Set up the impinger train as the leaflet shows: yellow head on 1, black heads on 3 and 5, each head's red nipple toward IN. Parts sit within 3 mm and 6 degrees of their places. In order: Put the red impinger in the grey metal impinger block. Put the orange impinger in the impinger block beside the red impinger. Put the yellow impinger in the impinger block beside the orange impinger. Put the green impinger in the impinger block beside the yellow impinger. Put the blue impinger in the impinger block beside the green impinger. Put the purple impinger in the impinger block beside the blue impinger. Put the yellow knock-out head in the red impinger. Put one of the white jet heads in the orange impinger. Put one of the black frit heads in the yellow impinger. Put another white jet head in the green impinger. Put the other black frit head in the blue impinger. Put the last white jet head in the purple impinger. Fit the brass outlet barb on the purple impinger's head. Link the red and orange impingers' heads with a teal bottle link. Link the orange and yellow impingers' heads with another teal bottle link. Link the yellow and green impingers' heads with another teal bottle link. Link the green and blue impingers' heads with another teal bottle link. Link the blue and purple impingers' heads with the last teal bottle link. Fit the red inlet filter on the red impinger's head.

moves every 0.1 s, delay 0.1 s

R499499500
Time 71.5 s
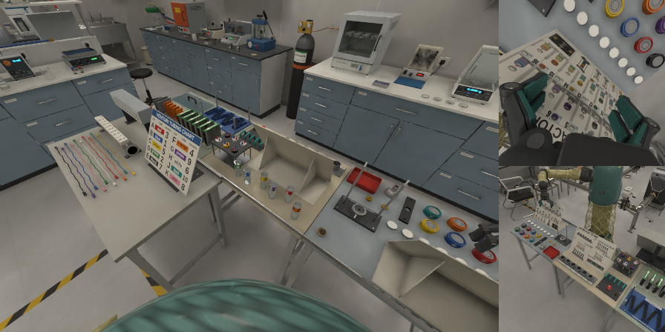C545 R664629299499600500596501471112e678588181

R499497500
R499492500e500492500
R499485500e500484500
R499478500e500480500
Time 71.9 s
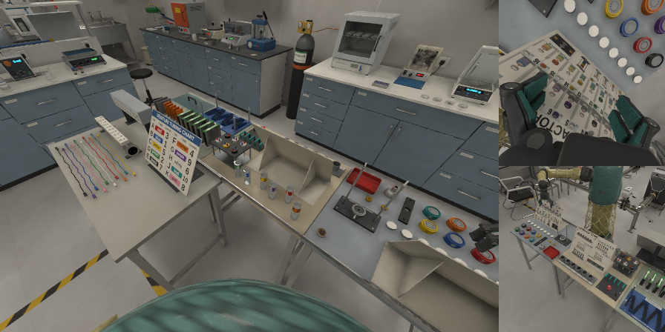C545 R664628299499600500596501471112e678588181

R499474500e500479501
R499473500e500477501
R499476500e500477500
R499478500e500477500
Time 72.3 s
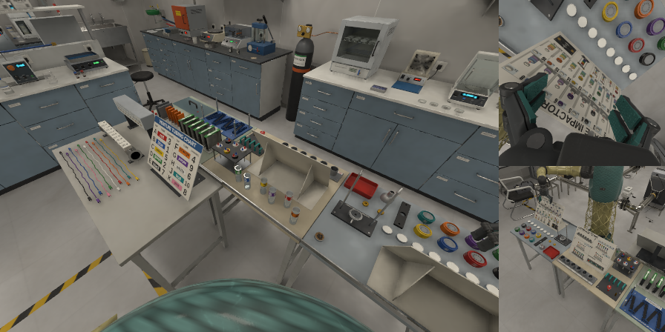C545 R664627298499600499596501471112e679588181

R499479500e500478500
R499480500e500479500
R499480500e500481500
R499481500e500482501
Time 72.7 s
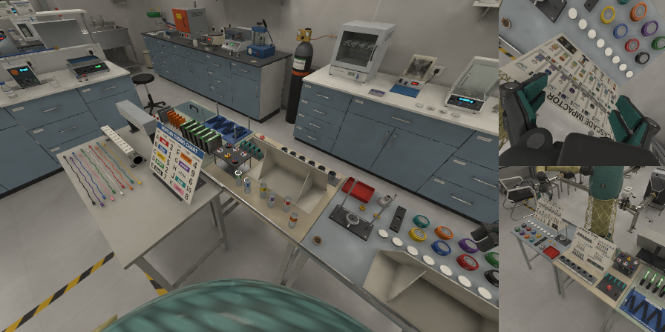C545 R664627298499600499596501471112e679587181

R500485501e500483500
R500492501e500487499
hold
hold
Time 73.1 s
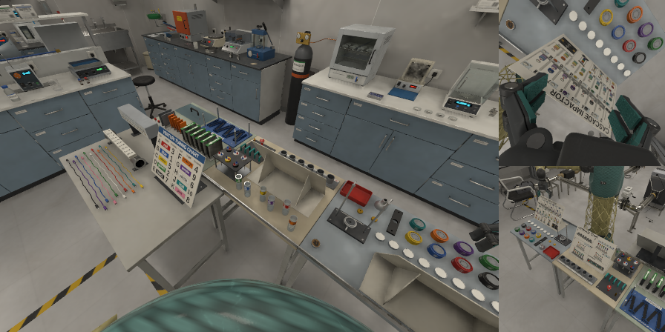C545 R664629299499600499596501471112e679587181

hold
hold
R488495502500513500500
R478492503500526500500
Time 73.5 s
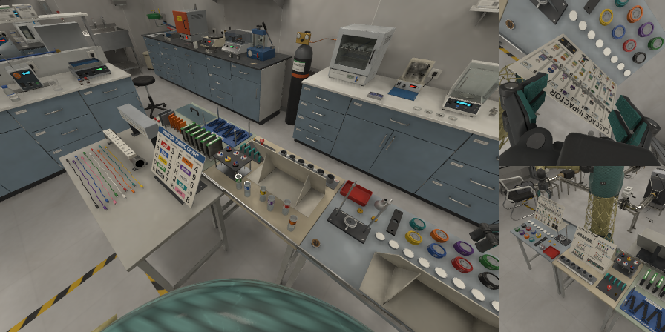C545 R662628299499600500593501464112e678587182

R474490504500531499500
R472490505500532499500
R471490505501533500500
R473491505501533500500
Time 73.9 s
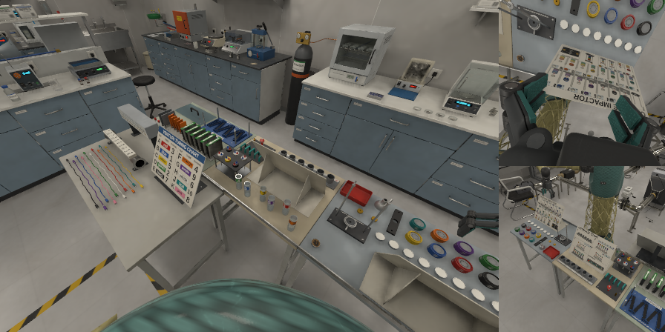C545 R651624301500600500565500424112e680581185

R476492504500531501500
R480493503500526501500
R487495502500515500500
hold
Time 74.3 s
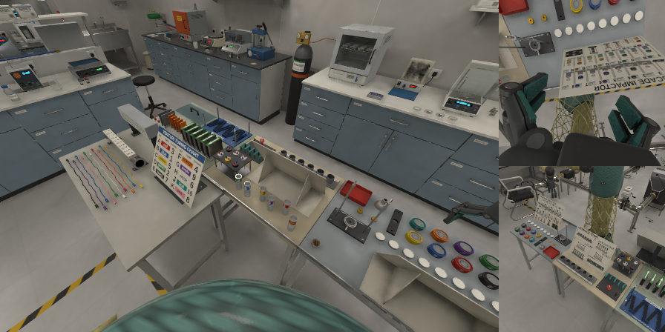C545 R643621302501600500533499406112e681575189

hold
hold
hold
hold
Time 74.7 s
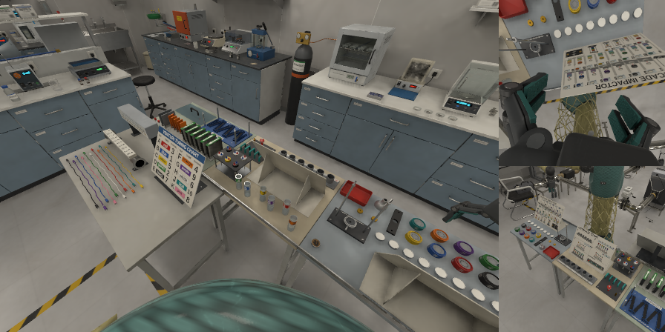C545 R642621302501600500533499406112e681575190

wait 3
R498499500
R498499500
hold
hold
B501500503
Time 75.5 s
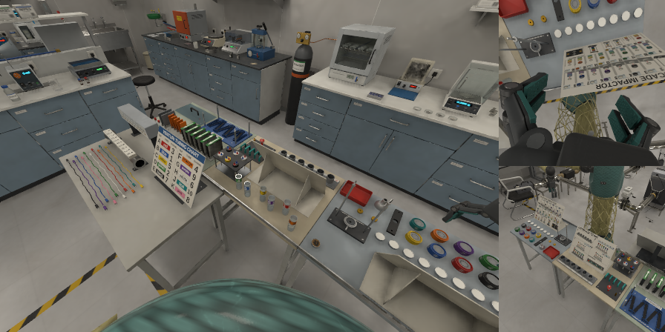C545 R642621302501600500533499406112e681575190

B503500514
B505500528
R499500504 B508500541
R498500504500500500500 B511501553
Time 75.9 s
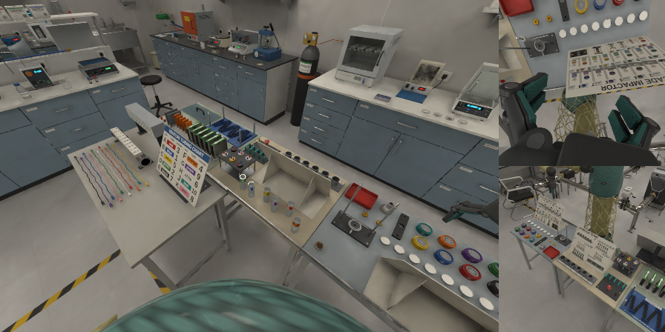C545 R642621302500600500533500406112e681575195

B512501562
B513501569
R497499501 B514501571
B515501571
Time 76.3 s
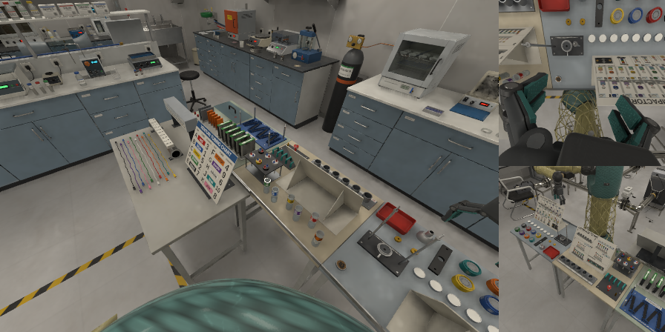C545 R641621303500600500533500406112e681574197

B514501568
B512501561
R498499498 B511501552
B508500539
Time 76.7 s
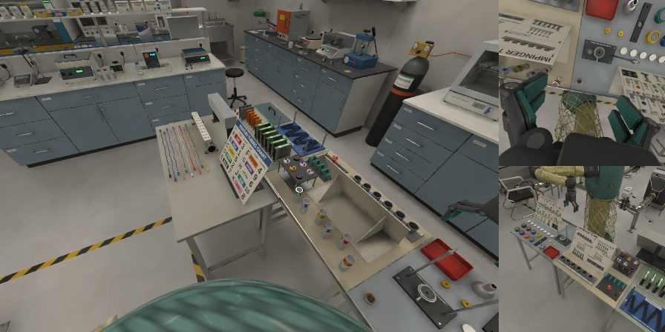C545 R641621303500600500533499406112e681574194

B505500526
R502500497 B503500513
R501499497
hold
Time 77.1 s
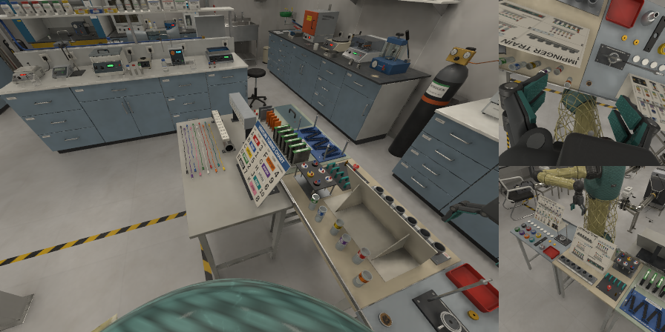C545 R642621302500600500533500406112e681575190

hold
hold
hold
hold
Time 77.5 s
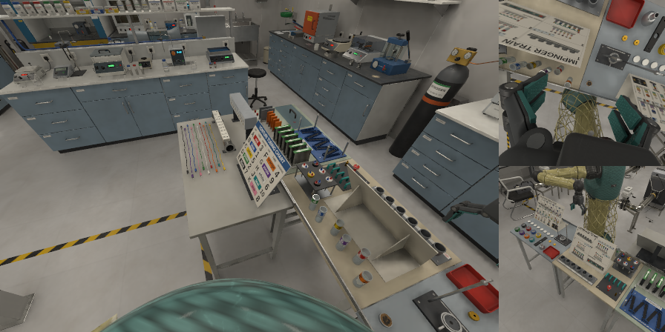C545 R642620302500600500533500406112e681575189

hold
hold
R499500500
R499500500
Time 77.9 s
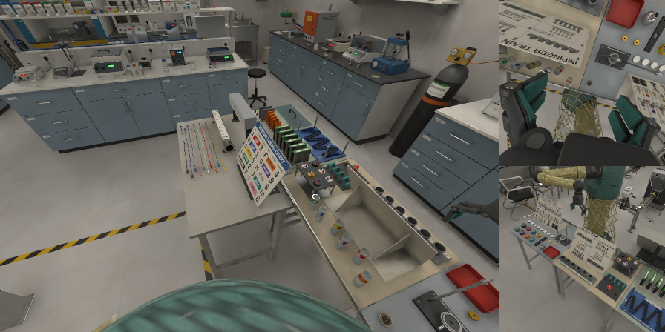C545 R642621302500600500533500406112e681575189

R499499501
R499499502501501499500
R500500505
R500500507502501498500
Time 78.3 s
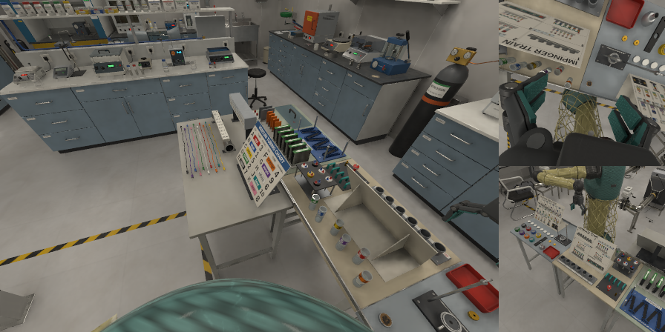C545 R642621303501600501532500405112e681574190

R500500510503502497500
R500500512503503497500
R501500515504504496500
R501500518505504495500
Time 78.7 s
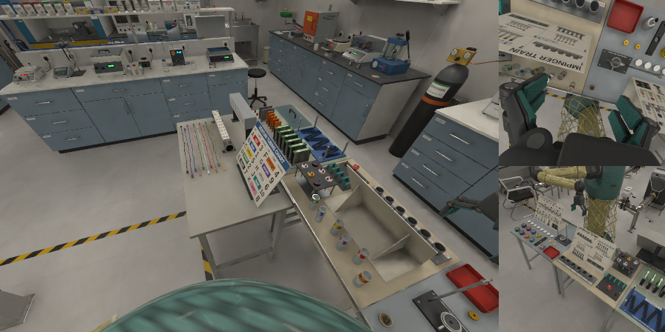C545 R643621308505600504529503404112e682570194

R500500519506504495500
R501500521507504495500e500482511
R501500523508504494500e500480512
R501498525509504494500e500480511
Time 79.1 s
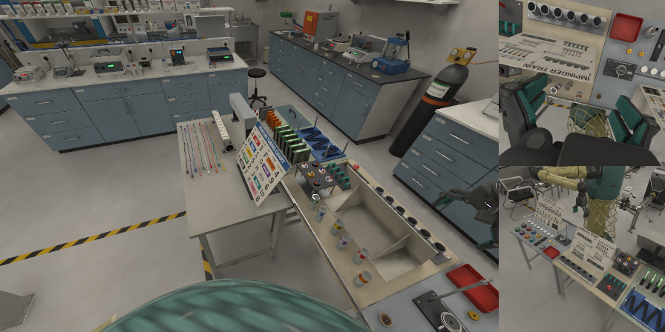C545 R644621317514598513523509403112e682562199

R500498526510504494500e499478512
R500496528511503494500e498476514
R500496529511503494500e497475517
R499495529512502495500e495473516
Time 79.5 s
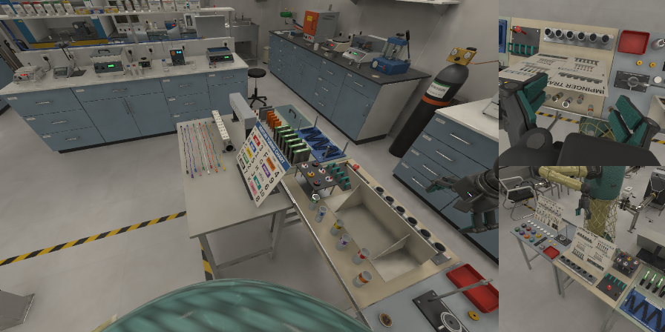C545 R644621329523594526519522404112e681551207

R498495529513501495500e494473515
R497494529513501495500e494473516
R495493530513500496500e492471518
R494492529513499497500e490469517
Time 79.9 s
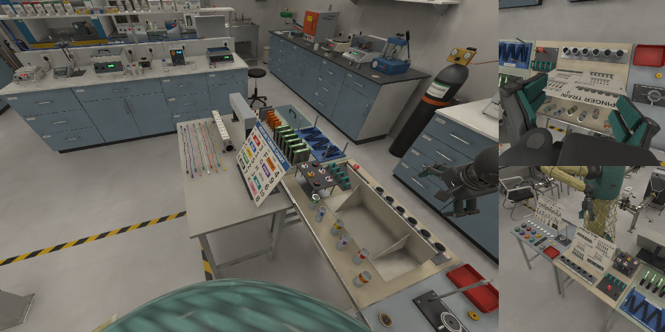C545 R643619342531586541519537409112e678538215

R492492528513497497500e488467517
R491492526512496498500e487467517
R489492524511495499500e485466516
R488492521510494500500e483466516
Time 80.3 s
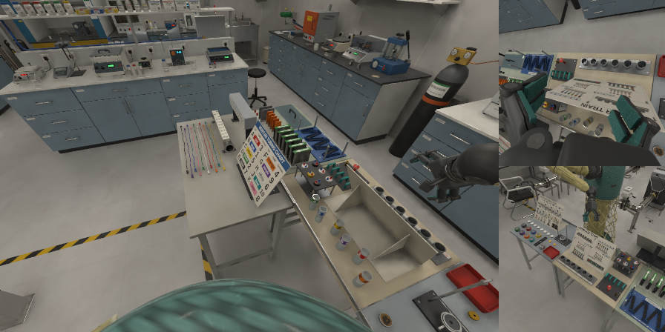C545 R640616354532576557524552418112e671523223

R487493518509493500500e482466515
R486494516508492501500e480466515
R485498513506491502500e478466516
R486501511503491502500e476467517
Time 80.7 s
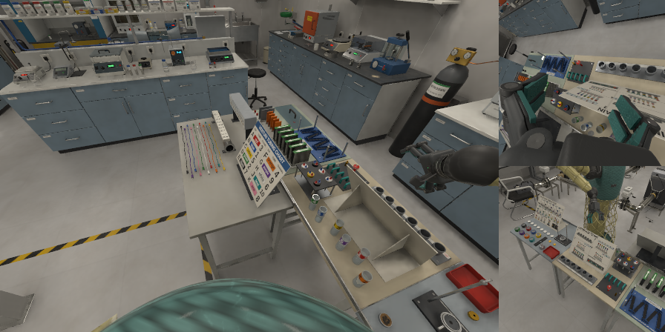C545 R635614361524568569532562428112e663508230

R488505509501490503500e475469519
R491509505498491504500e475471520
R494511500496492504500e474472520
R496513497495492504500e472473520
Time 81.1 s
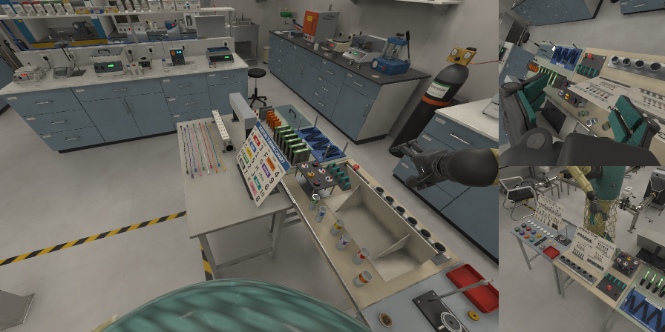C545 R630616364511569572538564433112e652495239

R498512494493493504500e470474520
R500511490491495504500e470475520
R502511486490495504500e469475520
R505510484489496504500e469478519
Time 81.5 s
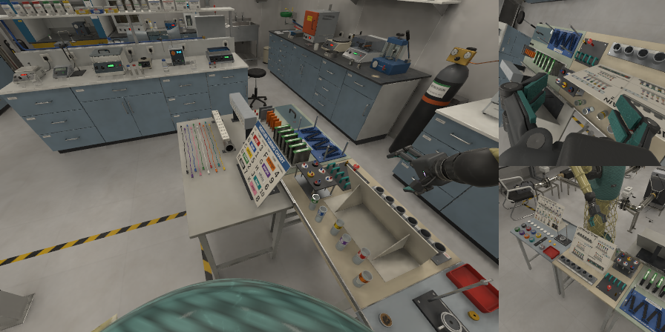C545 R630622361500576564541559430112e640485247

R507508482488497503500e468479518
R508506480488498502500
R509505478487499502500
R510502477486500501500e469484517
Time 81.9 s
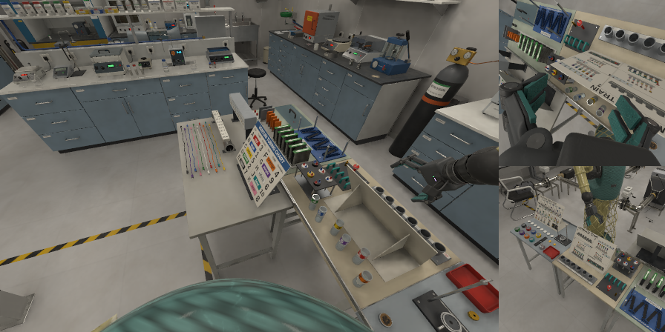C545 R633625352494586550541548423112e627477254

R511500476486500500500e470486515
R512499476487501500500
R512497477487502500500
R512495478488502499500e473490513
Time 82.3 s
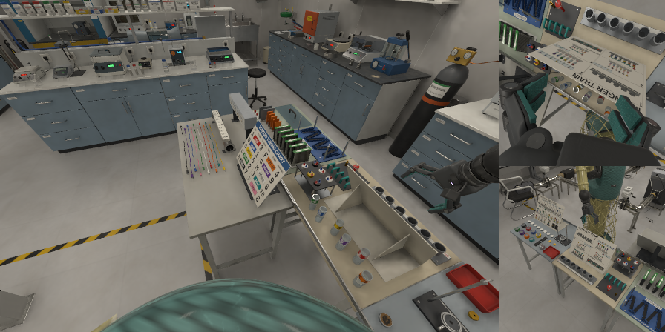C545 R638625342493594532540532414112e614471260

R512493478488502498500e478492510
R512493479489503498500
R511492481490503499500
R509492483491503499500e482495508
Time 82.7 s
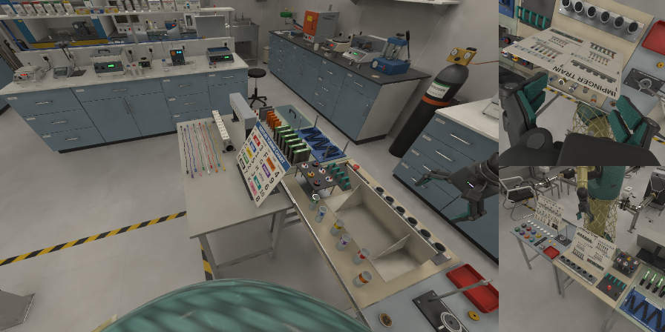C545 R644623332496599516537517409112e605468264

R508492485492503498500e484496506
R507492486493502498500e485497506
R506493488494502498500e487497506
R505494491495502498500e490498505
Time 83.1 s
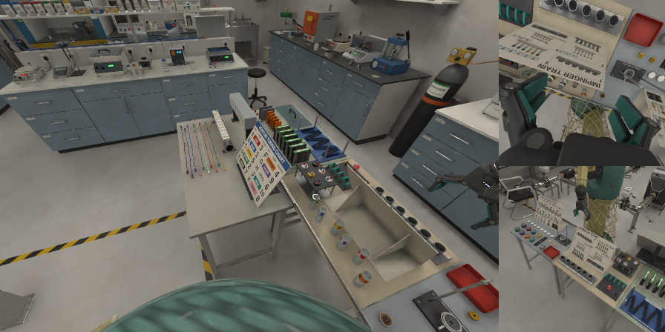C545 R648619325498600505534506406112e599466265

R503496494496501499500
R502497496497501500500
R501498497
hold
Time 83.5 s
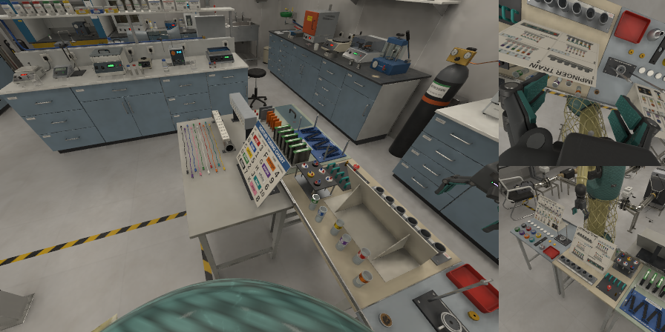C545 R649617323500600500532500405112e597466266

hold
R489509501500500499460
R479519501500500499460
R468528501500500500460
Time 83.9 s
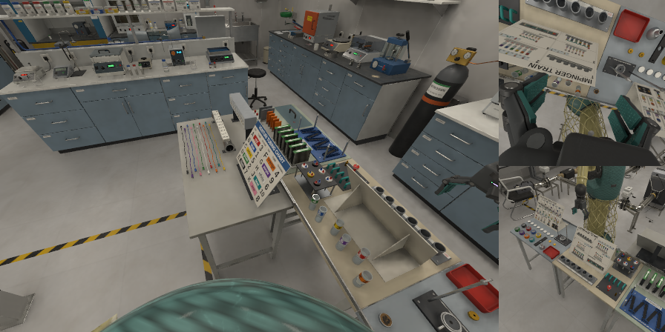C545 R646620323500600500532500405104e596466269

R462534501500500500462
R461538500
R462540500
R466542500
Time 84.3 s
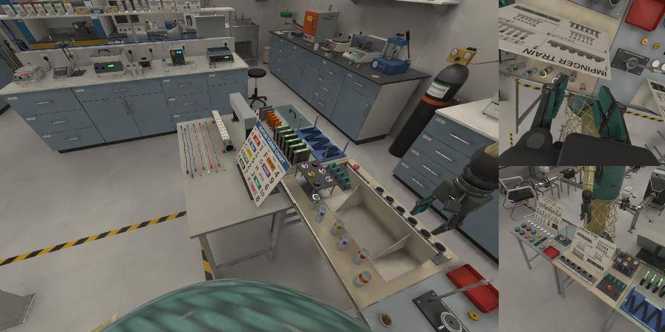C545 R631635323501600500532499405056e593472281

R470545500
R475547501
R478549500
R484548500
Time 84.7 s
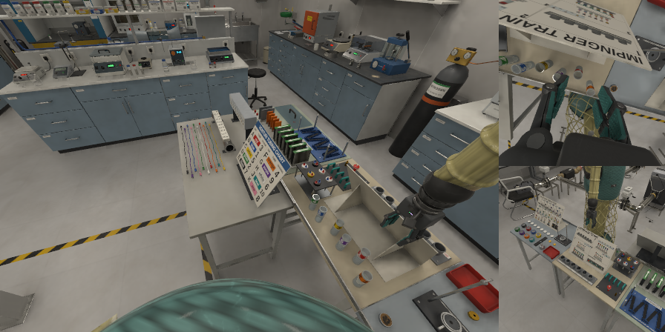C545 R618656323501600499532499405056e596484297

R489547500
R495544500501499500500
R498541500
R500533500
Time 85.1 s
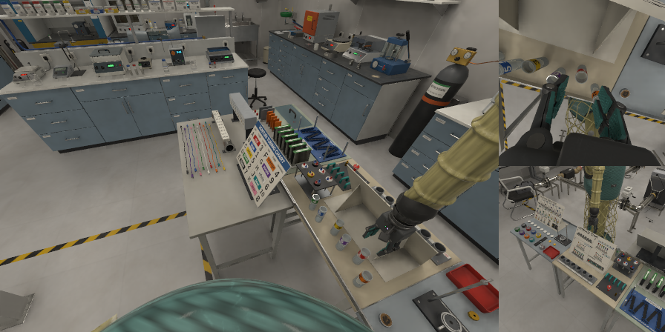C545 R614676323501600500532499405056e603501309

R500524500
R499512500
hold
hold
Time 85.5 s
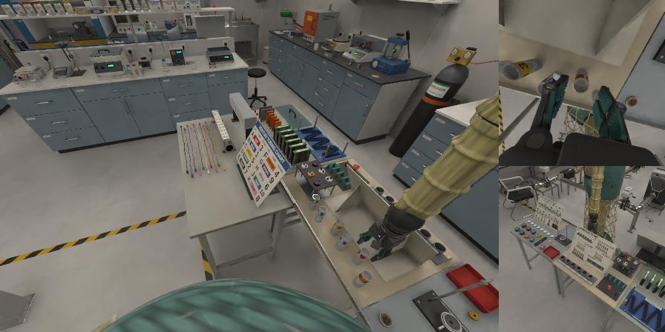C545 R614685323501600500532500405056e606507312

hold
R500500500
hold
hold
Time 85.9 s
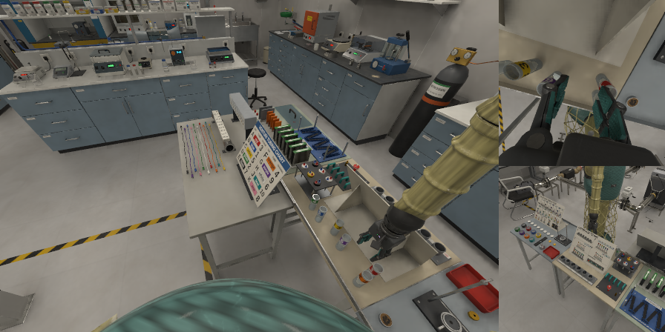C545 R614685323501600500532500405056e606507312

hold
R503501492
R507503483
R509503477
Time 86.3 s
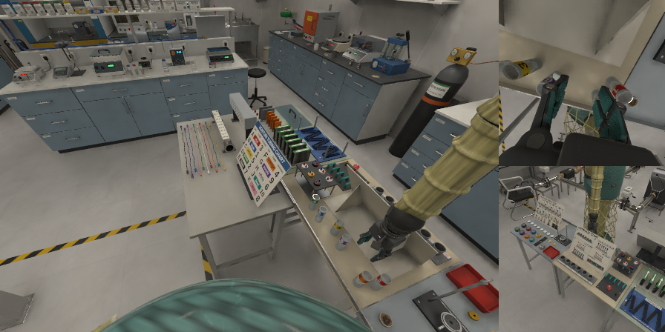C545 R615685320501600500532500405056e610507311

R509503475
R508503477
R506503482
R504502489
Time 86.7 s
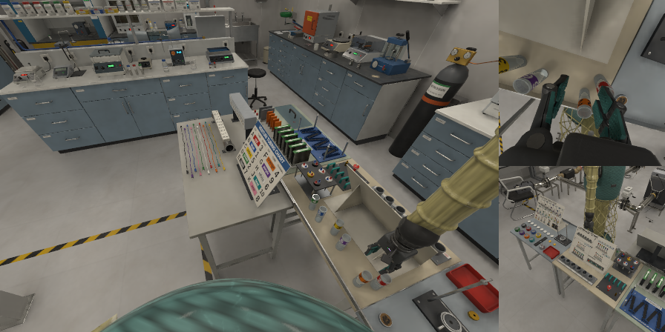C545 R619687311501600500532500405056e617508307

hold
hold
R499499500
hold
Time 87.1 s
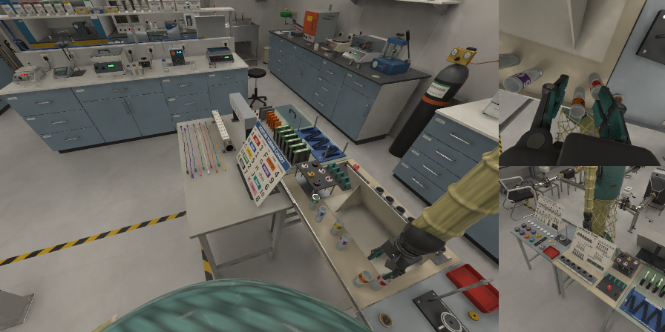C545 R620687309501600500532500405056e617508307

hold
hold
R503500491500500501500
R506500483
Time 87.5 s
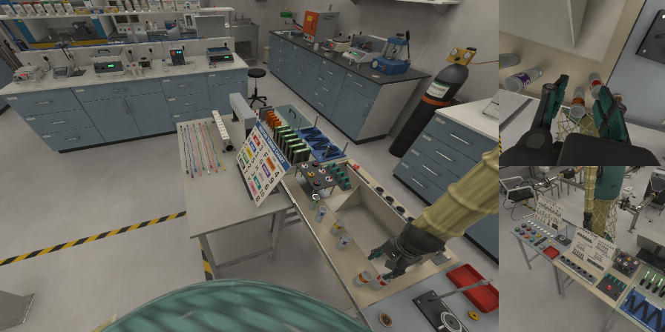C545 R620687307500600500532500405056e619508305

R507500480
R506500482
R504500489
hold
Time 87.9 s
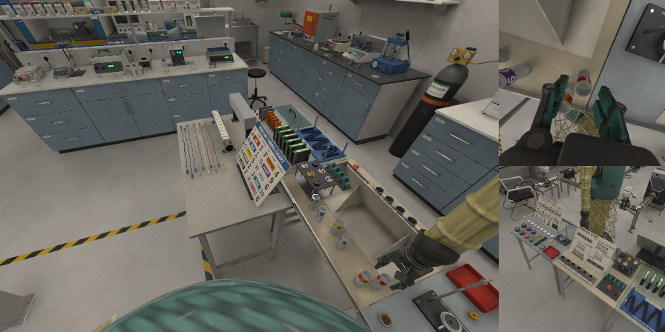C545 R623687300500600500532500405056e625508301

hold
hold
hold
R499506500
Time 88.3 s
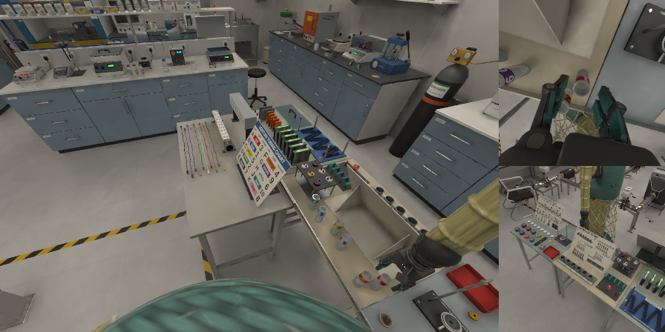C545 R623687300500600500532500405056e625508301

R499513500
R499517500
R500518500
R500517500
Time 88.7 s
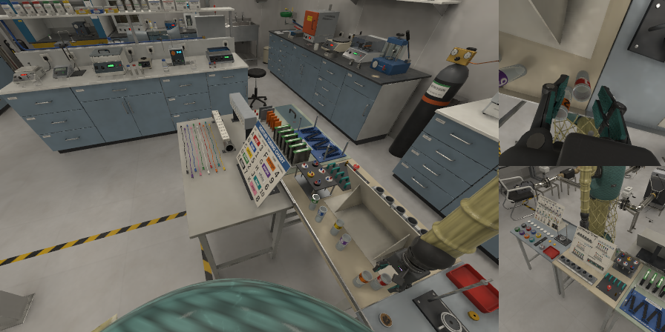C545 R623694300500600500532500405056e627515304

R499514500
R499508500
hold
hold
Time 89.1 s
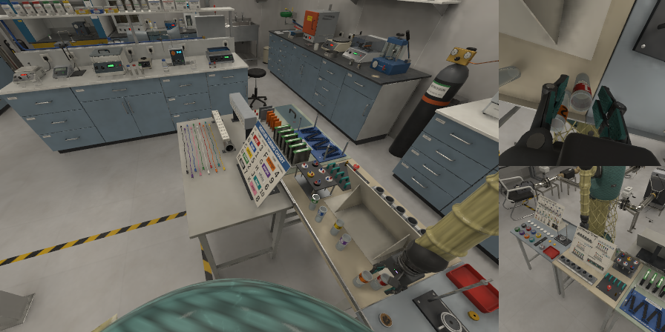C545 R623698300500600500532500405056e629520306

R499499500500500500460
R500499500500500500460
R500500500500500500460
R500500500500500500460
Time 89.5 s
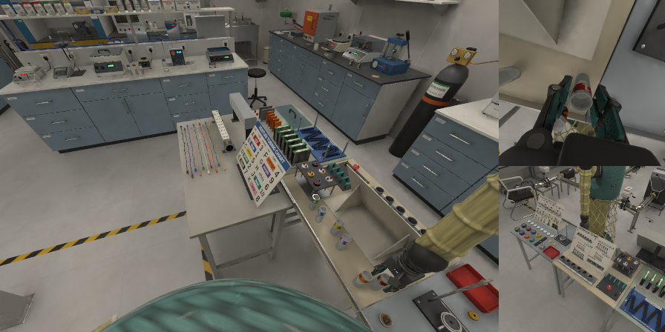C545 R623698300500600500532500405031e629519306

R499500500500500500490
R499500500500500500490
R500500500500500500490
R500500500
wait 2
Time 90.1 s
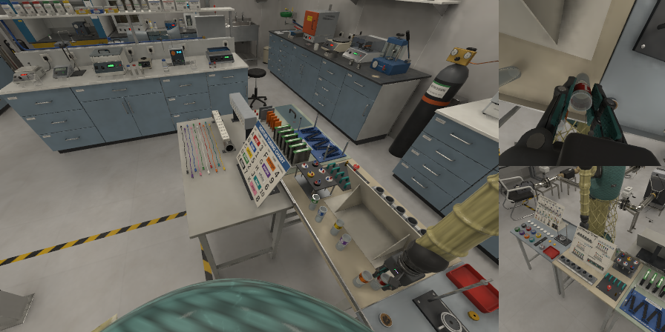C545 R623698300500600500532500405031e629519306

hold
hold
R500487500
R500471500
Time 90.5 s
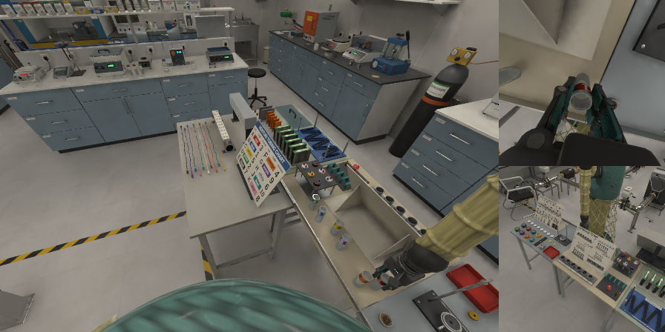C545 R623696300500600500532500405031e628517305

R499457499
R498448498
R499444499
R501444500
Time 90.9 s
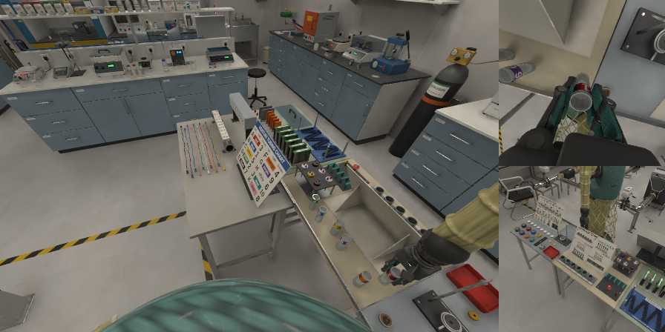C545 R623675300500600501532501405031e619496294

R504445501
R507446503
R512446505
R517447507e473464464
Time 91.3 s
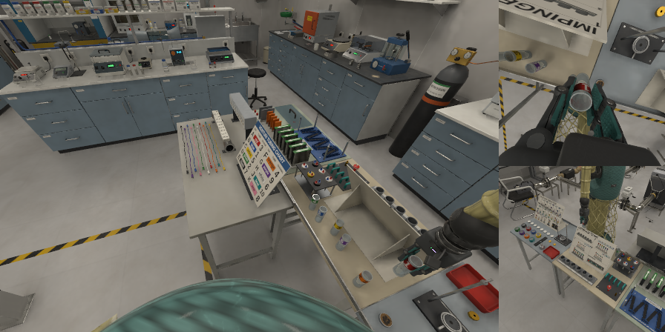C545 R626651301500600501533501405031e606476278

R519449508e476469465
R521450509e477474467
R527454511e484481472
R533459514e493489479
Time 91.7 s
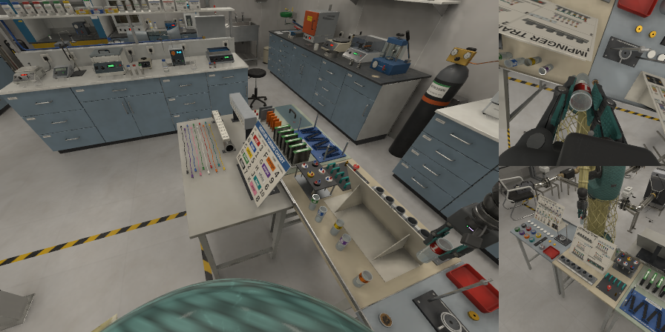C545 R636629305499600501533501405031e598464264

R542471517e505498490
R548483520e516506500
R551494522e525513508
R551502522500500499500e529518512
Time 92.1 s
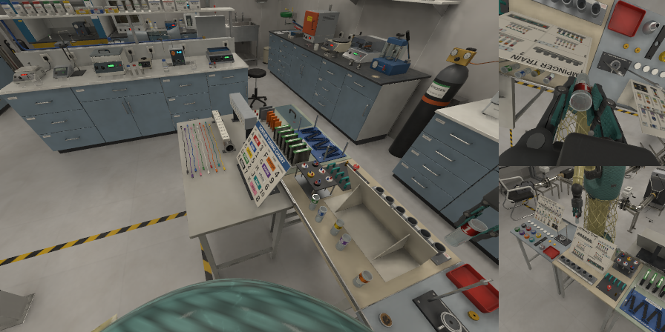C545 R656621314499600500533500405031e604466262

R548512520e532523516
R545521519e534528518
R540531518e535532521
R536539516e535535522
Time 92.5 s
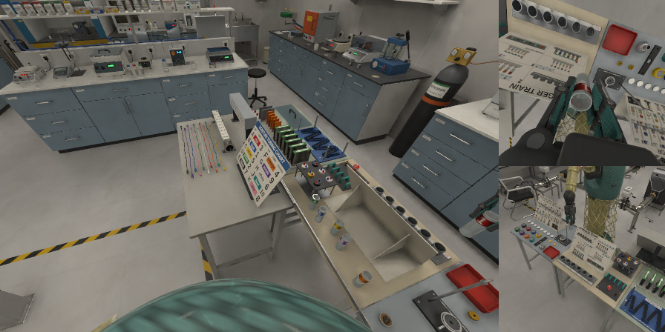C545 R676629322499600499532500405031e619478270

R532544514e534537522
R528547512e533539520
R526547512e531540519
R526546512
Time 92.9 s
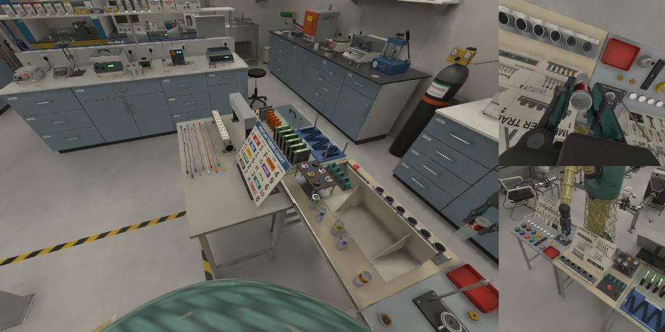C545 R689649327499600499532500405031e633495279

R527547512
R526547512
R523546511
R519542508
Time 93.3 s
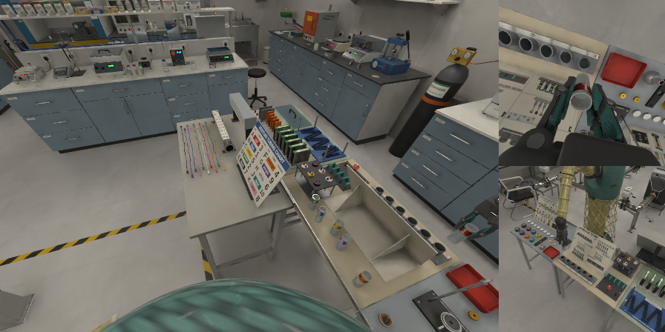C545 R700670332499600499532500405031e644515286

R511534505
R503524502
R499512501
R498503500
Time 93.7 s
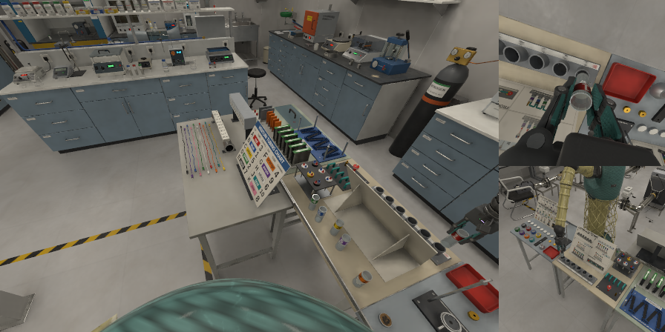C545 R704681333500600500532500405031e648525289

hold
hold
R499500500
hold
hold
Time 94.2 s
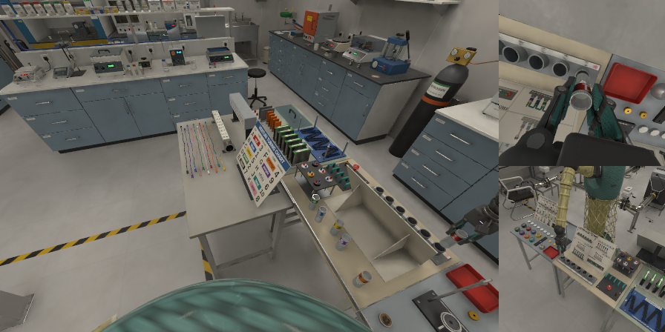C545 R704681333500600500532500405031e648525289

hold
R498504499
R497509498
R498510499
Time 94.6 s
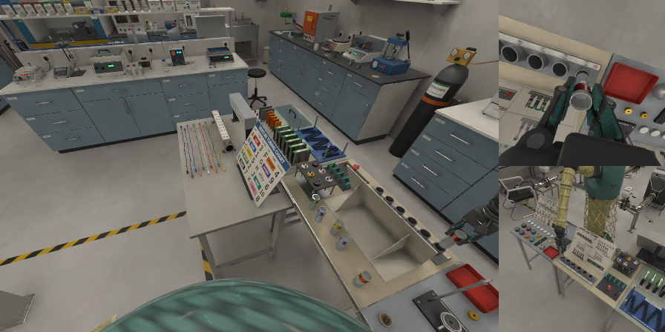C545 R703683333500600500532500405031e649526290

R499508500
R499507500
R499506500
R499508500
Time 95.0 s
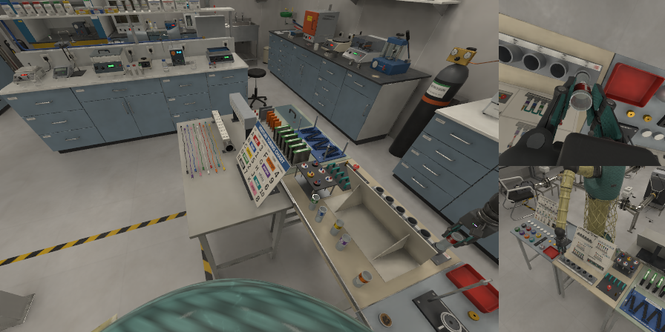C545 R703687333500600500532500405031e649529290

R499510500
R499513499
R499515500
R499516500
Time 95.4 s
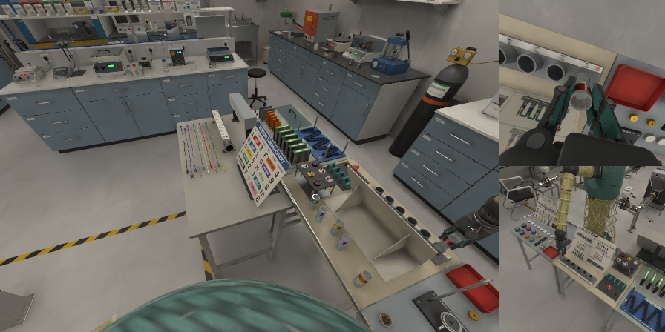C545 R703693333500600500532500405031e651534292

R499514500
R499508500
hold
hold
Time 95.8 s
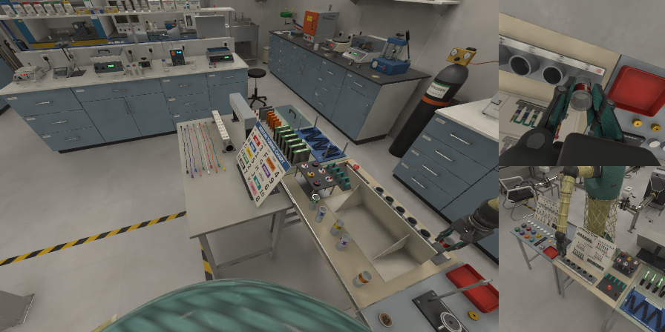C545 R703696333500600500532500405031e652537293

hold
R500503499500500500521
hold
hold
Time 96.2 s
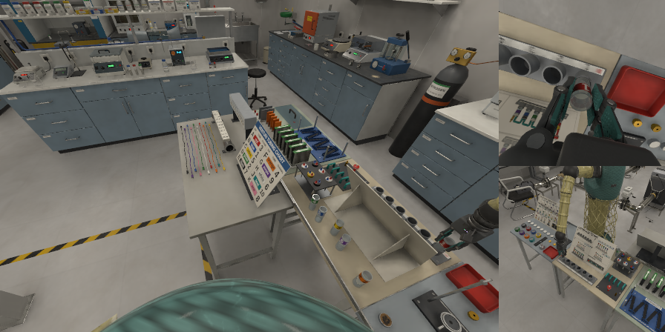C545 R703697333500600500532500405049e652537293

R499499500
R499491500
R499480500
R497467499
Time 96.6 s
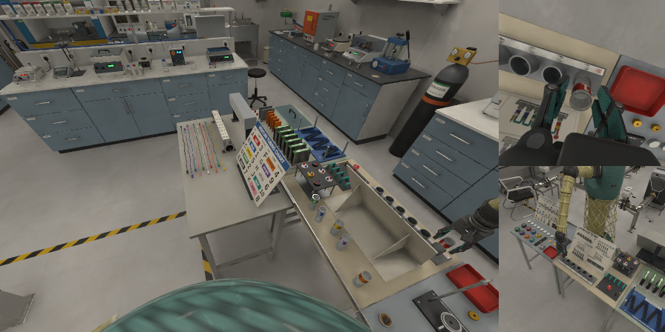C545 R703693333500600500532500405052e651534292

R495456498
R488452496500500500504
R477454493
R469459490
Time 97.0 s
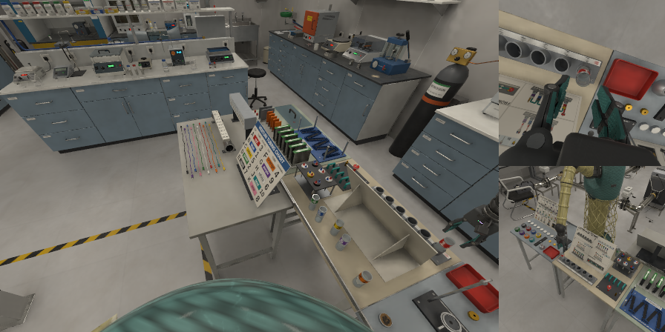C545 R698674331500600501532501405056e644517287

R464462489
R463464488
R462464488e473461489
R462465488e472463488
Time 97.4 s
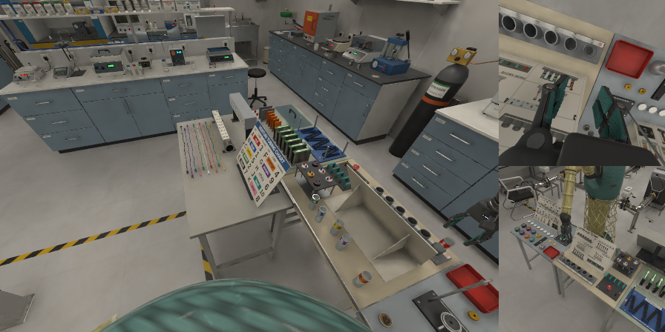C545 R683658326501600501532501405056e633498282

R461466488e470464488
R459469487e469467489
R456473486e468469489
R453480485499501501500e469474491
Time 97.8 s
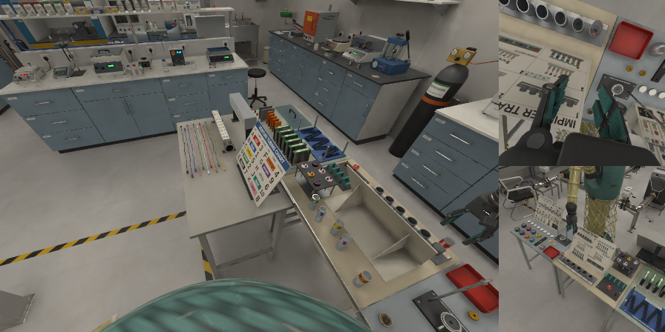C545 R665645321501600501532501405056e620483277

R451487485e470477494
R451494485e473482497
R450499484e475485499
R451506485e479491503
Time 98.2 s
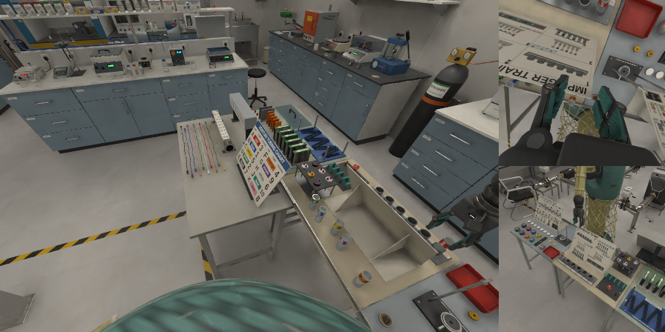C545 R644641314500600501532500405056e607474275

R452513486e484497509
R456523486e492505516
R462531488e501514522
R467538490e508522528
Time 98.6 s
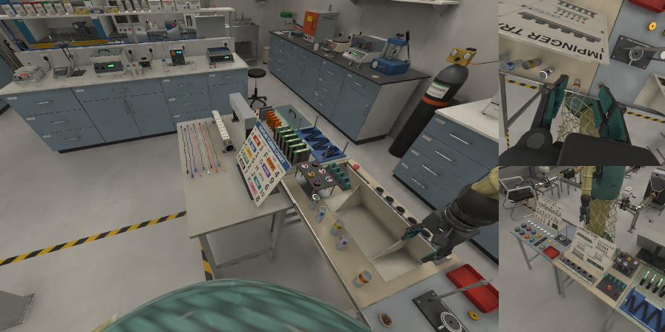C545 R625650308500600500532500405056e603476283

R471542491e512529532
R473544492
R474544493
R477543493
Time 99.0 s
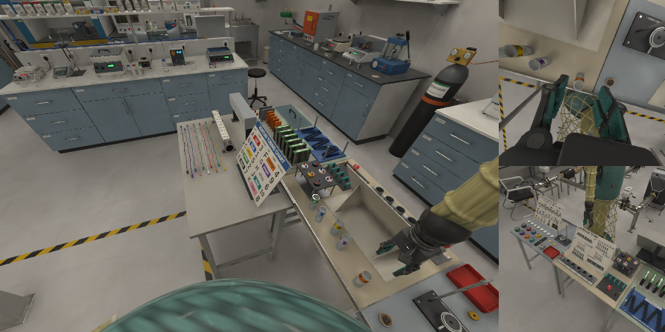C545 R613669304500600500532500405056e607491298

R480541494
R486535496
R493526498
R497516499
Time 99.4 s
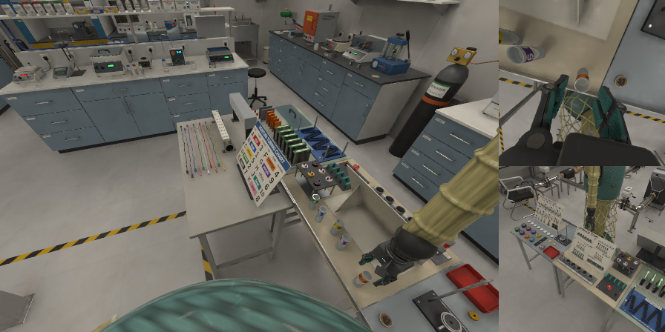C545 R606685302500600500532500405056e612506308

R499506499
hold
R499500500
hold
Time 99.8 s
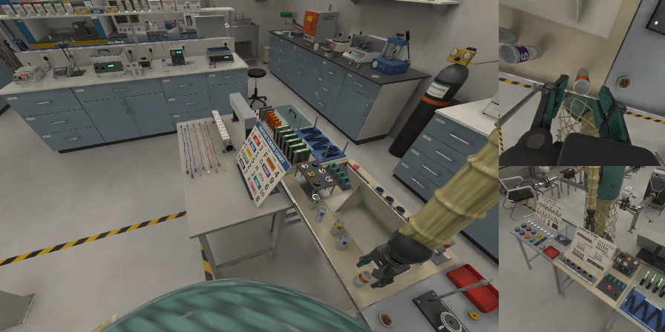C545 R606687302500600500532500405056e614508309

hold
R500499500
hold
hold
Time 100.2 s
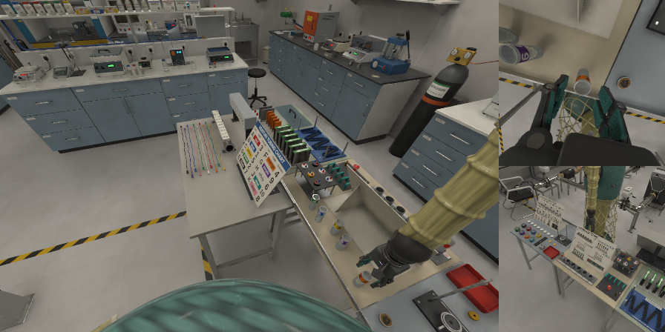C545 R606687302500600500532500405056e614508309

R500507500e500507506
R501514500
R501518500
R500518500
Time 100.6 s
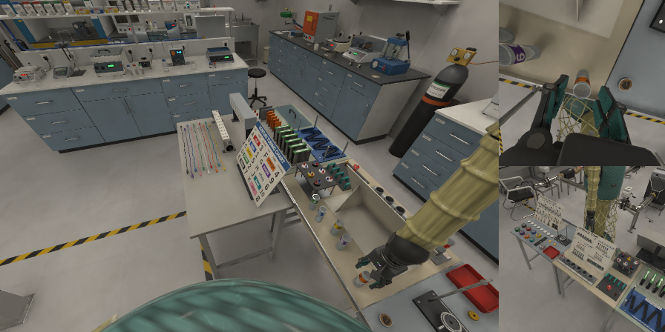C545 R607692302500600500532500405056e615514312

R500517500
R500514500
R499508500
R500502500
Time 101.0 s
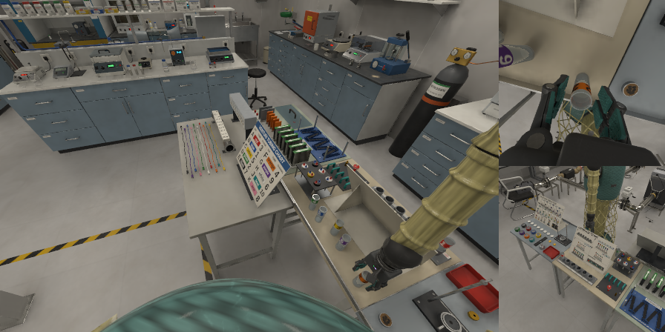C545 R607698302500600500532500405056e617520315

hold
R499499500500500500460
R499500500500500500460
R500500500500500500460
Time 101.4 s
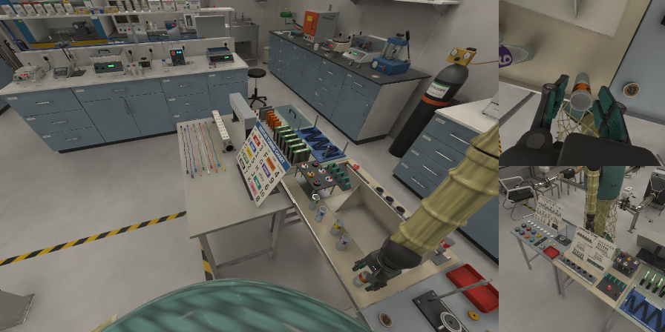C545 R607698302500600500532500405040e617520315

R500500500500500500460
hold
hold
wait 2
R501486501
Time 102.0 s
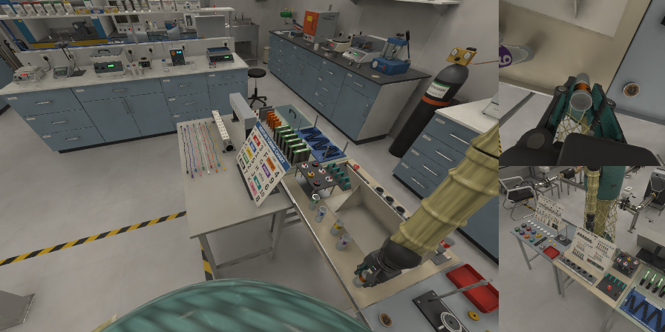C545 R607698302500600500532500405030e617520315

R504472502
R509459504
R513451505
R516448508
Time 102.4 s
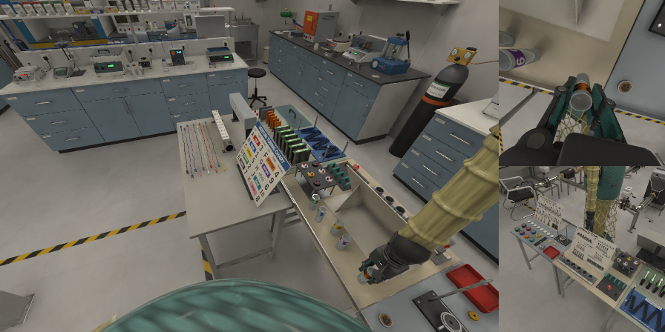C545 R610685304500600500532501405030e613503305

R518448509
R518449509
R517449509
R517448508
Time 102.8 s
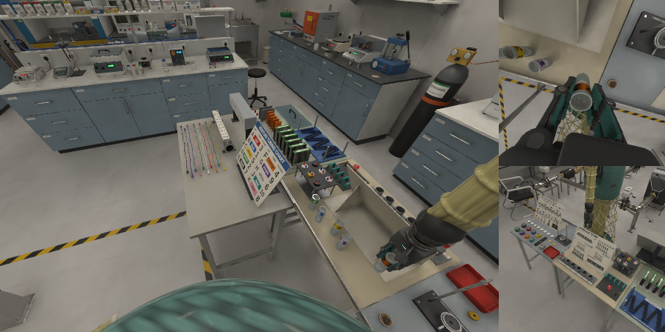C545 R617662308499600500532501405030e605483290

R518448509
R518449509
R520450510
R526454513
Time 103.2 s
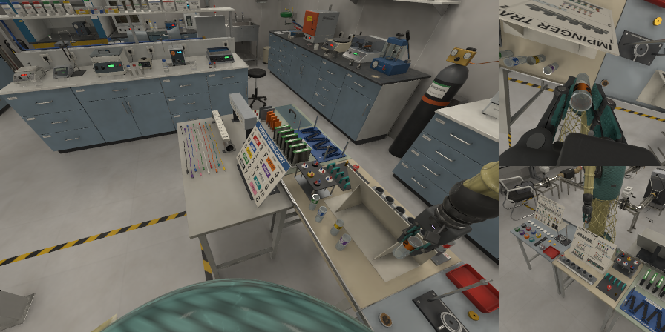C545 R625639312499600500532501405030e595468274

R532461517e496489480
R540473521e508499491
R546485523e516507502
R548496525e524515509
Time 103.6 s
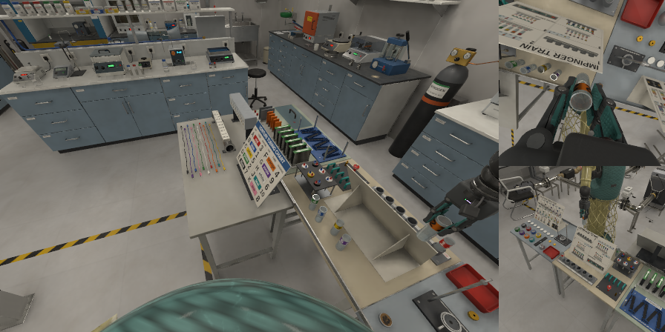C545 R641624319499600500532500405030e598467269

R548505525e529520514
R546514524e531524518
R543522523e532528521
R539531521e533533523
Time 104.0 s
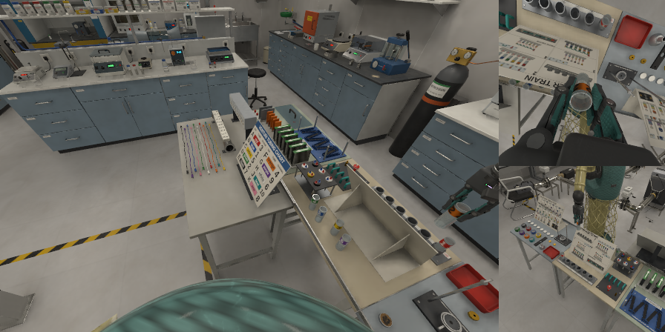C545 R661628330499600500532500405030e611477277

R535538519e532535523
R532541517e531538522
R530542516e530539520
R529543515e529541519
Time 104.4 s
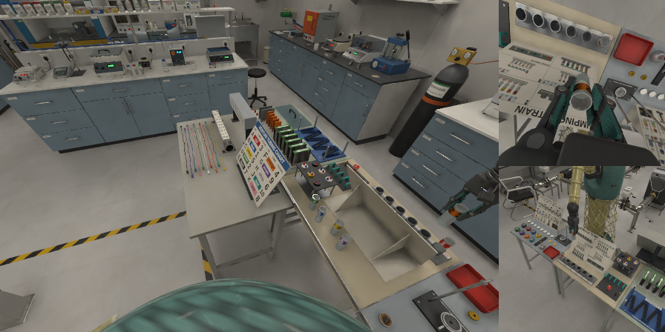C545 R677644338499600499532500405030e625494286

R529544516e528543518
R529544516
R529543516
R525542514
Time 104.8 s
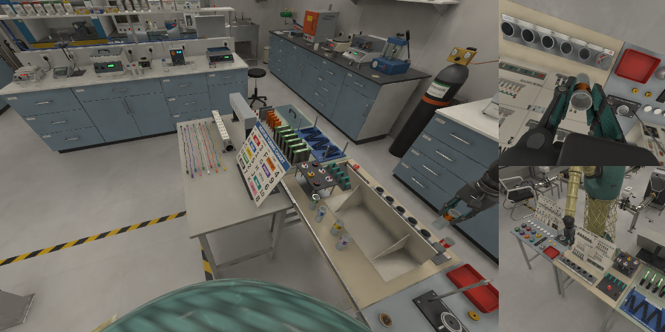C545 R690663344499600499532500405030e636513294

R520540511
R511532507
R504523503
R499511501
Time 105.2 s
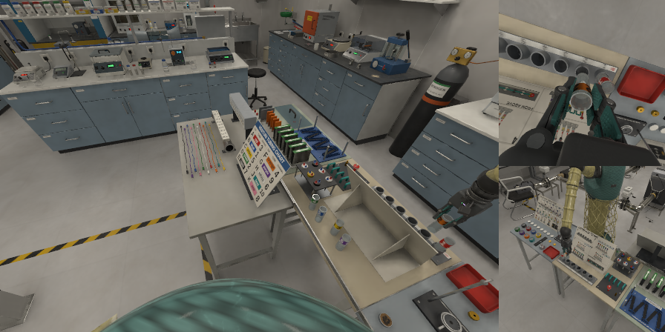C545 R698679348499600500532500405030e642527298

R498503500
R499499501
hold
hold
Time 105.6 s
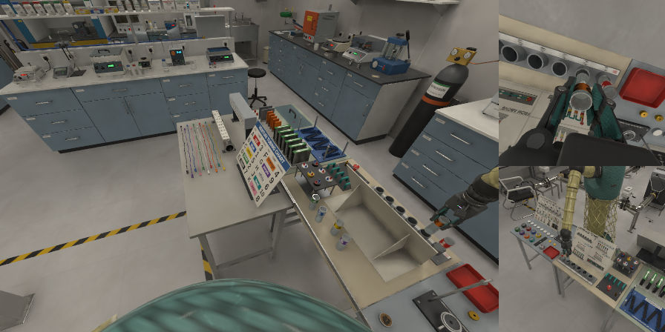C545 R698681349500600500532500405030e642528298

hold
hold
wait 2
R499505499
R499511499
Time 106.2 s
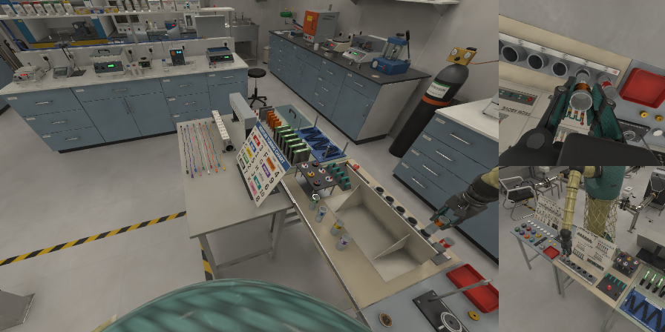C545 R698682349500600500532500405030e642529299

R499512500
R499509500
R498508499
R499509500
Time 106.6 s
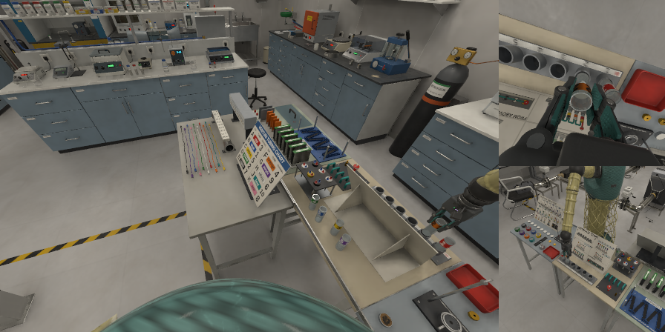C545 R698687348500600500532500405030e643533300

R499513500
R499517500
R499519500
R499516500
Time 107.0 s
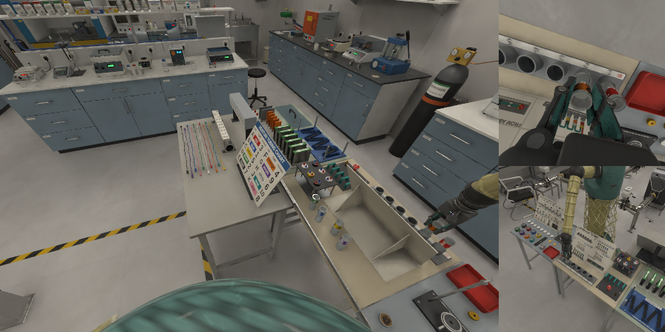C545 R698693349500600500532500405030e644538301

R499509499
R499502499
hold
hold
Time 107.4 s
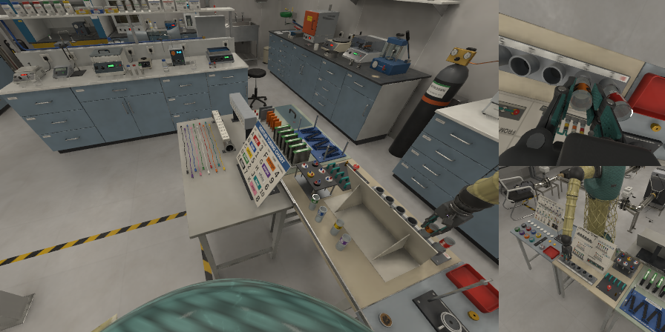C545 R698696349500600501532501405030e645540302

R499502500499500500521
hold
R499501500500500500500
hold
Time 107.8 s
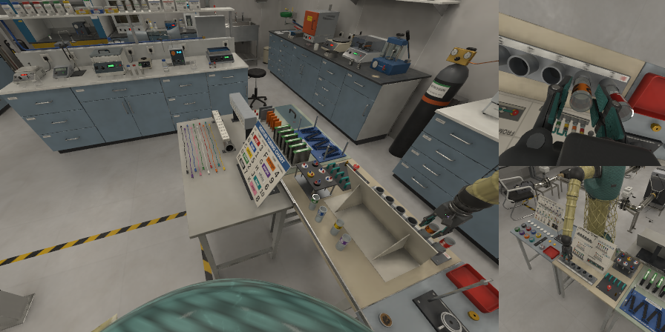C545 R698697349500600500532500405052e645540302

R499492499
R499479500
R497465500
R494453500
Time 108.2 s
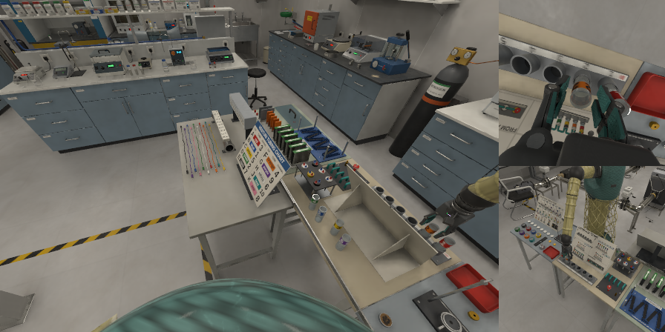C545 R698691349500600500532500405052e643534300

R485450500500500500504
R474453501
R466458502
R462460503
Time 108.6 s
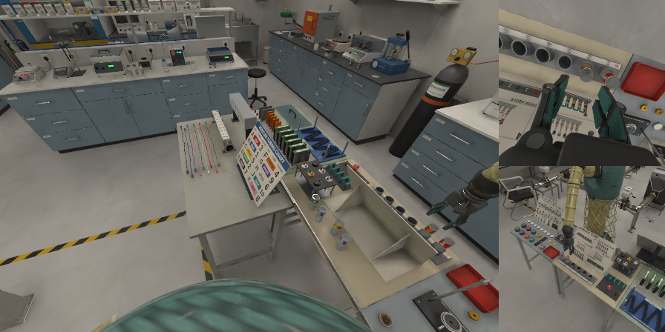C545 R690671349500600501532501405055e634515297

R460461503
R459461503
R458463503
R456466503e468468495
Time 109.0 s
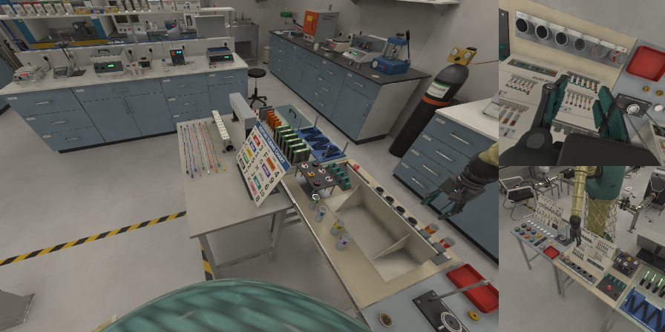C545 R673654350500600501532501405056e620498296

R454471503e467471496
R451477504e465475498
R447484504e465480501
R446491504e465484504
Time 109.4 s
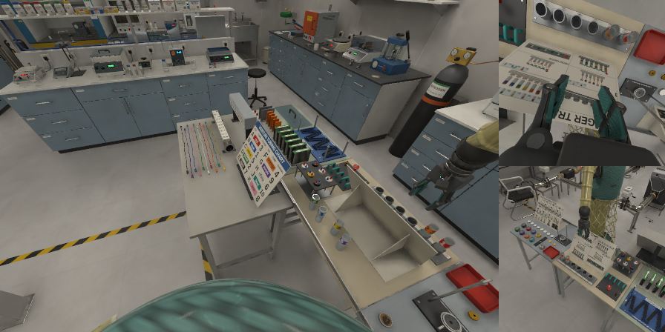C545 R653642352500600501532501405056e605487295

R445496504e466487506
R445499504e467490506
R445503504e468493508
R447508504e470498510
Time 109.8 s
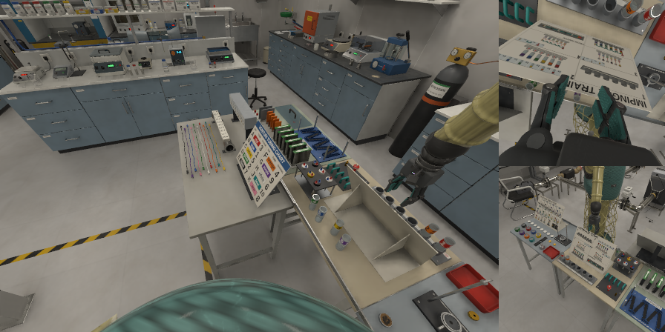C545 R629641353500600500532500405056e589482298

R452517503e476504515
R457529503e483513521
R465539503e491522526
R472546502e497529528
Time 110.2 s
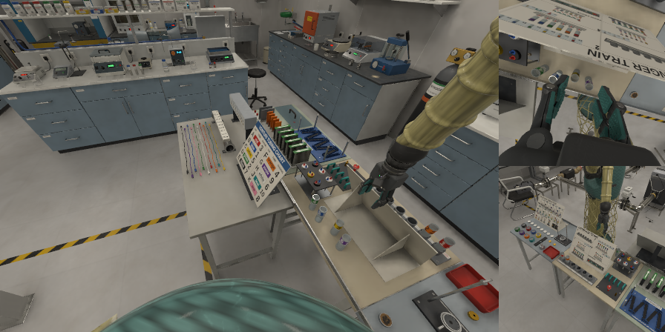C545 R609651355500600500532500405056e580487307

R479547502e502531528
R486546501e506533527
R492544500e510533524
R497543500
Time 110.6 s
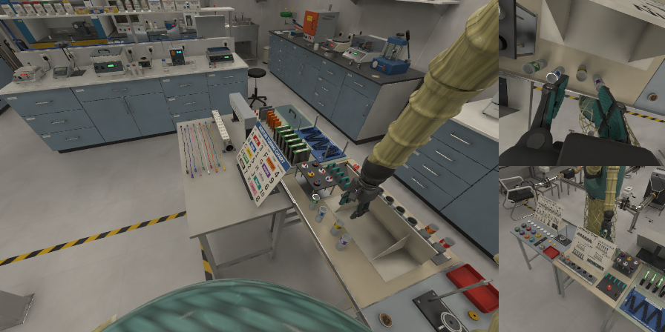C545 R600671355500600500532500405056e581502319

R500537500
R500528500
R499517500
R499507500
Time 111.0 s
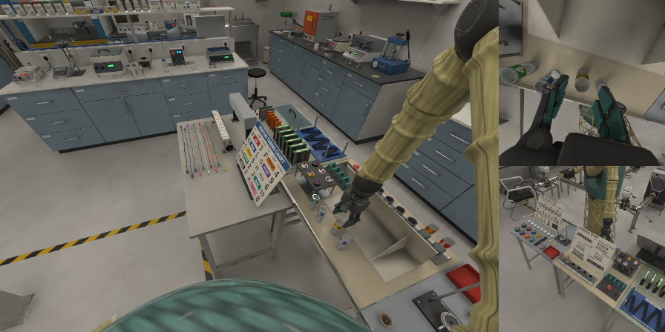C545 R600686355500600500532500405056e585512325

hold
hold
hold
hold
R500507499
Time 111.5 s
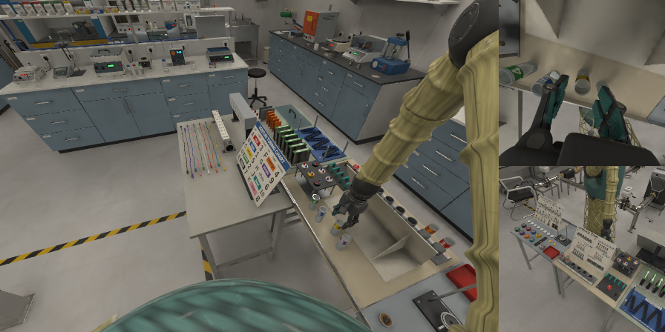C545 R600687356500600500532500405056e585513325

R500514499
R500518500
R500518500
R500517500
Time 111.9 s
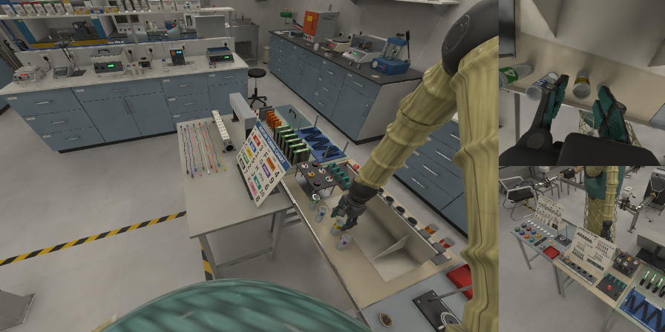C545 R600693355500600500532500405056e587519328

R500514500
R500508500
hold
R499500500
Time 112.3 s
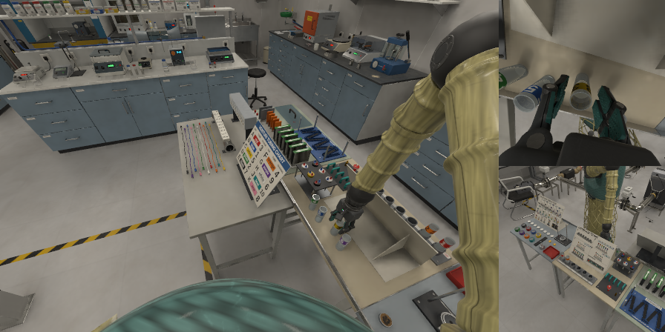C545 R600698355500600500532500405056e588522330

R499500499500500500460
R500500499500500500460
R500500500500500500460
R500500500500500500469
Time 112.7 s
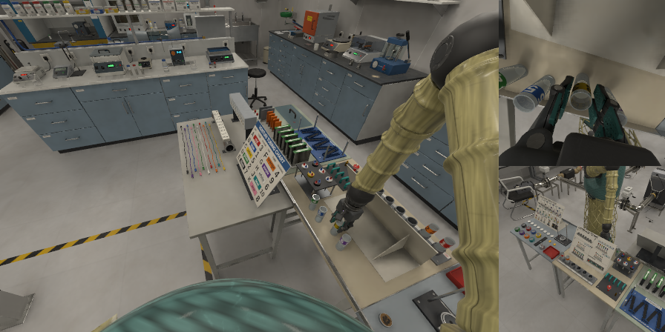C545 R600698355500600500532500405031e588522330

hold
hold
R499487500
R500473500
R500459499
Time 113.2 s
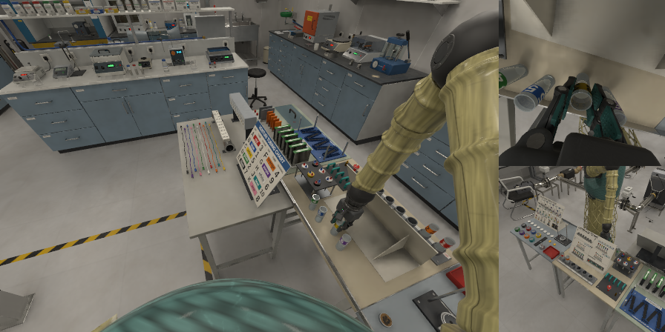C545 R600695355500600500532500405031e586517327

R499451499
R499447500
R501447500
R504447500
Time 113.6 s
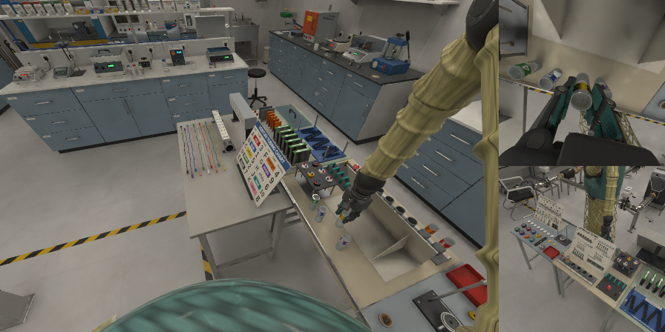C545 R600673355500600501532501405031e581499317

R508448500
R515450501
R521451502
R523453503
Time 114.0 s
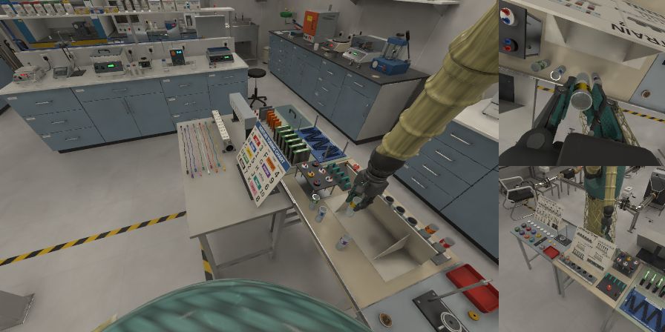C545 R605651356500600501532501405031e579484304

R525454502e502477473
R527455502e505480474
R531458503e507484477
R537465504e512491483
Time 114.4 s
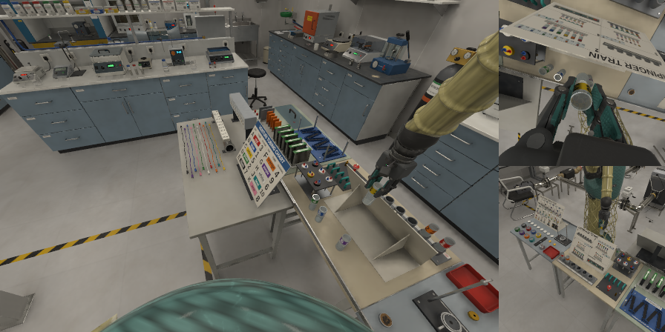C545 R617631357499600501532501405031e581475292

R544473505e518497488
R548484505e525504494
R551493505e529509499
R551503505e531514504
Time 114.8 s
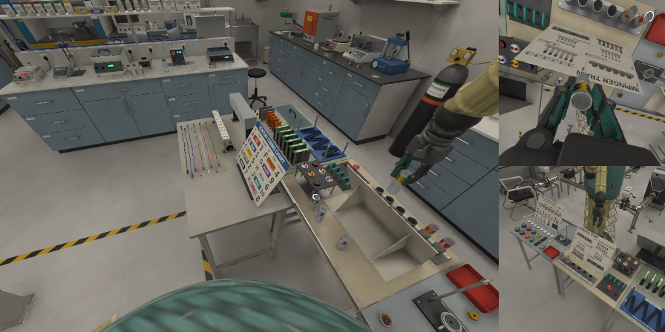C545 R636621359499600500532500405031e592476289

R550510505500500499500e533519507
R547519505
R543528505
R537536504
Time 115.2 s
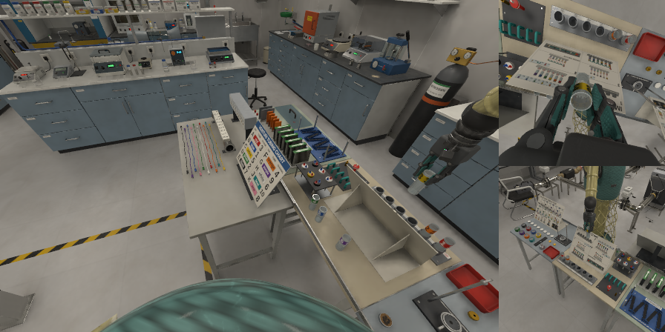C545 R658627361499600500532500405031e607486293

R532540503
R530542503
R529543503
R528544503
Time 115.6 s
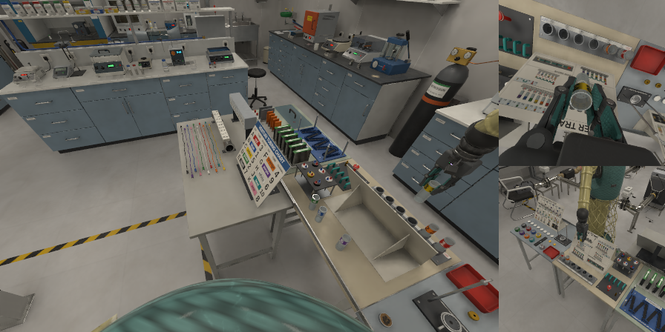C545 R673644362499600499532500405031e619501299

R528544504
R528544504
R527544504
R524542503
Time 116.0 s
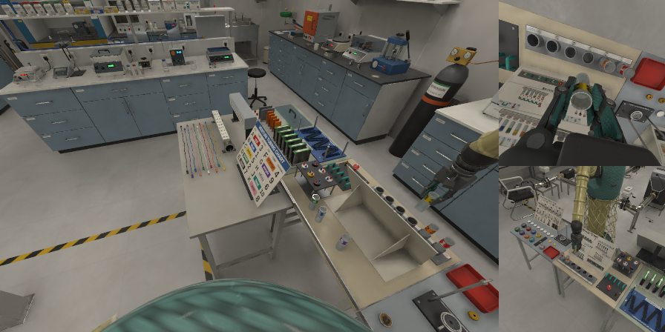C545 R686664363499600499532499405031e630520304

R519539502
R510531502
R503522501
R499510501
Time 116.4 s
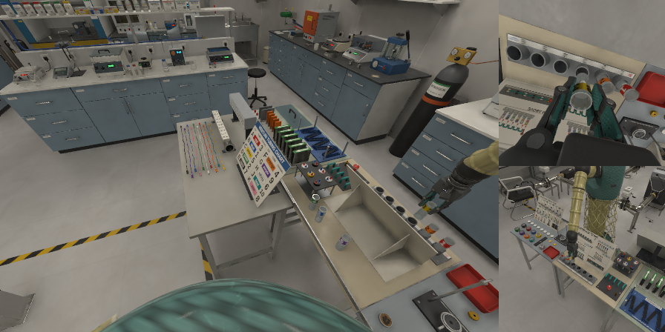C545 R693679364499600500532500405031e635532307

R498503500
hold
hold
hold
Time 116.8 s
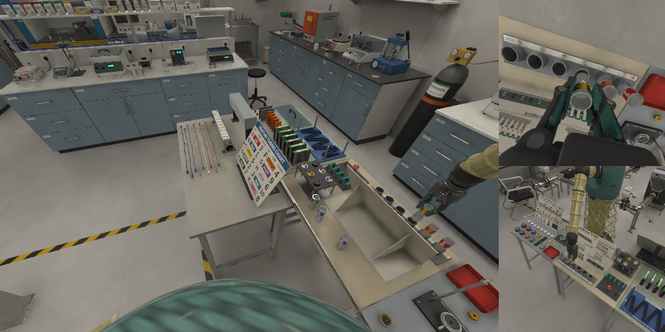C545 R693681364500600500532500405031e636533307

R498505500
R498510500
R498511501
R499509501
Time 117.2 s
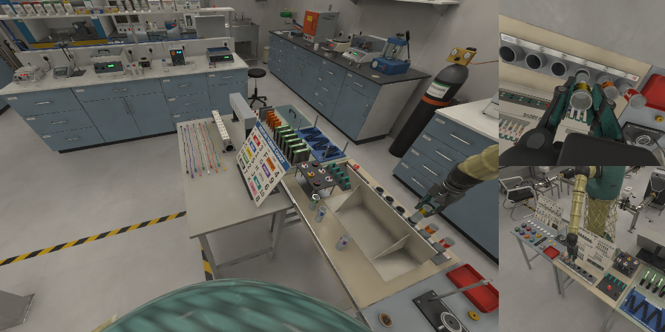C545 R693684364500600500532500405031e636536308

R499508500
R499509500
R499513500
R499517500
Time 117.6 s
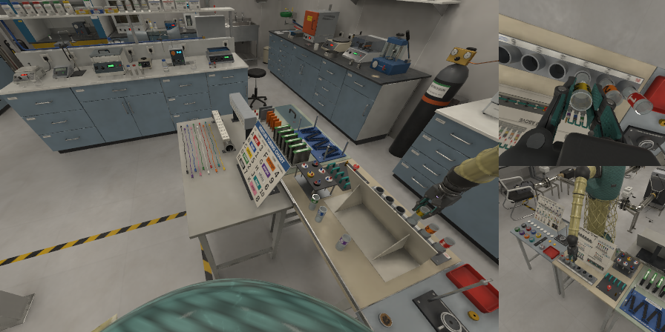C545 R693689364500600500532500405031e637539309

R499518500
R499516500
R499510499
hold
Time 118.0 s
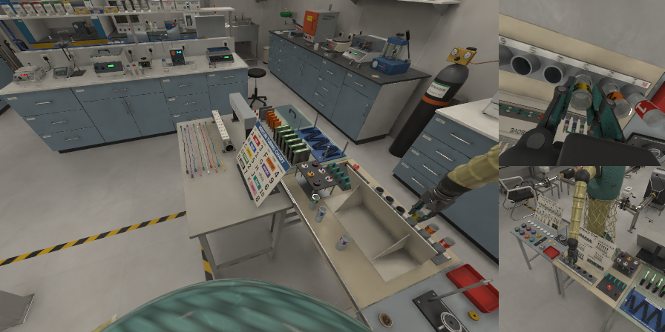C545 R693696364500600500532500405031e638545311

hold
hold
R499502500500500501521
hold
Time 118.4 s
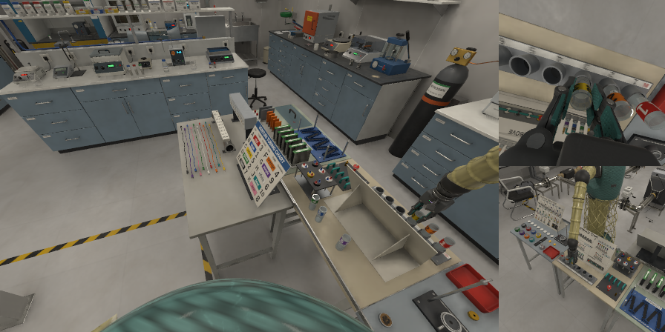C545 R693696364500600500532500405031e638545310

R500500500500500500500
hold
R499491499
R499479499
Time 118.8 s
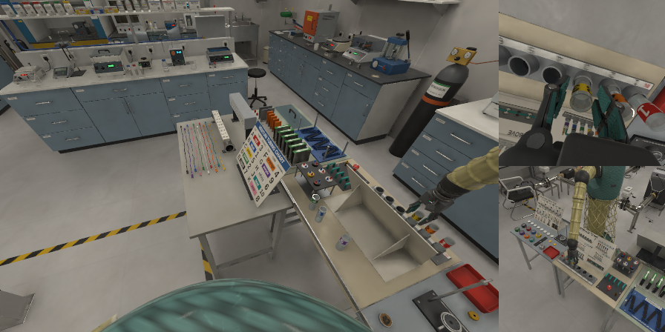C545 R693696364500600500532500405052e638544310

R497465500500499500500
R493454501500498500500
R484451503500490500504
R473457506499477500500
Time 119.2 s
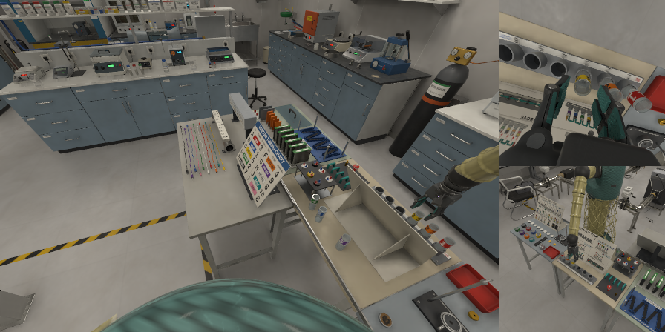C545 R691680365500600501535501406052e634529306

R466463508499469499500
R463466509499466500500
R462467508499466500500e493470485
R462468508500466500500e493472485
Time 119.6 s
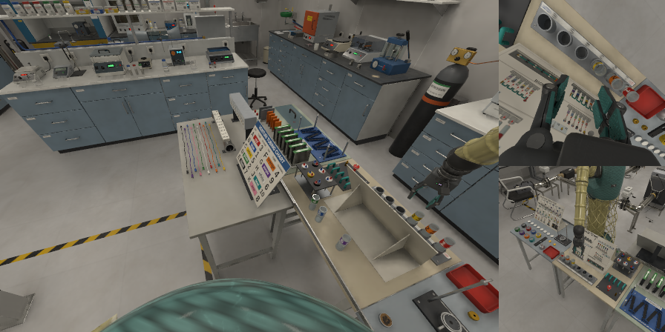C545 R676664368500600500573500432056e630514301

R462468509500466500500e492474486
R461468509499466500500
R459469510499466500500
R458473510499467500500
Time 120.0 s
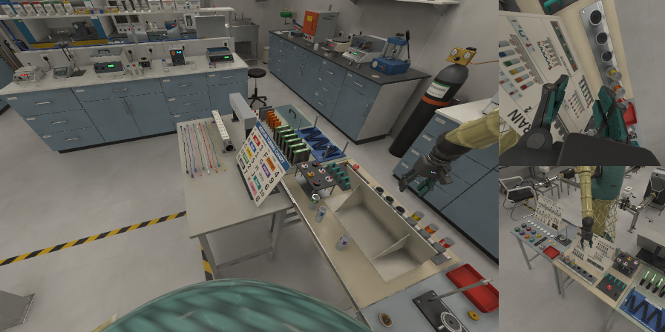C545 R659650372500600500597500477056e625503295

R456479510499467501500
R454484511500467501500
R452489511500475500500
R449494512500488500500
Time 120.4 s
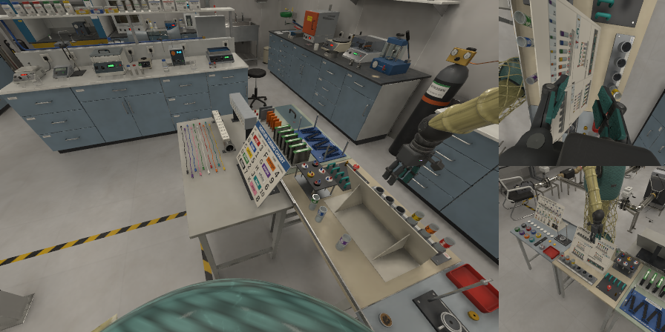C545 R640642377500600500596500526056e621497294

R446497512
R445499513
R446501512
R448504512e473499517
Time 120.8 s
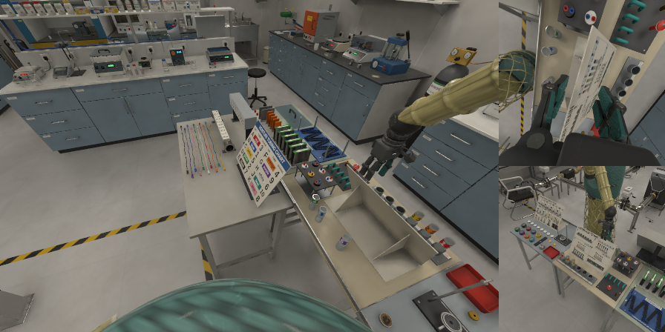C545 R617641382500600500595500532056e607494301

R449513512
R453524511
R461534509
R470543507
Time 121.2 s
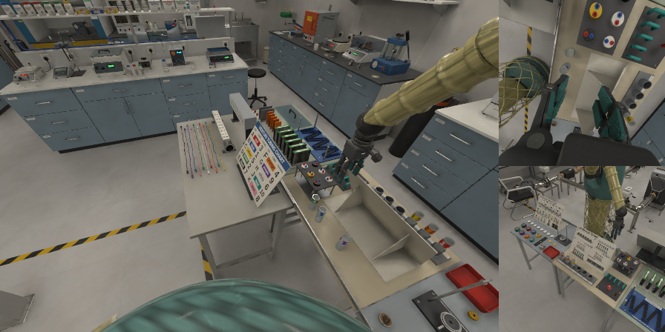C545 R595648387500600500595500532056e595499312

R477549506
R481551505
R483550504
R485548504
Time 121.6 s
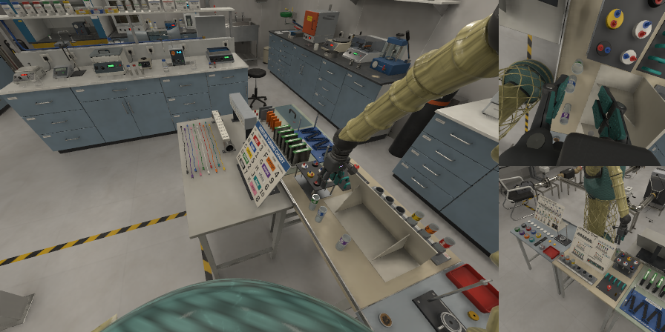C545 R585670389500600500595500532056e588513324

R490541502
R496530501
R499518500
hold
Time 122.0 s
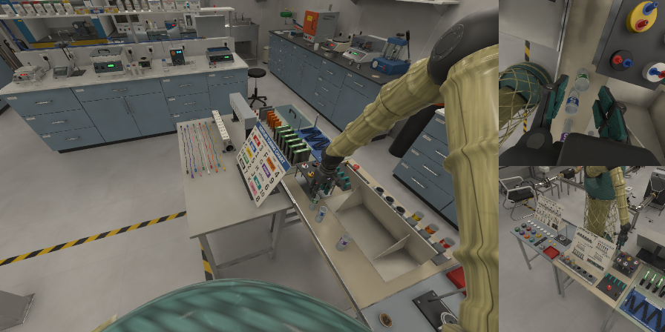C545 R582686390500600500595500532056e586523330

R500501500
hold
hold
hold
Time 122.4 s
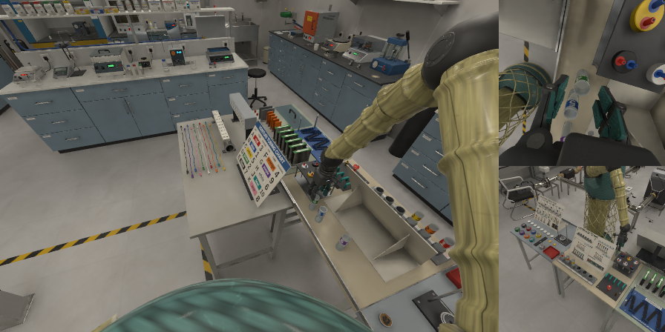C545 R582687390500600500595500532056e586524331

hold
R500506499
R501514498
R501518499
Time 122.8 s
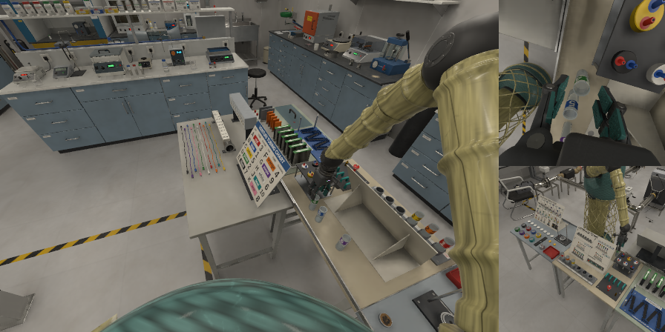C545 R582689390500600500595500532056e586526332

R501519500
R500517499
R499514499
R499508500
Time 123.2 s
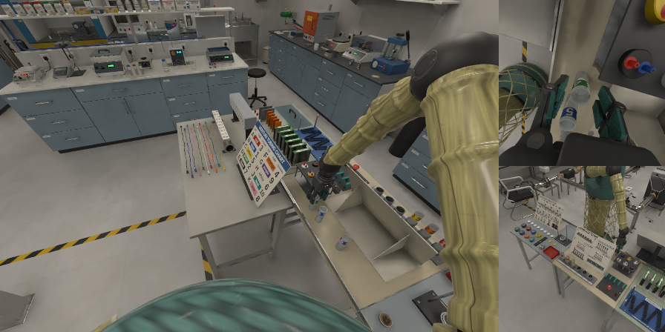C545 R582697390500600500595500532056e586532334

hold
hold
R500500499500500501460
R500500500500500501460
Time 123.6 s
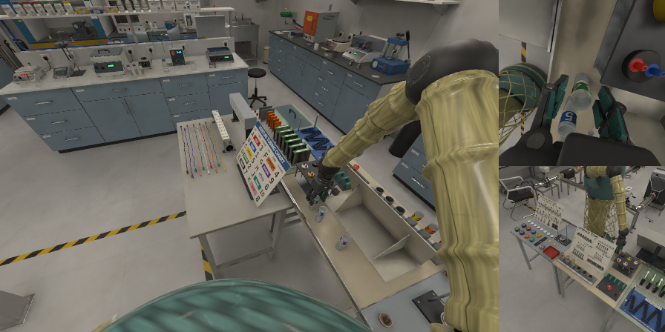C545 R582698390500600500595500532055e587533335

R500500500500500500460
R499500500500500500469
hold
hold
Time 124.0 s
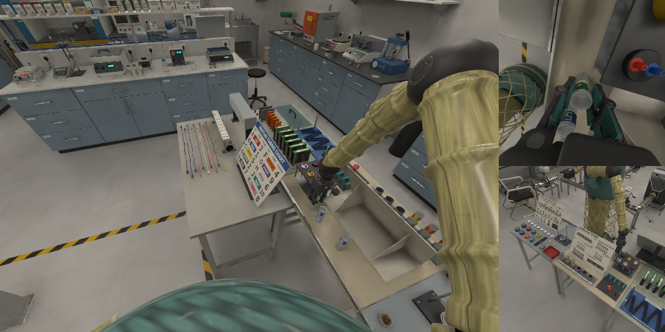C545 R582698390499600500595501532031e587533334

hold
hold
hold
R500487500
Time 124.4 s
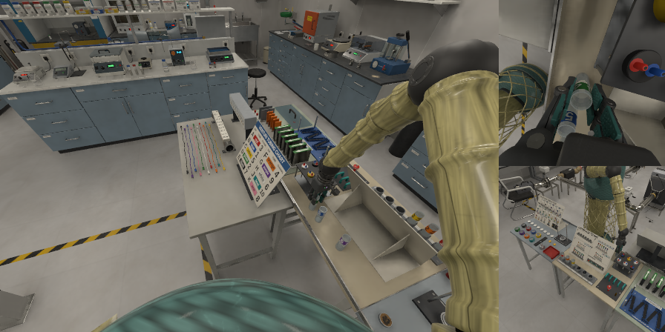C545 R582698390499600500595501532031e587533334

R500472500
R502458499
R504451498
R510447499
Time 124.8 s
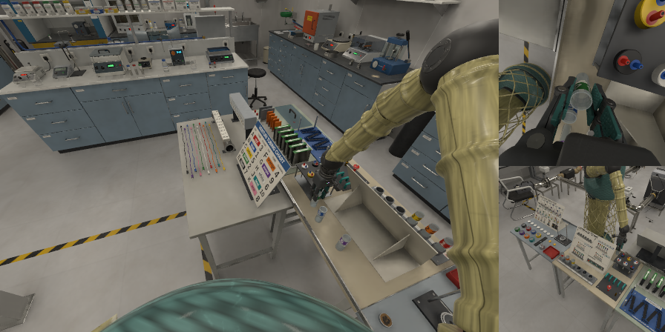C545 R583685390499600501595500532031e588519328

R514448498
R517449498e514466473
R518449498e515469473
R518448498e514470472
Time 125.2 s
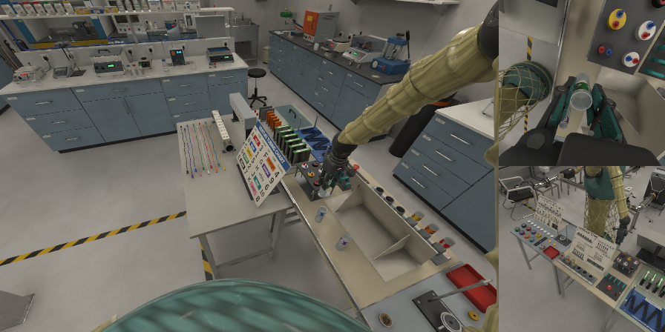C545 R589662389499600500595501532031e593504317

R518448498e512471472
R518449498499500499500e512474472
R520451498e512477472
R527455497
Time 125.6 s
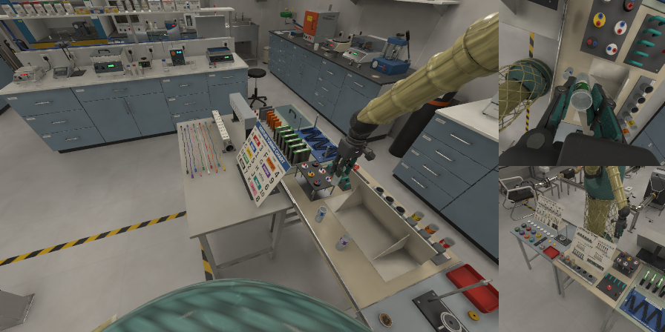C545 R597640388500600500595500532031e599492304

R534460497
R542472496
R549483496
R553492496
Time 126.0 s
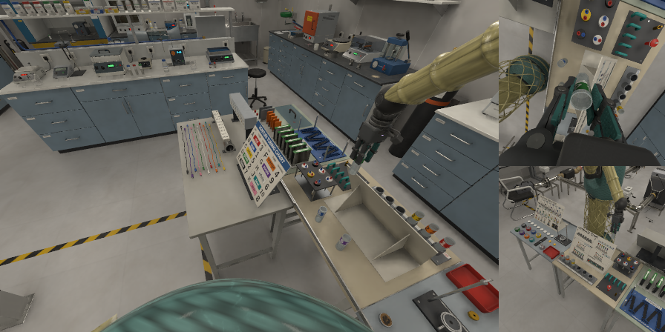C545 R613624387500600500595500532031e609488294

R553498495
R553504494
R551509495
R549517496
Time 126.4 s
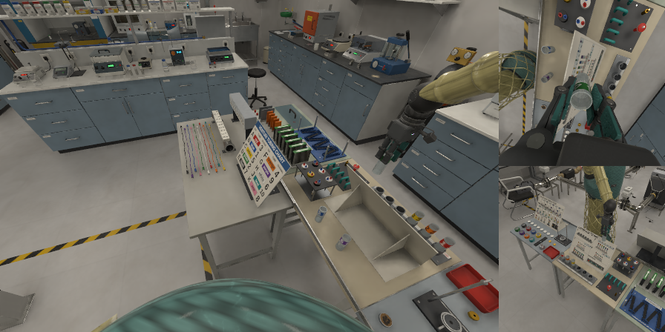C545 R637624385499600500595501532031e621494290

R546524496
R541532496
R537537497
R534540497
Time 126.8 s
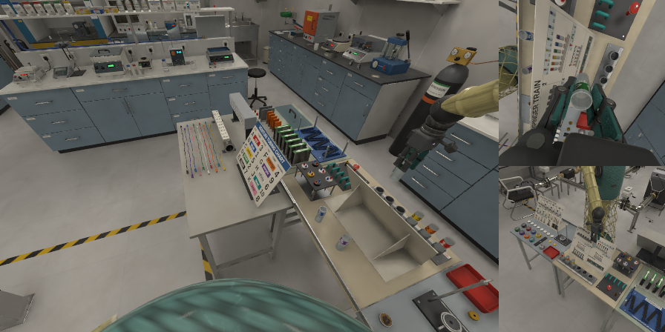C545 R656636383499600499595501532031e631505292

R533541497e523534506
R532541497
R533542497
R533541498
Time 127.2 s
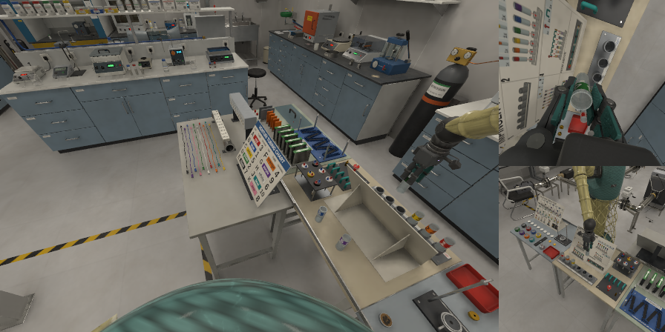C545 R671655381499600499595501532031e641521295

R531541497
R528540497
R523537498
R513530500
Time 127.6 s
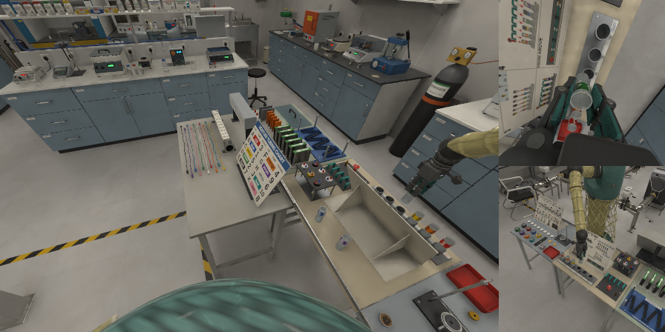C545 R685673380499600499595501532031e647537298

R504522500
R499511500
R498502500501500500500
hold
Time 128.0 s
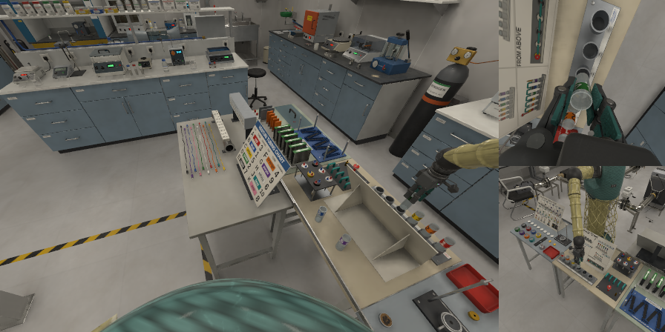C545 R688681380500600500595500532031e648542299

R499500500
hold
hold
R499498500
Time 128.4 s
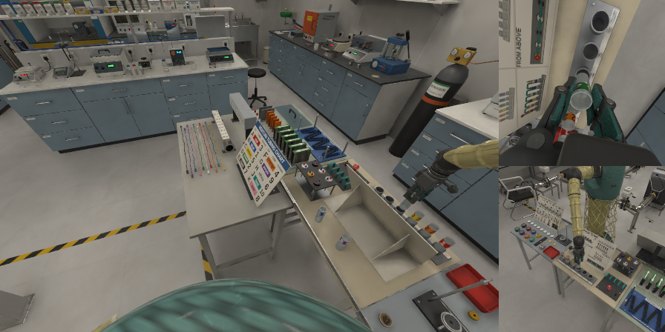C545 R688681380499600500595500532031e648542299

hold
hold
hold
R500505500
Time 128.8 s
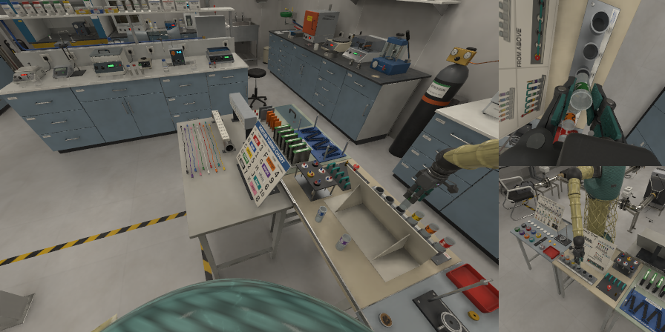C545 R688681380499600500595500532031e648542299

R500510500
R500511500
R499509501
R498509500
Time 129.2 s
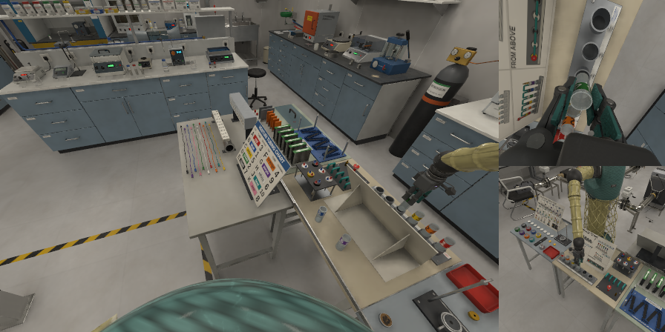C545 R688686380499600500595501532031e648546300

R499509500
R499512500
R499517500
R500519500
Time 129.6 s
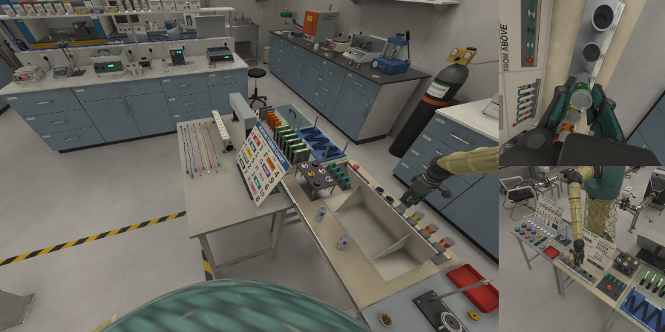C545 R688692380500600500595500532031e648550302

R500516500
R499509499
R499502499
hold
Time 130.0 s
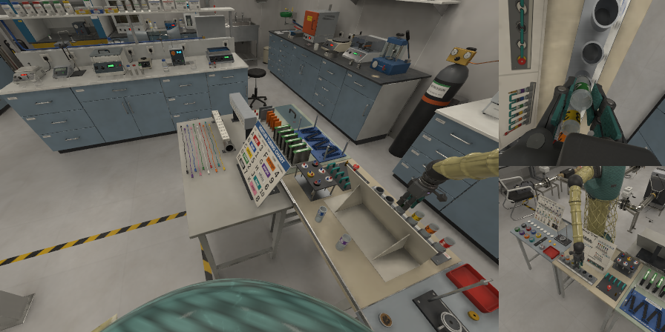C545 R688696380500600500595500532031e649553303

hold
R499502500500500500521
hold
hold
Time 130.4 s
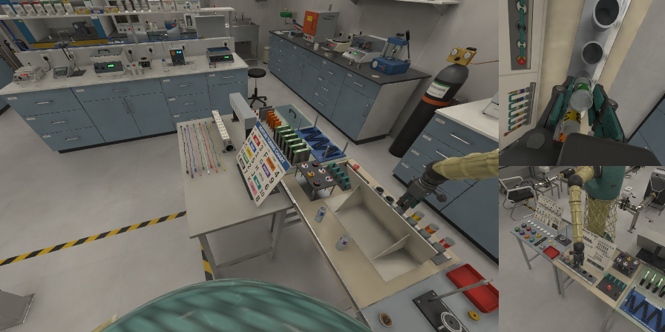C545 R688696380500600500595500532052e648554303

hold
R500492500
R500480499
R498467499
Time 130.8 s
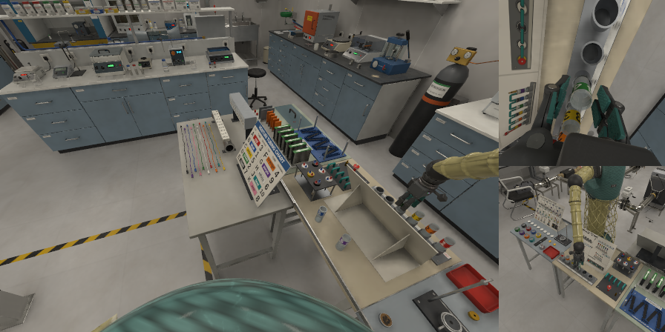C545 R688693380500600501595500532052e648551302

R494456499
R485452499499500500504
R474455498e491459491
R466459497
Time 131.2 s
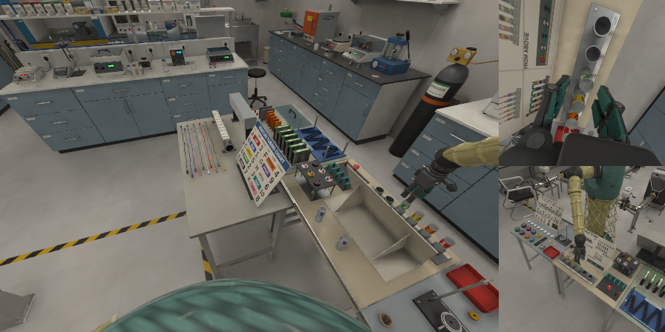C545 R682674379500600500595500532056e646534298

R462461498
R461464498
R460464497
R459464497
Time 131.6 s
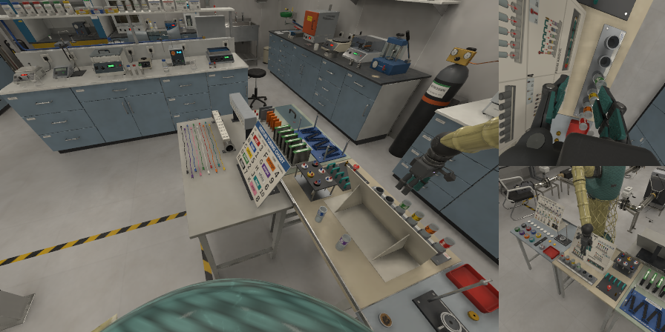C545 R666658378500600500595500532056e638517295

R459465497
R457470497
R453475497
R451481497
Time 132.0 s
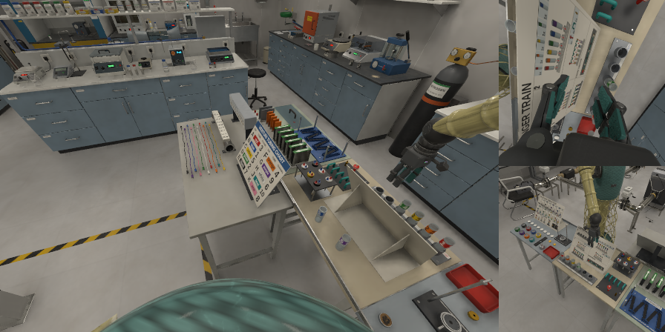C545 R647645377500600500595500532056e627502293

R449487496
R447493496
R447498497
R448504497e475491510
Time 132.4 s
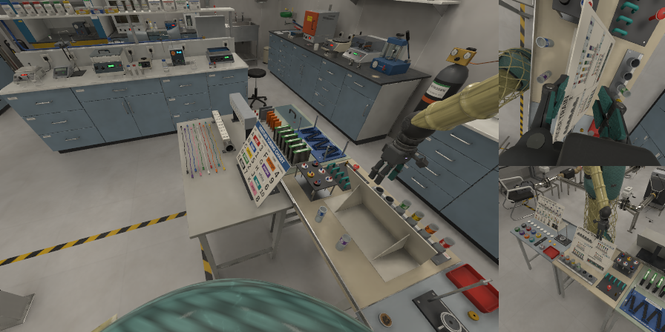C545 R625641376500600500595500532056e614493295

R449512497
R453521497
R459530497
R465537498
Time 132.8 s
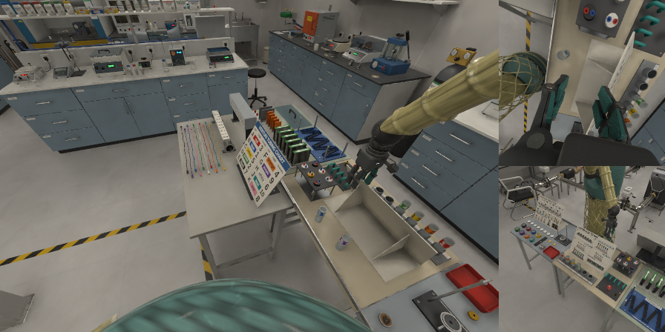C545 R604650374500600500595500532056e603494304

R471543498
R475545498
R475546498
R477544499
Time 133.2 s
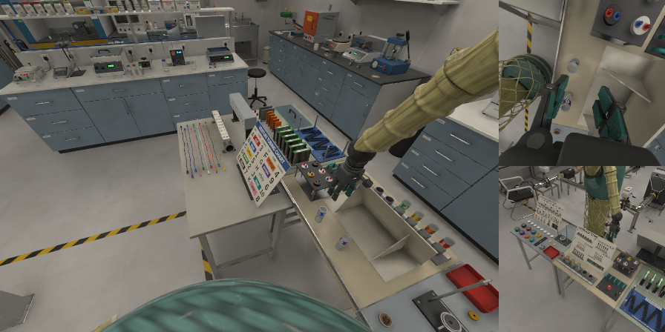C545 R592670373500600499595500532056e594505317

R480542499
R487535499
R494526500
R498516500
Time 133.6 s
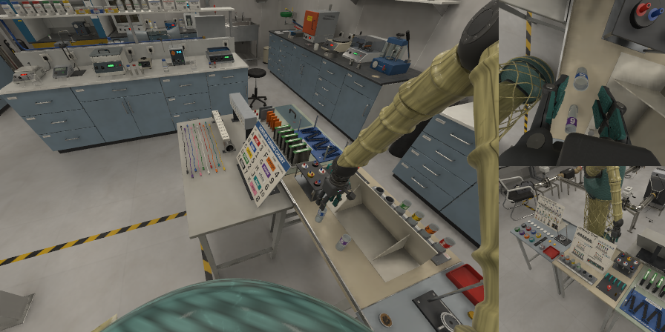C545 R586685373500600499595500532056e589516326

R499507499
hold
hold
hold
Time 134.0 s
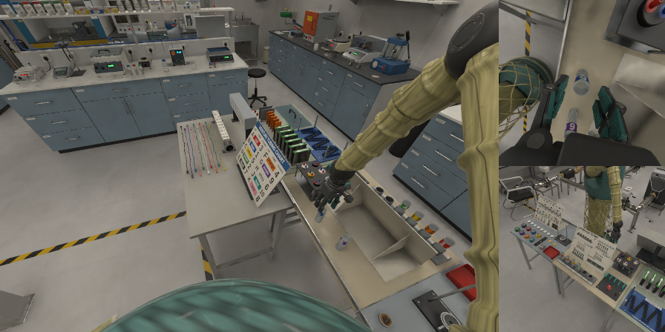C545 R586687373500600500595500532056e589517327

hold
R500507499
R499514498
R499518499
R500518500
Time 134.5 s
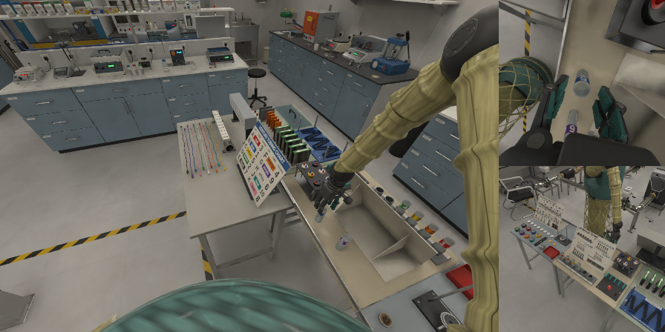C545 R586691372500600500595500532056e588521329

R500517500
R500514500
R500508500
hold
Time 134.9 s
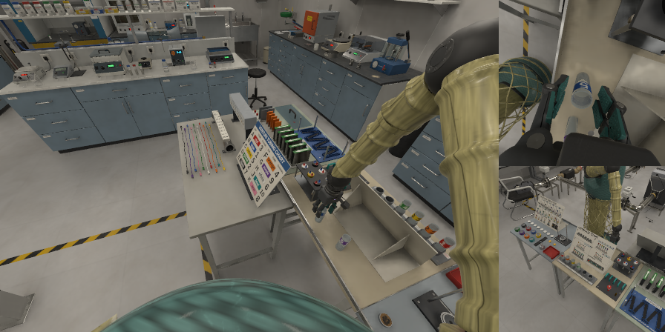C545 R586698373500600500595500532056e588527331

hold
R500499499500500500460
R500500500500500500460
R499500500500500500460
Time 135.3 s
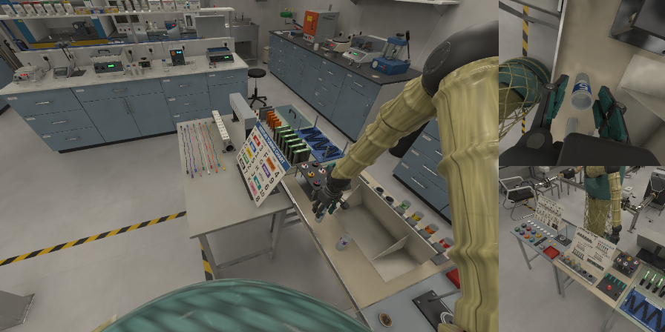C545 R586698372500600500595500532051e588527332

R499500500500500500460
R500500500500500500490
R500500500500500500490
R500500500500500500490
hold
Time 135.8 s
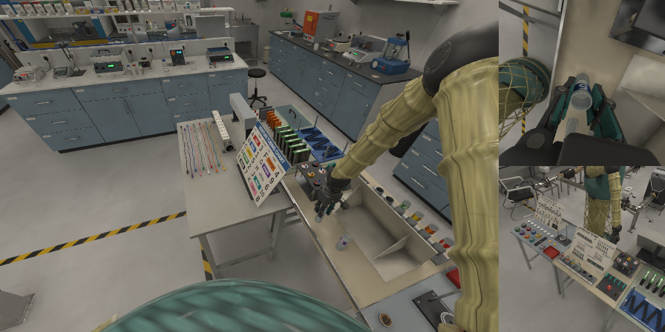C545 R586698373499600500595501532030e588527331

hold
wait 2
R501486500
R503471500
R508457501
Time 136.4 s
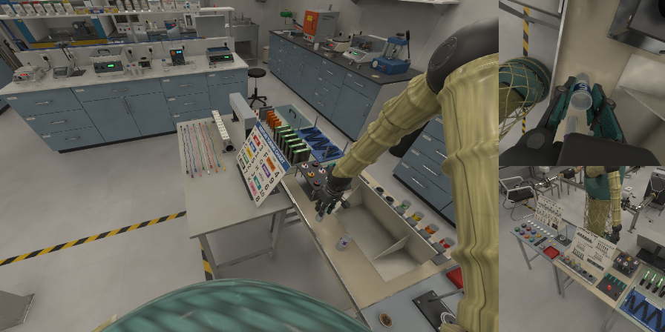C545 R586692372500600500595500532030e589521329

R512450502
R514447503
R515447503
R515447504e515467469
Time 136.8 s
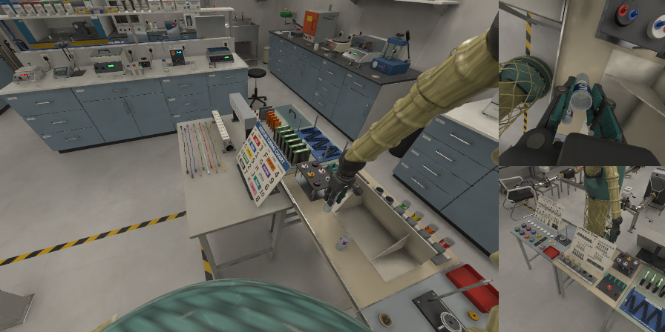C545 R592670374500600500595500532030e594505317

R515446504e514469468
R515446503e512470468
R515447504e511472469
R517448504e511475469
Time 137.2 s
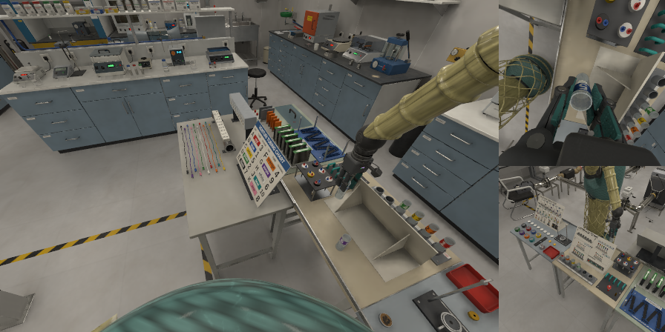C545 R599646376499600500595501532030e600492303

R520449505e511479470
R528455507e515486474
R537464508e519494480
R546477511e524503487
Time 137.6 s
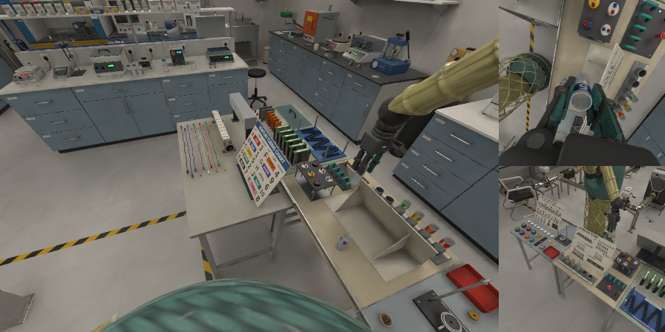C545 R612626378499600500595501532030e607485291

R551488513e526511494
R552498514e526517499
R552504513e526521503
R550512512e525524506
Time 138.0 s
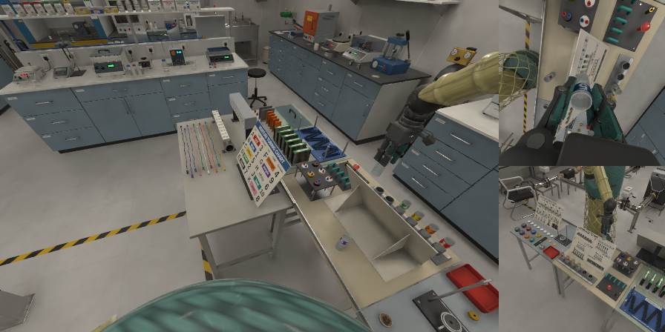C545 R634624384499600499595501532030e619492290

R548521511501501499500e524528510
R544531511
R539537510
R534541509
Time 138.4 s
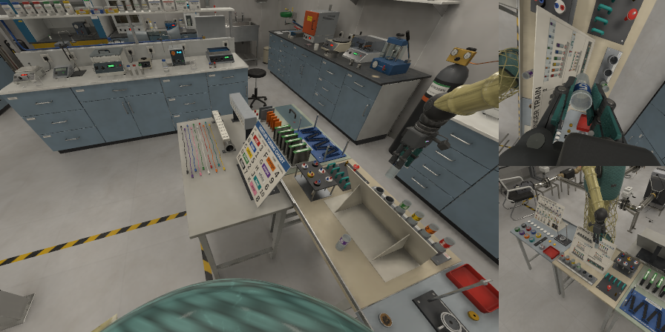C545 R654637389499600499595501531030e629506295

R532542508
R531544508
R531544508
R532545509
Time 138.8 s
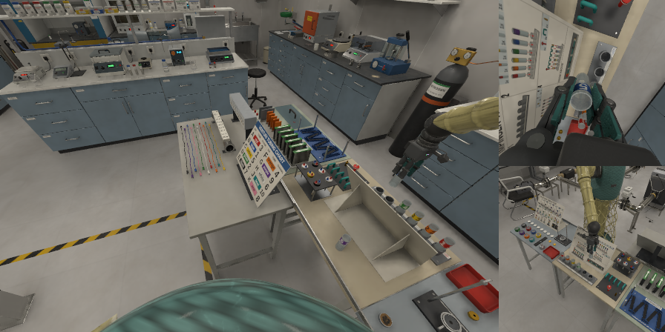C545 R669656392499600499595501531030e636524302

R531544509
R527543507
R522541506
R513533504
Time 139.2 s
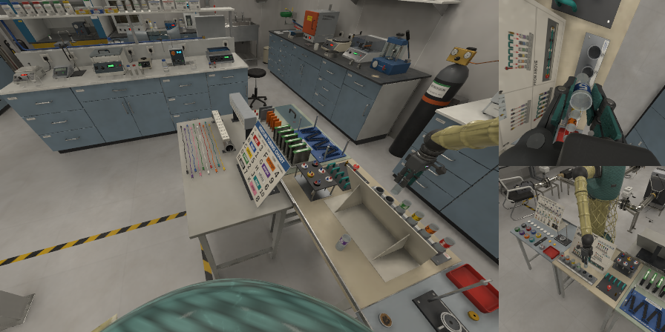C545 R681675395499600499595501531030e641544307

R504524502
R499512501
hold
hold
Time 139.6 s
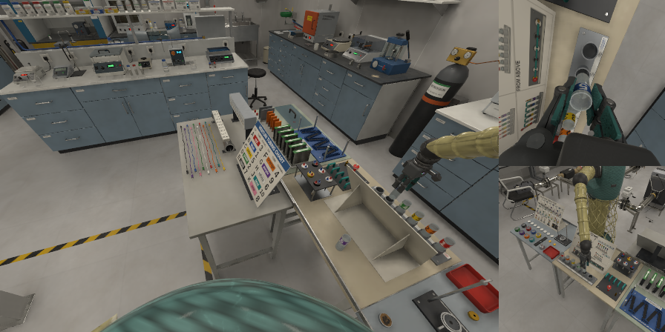C545 R683681395500600500595500531030e641550309

R499500500
hold
hold
hold
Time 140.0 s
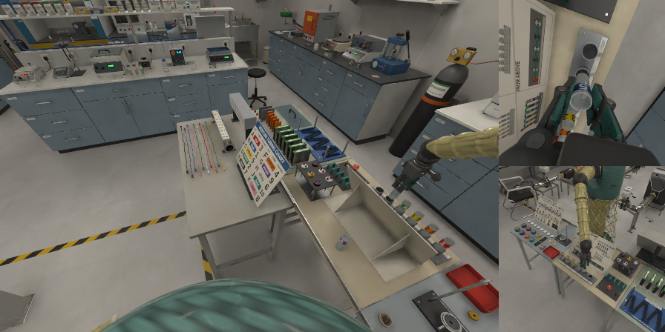C545 R683682395500600500595500531030e641550309

hold
hold
R499505500
R499510501
R499511501
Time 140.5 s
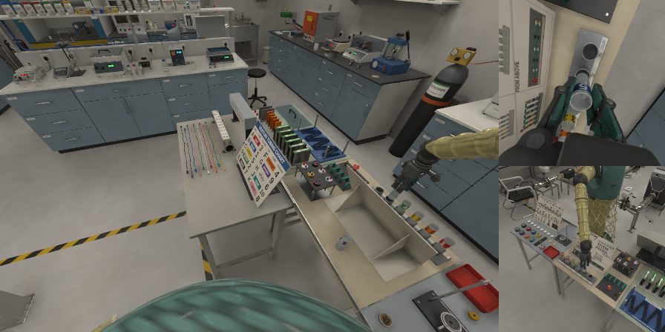C545 R683684395500600500595500531030e641552310

R499508501
R498508499
R498509499
R499513500
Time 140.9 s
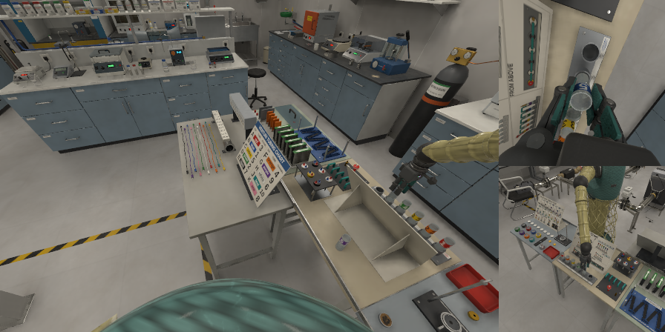C545 R683688396500600500595500531030e641555311

R500517500
R500518500
R499516500
R499509500
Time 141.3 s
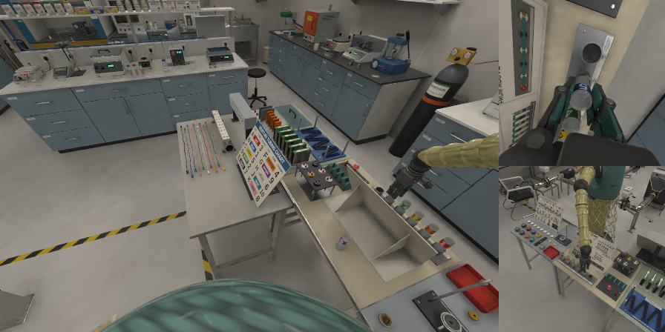C545 R683696395500600500595500531030e641561312

hold
hold
R499502500500500500521
hold
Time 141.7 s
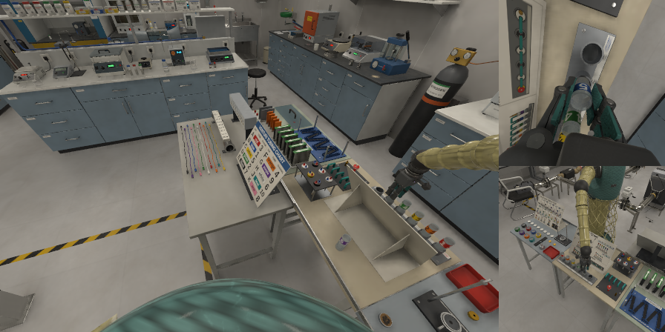C545 R683696396500600500595500531034e641562312

hold
hold
R499491499
R500479499
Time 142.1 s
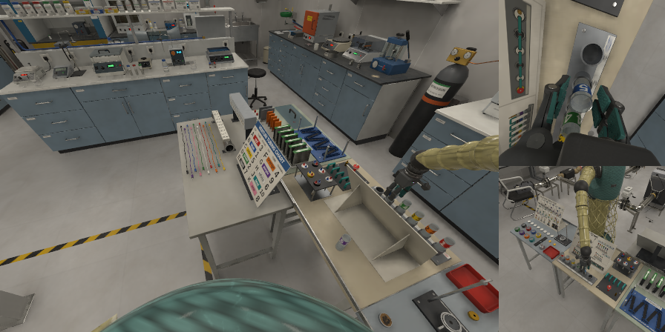C545 R682696395500600500595500531052e641561312

R498466499e503474492
R495456497e503465488
R489451492499499500504
R479454485
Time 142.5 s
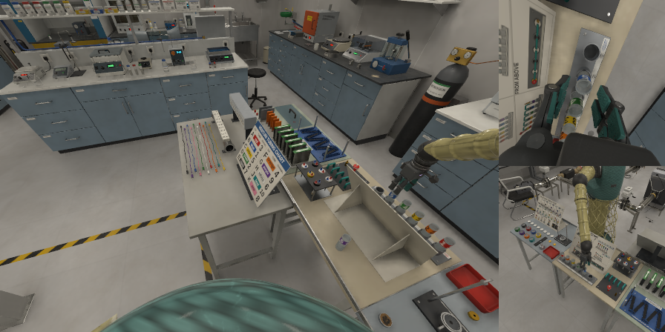C545 R680678394500600500595500531054e641545307

R472458480
R469461478
R468463477
R467463477
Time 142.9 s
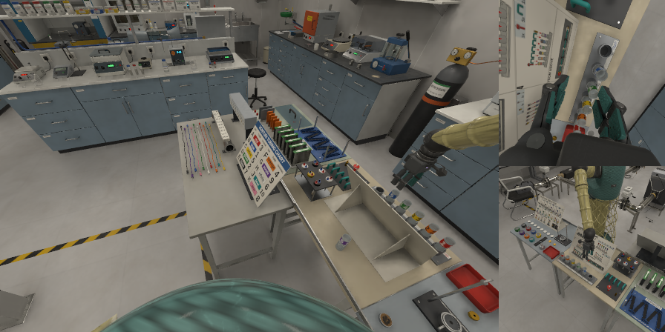C545 R668661385500600501595500532056e638523300

R467464476
R466466476
R464470475
R462475473
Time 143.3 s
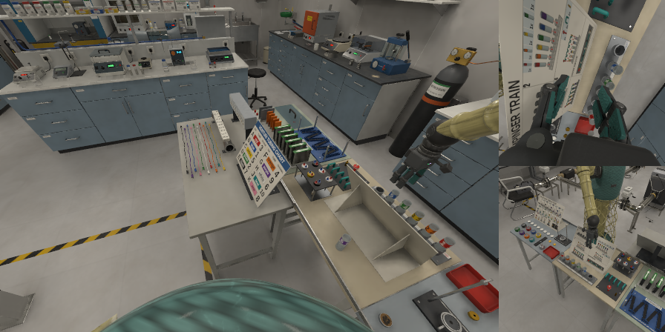C545 R653646375500600500595500532056e631504291

R459482471
R457489470
R456494469
R456498469
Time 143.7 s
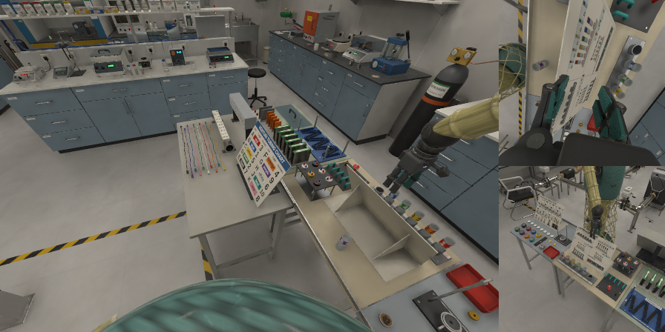C545 R635641362500600500595500532056e621490285

R456502469e479481495
R457507470e479485499
R460516472e479492508
R464527475e480501518
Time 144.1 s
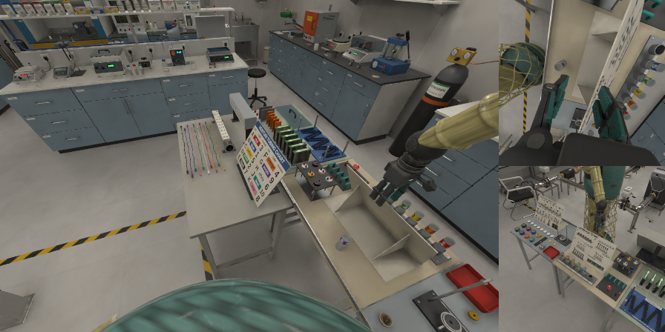C545 R616644349500600500595500532056e611483286

R470537480e483511527
R477545485e487521534
R483548489
R485549490
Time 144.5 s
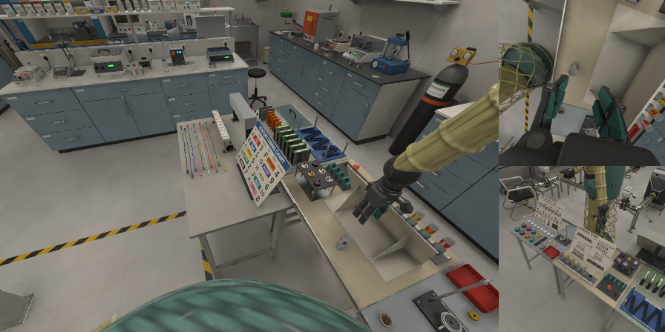C545 R606663342500600499595500532056e603491300

R486548491
R488545492
R492537494
R496527497
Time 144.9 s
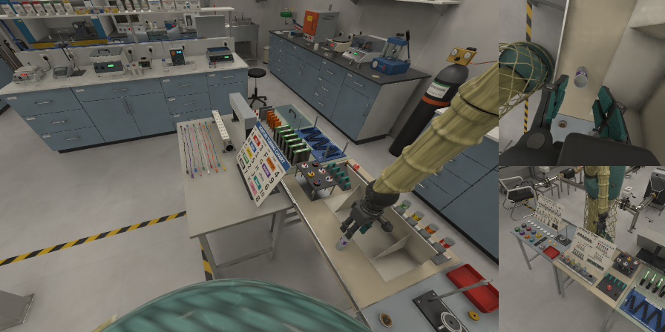C545 R601682338500600499595500532056e599506315

R498516499
R499507499
hold
hold
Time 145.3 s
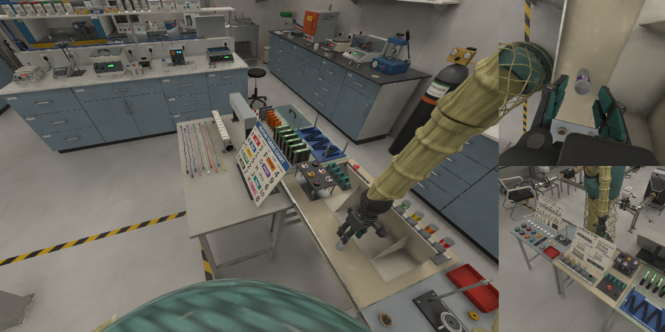C545 R600687338500600499595500532056e598509319

hold
hold
R500507500
R501514500
R501518501
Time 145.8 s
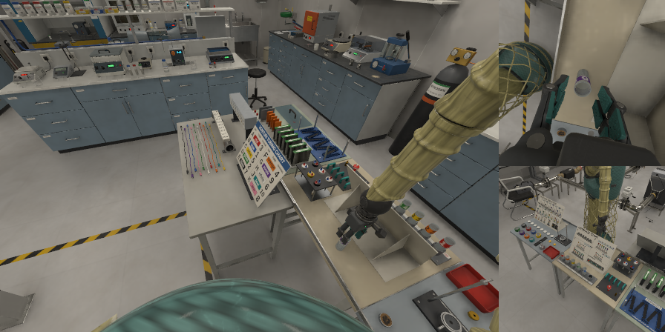C545 R601690338500600499595500532056e598512320

R500518501
R499517500
R499515500501500500500
R500508500
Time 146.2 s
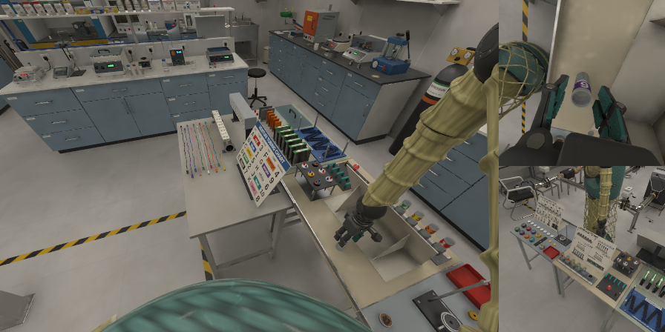C545 R601697338500600500595500532056e598519325

hold
hold
R499500500500500500460
R499500500500500500460
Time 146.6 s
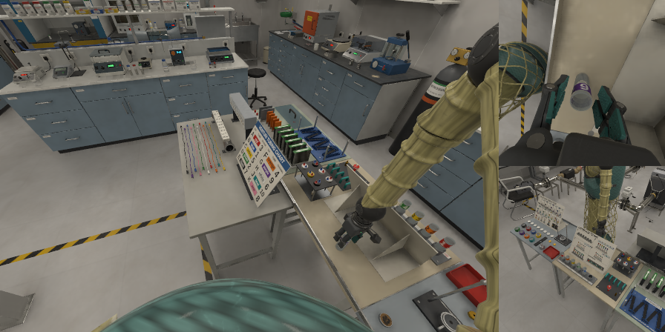C545 R601698338500600500595500532049e598520325

R500500500500500500460
R500500500500500500468
hold
hold
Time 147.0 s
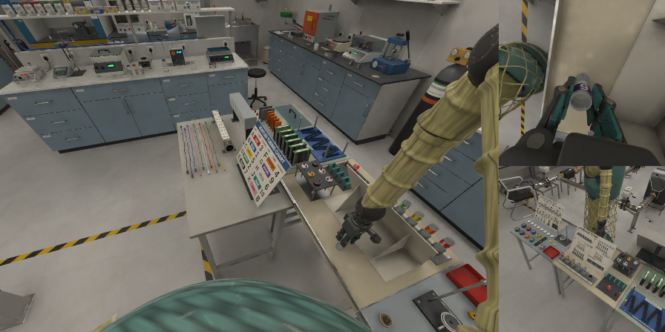C545 R601698338499600500595500532031e598520325

R500486500
R501472501
R504458503
R506450505
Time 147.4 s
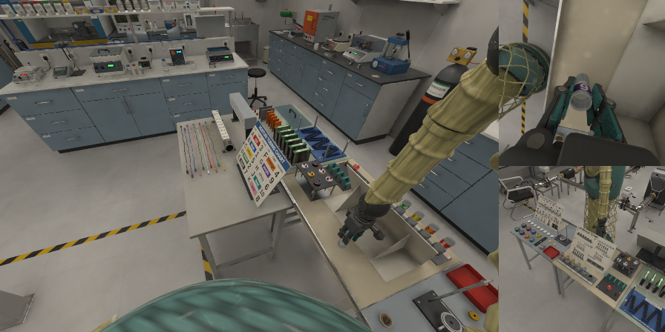C545 R602687339500600500595500532031e599510318

R507446506
R507446506
R508446507
R508446507
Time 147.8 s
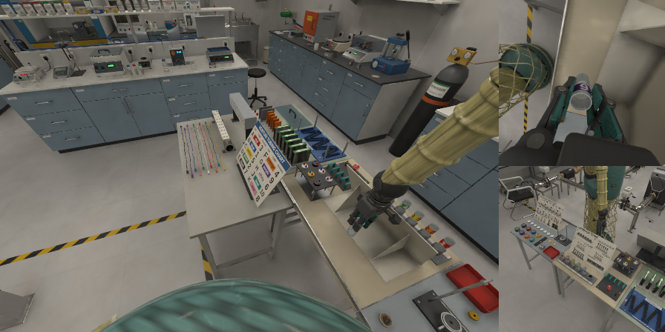C545 R605663342500600500595500532031e603491301

R508446507
R508446508
R509447509
R512449512e507480464
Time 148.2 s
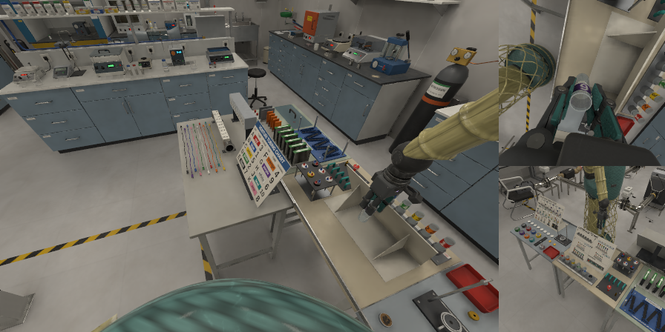C545 R609640345499600500595500532031e605478283

R519456518e512489473
R527464527e515498483
R534478533e518509497
R538490537e520517509
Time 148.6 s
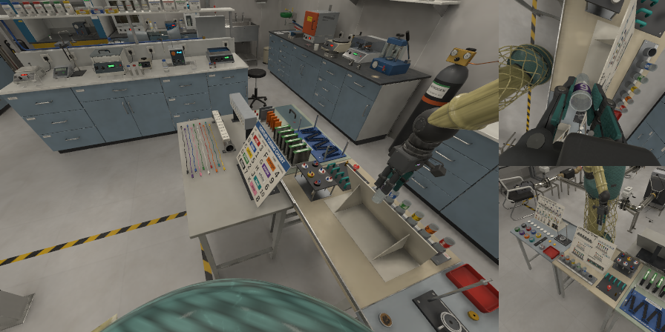C545 R620624356499600500595501532031e612477275

R539497539e520521515
R539500538e519524518
R539504538e518527520
R539508537e517529522
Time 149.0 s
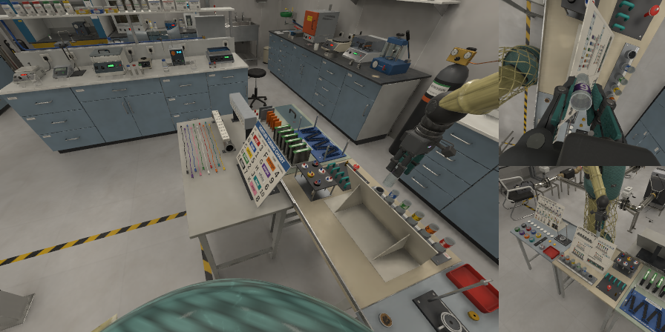C545 R637624373499600499595501532031e621487282

R537516535e516532525
R534524534e515536527
R531532531e514539528
R528537528e513541527
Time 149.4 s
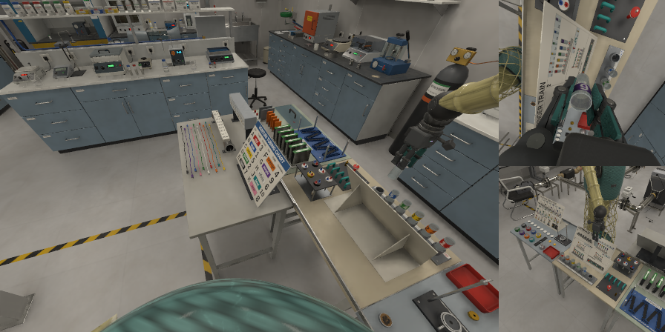C545 R653633387499600499595502532031e628503294

R526541526e512544526
R524543525e510546526
R524543524e508546524
R524543525e507550524
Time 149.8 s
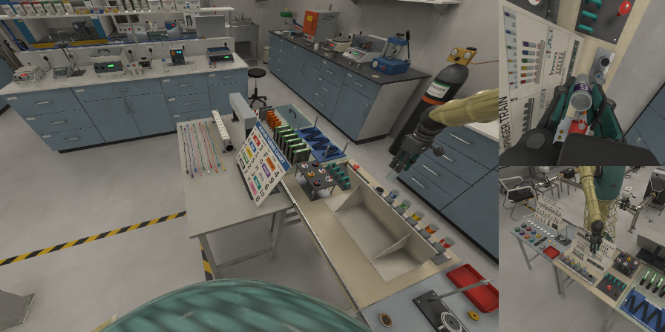C545 R664651398499600499595501532031e633524305

R524544524e506553523
R523543524e504555521
R520542522e502555519
R516541518
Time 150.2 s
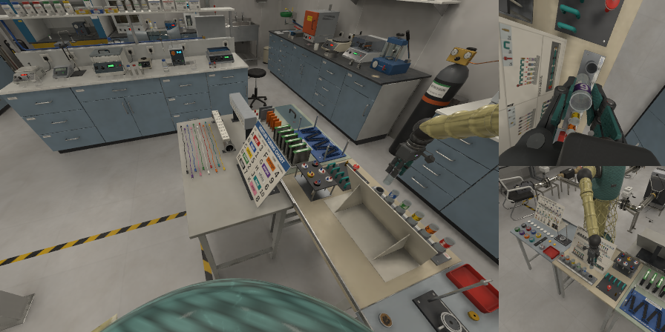C545 R675670408499600499595502532031e635548314

R509533511
R503524505
R500511502
R498503500
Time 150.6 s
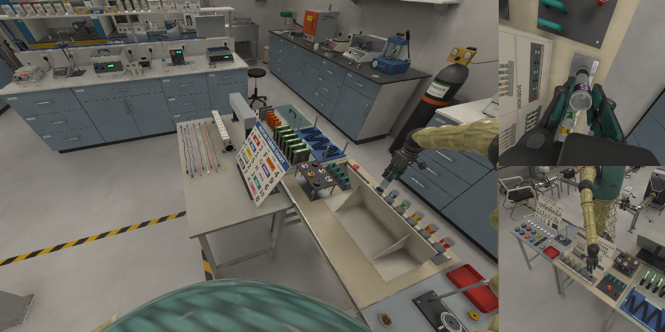C545 R678681411499600500595501532031e634561318

hold
R499500499
hold
hold
hold
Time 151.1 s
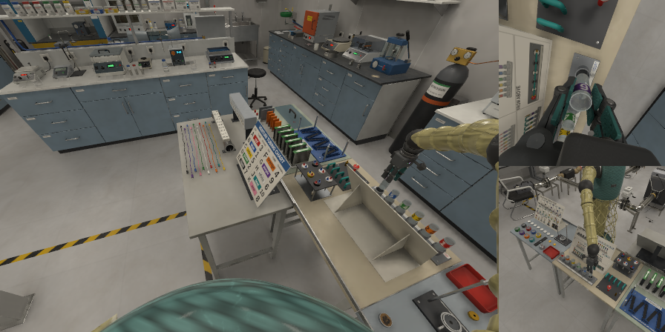C545 R678681411499600500595501532031e634560318

R499505500
R500510501
R500512501
R500509500
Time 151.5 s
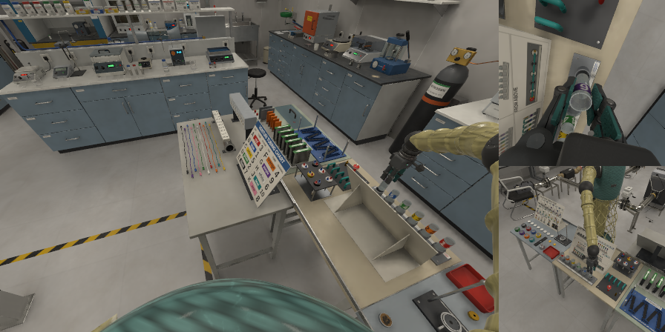C545 R678685411499600500595501532031e634564318

R499508499
R499509500
R499513500
R500518500
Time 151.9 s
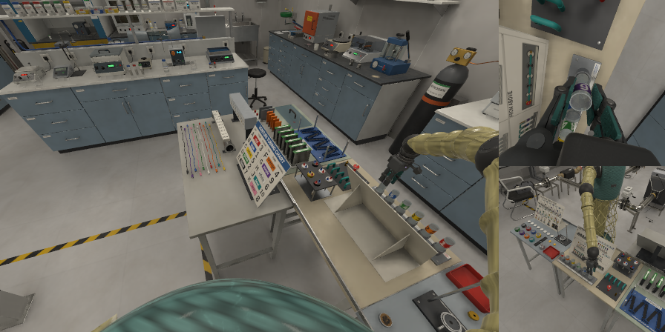C545 R678690411499600500595501532031e634568319

R500519500
R500516500
R500509499
R500502499
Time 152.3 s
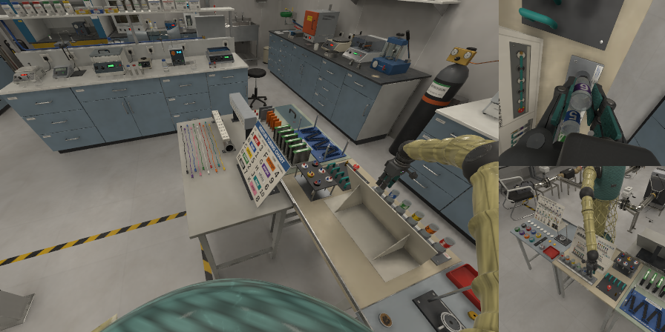C545 R678696411499600500595501532031e633573320

hold
hold
R500502499500500499521
hold
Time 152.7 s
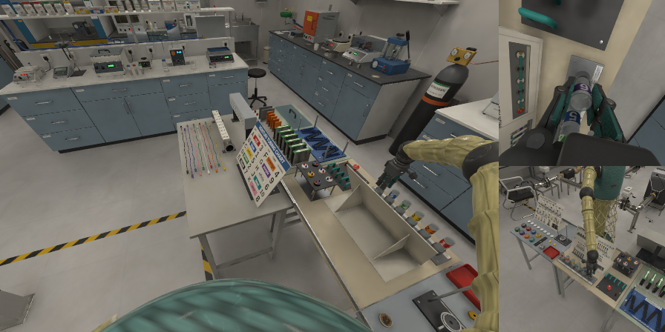C545 R678696411499600500595500532031e633573320

hold
R500499501
hold
hold
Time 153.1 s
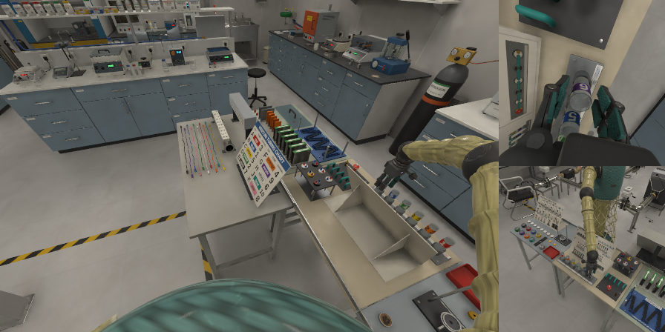C545 R678697411500600500595500532052e633573320

R499492500
R499480500
R497465500
R493453500
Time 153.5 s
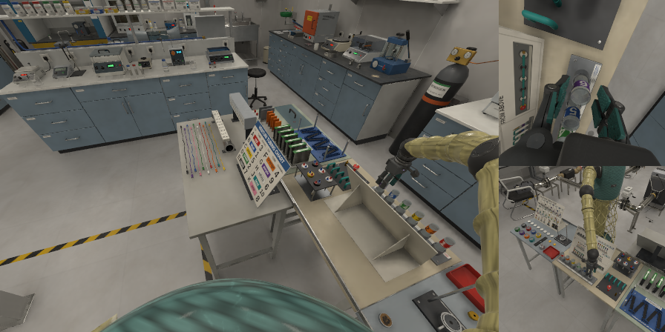C545 R677689411500600501595500532052e633566319

R485449501499500500497
R473453503
R464459505
R460461506
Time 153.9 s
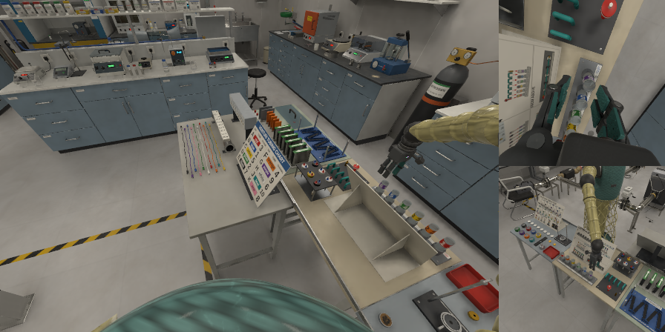C545 R667669413500600501595500532049e630546318

R459461506e485464498
R459461506
R458463507
R456466507
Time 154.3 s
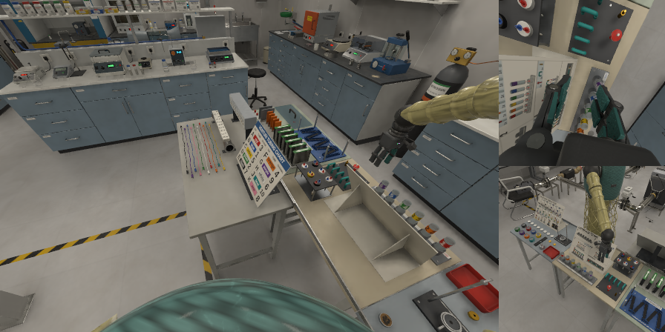C545 R650652416500600500595500532049e622530317

R452472508
R450480508
R448490508
R446498509
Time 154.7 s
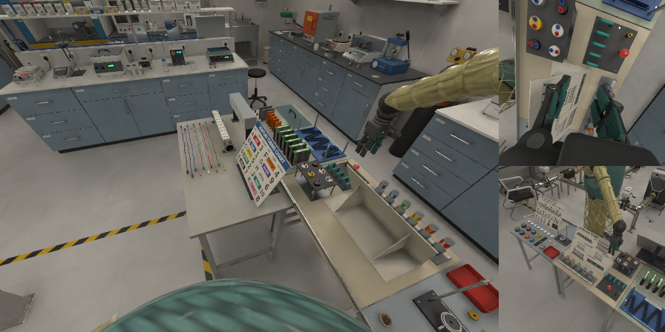C545 R629643419500600500595500532049e611520319

R446509508
R450518508
R454527508
R458534507
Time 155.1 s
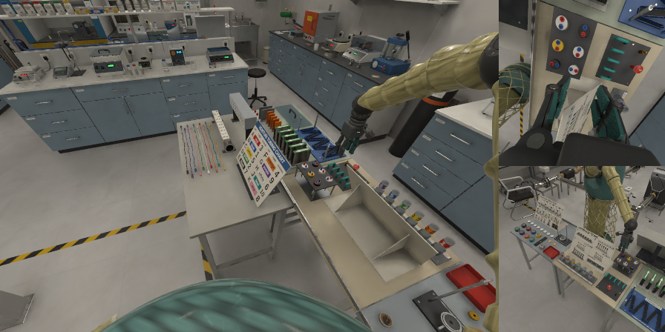C545 R606650423500600500595500532049e599521325

R460538506
R461539506
R464538506
R468537505
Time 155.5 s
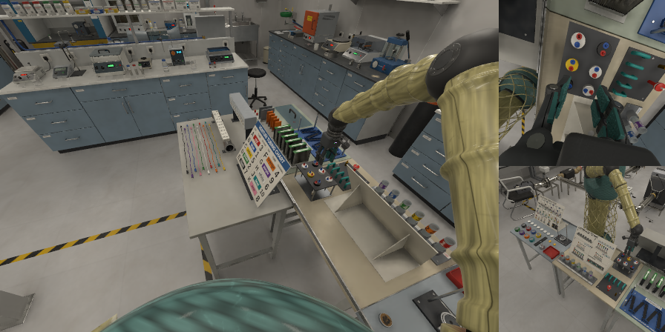C545 R590667426500600499595500532049e589531333

R477534503
R488527502e498519507
R496517501e503514504
R500507500e501505501
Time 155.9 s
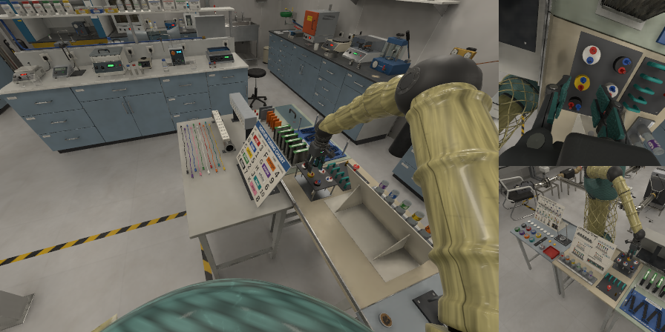C545 R583679427500600499595500532049e586540337

hold
hold
hold
R500500500
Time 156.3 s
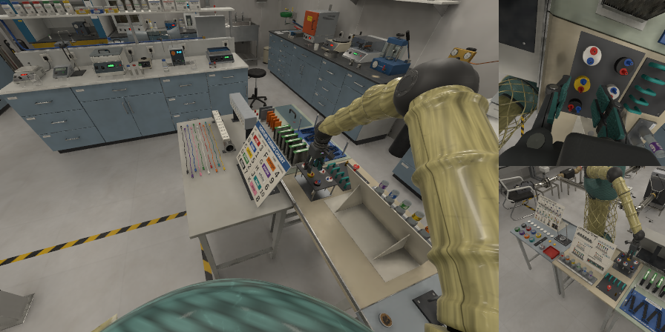C545 R583679427500600500595500532049e586540337

hold
hold
hold
R501506499
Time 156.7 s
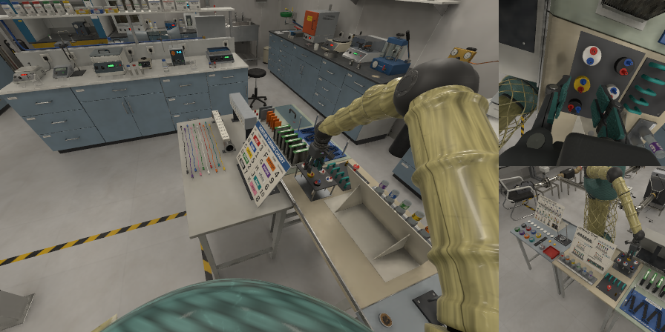C545 R583679427500600500595500532049e585540337

R502514499
R501518499
R500518500
R499516500
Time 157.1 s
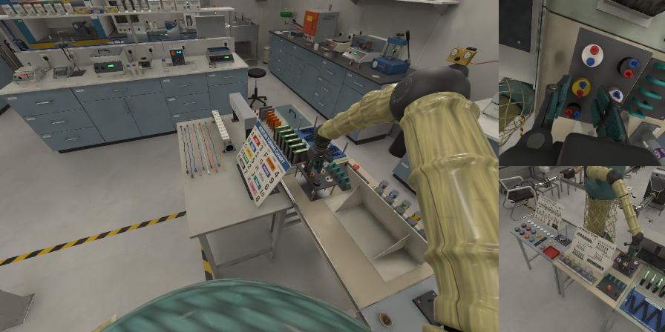C545 R583686426500600500595500532049e585545339

R499514499
R500509499
hold
hold
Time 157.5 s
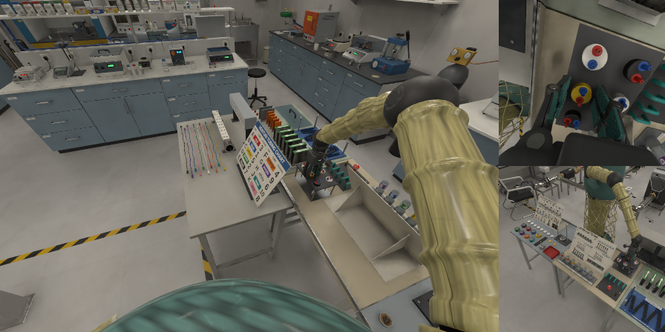C545 R583691426500600500595500532049e585548340

R500499500500500500460
R500499500500500500460
R500500500500500500460
R500500500500500500490
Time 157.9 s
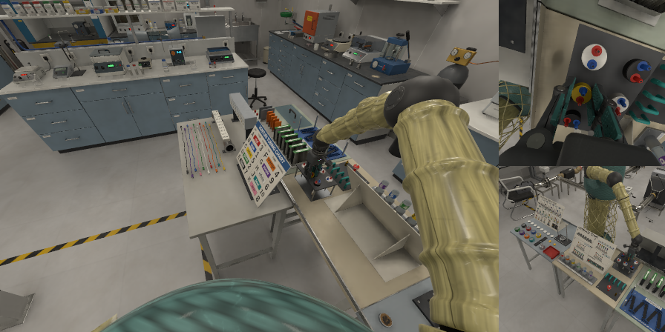C545 R583690426500600500595500532033e585548340

R500500500500500500490
R500500500500500500490
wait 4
R499487499
R500472499
R502456499
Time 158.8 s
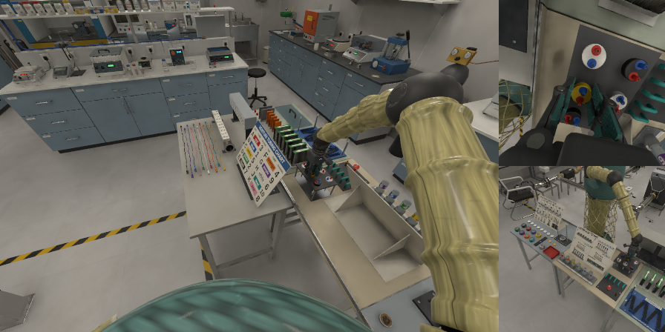C545 R583685426500600500595500532033e585543338

R504448495
R510446491
R516450487
R521451484
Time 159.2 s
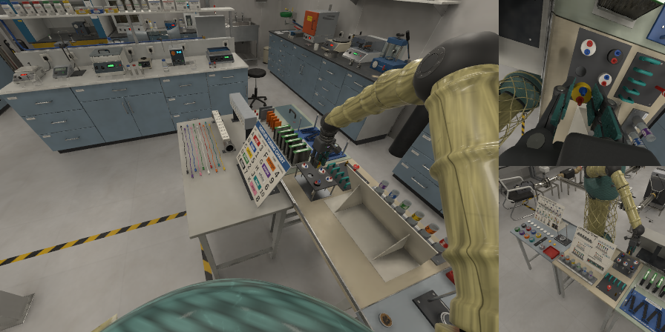C545 R588663423500600500595500532033e589526331

R523451482
R523453481
R525454480
R529459477e522470470
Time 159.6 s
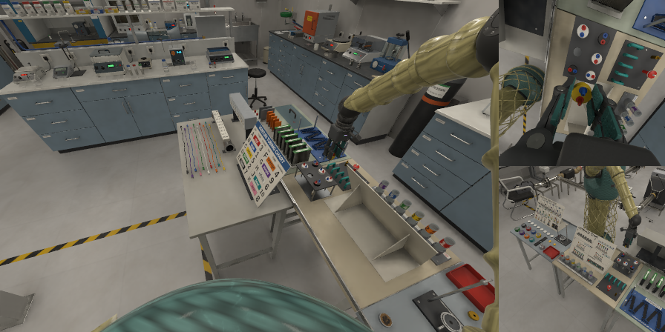C545 R598642415500600500595500532033e595509319

R534465474
R539475470
R542484468
R542492467
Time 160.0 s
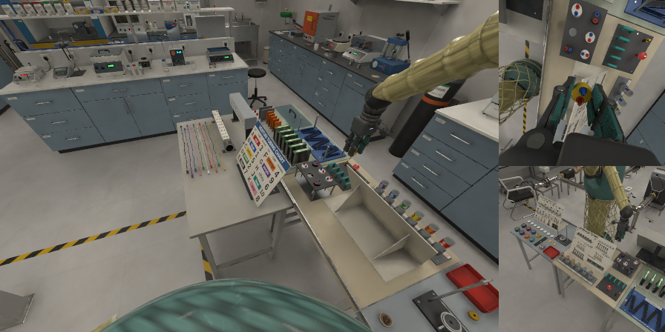C545 R615630402500600500595500532033e606499306

R543497466
R544500466
R544500466
R544500466
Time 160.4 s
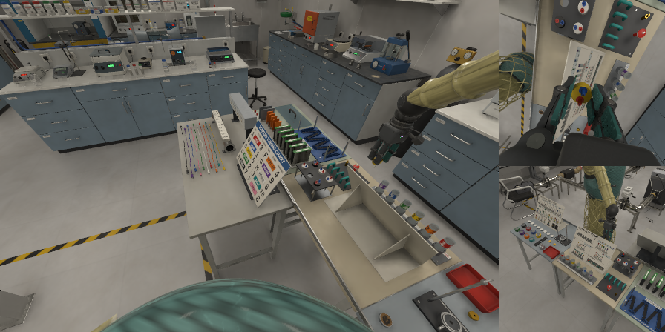C545 R634630387499600500595501532033e618496294

R543501466
R542504467
R542509467
R541514468500501500500e527507478
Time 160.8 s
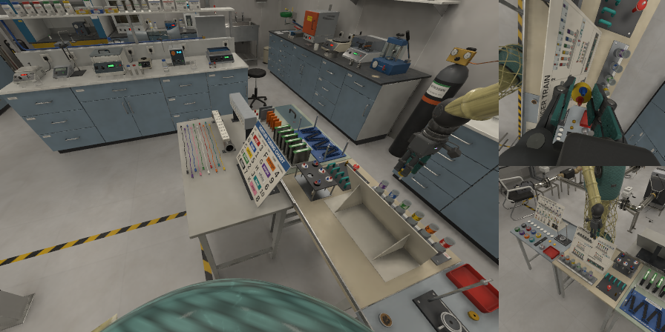C545 R653632372499600500595501532033e630495283

R540519469e527511480
R539525470e525514485
R537528471e524516487
R536529472e523517488
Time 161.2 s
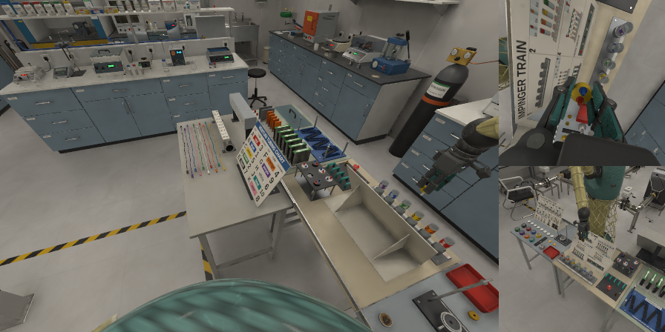C545 R671643359499600500595501531033e641502276

R535528472e522518488
R536529471e523520487
R536529472e523521487
R537529472e522522487
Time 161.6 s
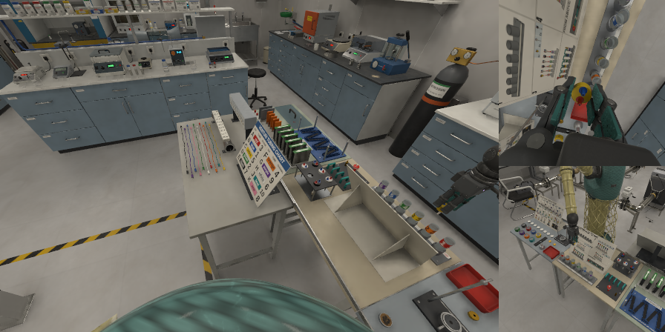C545 R687656347499600500595501531033e652511270

R535530472e521523486
R532530475e520524488
R527529478e517524492
R516526487e511520498
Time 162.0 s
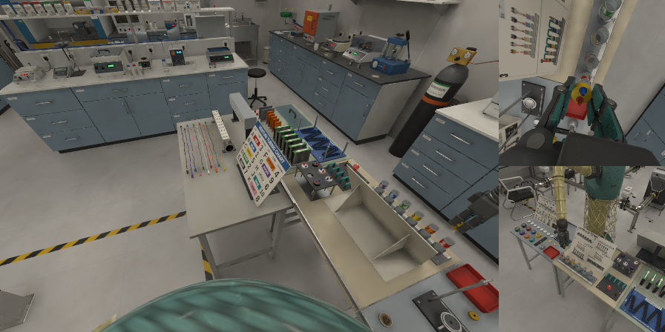C545 R701669335499600500595501531033e661522265

R506521494e506515503
R501510499e502507504
R499503500e501503502
Re500500501
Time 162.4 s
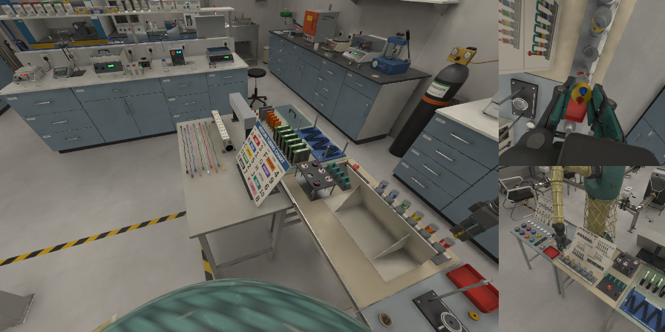C545 R703675334499600500595501531033e663526265

hold
hold
hold
R499505499
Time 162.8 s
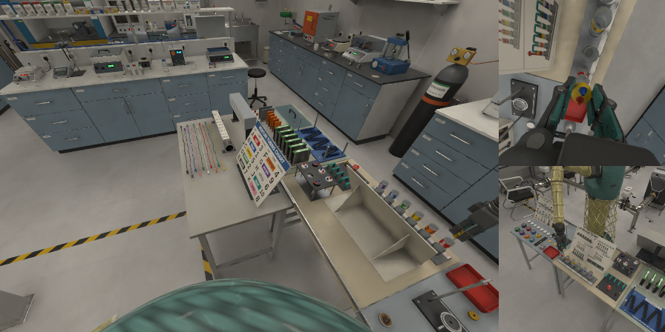C545 R703676334499600500595501531033e662526266

R499510497
R500511498500499500500
R500509499
R499508500
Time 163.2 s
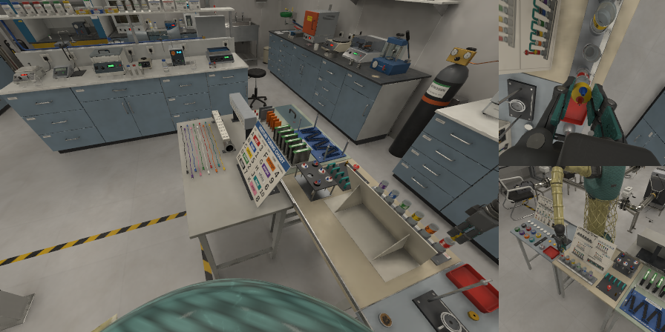C545 R703680333499600500595501532033e663529267

R499508500
R499507500
R499508500
R499508500
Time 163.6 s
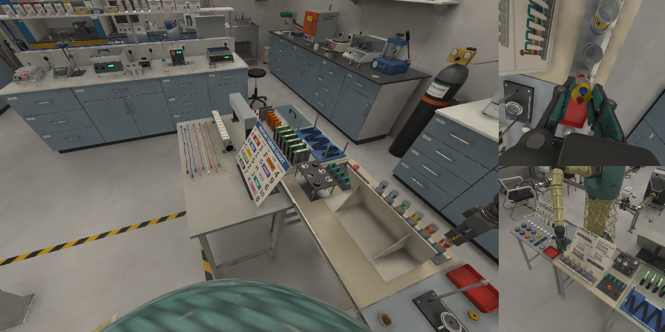C545 R703684333499600500595501532033e664532268

R499508500
R499509500
R499509500
R500505500
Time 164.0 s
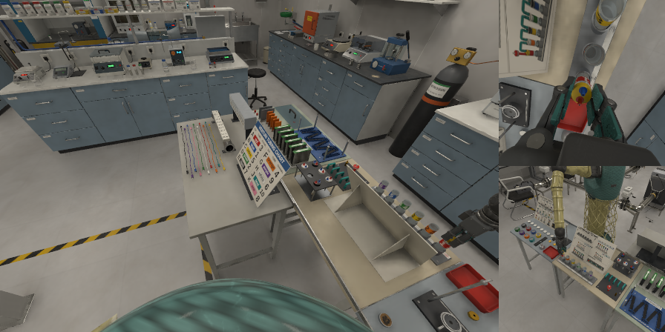C545 R703688333500600500595500532033e664534270

R499503500
hold
hold
R499503499500500500514
hold
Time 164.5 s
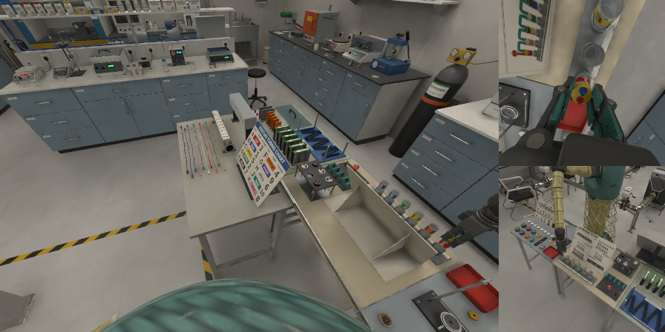C545 R703688333500600500595500532033e664535270

R499502500
hold
R499491500
R499478500
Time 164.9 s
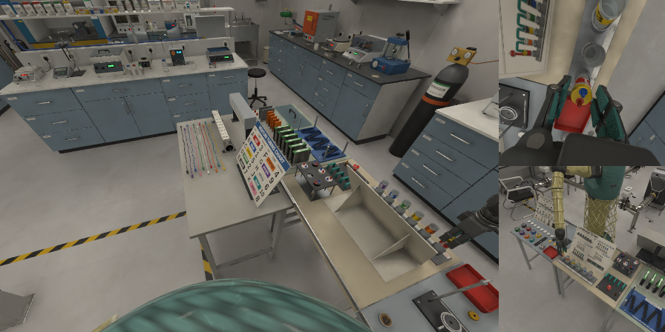C545 R703689333500600500595500532047e664534270

R496465503500499500500
R491456508500497500500e493472488
R483456517500493500460
R474466528500487500460
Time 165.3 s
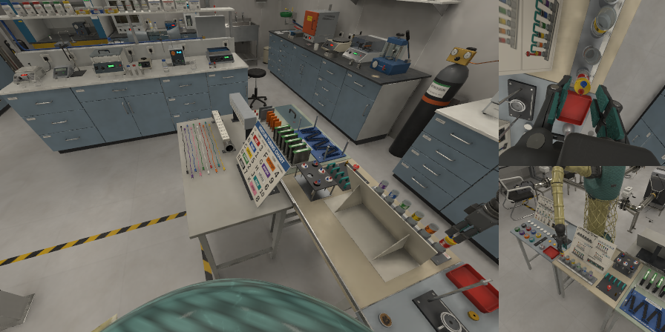C545 R701673336500600501594500535047e661523266

R468475536499482500460
R466479539499481500469
R465478540500481500500
R465478537500482500500
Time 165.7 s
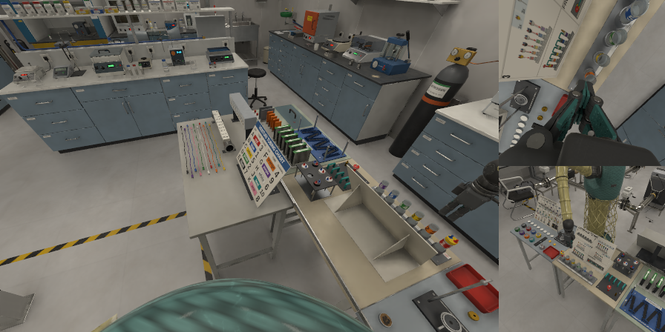C545 R687662351500600500581500558000e655518272

R465479538500482500500
R464483539500481500500
R463487540500481500500
R464490540500482500500e489506521
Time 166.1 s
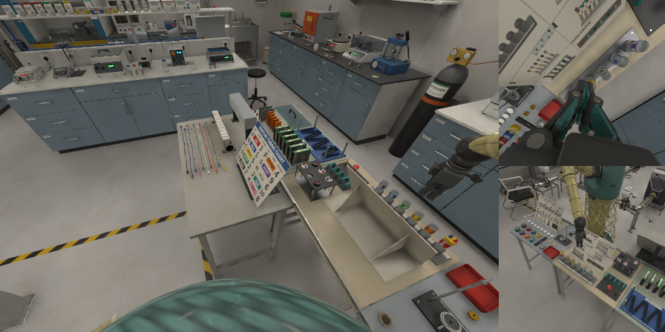C545 R672654368500600500561500579000e648516282

R464493540500482500500
R463496540501481501500
R463498541501481501500
R463499542500482500500
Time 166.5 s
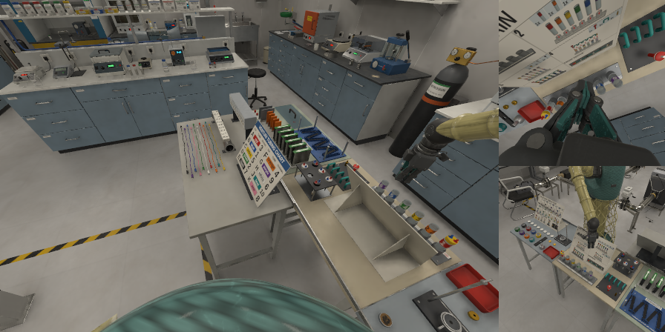C545 R656651386500600500537500593000e643520293

R463500541500482500500
R462500541501481500500
R462500541501481500500
R463499541501482500500
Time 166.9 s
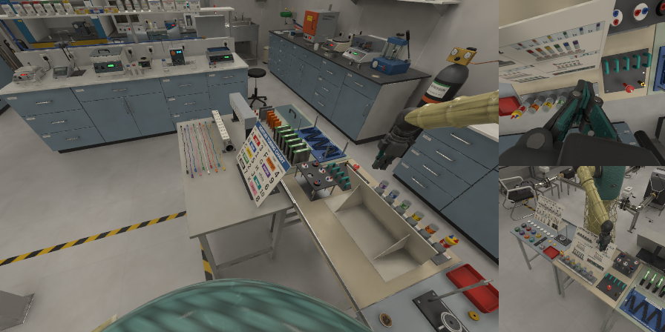C545 R640651404500600499509501600000e634527306

R464503540501482500500
R465510538501481500500
R472523531500482500500
R482538521500484500500e490537521
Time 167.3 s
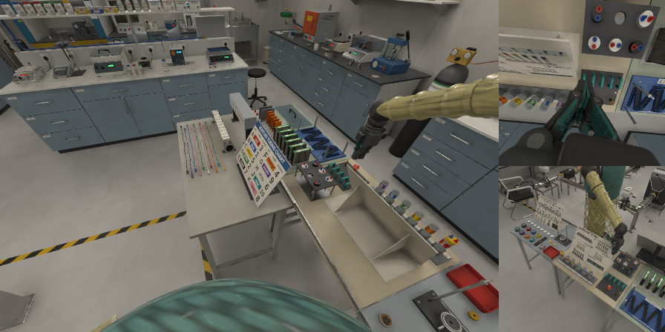C545 R625654422499600499481500598000e624538319

R491546510501488500500e497536515
R497547503e499531510
R499539501
R500529500
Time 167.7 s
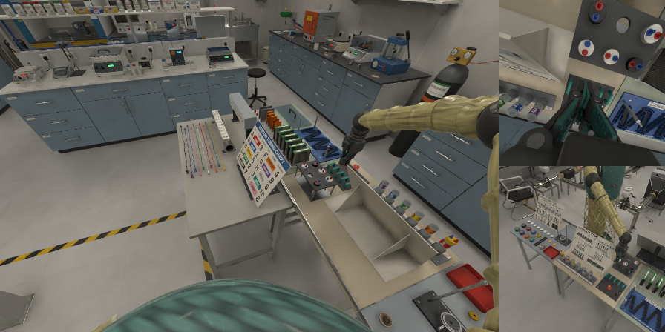C545 R621674426499600499467501594000e622553324

R500517499
R500507499
hold
R500500500
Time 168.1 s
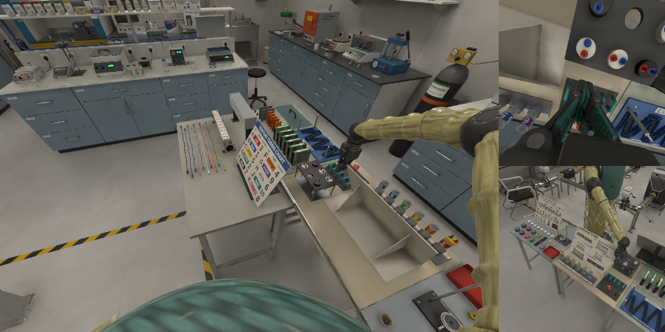C545 R621680426499600500467500595000e622555325

hold
hold
hold
R502499491
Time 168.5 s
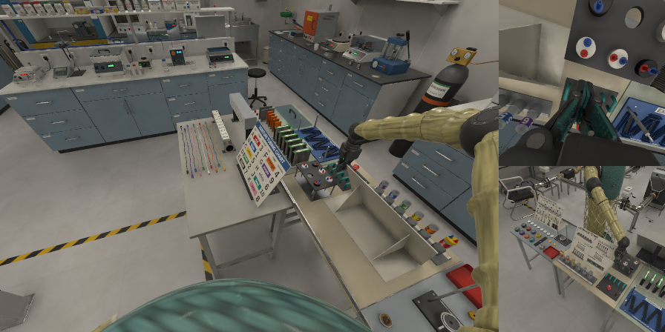C545 R621680426499600500467500595000e622556325

R505499483
R507499481
R506500482
R505500486
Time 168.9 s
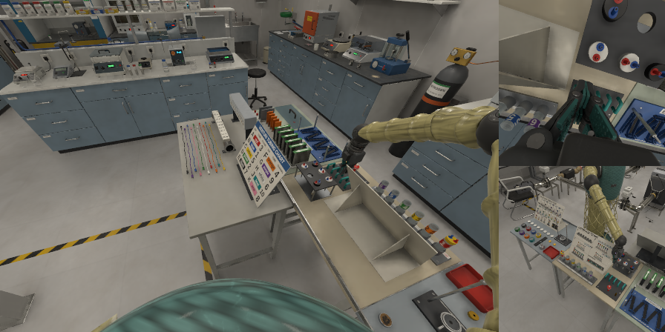C545 R623680418500600500467500595000e627551321

R503500490
R503499491
R503499491
R503499490
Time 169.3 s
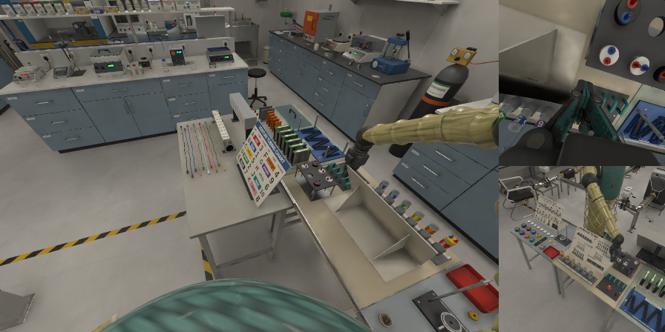C545 R625680414500600500467500595000e629548319

R503500490
R503500491
R501500493
R498500503
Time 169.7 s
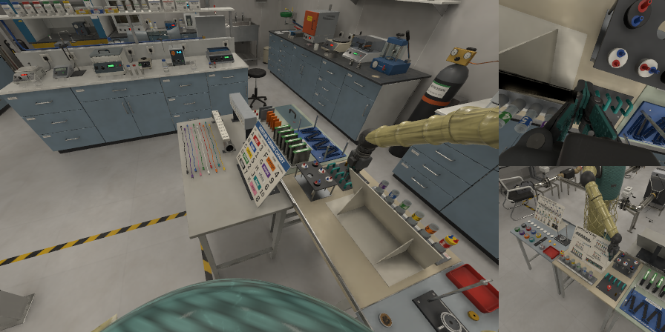C545 R626680410500600500467500595000e631546317

R495499514
R493499520
R492500519
R495500510
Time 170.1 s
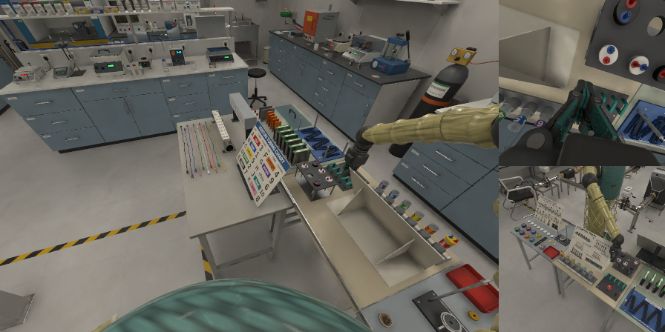C545 R624680417499600499467500595000e627550321

hold
R500499500
hold
hold
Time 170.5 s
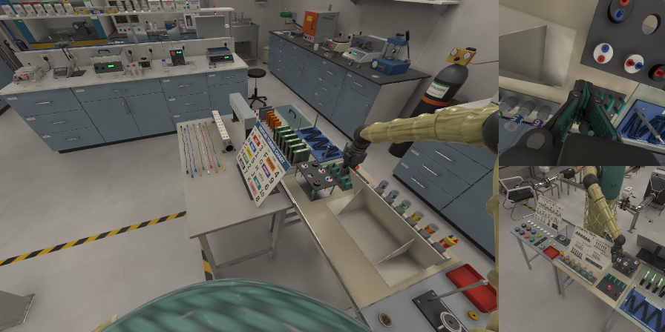C545 R624680418499600500467500595000e626550321

hold
R500487500
R500473499e504484493
R500458499e505475488
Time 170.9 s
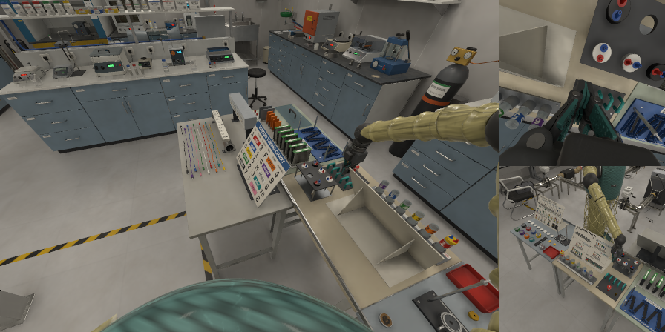C545 R624675418500600500467500595000e627547320

R499450499e503470487
R498445500e501468487
R493448499499500500540e498469488
R478459498499500500540e492472493
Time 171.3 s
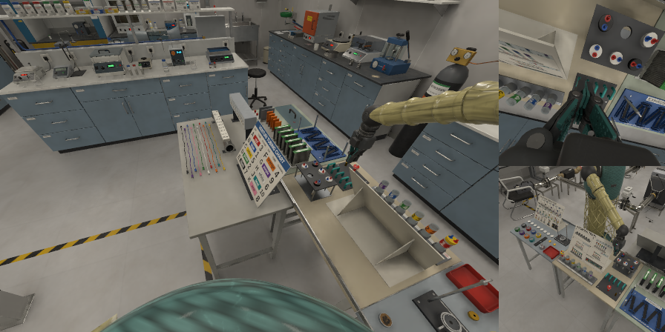C545 R622652418500600500467500595000e628533314

R464474498500500500540e486477499
R465506498500501500538e486494507
R474534499e488512515
R482549500499501500500e491524518
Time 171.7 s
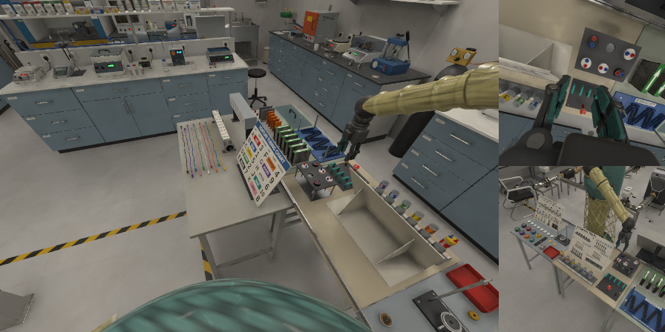C545 R609652417500600500468500595050e623529317

R488551499
R492547499
R495540499
R497531500
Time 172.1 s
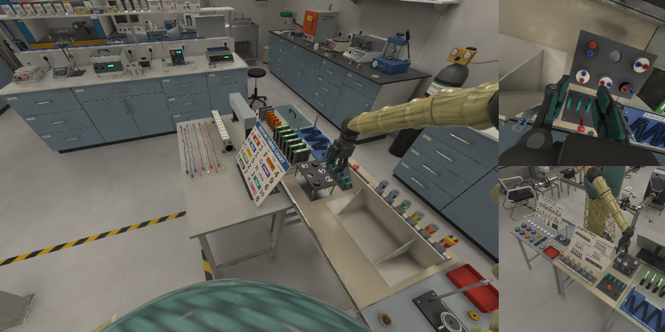C545 R605673417500600499469501595050e619541323

R499523500
R500513500
hold
hold
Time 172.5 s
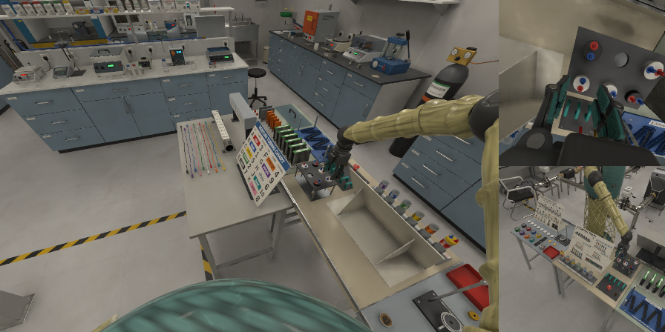C545 R605680417500600500469500595050e619545325

hold
hold
hold
hold
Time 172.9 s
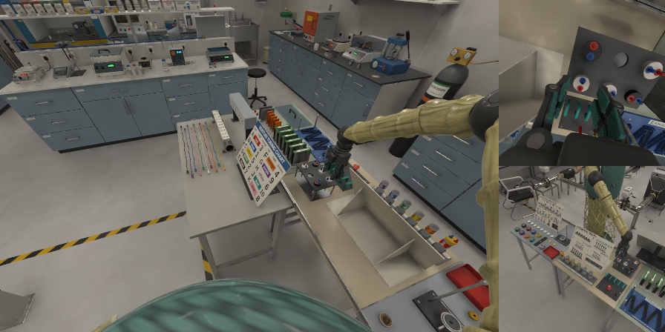C545 R605680417500600500469500595050e619545325

R499506499
R499513499
R500518499
R501518500
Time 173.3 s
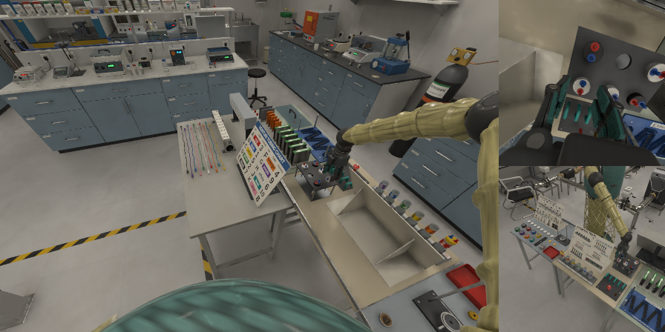C545 R605685417500600500469500595050e618548326

R500516500
R499513500
R499508500
R500502500
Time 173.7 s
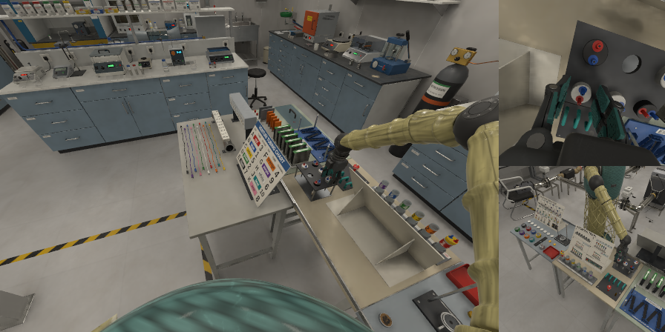C545 R605691417500600500469500595050e618553327

hold
R500499499500501500460
R500500500500500500460
R499500500500500500460
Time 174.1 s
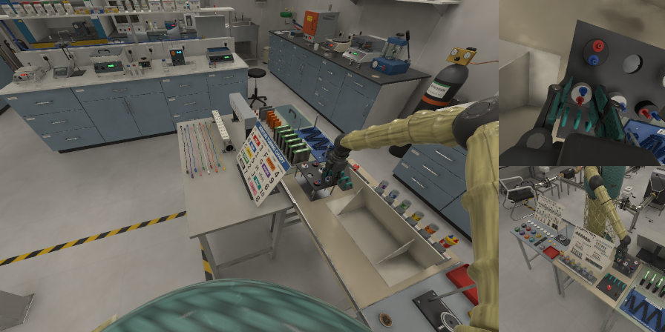C545 R605690417500600500469500595033e618552327

R500500500500500500490
R500500500500500500490
R500500500500500500490
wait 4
R499486500
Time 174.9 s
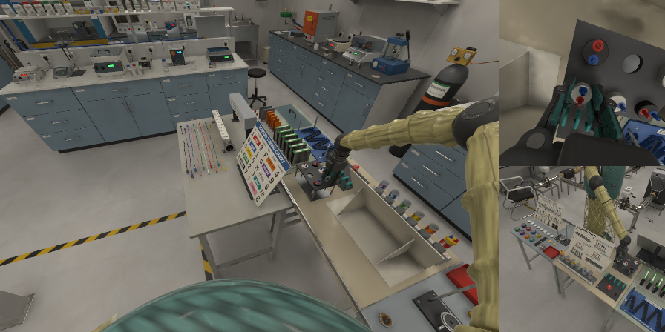C545 R605690417500600500469500595033e618552327

R499471500
R500456499e506471488
R500448498e507468486
R500444499e505466485
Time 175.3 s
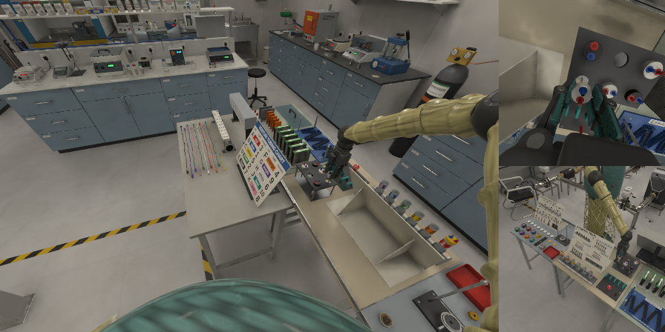C545 R605674416500600500469500595033e620541323

R500444499500502500500e503465484
R502444498500509500500
R504443497499518500500
R505444495499522500500
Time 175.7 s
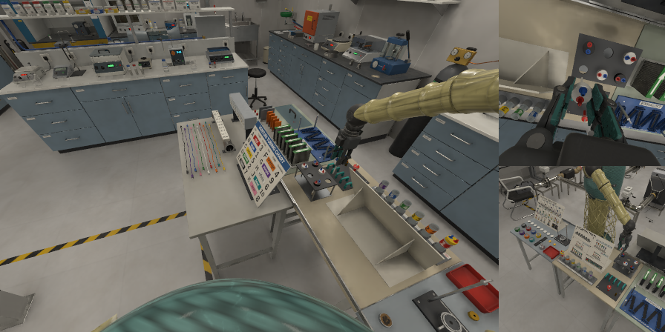C545 R606649416500600500483500598033e620525316

R507445494499524500500
R513447490500524500500
R520452485500524500500
R530464478499524501500e510475473
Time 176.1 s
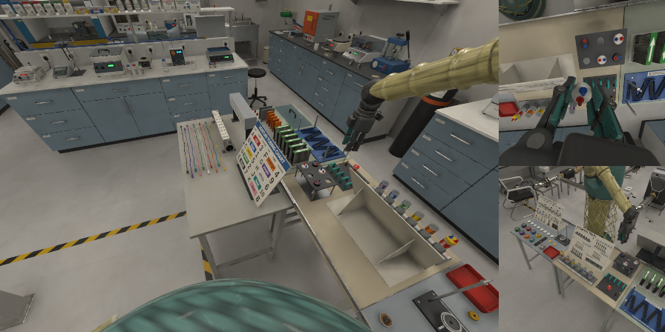C545 R612626411500600501519499598033e619509306

R539477472499524501500e515481472
R544489469499524500500e516485472
R545496468500524500500e515487474
R544499467500524500500e514489476
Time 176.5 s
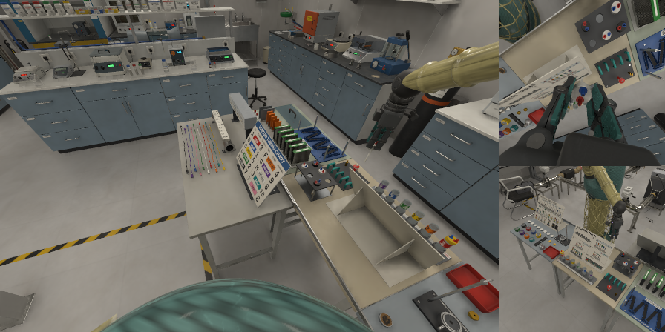C545 R630620398499600500552500585033e625501294

R544499467500524500500e513490477
R545500467499523500500e512492478
R546502468499523500500e512494480
R544506469499523499500e511496483
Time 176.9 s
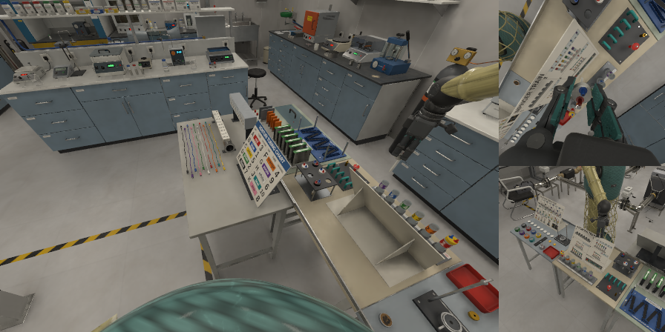C545 R650620384499600500579501561033e632497284

R543512469499523499500
R540518470500521500500
R539523471500517500500
R538528472500510499500
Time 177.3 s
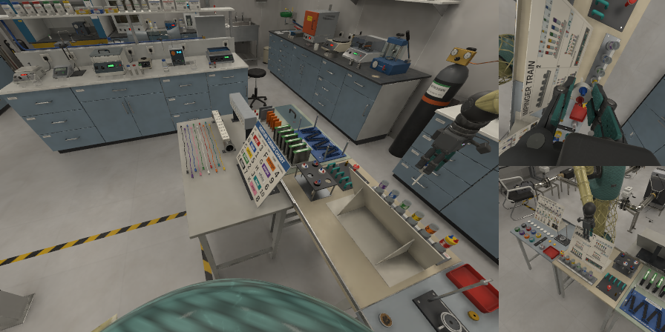C545 R669628371499600500594501533033e638499278

R536531474
R535533474
R535533474
R535533474500500500500
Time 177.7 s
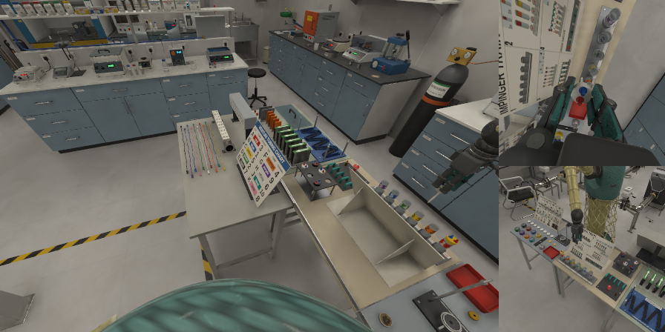C545 R685643359500600500595500531033e647507274

R534532475
R527536480
R518540487e516527501
R508542494e512527507
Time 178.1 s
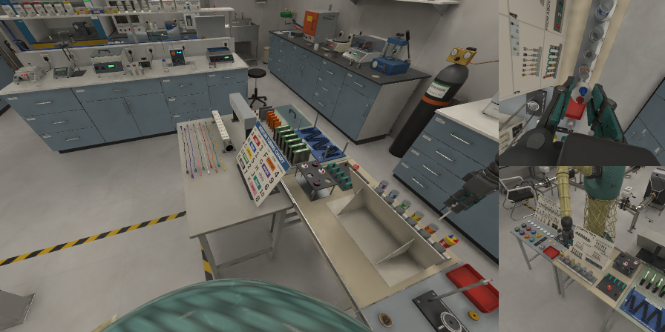C545 R697659350499600500595501531033e656519272

R501541498
R499533500
R498523501
R498511500
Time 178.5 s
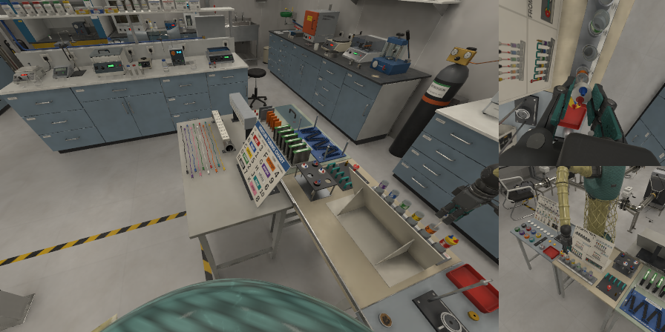C545 R698674349500600500595501531033e658528276

R499503500
hold
hold
hold
R500509498
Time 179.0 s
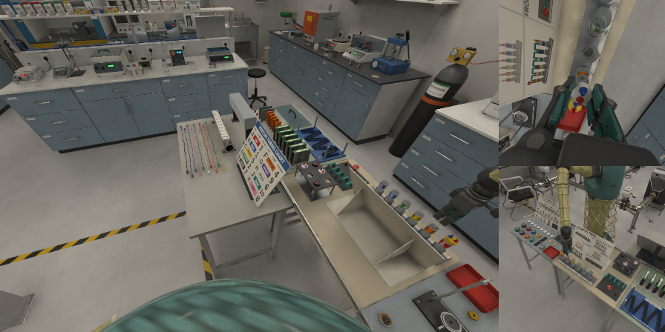C545 R698675349500600500595500531033e658529277

R500518497
R500519498
R500513500
R499509499
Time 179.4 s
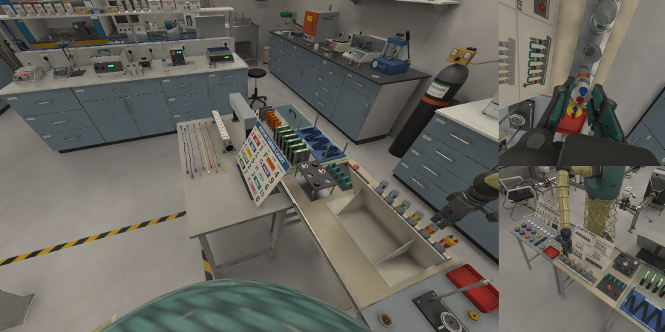C545 R698682348500600500595501531033e659534279

R499507500
R499507500
R499508500
R499509500
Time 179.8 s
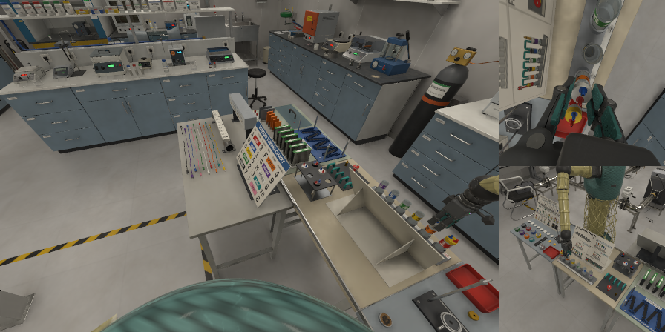C545 R698686348500600500595500531033e660536280

R499508500
R499504500
hold
hold
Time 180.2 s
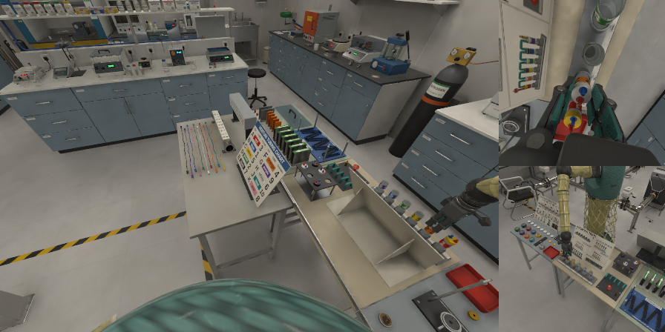C545 R698688349500600500595500531033e660538281

R500503500500499500514
hold
hold
R499499500
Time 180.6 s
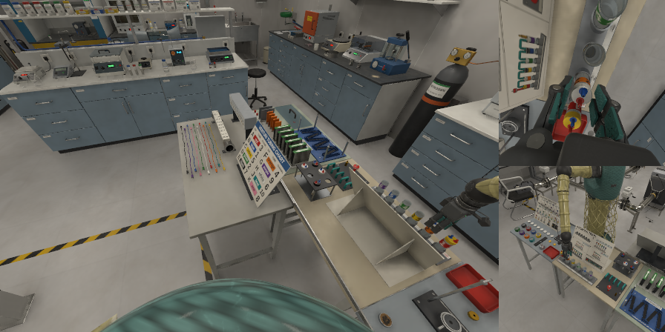C545 R698689348500600500595500532047e660538281

R499496499
R499485499
R498472500
R494459503
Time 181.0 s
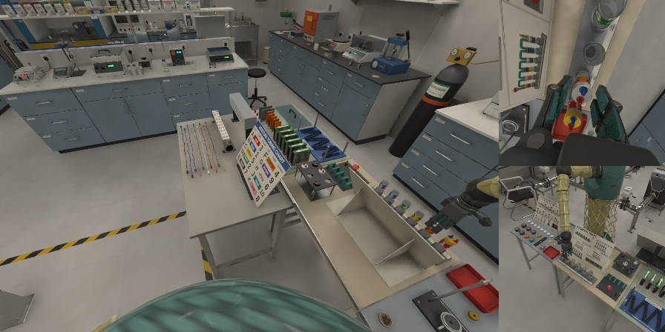C545 R698685348500600500595500531047e659534279

R487453506500500500503
R475457513e486469497
R465463520
R460469523
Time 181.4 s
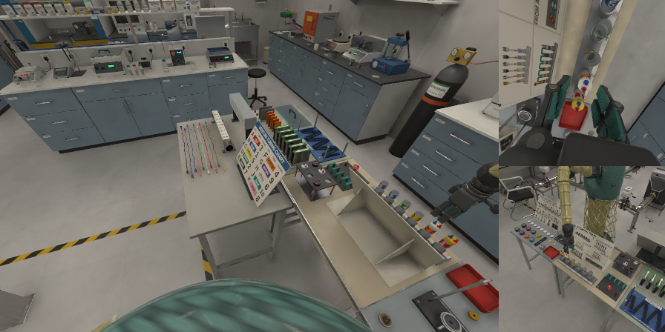C545 R691667353500600501595500531050e653520278

R459471524
R458471524
R458471523499501501500
R458472523499506501500
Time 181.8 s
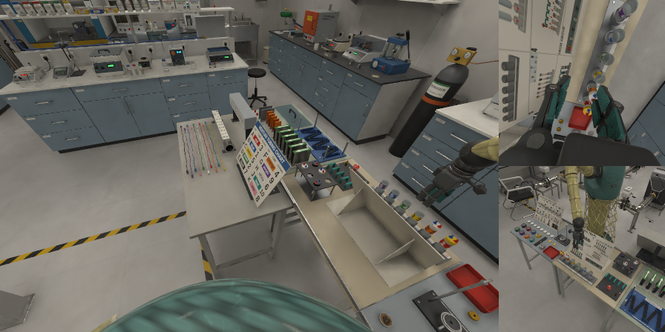C545 R673654363500600500595500531050e642509284

R458475524500511500500
R456478525500517500500
R454483525500522500500e463484522
R453488526500524501500e462489524
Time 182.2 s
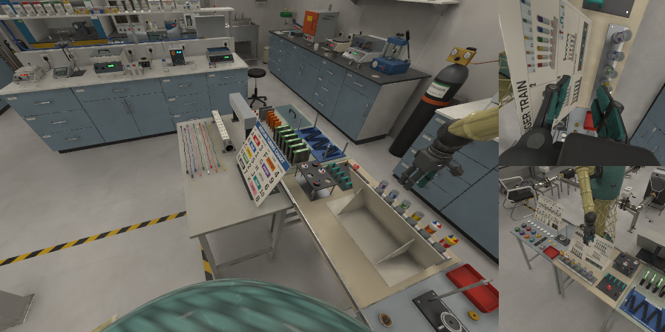C545 R654644374500600500599500511050e626500292

R453493527500524501500e459492527
R453497528500524500500e457495528
R452499528500524500500e456497528
R452500526500524501500
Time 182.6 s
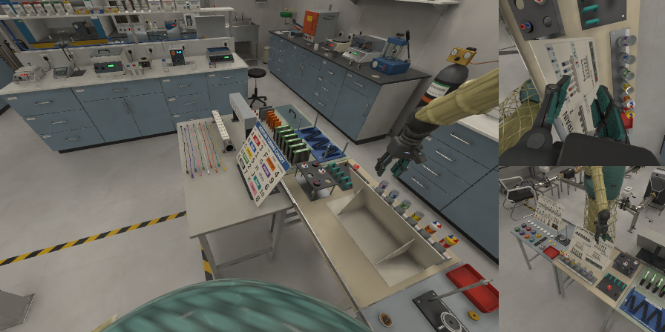C545 R633641386500600500597500474050e606498305

R453499526500524501500
R453499527501523500500
R452501527501524500500
R454508526500524500500
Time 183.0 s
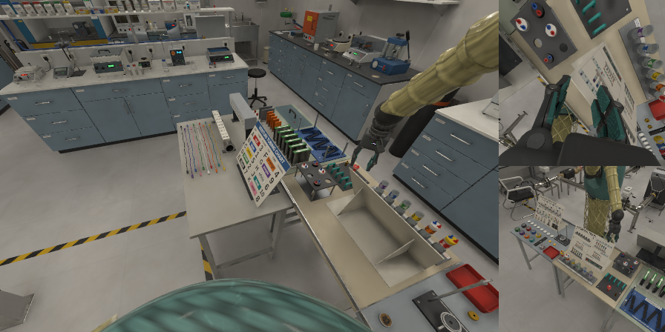C545 R612641398500600500581500441050e586499315

R456516525500524500500
R463529521500524500500
R471540517501524501500
R479546513501523501500
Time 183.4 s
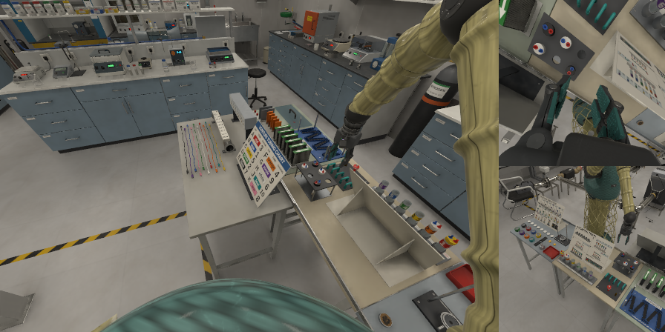C545 R595651408500600499554499416050e570510327

R484548509501521500500
R490546505501513500500
R495543502501505500500
R500534501
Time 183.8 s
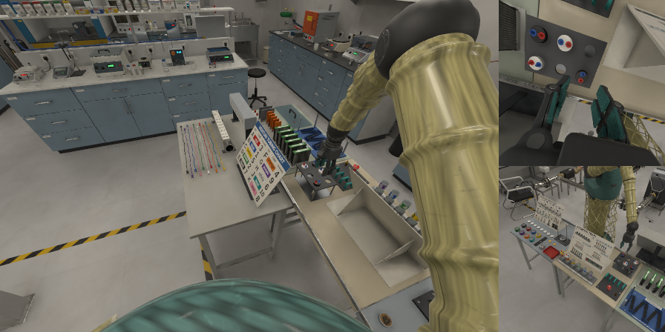C545 R589671411500600499530499405050e565525335

R501523500
R500511499
R499504499
hold
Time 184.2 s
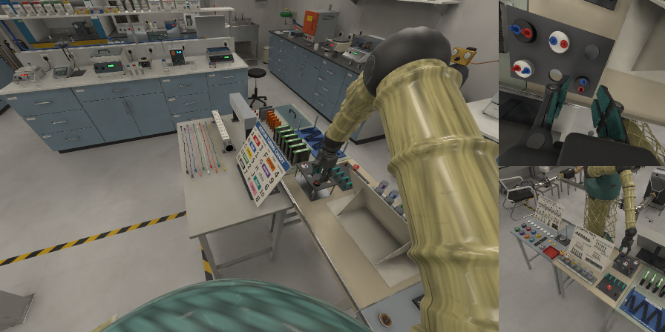C545 R588680411500600500530500405050e565529337

hold
hold
hold
R500506499
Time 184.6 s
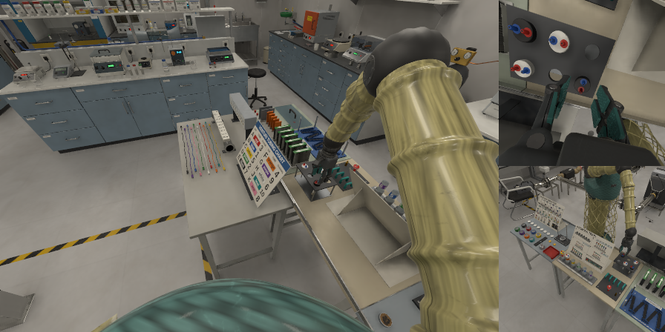C545 R588680411500600500530500405050e565529337

R500513499
R500517500
R500518500
R499517500
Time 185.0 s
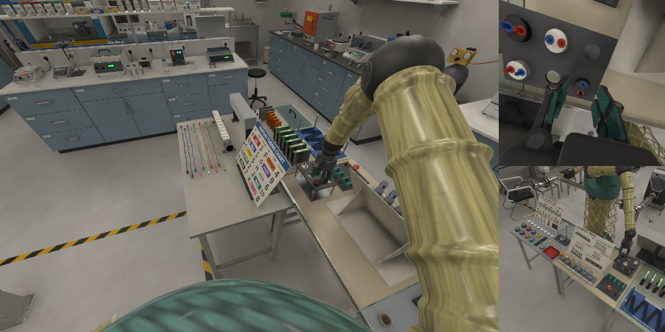C545 R588686411500600500530500405050e566534339

R499514500
R499508499
R500502500
R500499500
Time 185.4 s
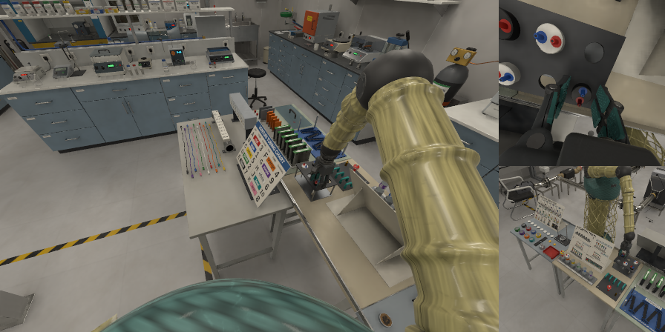C545 R588691411500600500530500405050e566537340

R500499500500500500460
R500499500500500500460
R500500500500500500460
R500500500500500500466
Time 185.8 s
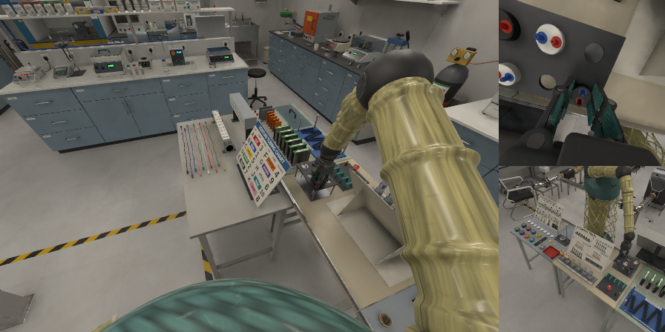C545 R588691411500600500530500405033e566537340

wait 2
R500487499
R500473499
R499459500
R499451499
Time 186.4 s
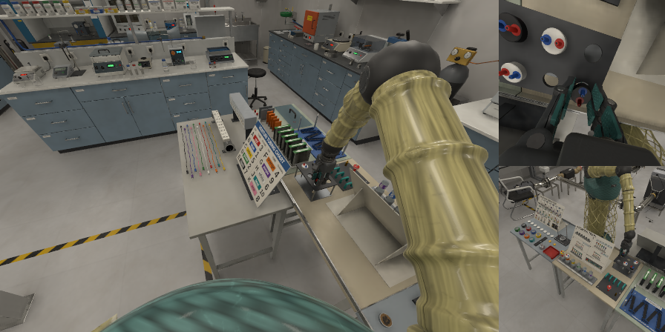C545 R588683411500600500530500405033e565529337

R501447499
R502447499
R507447497
R511449494
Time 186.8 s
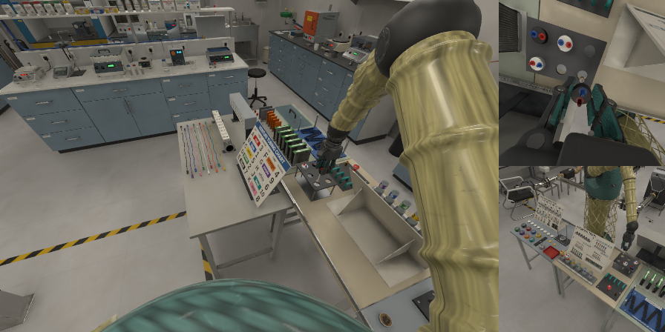C545 R589660411500600501531501405033e563513329

R515450493
R518450492
R519451492
R520451491e509473478
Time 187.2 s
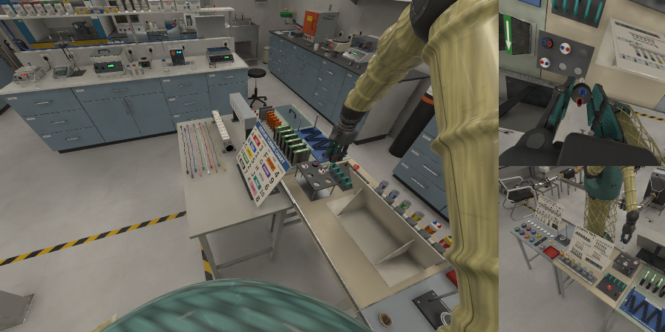C545 R596638408500600501531501405033e566499320

R524454489e512475478
R529458487499499500500e515478478
R536468484499492500500
R542478482500484500500
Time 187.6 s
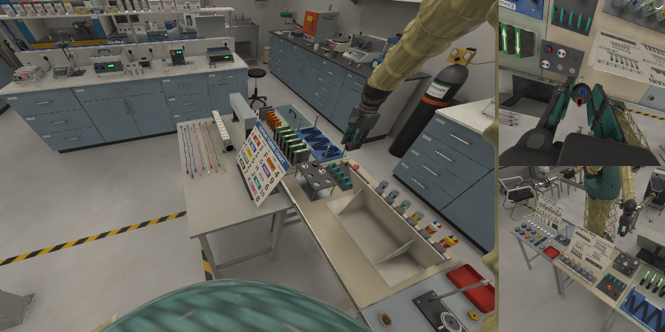C545 R608618403500600500533500406033e573489310

R546488480500480500500
R548495479500478499500
R548499479500478499500
R547500479499478500500
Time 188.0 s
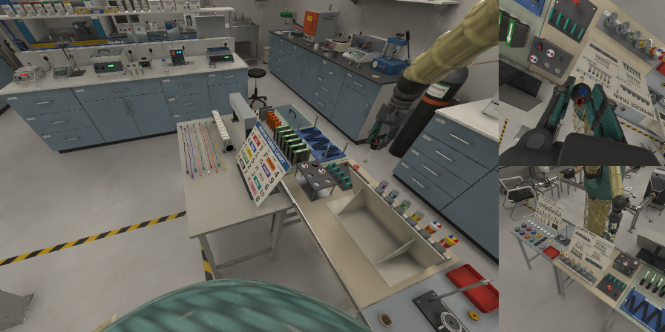C545 R628614394500600500560501420033e592486301

R548504479499478500500
R548509479500478499500
R546515479500478499500
R543520481500477499500
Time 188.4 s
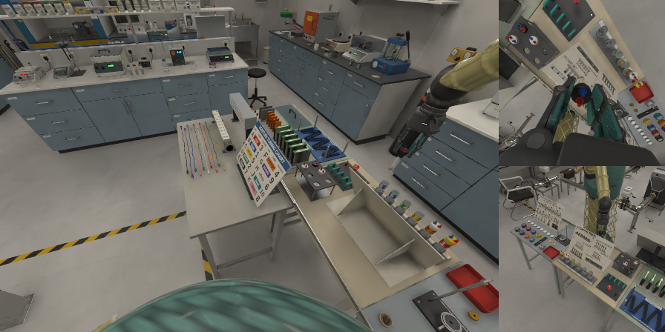C545 R649617385499600500583500445033e611490294

R540527482500477500500
R537532483500478500500
R537534484500478499500
R536534484500478499500
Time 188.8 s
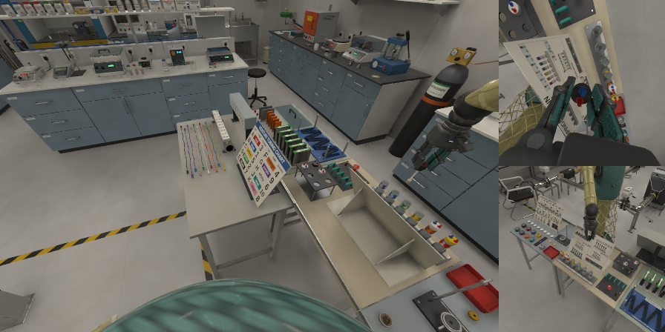C545 R667629377499600499597501477033e628499289

R534534484501478500500
R534535484501478500500
R535535484500478499500e535532488
R533536485500479499500e532533489
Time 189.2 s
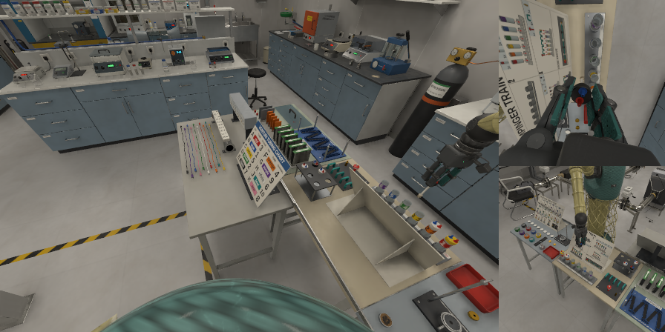C545 R683645370499600500599501511033e644513284

R525538489501485499500
R515539493501491500500
R506540497500495499500
R500539500
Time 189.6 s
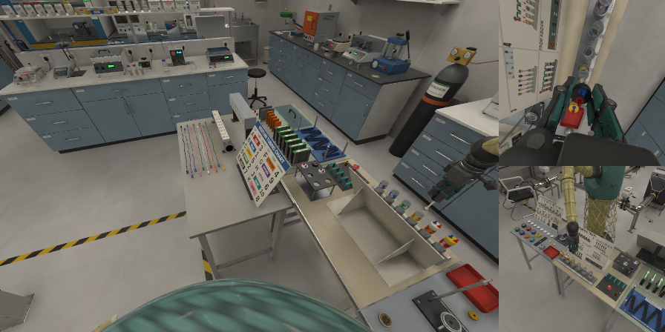C545 R693662365499600500595501531033e652526285

R498531502
R498521501501501500500
R499510499
R499503498
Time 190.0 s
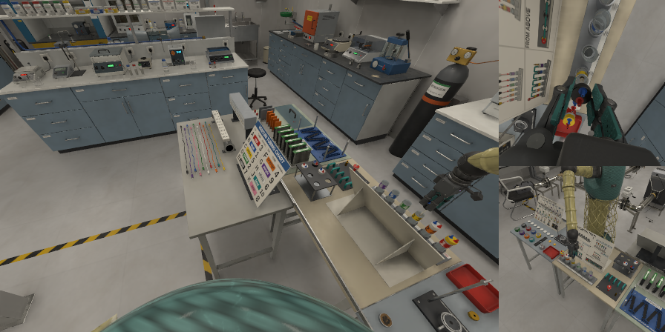C545 R692675365500600500595500531033e653533288

hold
hold
R499499501
hold
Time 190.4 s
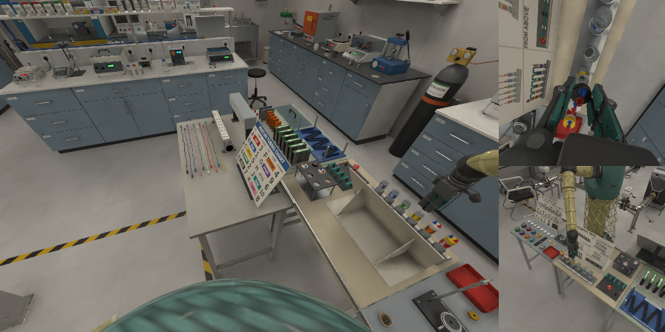C545 R693675365500600500595500531033e653533288

hold
hold
R500505499500499500500
R501510498
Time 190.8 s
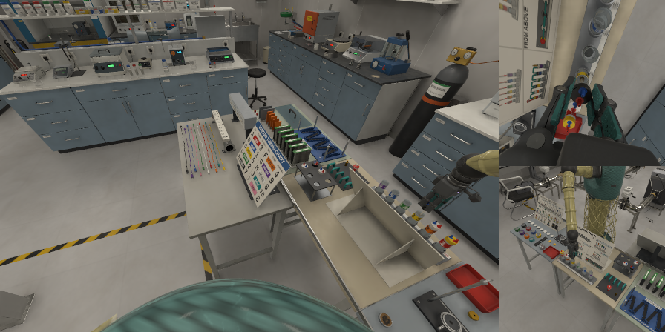C545 R693676365500600500595500532033e653534288

R501511499
R500509500
R499508500
R499507500
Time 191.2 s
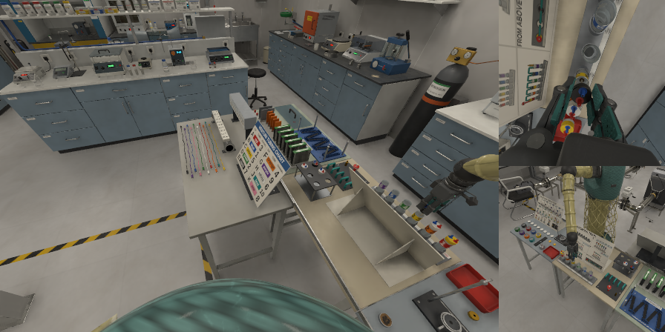C545 R693681365500600500595500532033e654537289

R499508500
R499509500
R499509500
R499508500
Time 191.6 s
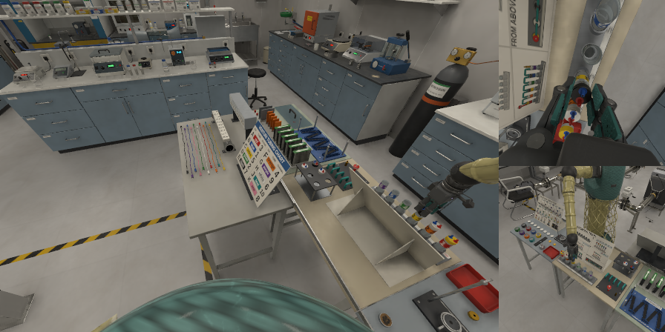C545 R693685365500600500595500532033e654540290

R499508500
R499509500
R499506500
hold
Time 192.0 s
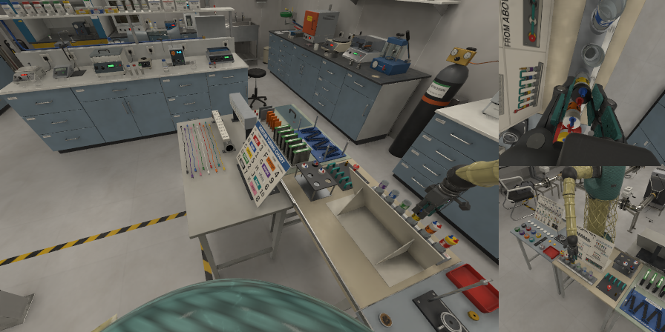C545 R693688365500600500595500532033e654542292

hold
R500502499500500500514
hold
hold
hold
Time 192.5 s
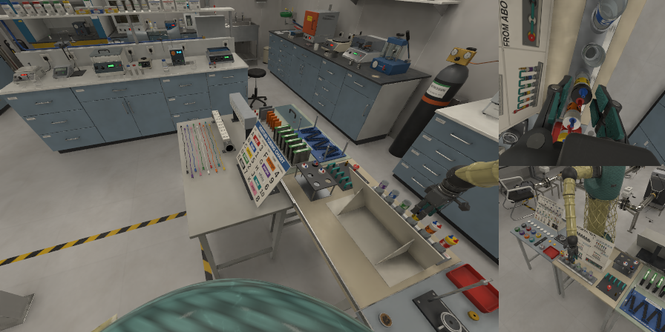C545 R693689364500600500595500532047e654542292

R499491500
R499479500
R497466502
R492456505
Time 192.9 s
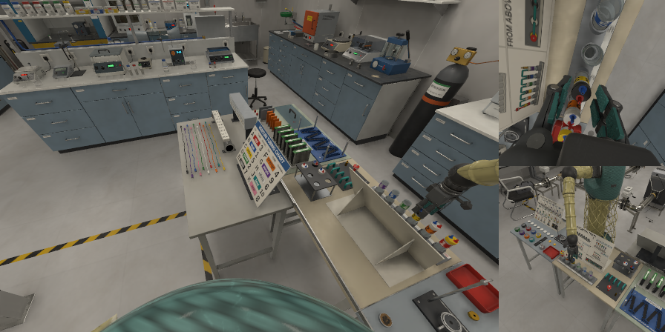C545 R693683364500600500595500532047e653536289

R482454511500500500503
R471461519e485474503
R464469525499500500500
R462473527
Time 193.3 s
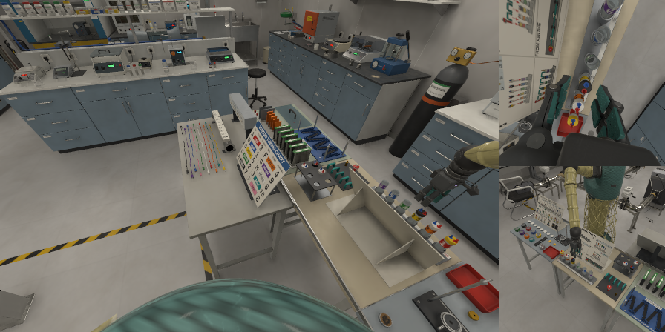C545 R684665371500600501595500532050e647524291

R462474528
R461474527
R460475527
R460477529
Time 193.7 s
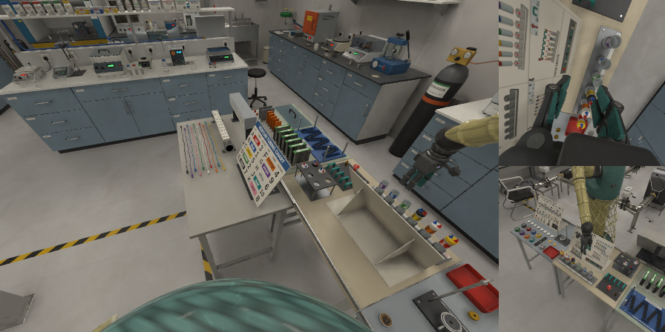C545 R667654383500600500595500532050e636516297

R459482530
R457487530
R457491531
R457495531
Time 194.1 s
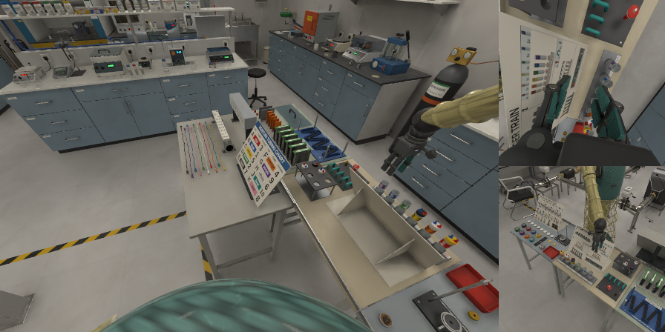C545 R649647396500600500595500532050e624514306

R456499531e477506522
R456502531
R457508530
R458513530
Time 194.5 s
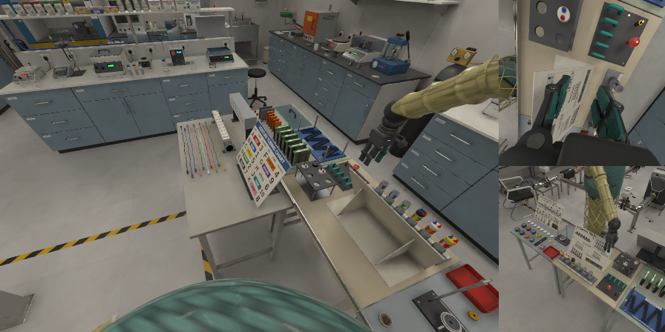C545 R630647410500600500595500532050e613518316

R460521528500501500500
R463528526
R466534525
R468536523
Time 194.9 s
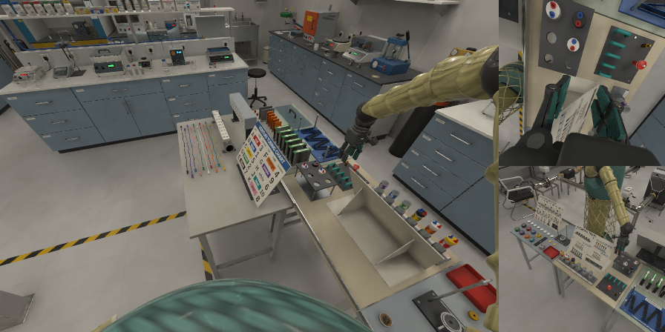C545 R613657422500600499595500531050e602529328

R471538520
R476537518
R483533513
R492526506
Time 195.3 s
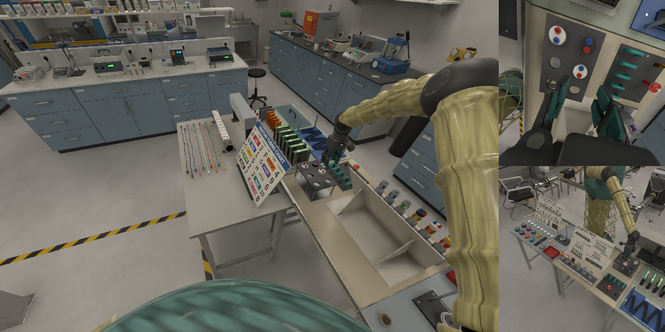C545 R601674431500600499595500531050e594544336

R498516501
R500507499
hold
hold
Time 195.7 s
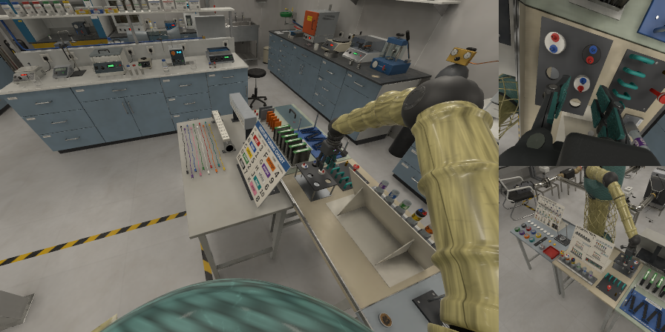C545 R600680432500600499595500531050e593548337

hold
hold
hold
R500506500
R499513500
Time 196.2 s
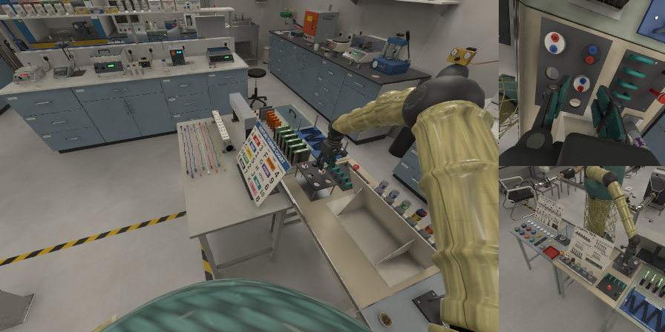C545 R600681432500600500595500531050e594548337

R499518500
R500518500
R500517499
R500514500
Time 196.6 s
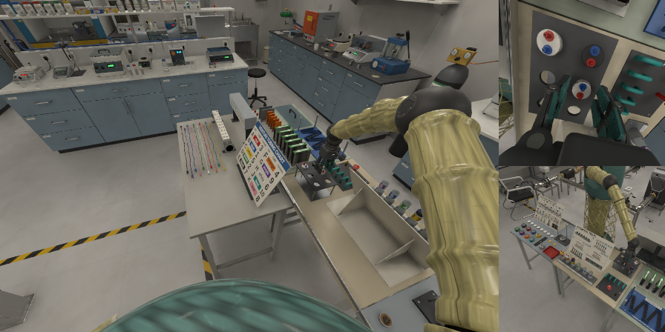C545 R600688432500600499595500531050e593554339

R500508500
hold
R499499500
R499499500501500500460
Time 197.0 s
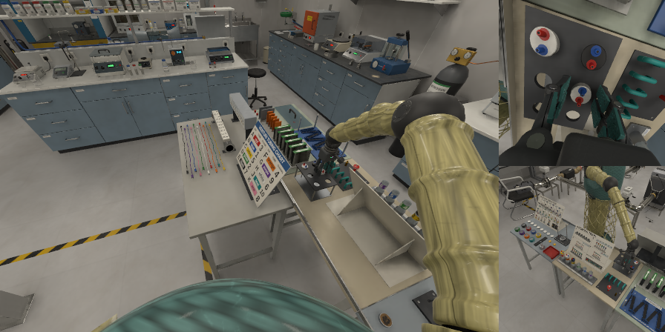C545 R600691432500600499595500531050e593556339

R500500500501500500460
R500500500500500500460
R500500499499500500467
hold
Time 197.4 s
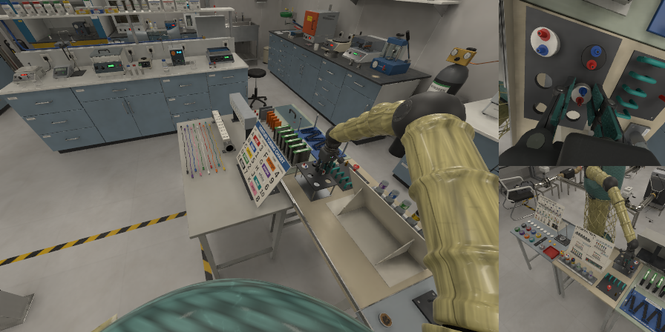C545 R600691432500600500595500531033e593556339

hold
R500487500
R500472500
R500456500e505469491
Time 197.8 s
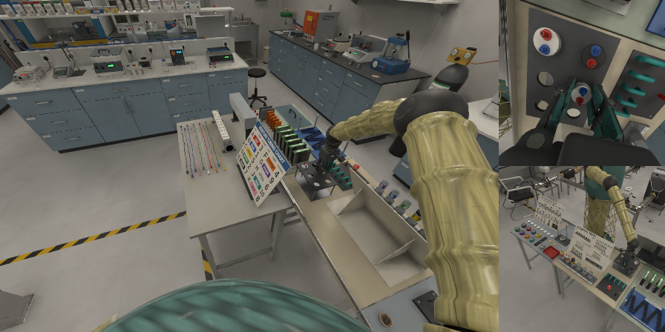C545 R600685432500600500595500531033e593551338

R500449498
R503445497
R507447495
R520457488
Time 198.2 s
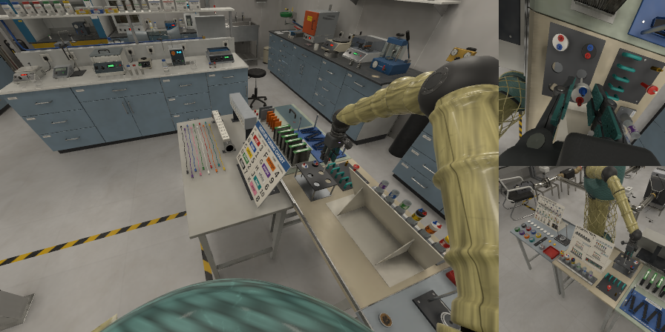C545 R602662431500600500595500531033e596534332

R534468480
R543476475500500501500
R546480474
R546483473
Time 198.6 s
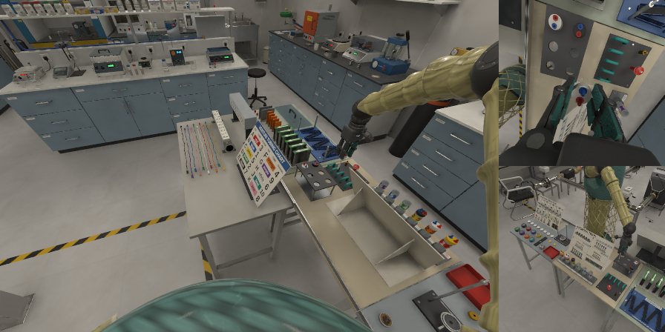C545 R619651421499600501595500531033e606523322

R545485473
R545489474
R546493473
R548497473
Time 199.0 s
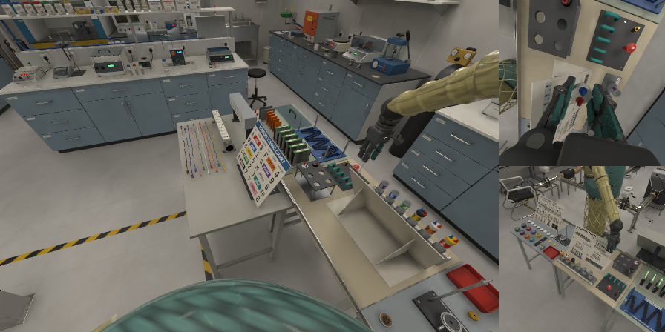C545 R639646409499600500595501531033e619518312

R547502472e528500479
R546505472e529503479
R546506473e527505480
R546509474e526508482
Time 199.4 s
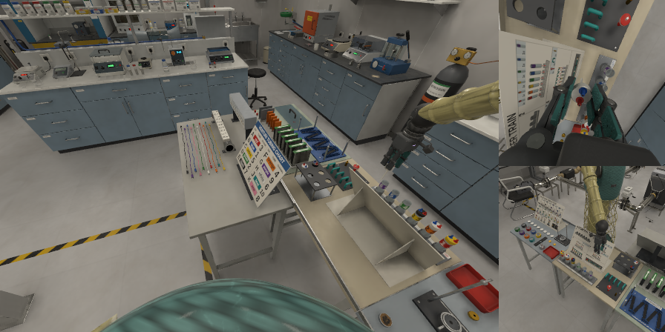C545 R660647397499600500595501531033e631519303

R546511473e526510482
R546511473
R544513474
R537521478
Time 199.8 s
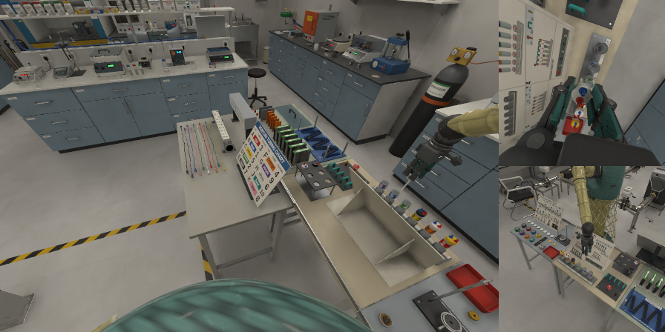C545 R680653385499600500595501531033e642524295

R526530484
R514538492
R503539498
R499532500
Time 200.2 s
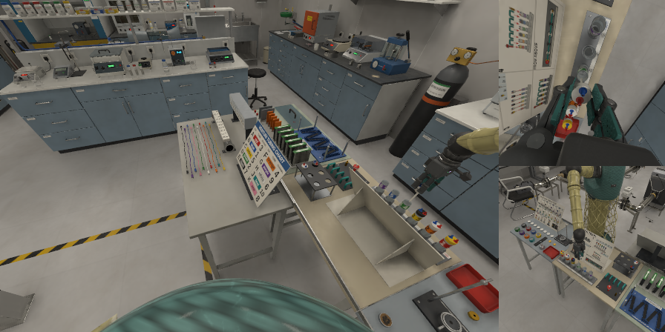C545 R688669381499600500595501531033e647534296

R498522500
R498512500
R499503500
hold
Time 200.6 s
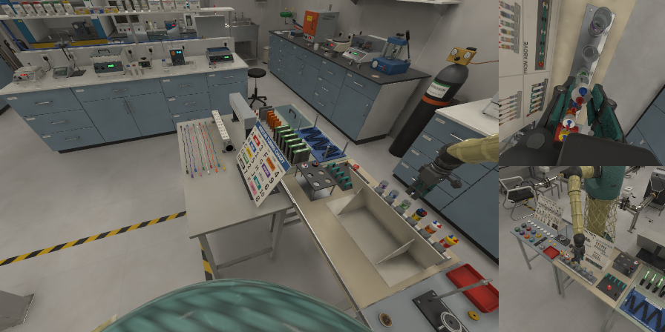C545 R688675381499600500595500531033e647538298

hold
hold
R500509498
R501519497
R501519498
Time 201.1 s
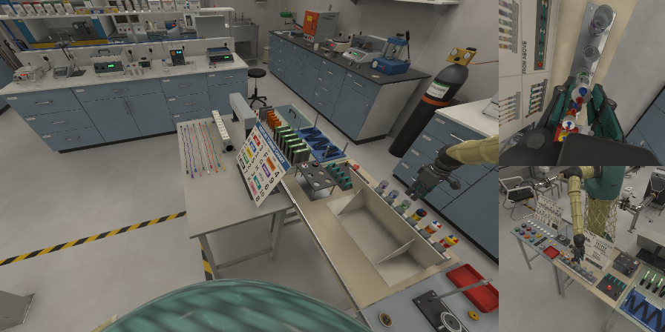C545 R688679380499600500595501531033e648541299

R500512500
R498508500
R498507500
R499507500
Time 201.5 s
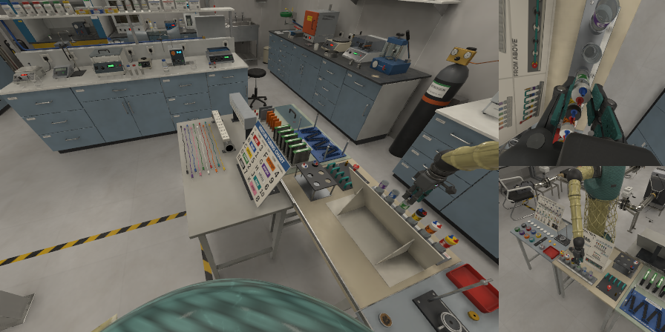C545 R688684380500600500595500531033e648545300

R499509500
R499509500
R500508500
R499504500
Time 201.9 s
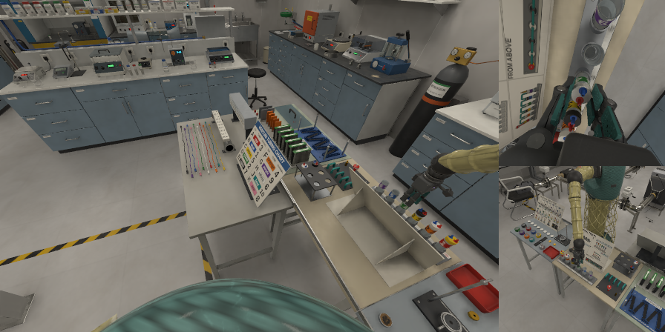C545 R688688380499600500595501531033e648547301

hold
hold
hold
R500502500500499500514
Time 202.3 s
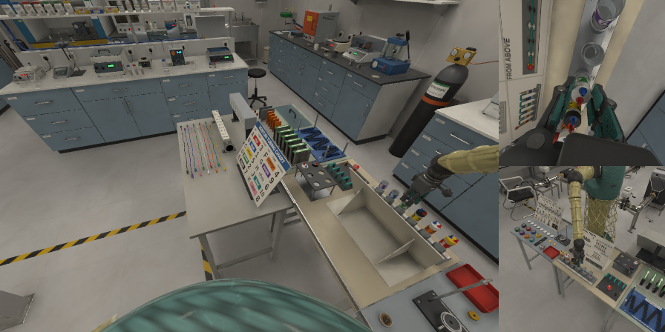C545 R688688380500600500595500531033e648547301

hold
hold
hold
R499492499
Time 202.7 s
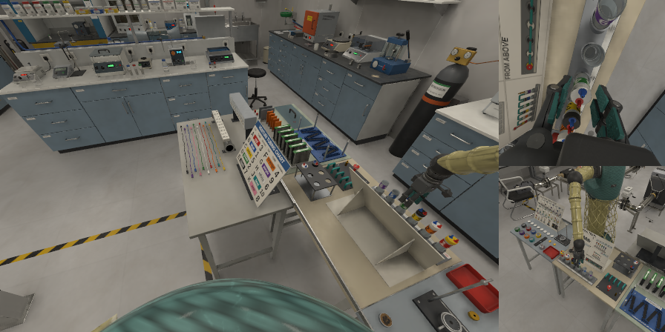C545 R688689380500600500595500532047e648548301

R499481499
R496468502
R490459506e496473493
R480462513499500500503
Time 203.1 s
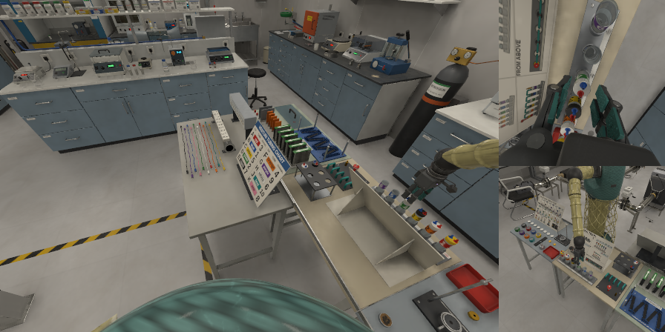C545 R686677381500600501595500532047e647539299

R468475522
R460488529
R458493531500500500500
R458493530
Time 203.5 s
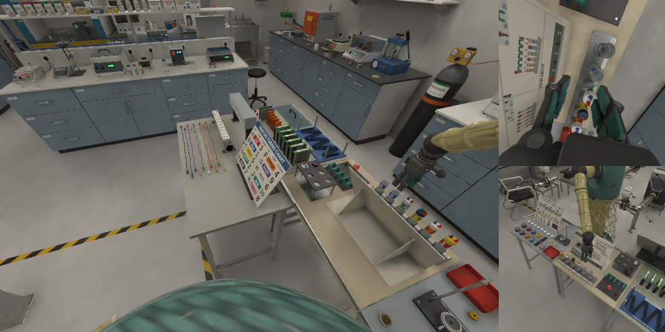C545 R671669392500600500595500532050e638533305

R458493529
R458494529
R457495530
R457496531
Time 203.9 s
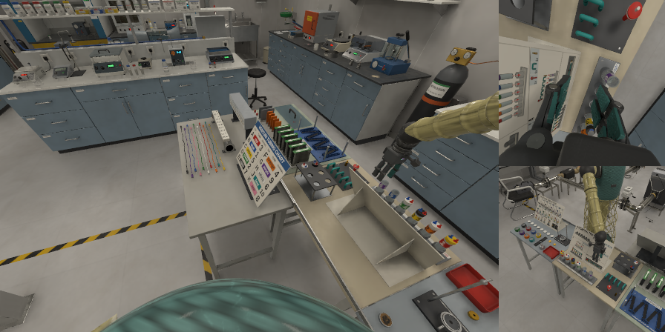C545 R652667406500600500595500532050e626533315

R457498530
R458500529
R458501530
R457503531e476514519
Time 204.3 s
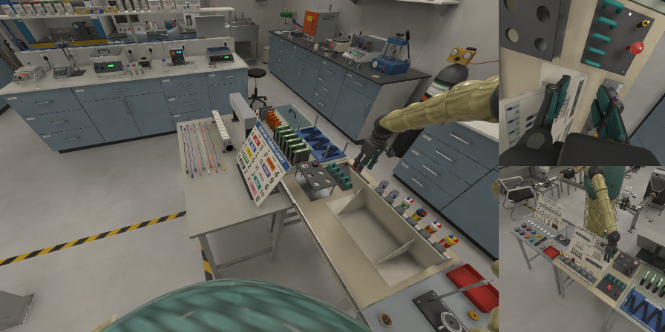C545 R634666419500600500595500532050e614536324

R457506530
R458506530
R458507530
R458508530
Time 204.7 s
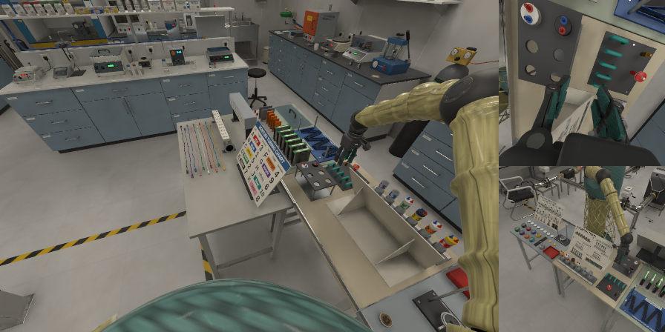C545 R615669432500600499595500532050e602544333

R458509529
R461510527
R465513525
R474516519
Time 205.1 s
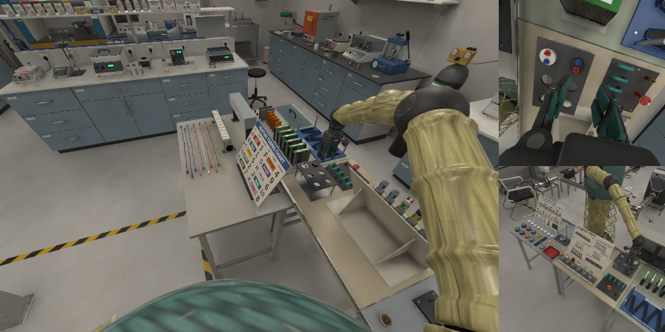C545 R599674445500600499595500532050e590556340

R486518509
R496514502501499500500
R500506500
R500501500
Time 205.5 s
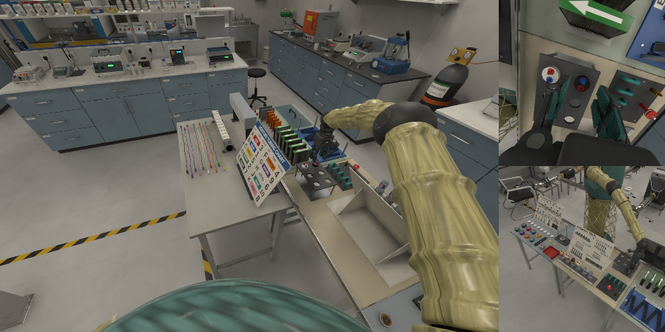C545 R595680447500600500595500532050e587563342

hold
hold
hold
hold
hold
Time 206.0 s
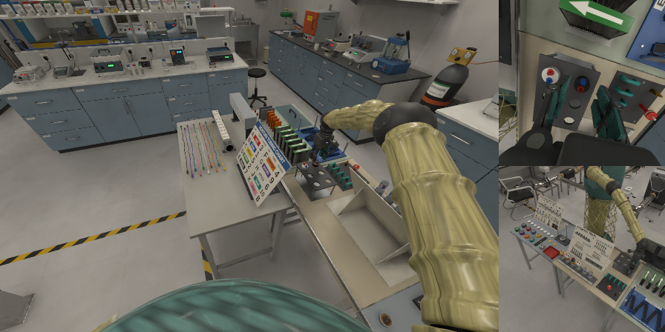C545 R595680447500600500595500532050e587563342

R500506499
R501513499
R501518499
R500518500
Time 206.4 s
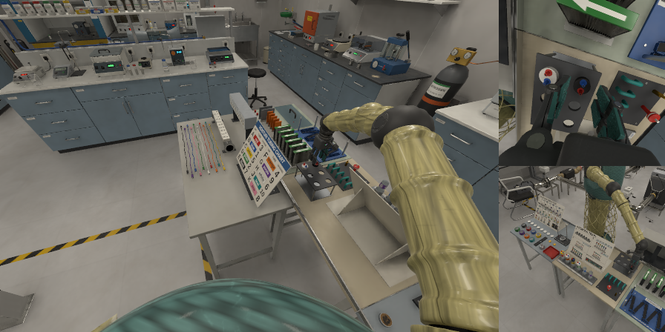C545 R595684447500600500595500532050e587566342

R500517500
R500513500
R500508500
hold
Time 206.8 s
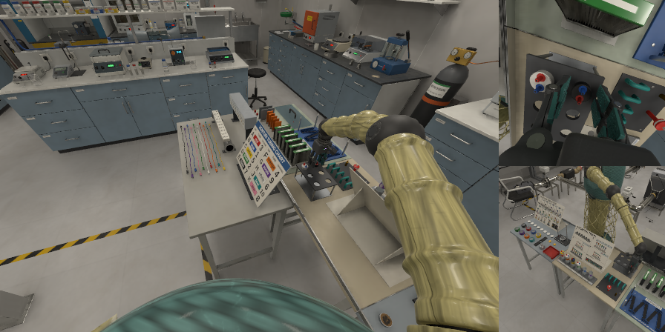C545 R595690447500600500595500533050e586572343

hold
R499499499500500500460
R500500499500500500460
R500500500500500500460
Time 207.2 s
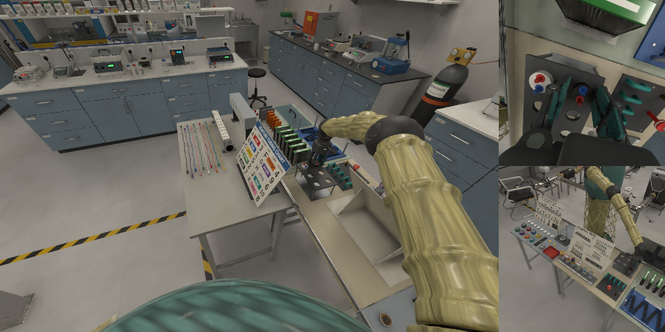C545 R595690447500600500595500533034e586572343

R500500500500500500466
hold
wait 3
R500487500
R500472500
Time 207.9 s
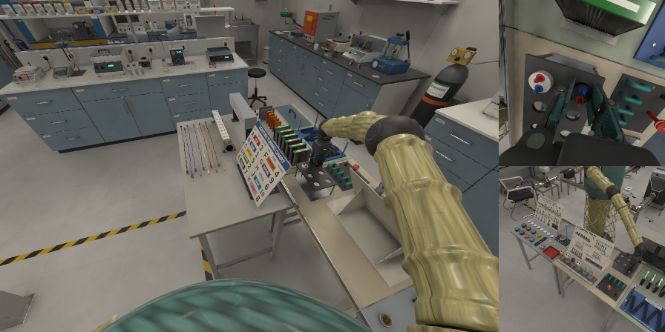C545 R595689446500600500595500533033e586570342

R500457500
R500450498
R503446498
R508449495
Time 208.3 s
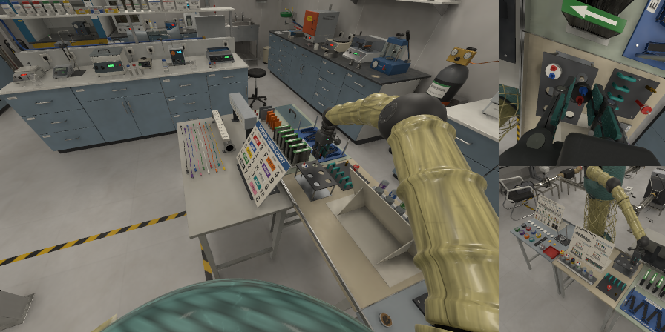C545 R596668447500600501595500532033e588553340

R521461487e518467488
R535474479e528472485
R544484475
R546488474
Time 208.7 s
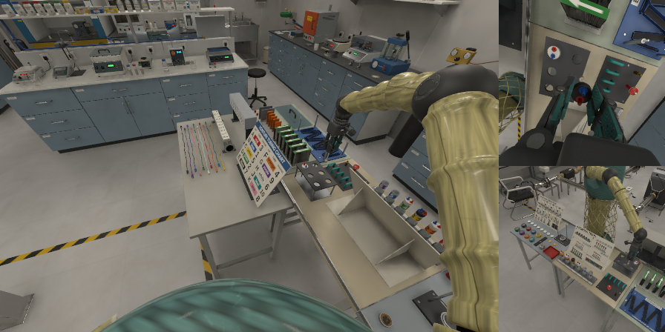C545 R609656439500600501595500532033e598539333

R545490474
R545490473
R546492473
R546495473
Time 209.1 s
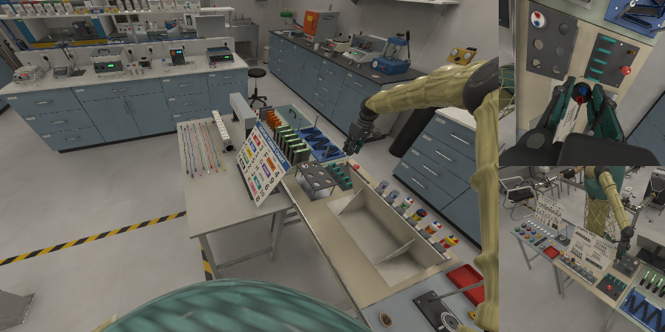C545 R630652427500600500595500533033e611532325

R546498474
R546500474
R545501473
R546501473
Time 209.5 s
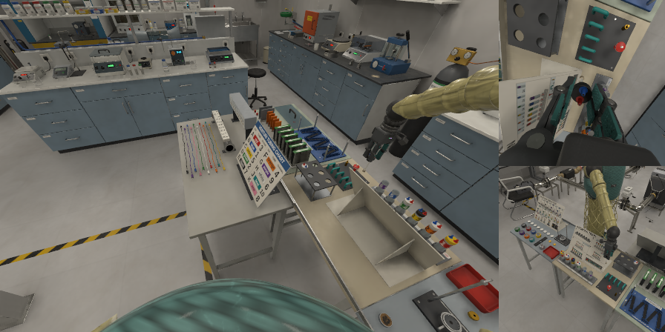C545 R650652415499600500595501533033e622530316

R546503473e529503480
R545505473
R546506473499499500500
R544507474
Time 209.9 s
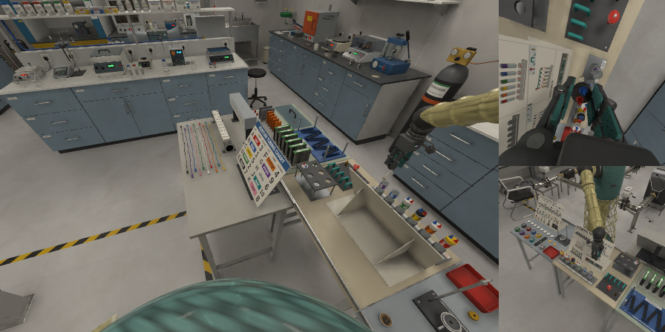C545 R670654403499600500594501533033e635531308

R535516479
R526526485
R514535493
R503539498
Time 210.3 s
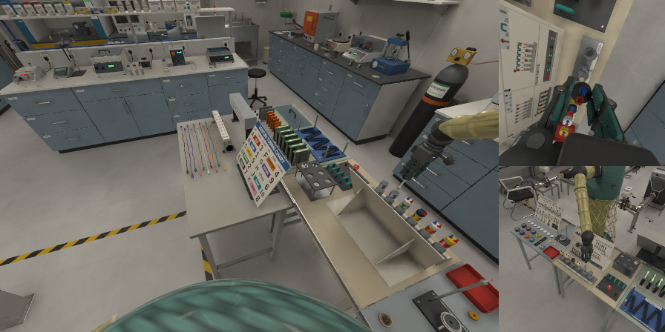C545 R682664397499600499594501533033e641540306

R499533500
R498521500501500499500
R498510499
R499502500
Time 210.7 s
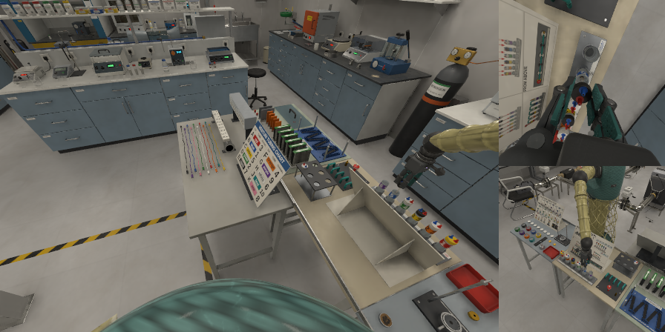C545 R682675396500600500594500533033e641546308

R499500500
hold
hold
hold
R500505498
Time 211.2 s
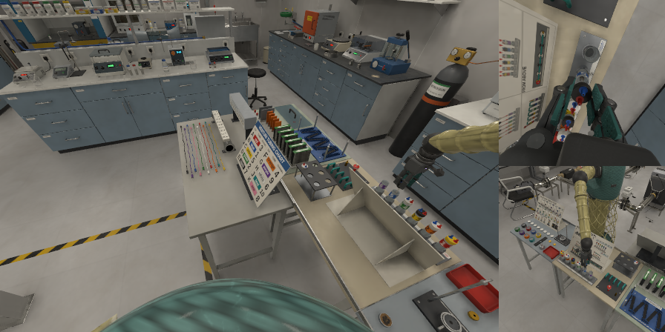C545 R682676396500600500594500533033e641546308

R500510497
R500512498
R500509500
R500508500
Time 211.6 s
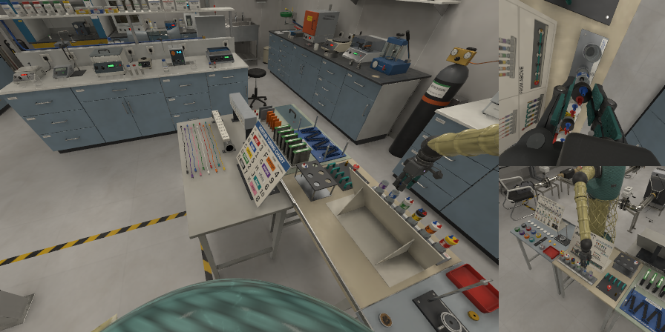C545 R683680395500600500594500533033e641549309

R499507500
R499508500
R499508500
R499508500
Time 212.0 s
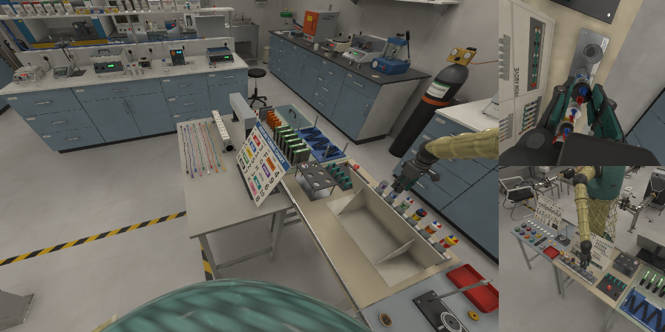C545 R683684395500600500594500533033e642552309

R499508500
R499509500
R499510500
R499506500
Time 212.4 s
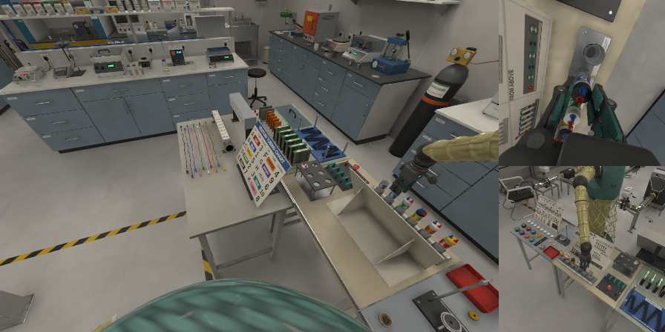C545 R683688395500600500594500533033e641555310

hold
hold
R500503500500500500514
hold
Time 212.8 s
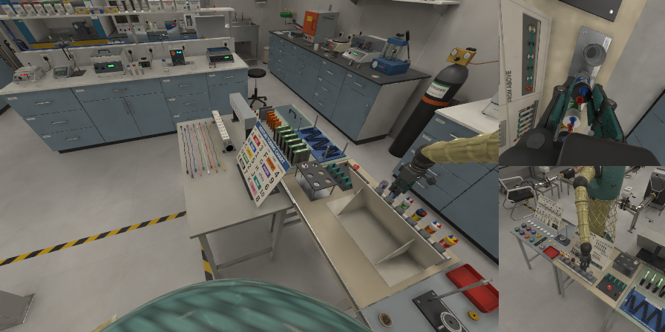C545 R683688396500600500594500533033e642555311

hold
R499498500
R499495499
R499486500
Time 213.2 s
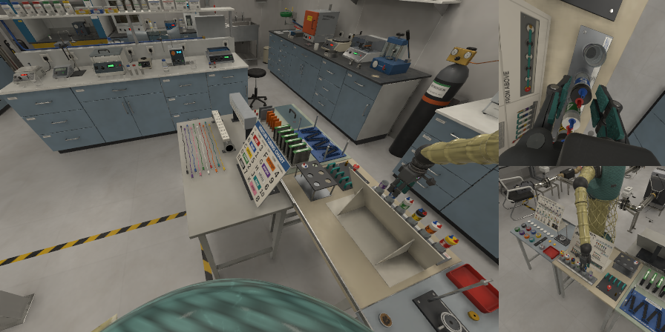C545 R683689395500600500594500533047e641555310

R498475501
R493462502
R486457505500500500503e496469494
R472464511
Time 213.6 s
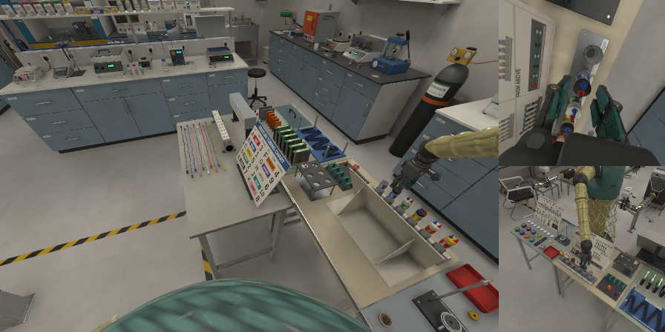C545 R681677396500600500594500533048e640544308

R460477517
R454485521
R452488522
R453488520
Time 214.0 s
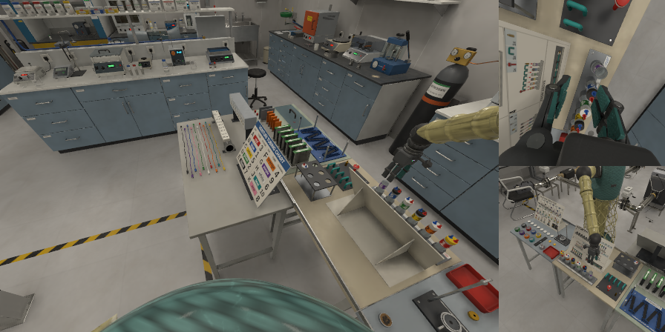C545 R664667404500600500594500533050e631536313

R453488520
R453490520
R451492521
R451495521
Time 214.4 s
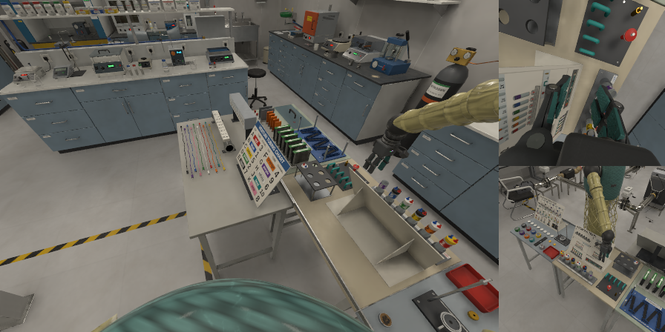C545 R643662413500600500594500533050e619532320

R451498521
R452501521500501500500e475505516
R453504521
R453508521
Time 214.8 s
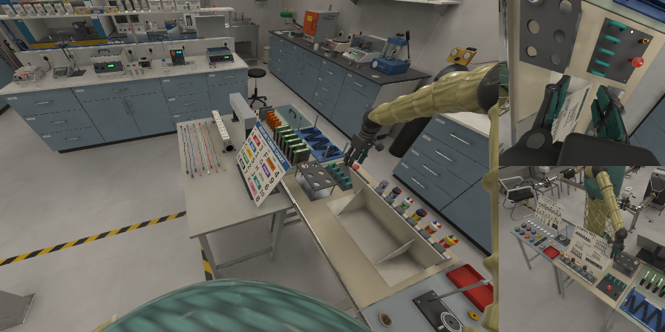C545 R622662423500600500595500532050e607533327

R453510521500500501500
R453512520
R453513520
R453513520
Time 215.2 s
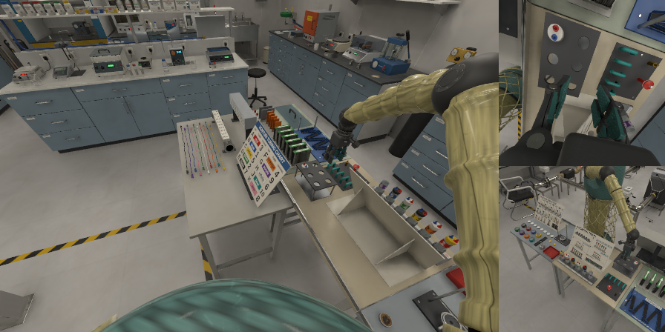C545 R601666432499600499595501532050e594539335

R454514520
R458515518
R465518515
R479519510
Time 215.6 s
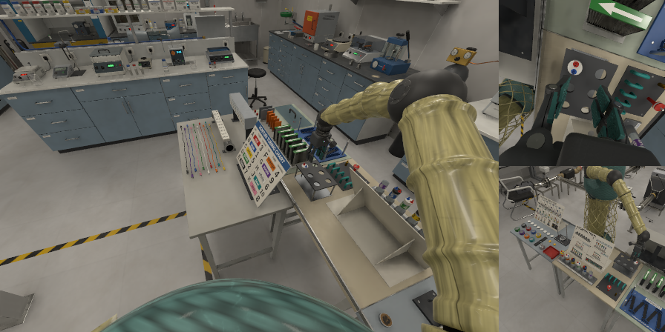C545 R582673440500600499595501532050e582549341

R491518504
R498511501
R500503500
R500500499
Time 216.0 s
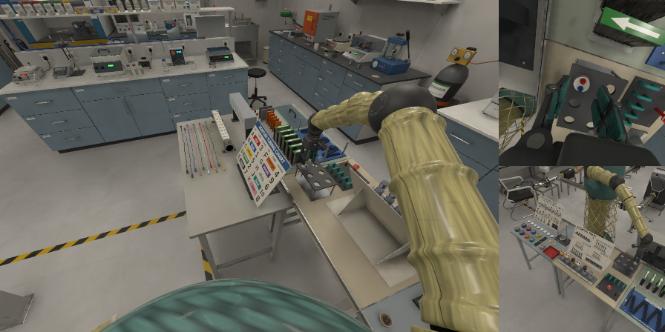C545 R578679442499600500595501532050e580554342

hold
hold
R500500500
hold
hold
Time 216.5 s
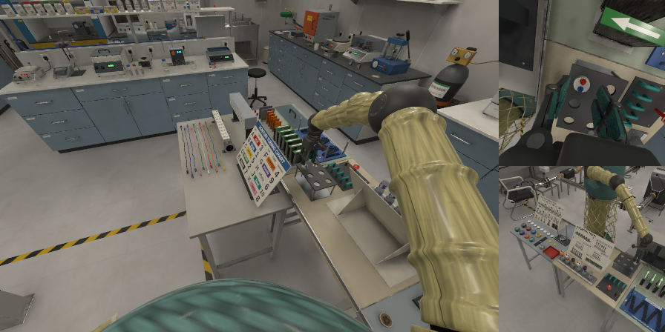C545 R578679442499600500595501532050e580553342

R500506499
R500513499
R500518499
R500518500
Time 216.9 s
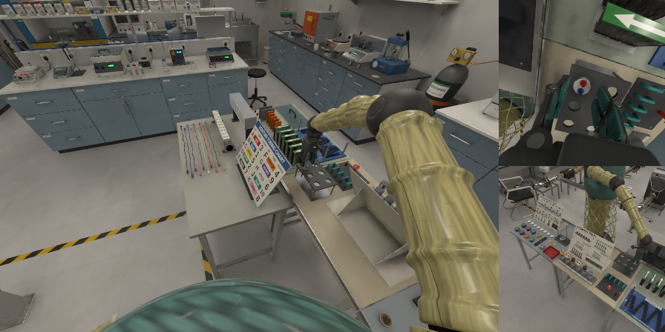C545 R578684441499600500595501532050e580557343

R500516500
R500514500
R500508500
hold
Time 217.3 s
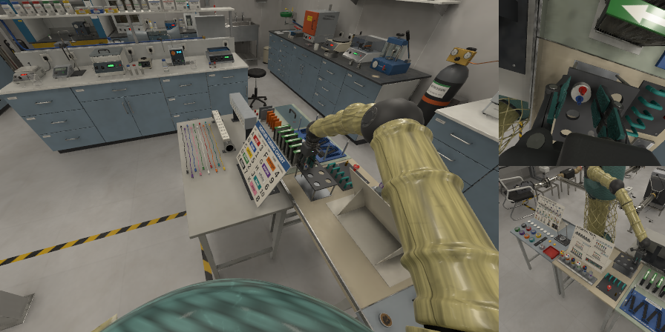C545 R578690441499600500595501532050e580562343

hold
R499499499500501500460
R500500500500501500460
R500500500500500500460
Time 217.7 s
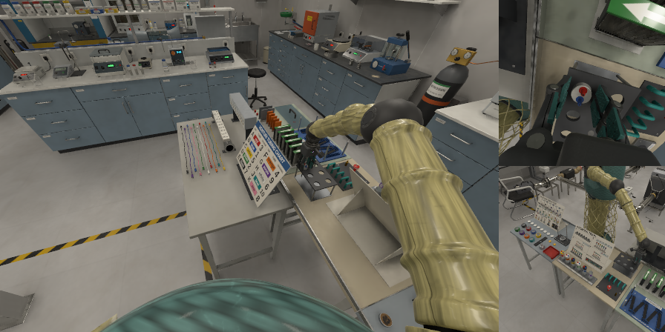C545 R578690441499600500595501532033e580562344

R500500500500500500466
hold
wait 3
R500487500
R500472499
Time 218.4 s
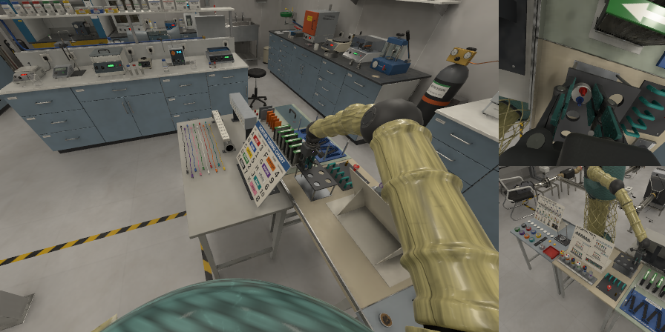C545 R578690441499600500595501532033e580560343

R500457499
R500449499
R503446499e504462490
R507451498499502500500e507467489
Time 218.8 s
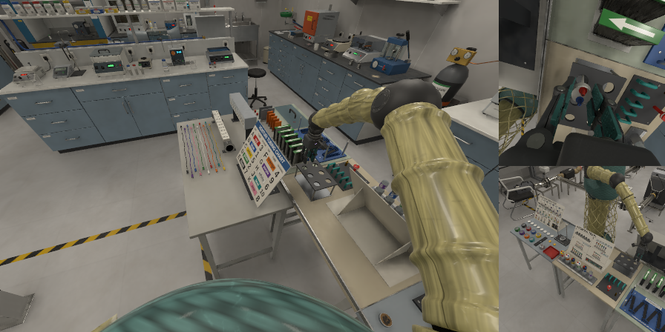C545 R579671441500600500595500532033e581544340

R516463495499512500500e508473489
R526476492499523500500
R532485491500530500500
R535491490500533500500
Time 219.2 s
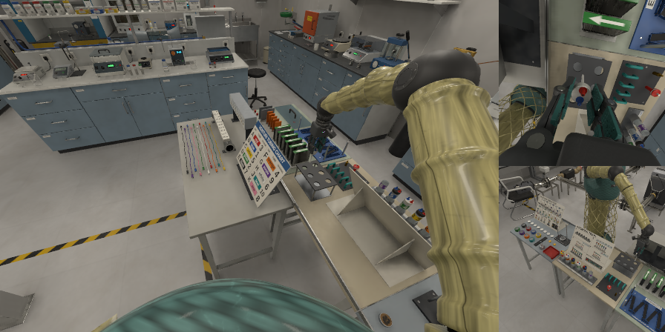C545 R587657439500600500600500508033e584534336

R535493489500533500500
R535493489500533500500
R535492489500533500500
R535492489500533500500
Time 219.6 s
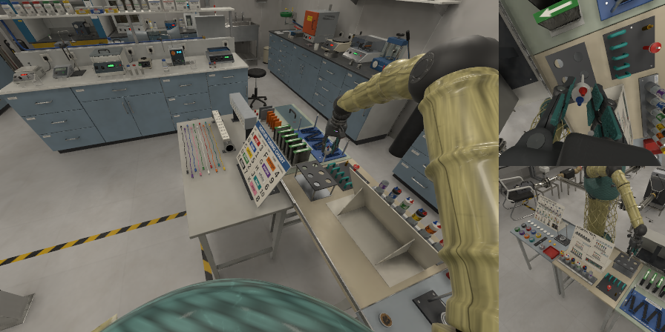C545 R603653434500600500591500458033e587530333

R535494489500533500500
R535495490500533500500
R535496490499533500500
R535497489499533500500
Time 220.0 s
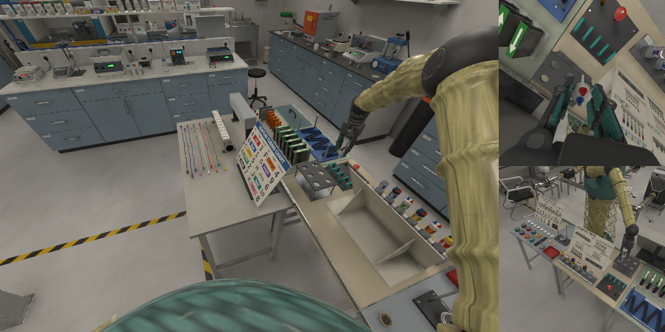C545 R618651430499600500559501419033e590528332

R535498489500533499500
R535499489500533499500
R535500489500532500500
R536501489500533500500
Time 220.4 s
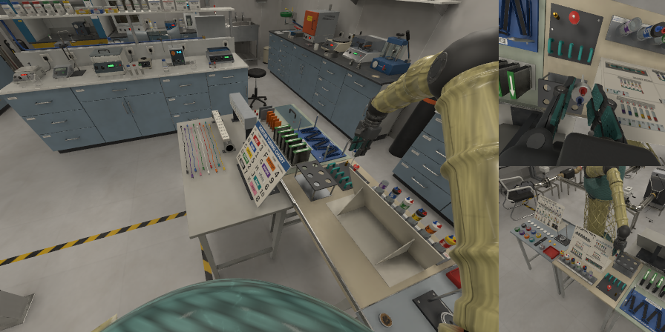C545 R634651425500600499512500401033e593529331

R535502490500533500500
R535503489500533499500
R535503489500533499500
R535502489500533500500
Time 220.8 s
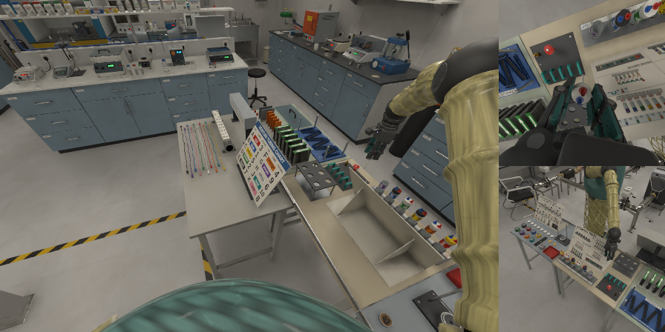C545 R650652420500600499462499407033e596532331

R535503489500533500500
R535504489500532499500
R535504489500533499500
R534505490501532500500
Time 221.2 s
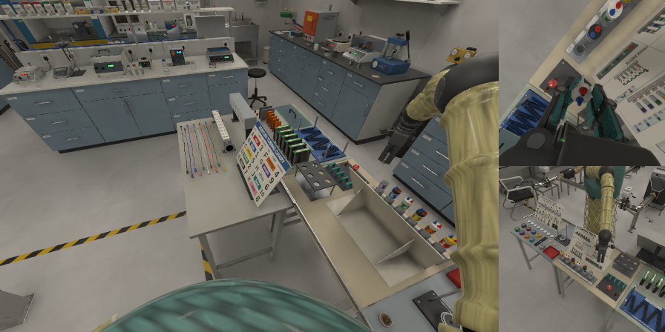C545 R665653415500600499422499438033e601538331

R529514491501525500500
R523525493500518499500
R512535496500510499500
R503539499
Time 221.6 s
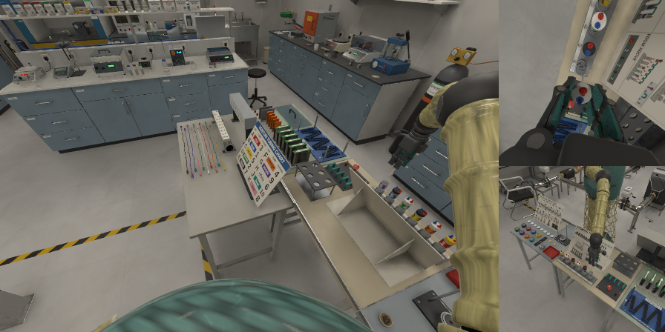C545 R677661412500600499405500468033e606548332

R500532500
R499522500
R499511500
hold
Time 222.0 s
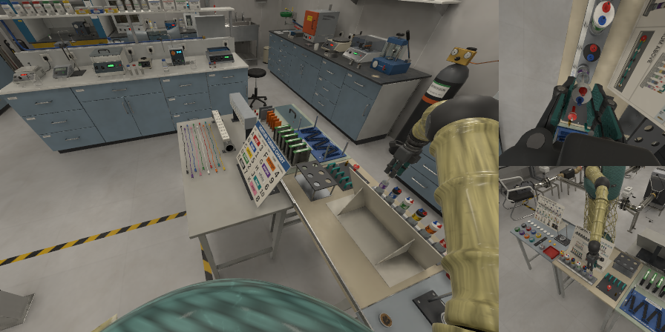C545 R677674412500600500405500469033e608556333

R499499500
hold
hold
hold
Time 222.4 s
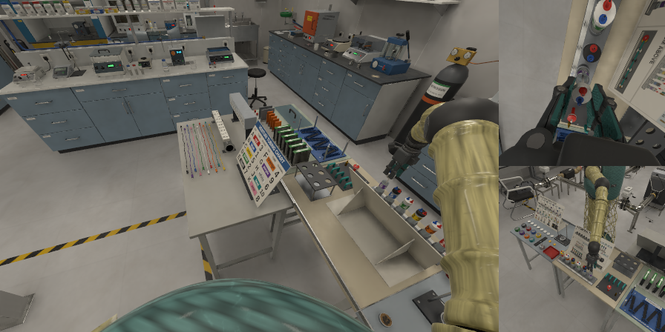C545 R677675412500600500405500469033e608556333

R499510499
R499519499
R500519499
R500513500
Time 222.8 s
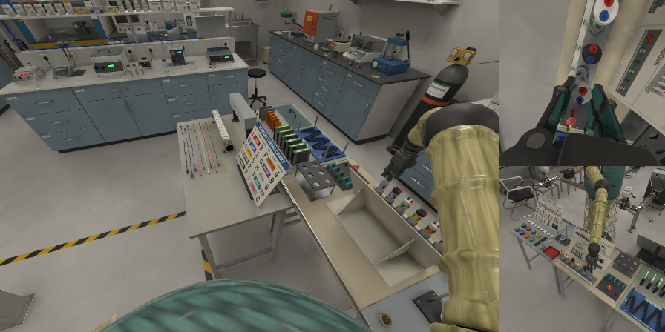C545 R677681411500600500405500469033e609560333

R499509500
R499507499
R499507500
R499508500
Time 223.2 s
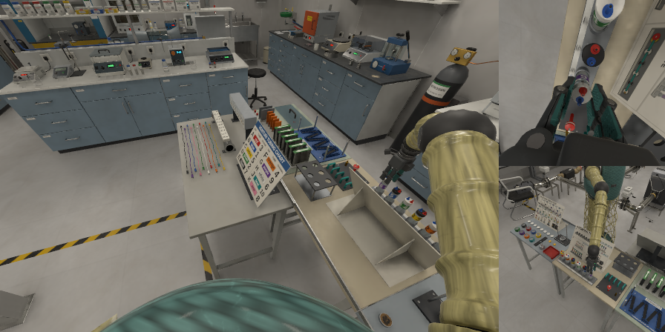C545 R677685411500600500405500469033e609564334

R500509500
R500508500
R499505500
hold
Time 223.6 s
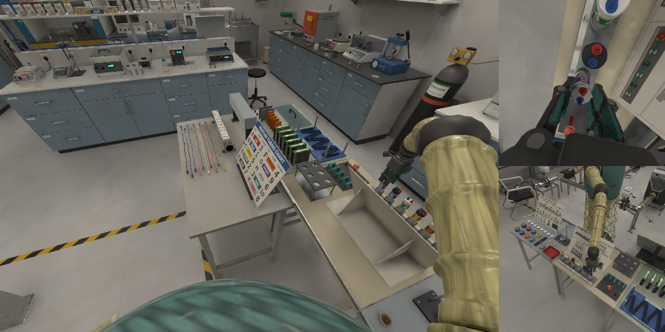C545 R677688411500600500405500469033e610566334

hold
hold
R500502500500500501514
hold
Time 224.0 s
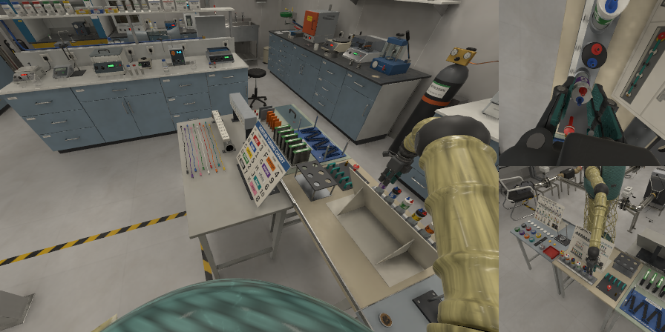C545 R677688412500600500405500469035e610567334

hold
hold
R499493499
R499483499
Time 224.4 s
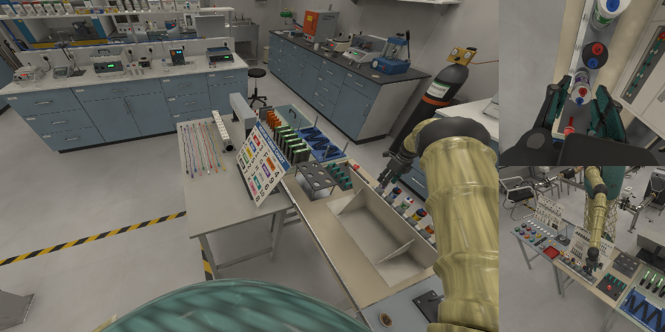C545 R677688411500600500405499469047e610566334

R499471500
R499460500
R499460499500500500483
R500468499
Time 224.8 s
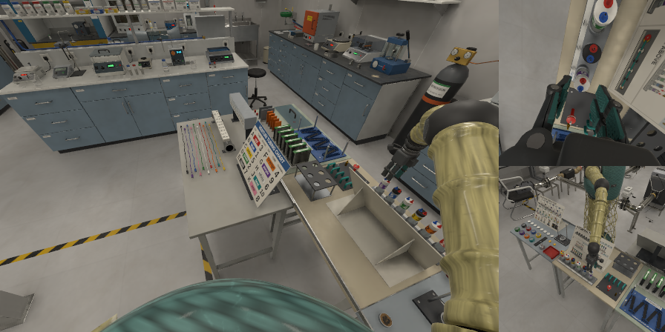C545 R677673411500600500405500469042e608554333

R500480500
hold
hold
hold
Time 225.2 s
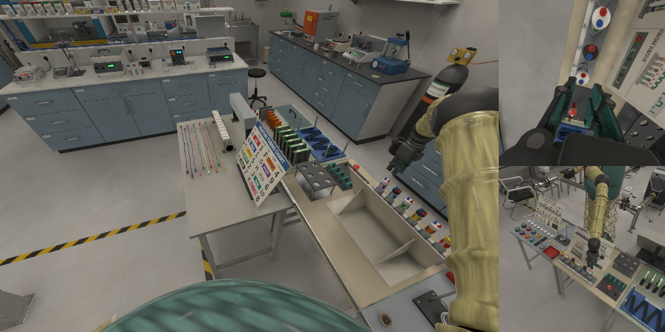C545 R677668411500600500405500469030e608551332

hold
hold
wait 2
B503500501
B510500504
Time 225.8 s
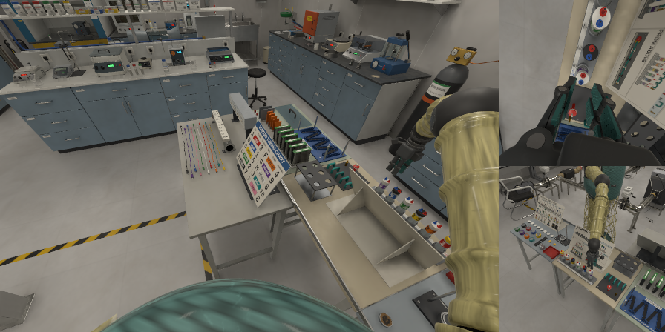C545 R677668411500600500405500469030e608551333

B521500507
B531500511
B539501514
B546501516
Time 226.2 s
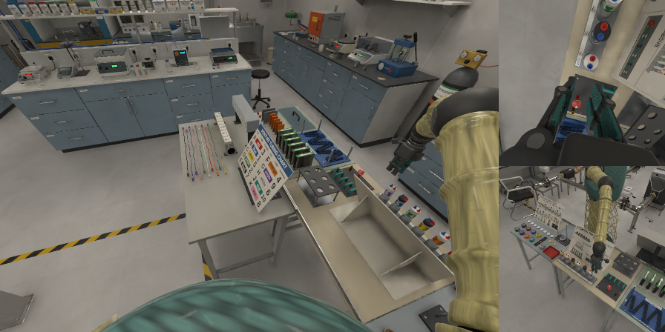C545 R677668411499600500405499469030e608551332

B551501516
B552501517
B550501517
B547501516
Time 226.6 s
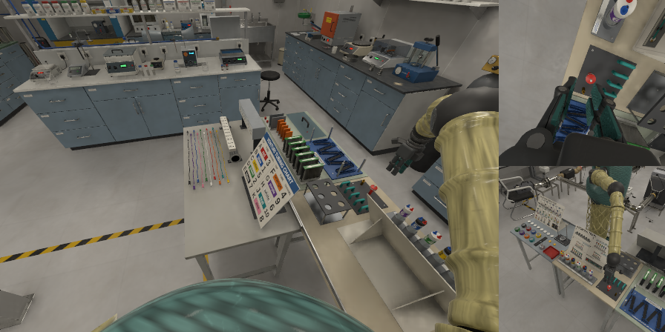C545 R677668411499600500405499469030e607551332

B541501514
B532500510
R499497498 B521500506
B510500504
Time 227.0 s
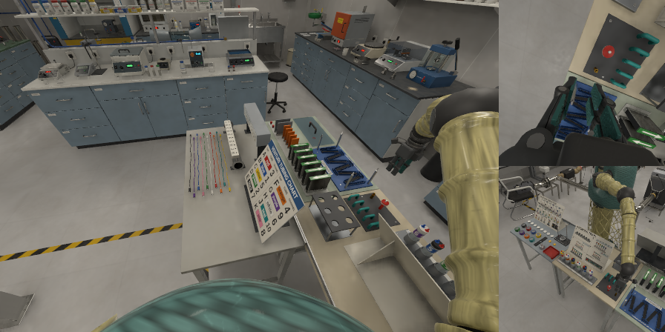C545 R677669411500600500405499469030e607551331

hold
hold
hold
hold
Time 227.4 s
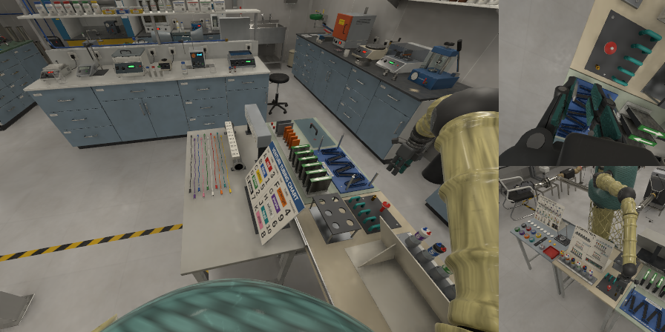C545 R678668411500600500405500469030e608551332

hold
hold
hold
hold
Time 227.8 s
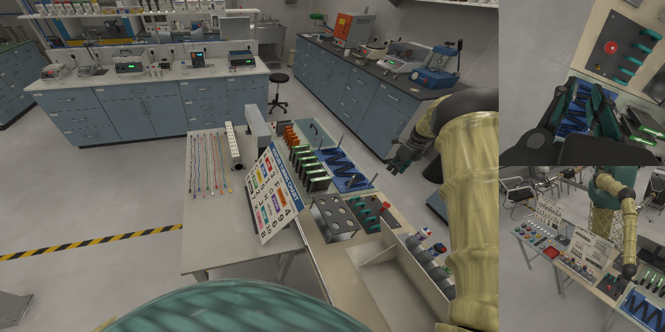C545 R677668411500600500405500469030e608551332

hold
R496508497500501500500
R491517493500503500500
R485526490500504500500
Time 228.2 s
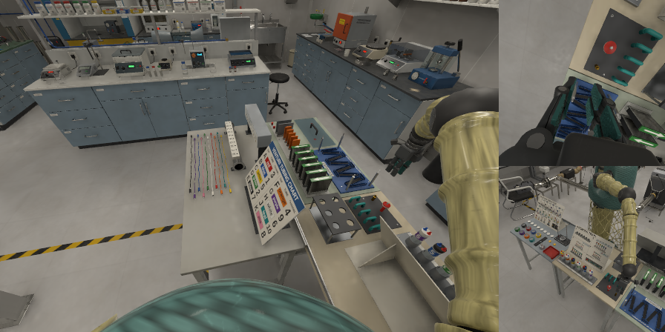C545 R676672410499600500404499471030e607551333

R482532488500505500500
R482536487500506500500
R484537488500505499500
R488536492500503499500
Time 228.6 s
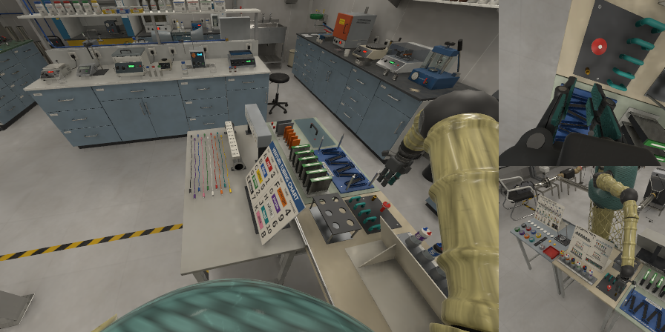C545 R668687405500600500402500478030e603554335

R493533496
R498525499
R499517499
R499508499
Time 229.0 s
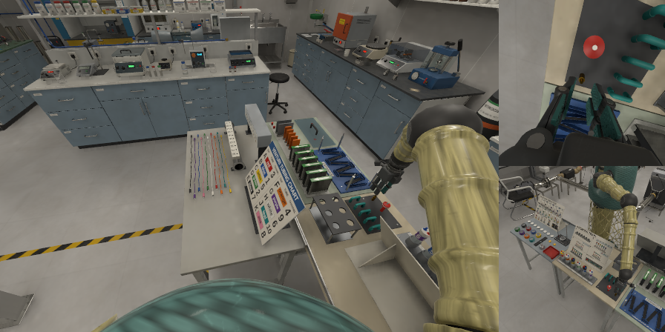C545 R666699403500600500402500479030e603562336

hold
hold
hold
hold
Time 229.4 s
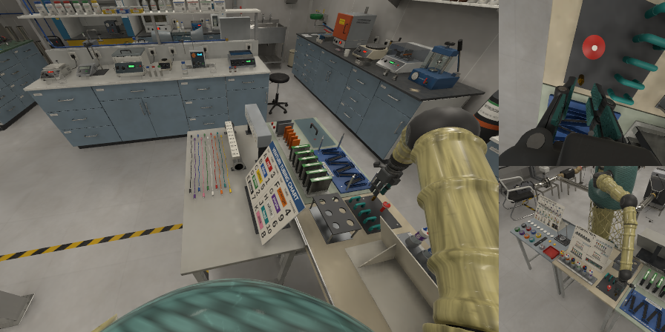C545 R666699403500600500402500479030e603563336

R503506498
R505513495
R503518496
R501520499
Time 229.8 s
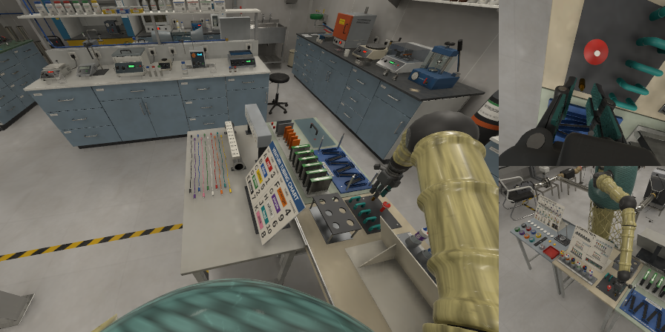C545 R668704402500600500402500479030e605566336

R499520500
R499517501
R499510500
hold
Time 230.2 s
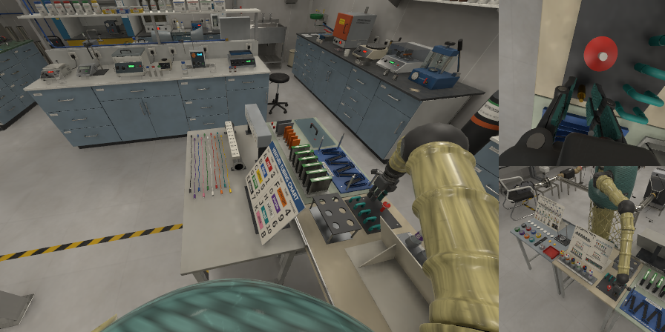C545 R668712402500600500402500479030e606573336

hold
R499499499500500500470
hold
R500500500
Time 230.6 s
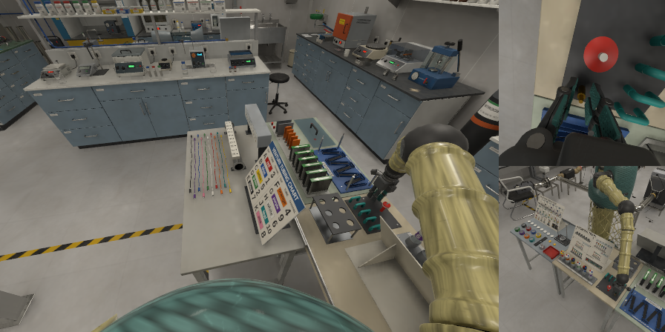C545 R668711402500600500402500479008e606573336

hold
hold
hold
R500486500
R500471499
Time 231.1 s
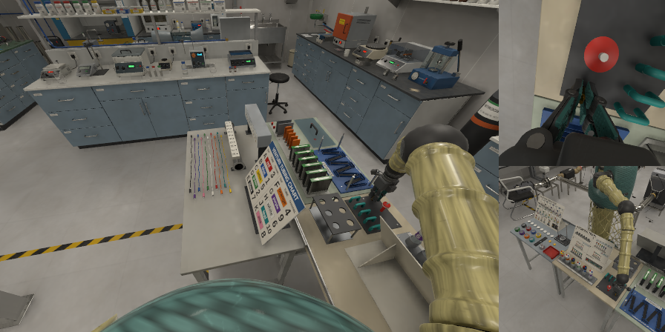C545 R668711402500600500402500479007e606571336

R499455499
R499448496
R502447488
R506453477
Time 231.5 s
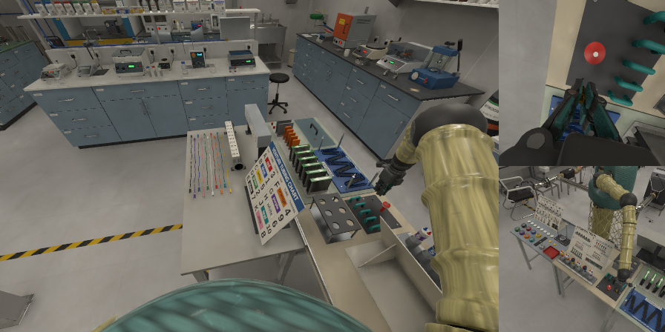C545 R668692401500600501402501479007e604552334

R510460465
R511466457
R512471453
R512475451
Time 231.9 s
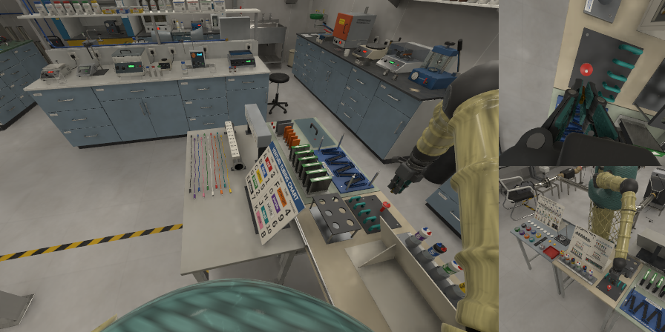C545 R672675385500600501402501479007e606531327

R513481449
R513487448
R514492447
R514496446
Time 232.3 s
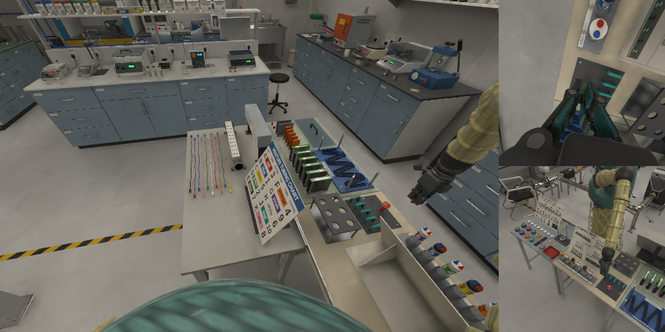C545 R678668363500600501402500479007e612518316

R514499447
R513501449
R511504457
R508508467
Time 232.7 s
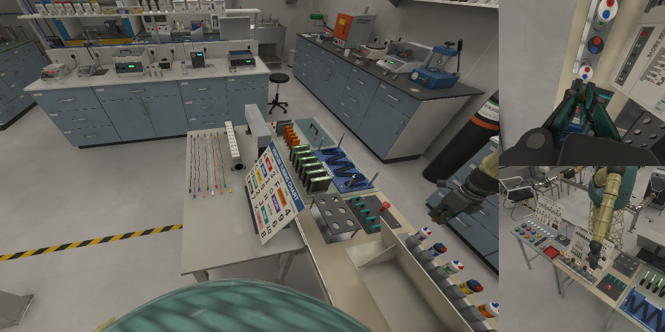C545 R684668341500600500402500479007e622512306

R504511482
R501511494
R499508498
R499505499
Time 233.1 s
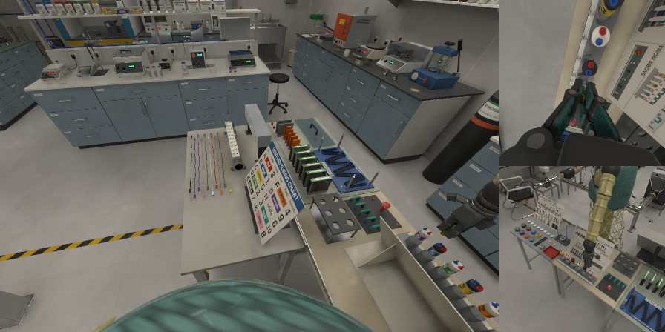C545 R686673333500600500402500479007e625514305

hold
R500500500
hold
hold
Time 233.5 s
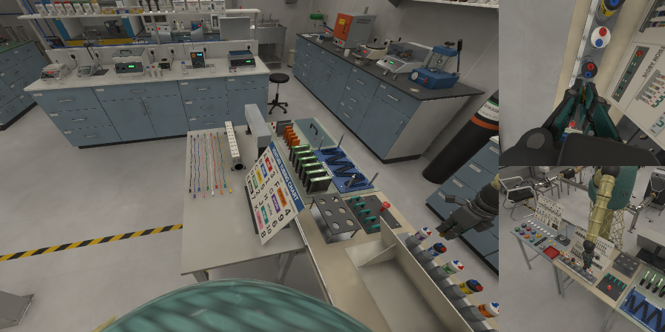C545 R686674333500600500402500479007e625514305

hold
hold
R496501509
R493502518
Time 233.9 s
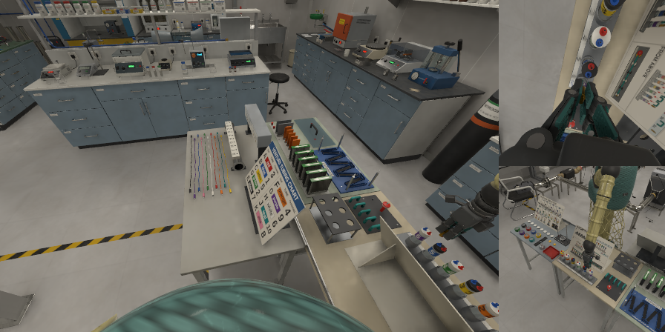C545 R685674335500600500402500479007e625515306

R491503522
R491504521
R494505515
R497506507e503506502
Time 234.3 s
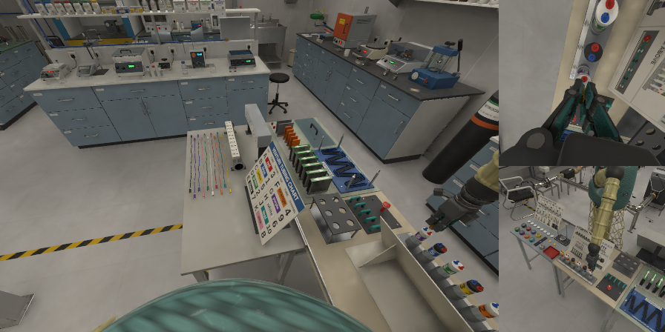C545 R682676343500600500402500479007e621518311

R499507502
R500507500
R499507500
R499507500
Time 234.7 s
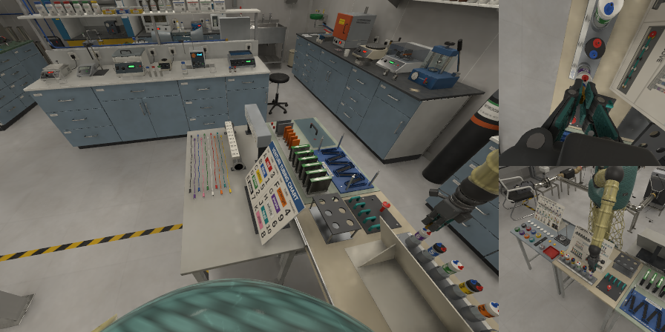C545 R682679344500600500402500479007e623521311

R499508500
R499508500
R500505500
hold
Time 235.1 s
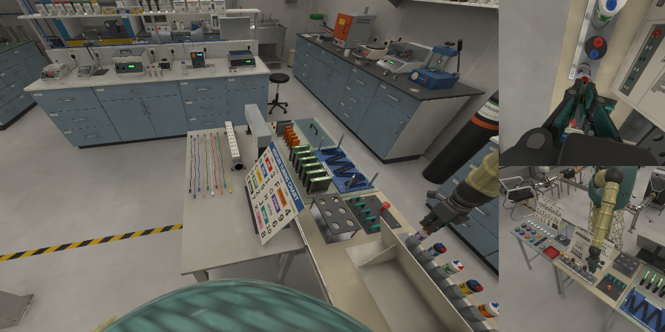C545 R682682344500600500402500479007e624523312

hold
R499503500500501500519
hold
R499503499500500500500
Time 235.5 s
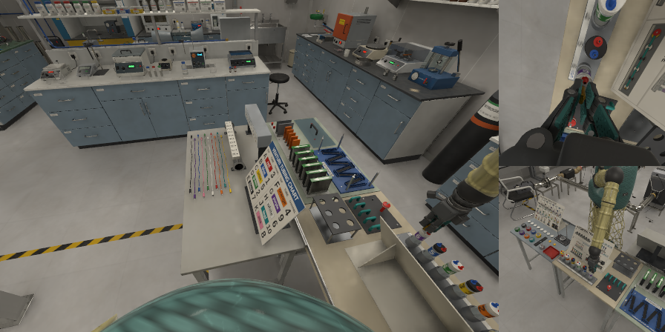C545 R682682344500600500402500480026e623523312

R500500500
R500491500
R499479500
R497468501
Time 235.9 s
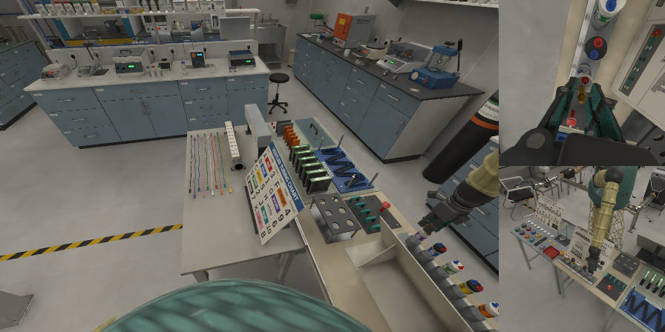C545 R682679344500600500402500480026e622520311

R493460502
R486464505500492500500
R478477511500478500500
R473491514499469500500
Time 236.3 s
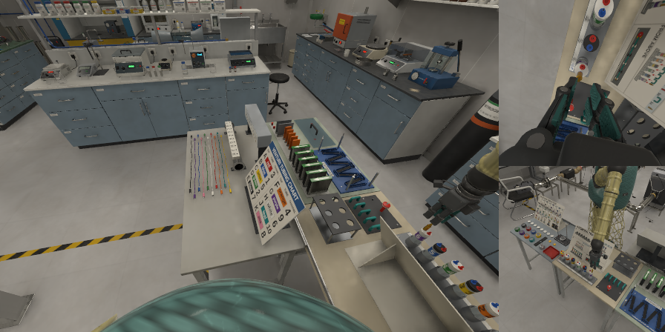C545 R677665347500600501406500465026e616509308

R472500514499467500500
R472506515500467500500
R472511514500467500500
R475517512500466500500
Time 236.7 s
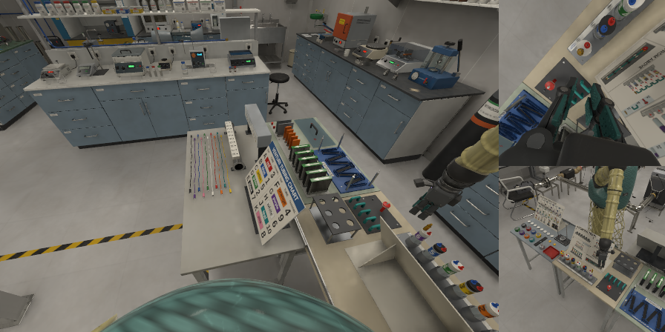C545 R664667353500600500435500424026e615508308

R479523510500467500500
R482526509500467500500e515517501
R484527509500467500500
R485528507500467500500
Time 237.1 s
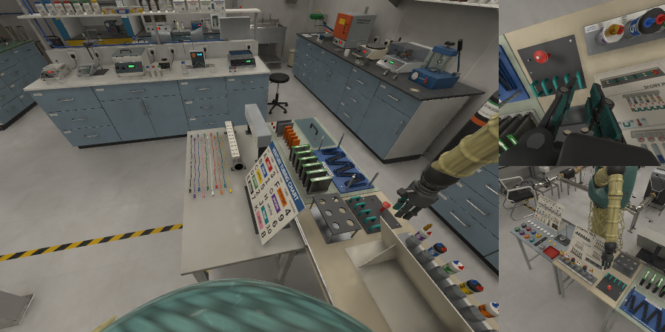C545 R656678357500600500481500402026e620514309

R486528507500467500500
R487532506500473500500
R492535504501485500500
R496534502501494500500
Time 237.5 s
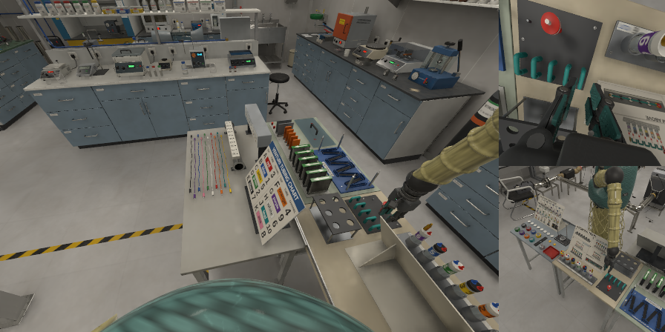C545 R651692360500600500519500402026e624525313

R498528501
R499517500
hold
R499500500500500500500
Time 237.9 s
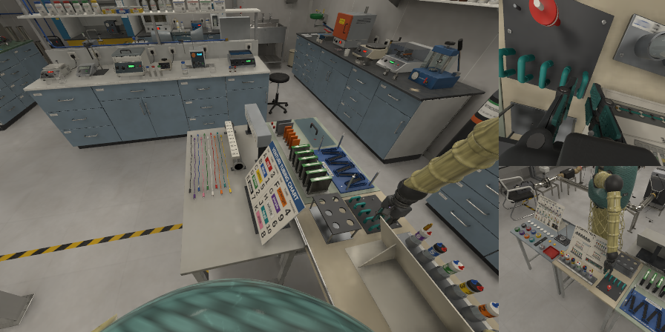C545 R651700360500600500521500402026e625532315

hold
hold
hold
R497509498500501500500
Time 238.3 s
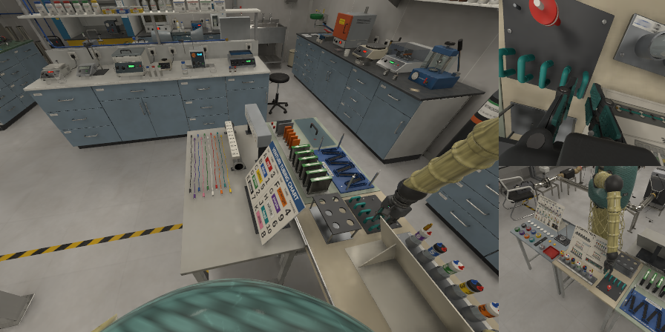C545 R651700360500600500521500402026e625532315

R496519497
R497524498500501500500
R499522501
R499513500
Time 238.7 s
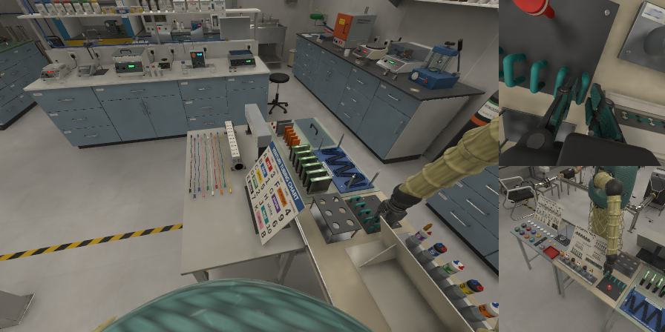C545 R650710359500600500519500402026e626540318

R499503500
R499499499
R500499499500500500473
R500500500
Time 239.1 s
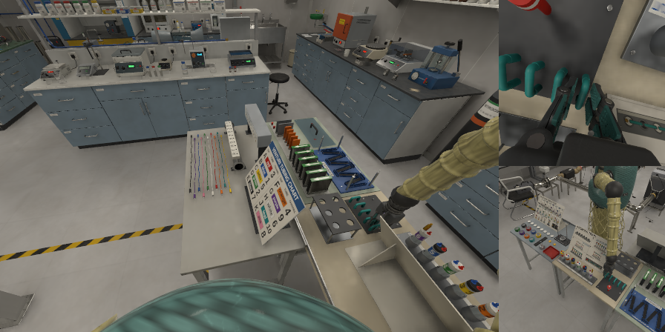C545 R650710359500600500519500402024e626541319

hold
hold
hold
hold
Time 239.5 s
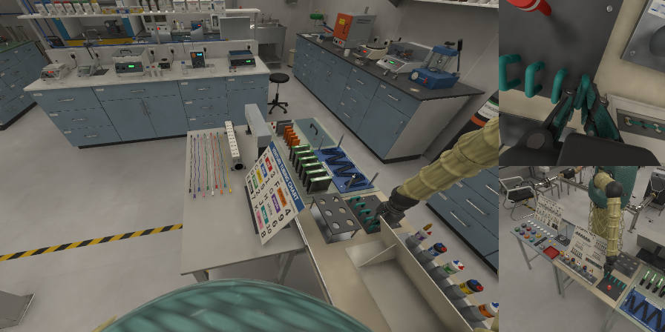C545 R650710359500600500519500402012e626541319

R500487500
R500472500
R499458499e498464486
R499450498
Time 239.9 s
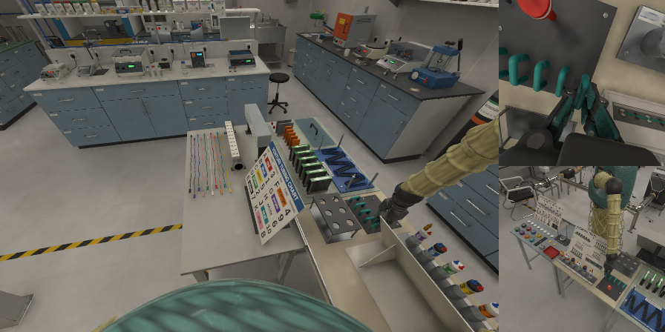C545 R649700359500600500519500402012e625531315

R503448493500503500500
R508451485500509500500
R514462472499519500500
R520473462499528501500
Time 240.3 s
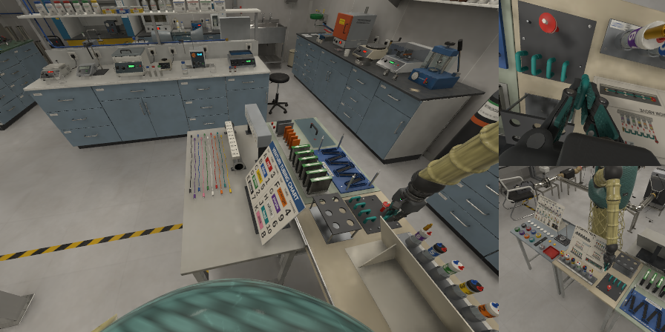C545 R653680352500600501504501400012e623513306

R523480457500533501500
R524482455500534500500
R524483455499533500500
R523484456499533500500
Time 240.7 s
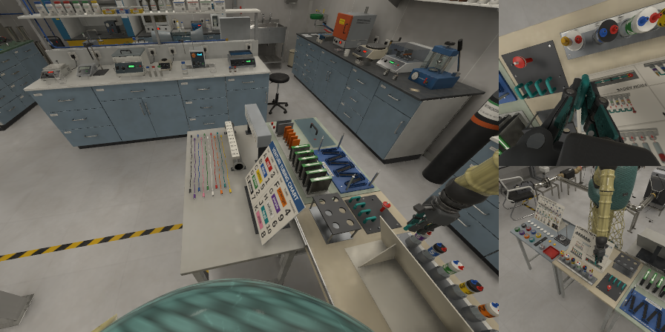C545 R663671333500600501456501410012e625504296

R523487455499533500500
R523490454499533500500e509489481
R524494453499533500500e511493481
R525497453500533500500e511496483
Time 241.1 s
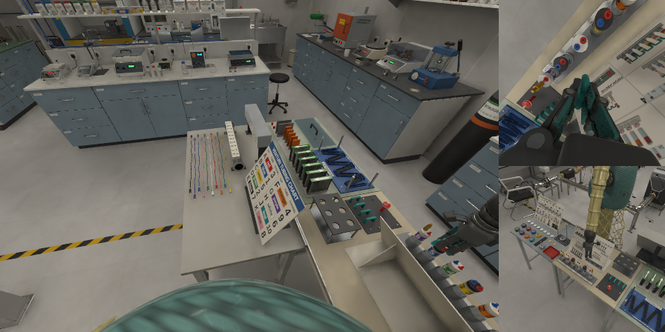C545 R674667313500600500418500443012e630499287

R524499453500532500500e512499484
R523499454500528500500e514499483
R524500453499517500500e518500478
R525500452e521500471
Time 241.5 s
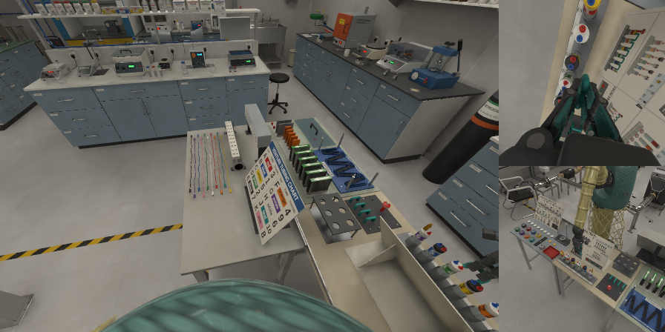C545 R685667292500600501402500480011e637498278

R525500453e521500468
R523501455e519501469
R519504463e518504475
R514508472e516508483
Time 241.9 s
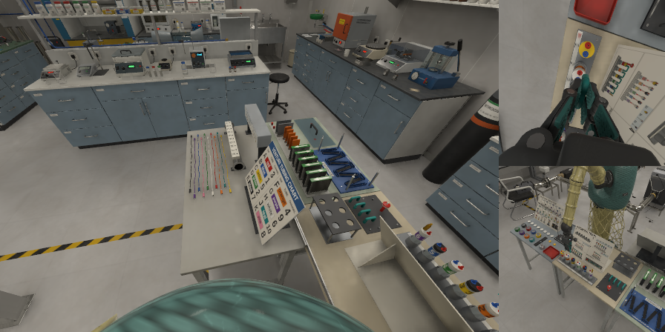C545 R694668273499600500402499480011e646499264

R508510484e511508491
R502510494e507508498
R500507500e504506501
R499504500e503504501
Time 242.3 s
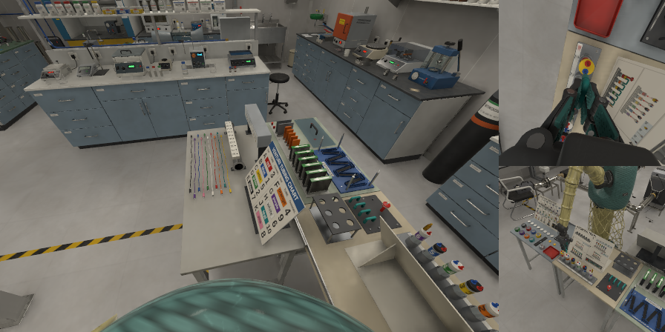C545 R697672269500600500402500480011e650502262

R499502499e502502500
R499501499e502501499
R499501500e501501499
Re500501500
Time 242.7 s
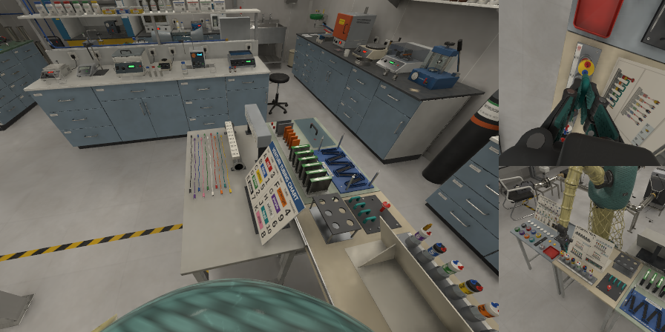C545 R697673269500600500402500480011e650503262

hold
R500499500
hold
hold
R499500500
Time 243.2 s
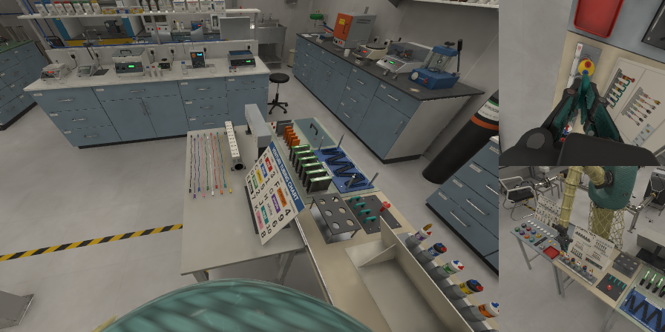C545 R697673269500600500402500480011e650503262

hold
R499500500
R499504500
R500508499
R500510500
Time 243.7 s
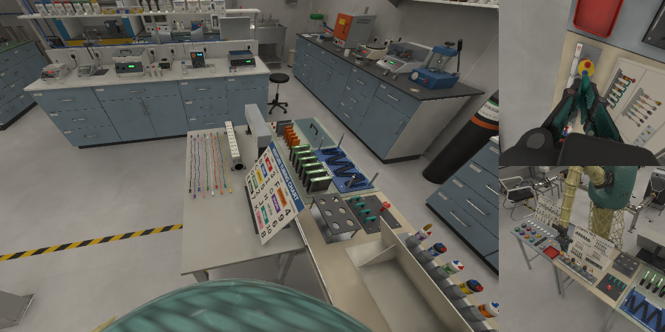C545 R697675268500600500402500480011e652505262

R500509501
R499508500
R498507500
R499508500
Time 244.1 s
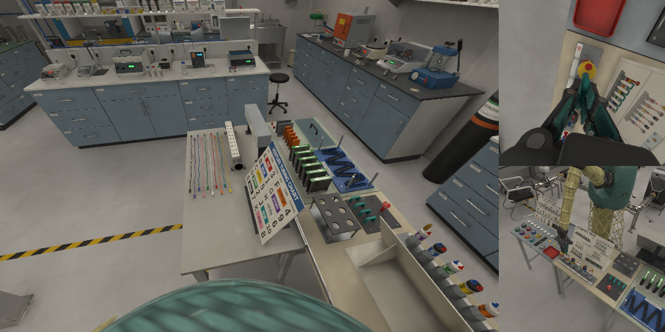C545 R697679269500600500402500480011e654508262

R499509500
R499506500
R499505499501500500500
R500505499
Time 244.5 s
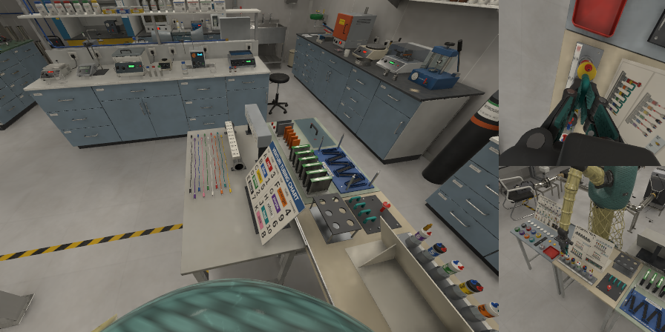C545 R698680269500600499402500480011e655509263

hold
R500505500501500500516
hold
hold
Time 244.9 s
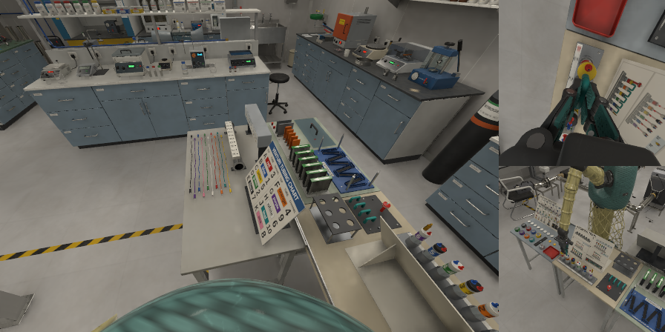C545 R698680269500600500402500480026e655509263

hold
R499502500
R499491500
R498477501
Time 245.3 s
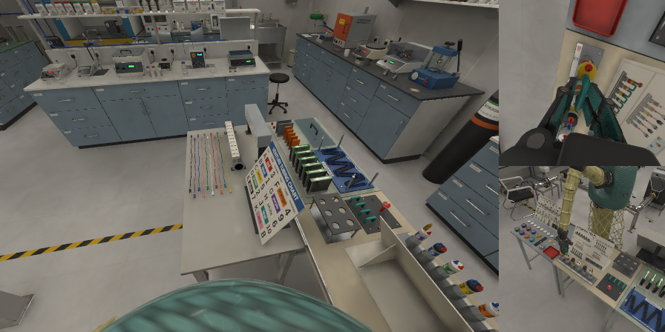C545 R697679268500600500402500480026e654508262

R494464508
R489460518
R483473533
R477489544
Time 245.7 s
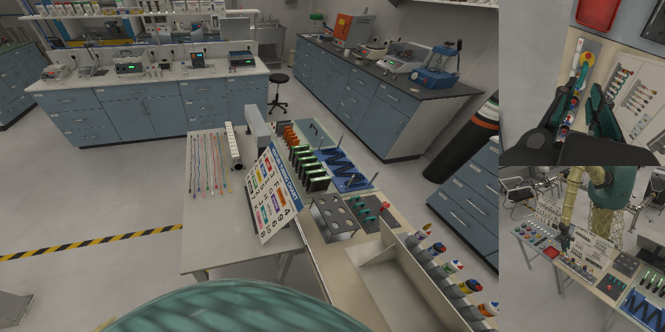C545 R693666277500600501402500480027e643497268

R476498549
R478500549
R478500548500497501500
R476499548500492501500
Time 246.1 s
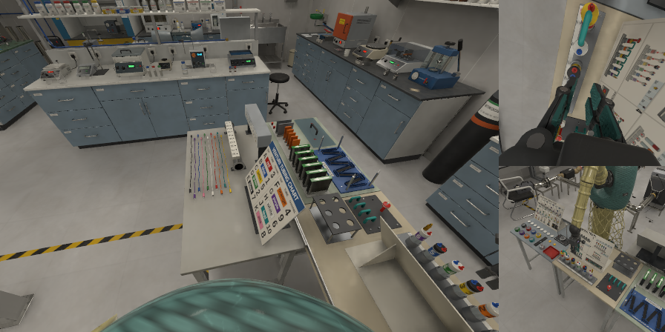C545 R683665298500600500402500478027e632498283

R475499548501483500500
R476499548501475499500
R477502546500471500500e490504515
R478506547500470500500
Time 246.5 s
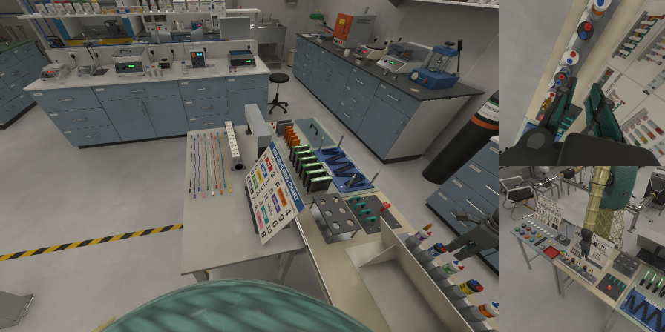C545 R673666319500600499415500447027e625500293

R478511547501471500500
R477516546501471500500
R478520544500471500500
R479524542500471500500
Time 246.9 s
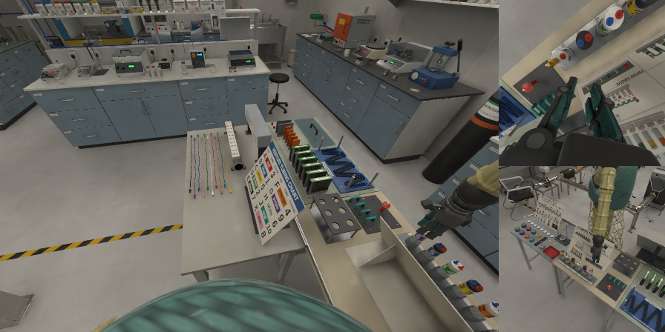C545 R663673339500600500447500415027e622507302

R480527541501471500500
R481527540501471500500
R481528540501471500500
R481528539501472500500
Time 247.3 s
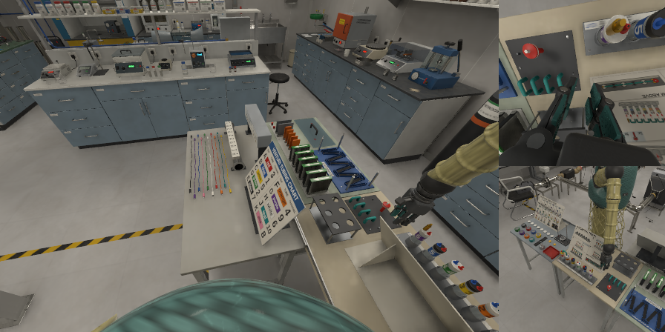C545 R655685357500600500489500401027e621520312

R482529535500474500500
R485529529500478500500
R491525518501487500500
R497520507
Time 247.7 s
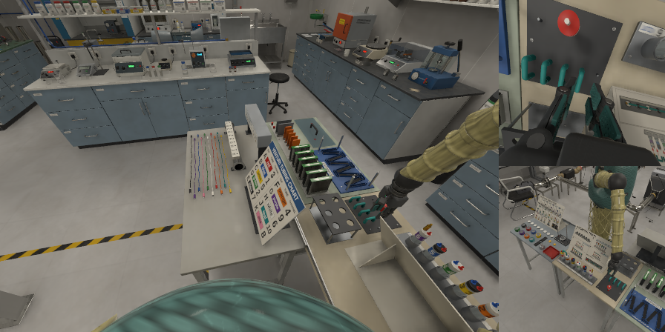C545 R649697370500600499520499402027e621533319

R500511501
hold
hold
R499500499
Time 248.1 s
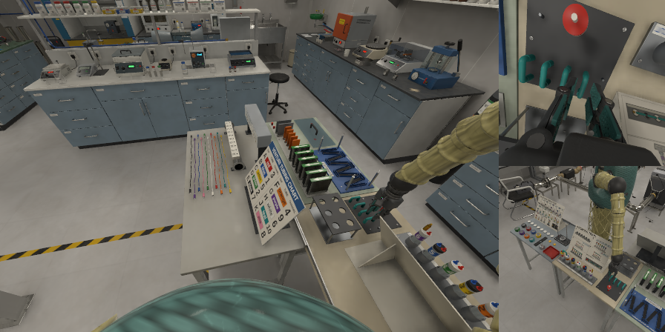C545 R649700370500600500520500402027e622535320

hold
hold
hold
R498505499
R497512497500501500500
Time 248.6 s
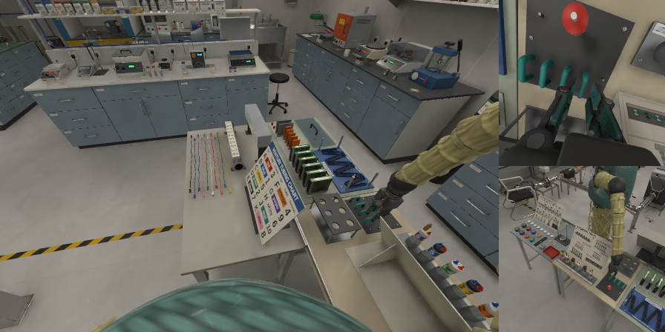C545 R648701370500600500520500402027e622536320

R497517498
R499517499
R499516500
R499514500
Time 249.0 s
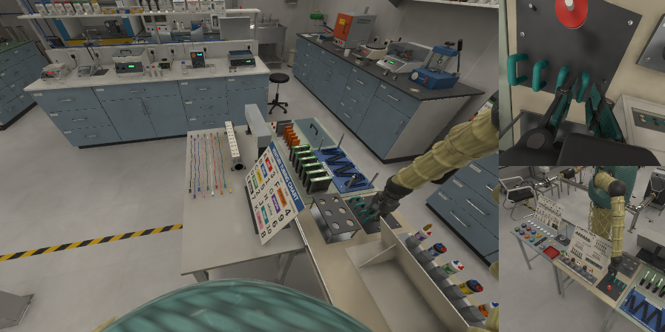C545 R648708369500600500519500402027e622542322

R500507500
R500502500
hold
R499499500500500500473
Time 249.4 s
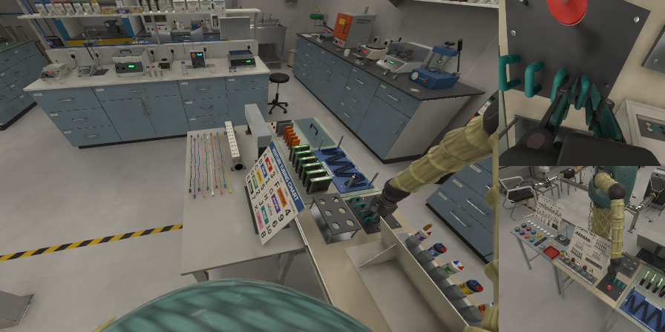C545 R648711369500600500519500402027e622544322

hold
hold
R499501499
hold
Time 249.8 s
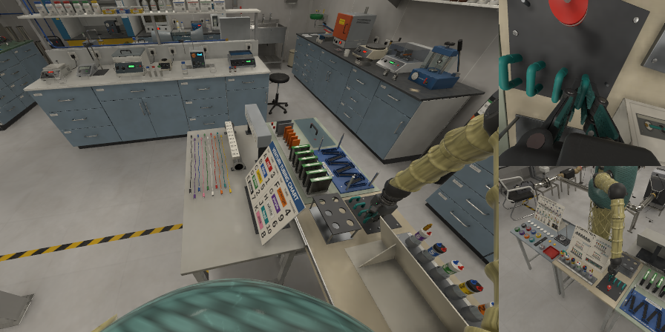C545 R648710369500600500519500402011e622544322

hold
R500488500e501490496
R500474500e500478492
R501458498e498466488
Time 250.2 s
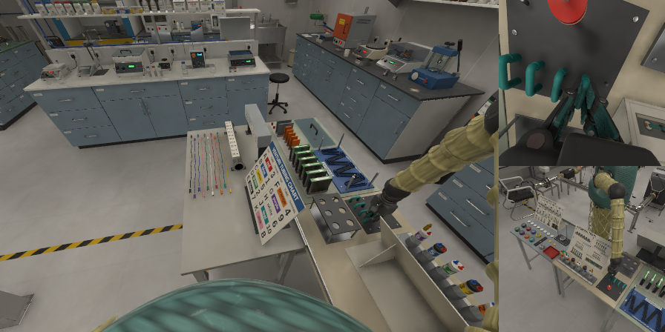C545 R648707369500600500519500402011e622539320

R502451493500502500500e496458484
R508451484500513500500e496457482
R514458474499524500500e496460481
R518463467499530500500e496464481
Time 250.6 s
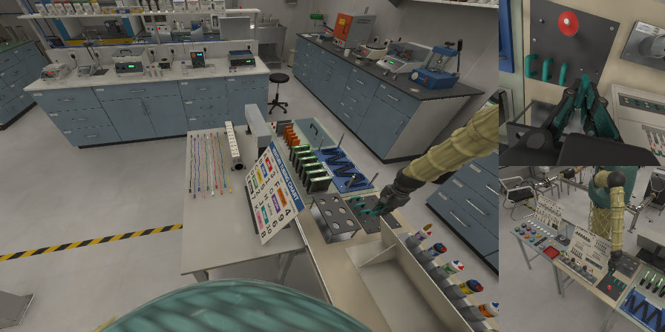C545 R650687364500600501506501400011e621521313

R520466464499533501500e496466481
R520466463500533501500e496468480
R520467462500533500500e495469480
R520470461499533500500e494473482
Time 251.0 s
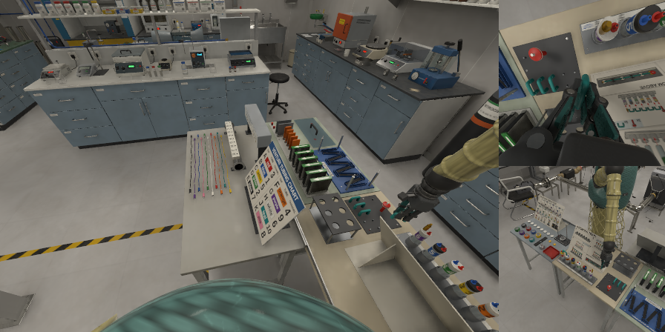C545 R659672349500600501459501409011e620506303

R522473460499533500500e496477483
R524479458499533500500
R524485456499533501500
R524492454499533501500
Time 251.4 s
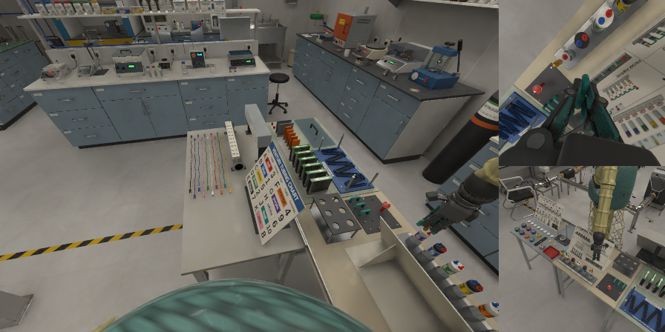C545 R669661331500600501420500440011e620498295

R525496453500531500500
R525499453500523499500
R526500453499514499500
R525500453499506500500
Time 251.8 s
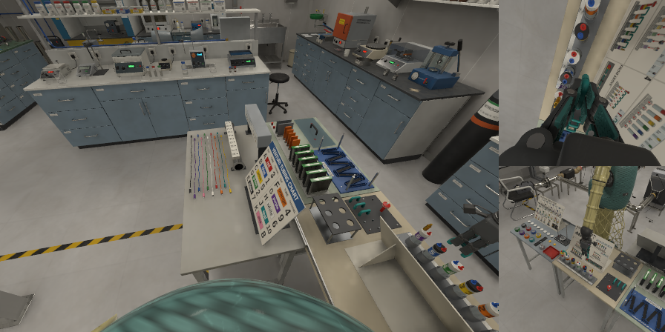C545 R680660310500600501403500477011e626496287

R524500454
R524503455
R522508459
R515518472
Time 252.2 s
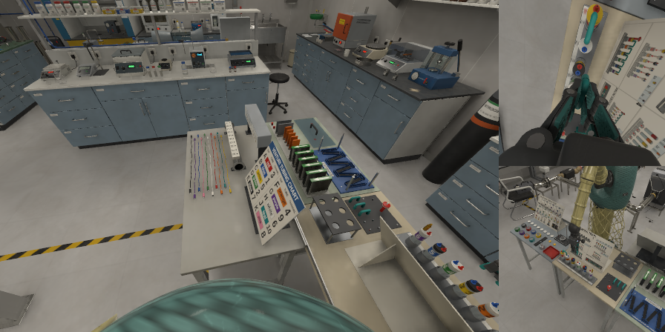C545 R691661290500600501402500480011e637496275

R508526487
R502522496
R499514500
R498507500
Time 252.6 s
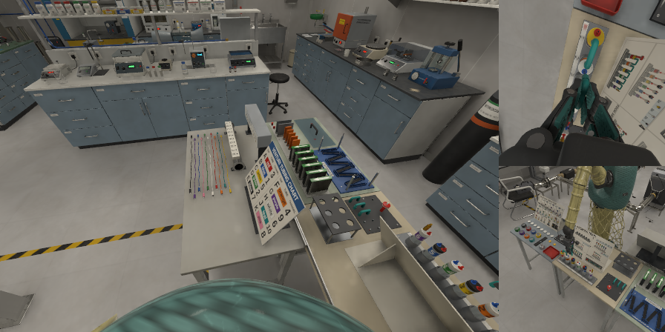C545 R694670284500600500402500480011e643503273

R498503500
R499502501
R500502501
hold
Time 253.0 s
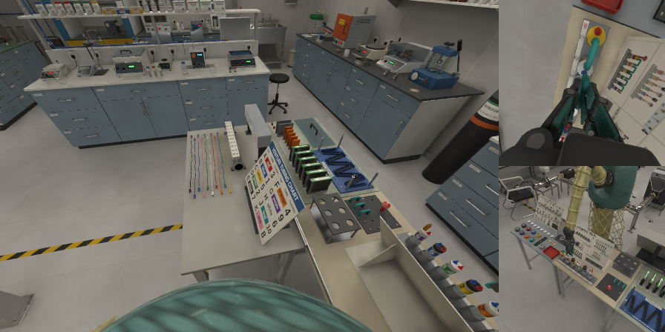C545 R694672285500600500402500480011e645504274

hold
hold
hold
R499500500
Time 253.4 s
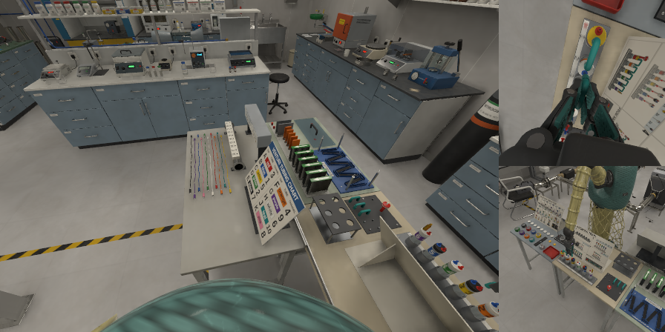C545 R694672285500600500402500480011e645504274

hold
hold
hold
R500504500500501500500
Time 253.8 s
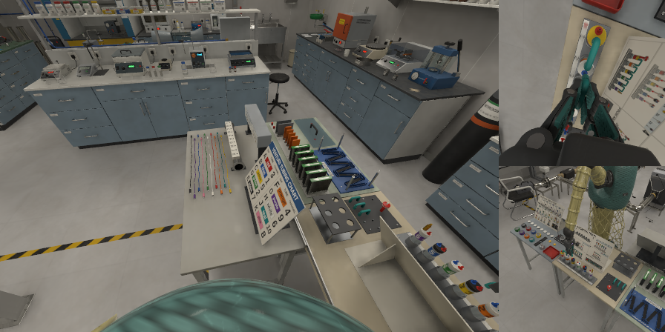C545 R694673285500600500402500480011e645504274

R500509501500502500500
R500510501e507508498
R499509500e507506496
R499508500e505506499
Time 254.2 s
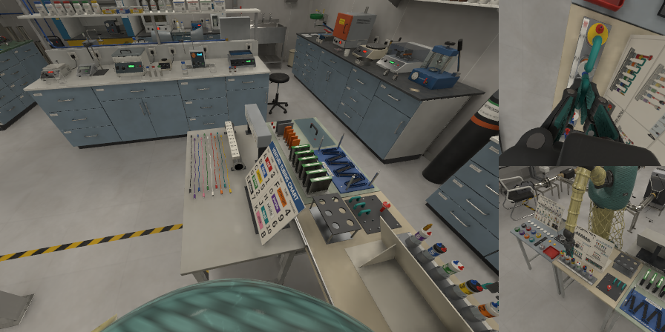C545 R694677285500600500402500481011e647507274

R499508500
R499508500
R499508500
R499506500
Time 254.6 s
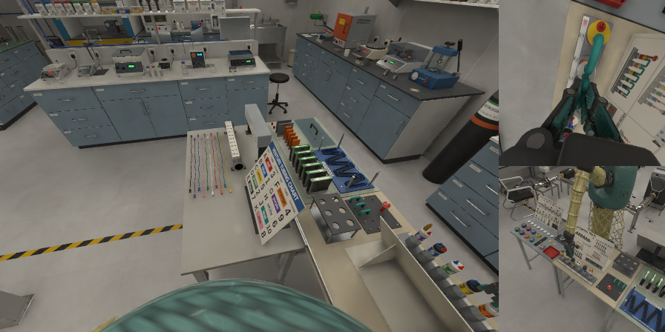C545 R694680285500600500402500481011e649510275

hold
hold
hold
R500503499501500500516
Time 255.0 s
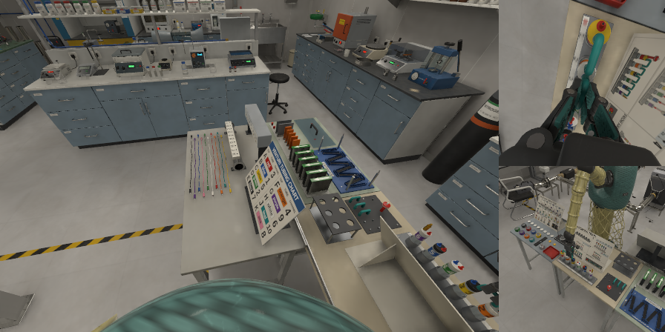C545 R694680285500600500402500481011e649510275

hold
hold
hold
R499495500
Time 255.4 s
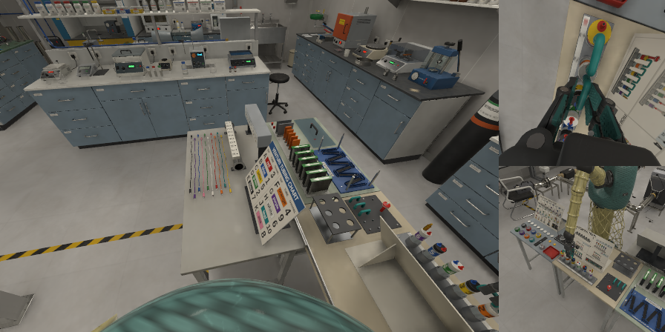C545 R694681285500600500402500481026e649511274

R499481500
R496468505500500500500
R490461516
R483468530
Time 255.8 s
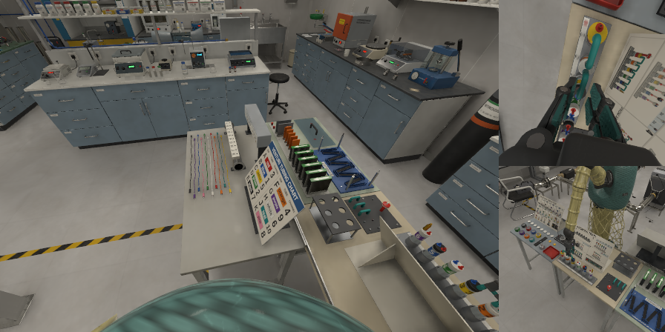C545 R692669288500600501402500481027e641502275

R478484542
R476496549
R476500550
R476500550500495500500
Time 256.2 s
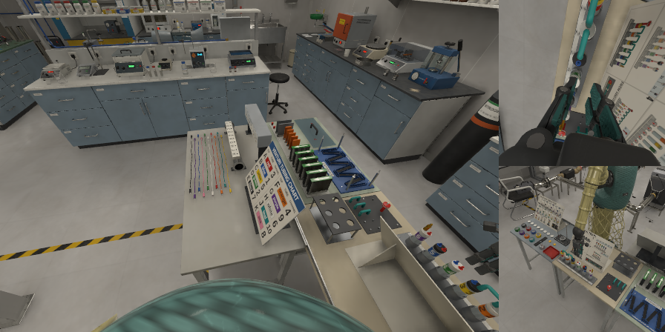C545 R682665308500600500402500481027e628500289

R475499550500487500500
R474499549500479500500
R475501550501473500500e489504513
R477505549501470500500e494508512
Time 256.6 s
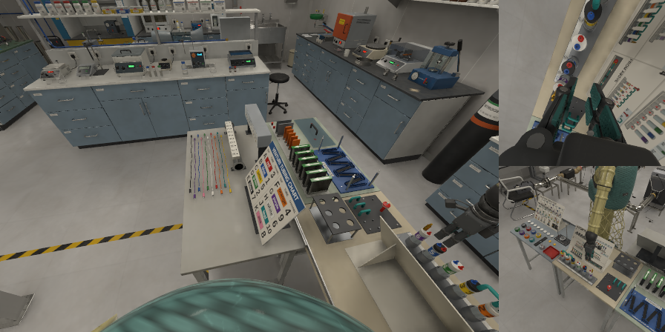C545 R672665330500600500411500454027e620502299

R477510548500468500500e495513515
R476515547500468500500e497517517
R477520546501468500500
R478525544501468500500
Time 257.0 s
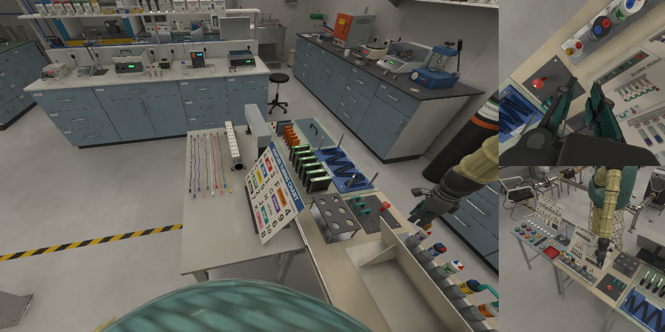C545 R662672351500600500444500417027e618510307

R480529541500469500500
R480530541500469500500
R480531542501468500500
R481531539501470500500
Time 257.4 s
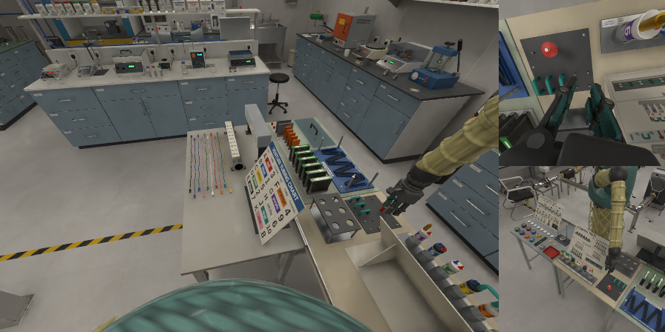C545 R653685369500600499489499401027e618524317

R483531534501472500500
R487529525501480500500
R493525513501491500500
R498517504
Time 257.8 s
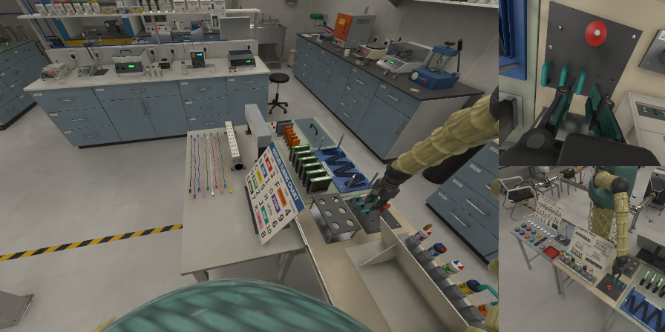C545 R647698380500600499519499402027e618538323

hold
R500501499
hold
hold
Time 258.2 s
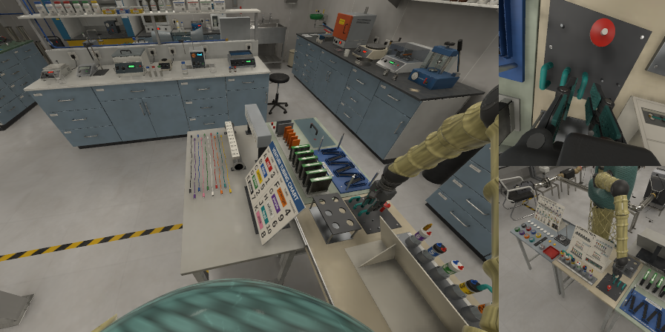C545 R647700381500600500519500402027e618539323

hold
R496505498
R493510496500499500500
R495515497
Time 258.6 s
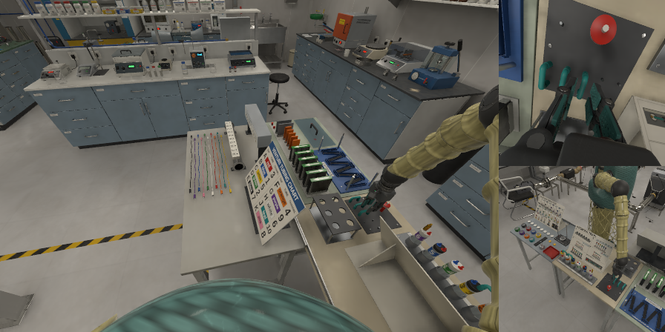C545 R646702380500600500519500402027e618541324

R498517500
R500518500
R500516500
R500508500
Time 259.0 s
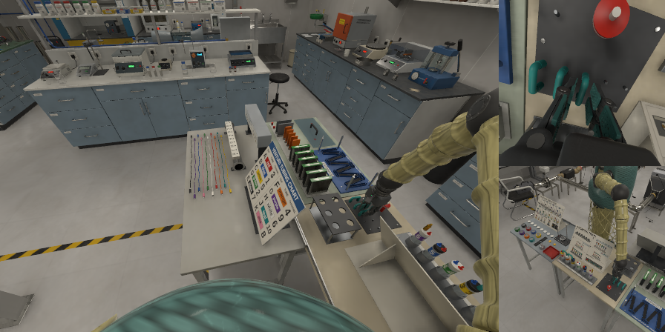C545 R645710379500600500519500402027e618547326

hold
hold
R500500500500500500473
R500500500
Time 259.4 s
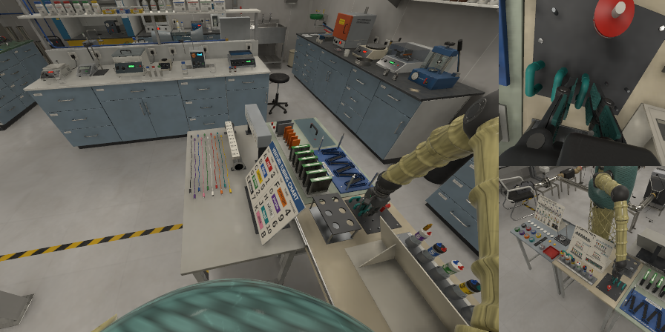C545 R646711380500600500519500402026e618548326

hold
hold
hold
hold
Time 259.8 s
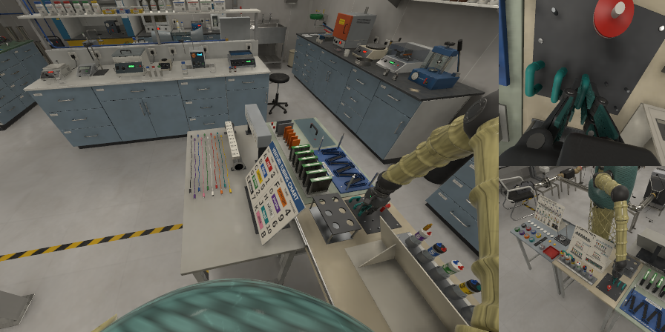C545 R646710380500600500519500402011e618547326

hold
R500488500
R500473499
R500458498e500465488
R502451494500502500500
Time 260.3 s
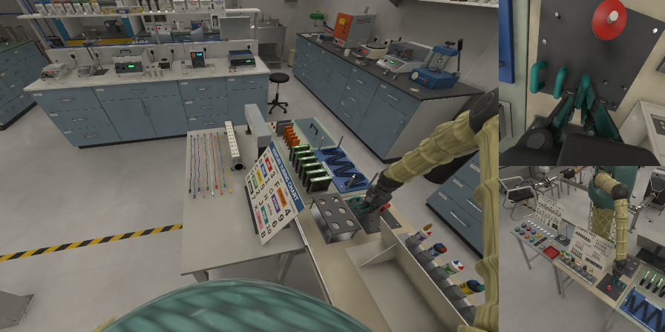C545 R645703379500600500519500402011e618538323

R507453485500512500500
R512459477500523500500
R516464471499530500500
R519466468499532501500
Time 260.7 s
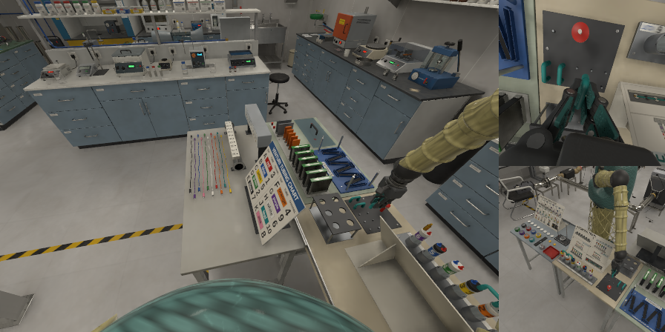C545 R650683372500600501496501400011e616521316

R519468467499533501500
R519469466499533500500
R520470465500532500500
R520473464500532500500
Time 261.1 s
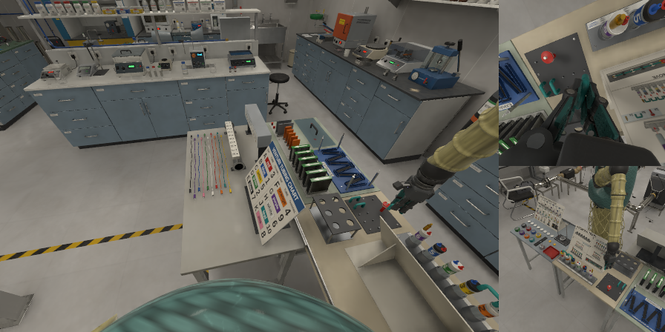C545 R658669357500600501448501414011e614507308

R522478461499533500500e499480484
R523484460499533500500e502485485
R524490458500532501500e504490488
R524495457500530501500e506494490
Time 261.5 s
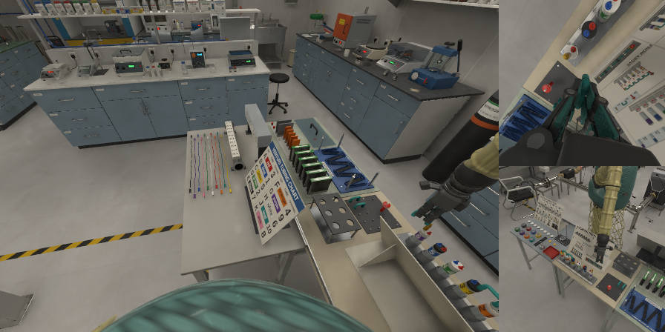C545 R668660340500600501414500450011e615500301

R525498456499524500500e512495487
R525499456499516500500
R525500455500508500500
R525501454
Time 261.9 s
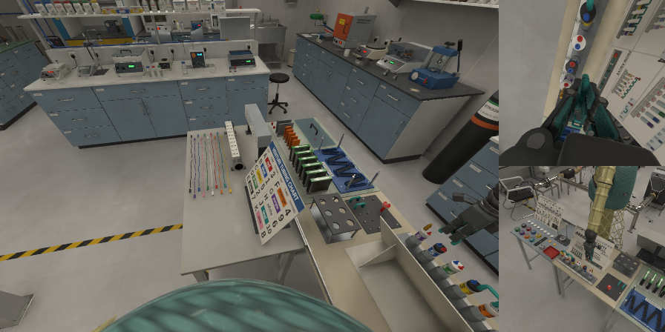C545 R679660321499600501402500479011e623498293

R525503456
R522508460
R514518475
R507525488499500499500
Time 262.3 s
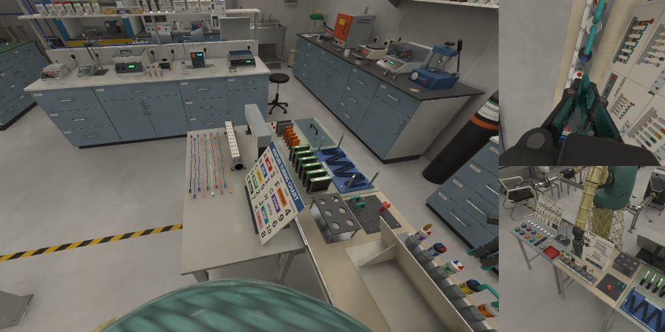C545 R689663303499600501402499480011e635500283

R502522497
R500514500
R499506500
R498503499
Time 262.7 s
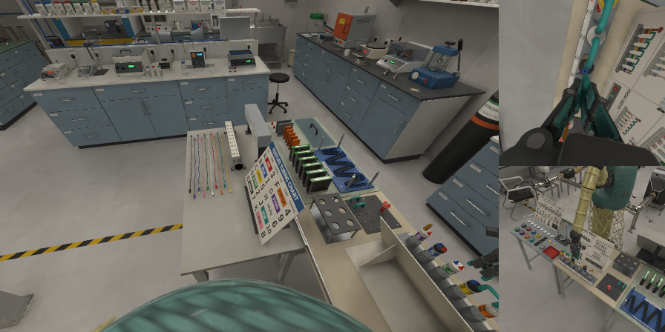C545 R690671301500600500402500480011e638505284

R499502500
R499502500
R499501500
R499500500
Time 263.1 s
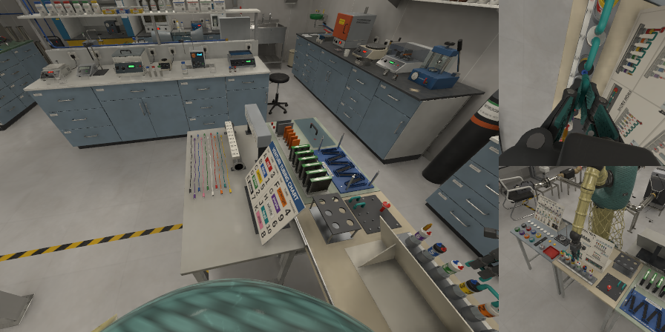C545 R690672301500600500402500480011e638506285

hold
hold
hold
R500505500
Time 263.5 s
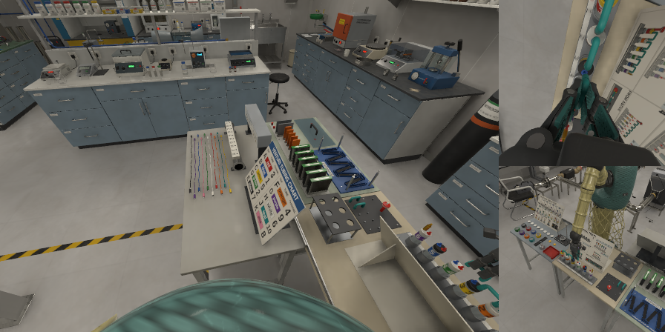C545 R690672301500600500402500480011e638506285

R500510500500501500500
R500511501
R500509501
R500508500
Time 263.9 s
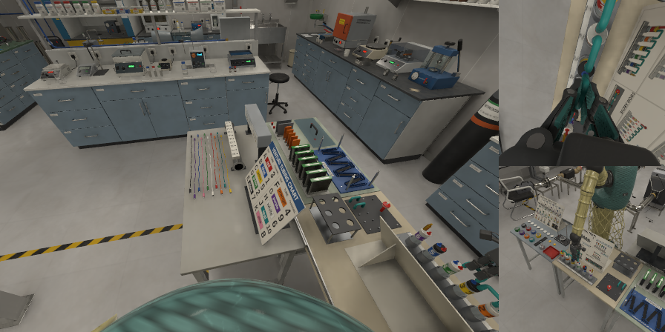C545 R690677301500600500402500481011e640510286

R499508500
R499508500
R500509500
R500506500
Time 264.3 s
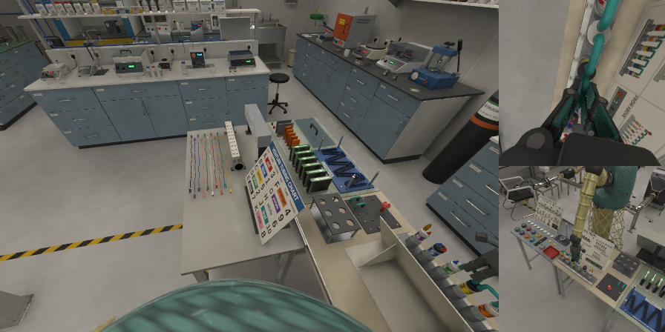C545 R691680301500600500402500481011e642513287

hold
hold
R499504500501500500516
hold
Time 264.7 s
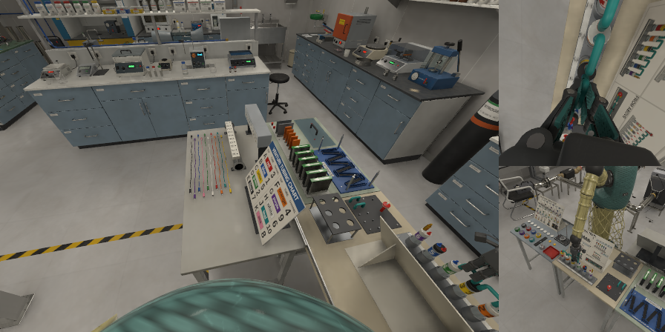C545 R691680301500600500402500481011e642512287

hold
hold
hold
hold
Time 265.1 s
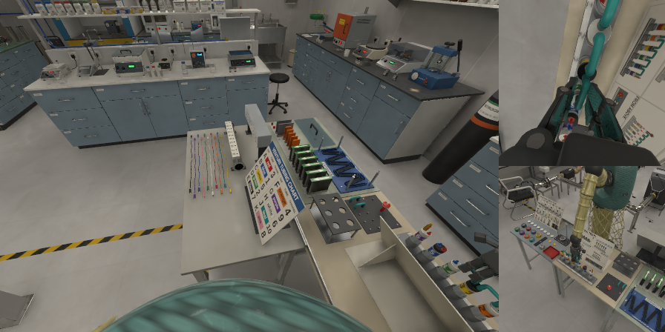C545 R691681301500600500402500481025e642513286

R500494499
R500482499500500500500
R497469505e485477496
R491461514
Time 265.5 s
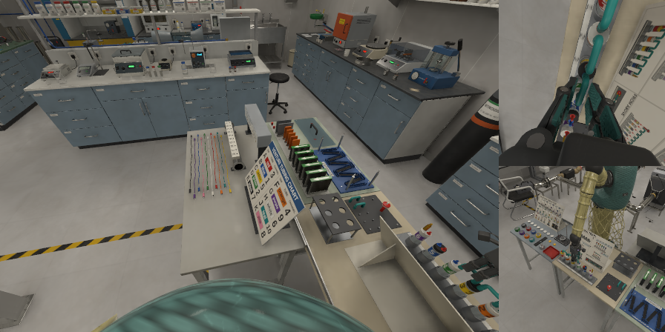C545 R690674302500600500402500481027e639507285

R484467526
R478483539
R476496547
R476501547
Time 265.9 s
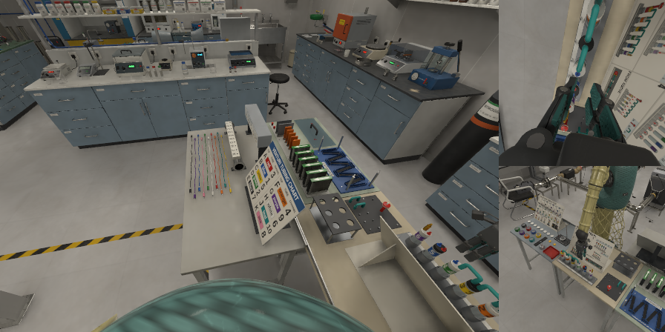C545 R682665317500600500402500481027e626502294

R475500547500495500500
R475498547500487500500
R474499547500479500500
R475502547501473500500
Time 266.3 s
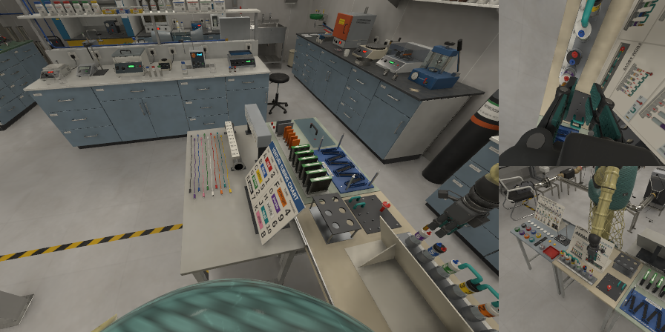C545 R672665338500600500407500464027e616505305

R476506547501469500500
R477510545500468500500
R477515544500467500500
R477521544501467500500
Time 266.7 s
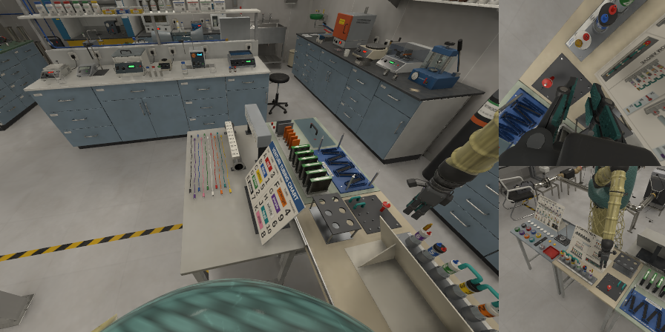C545 R661670358500600499435500424027e612511312

R478526542501467500500e507527514
R480529539501468500500e507530514
R480530538501468500500e506533515
R480530538501468500500
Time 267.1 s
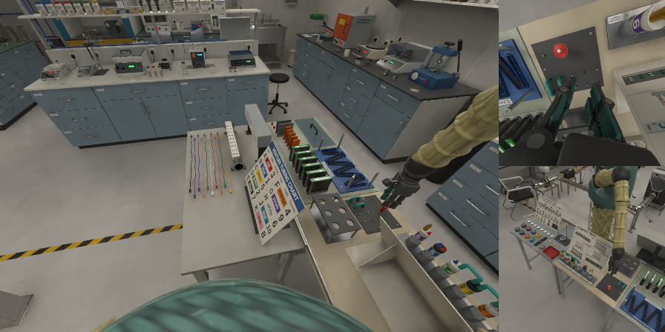C545 R652682376500600500479500402027e614524319

R481530536501469500500
R483531532501472500500
R488529523501480499500
R494525511
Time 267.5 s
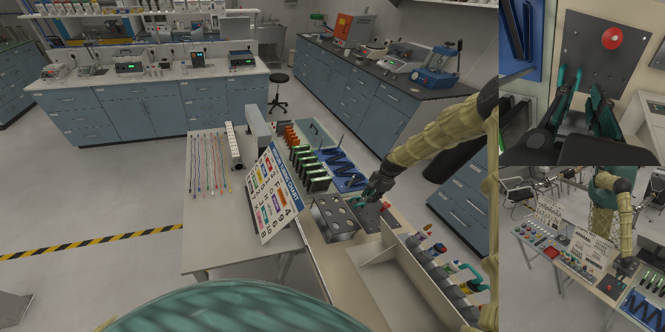C545 R645696390500600500520500402027e614539325

R498516503501498500500
R500507500
hold
R499500500500501500500
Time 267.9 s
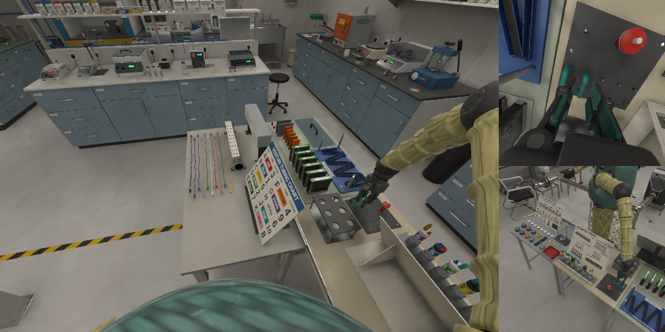C545 R644700391500600500522500402027e614544327

hold
hold
hold
R499510498
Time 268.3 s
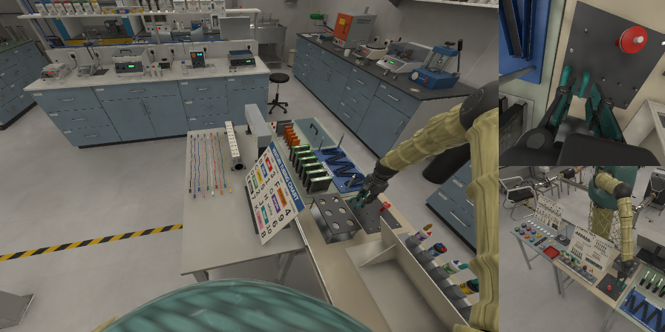C545 R644700391500600500521500402027e614544327

R498520498500501500500
R498524498
R499521500
R499513500
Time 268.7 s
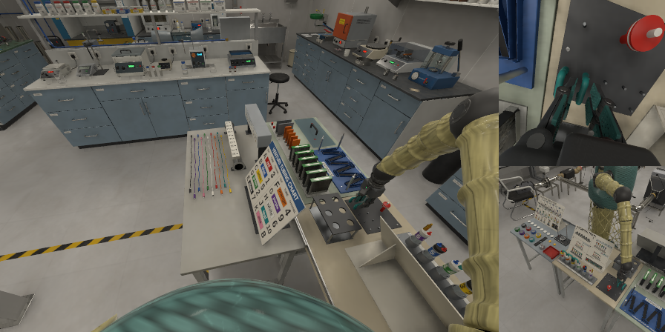C545 R644709390500600500520500402027e614551329

hold
hold
R499499500500500500473
hold
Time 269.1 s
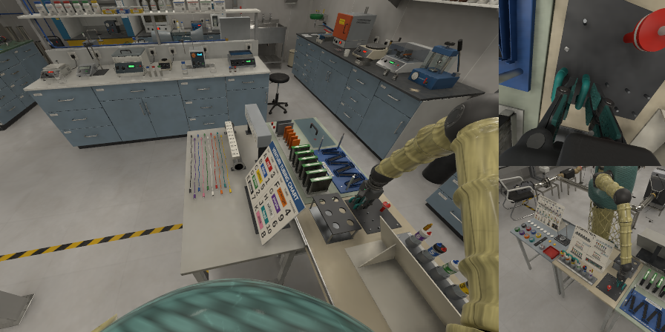C545 R643711390500600500520500402026e615552329

hold
hold
R500501500
hold
hold
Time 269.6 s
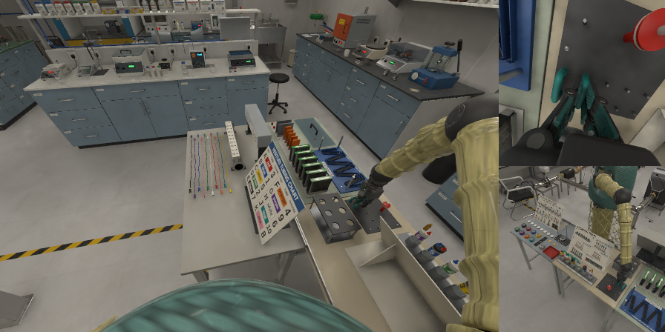C545 R643710390500600500520500402011e615552329

R500487500
R500473500
R501458498
R503450493500502500500e502458485
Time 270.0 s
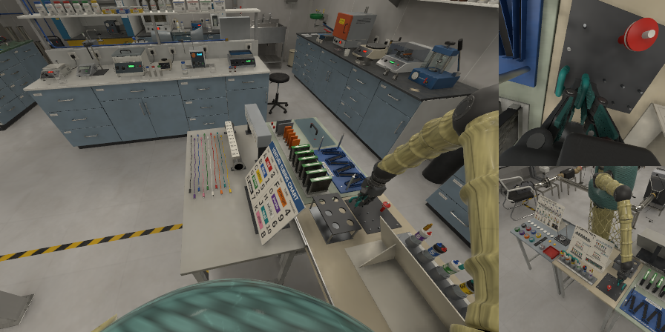C545 R644700390500600500520500402011e614543327

R509451484500511500500
R515456475500520500500
R519460469499524501500
R520462466499525501500
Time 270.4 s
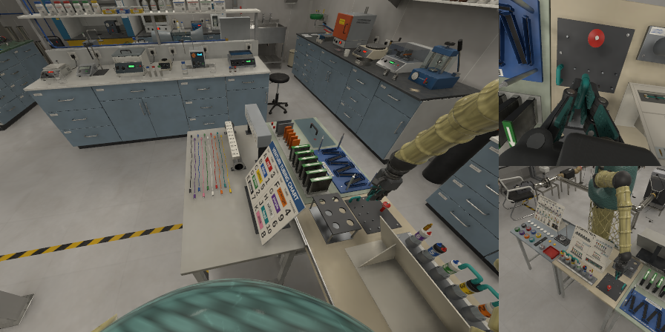C545 R649680380500600501495501400011e614524318

R520464464499526500500
R521465463499527500500
R523470462499526500500
R525475459499526500500
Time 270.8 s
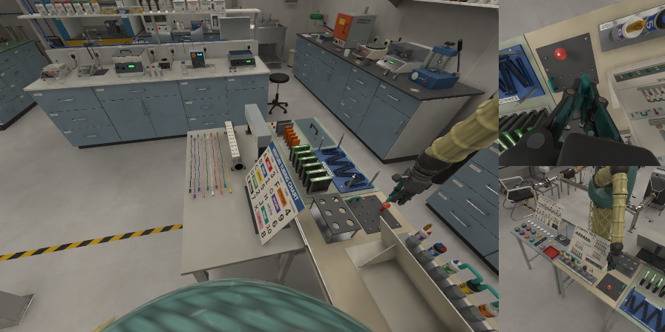C545 R659665364500600501457501410011e614509310

R527482456499526501500
R527488454500526501500
R528494453500526500500
R527498454499526500500
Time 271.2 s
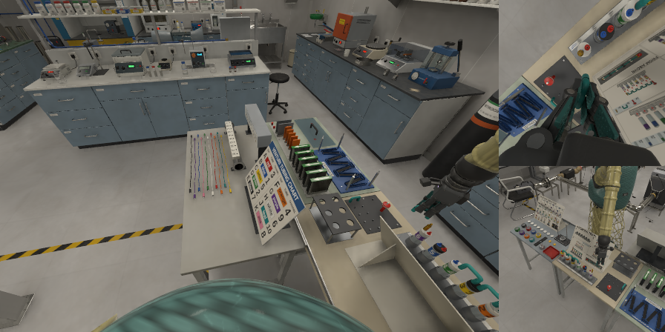C545 R671660345499600501425501433011e617502301

R527500454499526500500e513496486
R527501454499526500500e515497485
R527503456500525500500
R524508459500523500500
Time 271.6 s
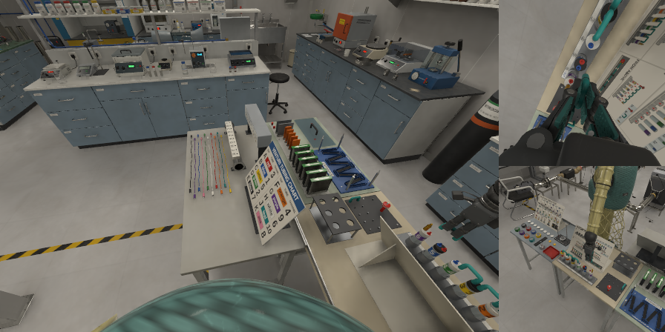C545 R683660324499600501405500468011e625501294

R516518473499514500500
R508526487499505499500
R502522497
R499514499
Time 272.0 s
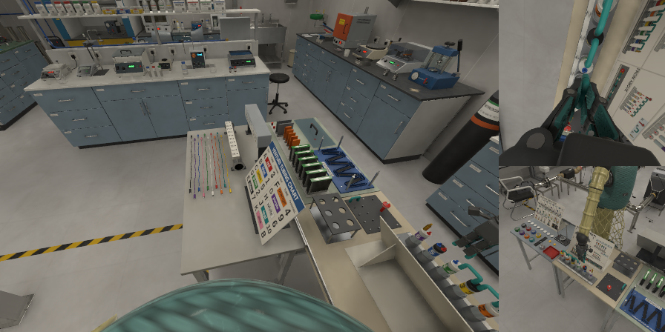C545 R687670316500600500402500480011e631507294

R499506499
R499504499
R499503500
R499502501
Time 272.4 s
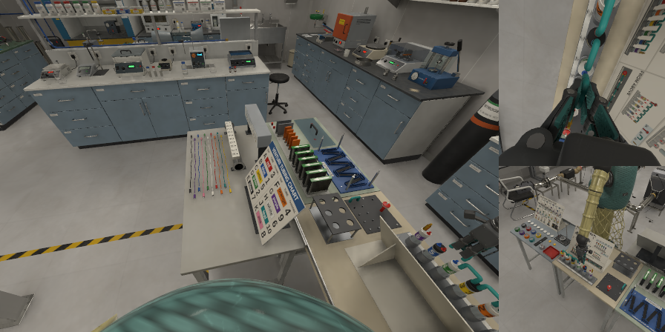C545 R688672317500600500402500480011e632509294

hold
R499500500
hold
hold
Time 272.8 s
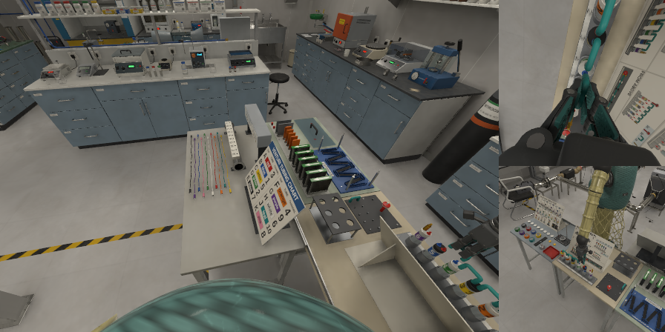C545 R687672317500600500402500480011e632509295

hold
R499505501
R499509501
R499510501500499500500
R499509501
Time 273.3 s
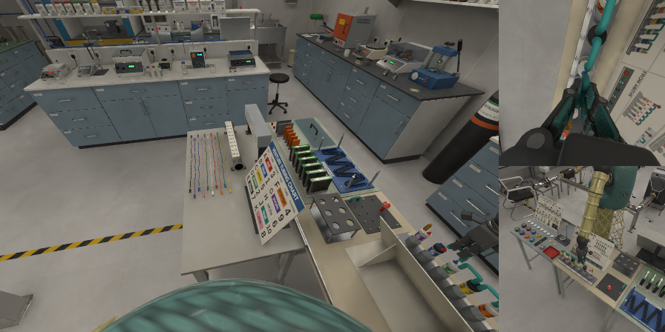C545 R687675317500600500402500480011e633511295

R499508500
R499508500
R500509500
R500509500
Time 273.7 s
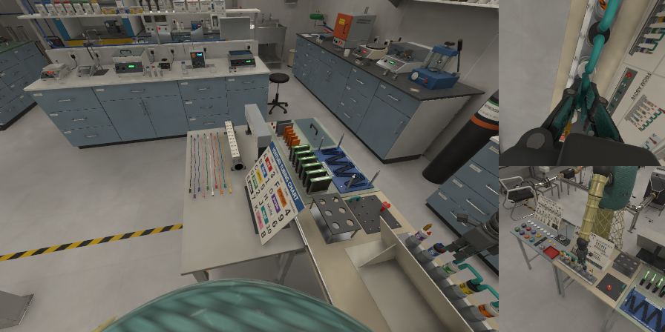C545 R687679317500600500402500479011e635514296

R499505500
hold
hold
hold
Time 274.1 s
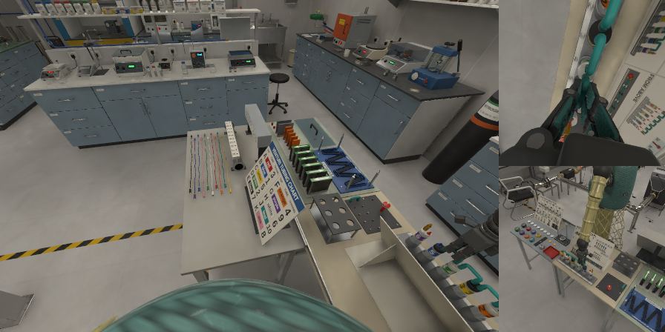C545 R688680317500600500402500479011e635515297

R499503500501500501516
hold
R499503499500500500500
hold
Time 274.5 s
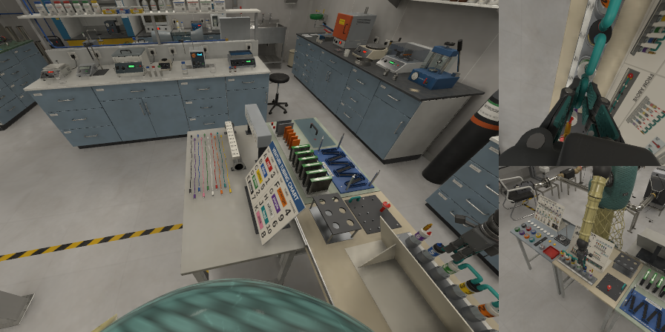C545 R687681317500600500402500479026e635515297

R500496500
R499483500
R496470504
R492461512
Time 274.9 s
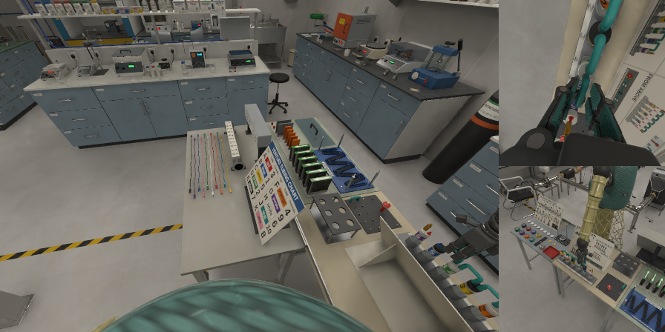C545 R687676317500600500402500479027e631510296

R485466524
R479482537e473492517
R476496545
R475501547
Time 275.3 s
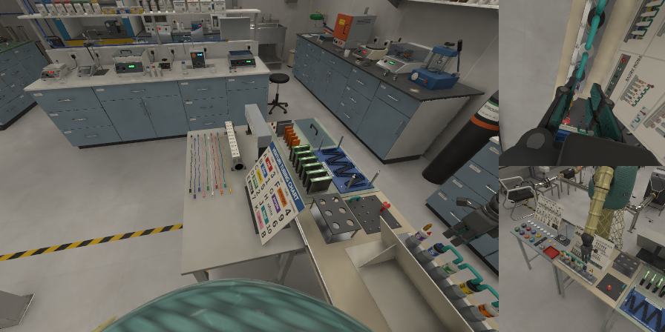C545 R681665330500600500402500479027e620505303

R475500546500495500500
R474498546500487500500
R474500544500478500500
R476503544501472500500
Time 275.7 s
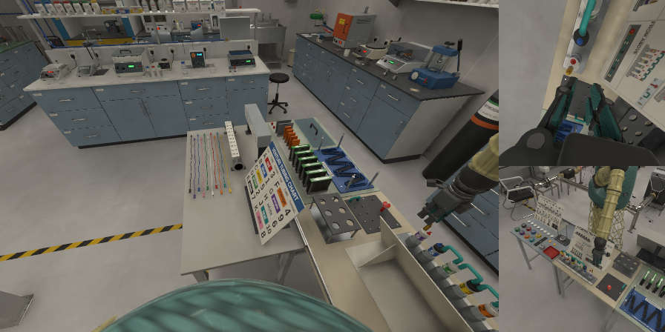C545 R669665350500600499406500466027e610509312

R477507543501469500500
R477512542500468500500
R477516542500468500500
R478521540501469500500
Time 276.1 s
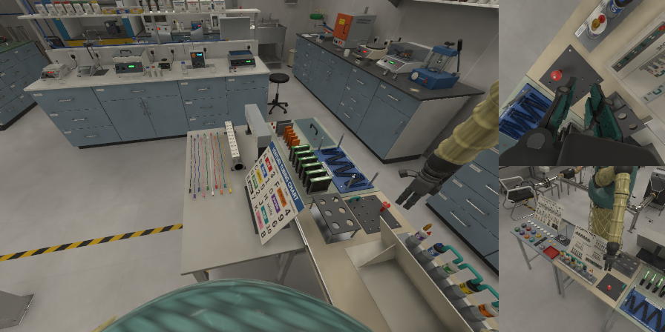C545 R659669369500600499432500427027e608516318

R479525537501468500500
R481528535501468500500
R481530535501468500500
R480530535501468500500e507535512
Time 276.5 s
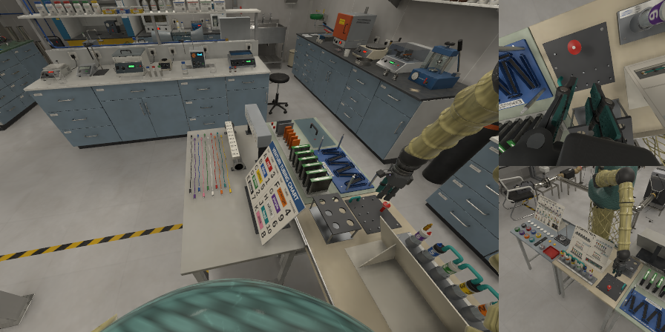C545 R650681385500600500474500403027e609529324

R481531533501470500500e505536512
R484531529501473500500e504537512
R489529521501481500500e503532509
R494524510501491500500e502524506
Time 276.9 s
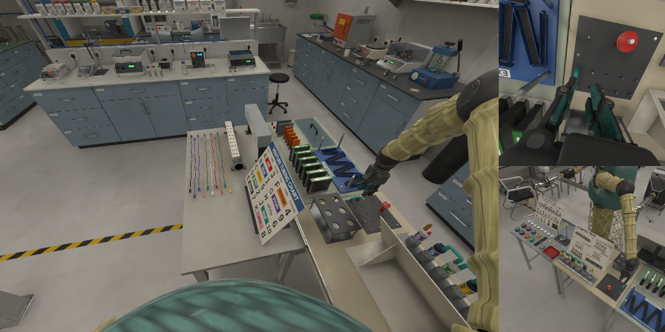C545 R643694399499600500517500402027e610545329

R498516503e503515503
hold
hold
hold
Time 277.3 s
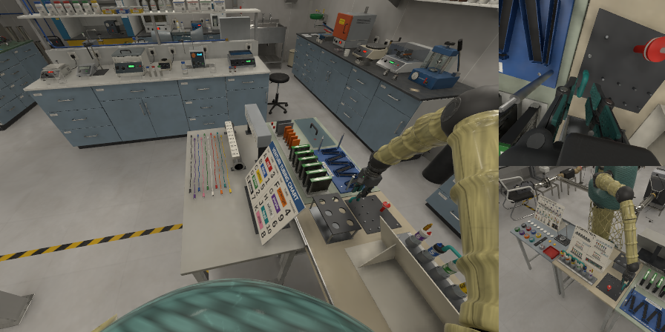C545 R642700401499600500522500402027e611549330

R500500500
hold
hold
hold
R498510499500501499500
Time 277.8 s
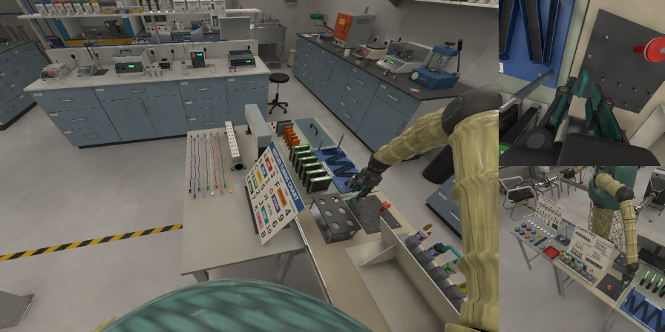C545 R642700401499600501521501402027e611549330

R498520498500502499500
R498525499
R499522500
R499513499
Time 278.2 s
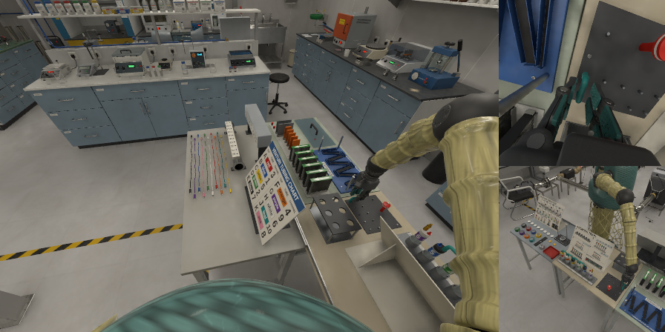C545 R642708400500600500520500402027e610556332

R500503499500500500500
hold
hold
R499500500500500500473
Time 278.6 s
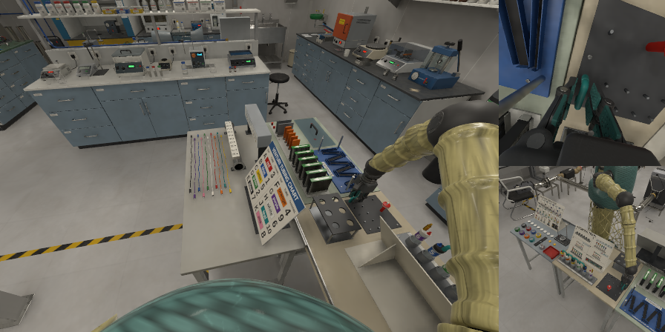C545 R642711400500600500520500402027e611557332

hold
hold
hold
hold
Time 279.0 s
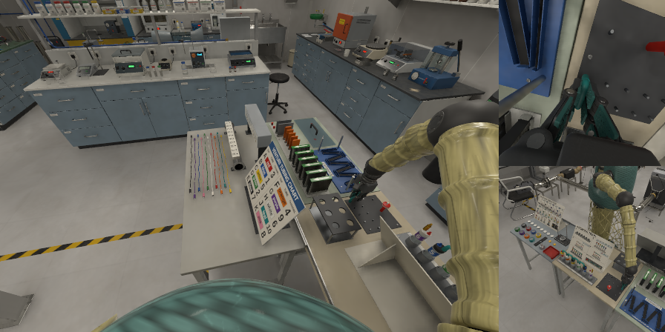C545 R641710400500600500520500402011e611557332

hold
R502488498500502500500
R504475495500506500500
R508463487500517500500
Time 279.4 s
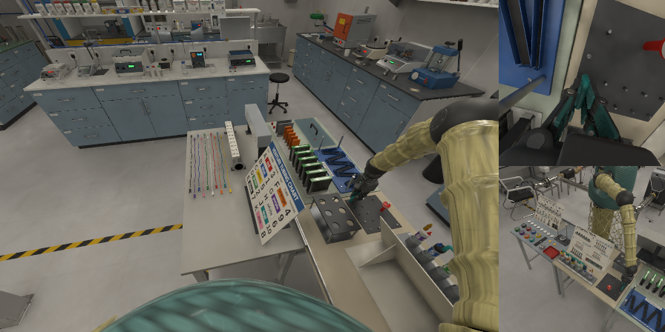C545 R642706399500600500516500401011e610552331

R511459479500527500500
R514457476499531500500
R515458476499532501500
R515459477499532501500
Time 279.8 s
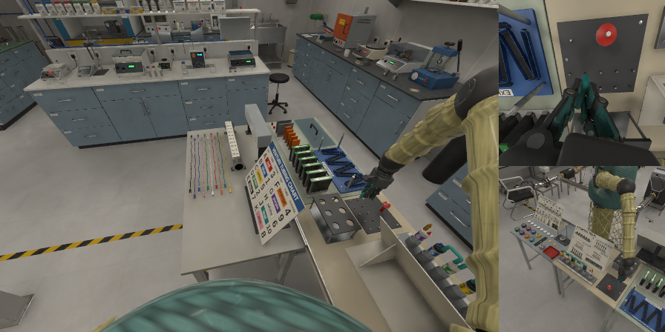C545 R648688390500600501472501404011e608534327

R515458476499533500500e492462487
R514458475499533500500e490463486
R515459473500533500500e489466487
R518464470500532500500
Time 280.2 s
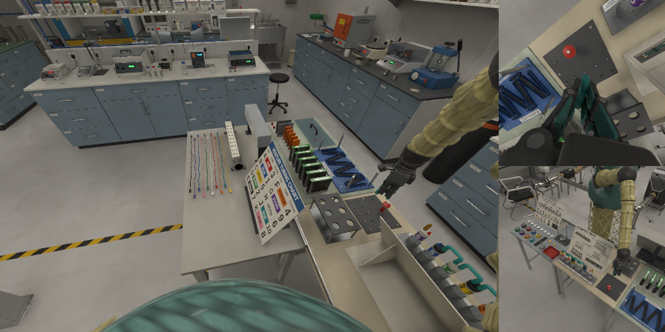C545 R655670379500600501430501429011e605518321

R521469467499532500500
R523477463499533501500
R525485460499531501500
R527493458500521500500
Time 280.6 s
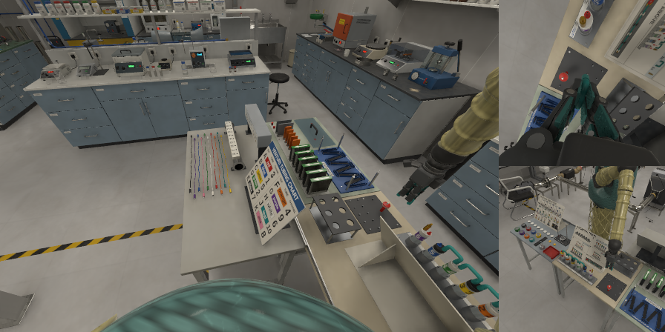C545 R665659363500600500405500470011e604508315

R528498456500511500500
R528499455499505500500
R527500456
R525505459
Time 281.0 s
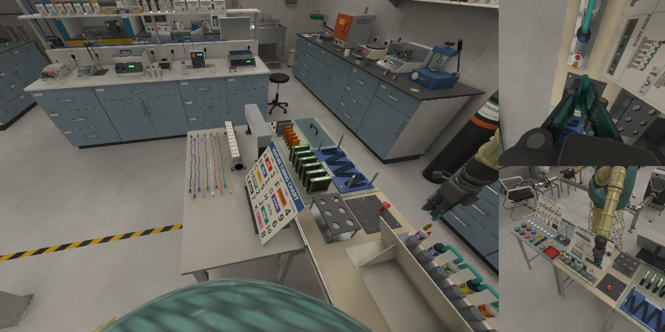C545 R677659344500600500402500481011e613505307

R521512464
R514521478
R506527491
R501523498
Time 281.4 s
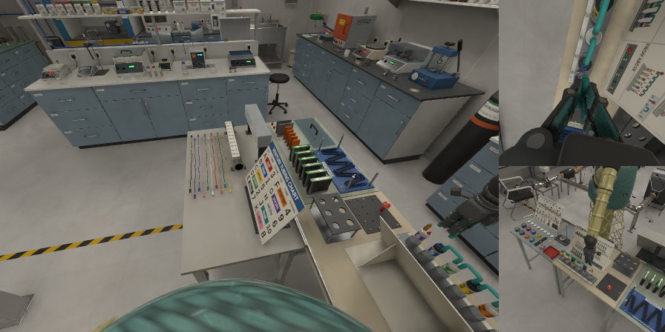C545 R684667333499600500402499480011e622509303

R499514500
R498506500
R499503500
R499502500
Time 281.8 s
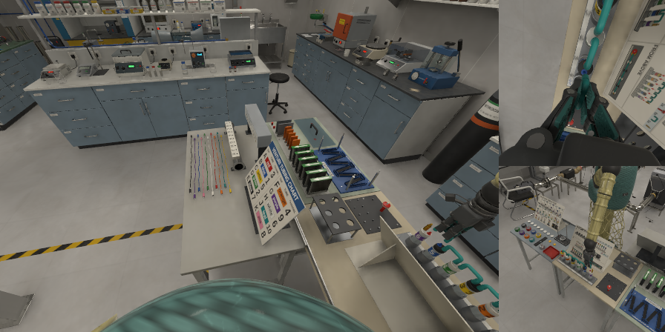C545 R684671333500600500402500480011e624512305

R500502500
R500501500
R499500500
hold
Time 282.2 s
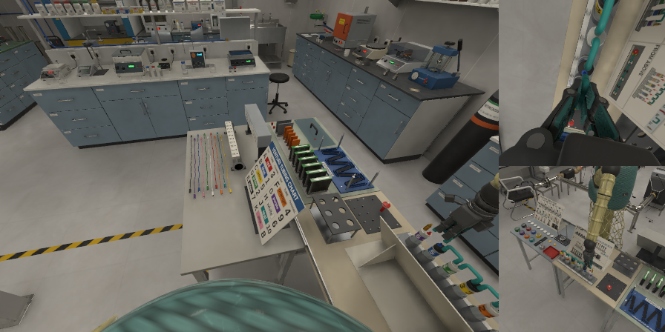C545 R684672333500600500402500480011e624512304

hold
hold
R500505501
R500510501
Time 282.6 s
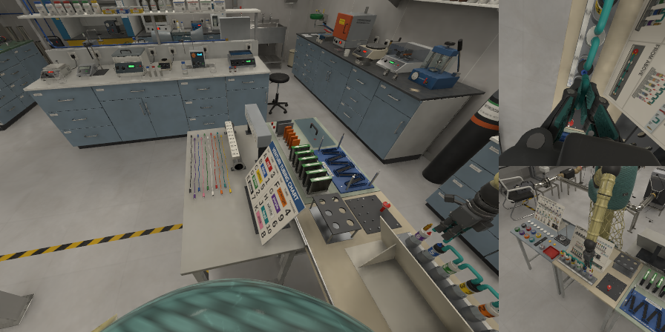C545 R684673333500600500402500480011e625513305

R500511501
R500509501501500500500e507505498
R499508500e507505498
R499508499e505506500
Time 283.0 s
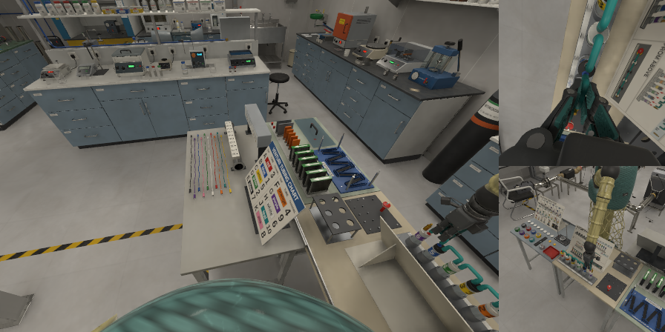C545 R684678333500600500402500480011e627516305

R499509500e504507501
R500509501e504507501
R500505500e502504501
R499503500e503502499
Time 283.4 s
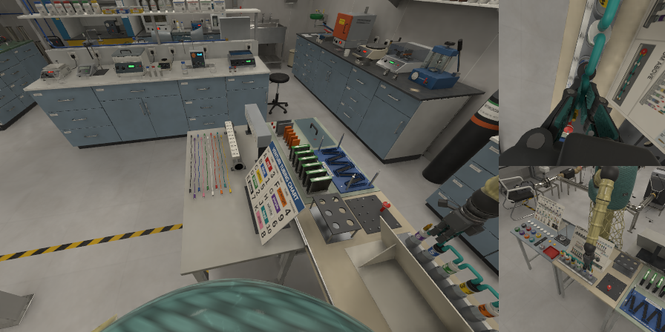C545 R684680333500600500402500480011e628519306

Re503501498
hold
R500503500500500500516
hold
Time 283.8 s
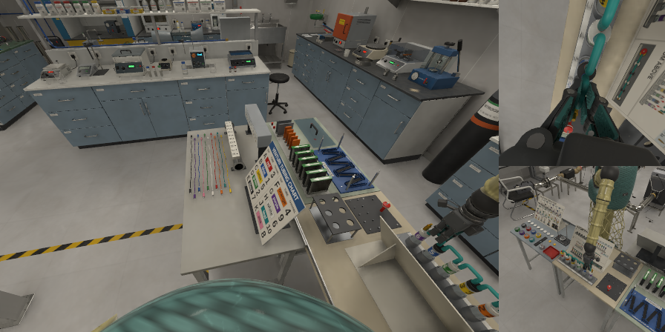C545 R684680333500600500402500480011e628519306

hold
hold
hold
hold
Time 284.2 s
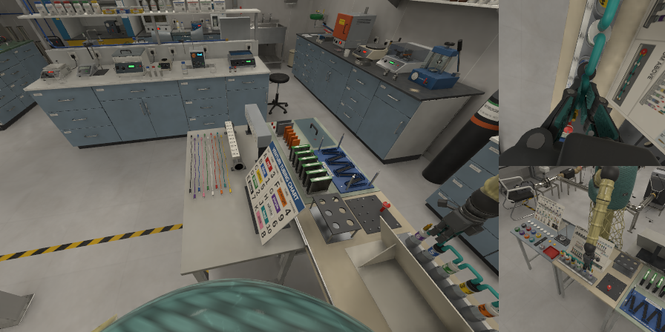C545 R684680334500600500402500480014e628519306

hold
hold
R500497500
R499486499
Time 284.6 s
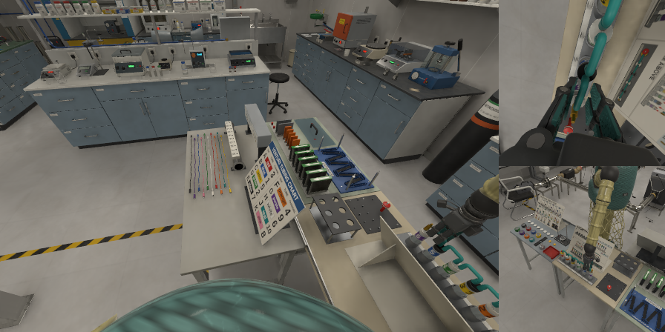C545 R684681333500600500402500480027e628519306

R498473501
R497462508
R494459517500500500527
R491471533e477489509
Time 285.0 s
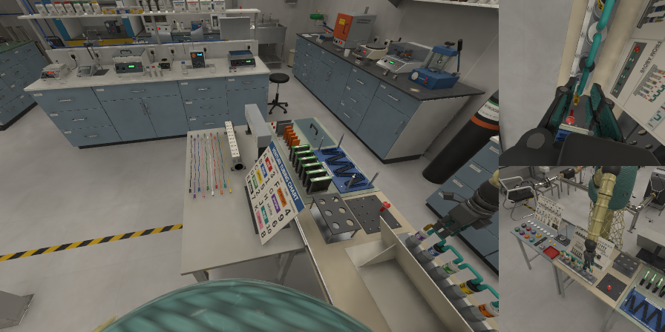C545 R683667337500600501402500480028e621509305

R488489546
R488502553
R488508553
R487515550
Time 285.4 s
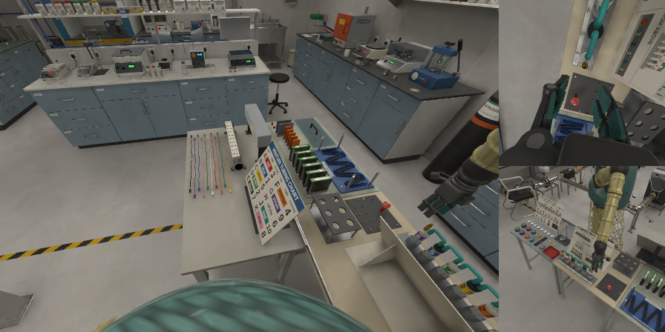C545 R678665358500600500402500480054e612515315

R487522546
R489529542
R491535538
R493538533
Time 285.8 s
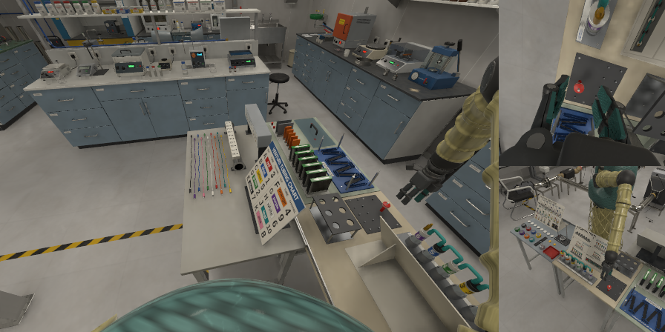C545 R673677377500600499402499480054e608532326

R494537526
R496529515
R498521506
R499511501
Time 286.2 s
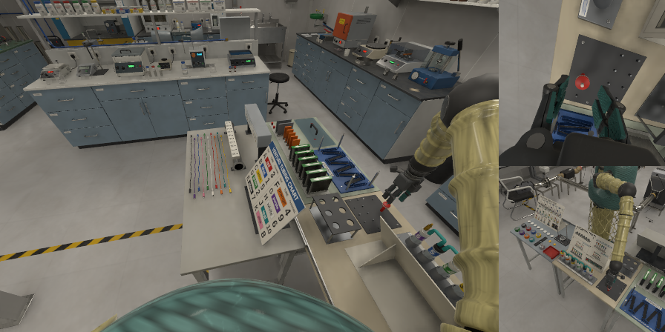C545 R671691385500600499402500480054e608545331

hold
R500500500
R500500500
hold
hold
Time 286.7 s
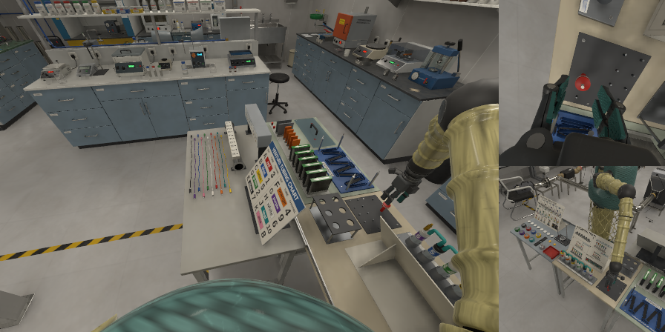C545 R672692385500600500402500480054e608546331

hold
R499508499
R498517499
R499523499
R500523500
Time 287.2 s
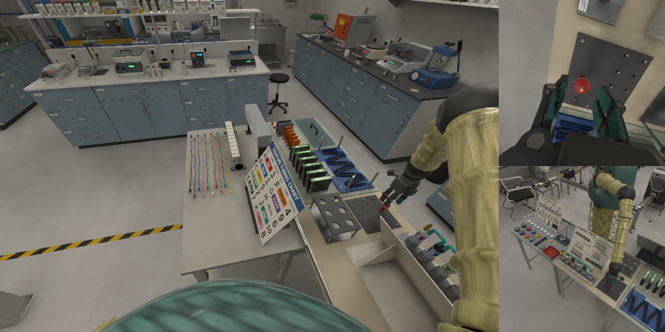C545 R671697385500600500402500480054e609551332

R500522500
R500518500
R499510500
hold
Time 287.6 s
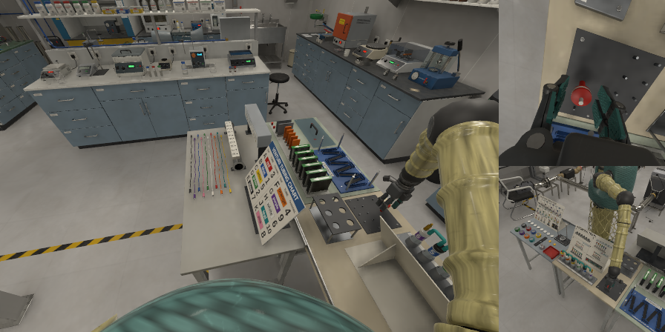C545 R671706385500600500402500480054e610558332

hold
R499500499500499500460
R500500500500499500460
R500500500500500500460
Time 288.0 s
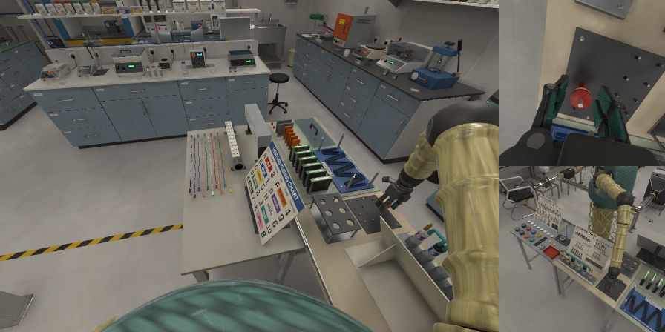C545 R671706385500600500402500480042e610558332

R500499500500500500469
hold
hold
R499500500
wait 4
R500486497
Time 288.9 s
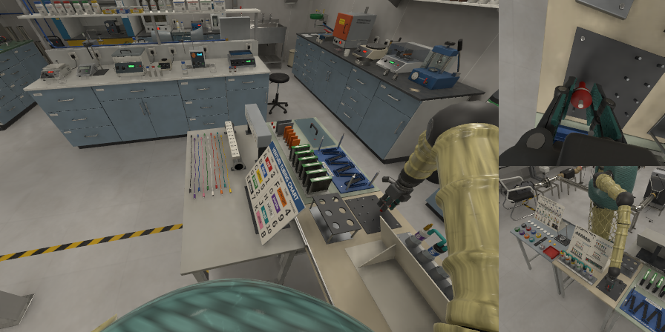C545 R671706385500600500402500480030e610558332

R501472492
R503461481
R505457471
R507455468e507451480
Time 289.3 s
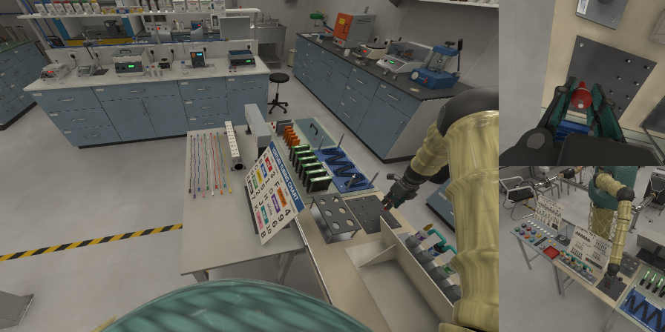C545 R672694379500600501402500480030e611541328

R508455467e506452478
R508456467
R507456466
R507456464
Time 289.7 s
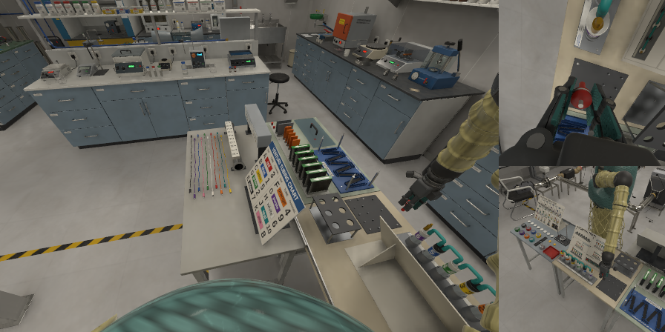C545 R675675365500600501402500479030e612521318

R508460462
R510467457
R511475452
R511485449
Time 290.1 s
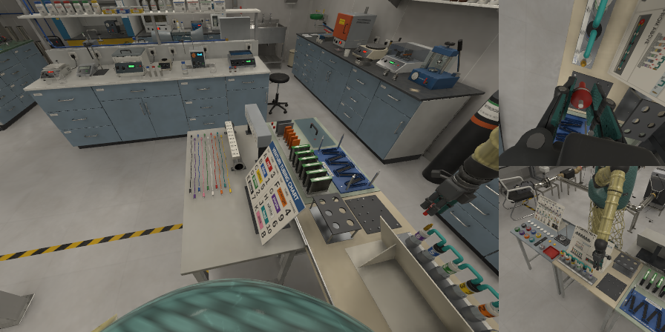C545 R679659347500600501402500479030e615505306

R512492447
R512497446
R512499446
R512500446
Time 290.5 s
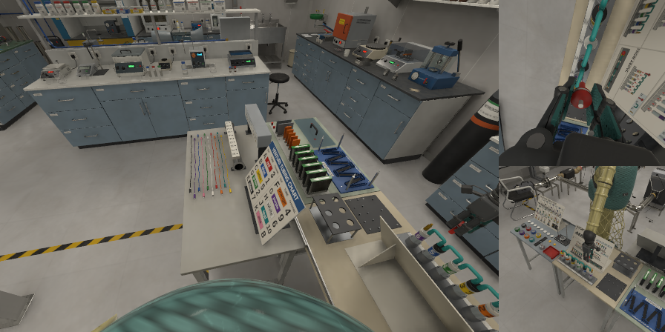C545 R685656324500600501402500479030e623498293

R512500446e521489467
R511500446
R511500445
R512499447
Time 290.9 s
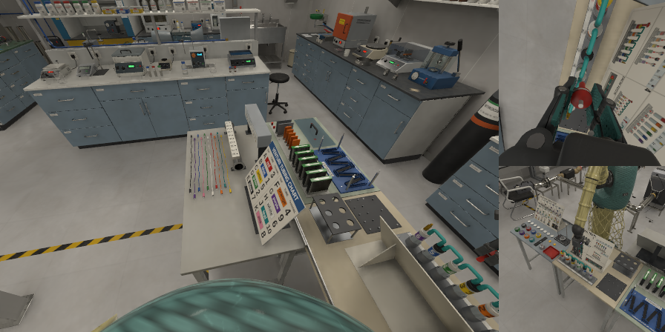C545 R690656300500600501402500479030e632494278

R511499447
R511500446
R511500446
R511502449
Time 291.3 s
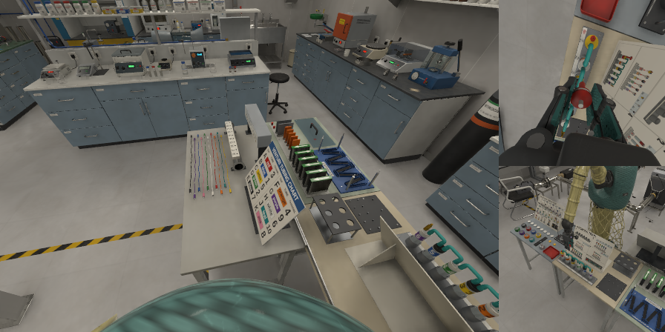C545 R695656276500600501402500479030e640491262

R510507453e518502466
R507517467e520511477
R504526482
R502523495
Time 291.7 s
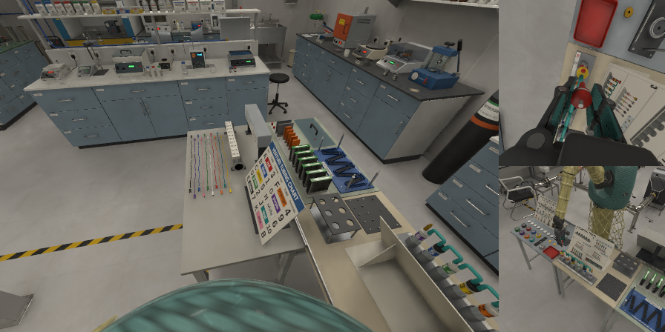C545 R699661259499600501402499479030e648495252

R500515500
R499507501
R498504500
R498502500
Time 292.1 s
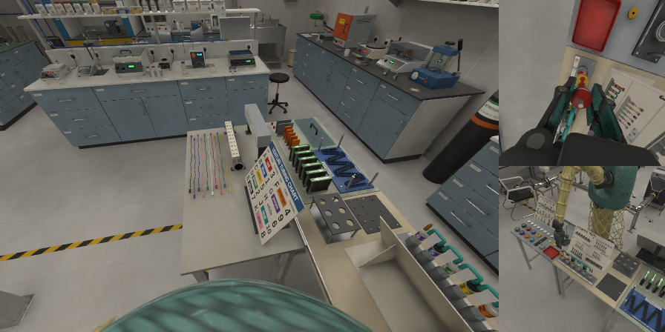C545 R699668258500600500402500479030e651499252

hold
hold
R499500500
hold
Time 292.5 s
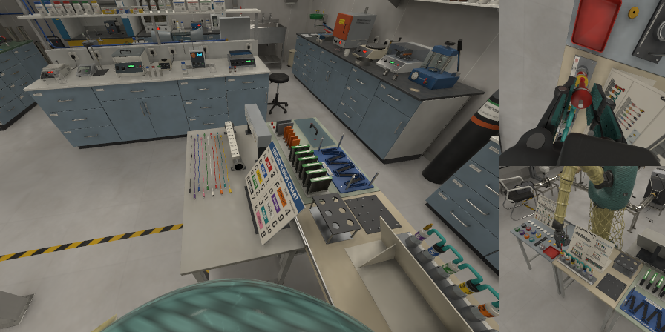C545 R699669258500600500402500479030e651499252

hold
hold
hold
R499504501
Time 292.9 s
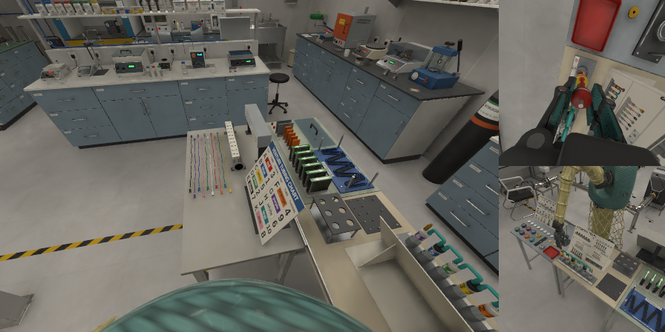C545 R699669258500600500402500479030e651499252

R499509501
R500510500
R500508500
R499508500
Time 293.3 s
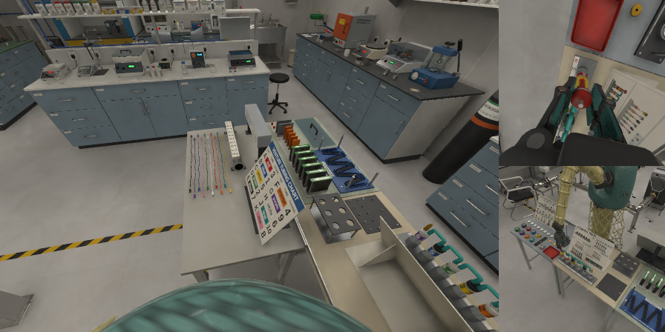C545 R699673258500600500402500479030e653503253

R499508500
R499509500
R499509500
hold
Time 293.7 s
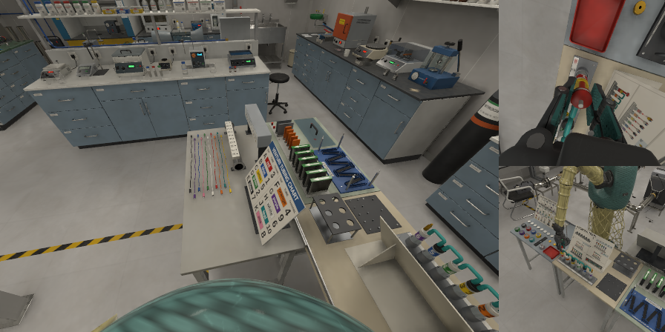C545 R699676258500600500402500479030e656505253

hold
hold
R500504500500500500520
hold
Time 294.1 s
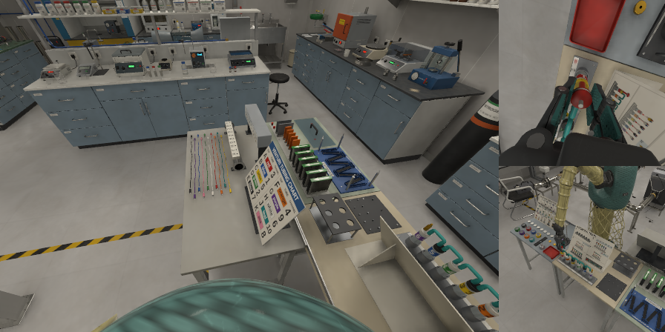C545 R699677258500600500402500479035e656506253

hold
hold
R499495500
R499485500
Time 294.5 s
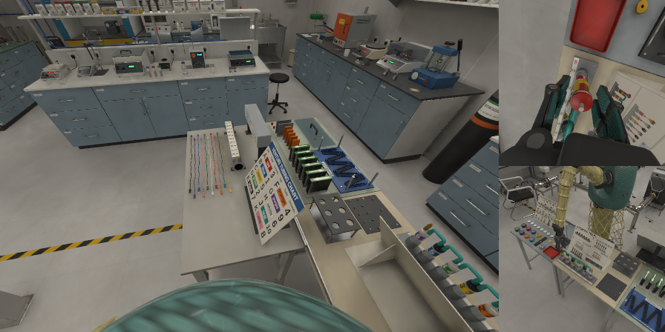C545 R699677258500600500402500479050e656506253

R499472500
R498459500
R498449499500500500540
R498445500500500500540e468463494
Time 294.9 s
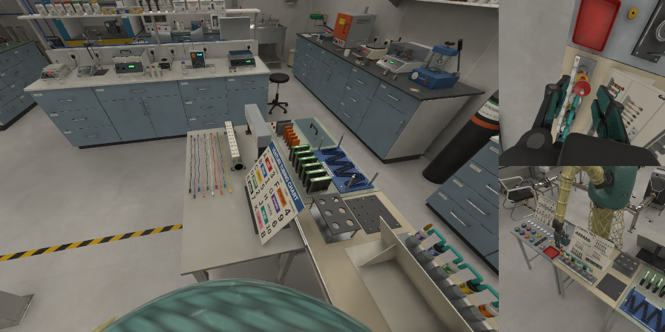C545 R699661258500600500402500479050e646494252

R499447500500500500540
R499457499500501500540
R500468499500500501525
R500483500499500501500
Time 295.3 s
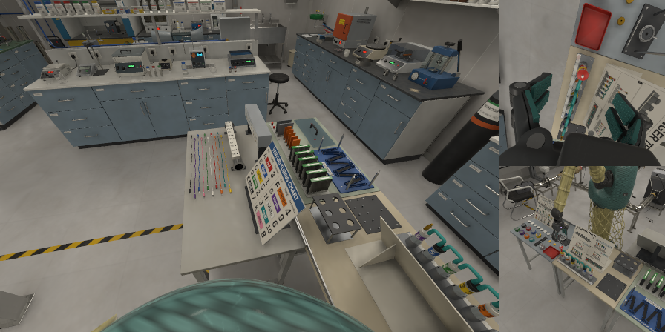C545 R699641258500600501402501480111e635481249

hold
hold
hold
hold
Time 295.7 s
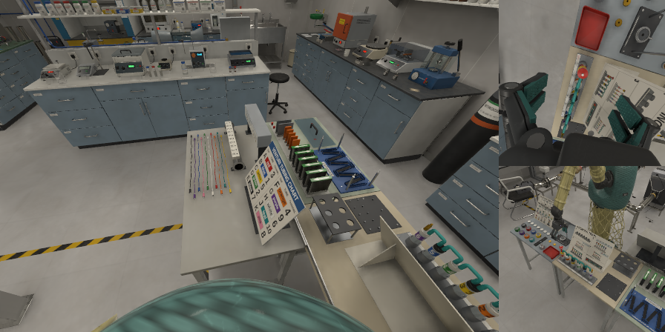C545 R699640258500600500402500480112e633481250

hold
hold
hold
hold
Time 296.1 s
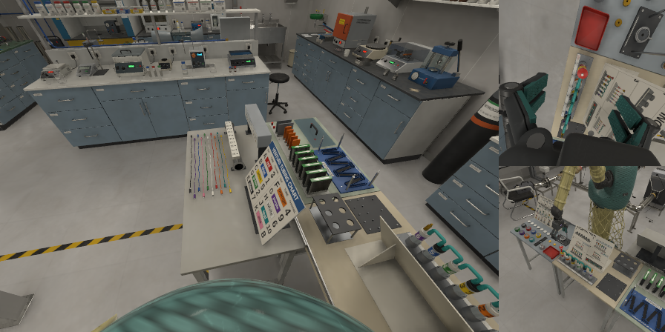C545 R699640258500600500402500480112e634481250

hold
hold
hold
hold
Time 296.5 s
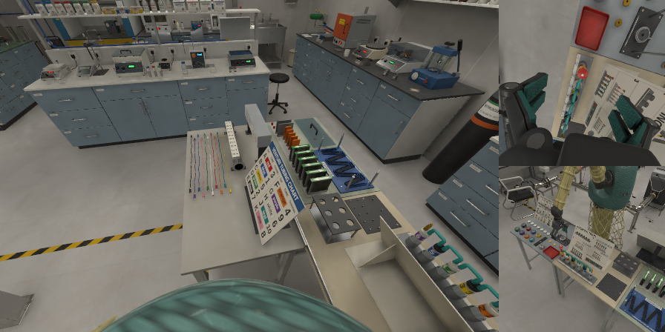C545 R699640258500600500402500480112e634481250

hold
hold
hold
hold
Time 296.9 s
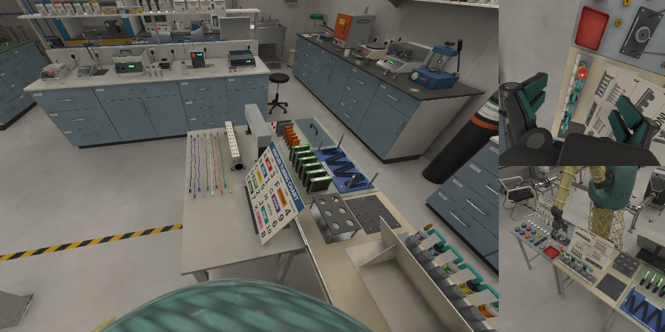C545 R699640258500600500402500480112e634481250

done
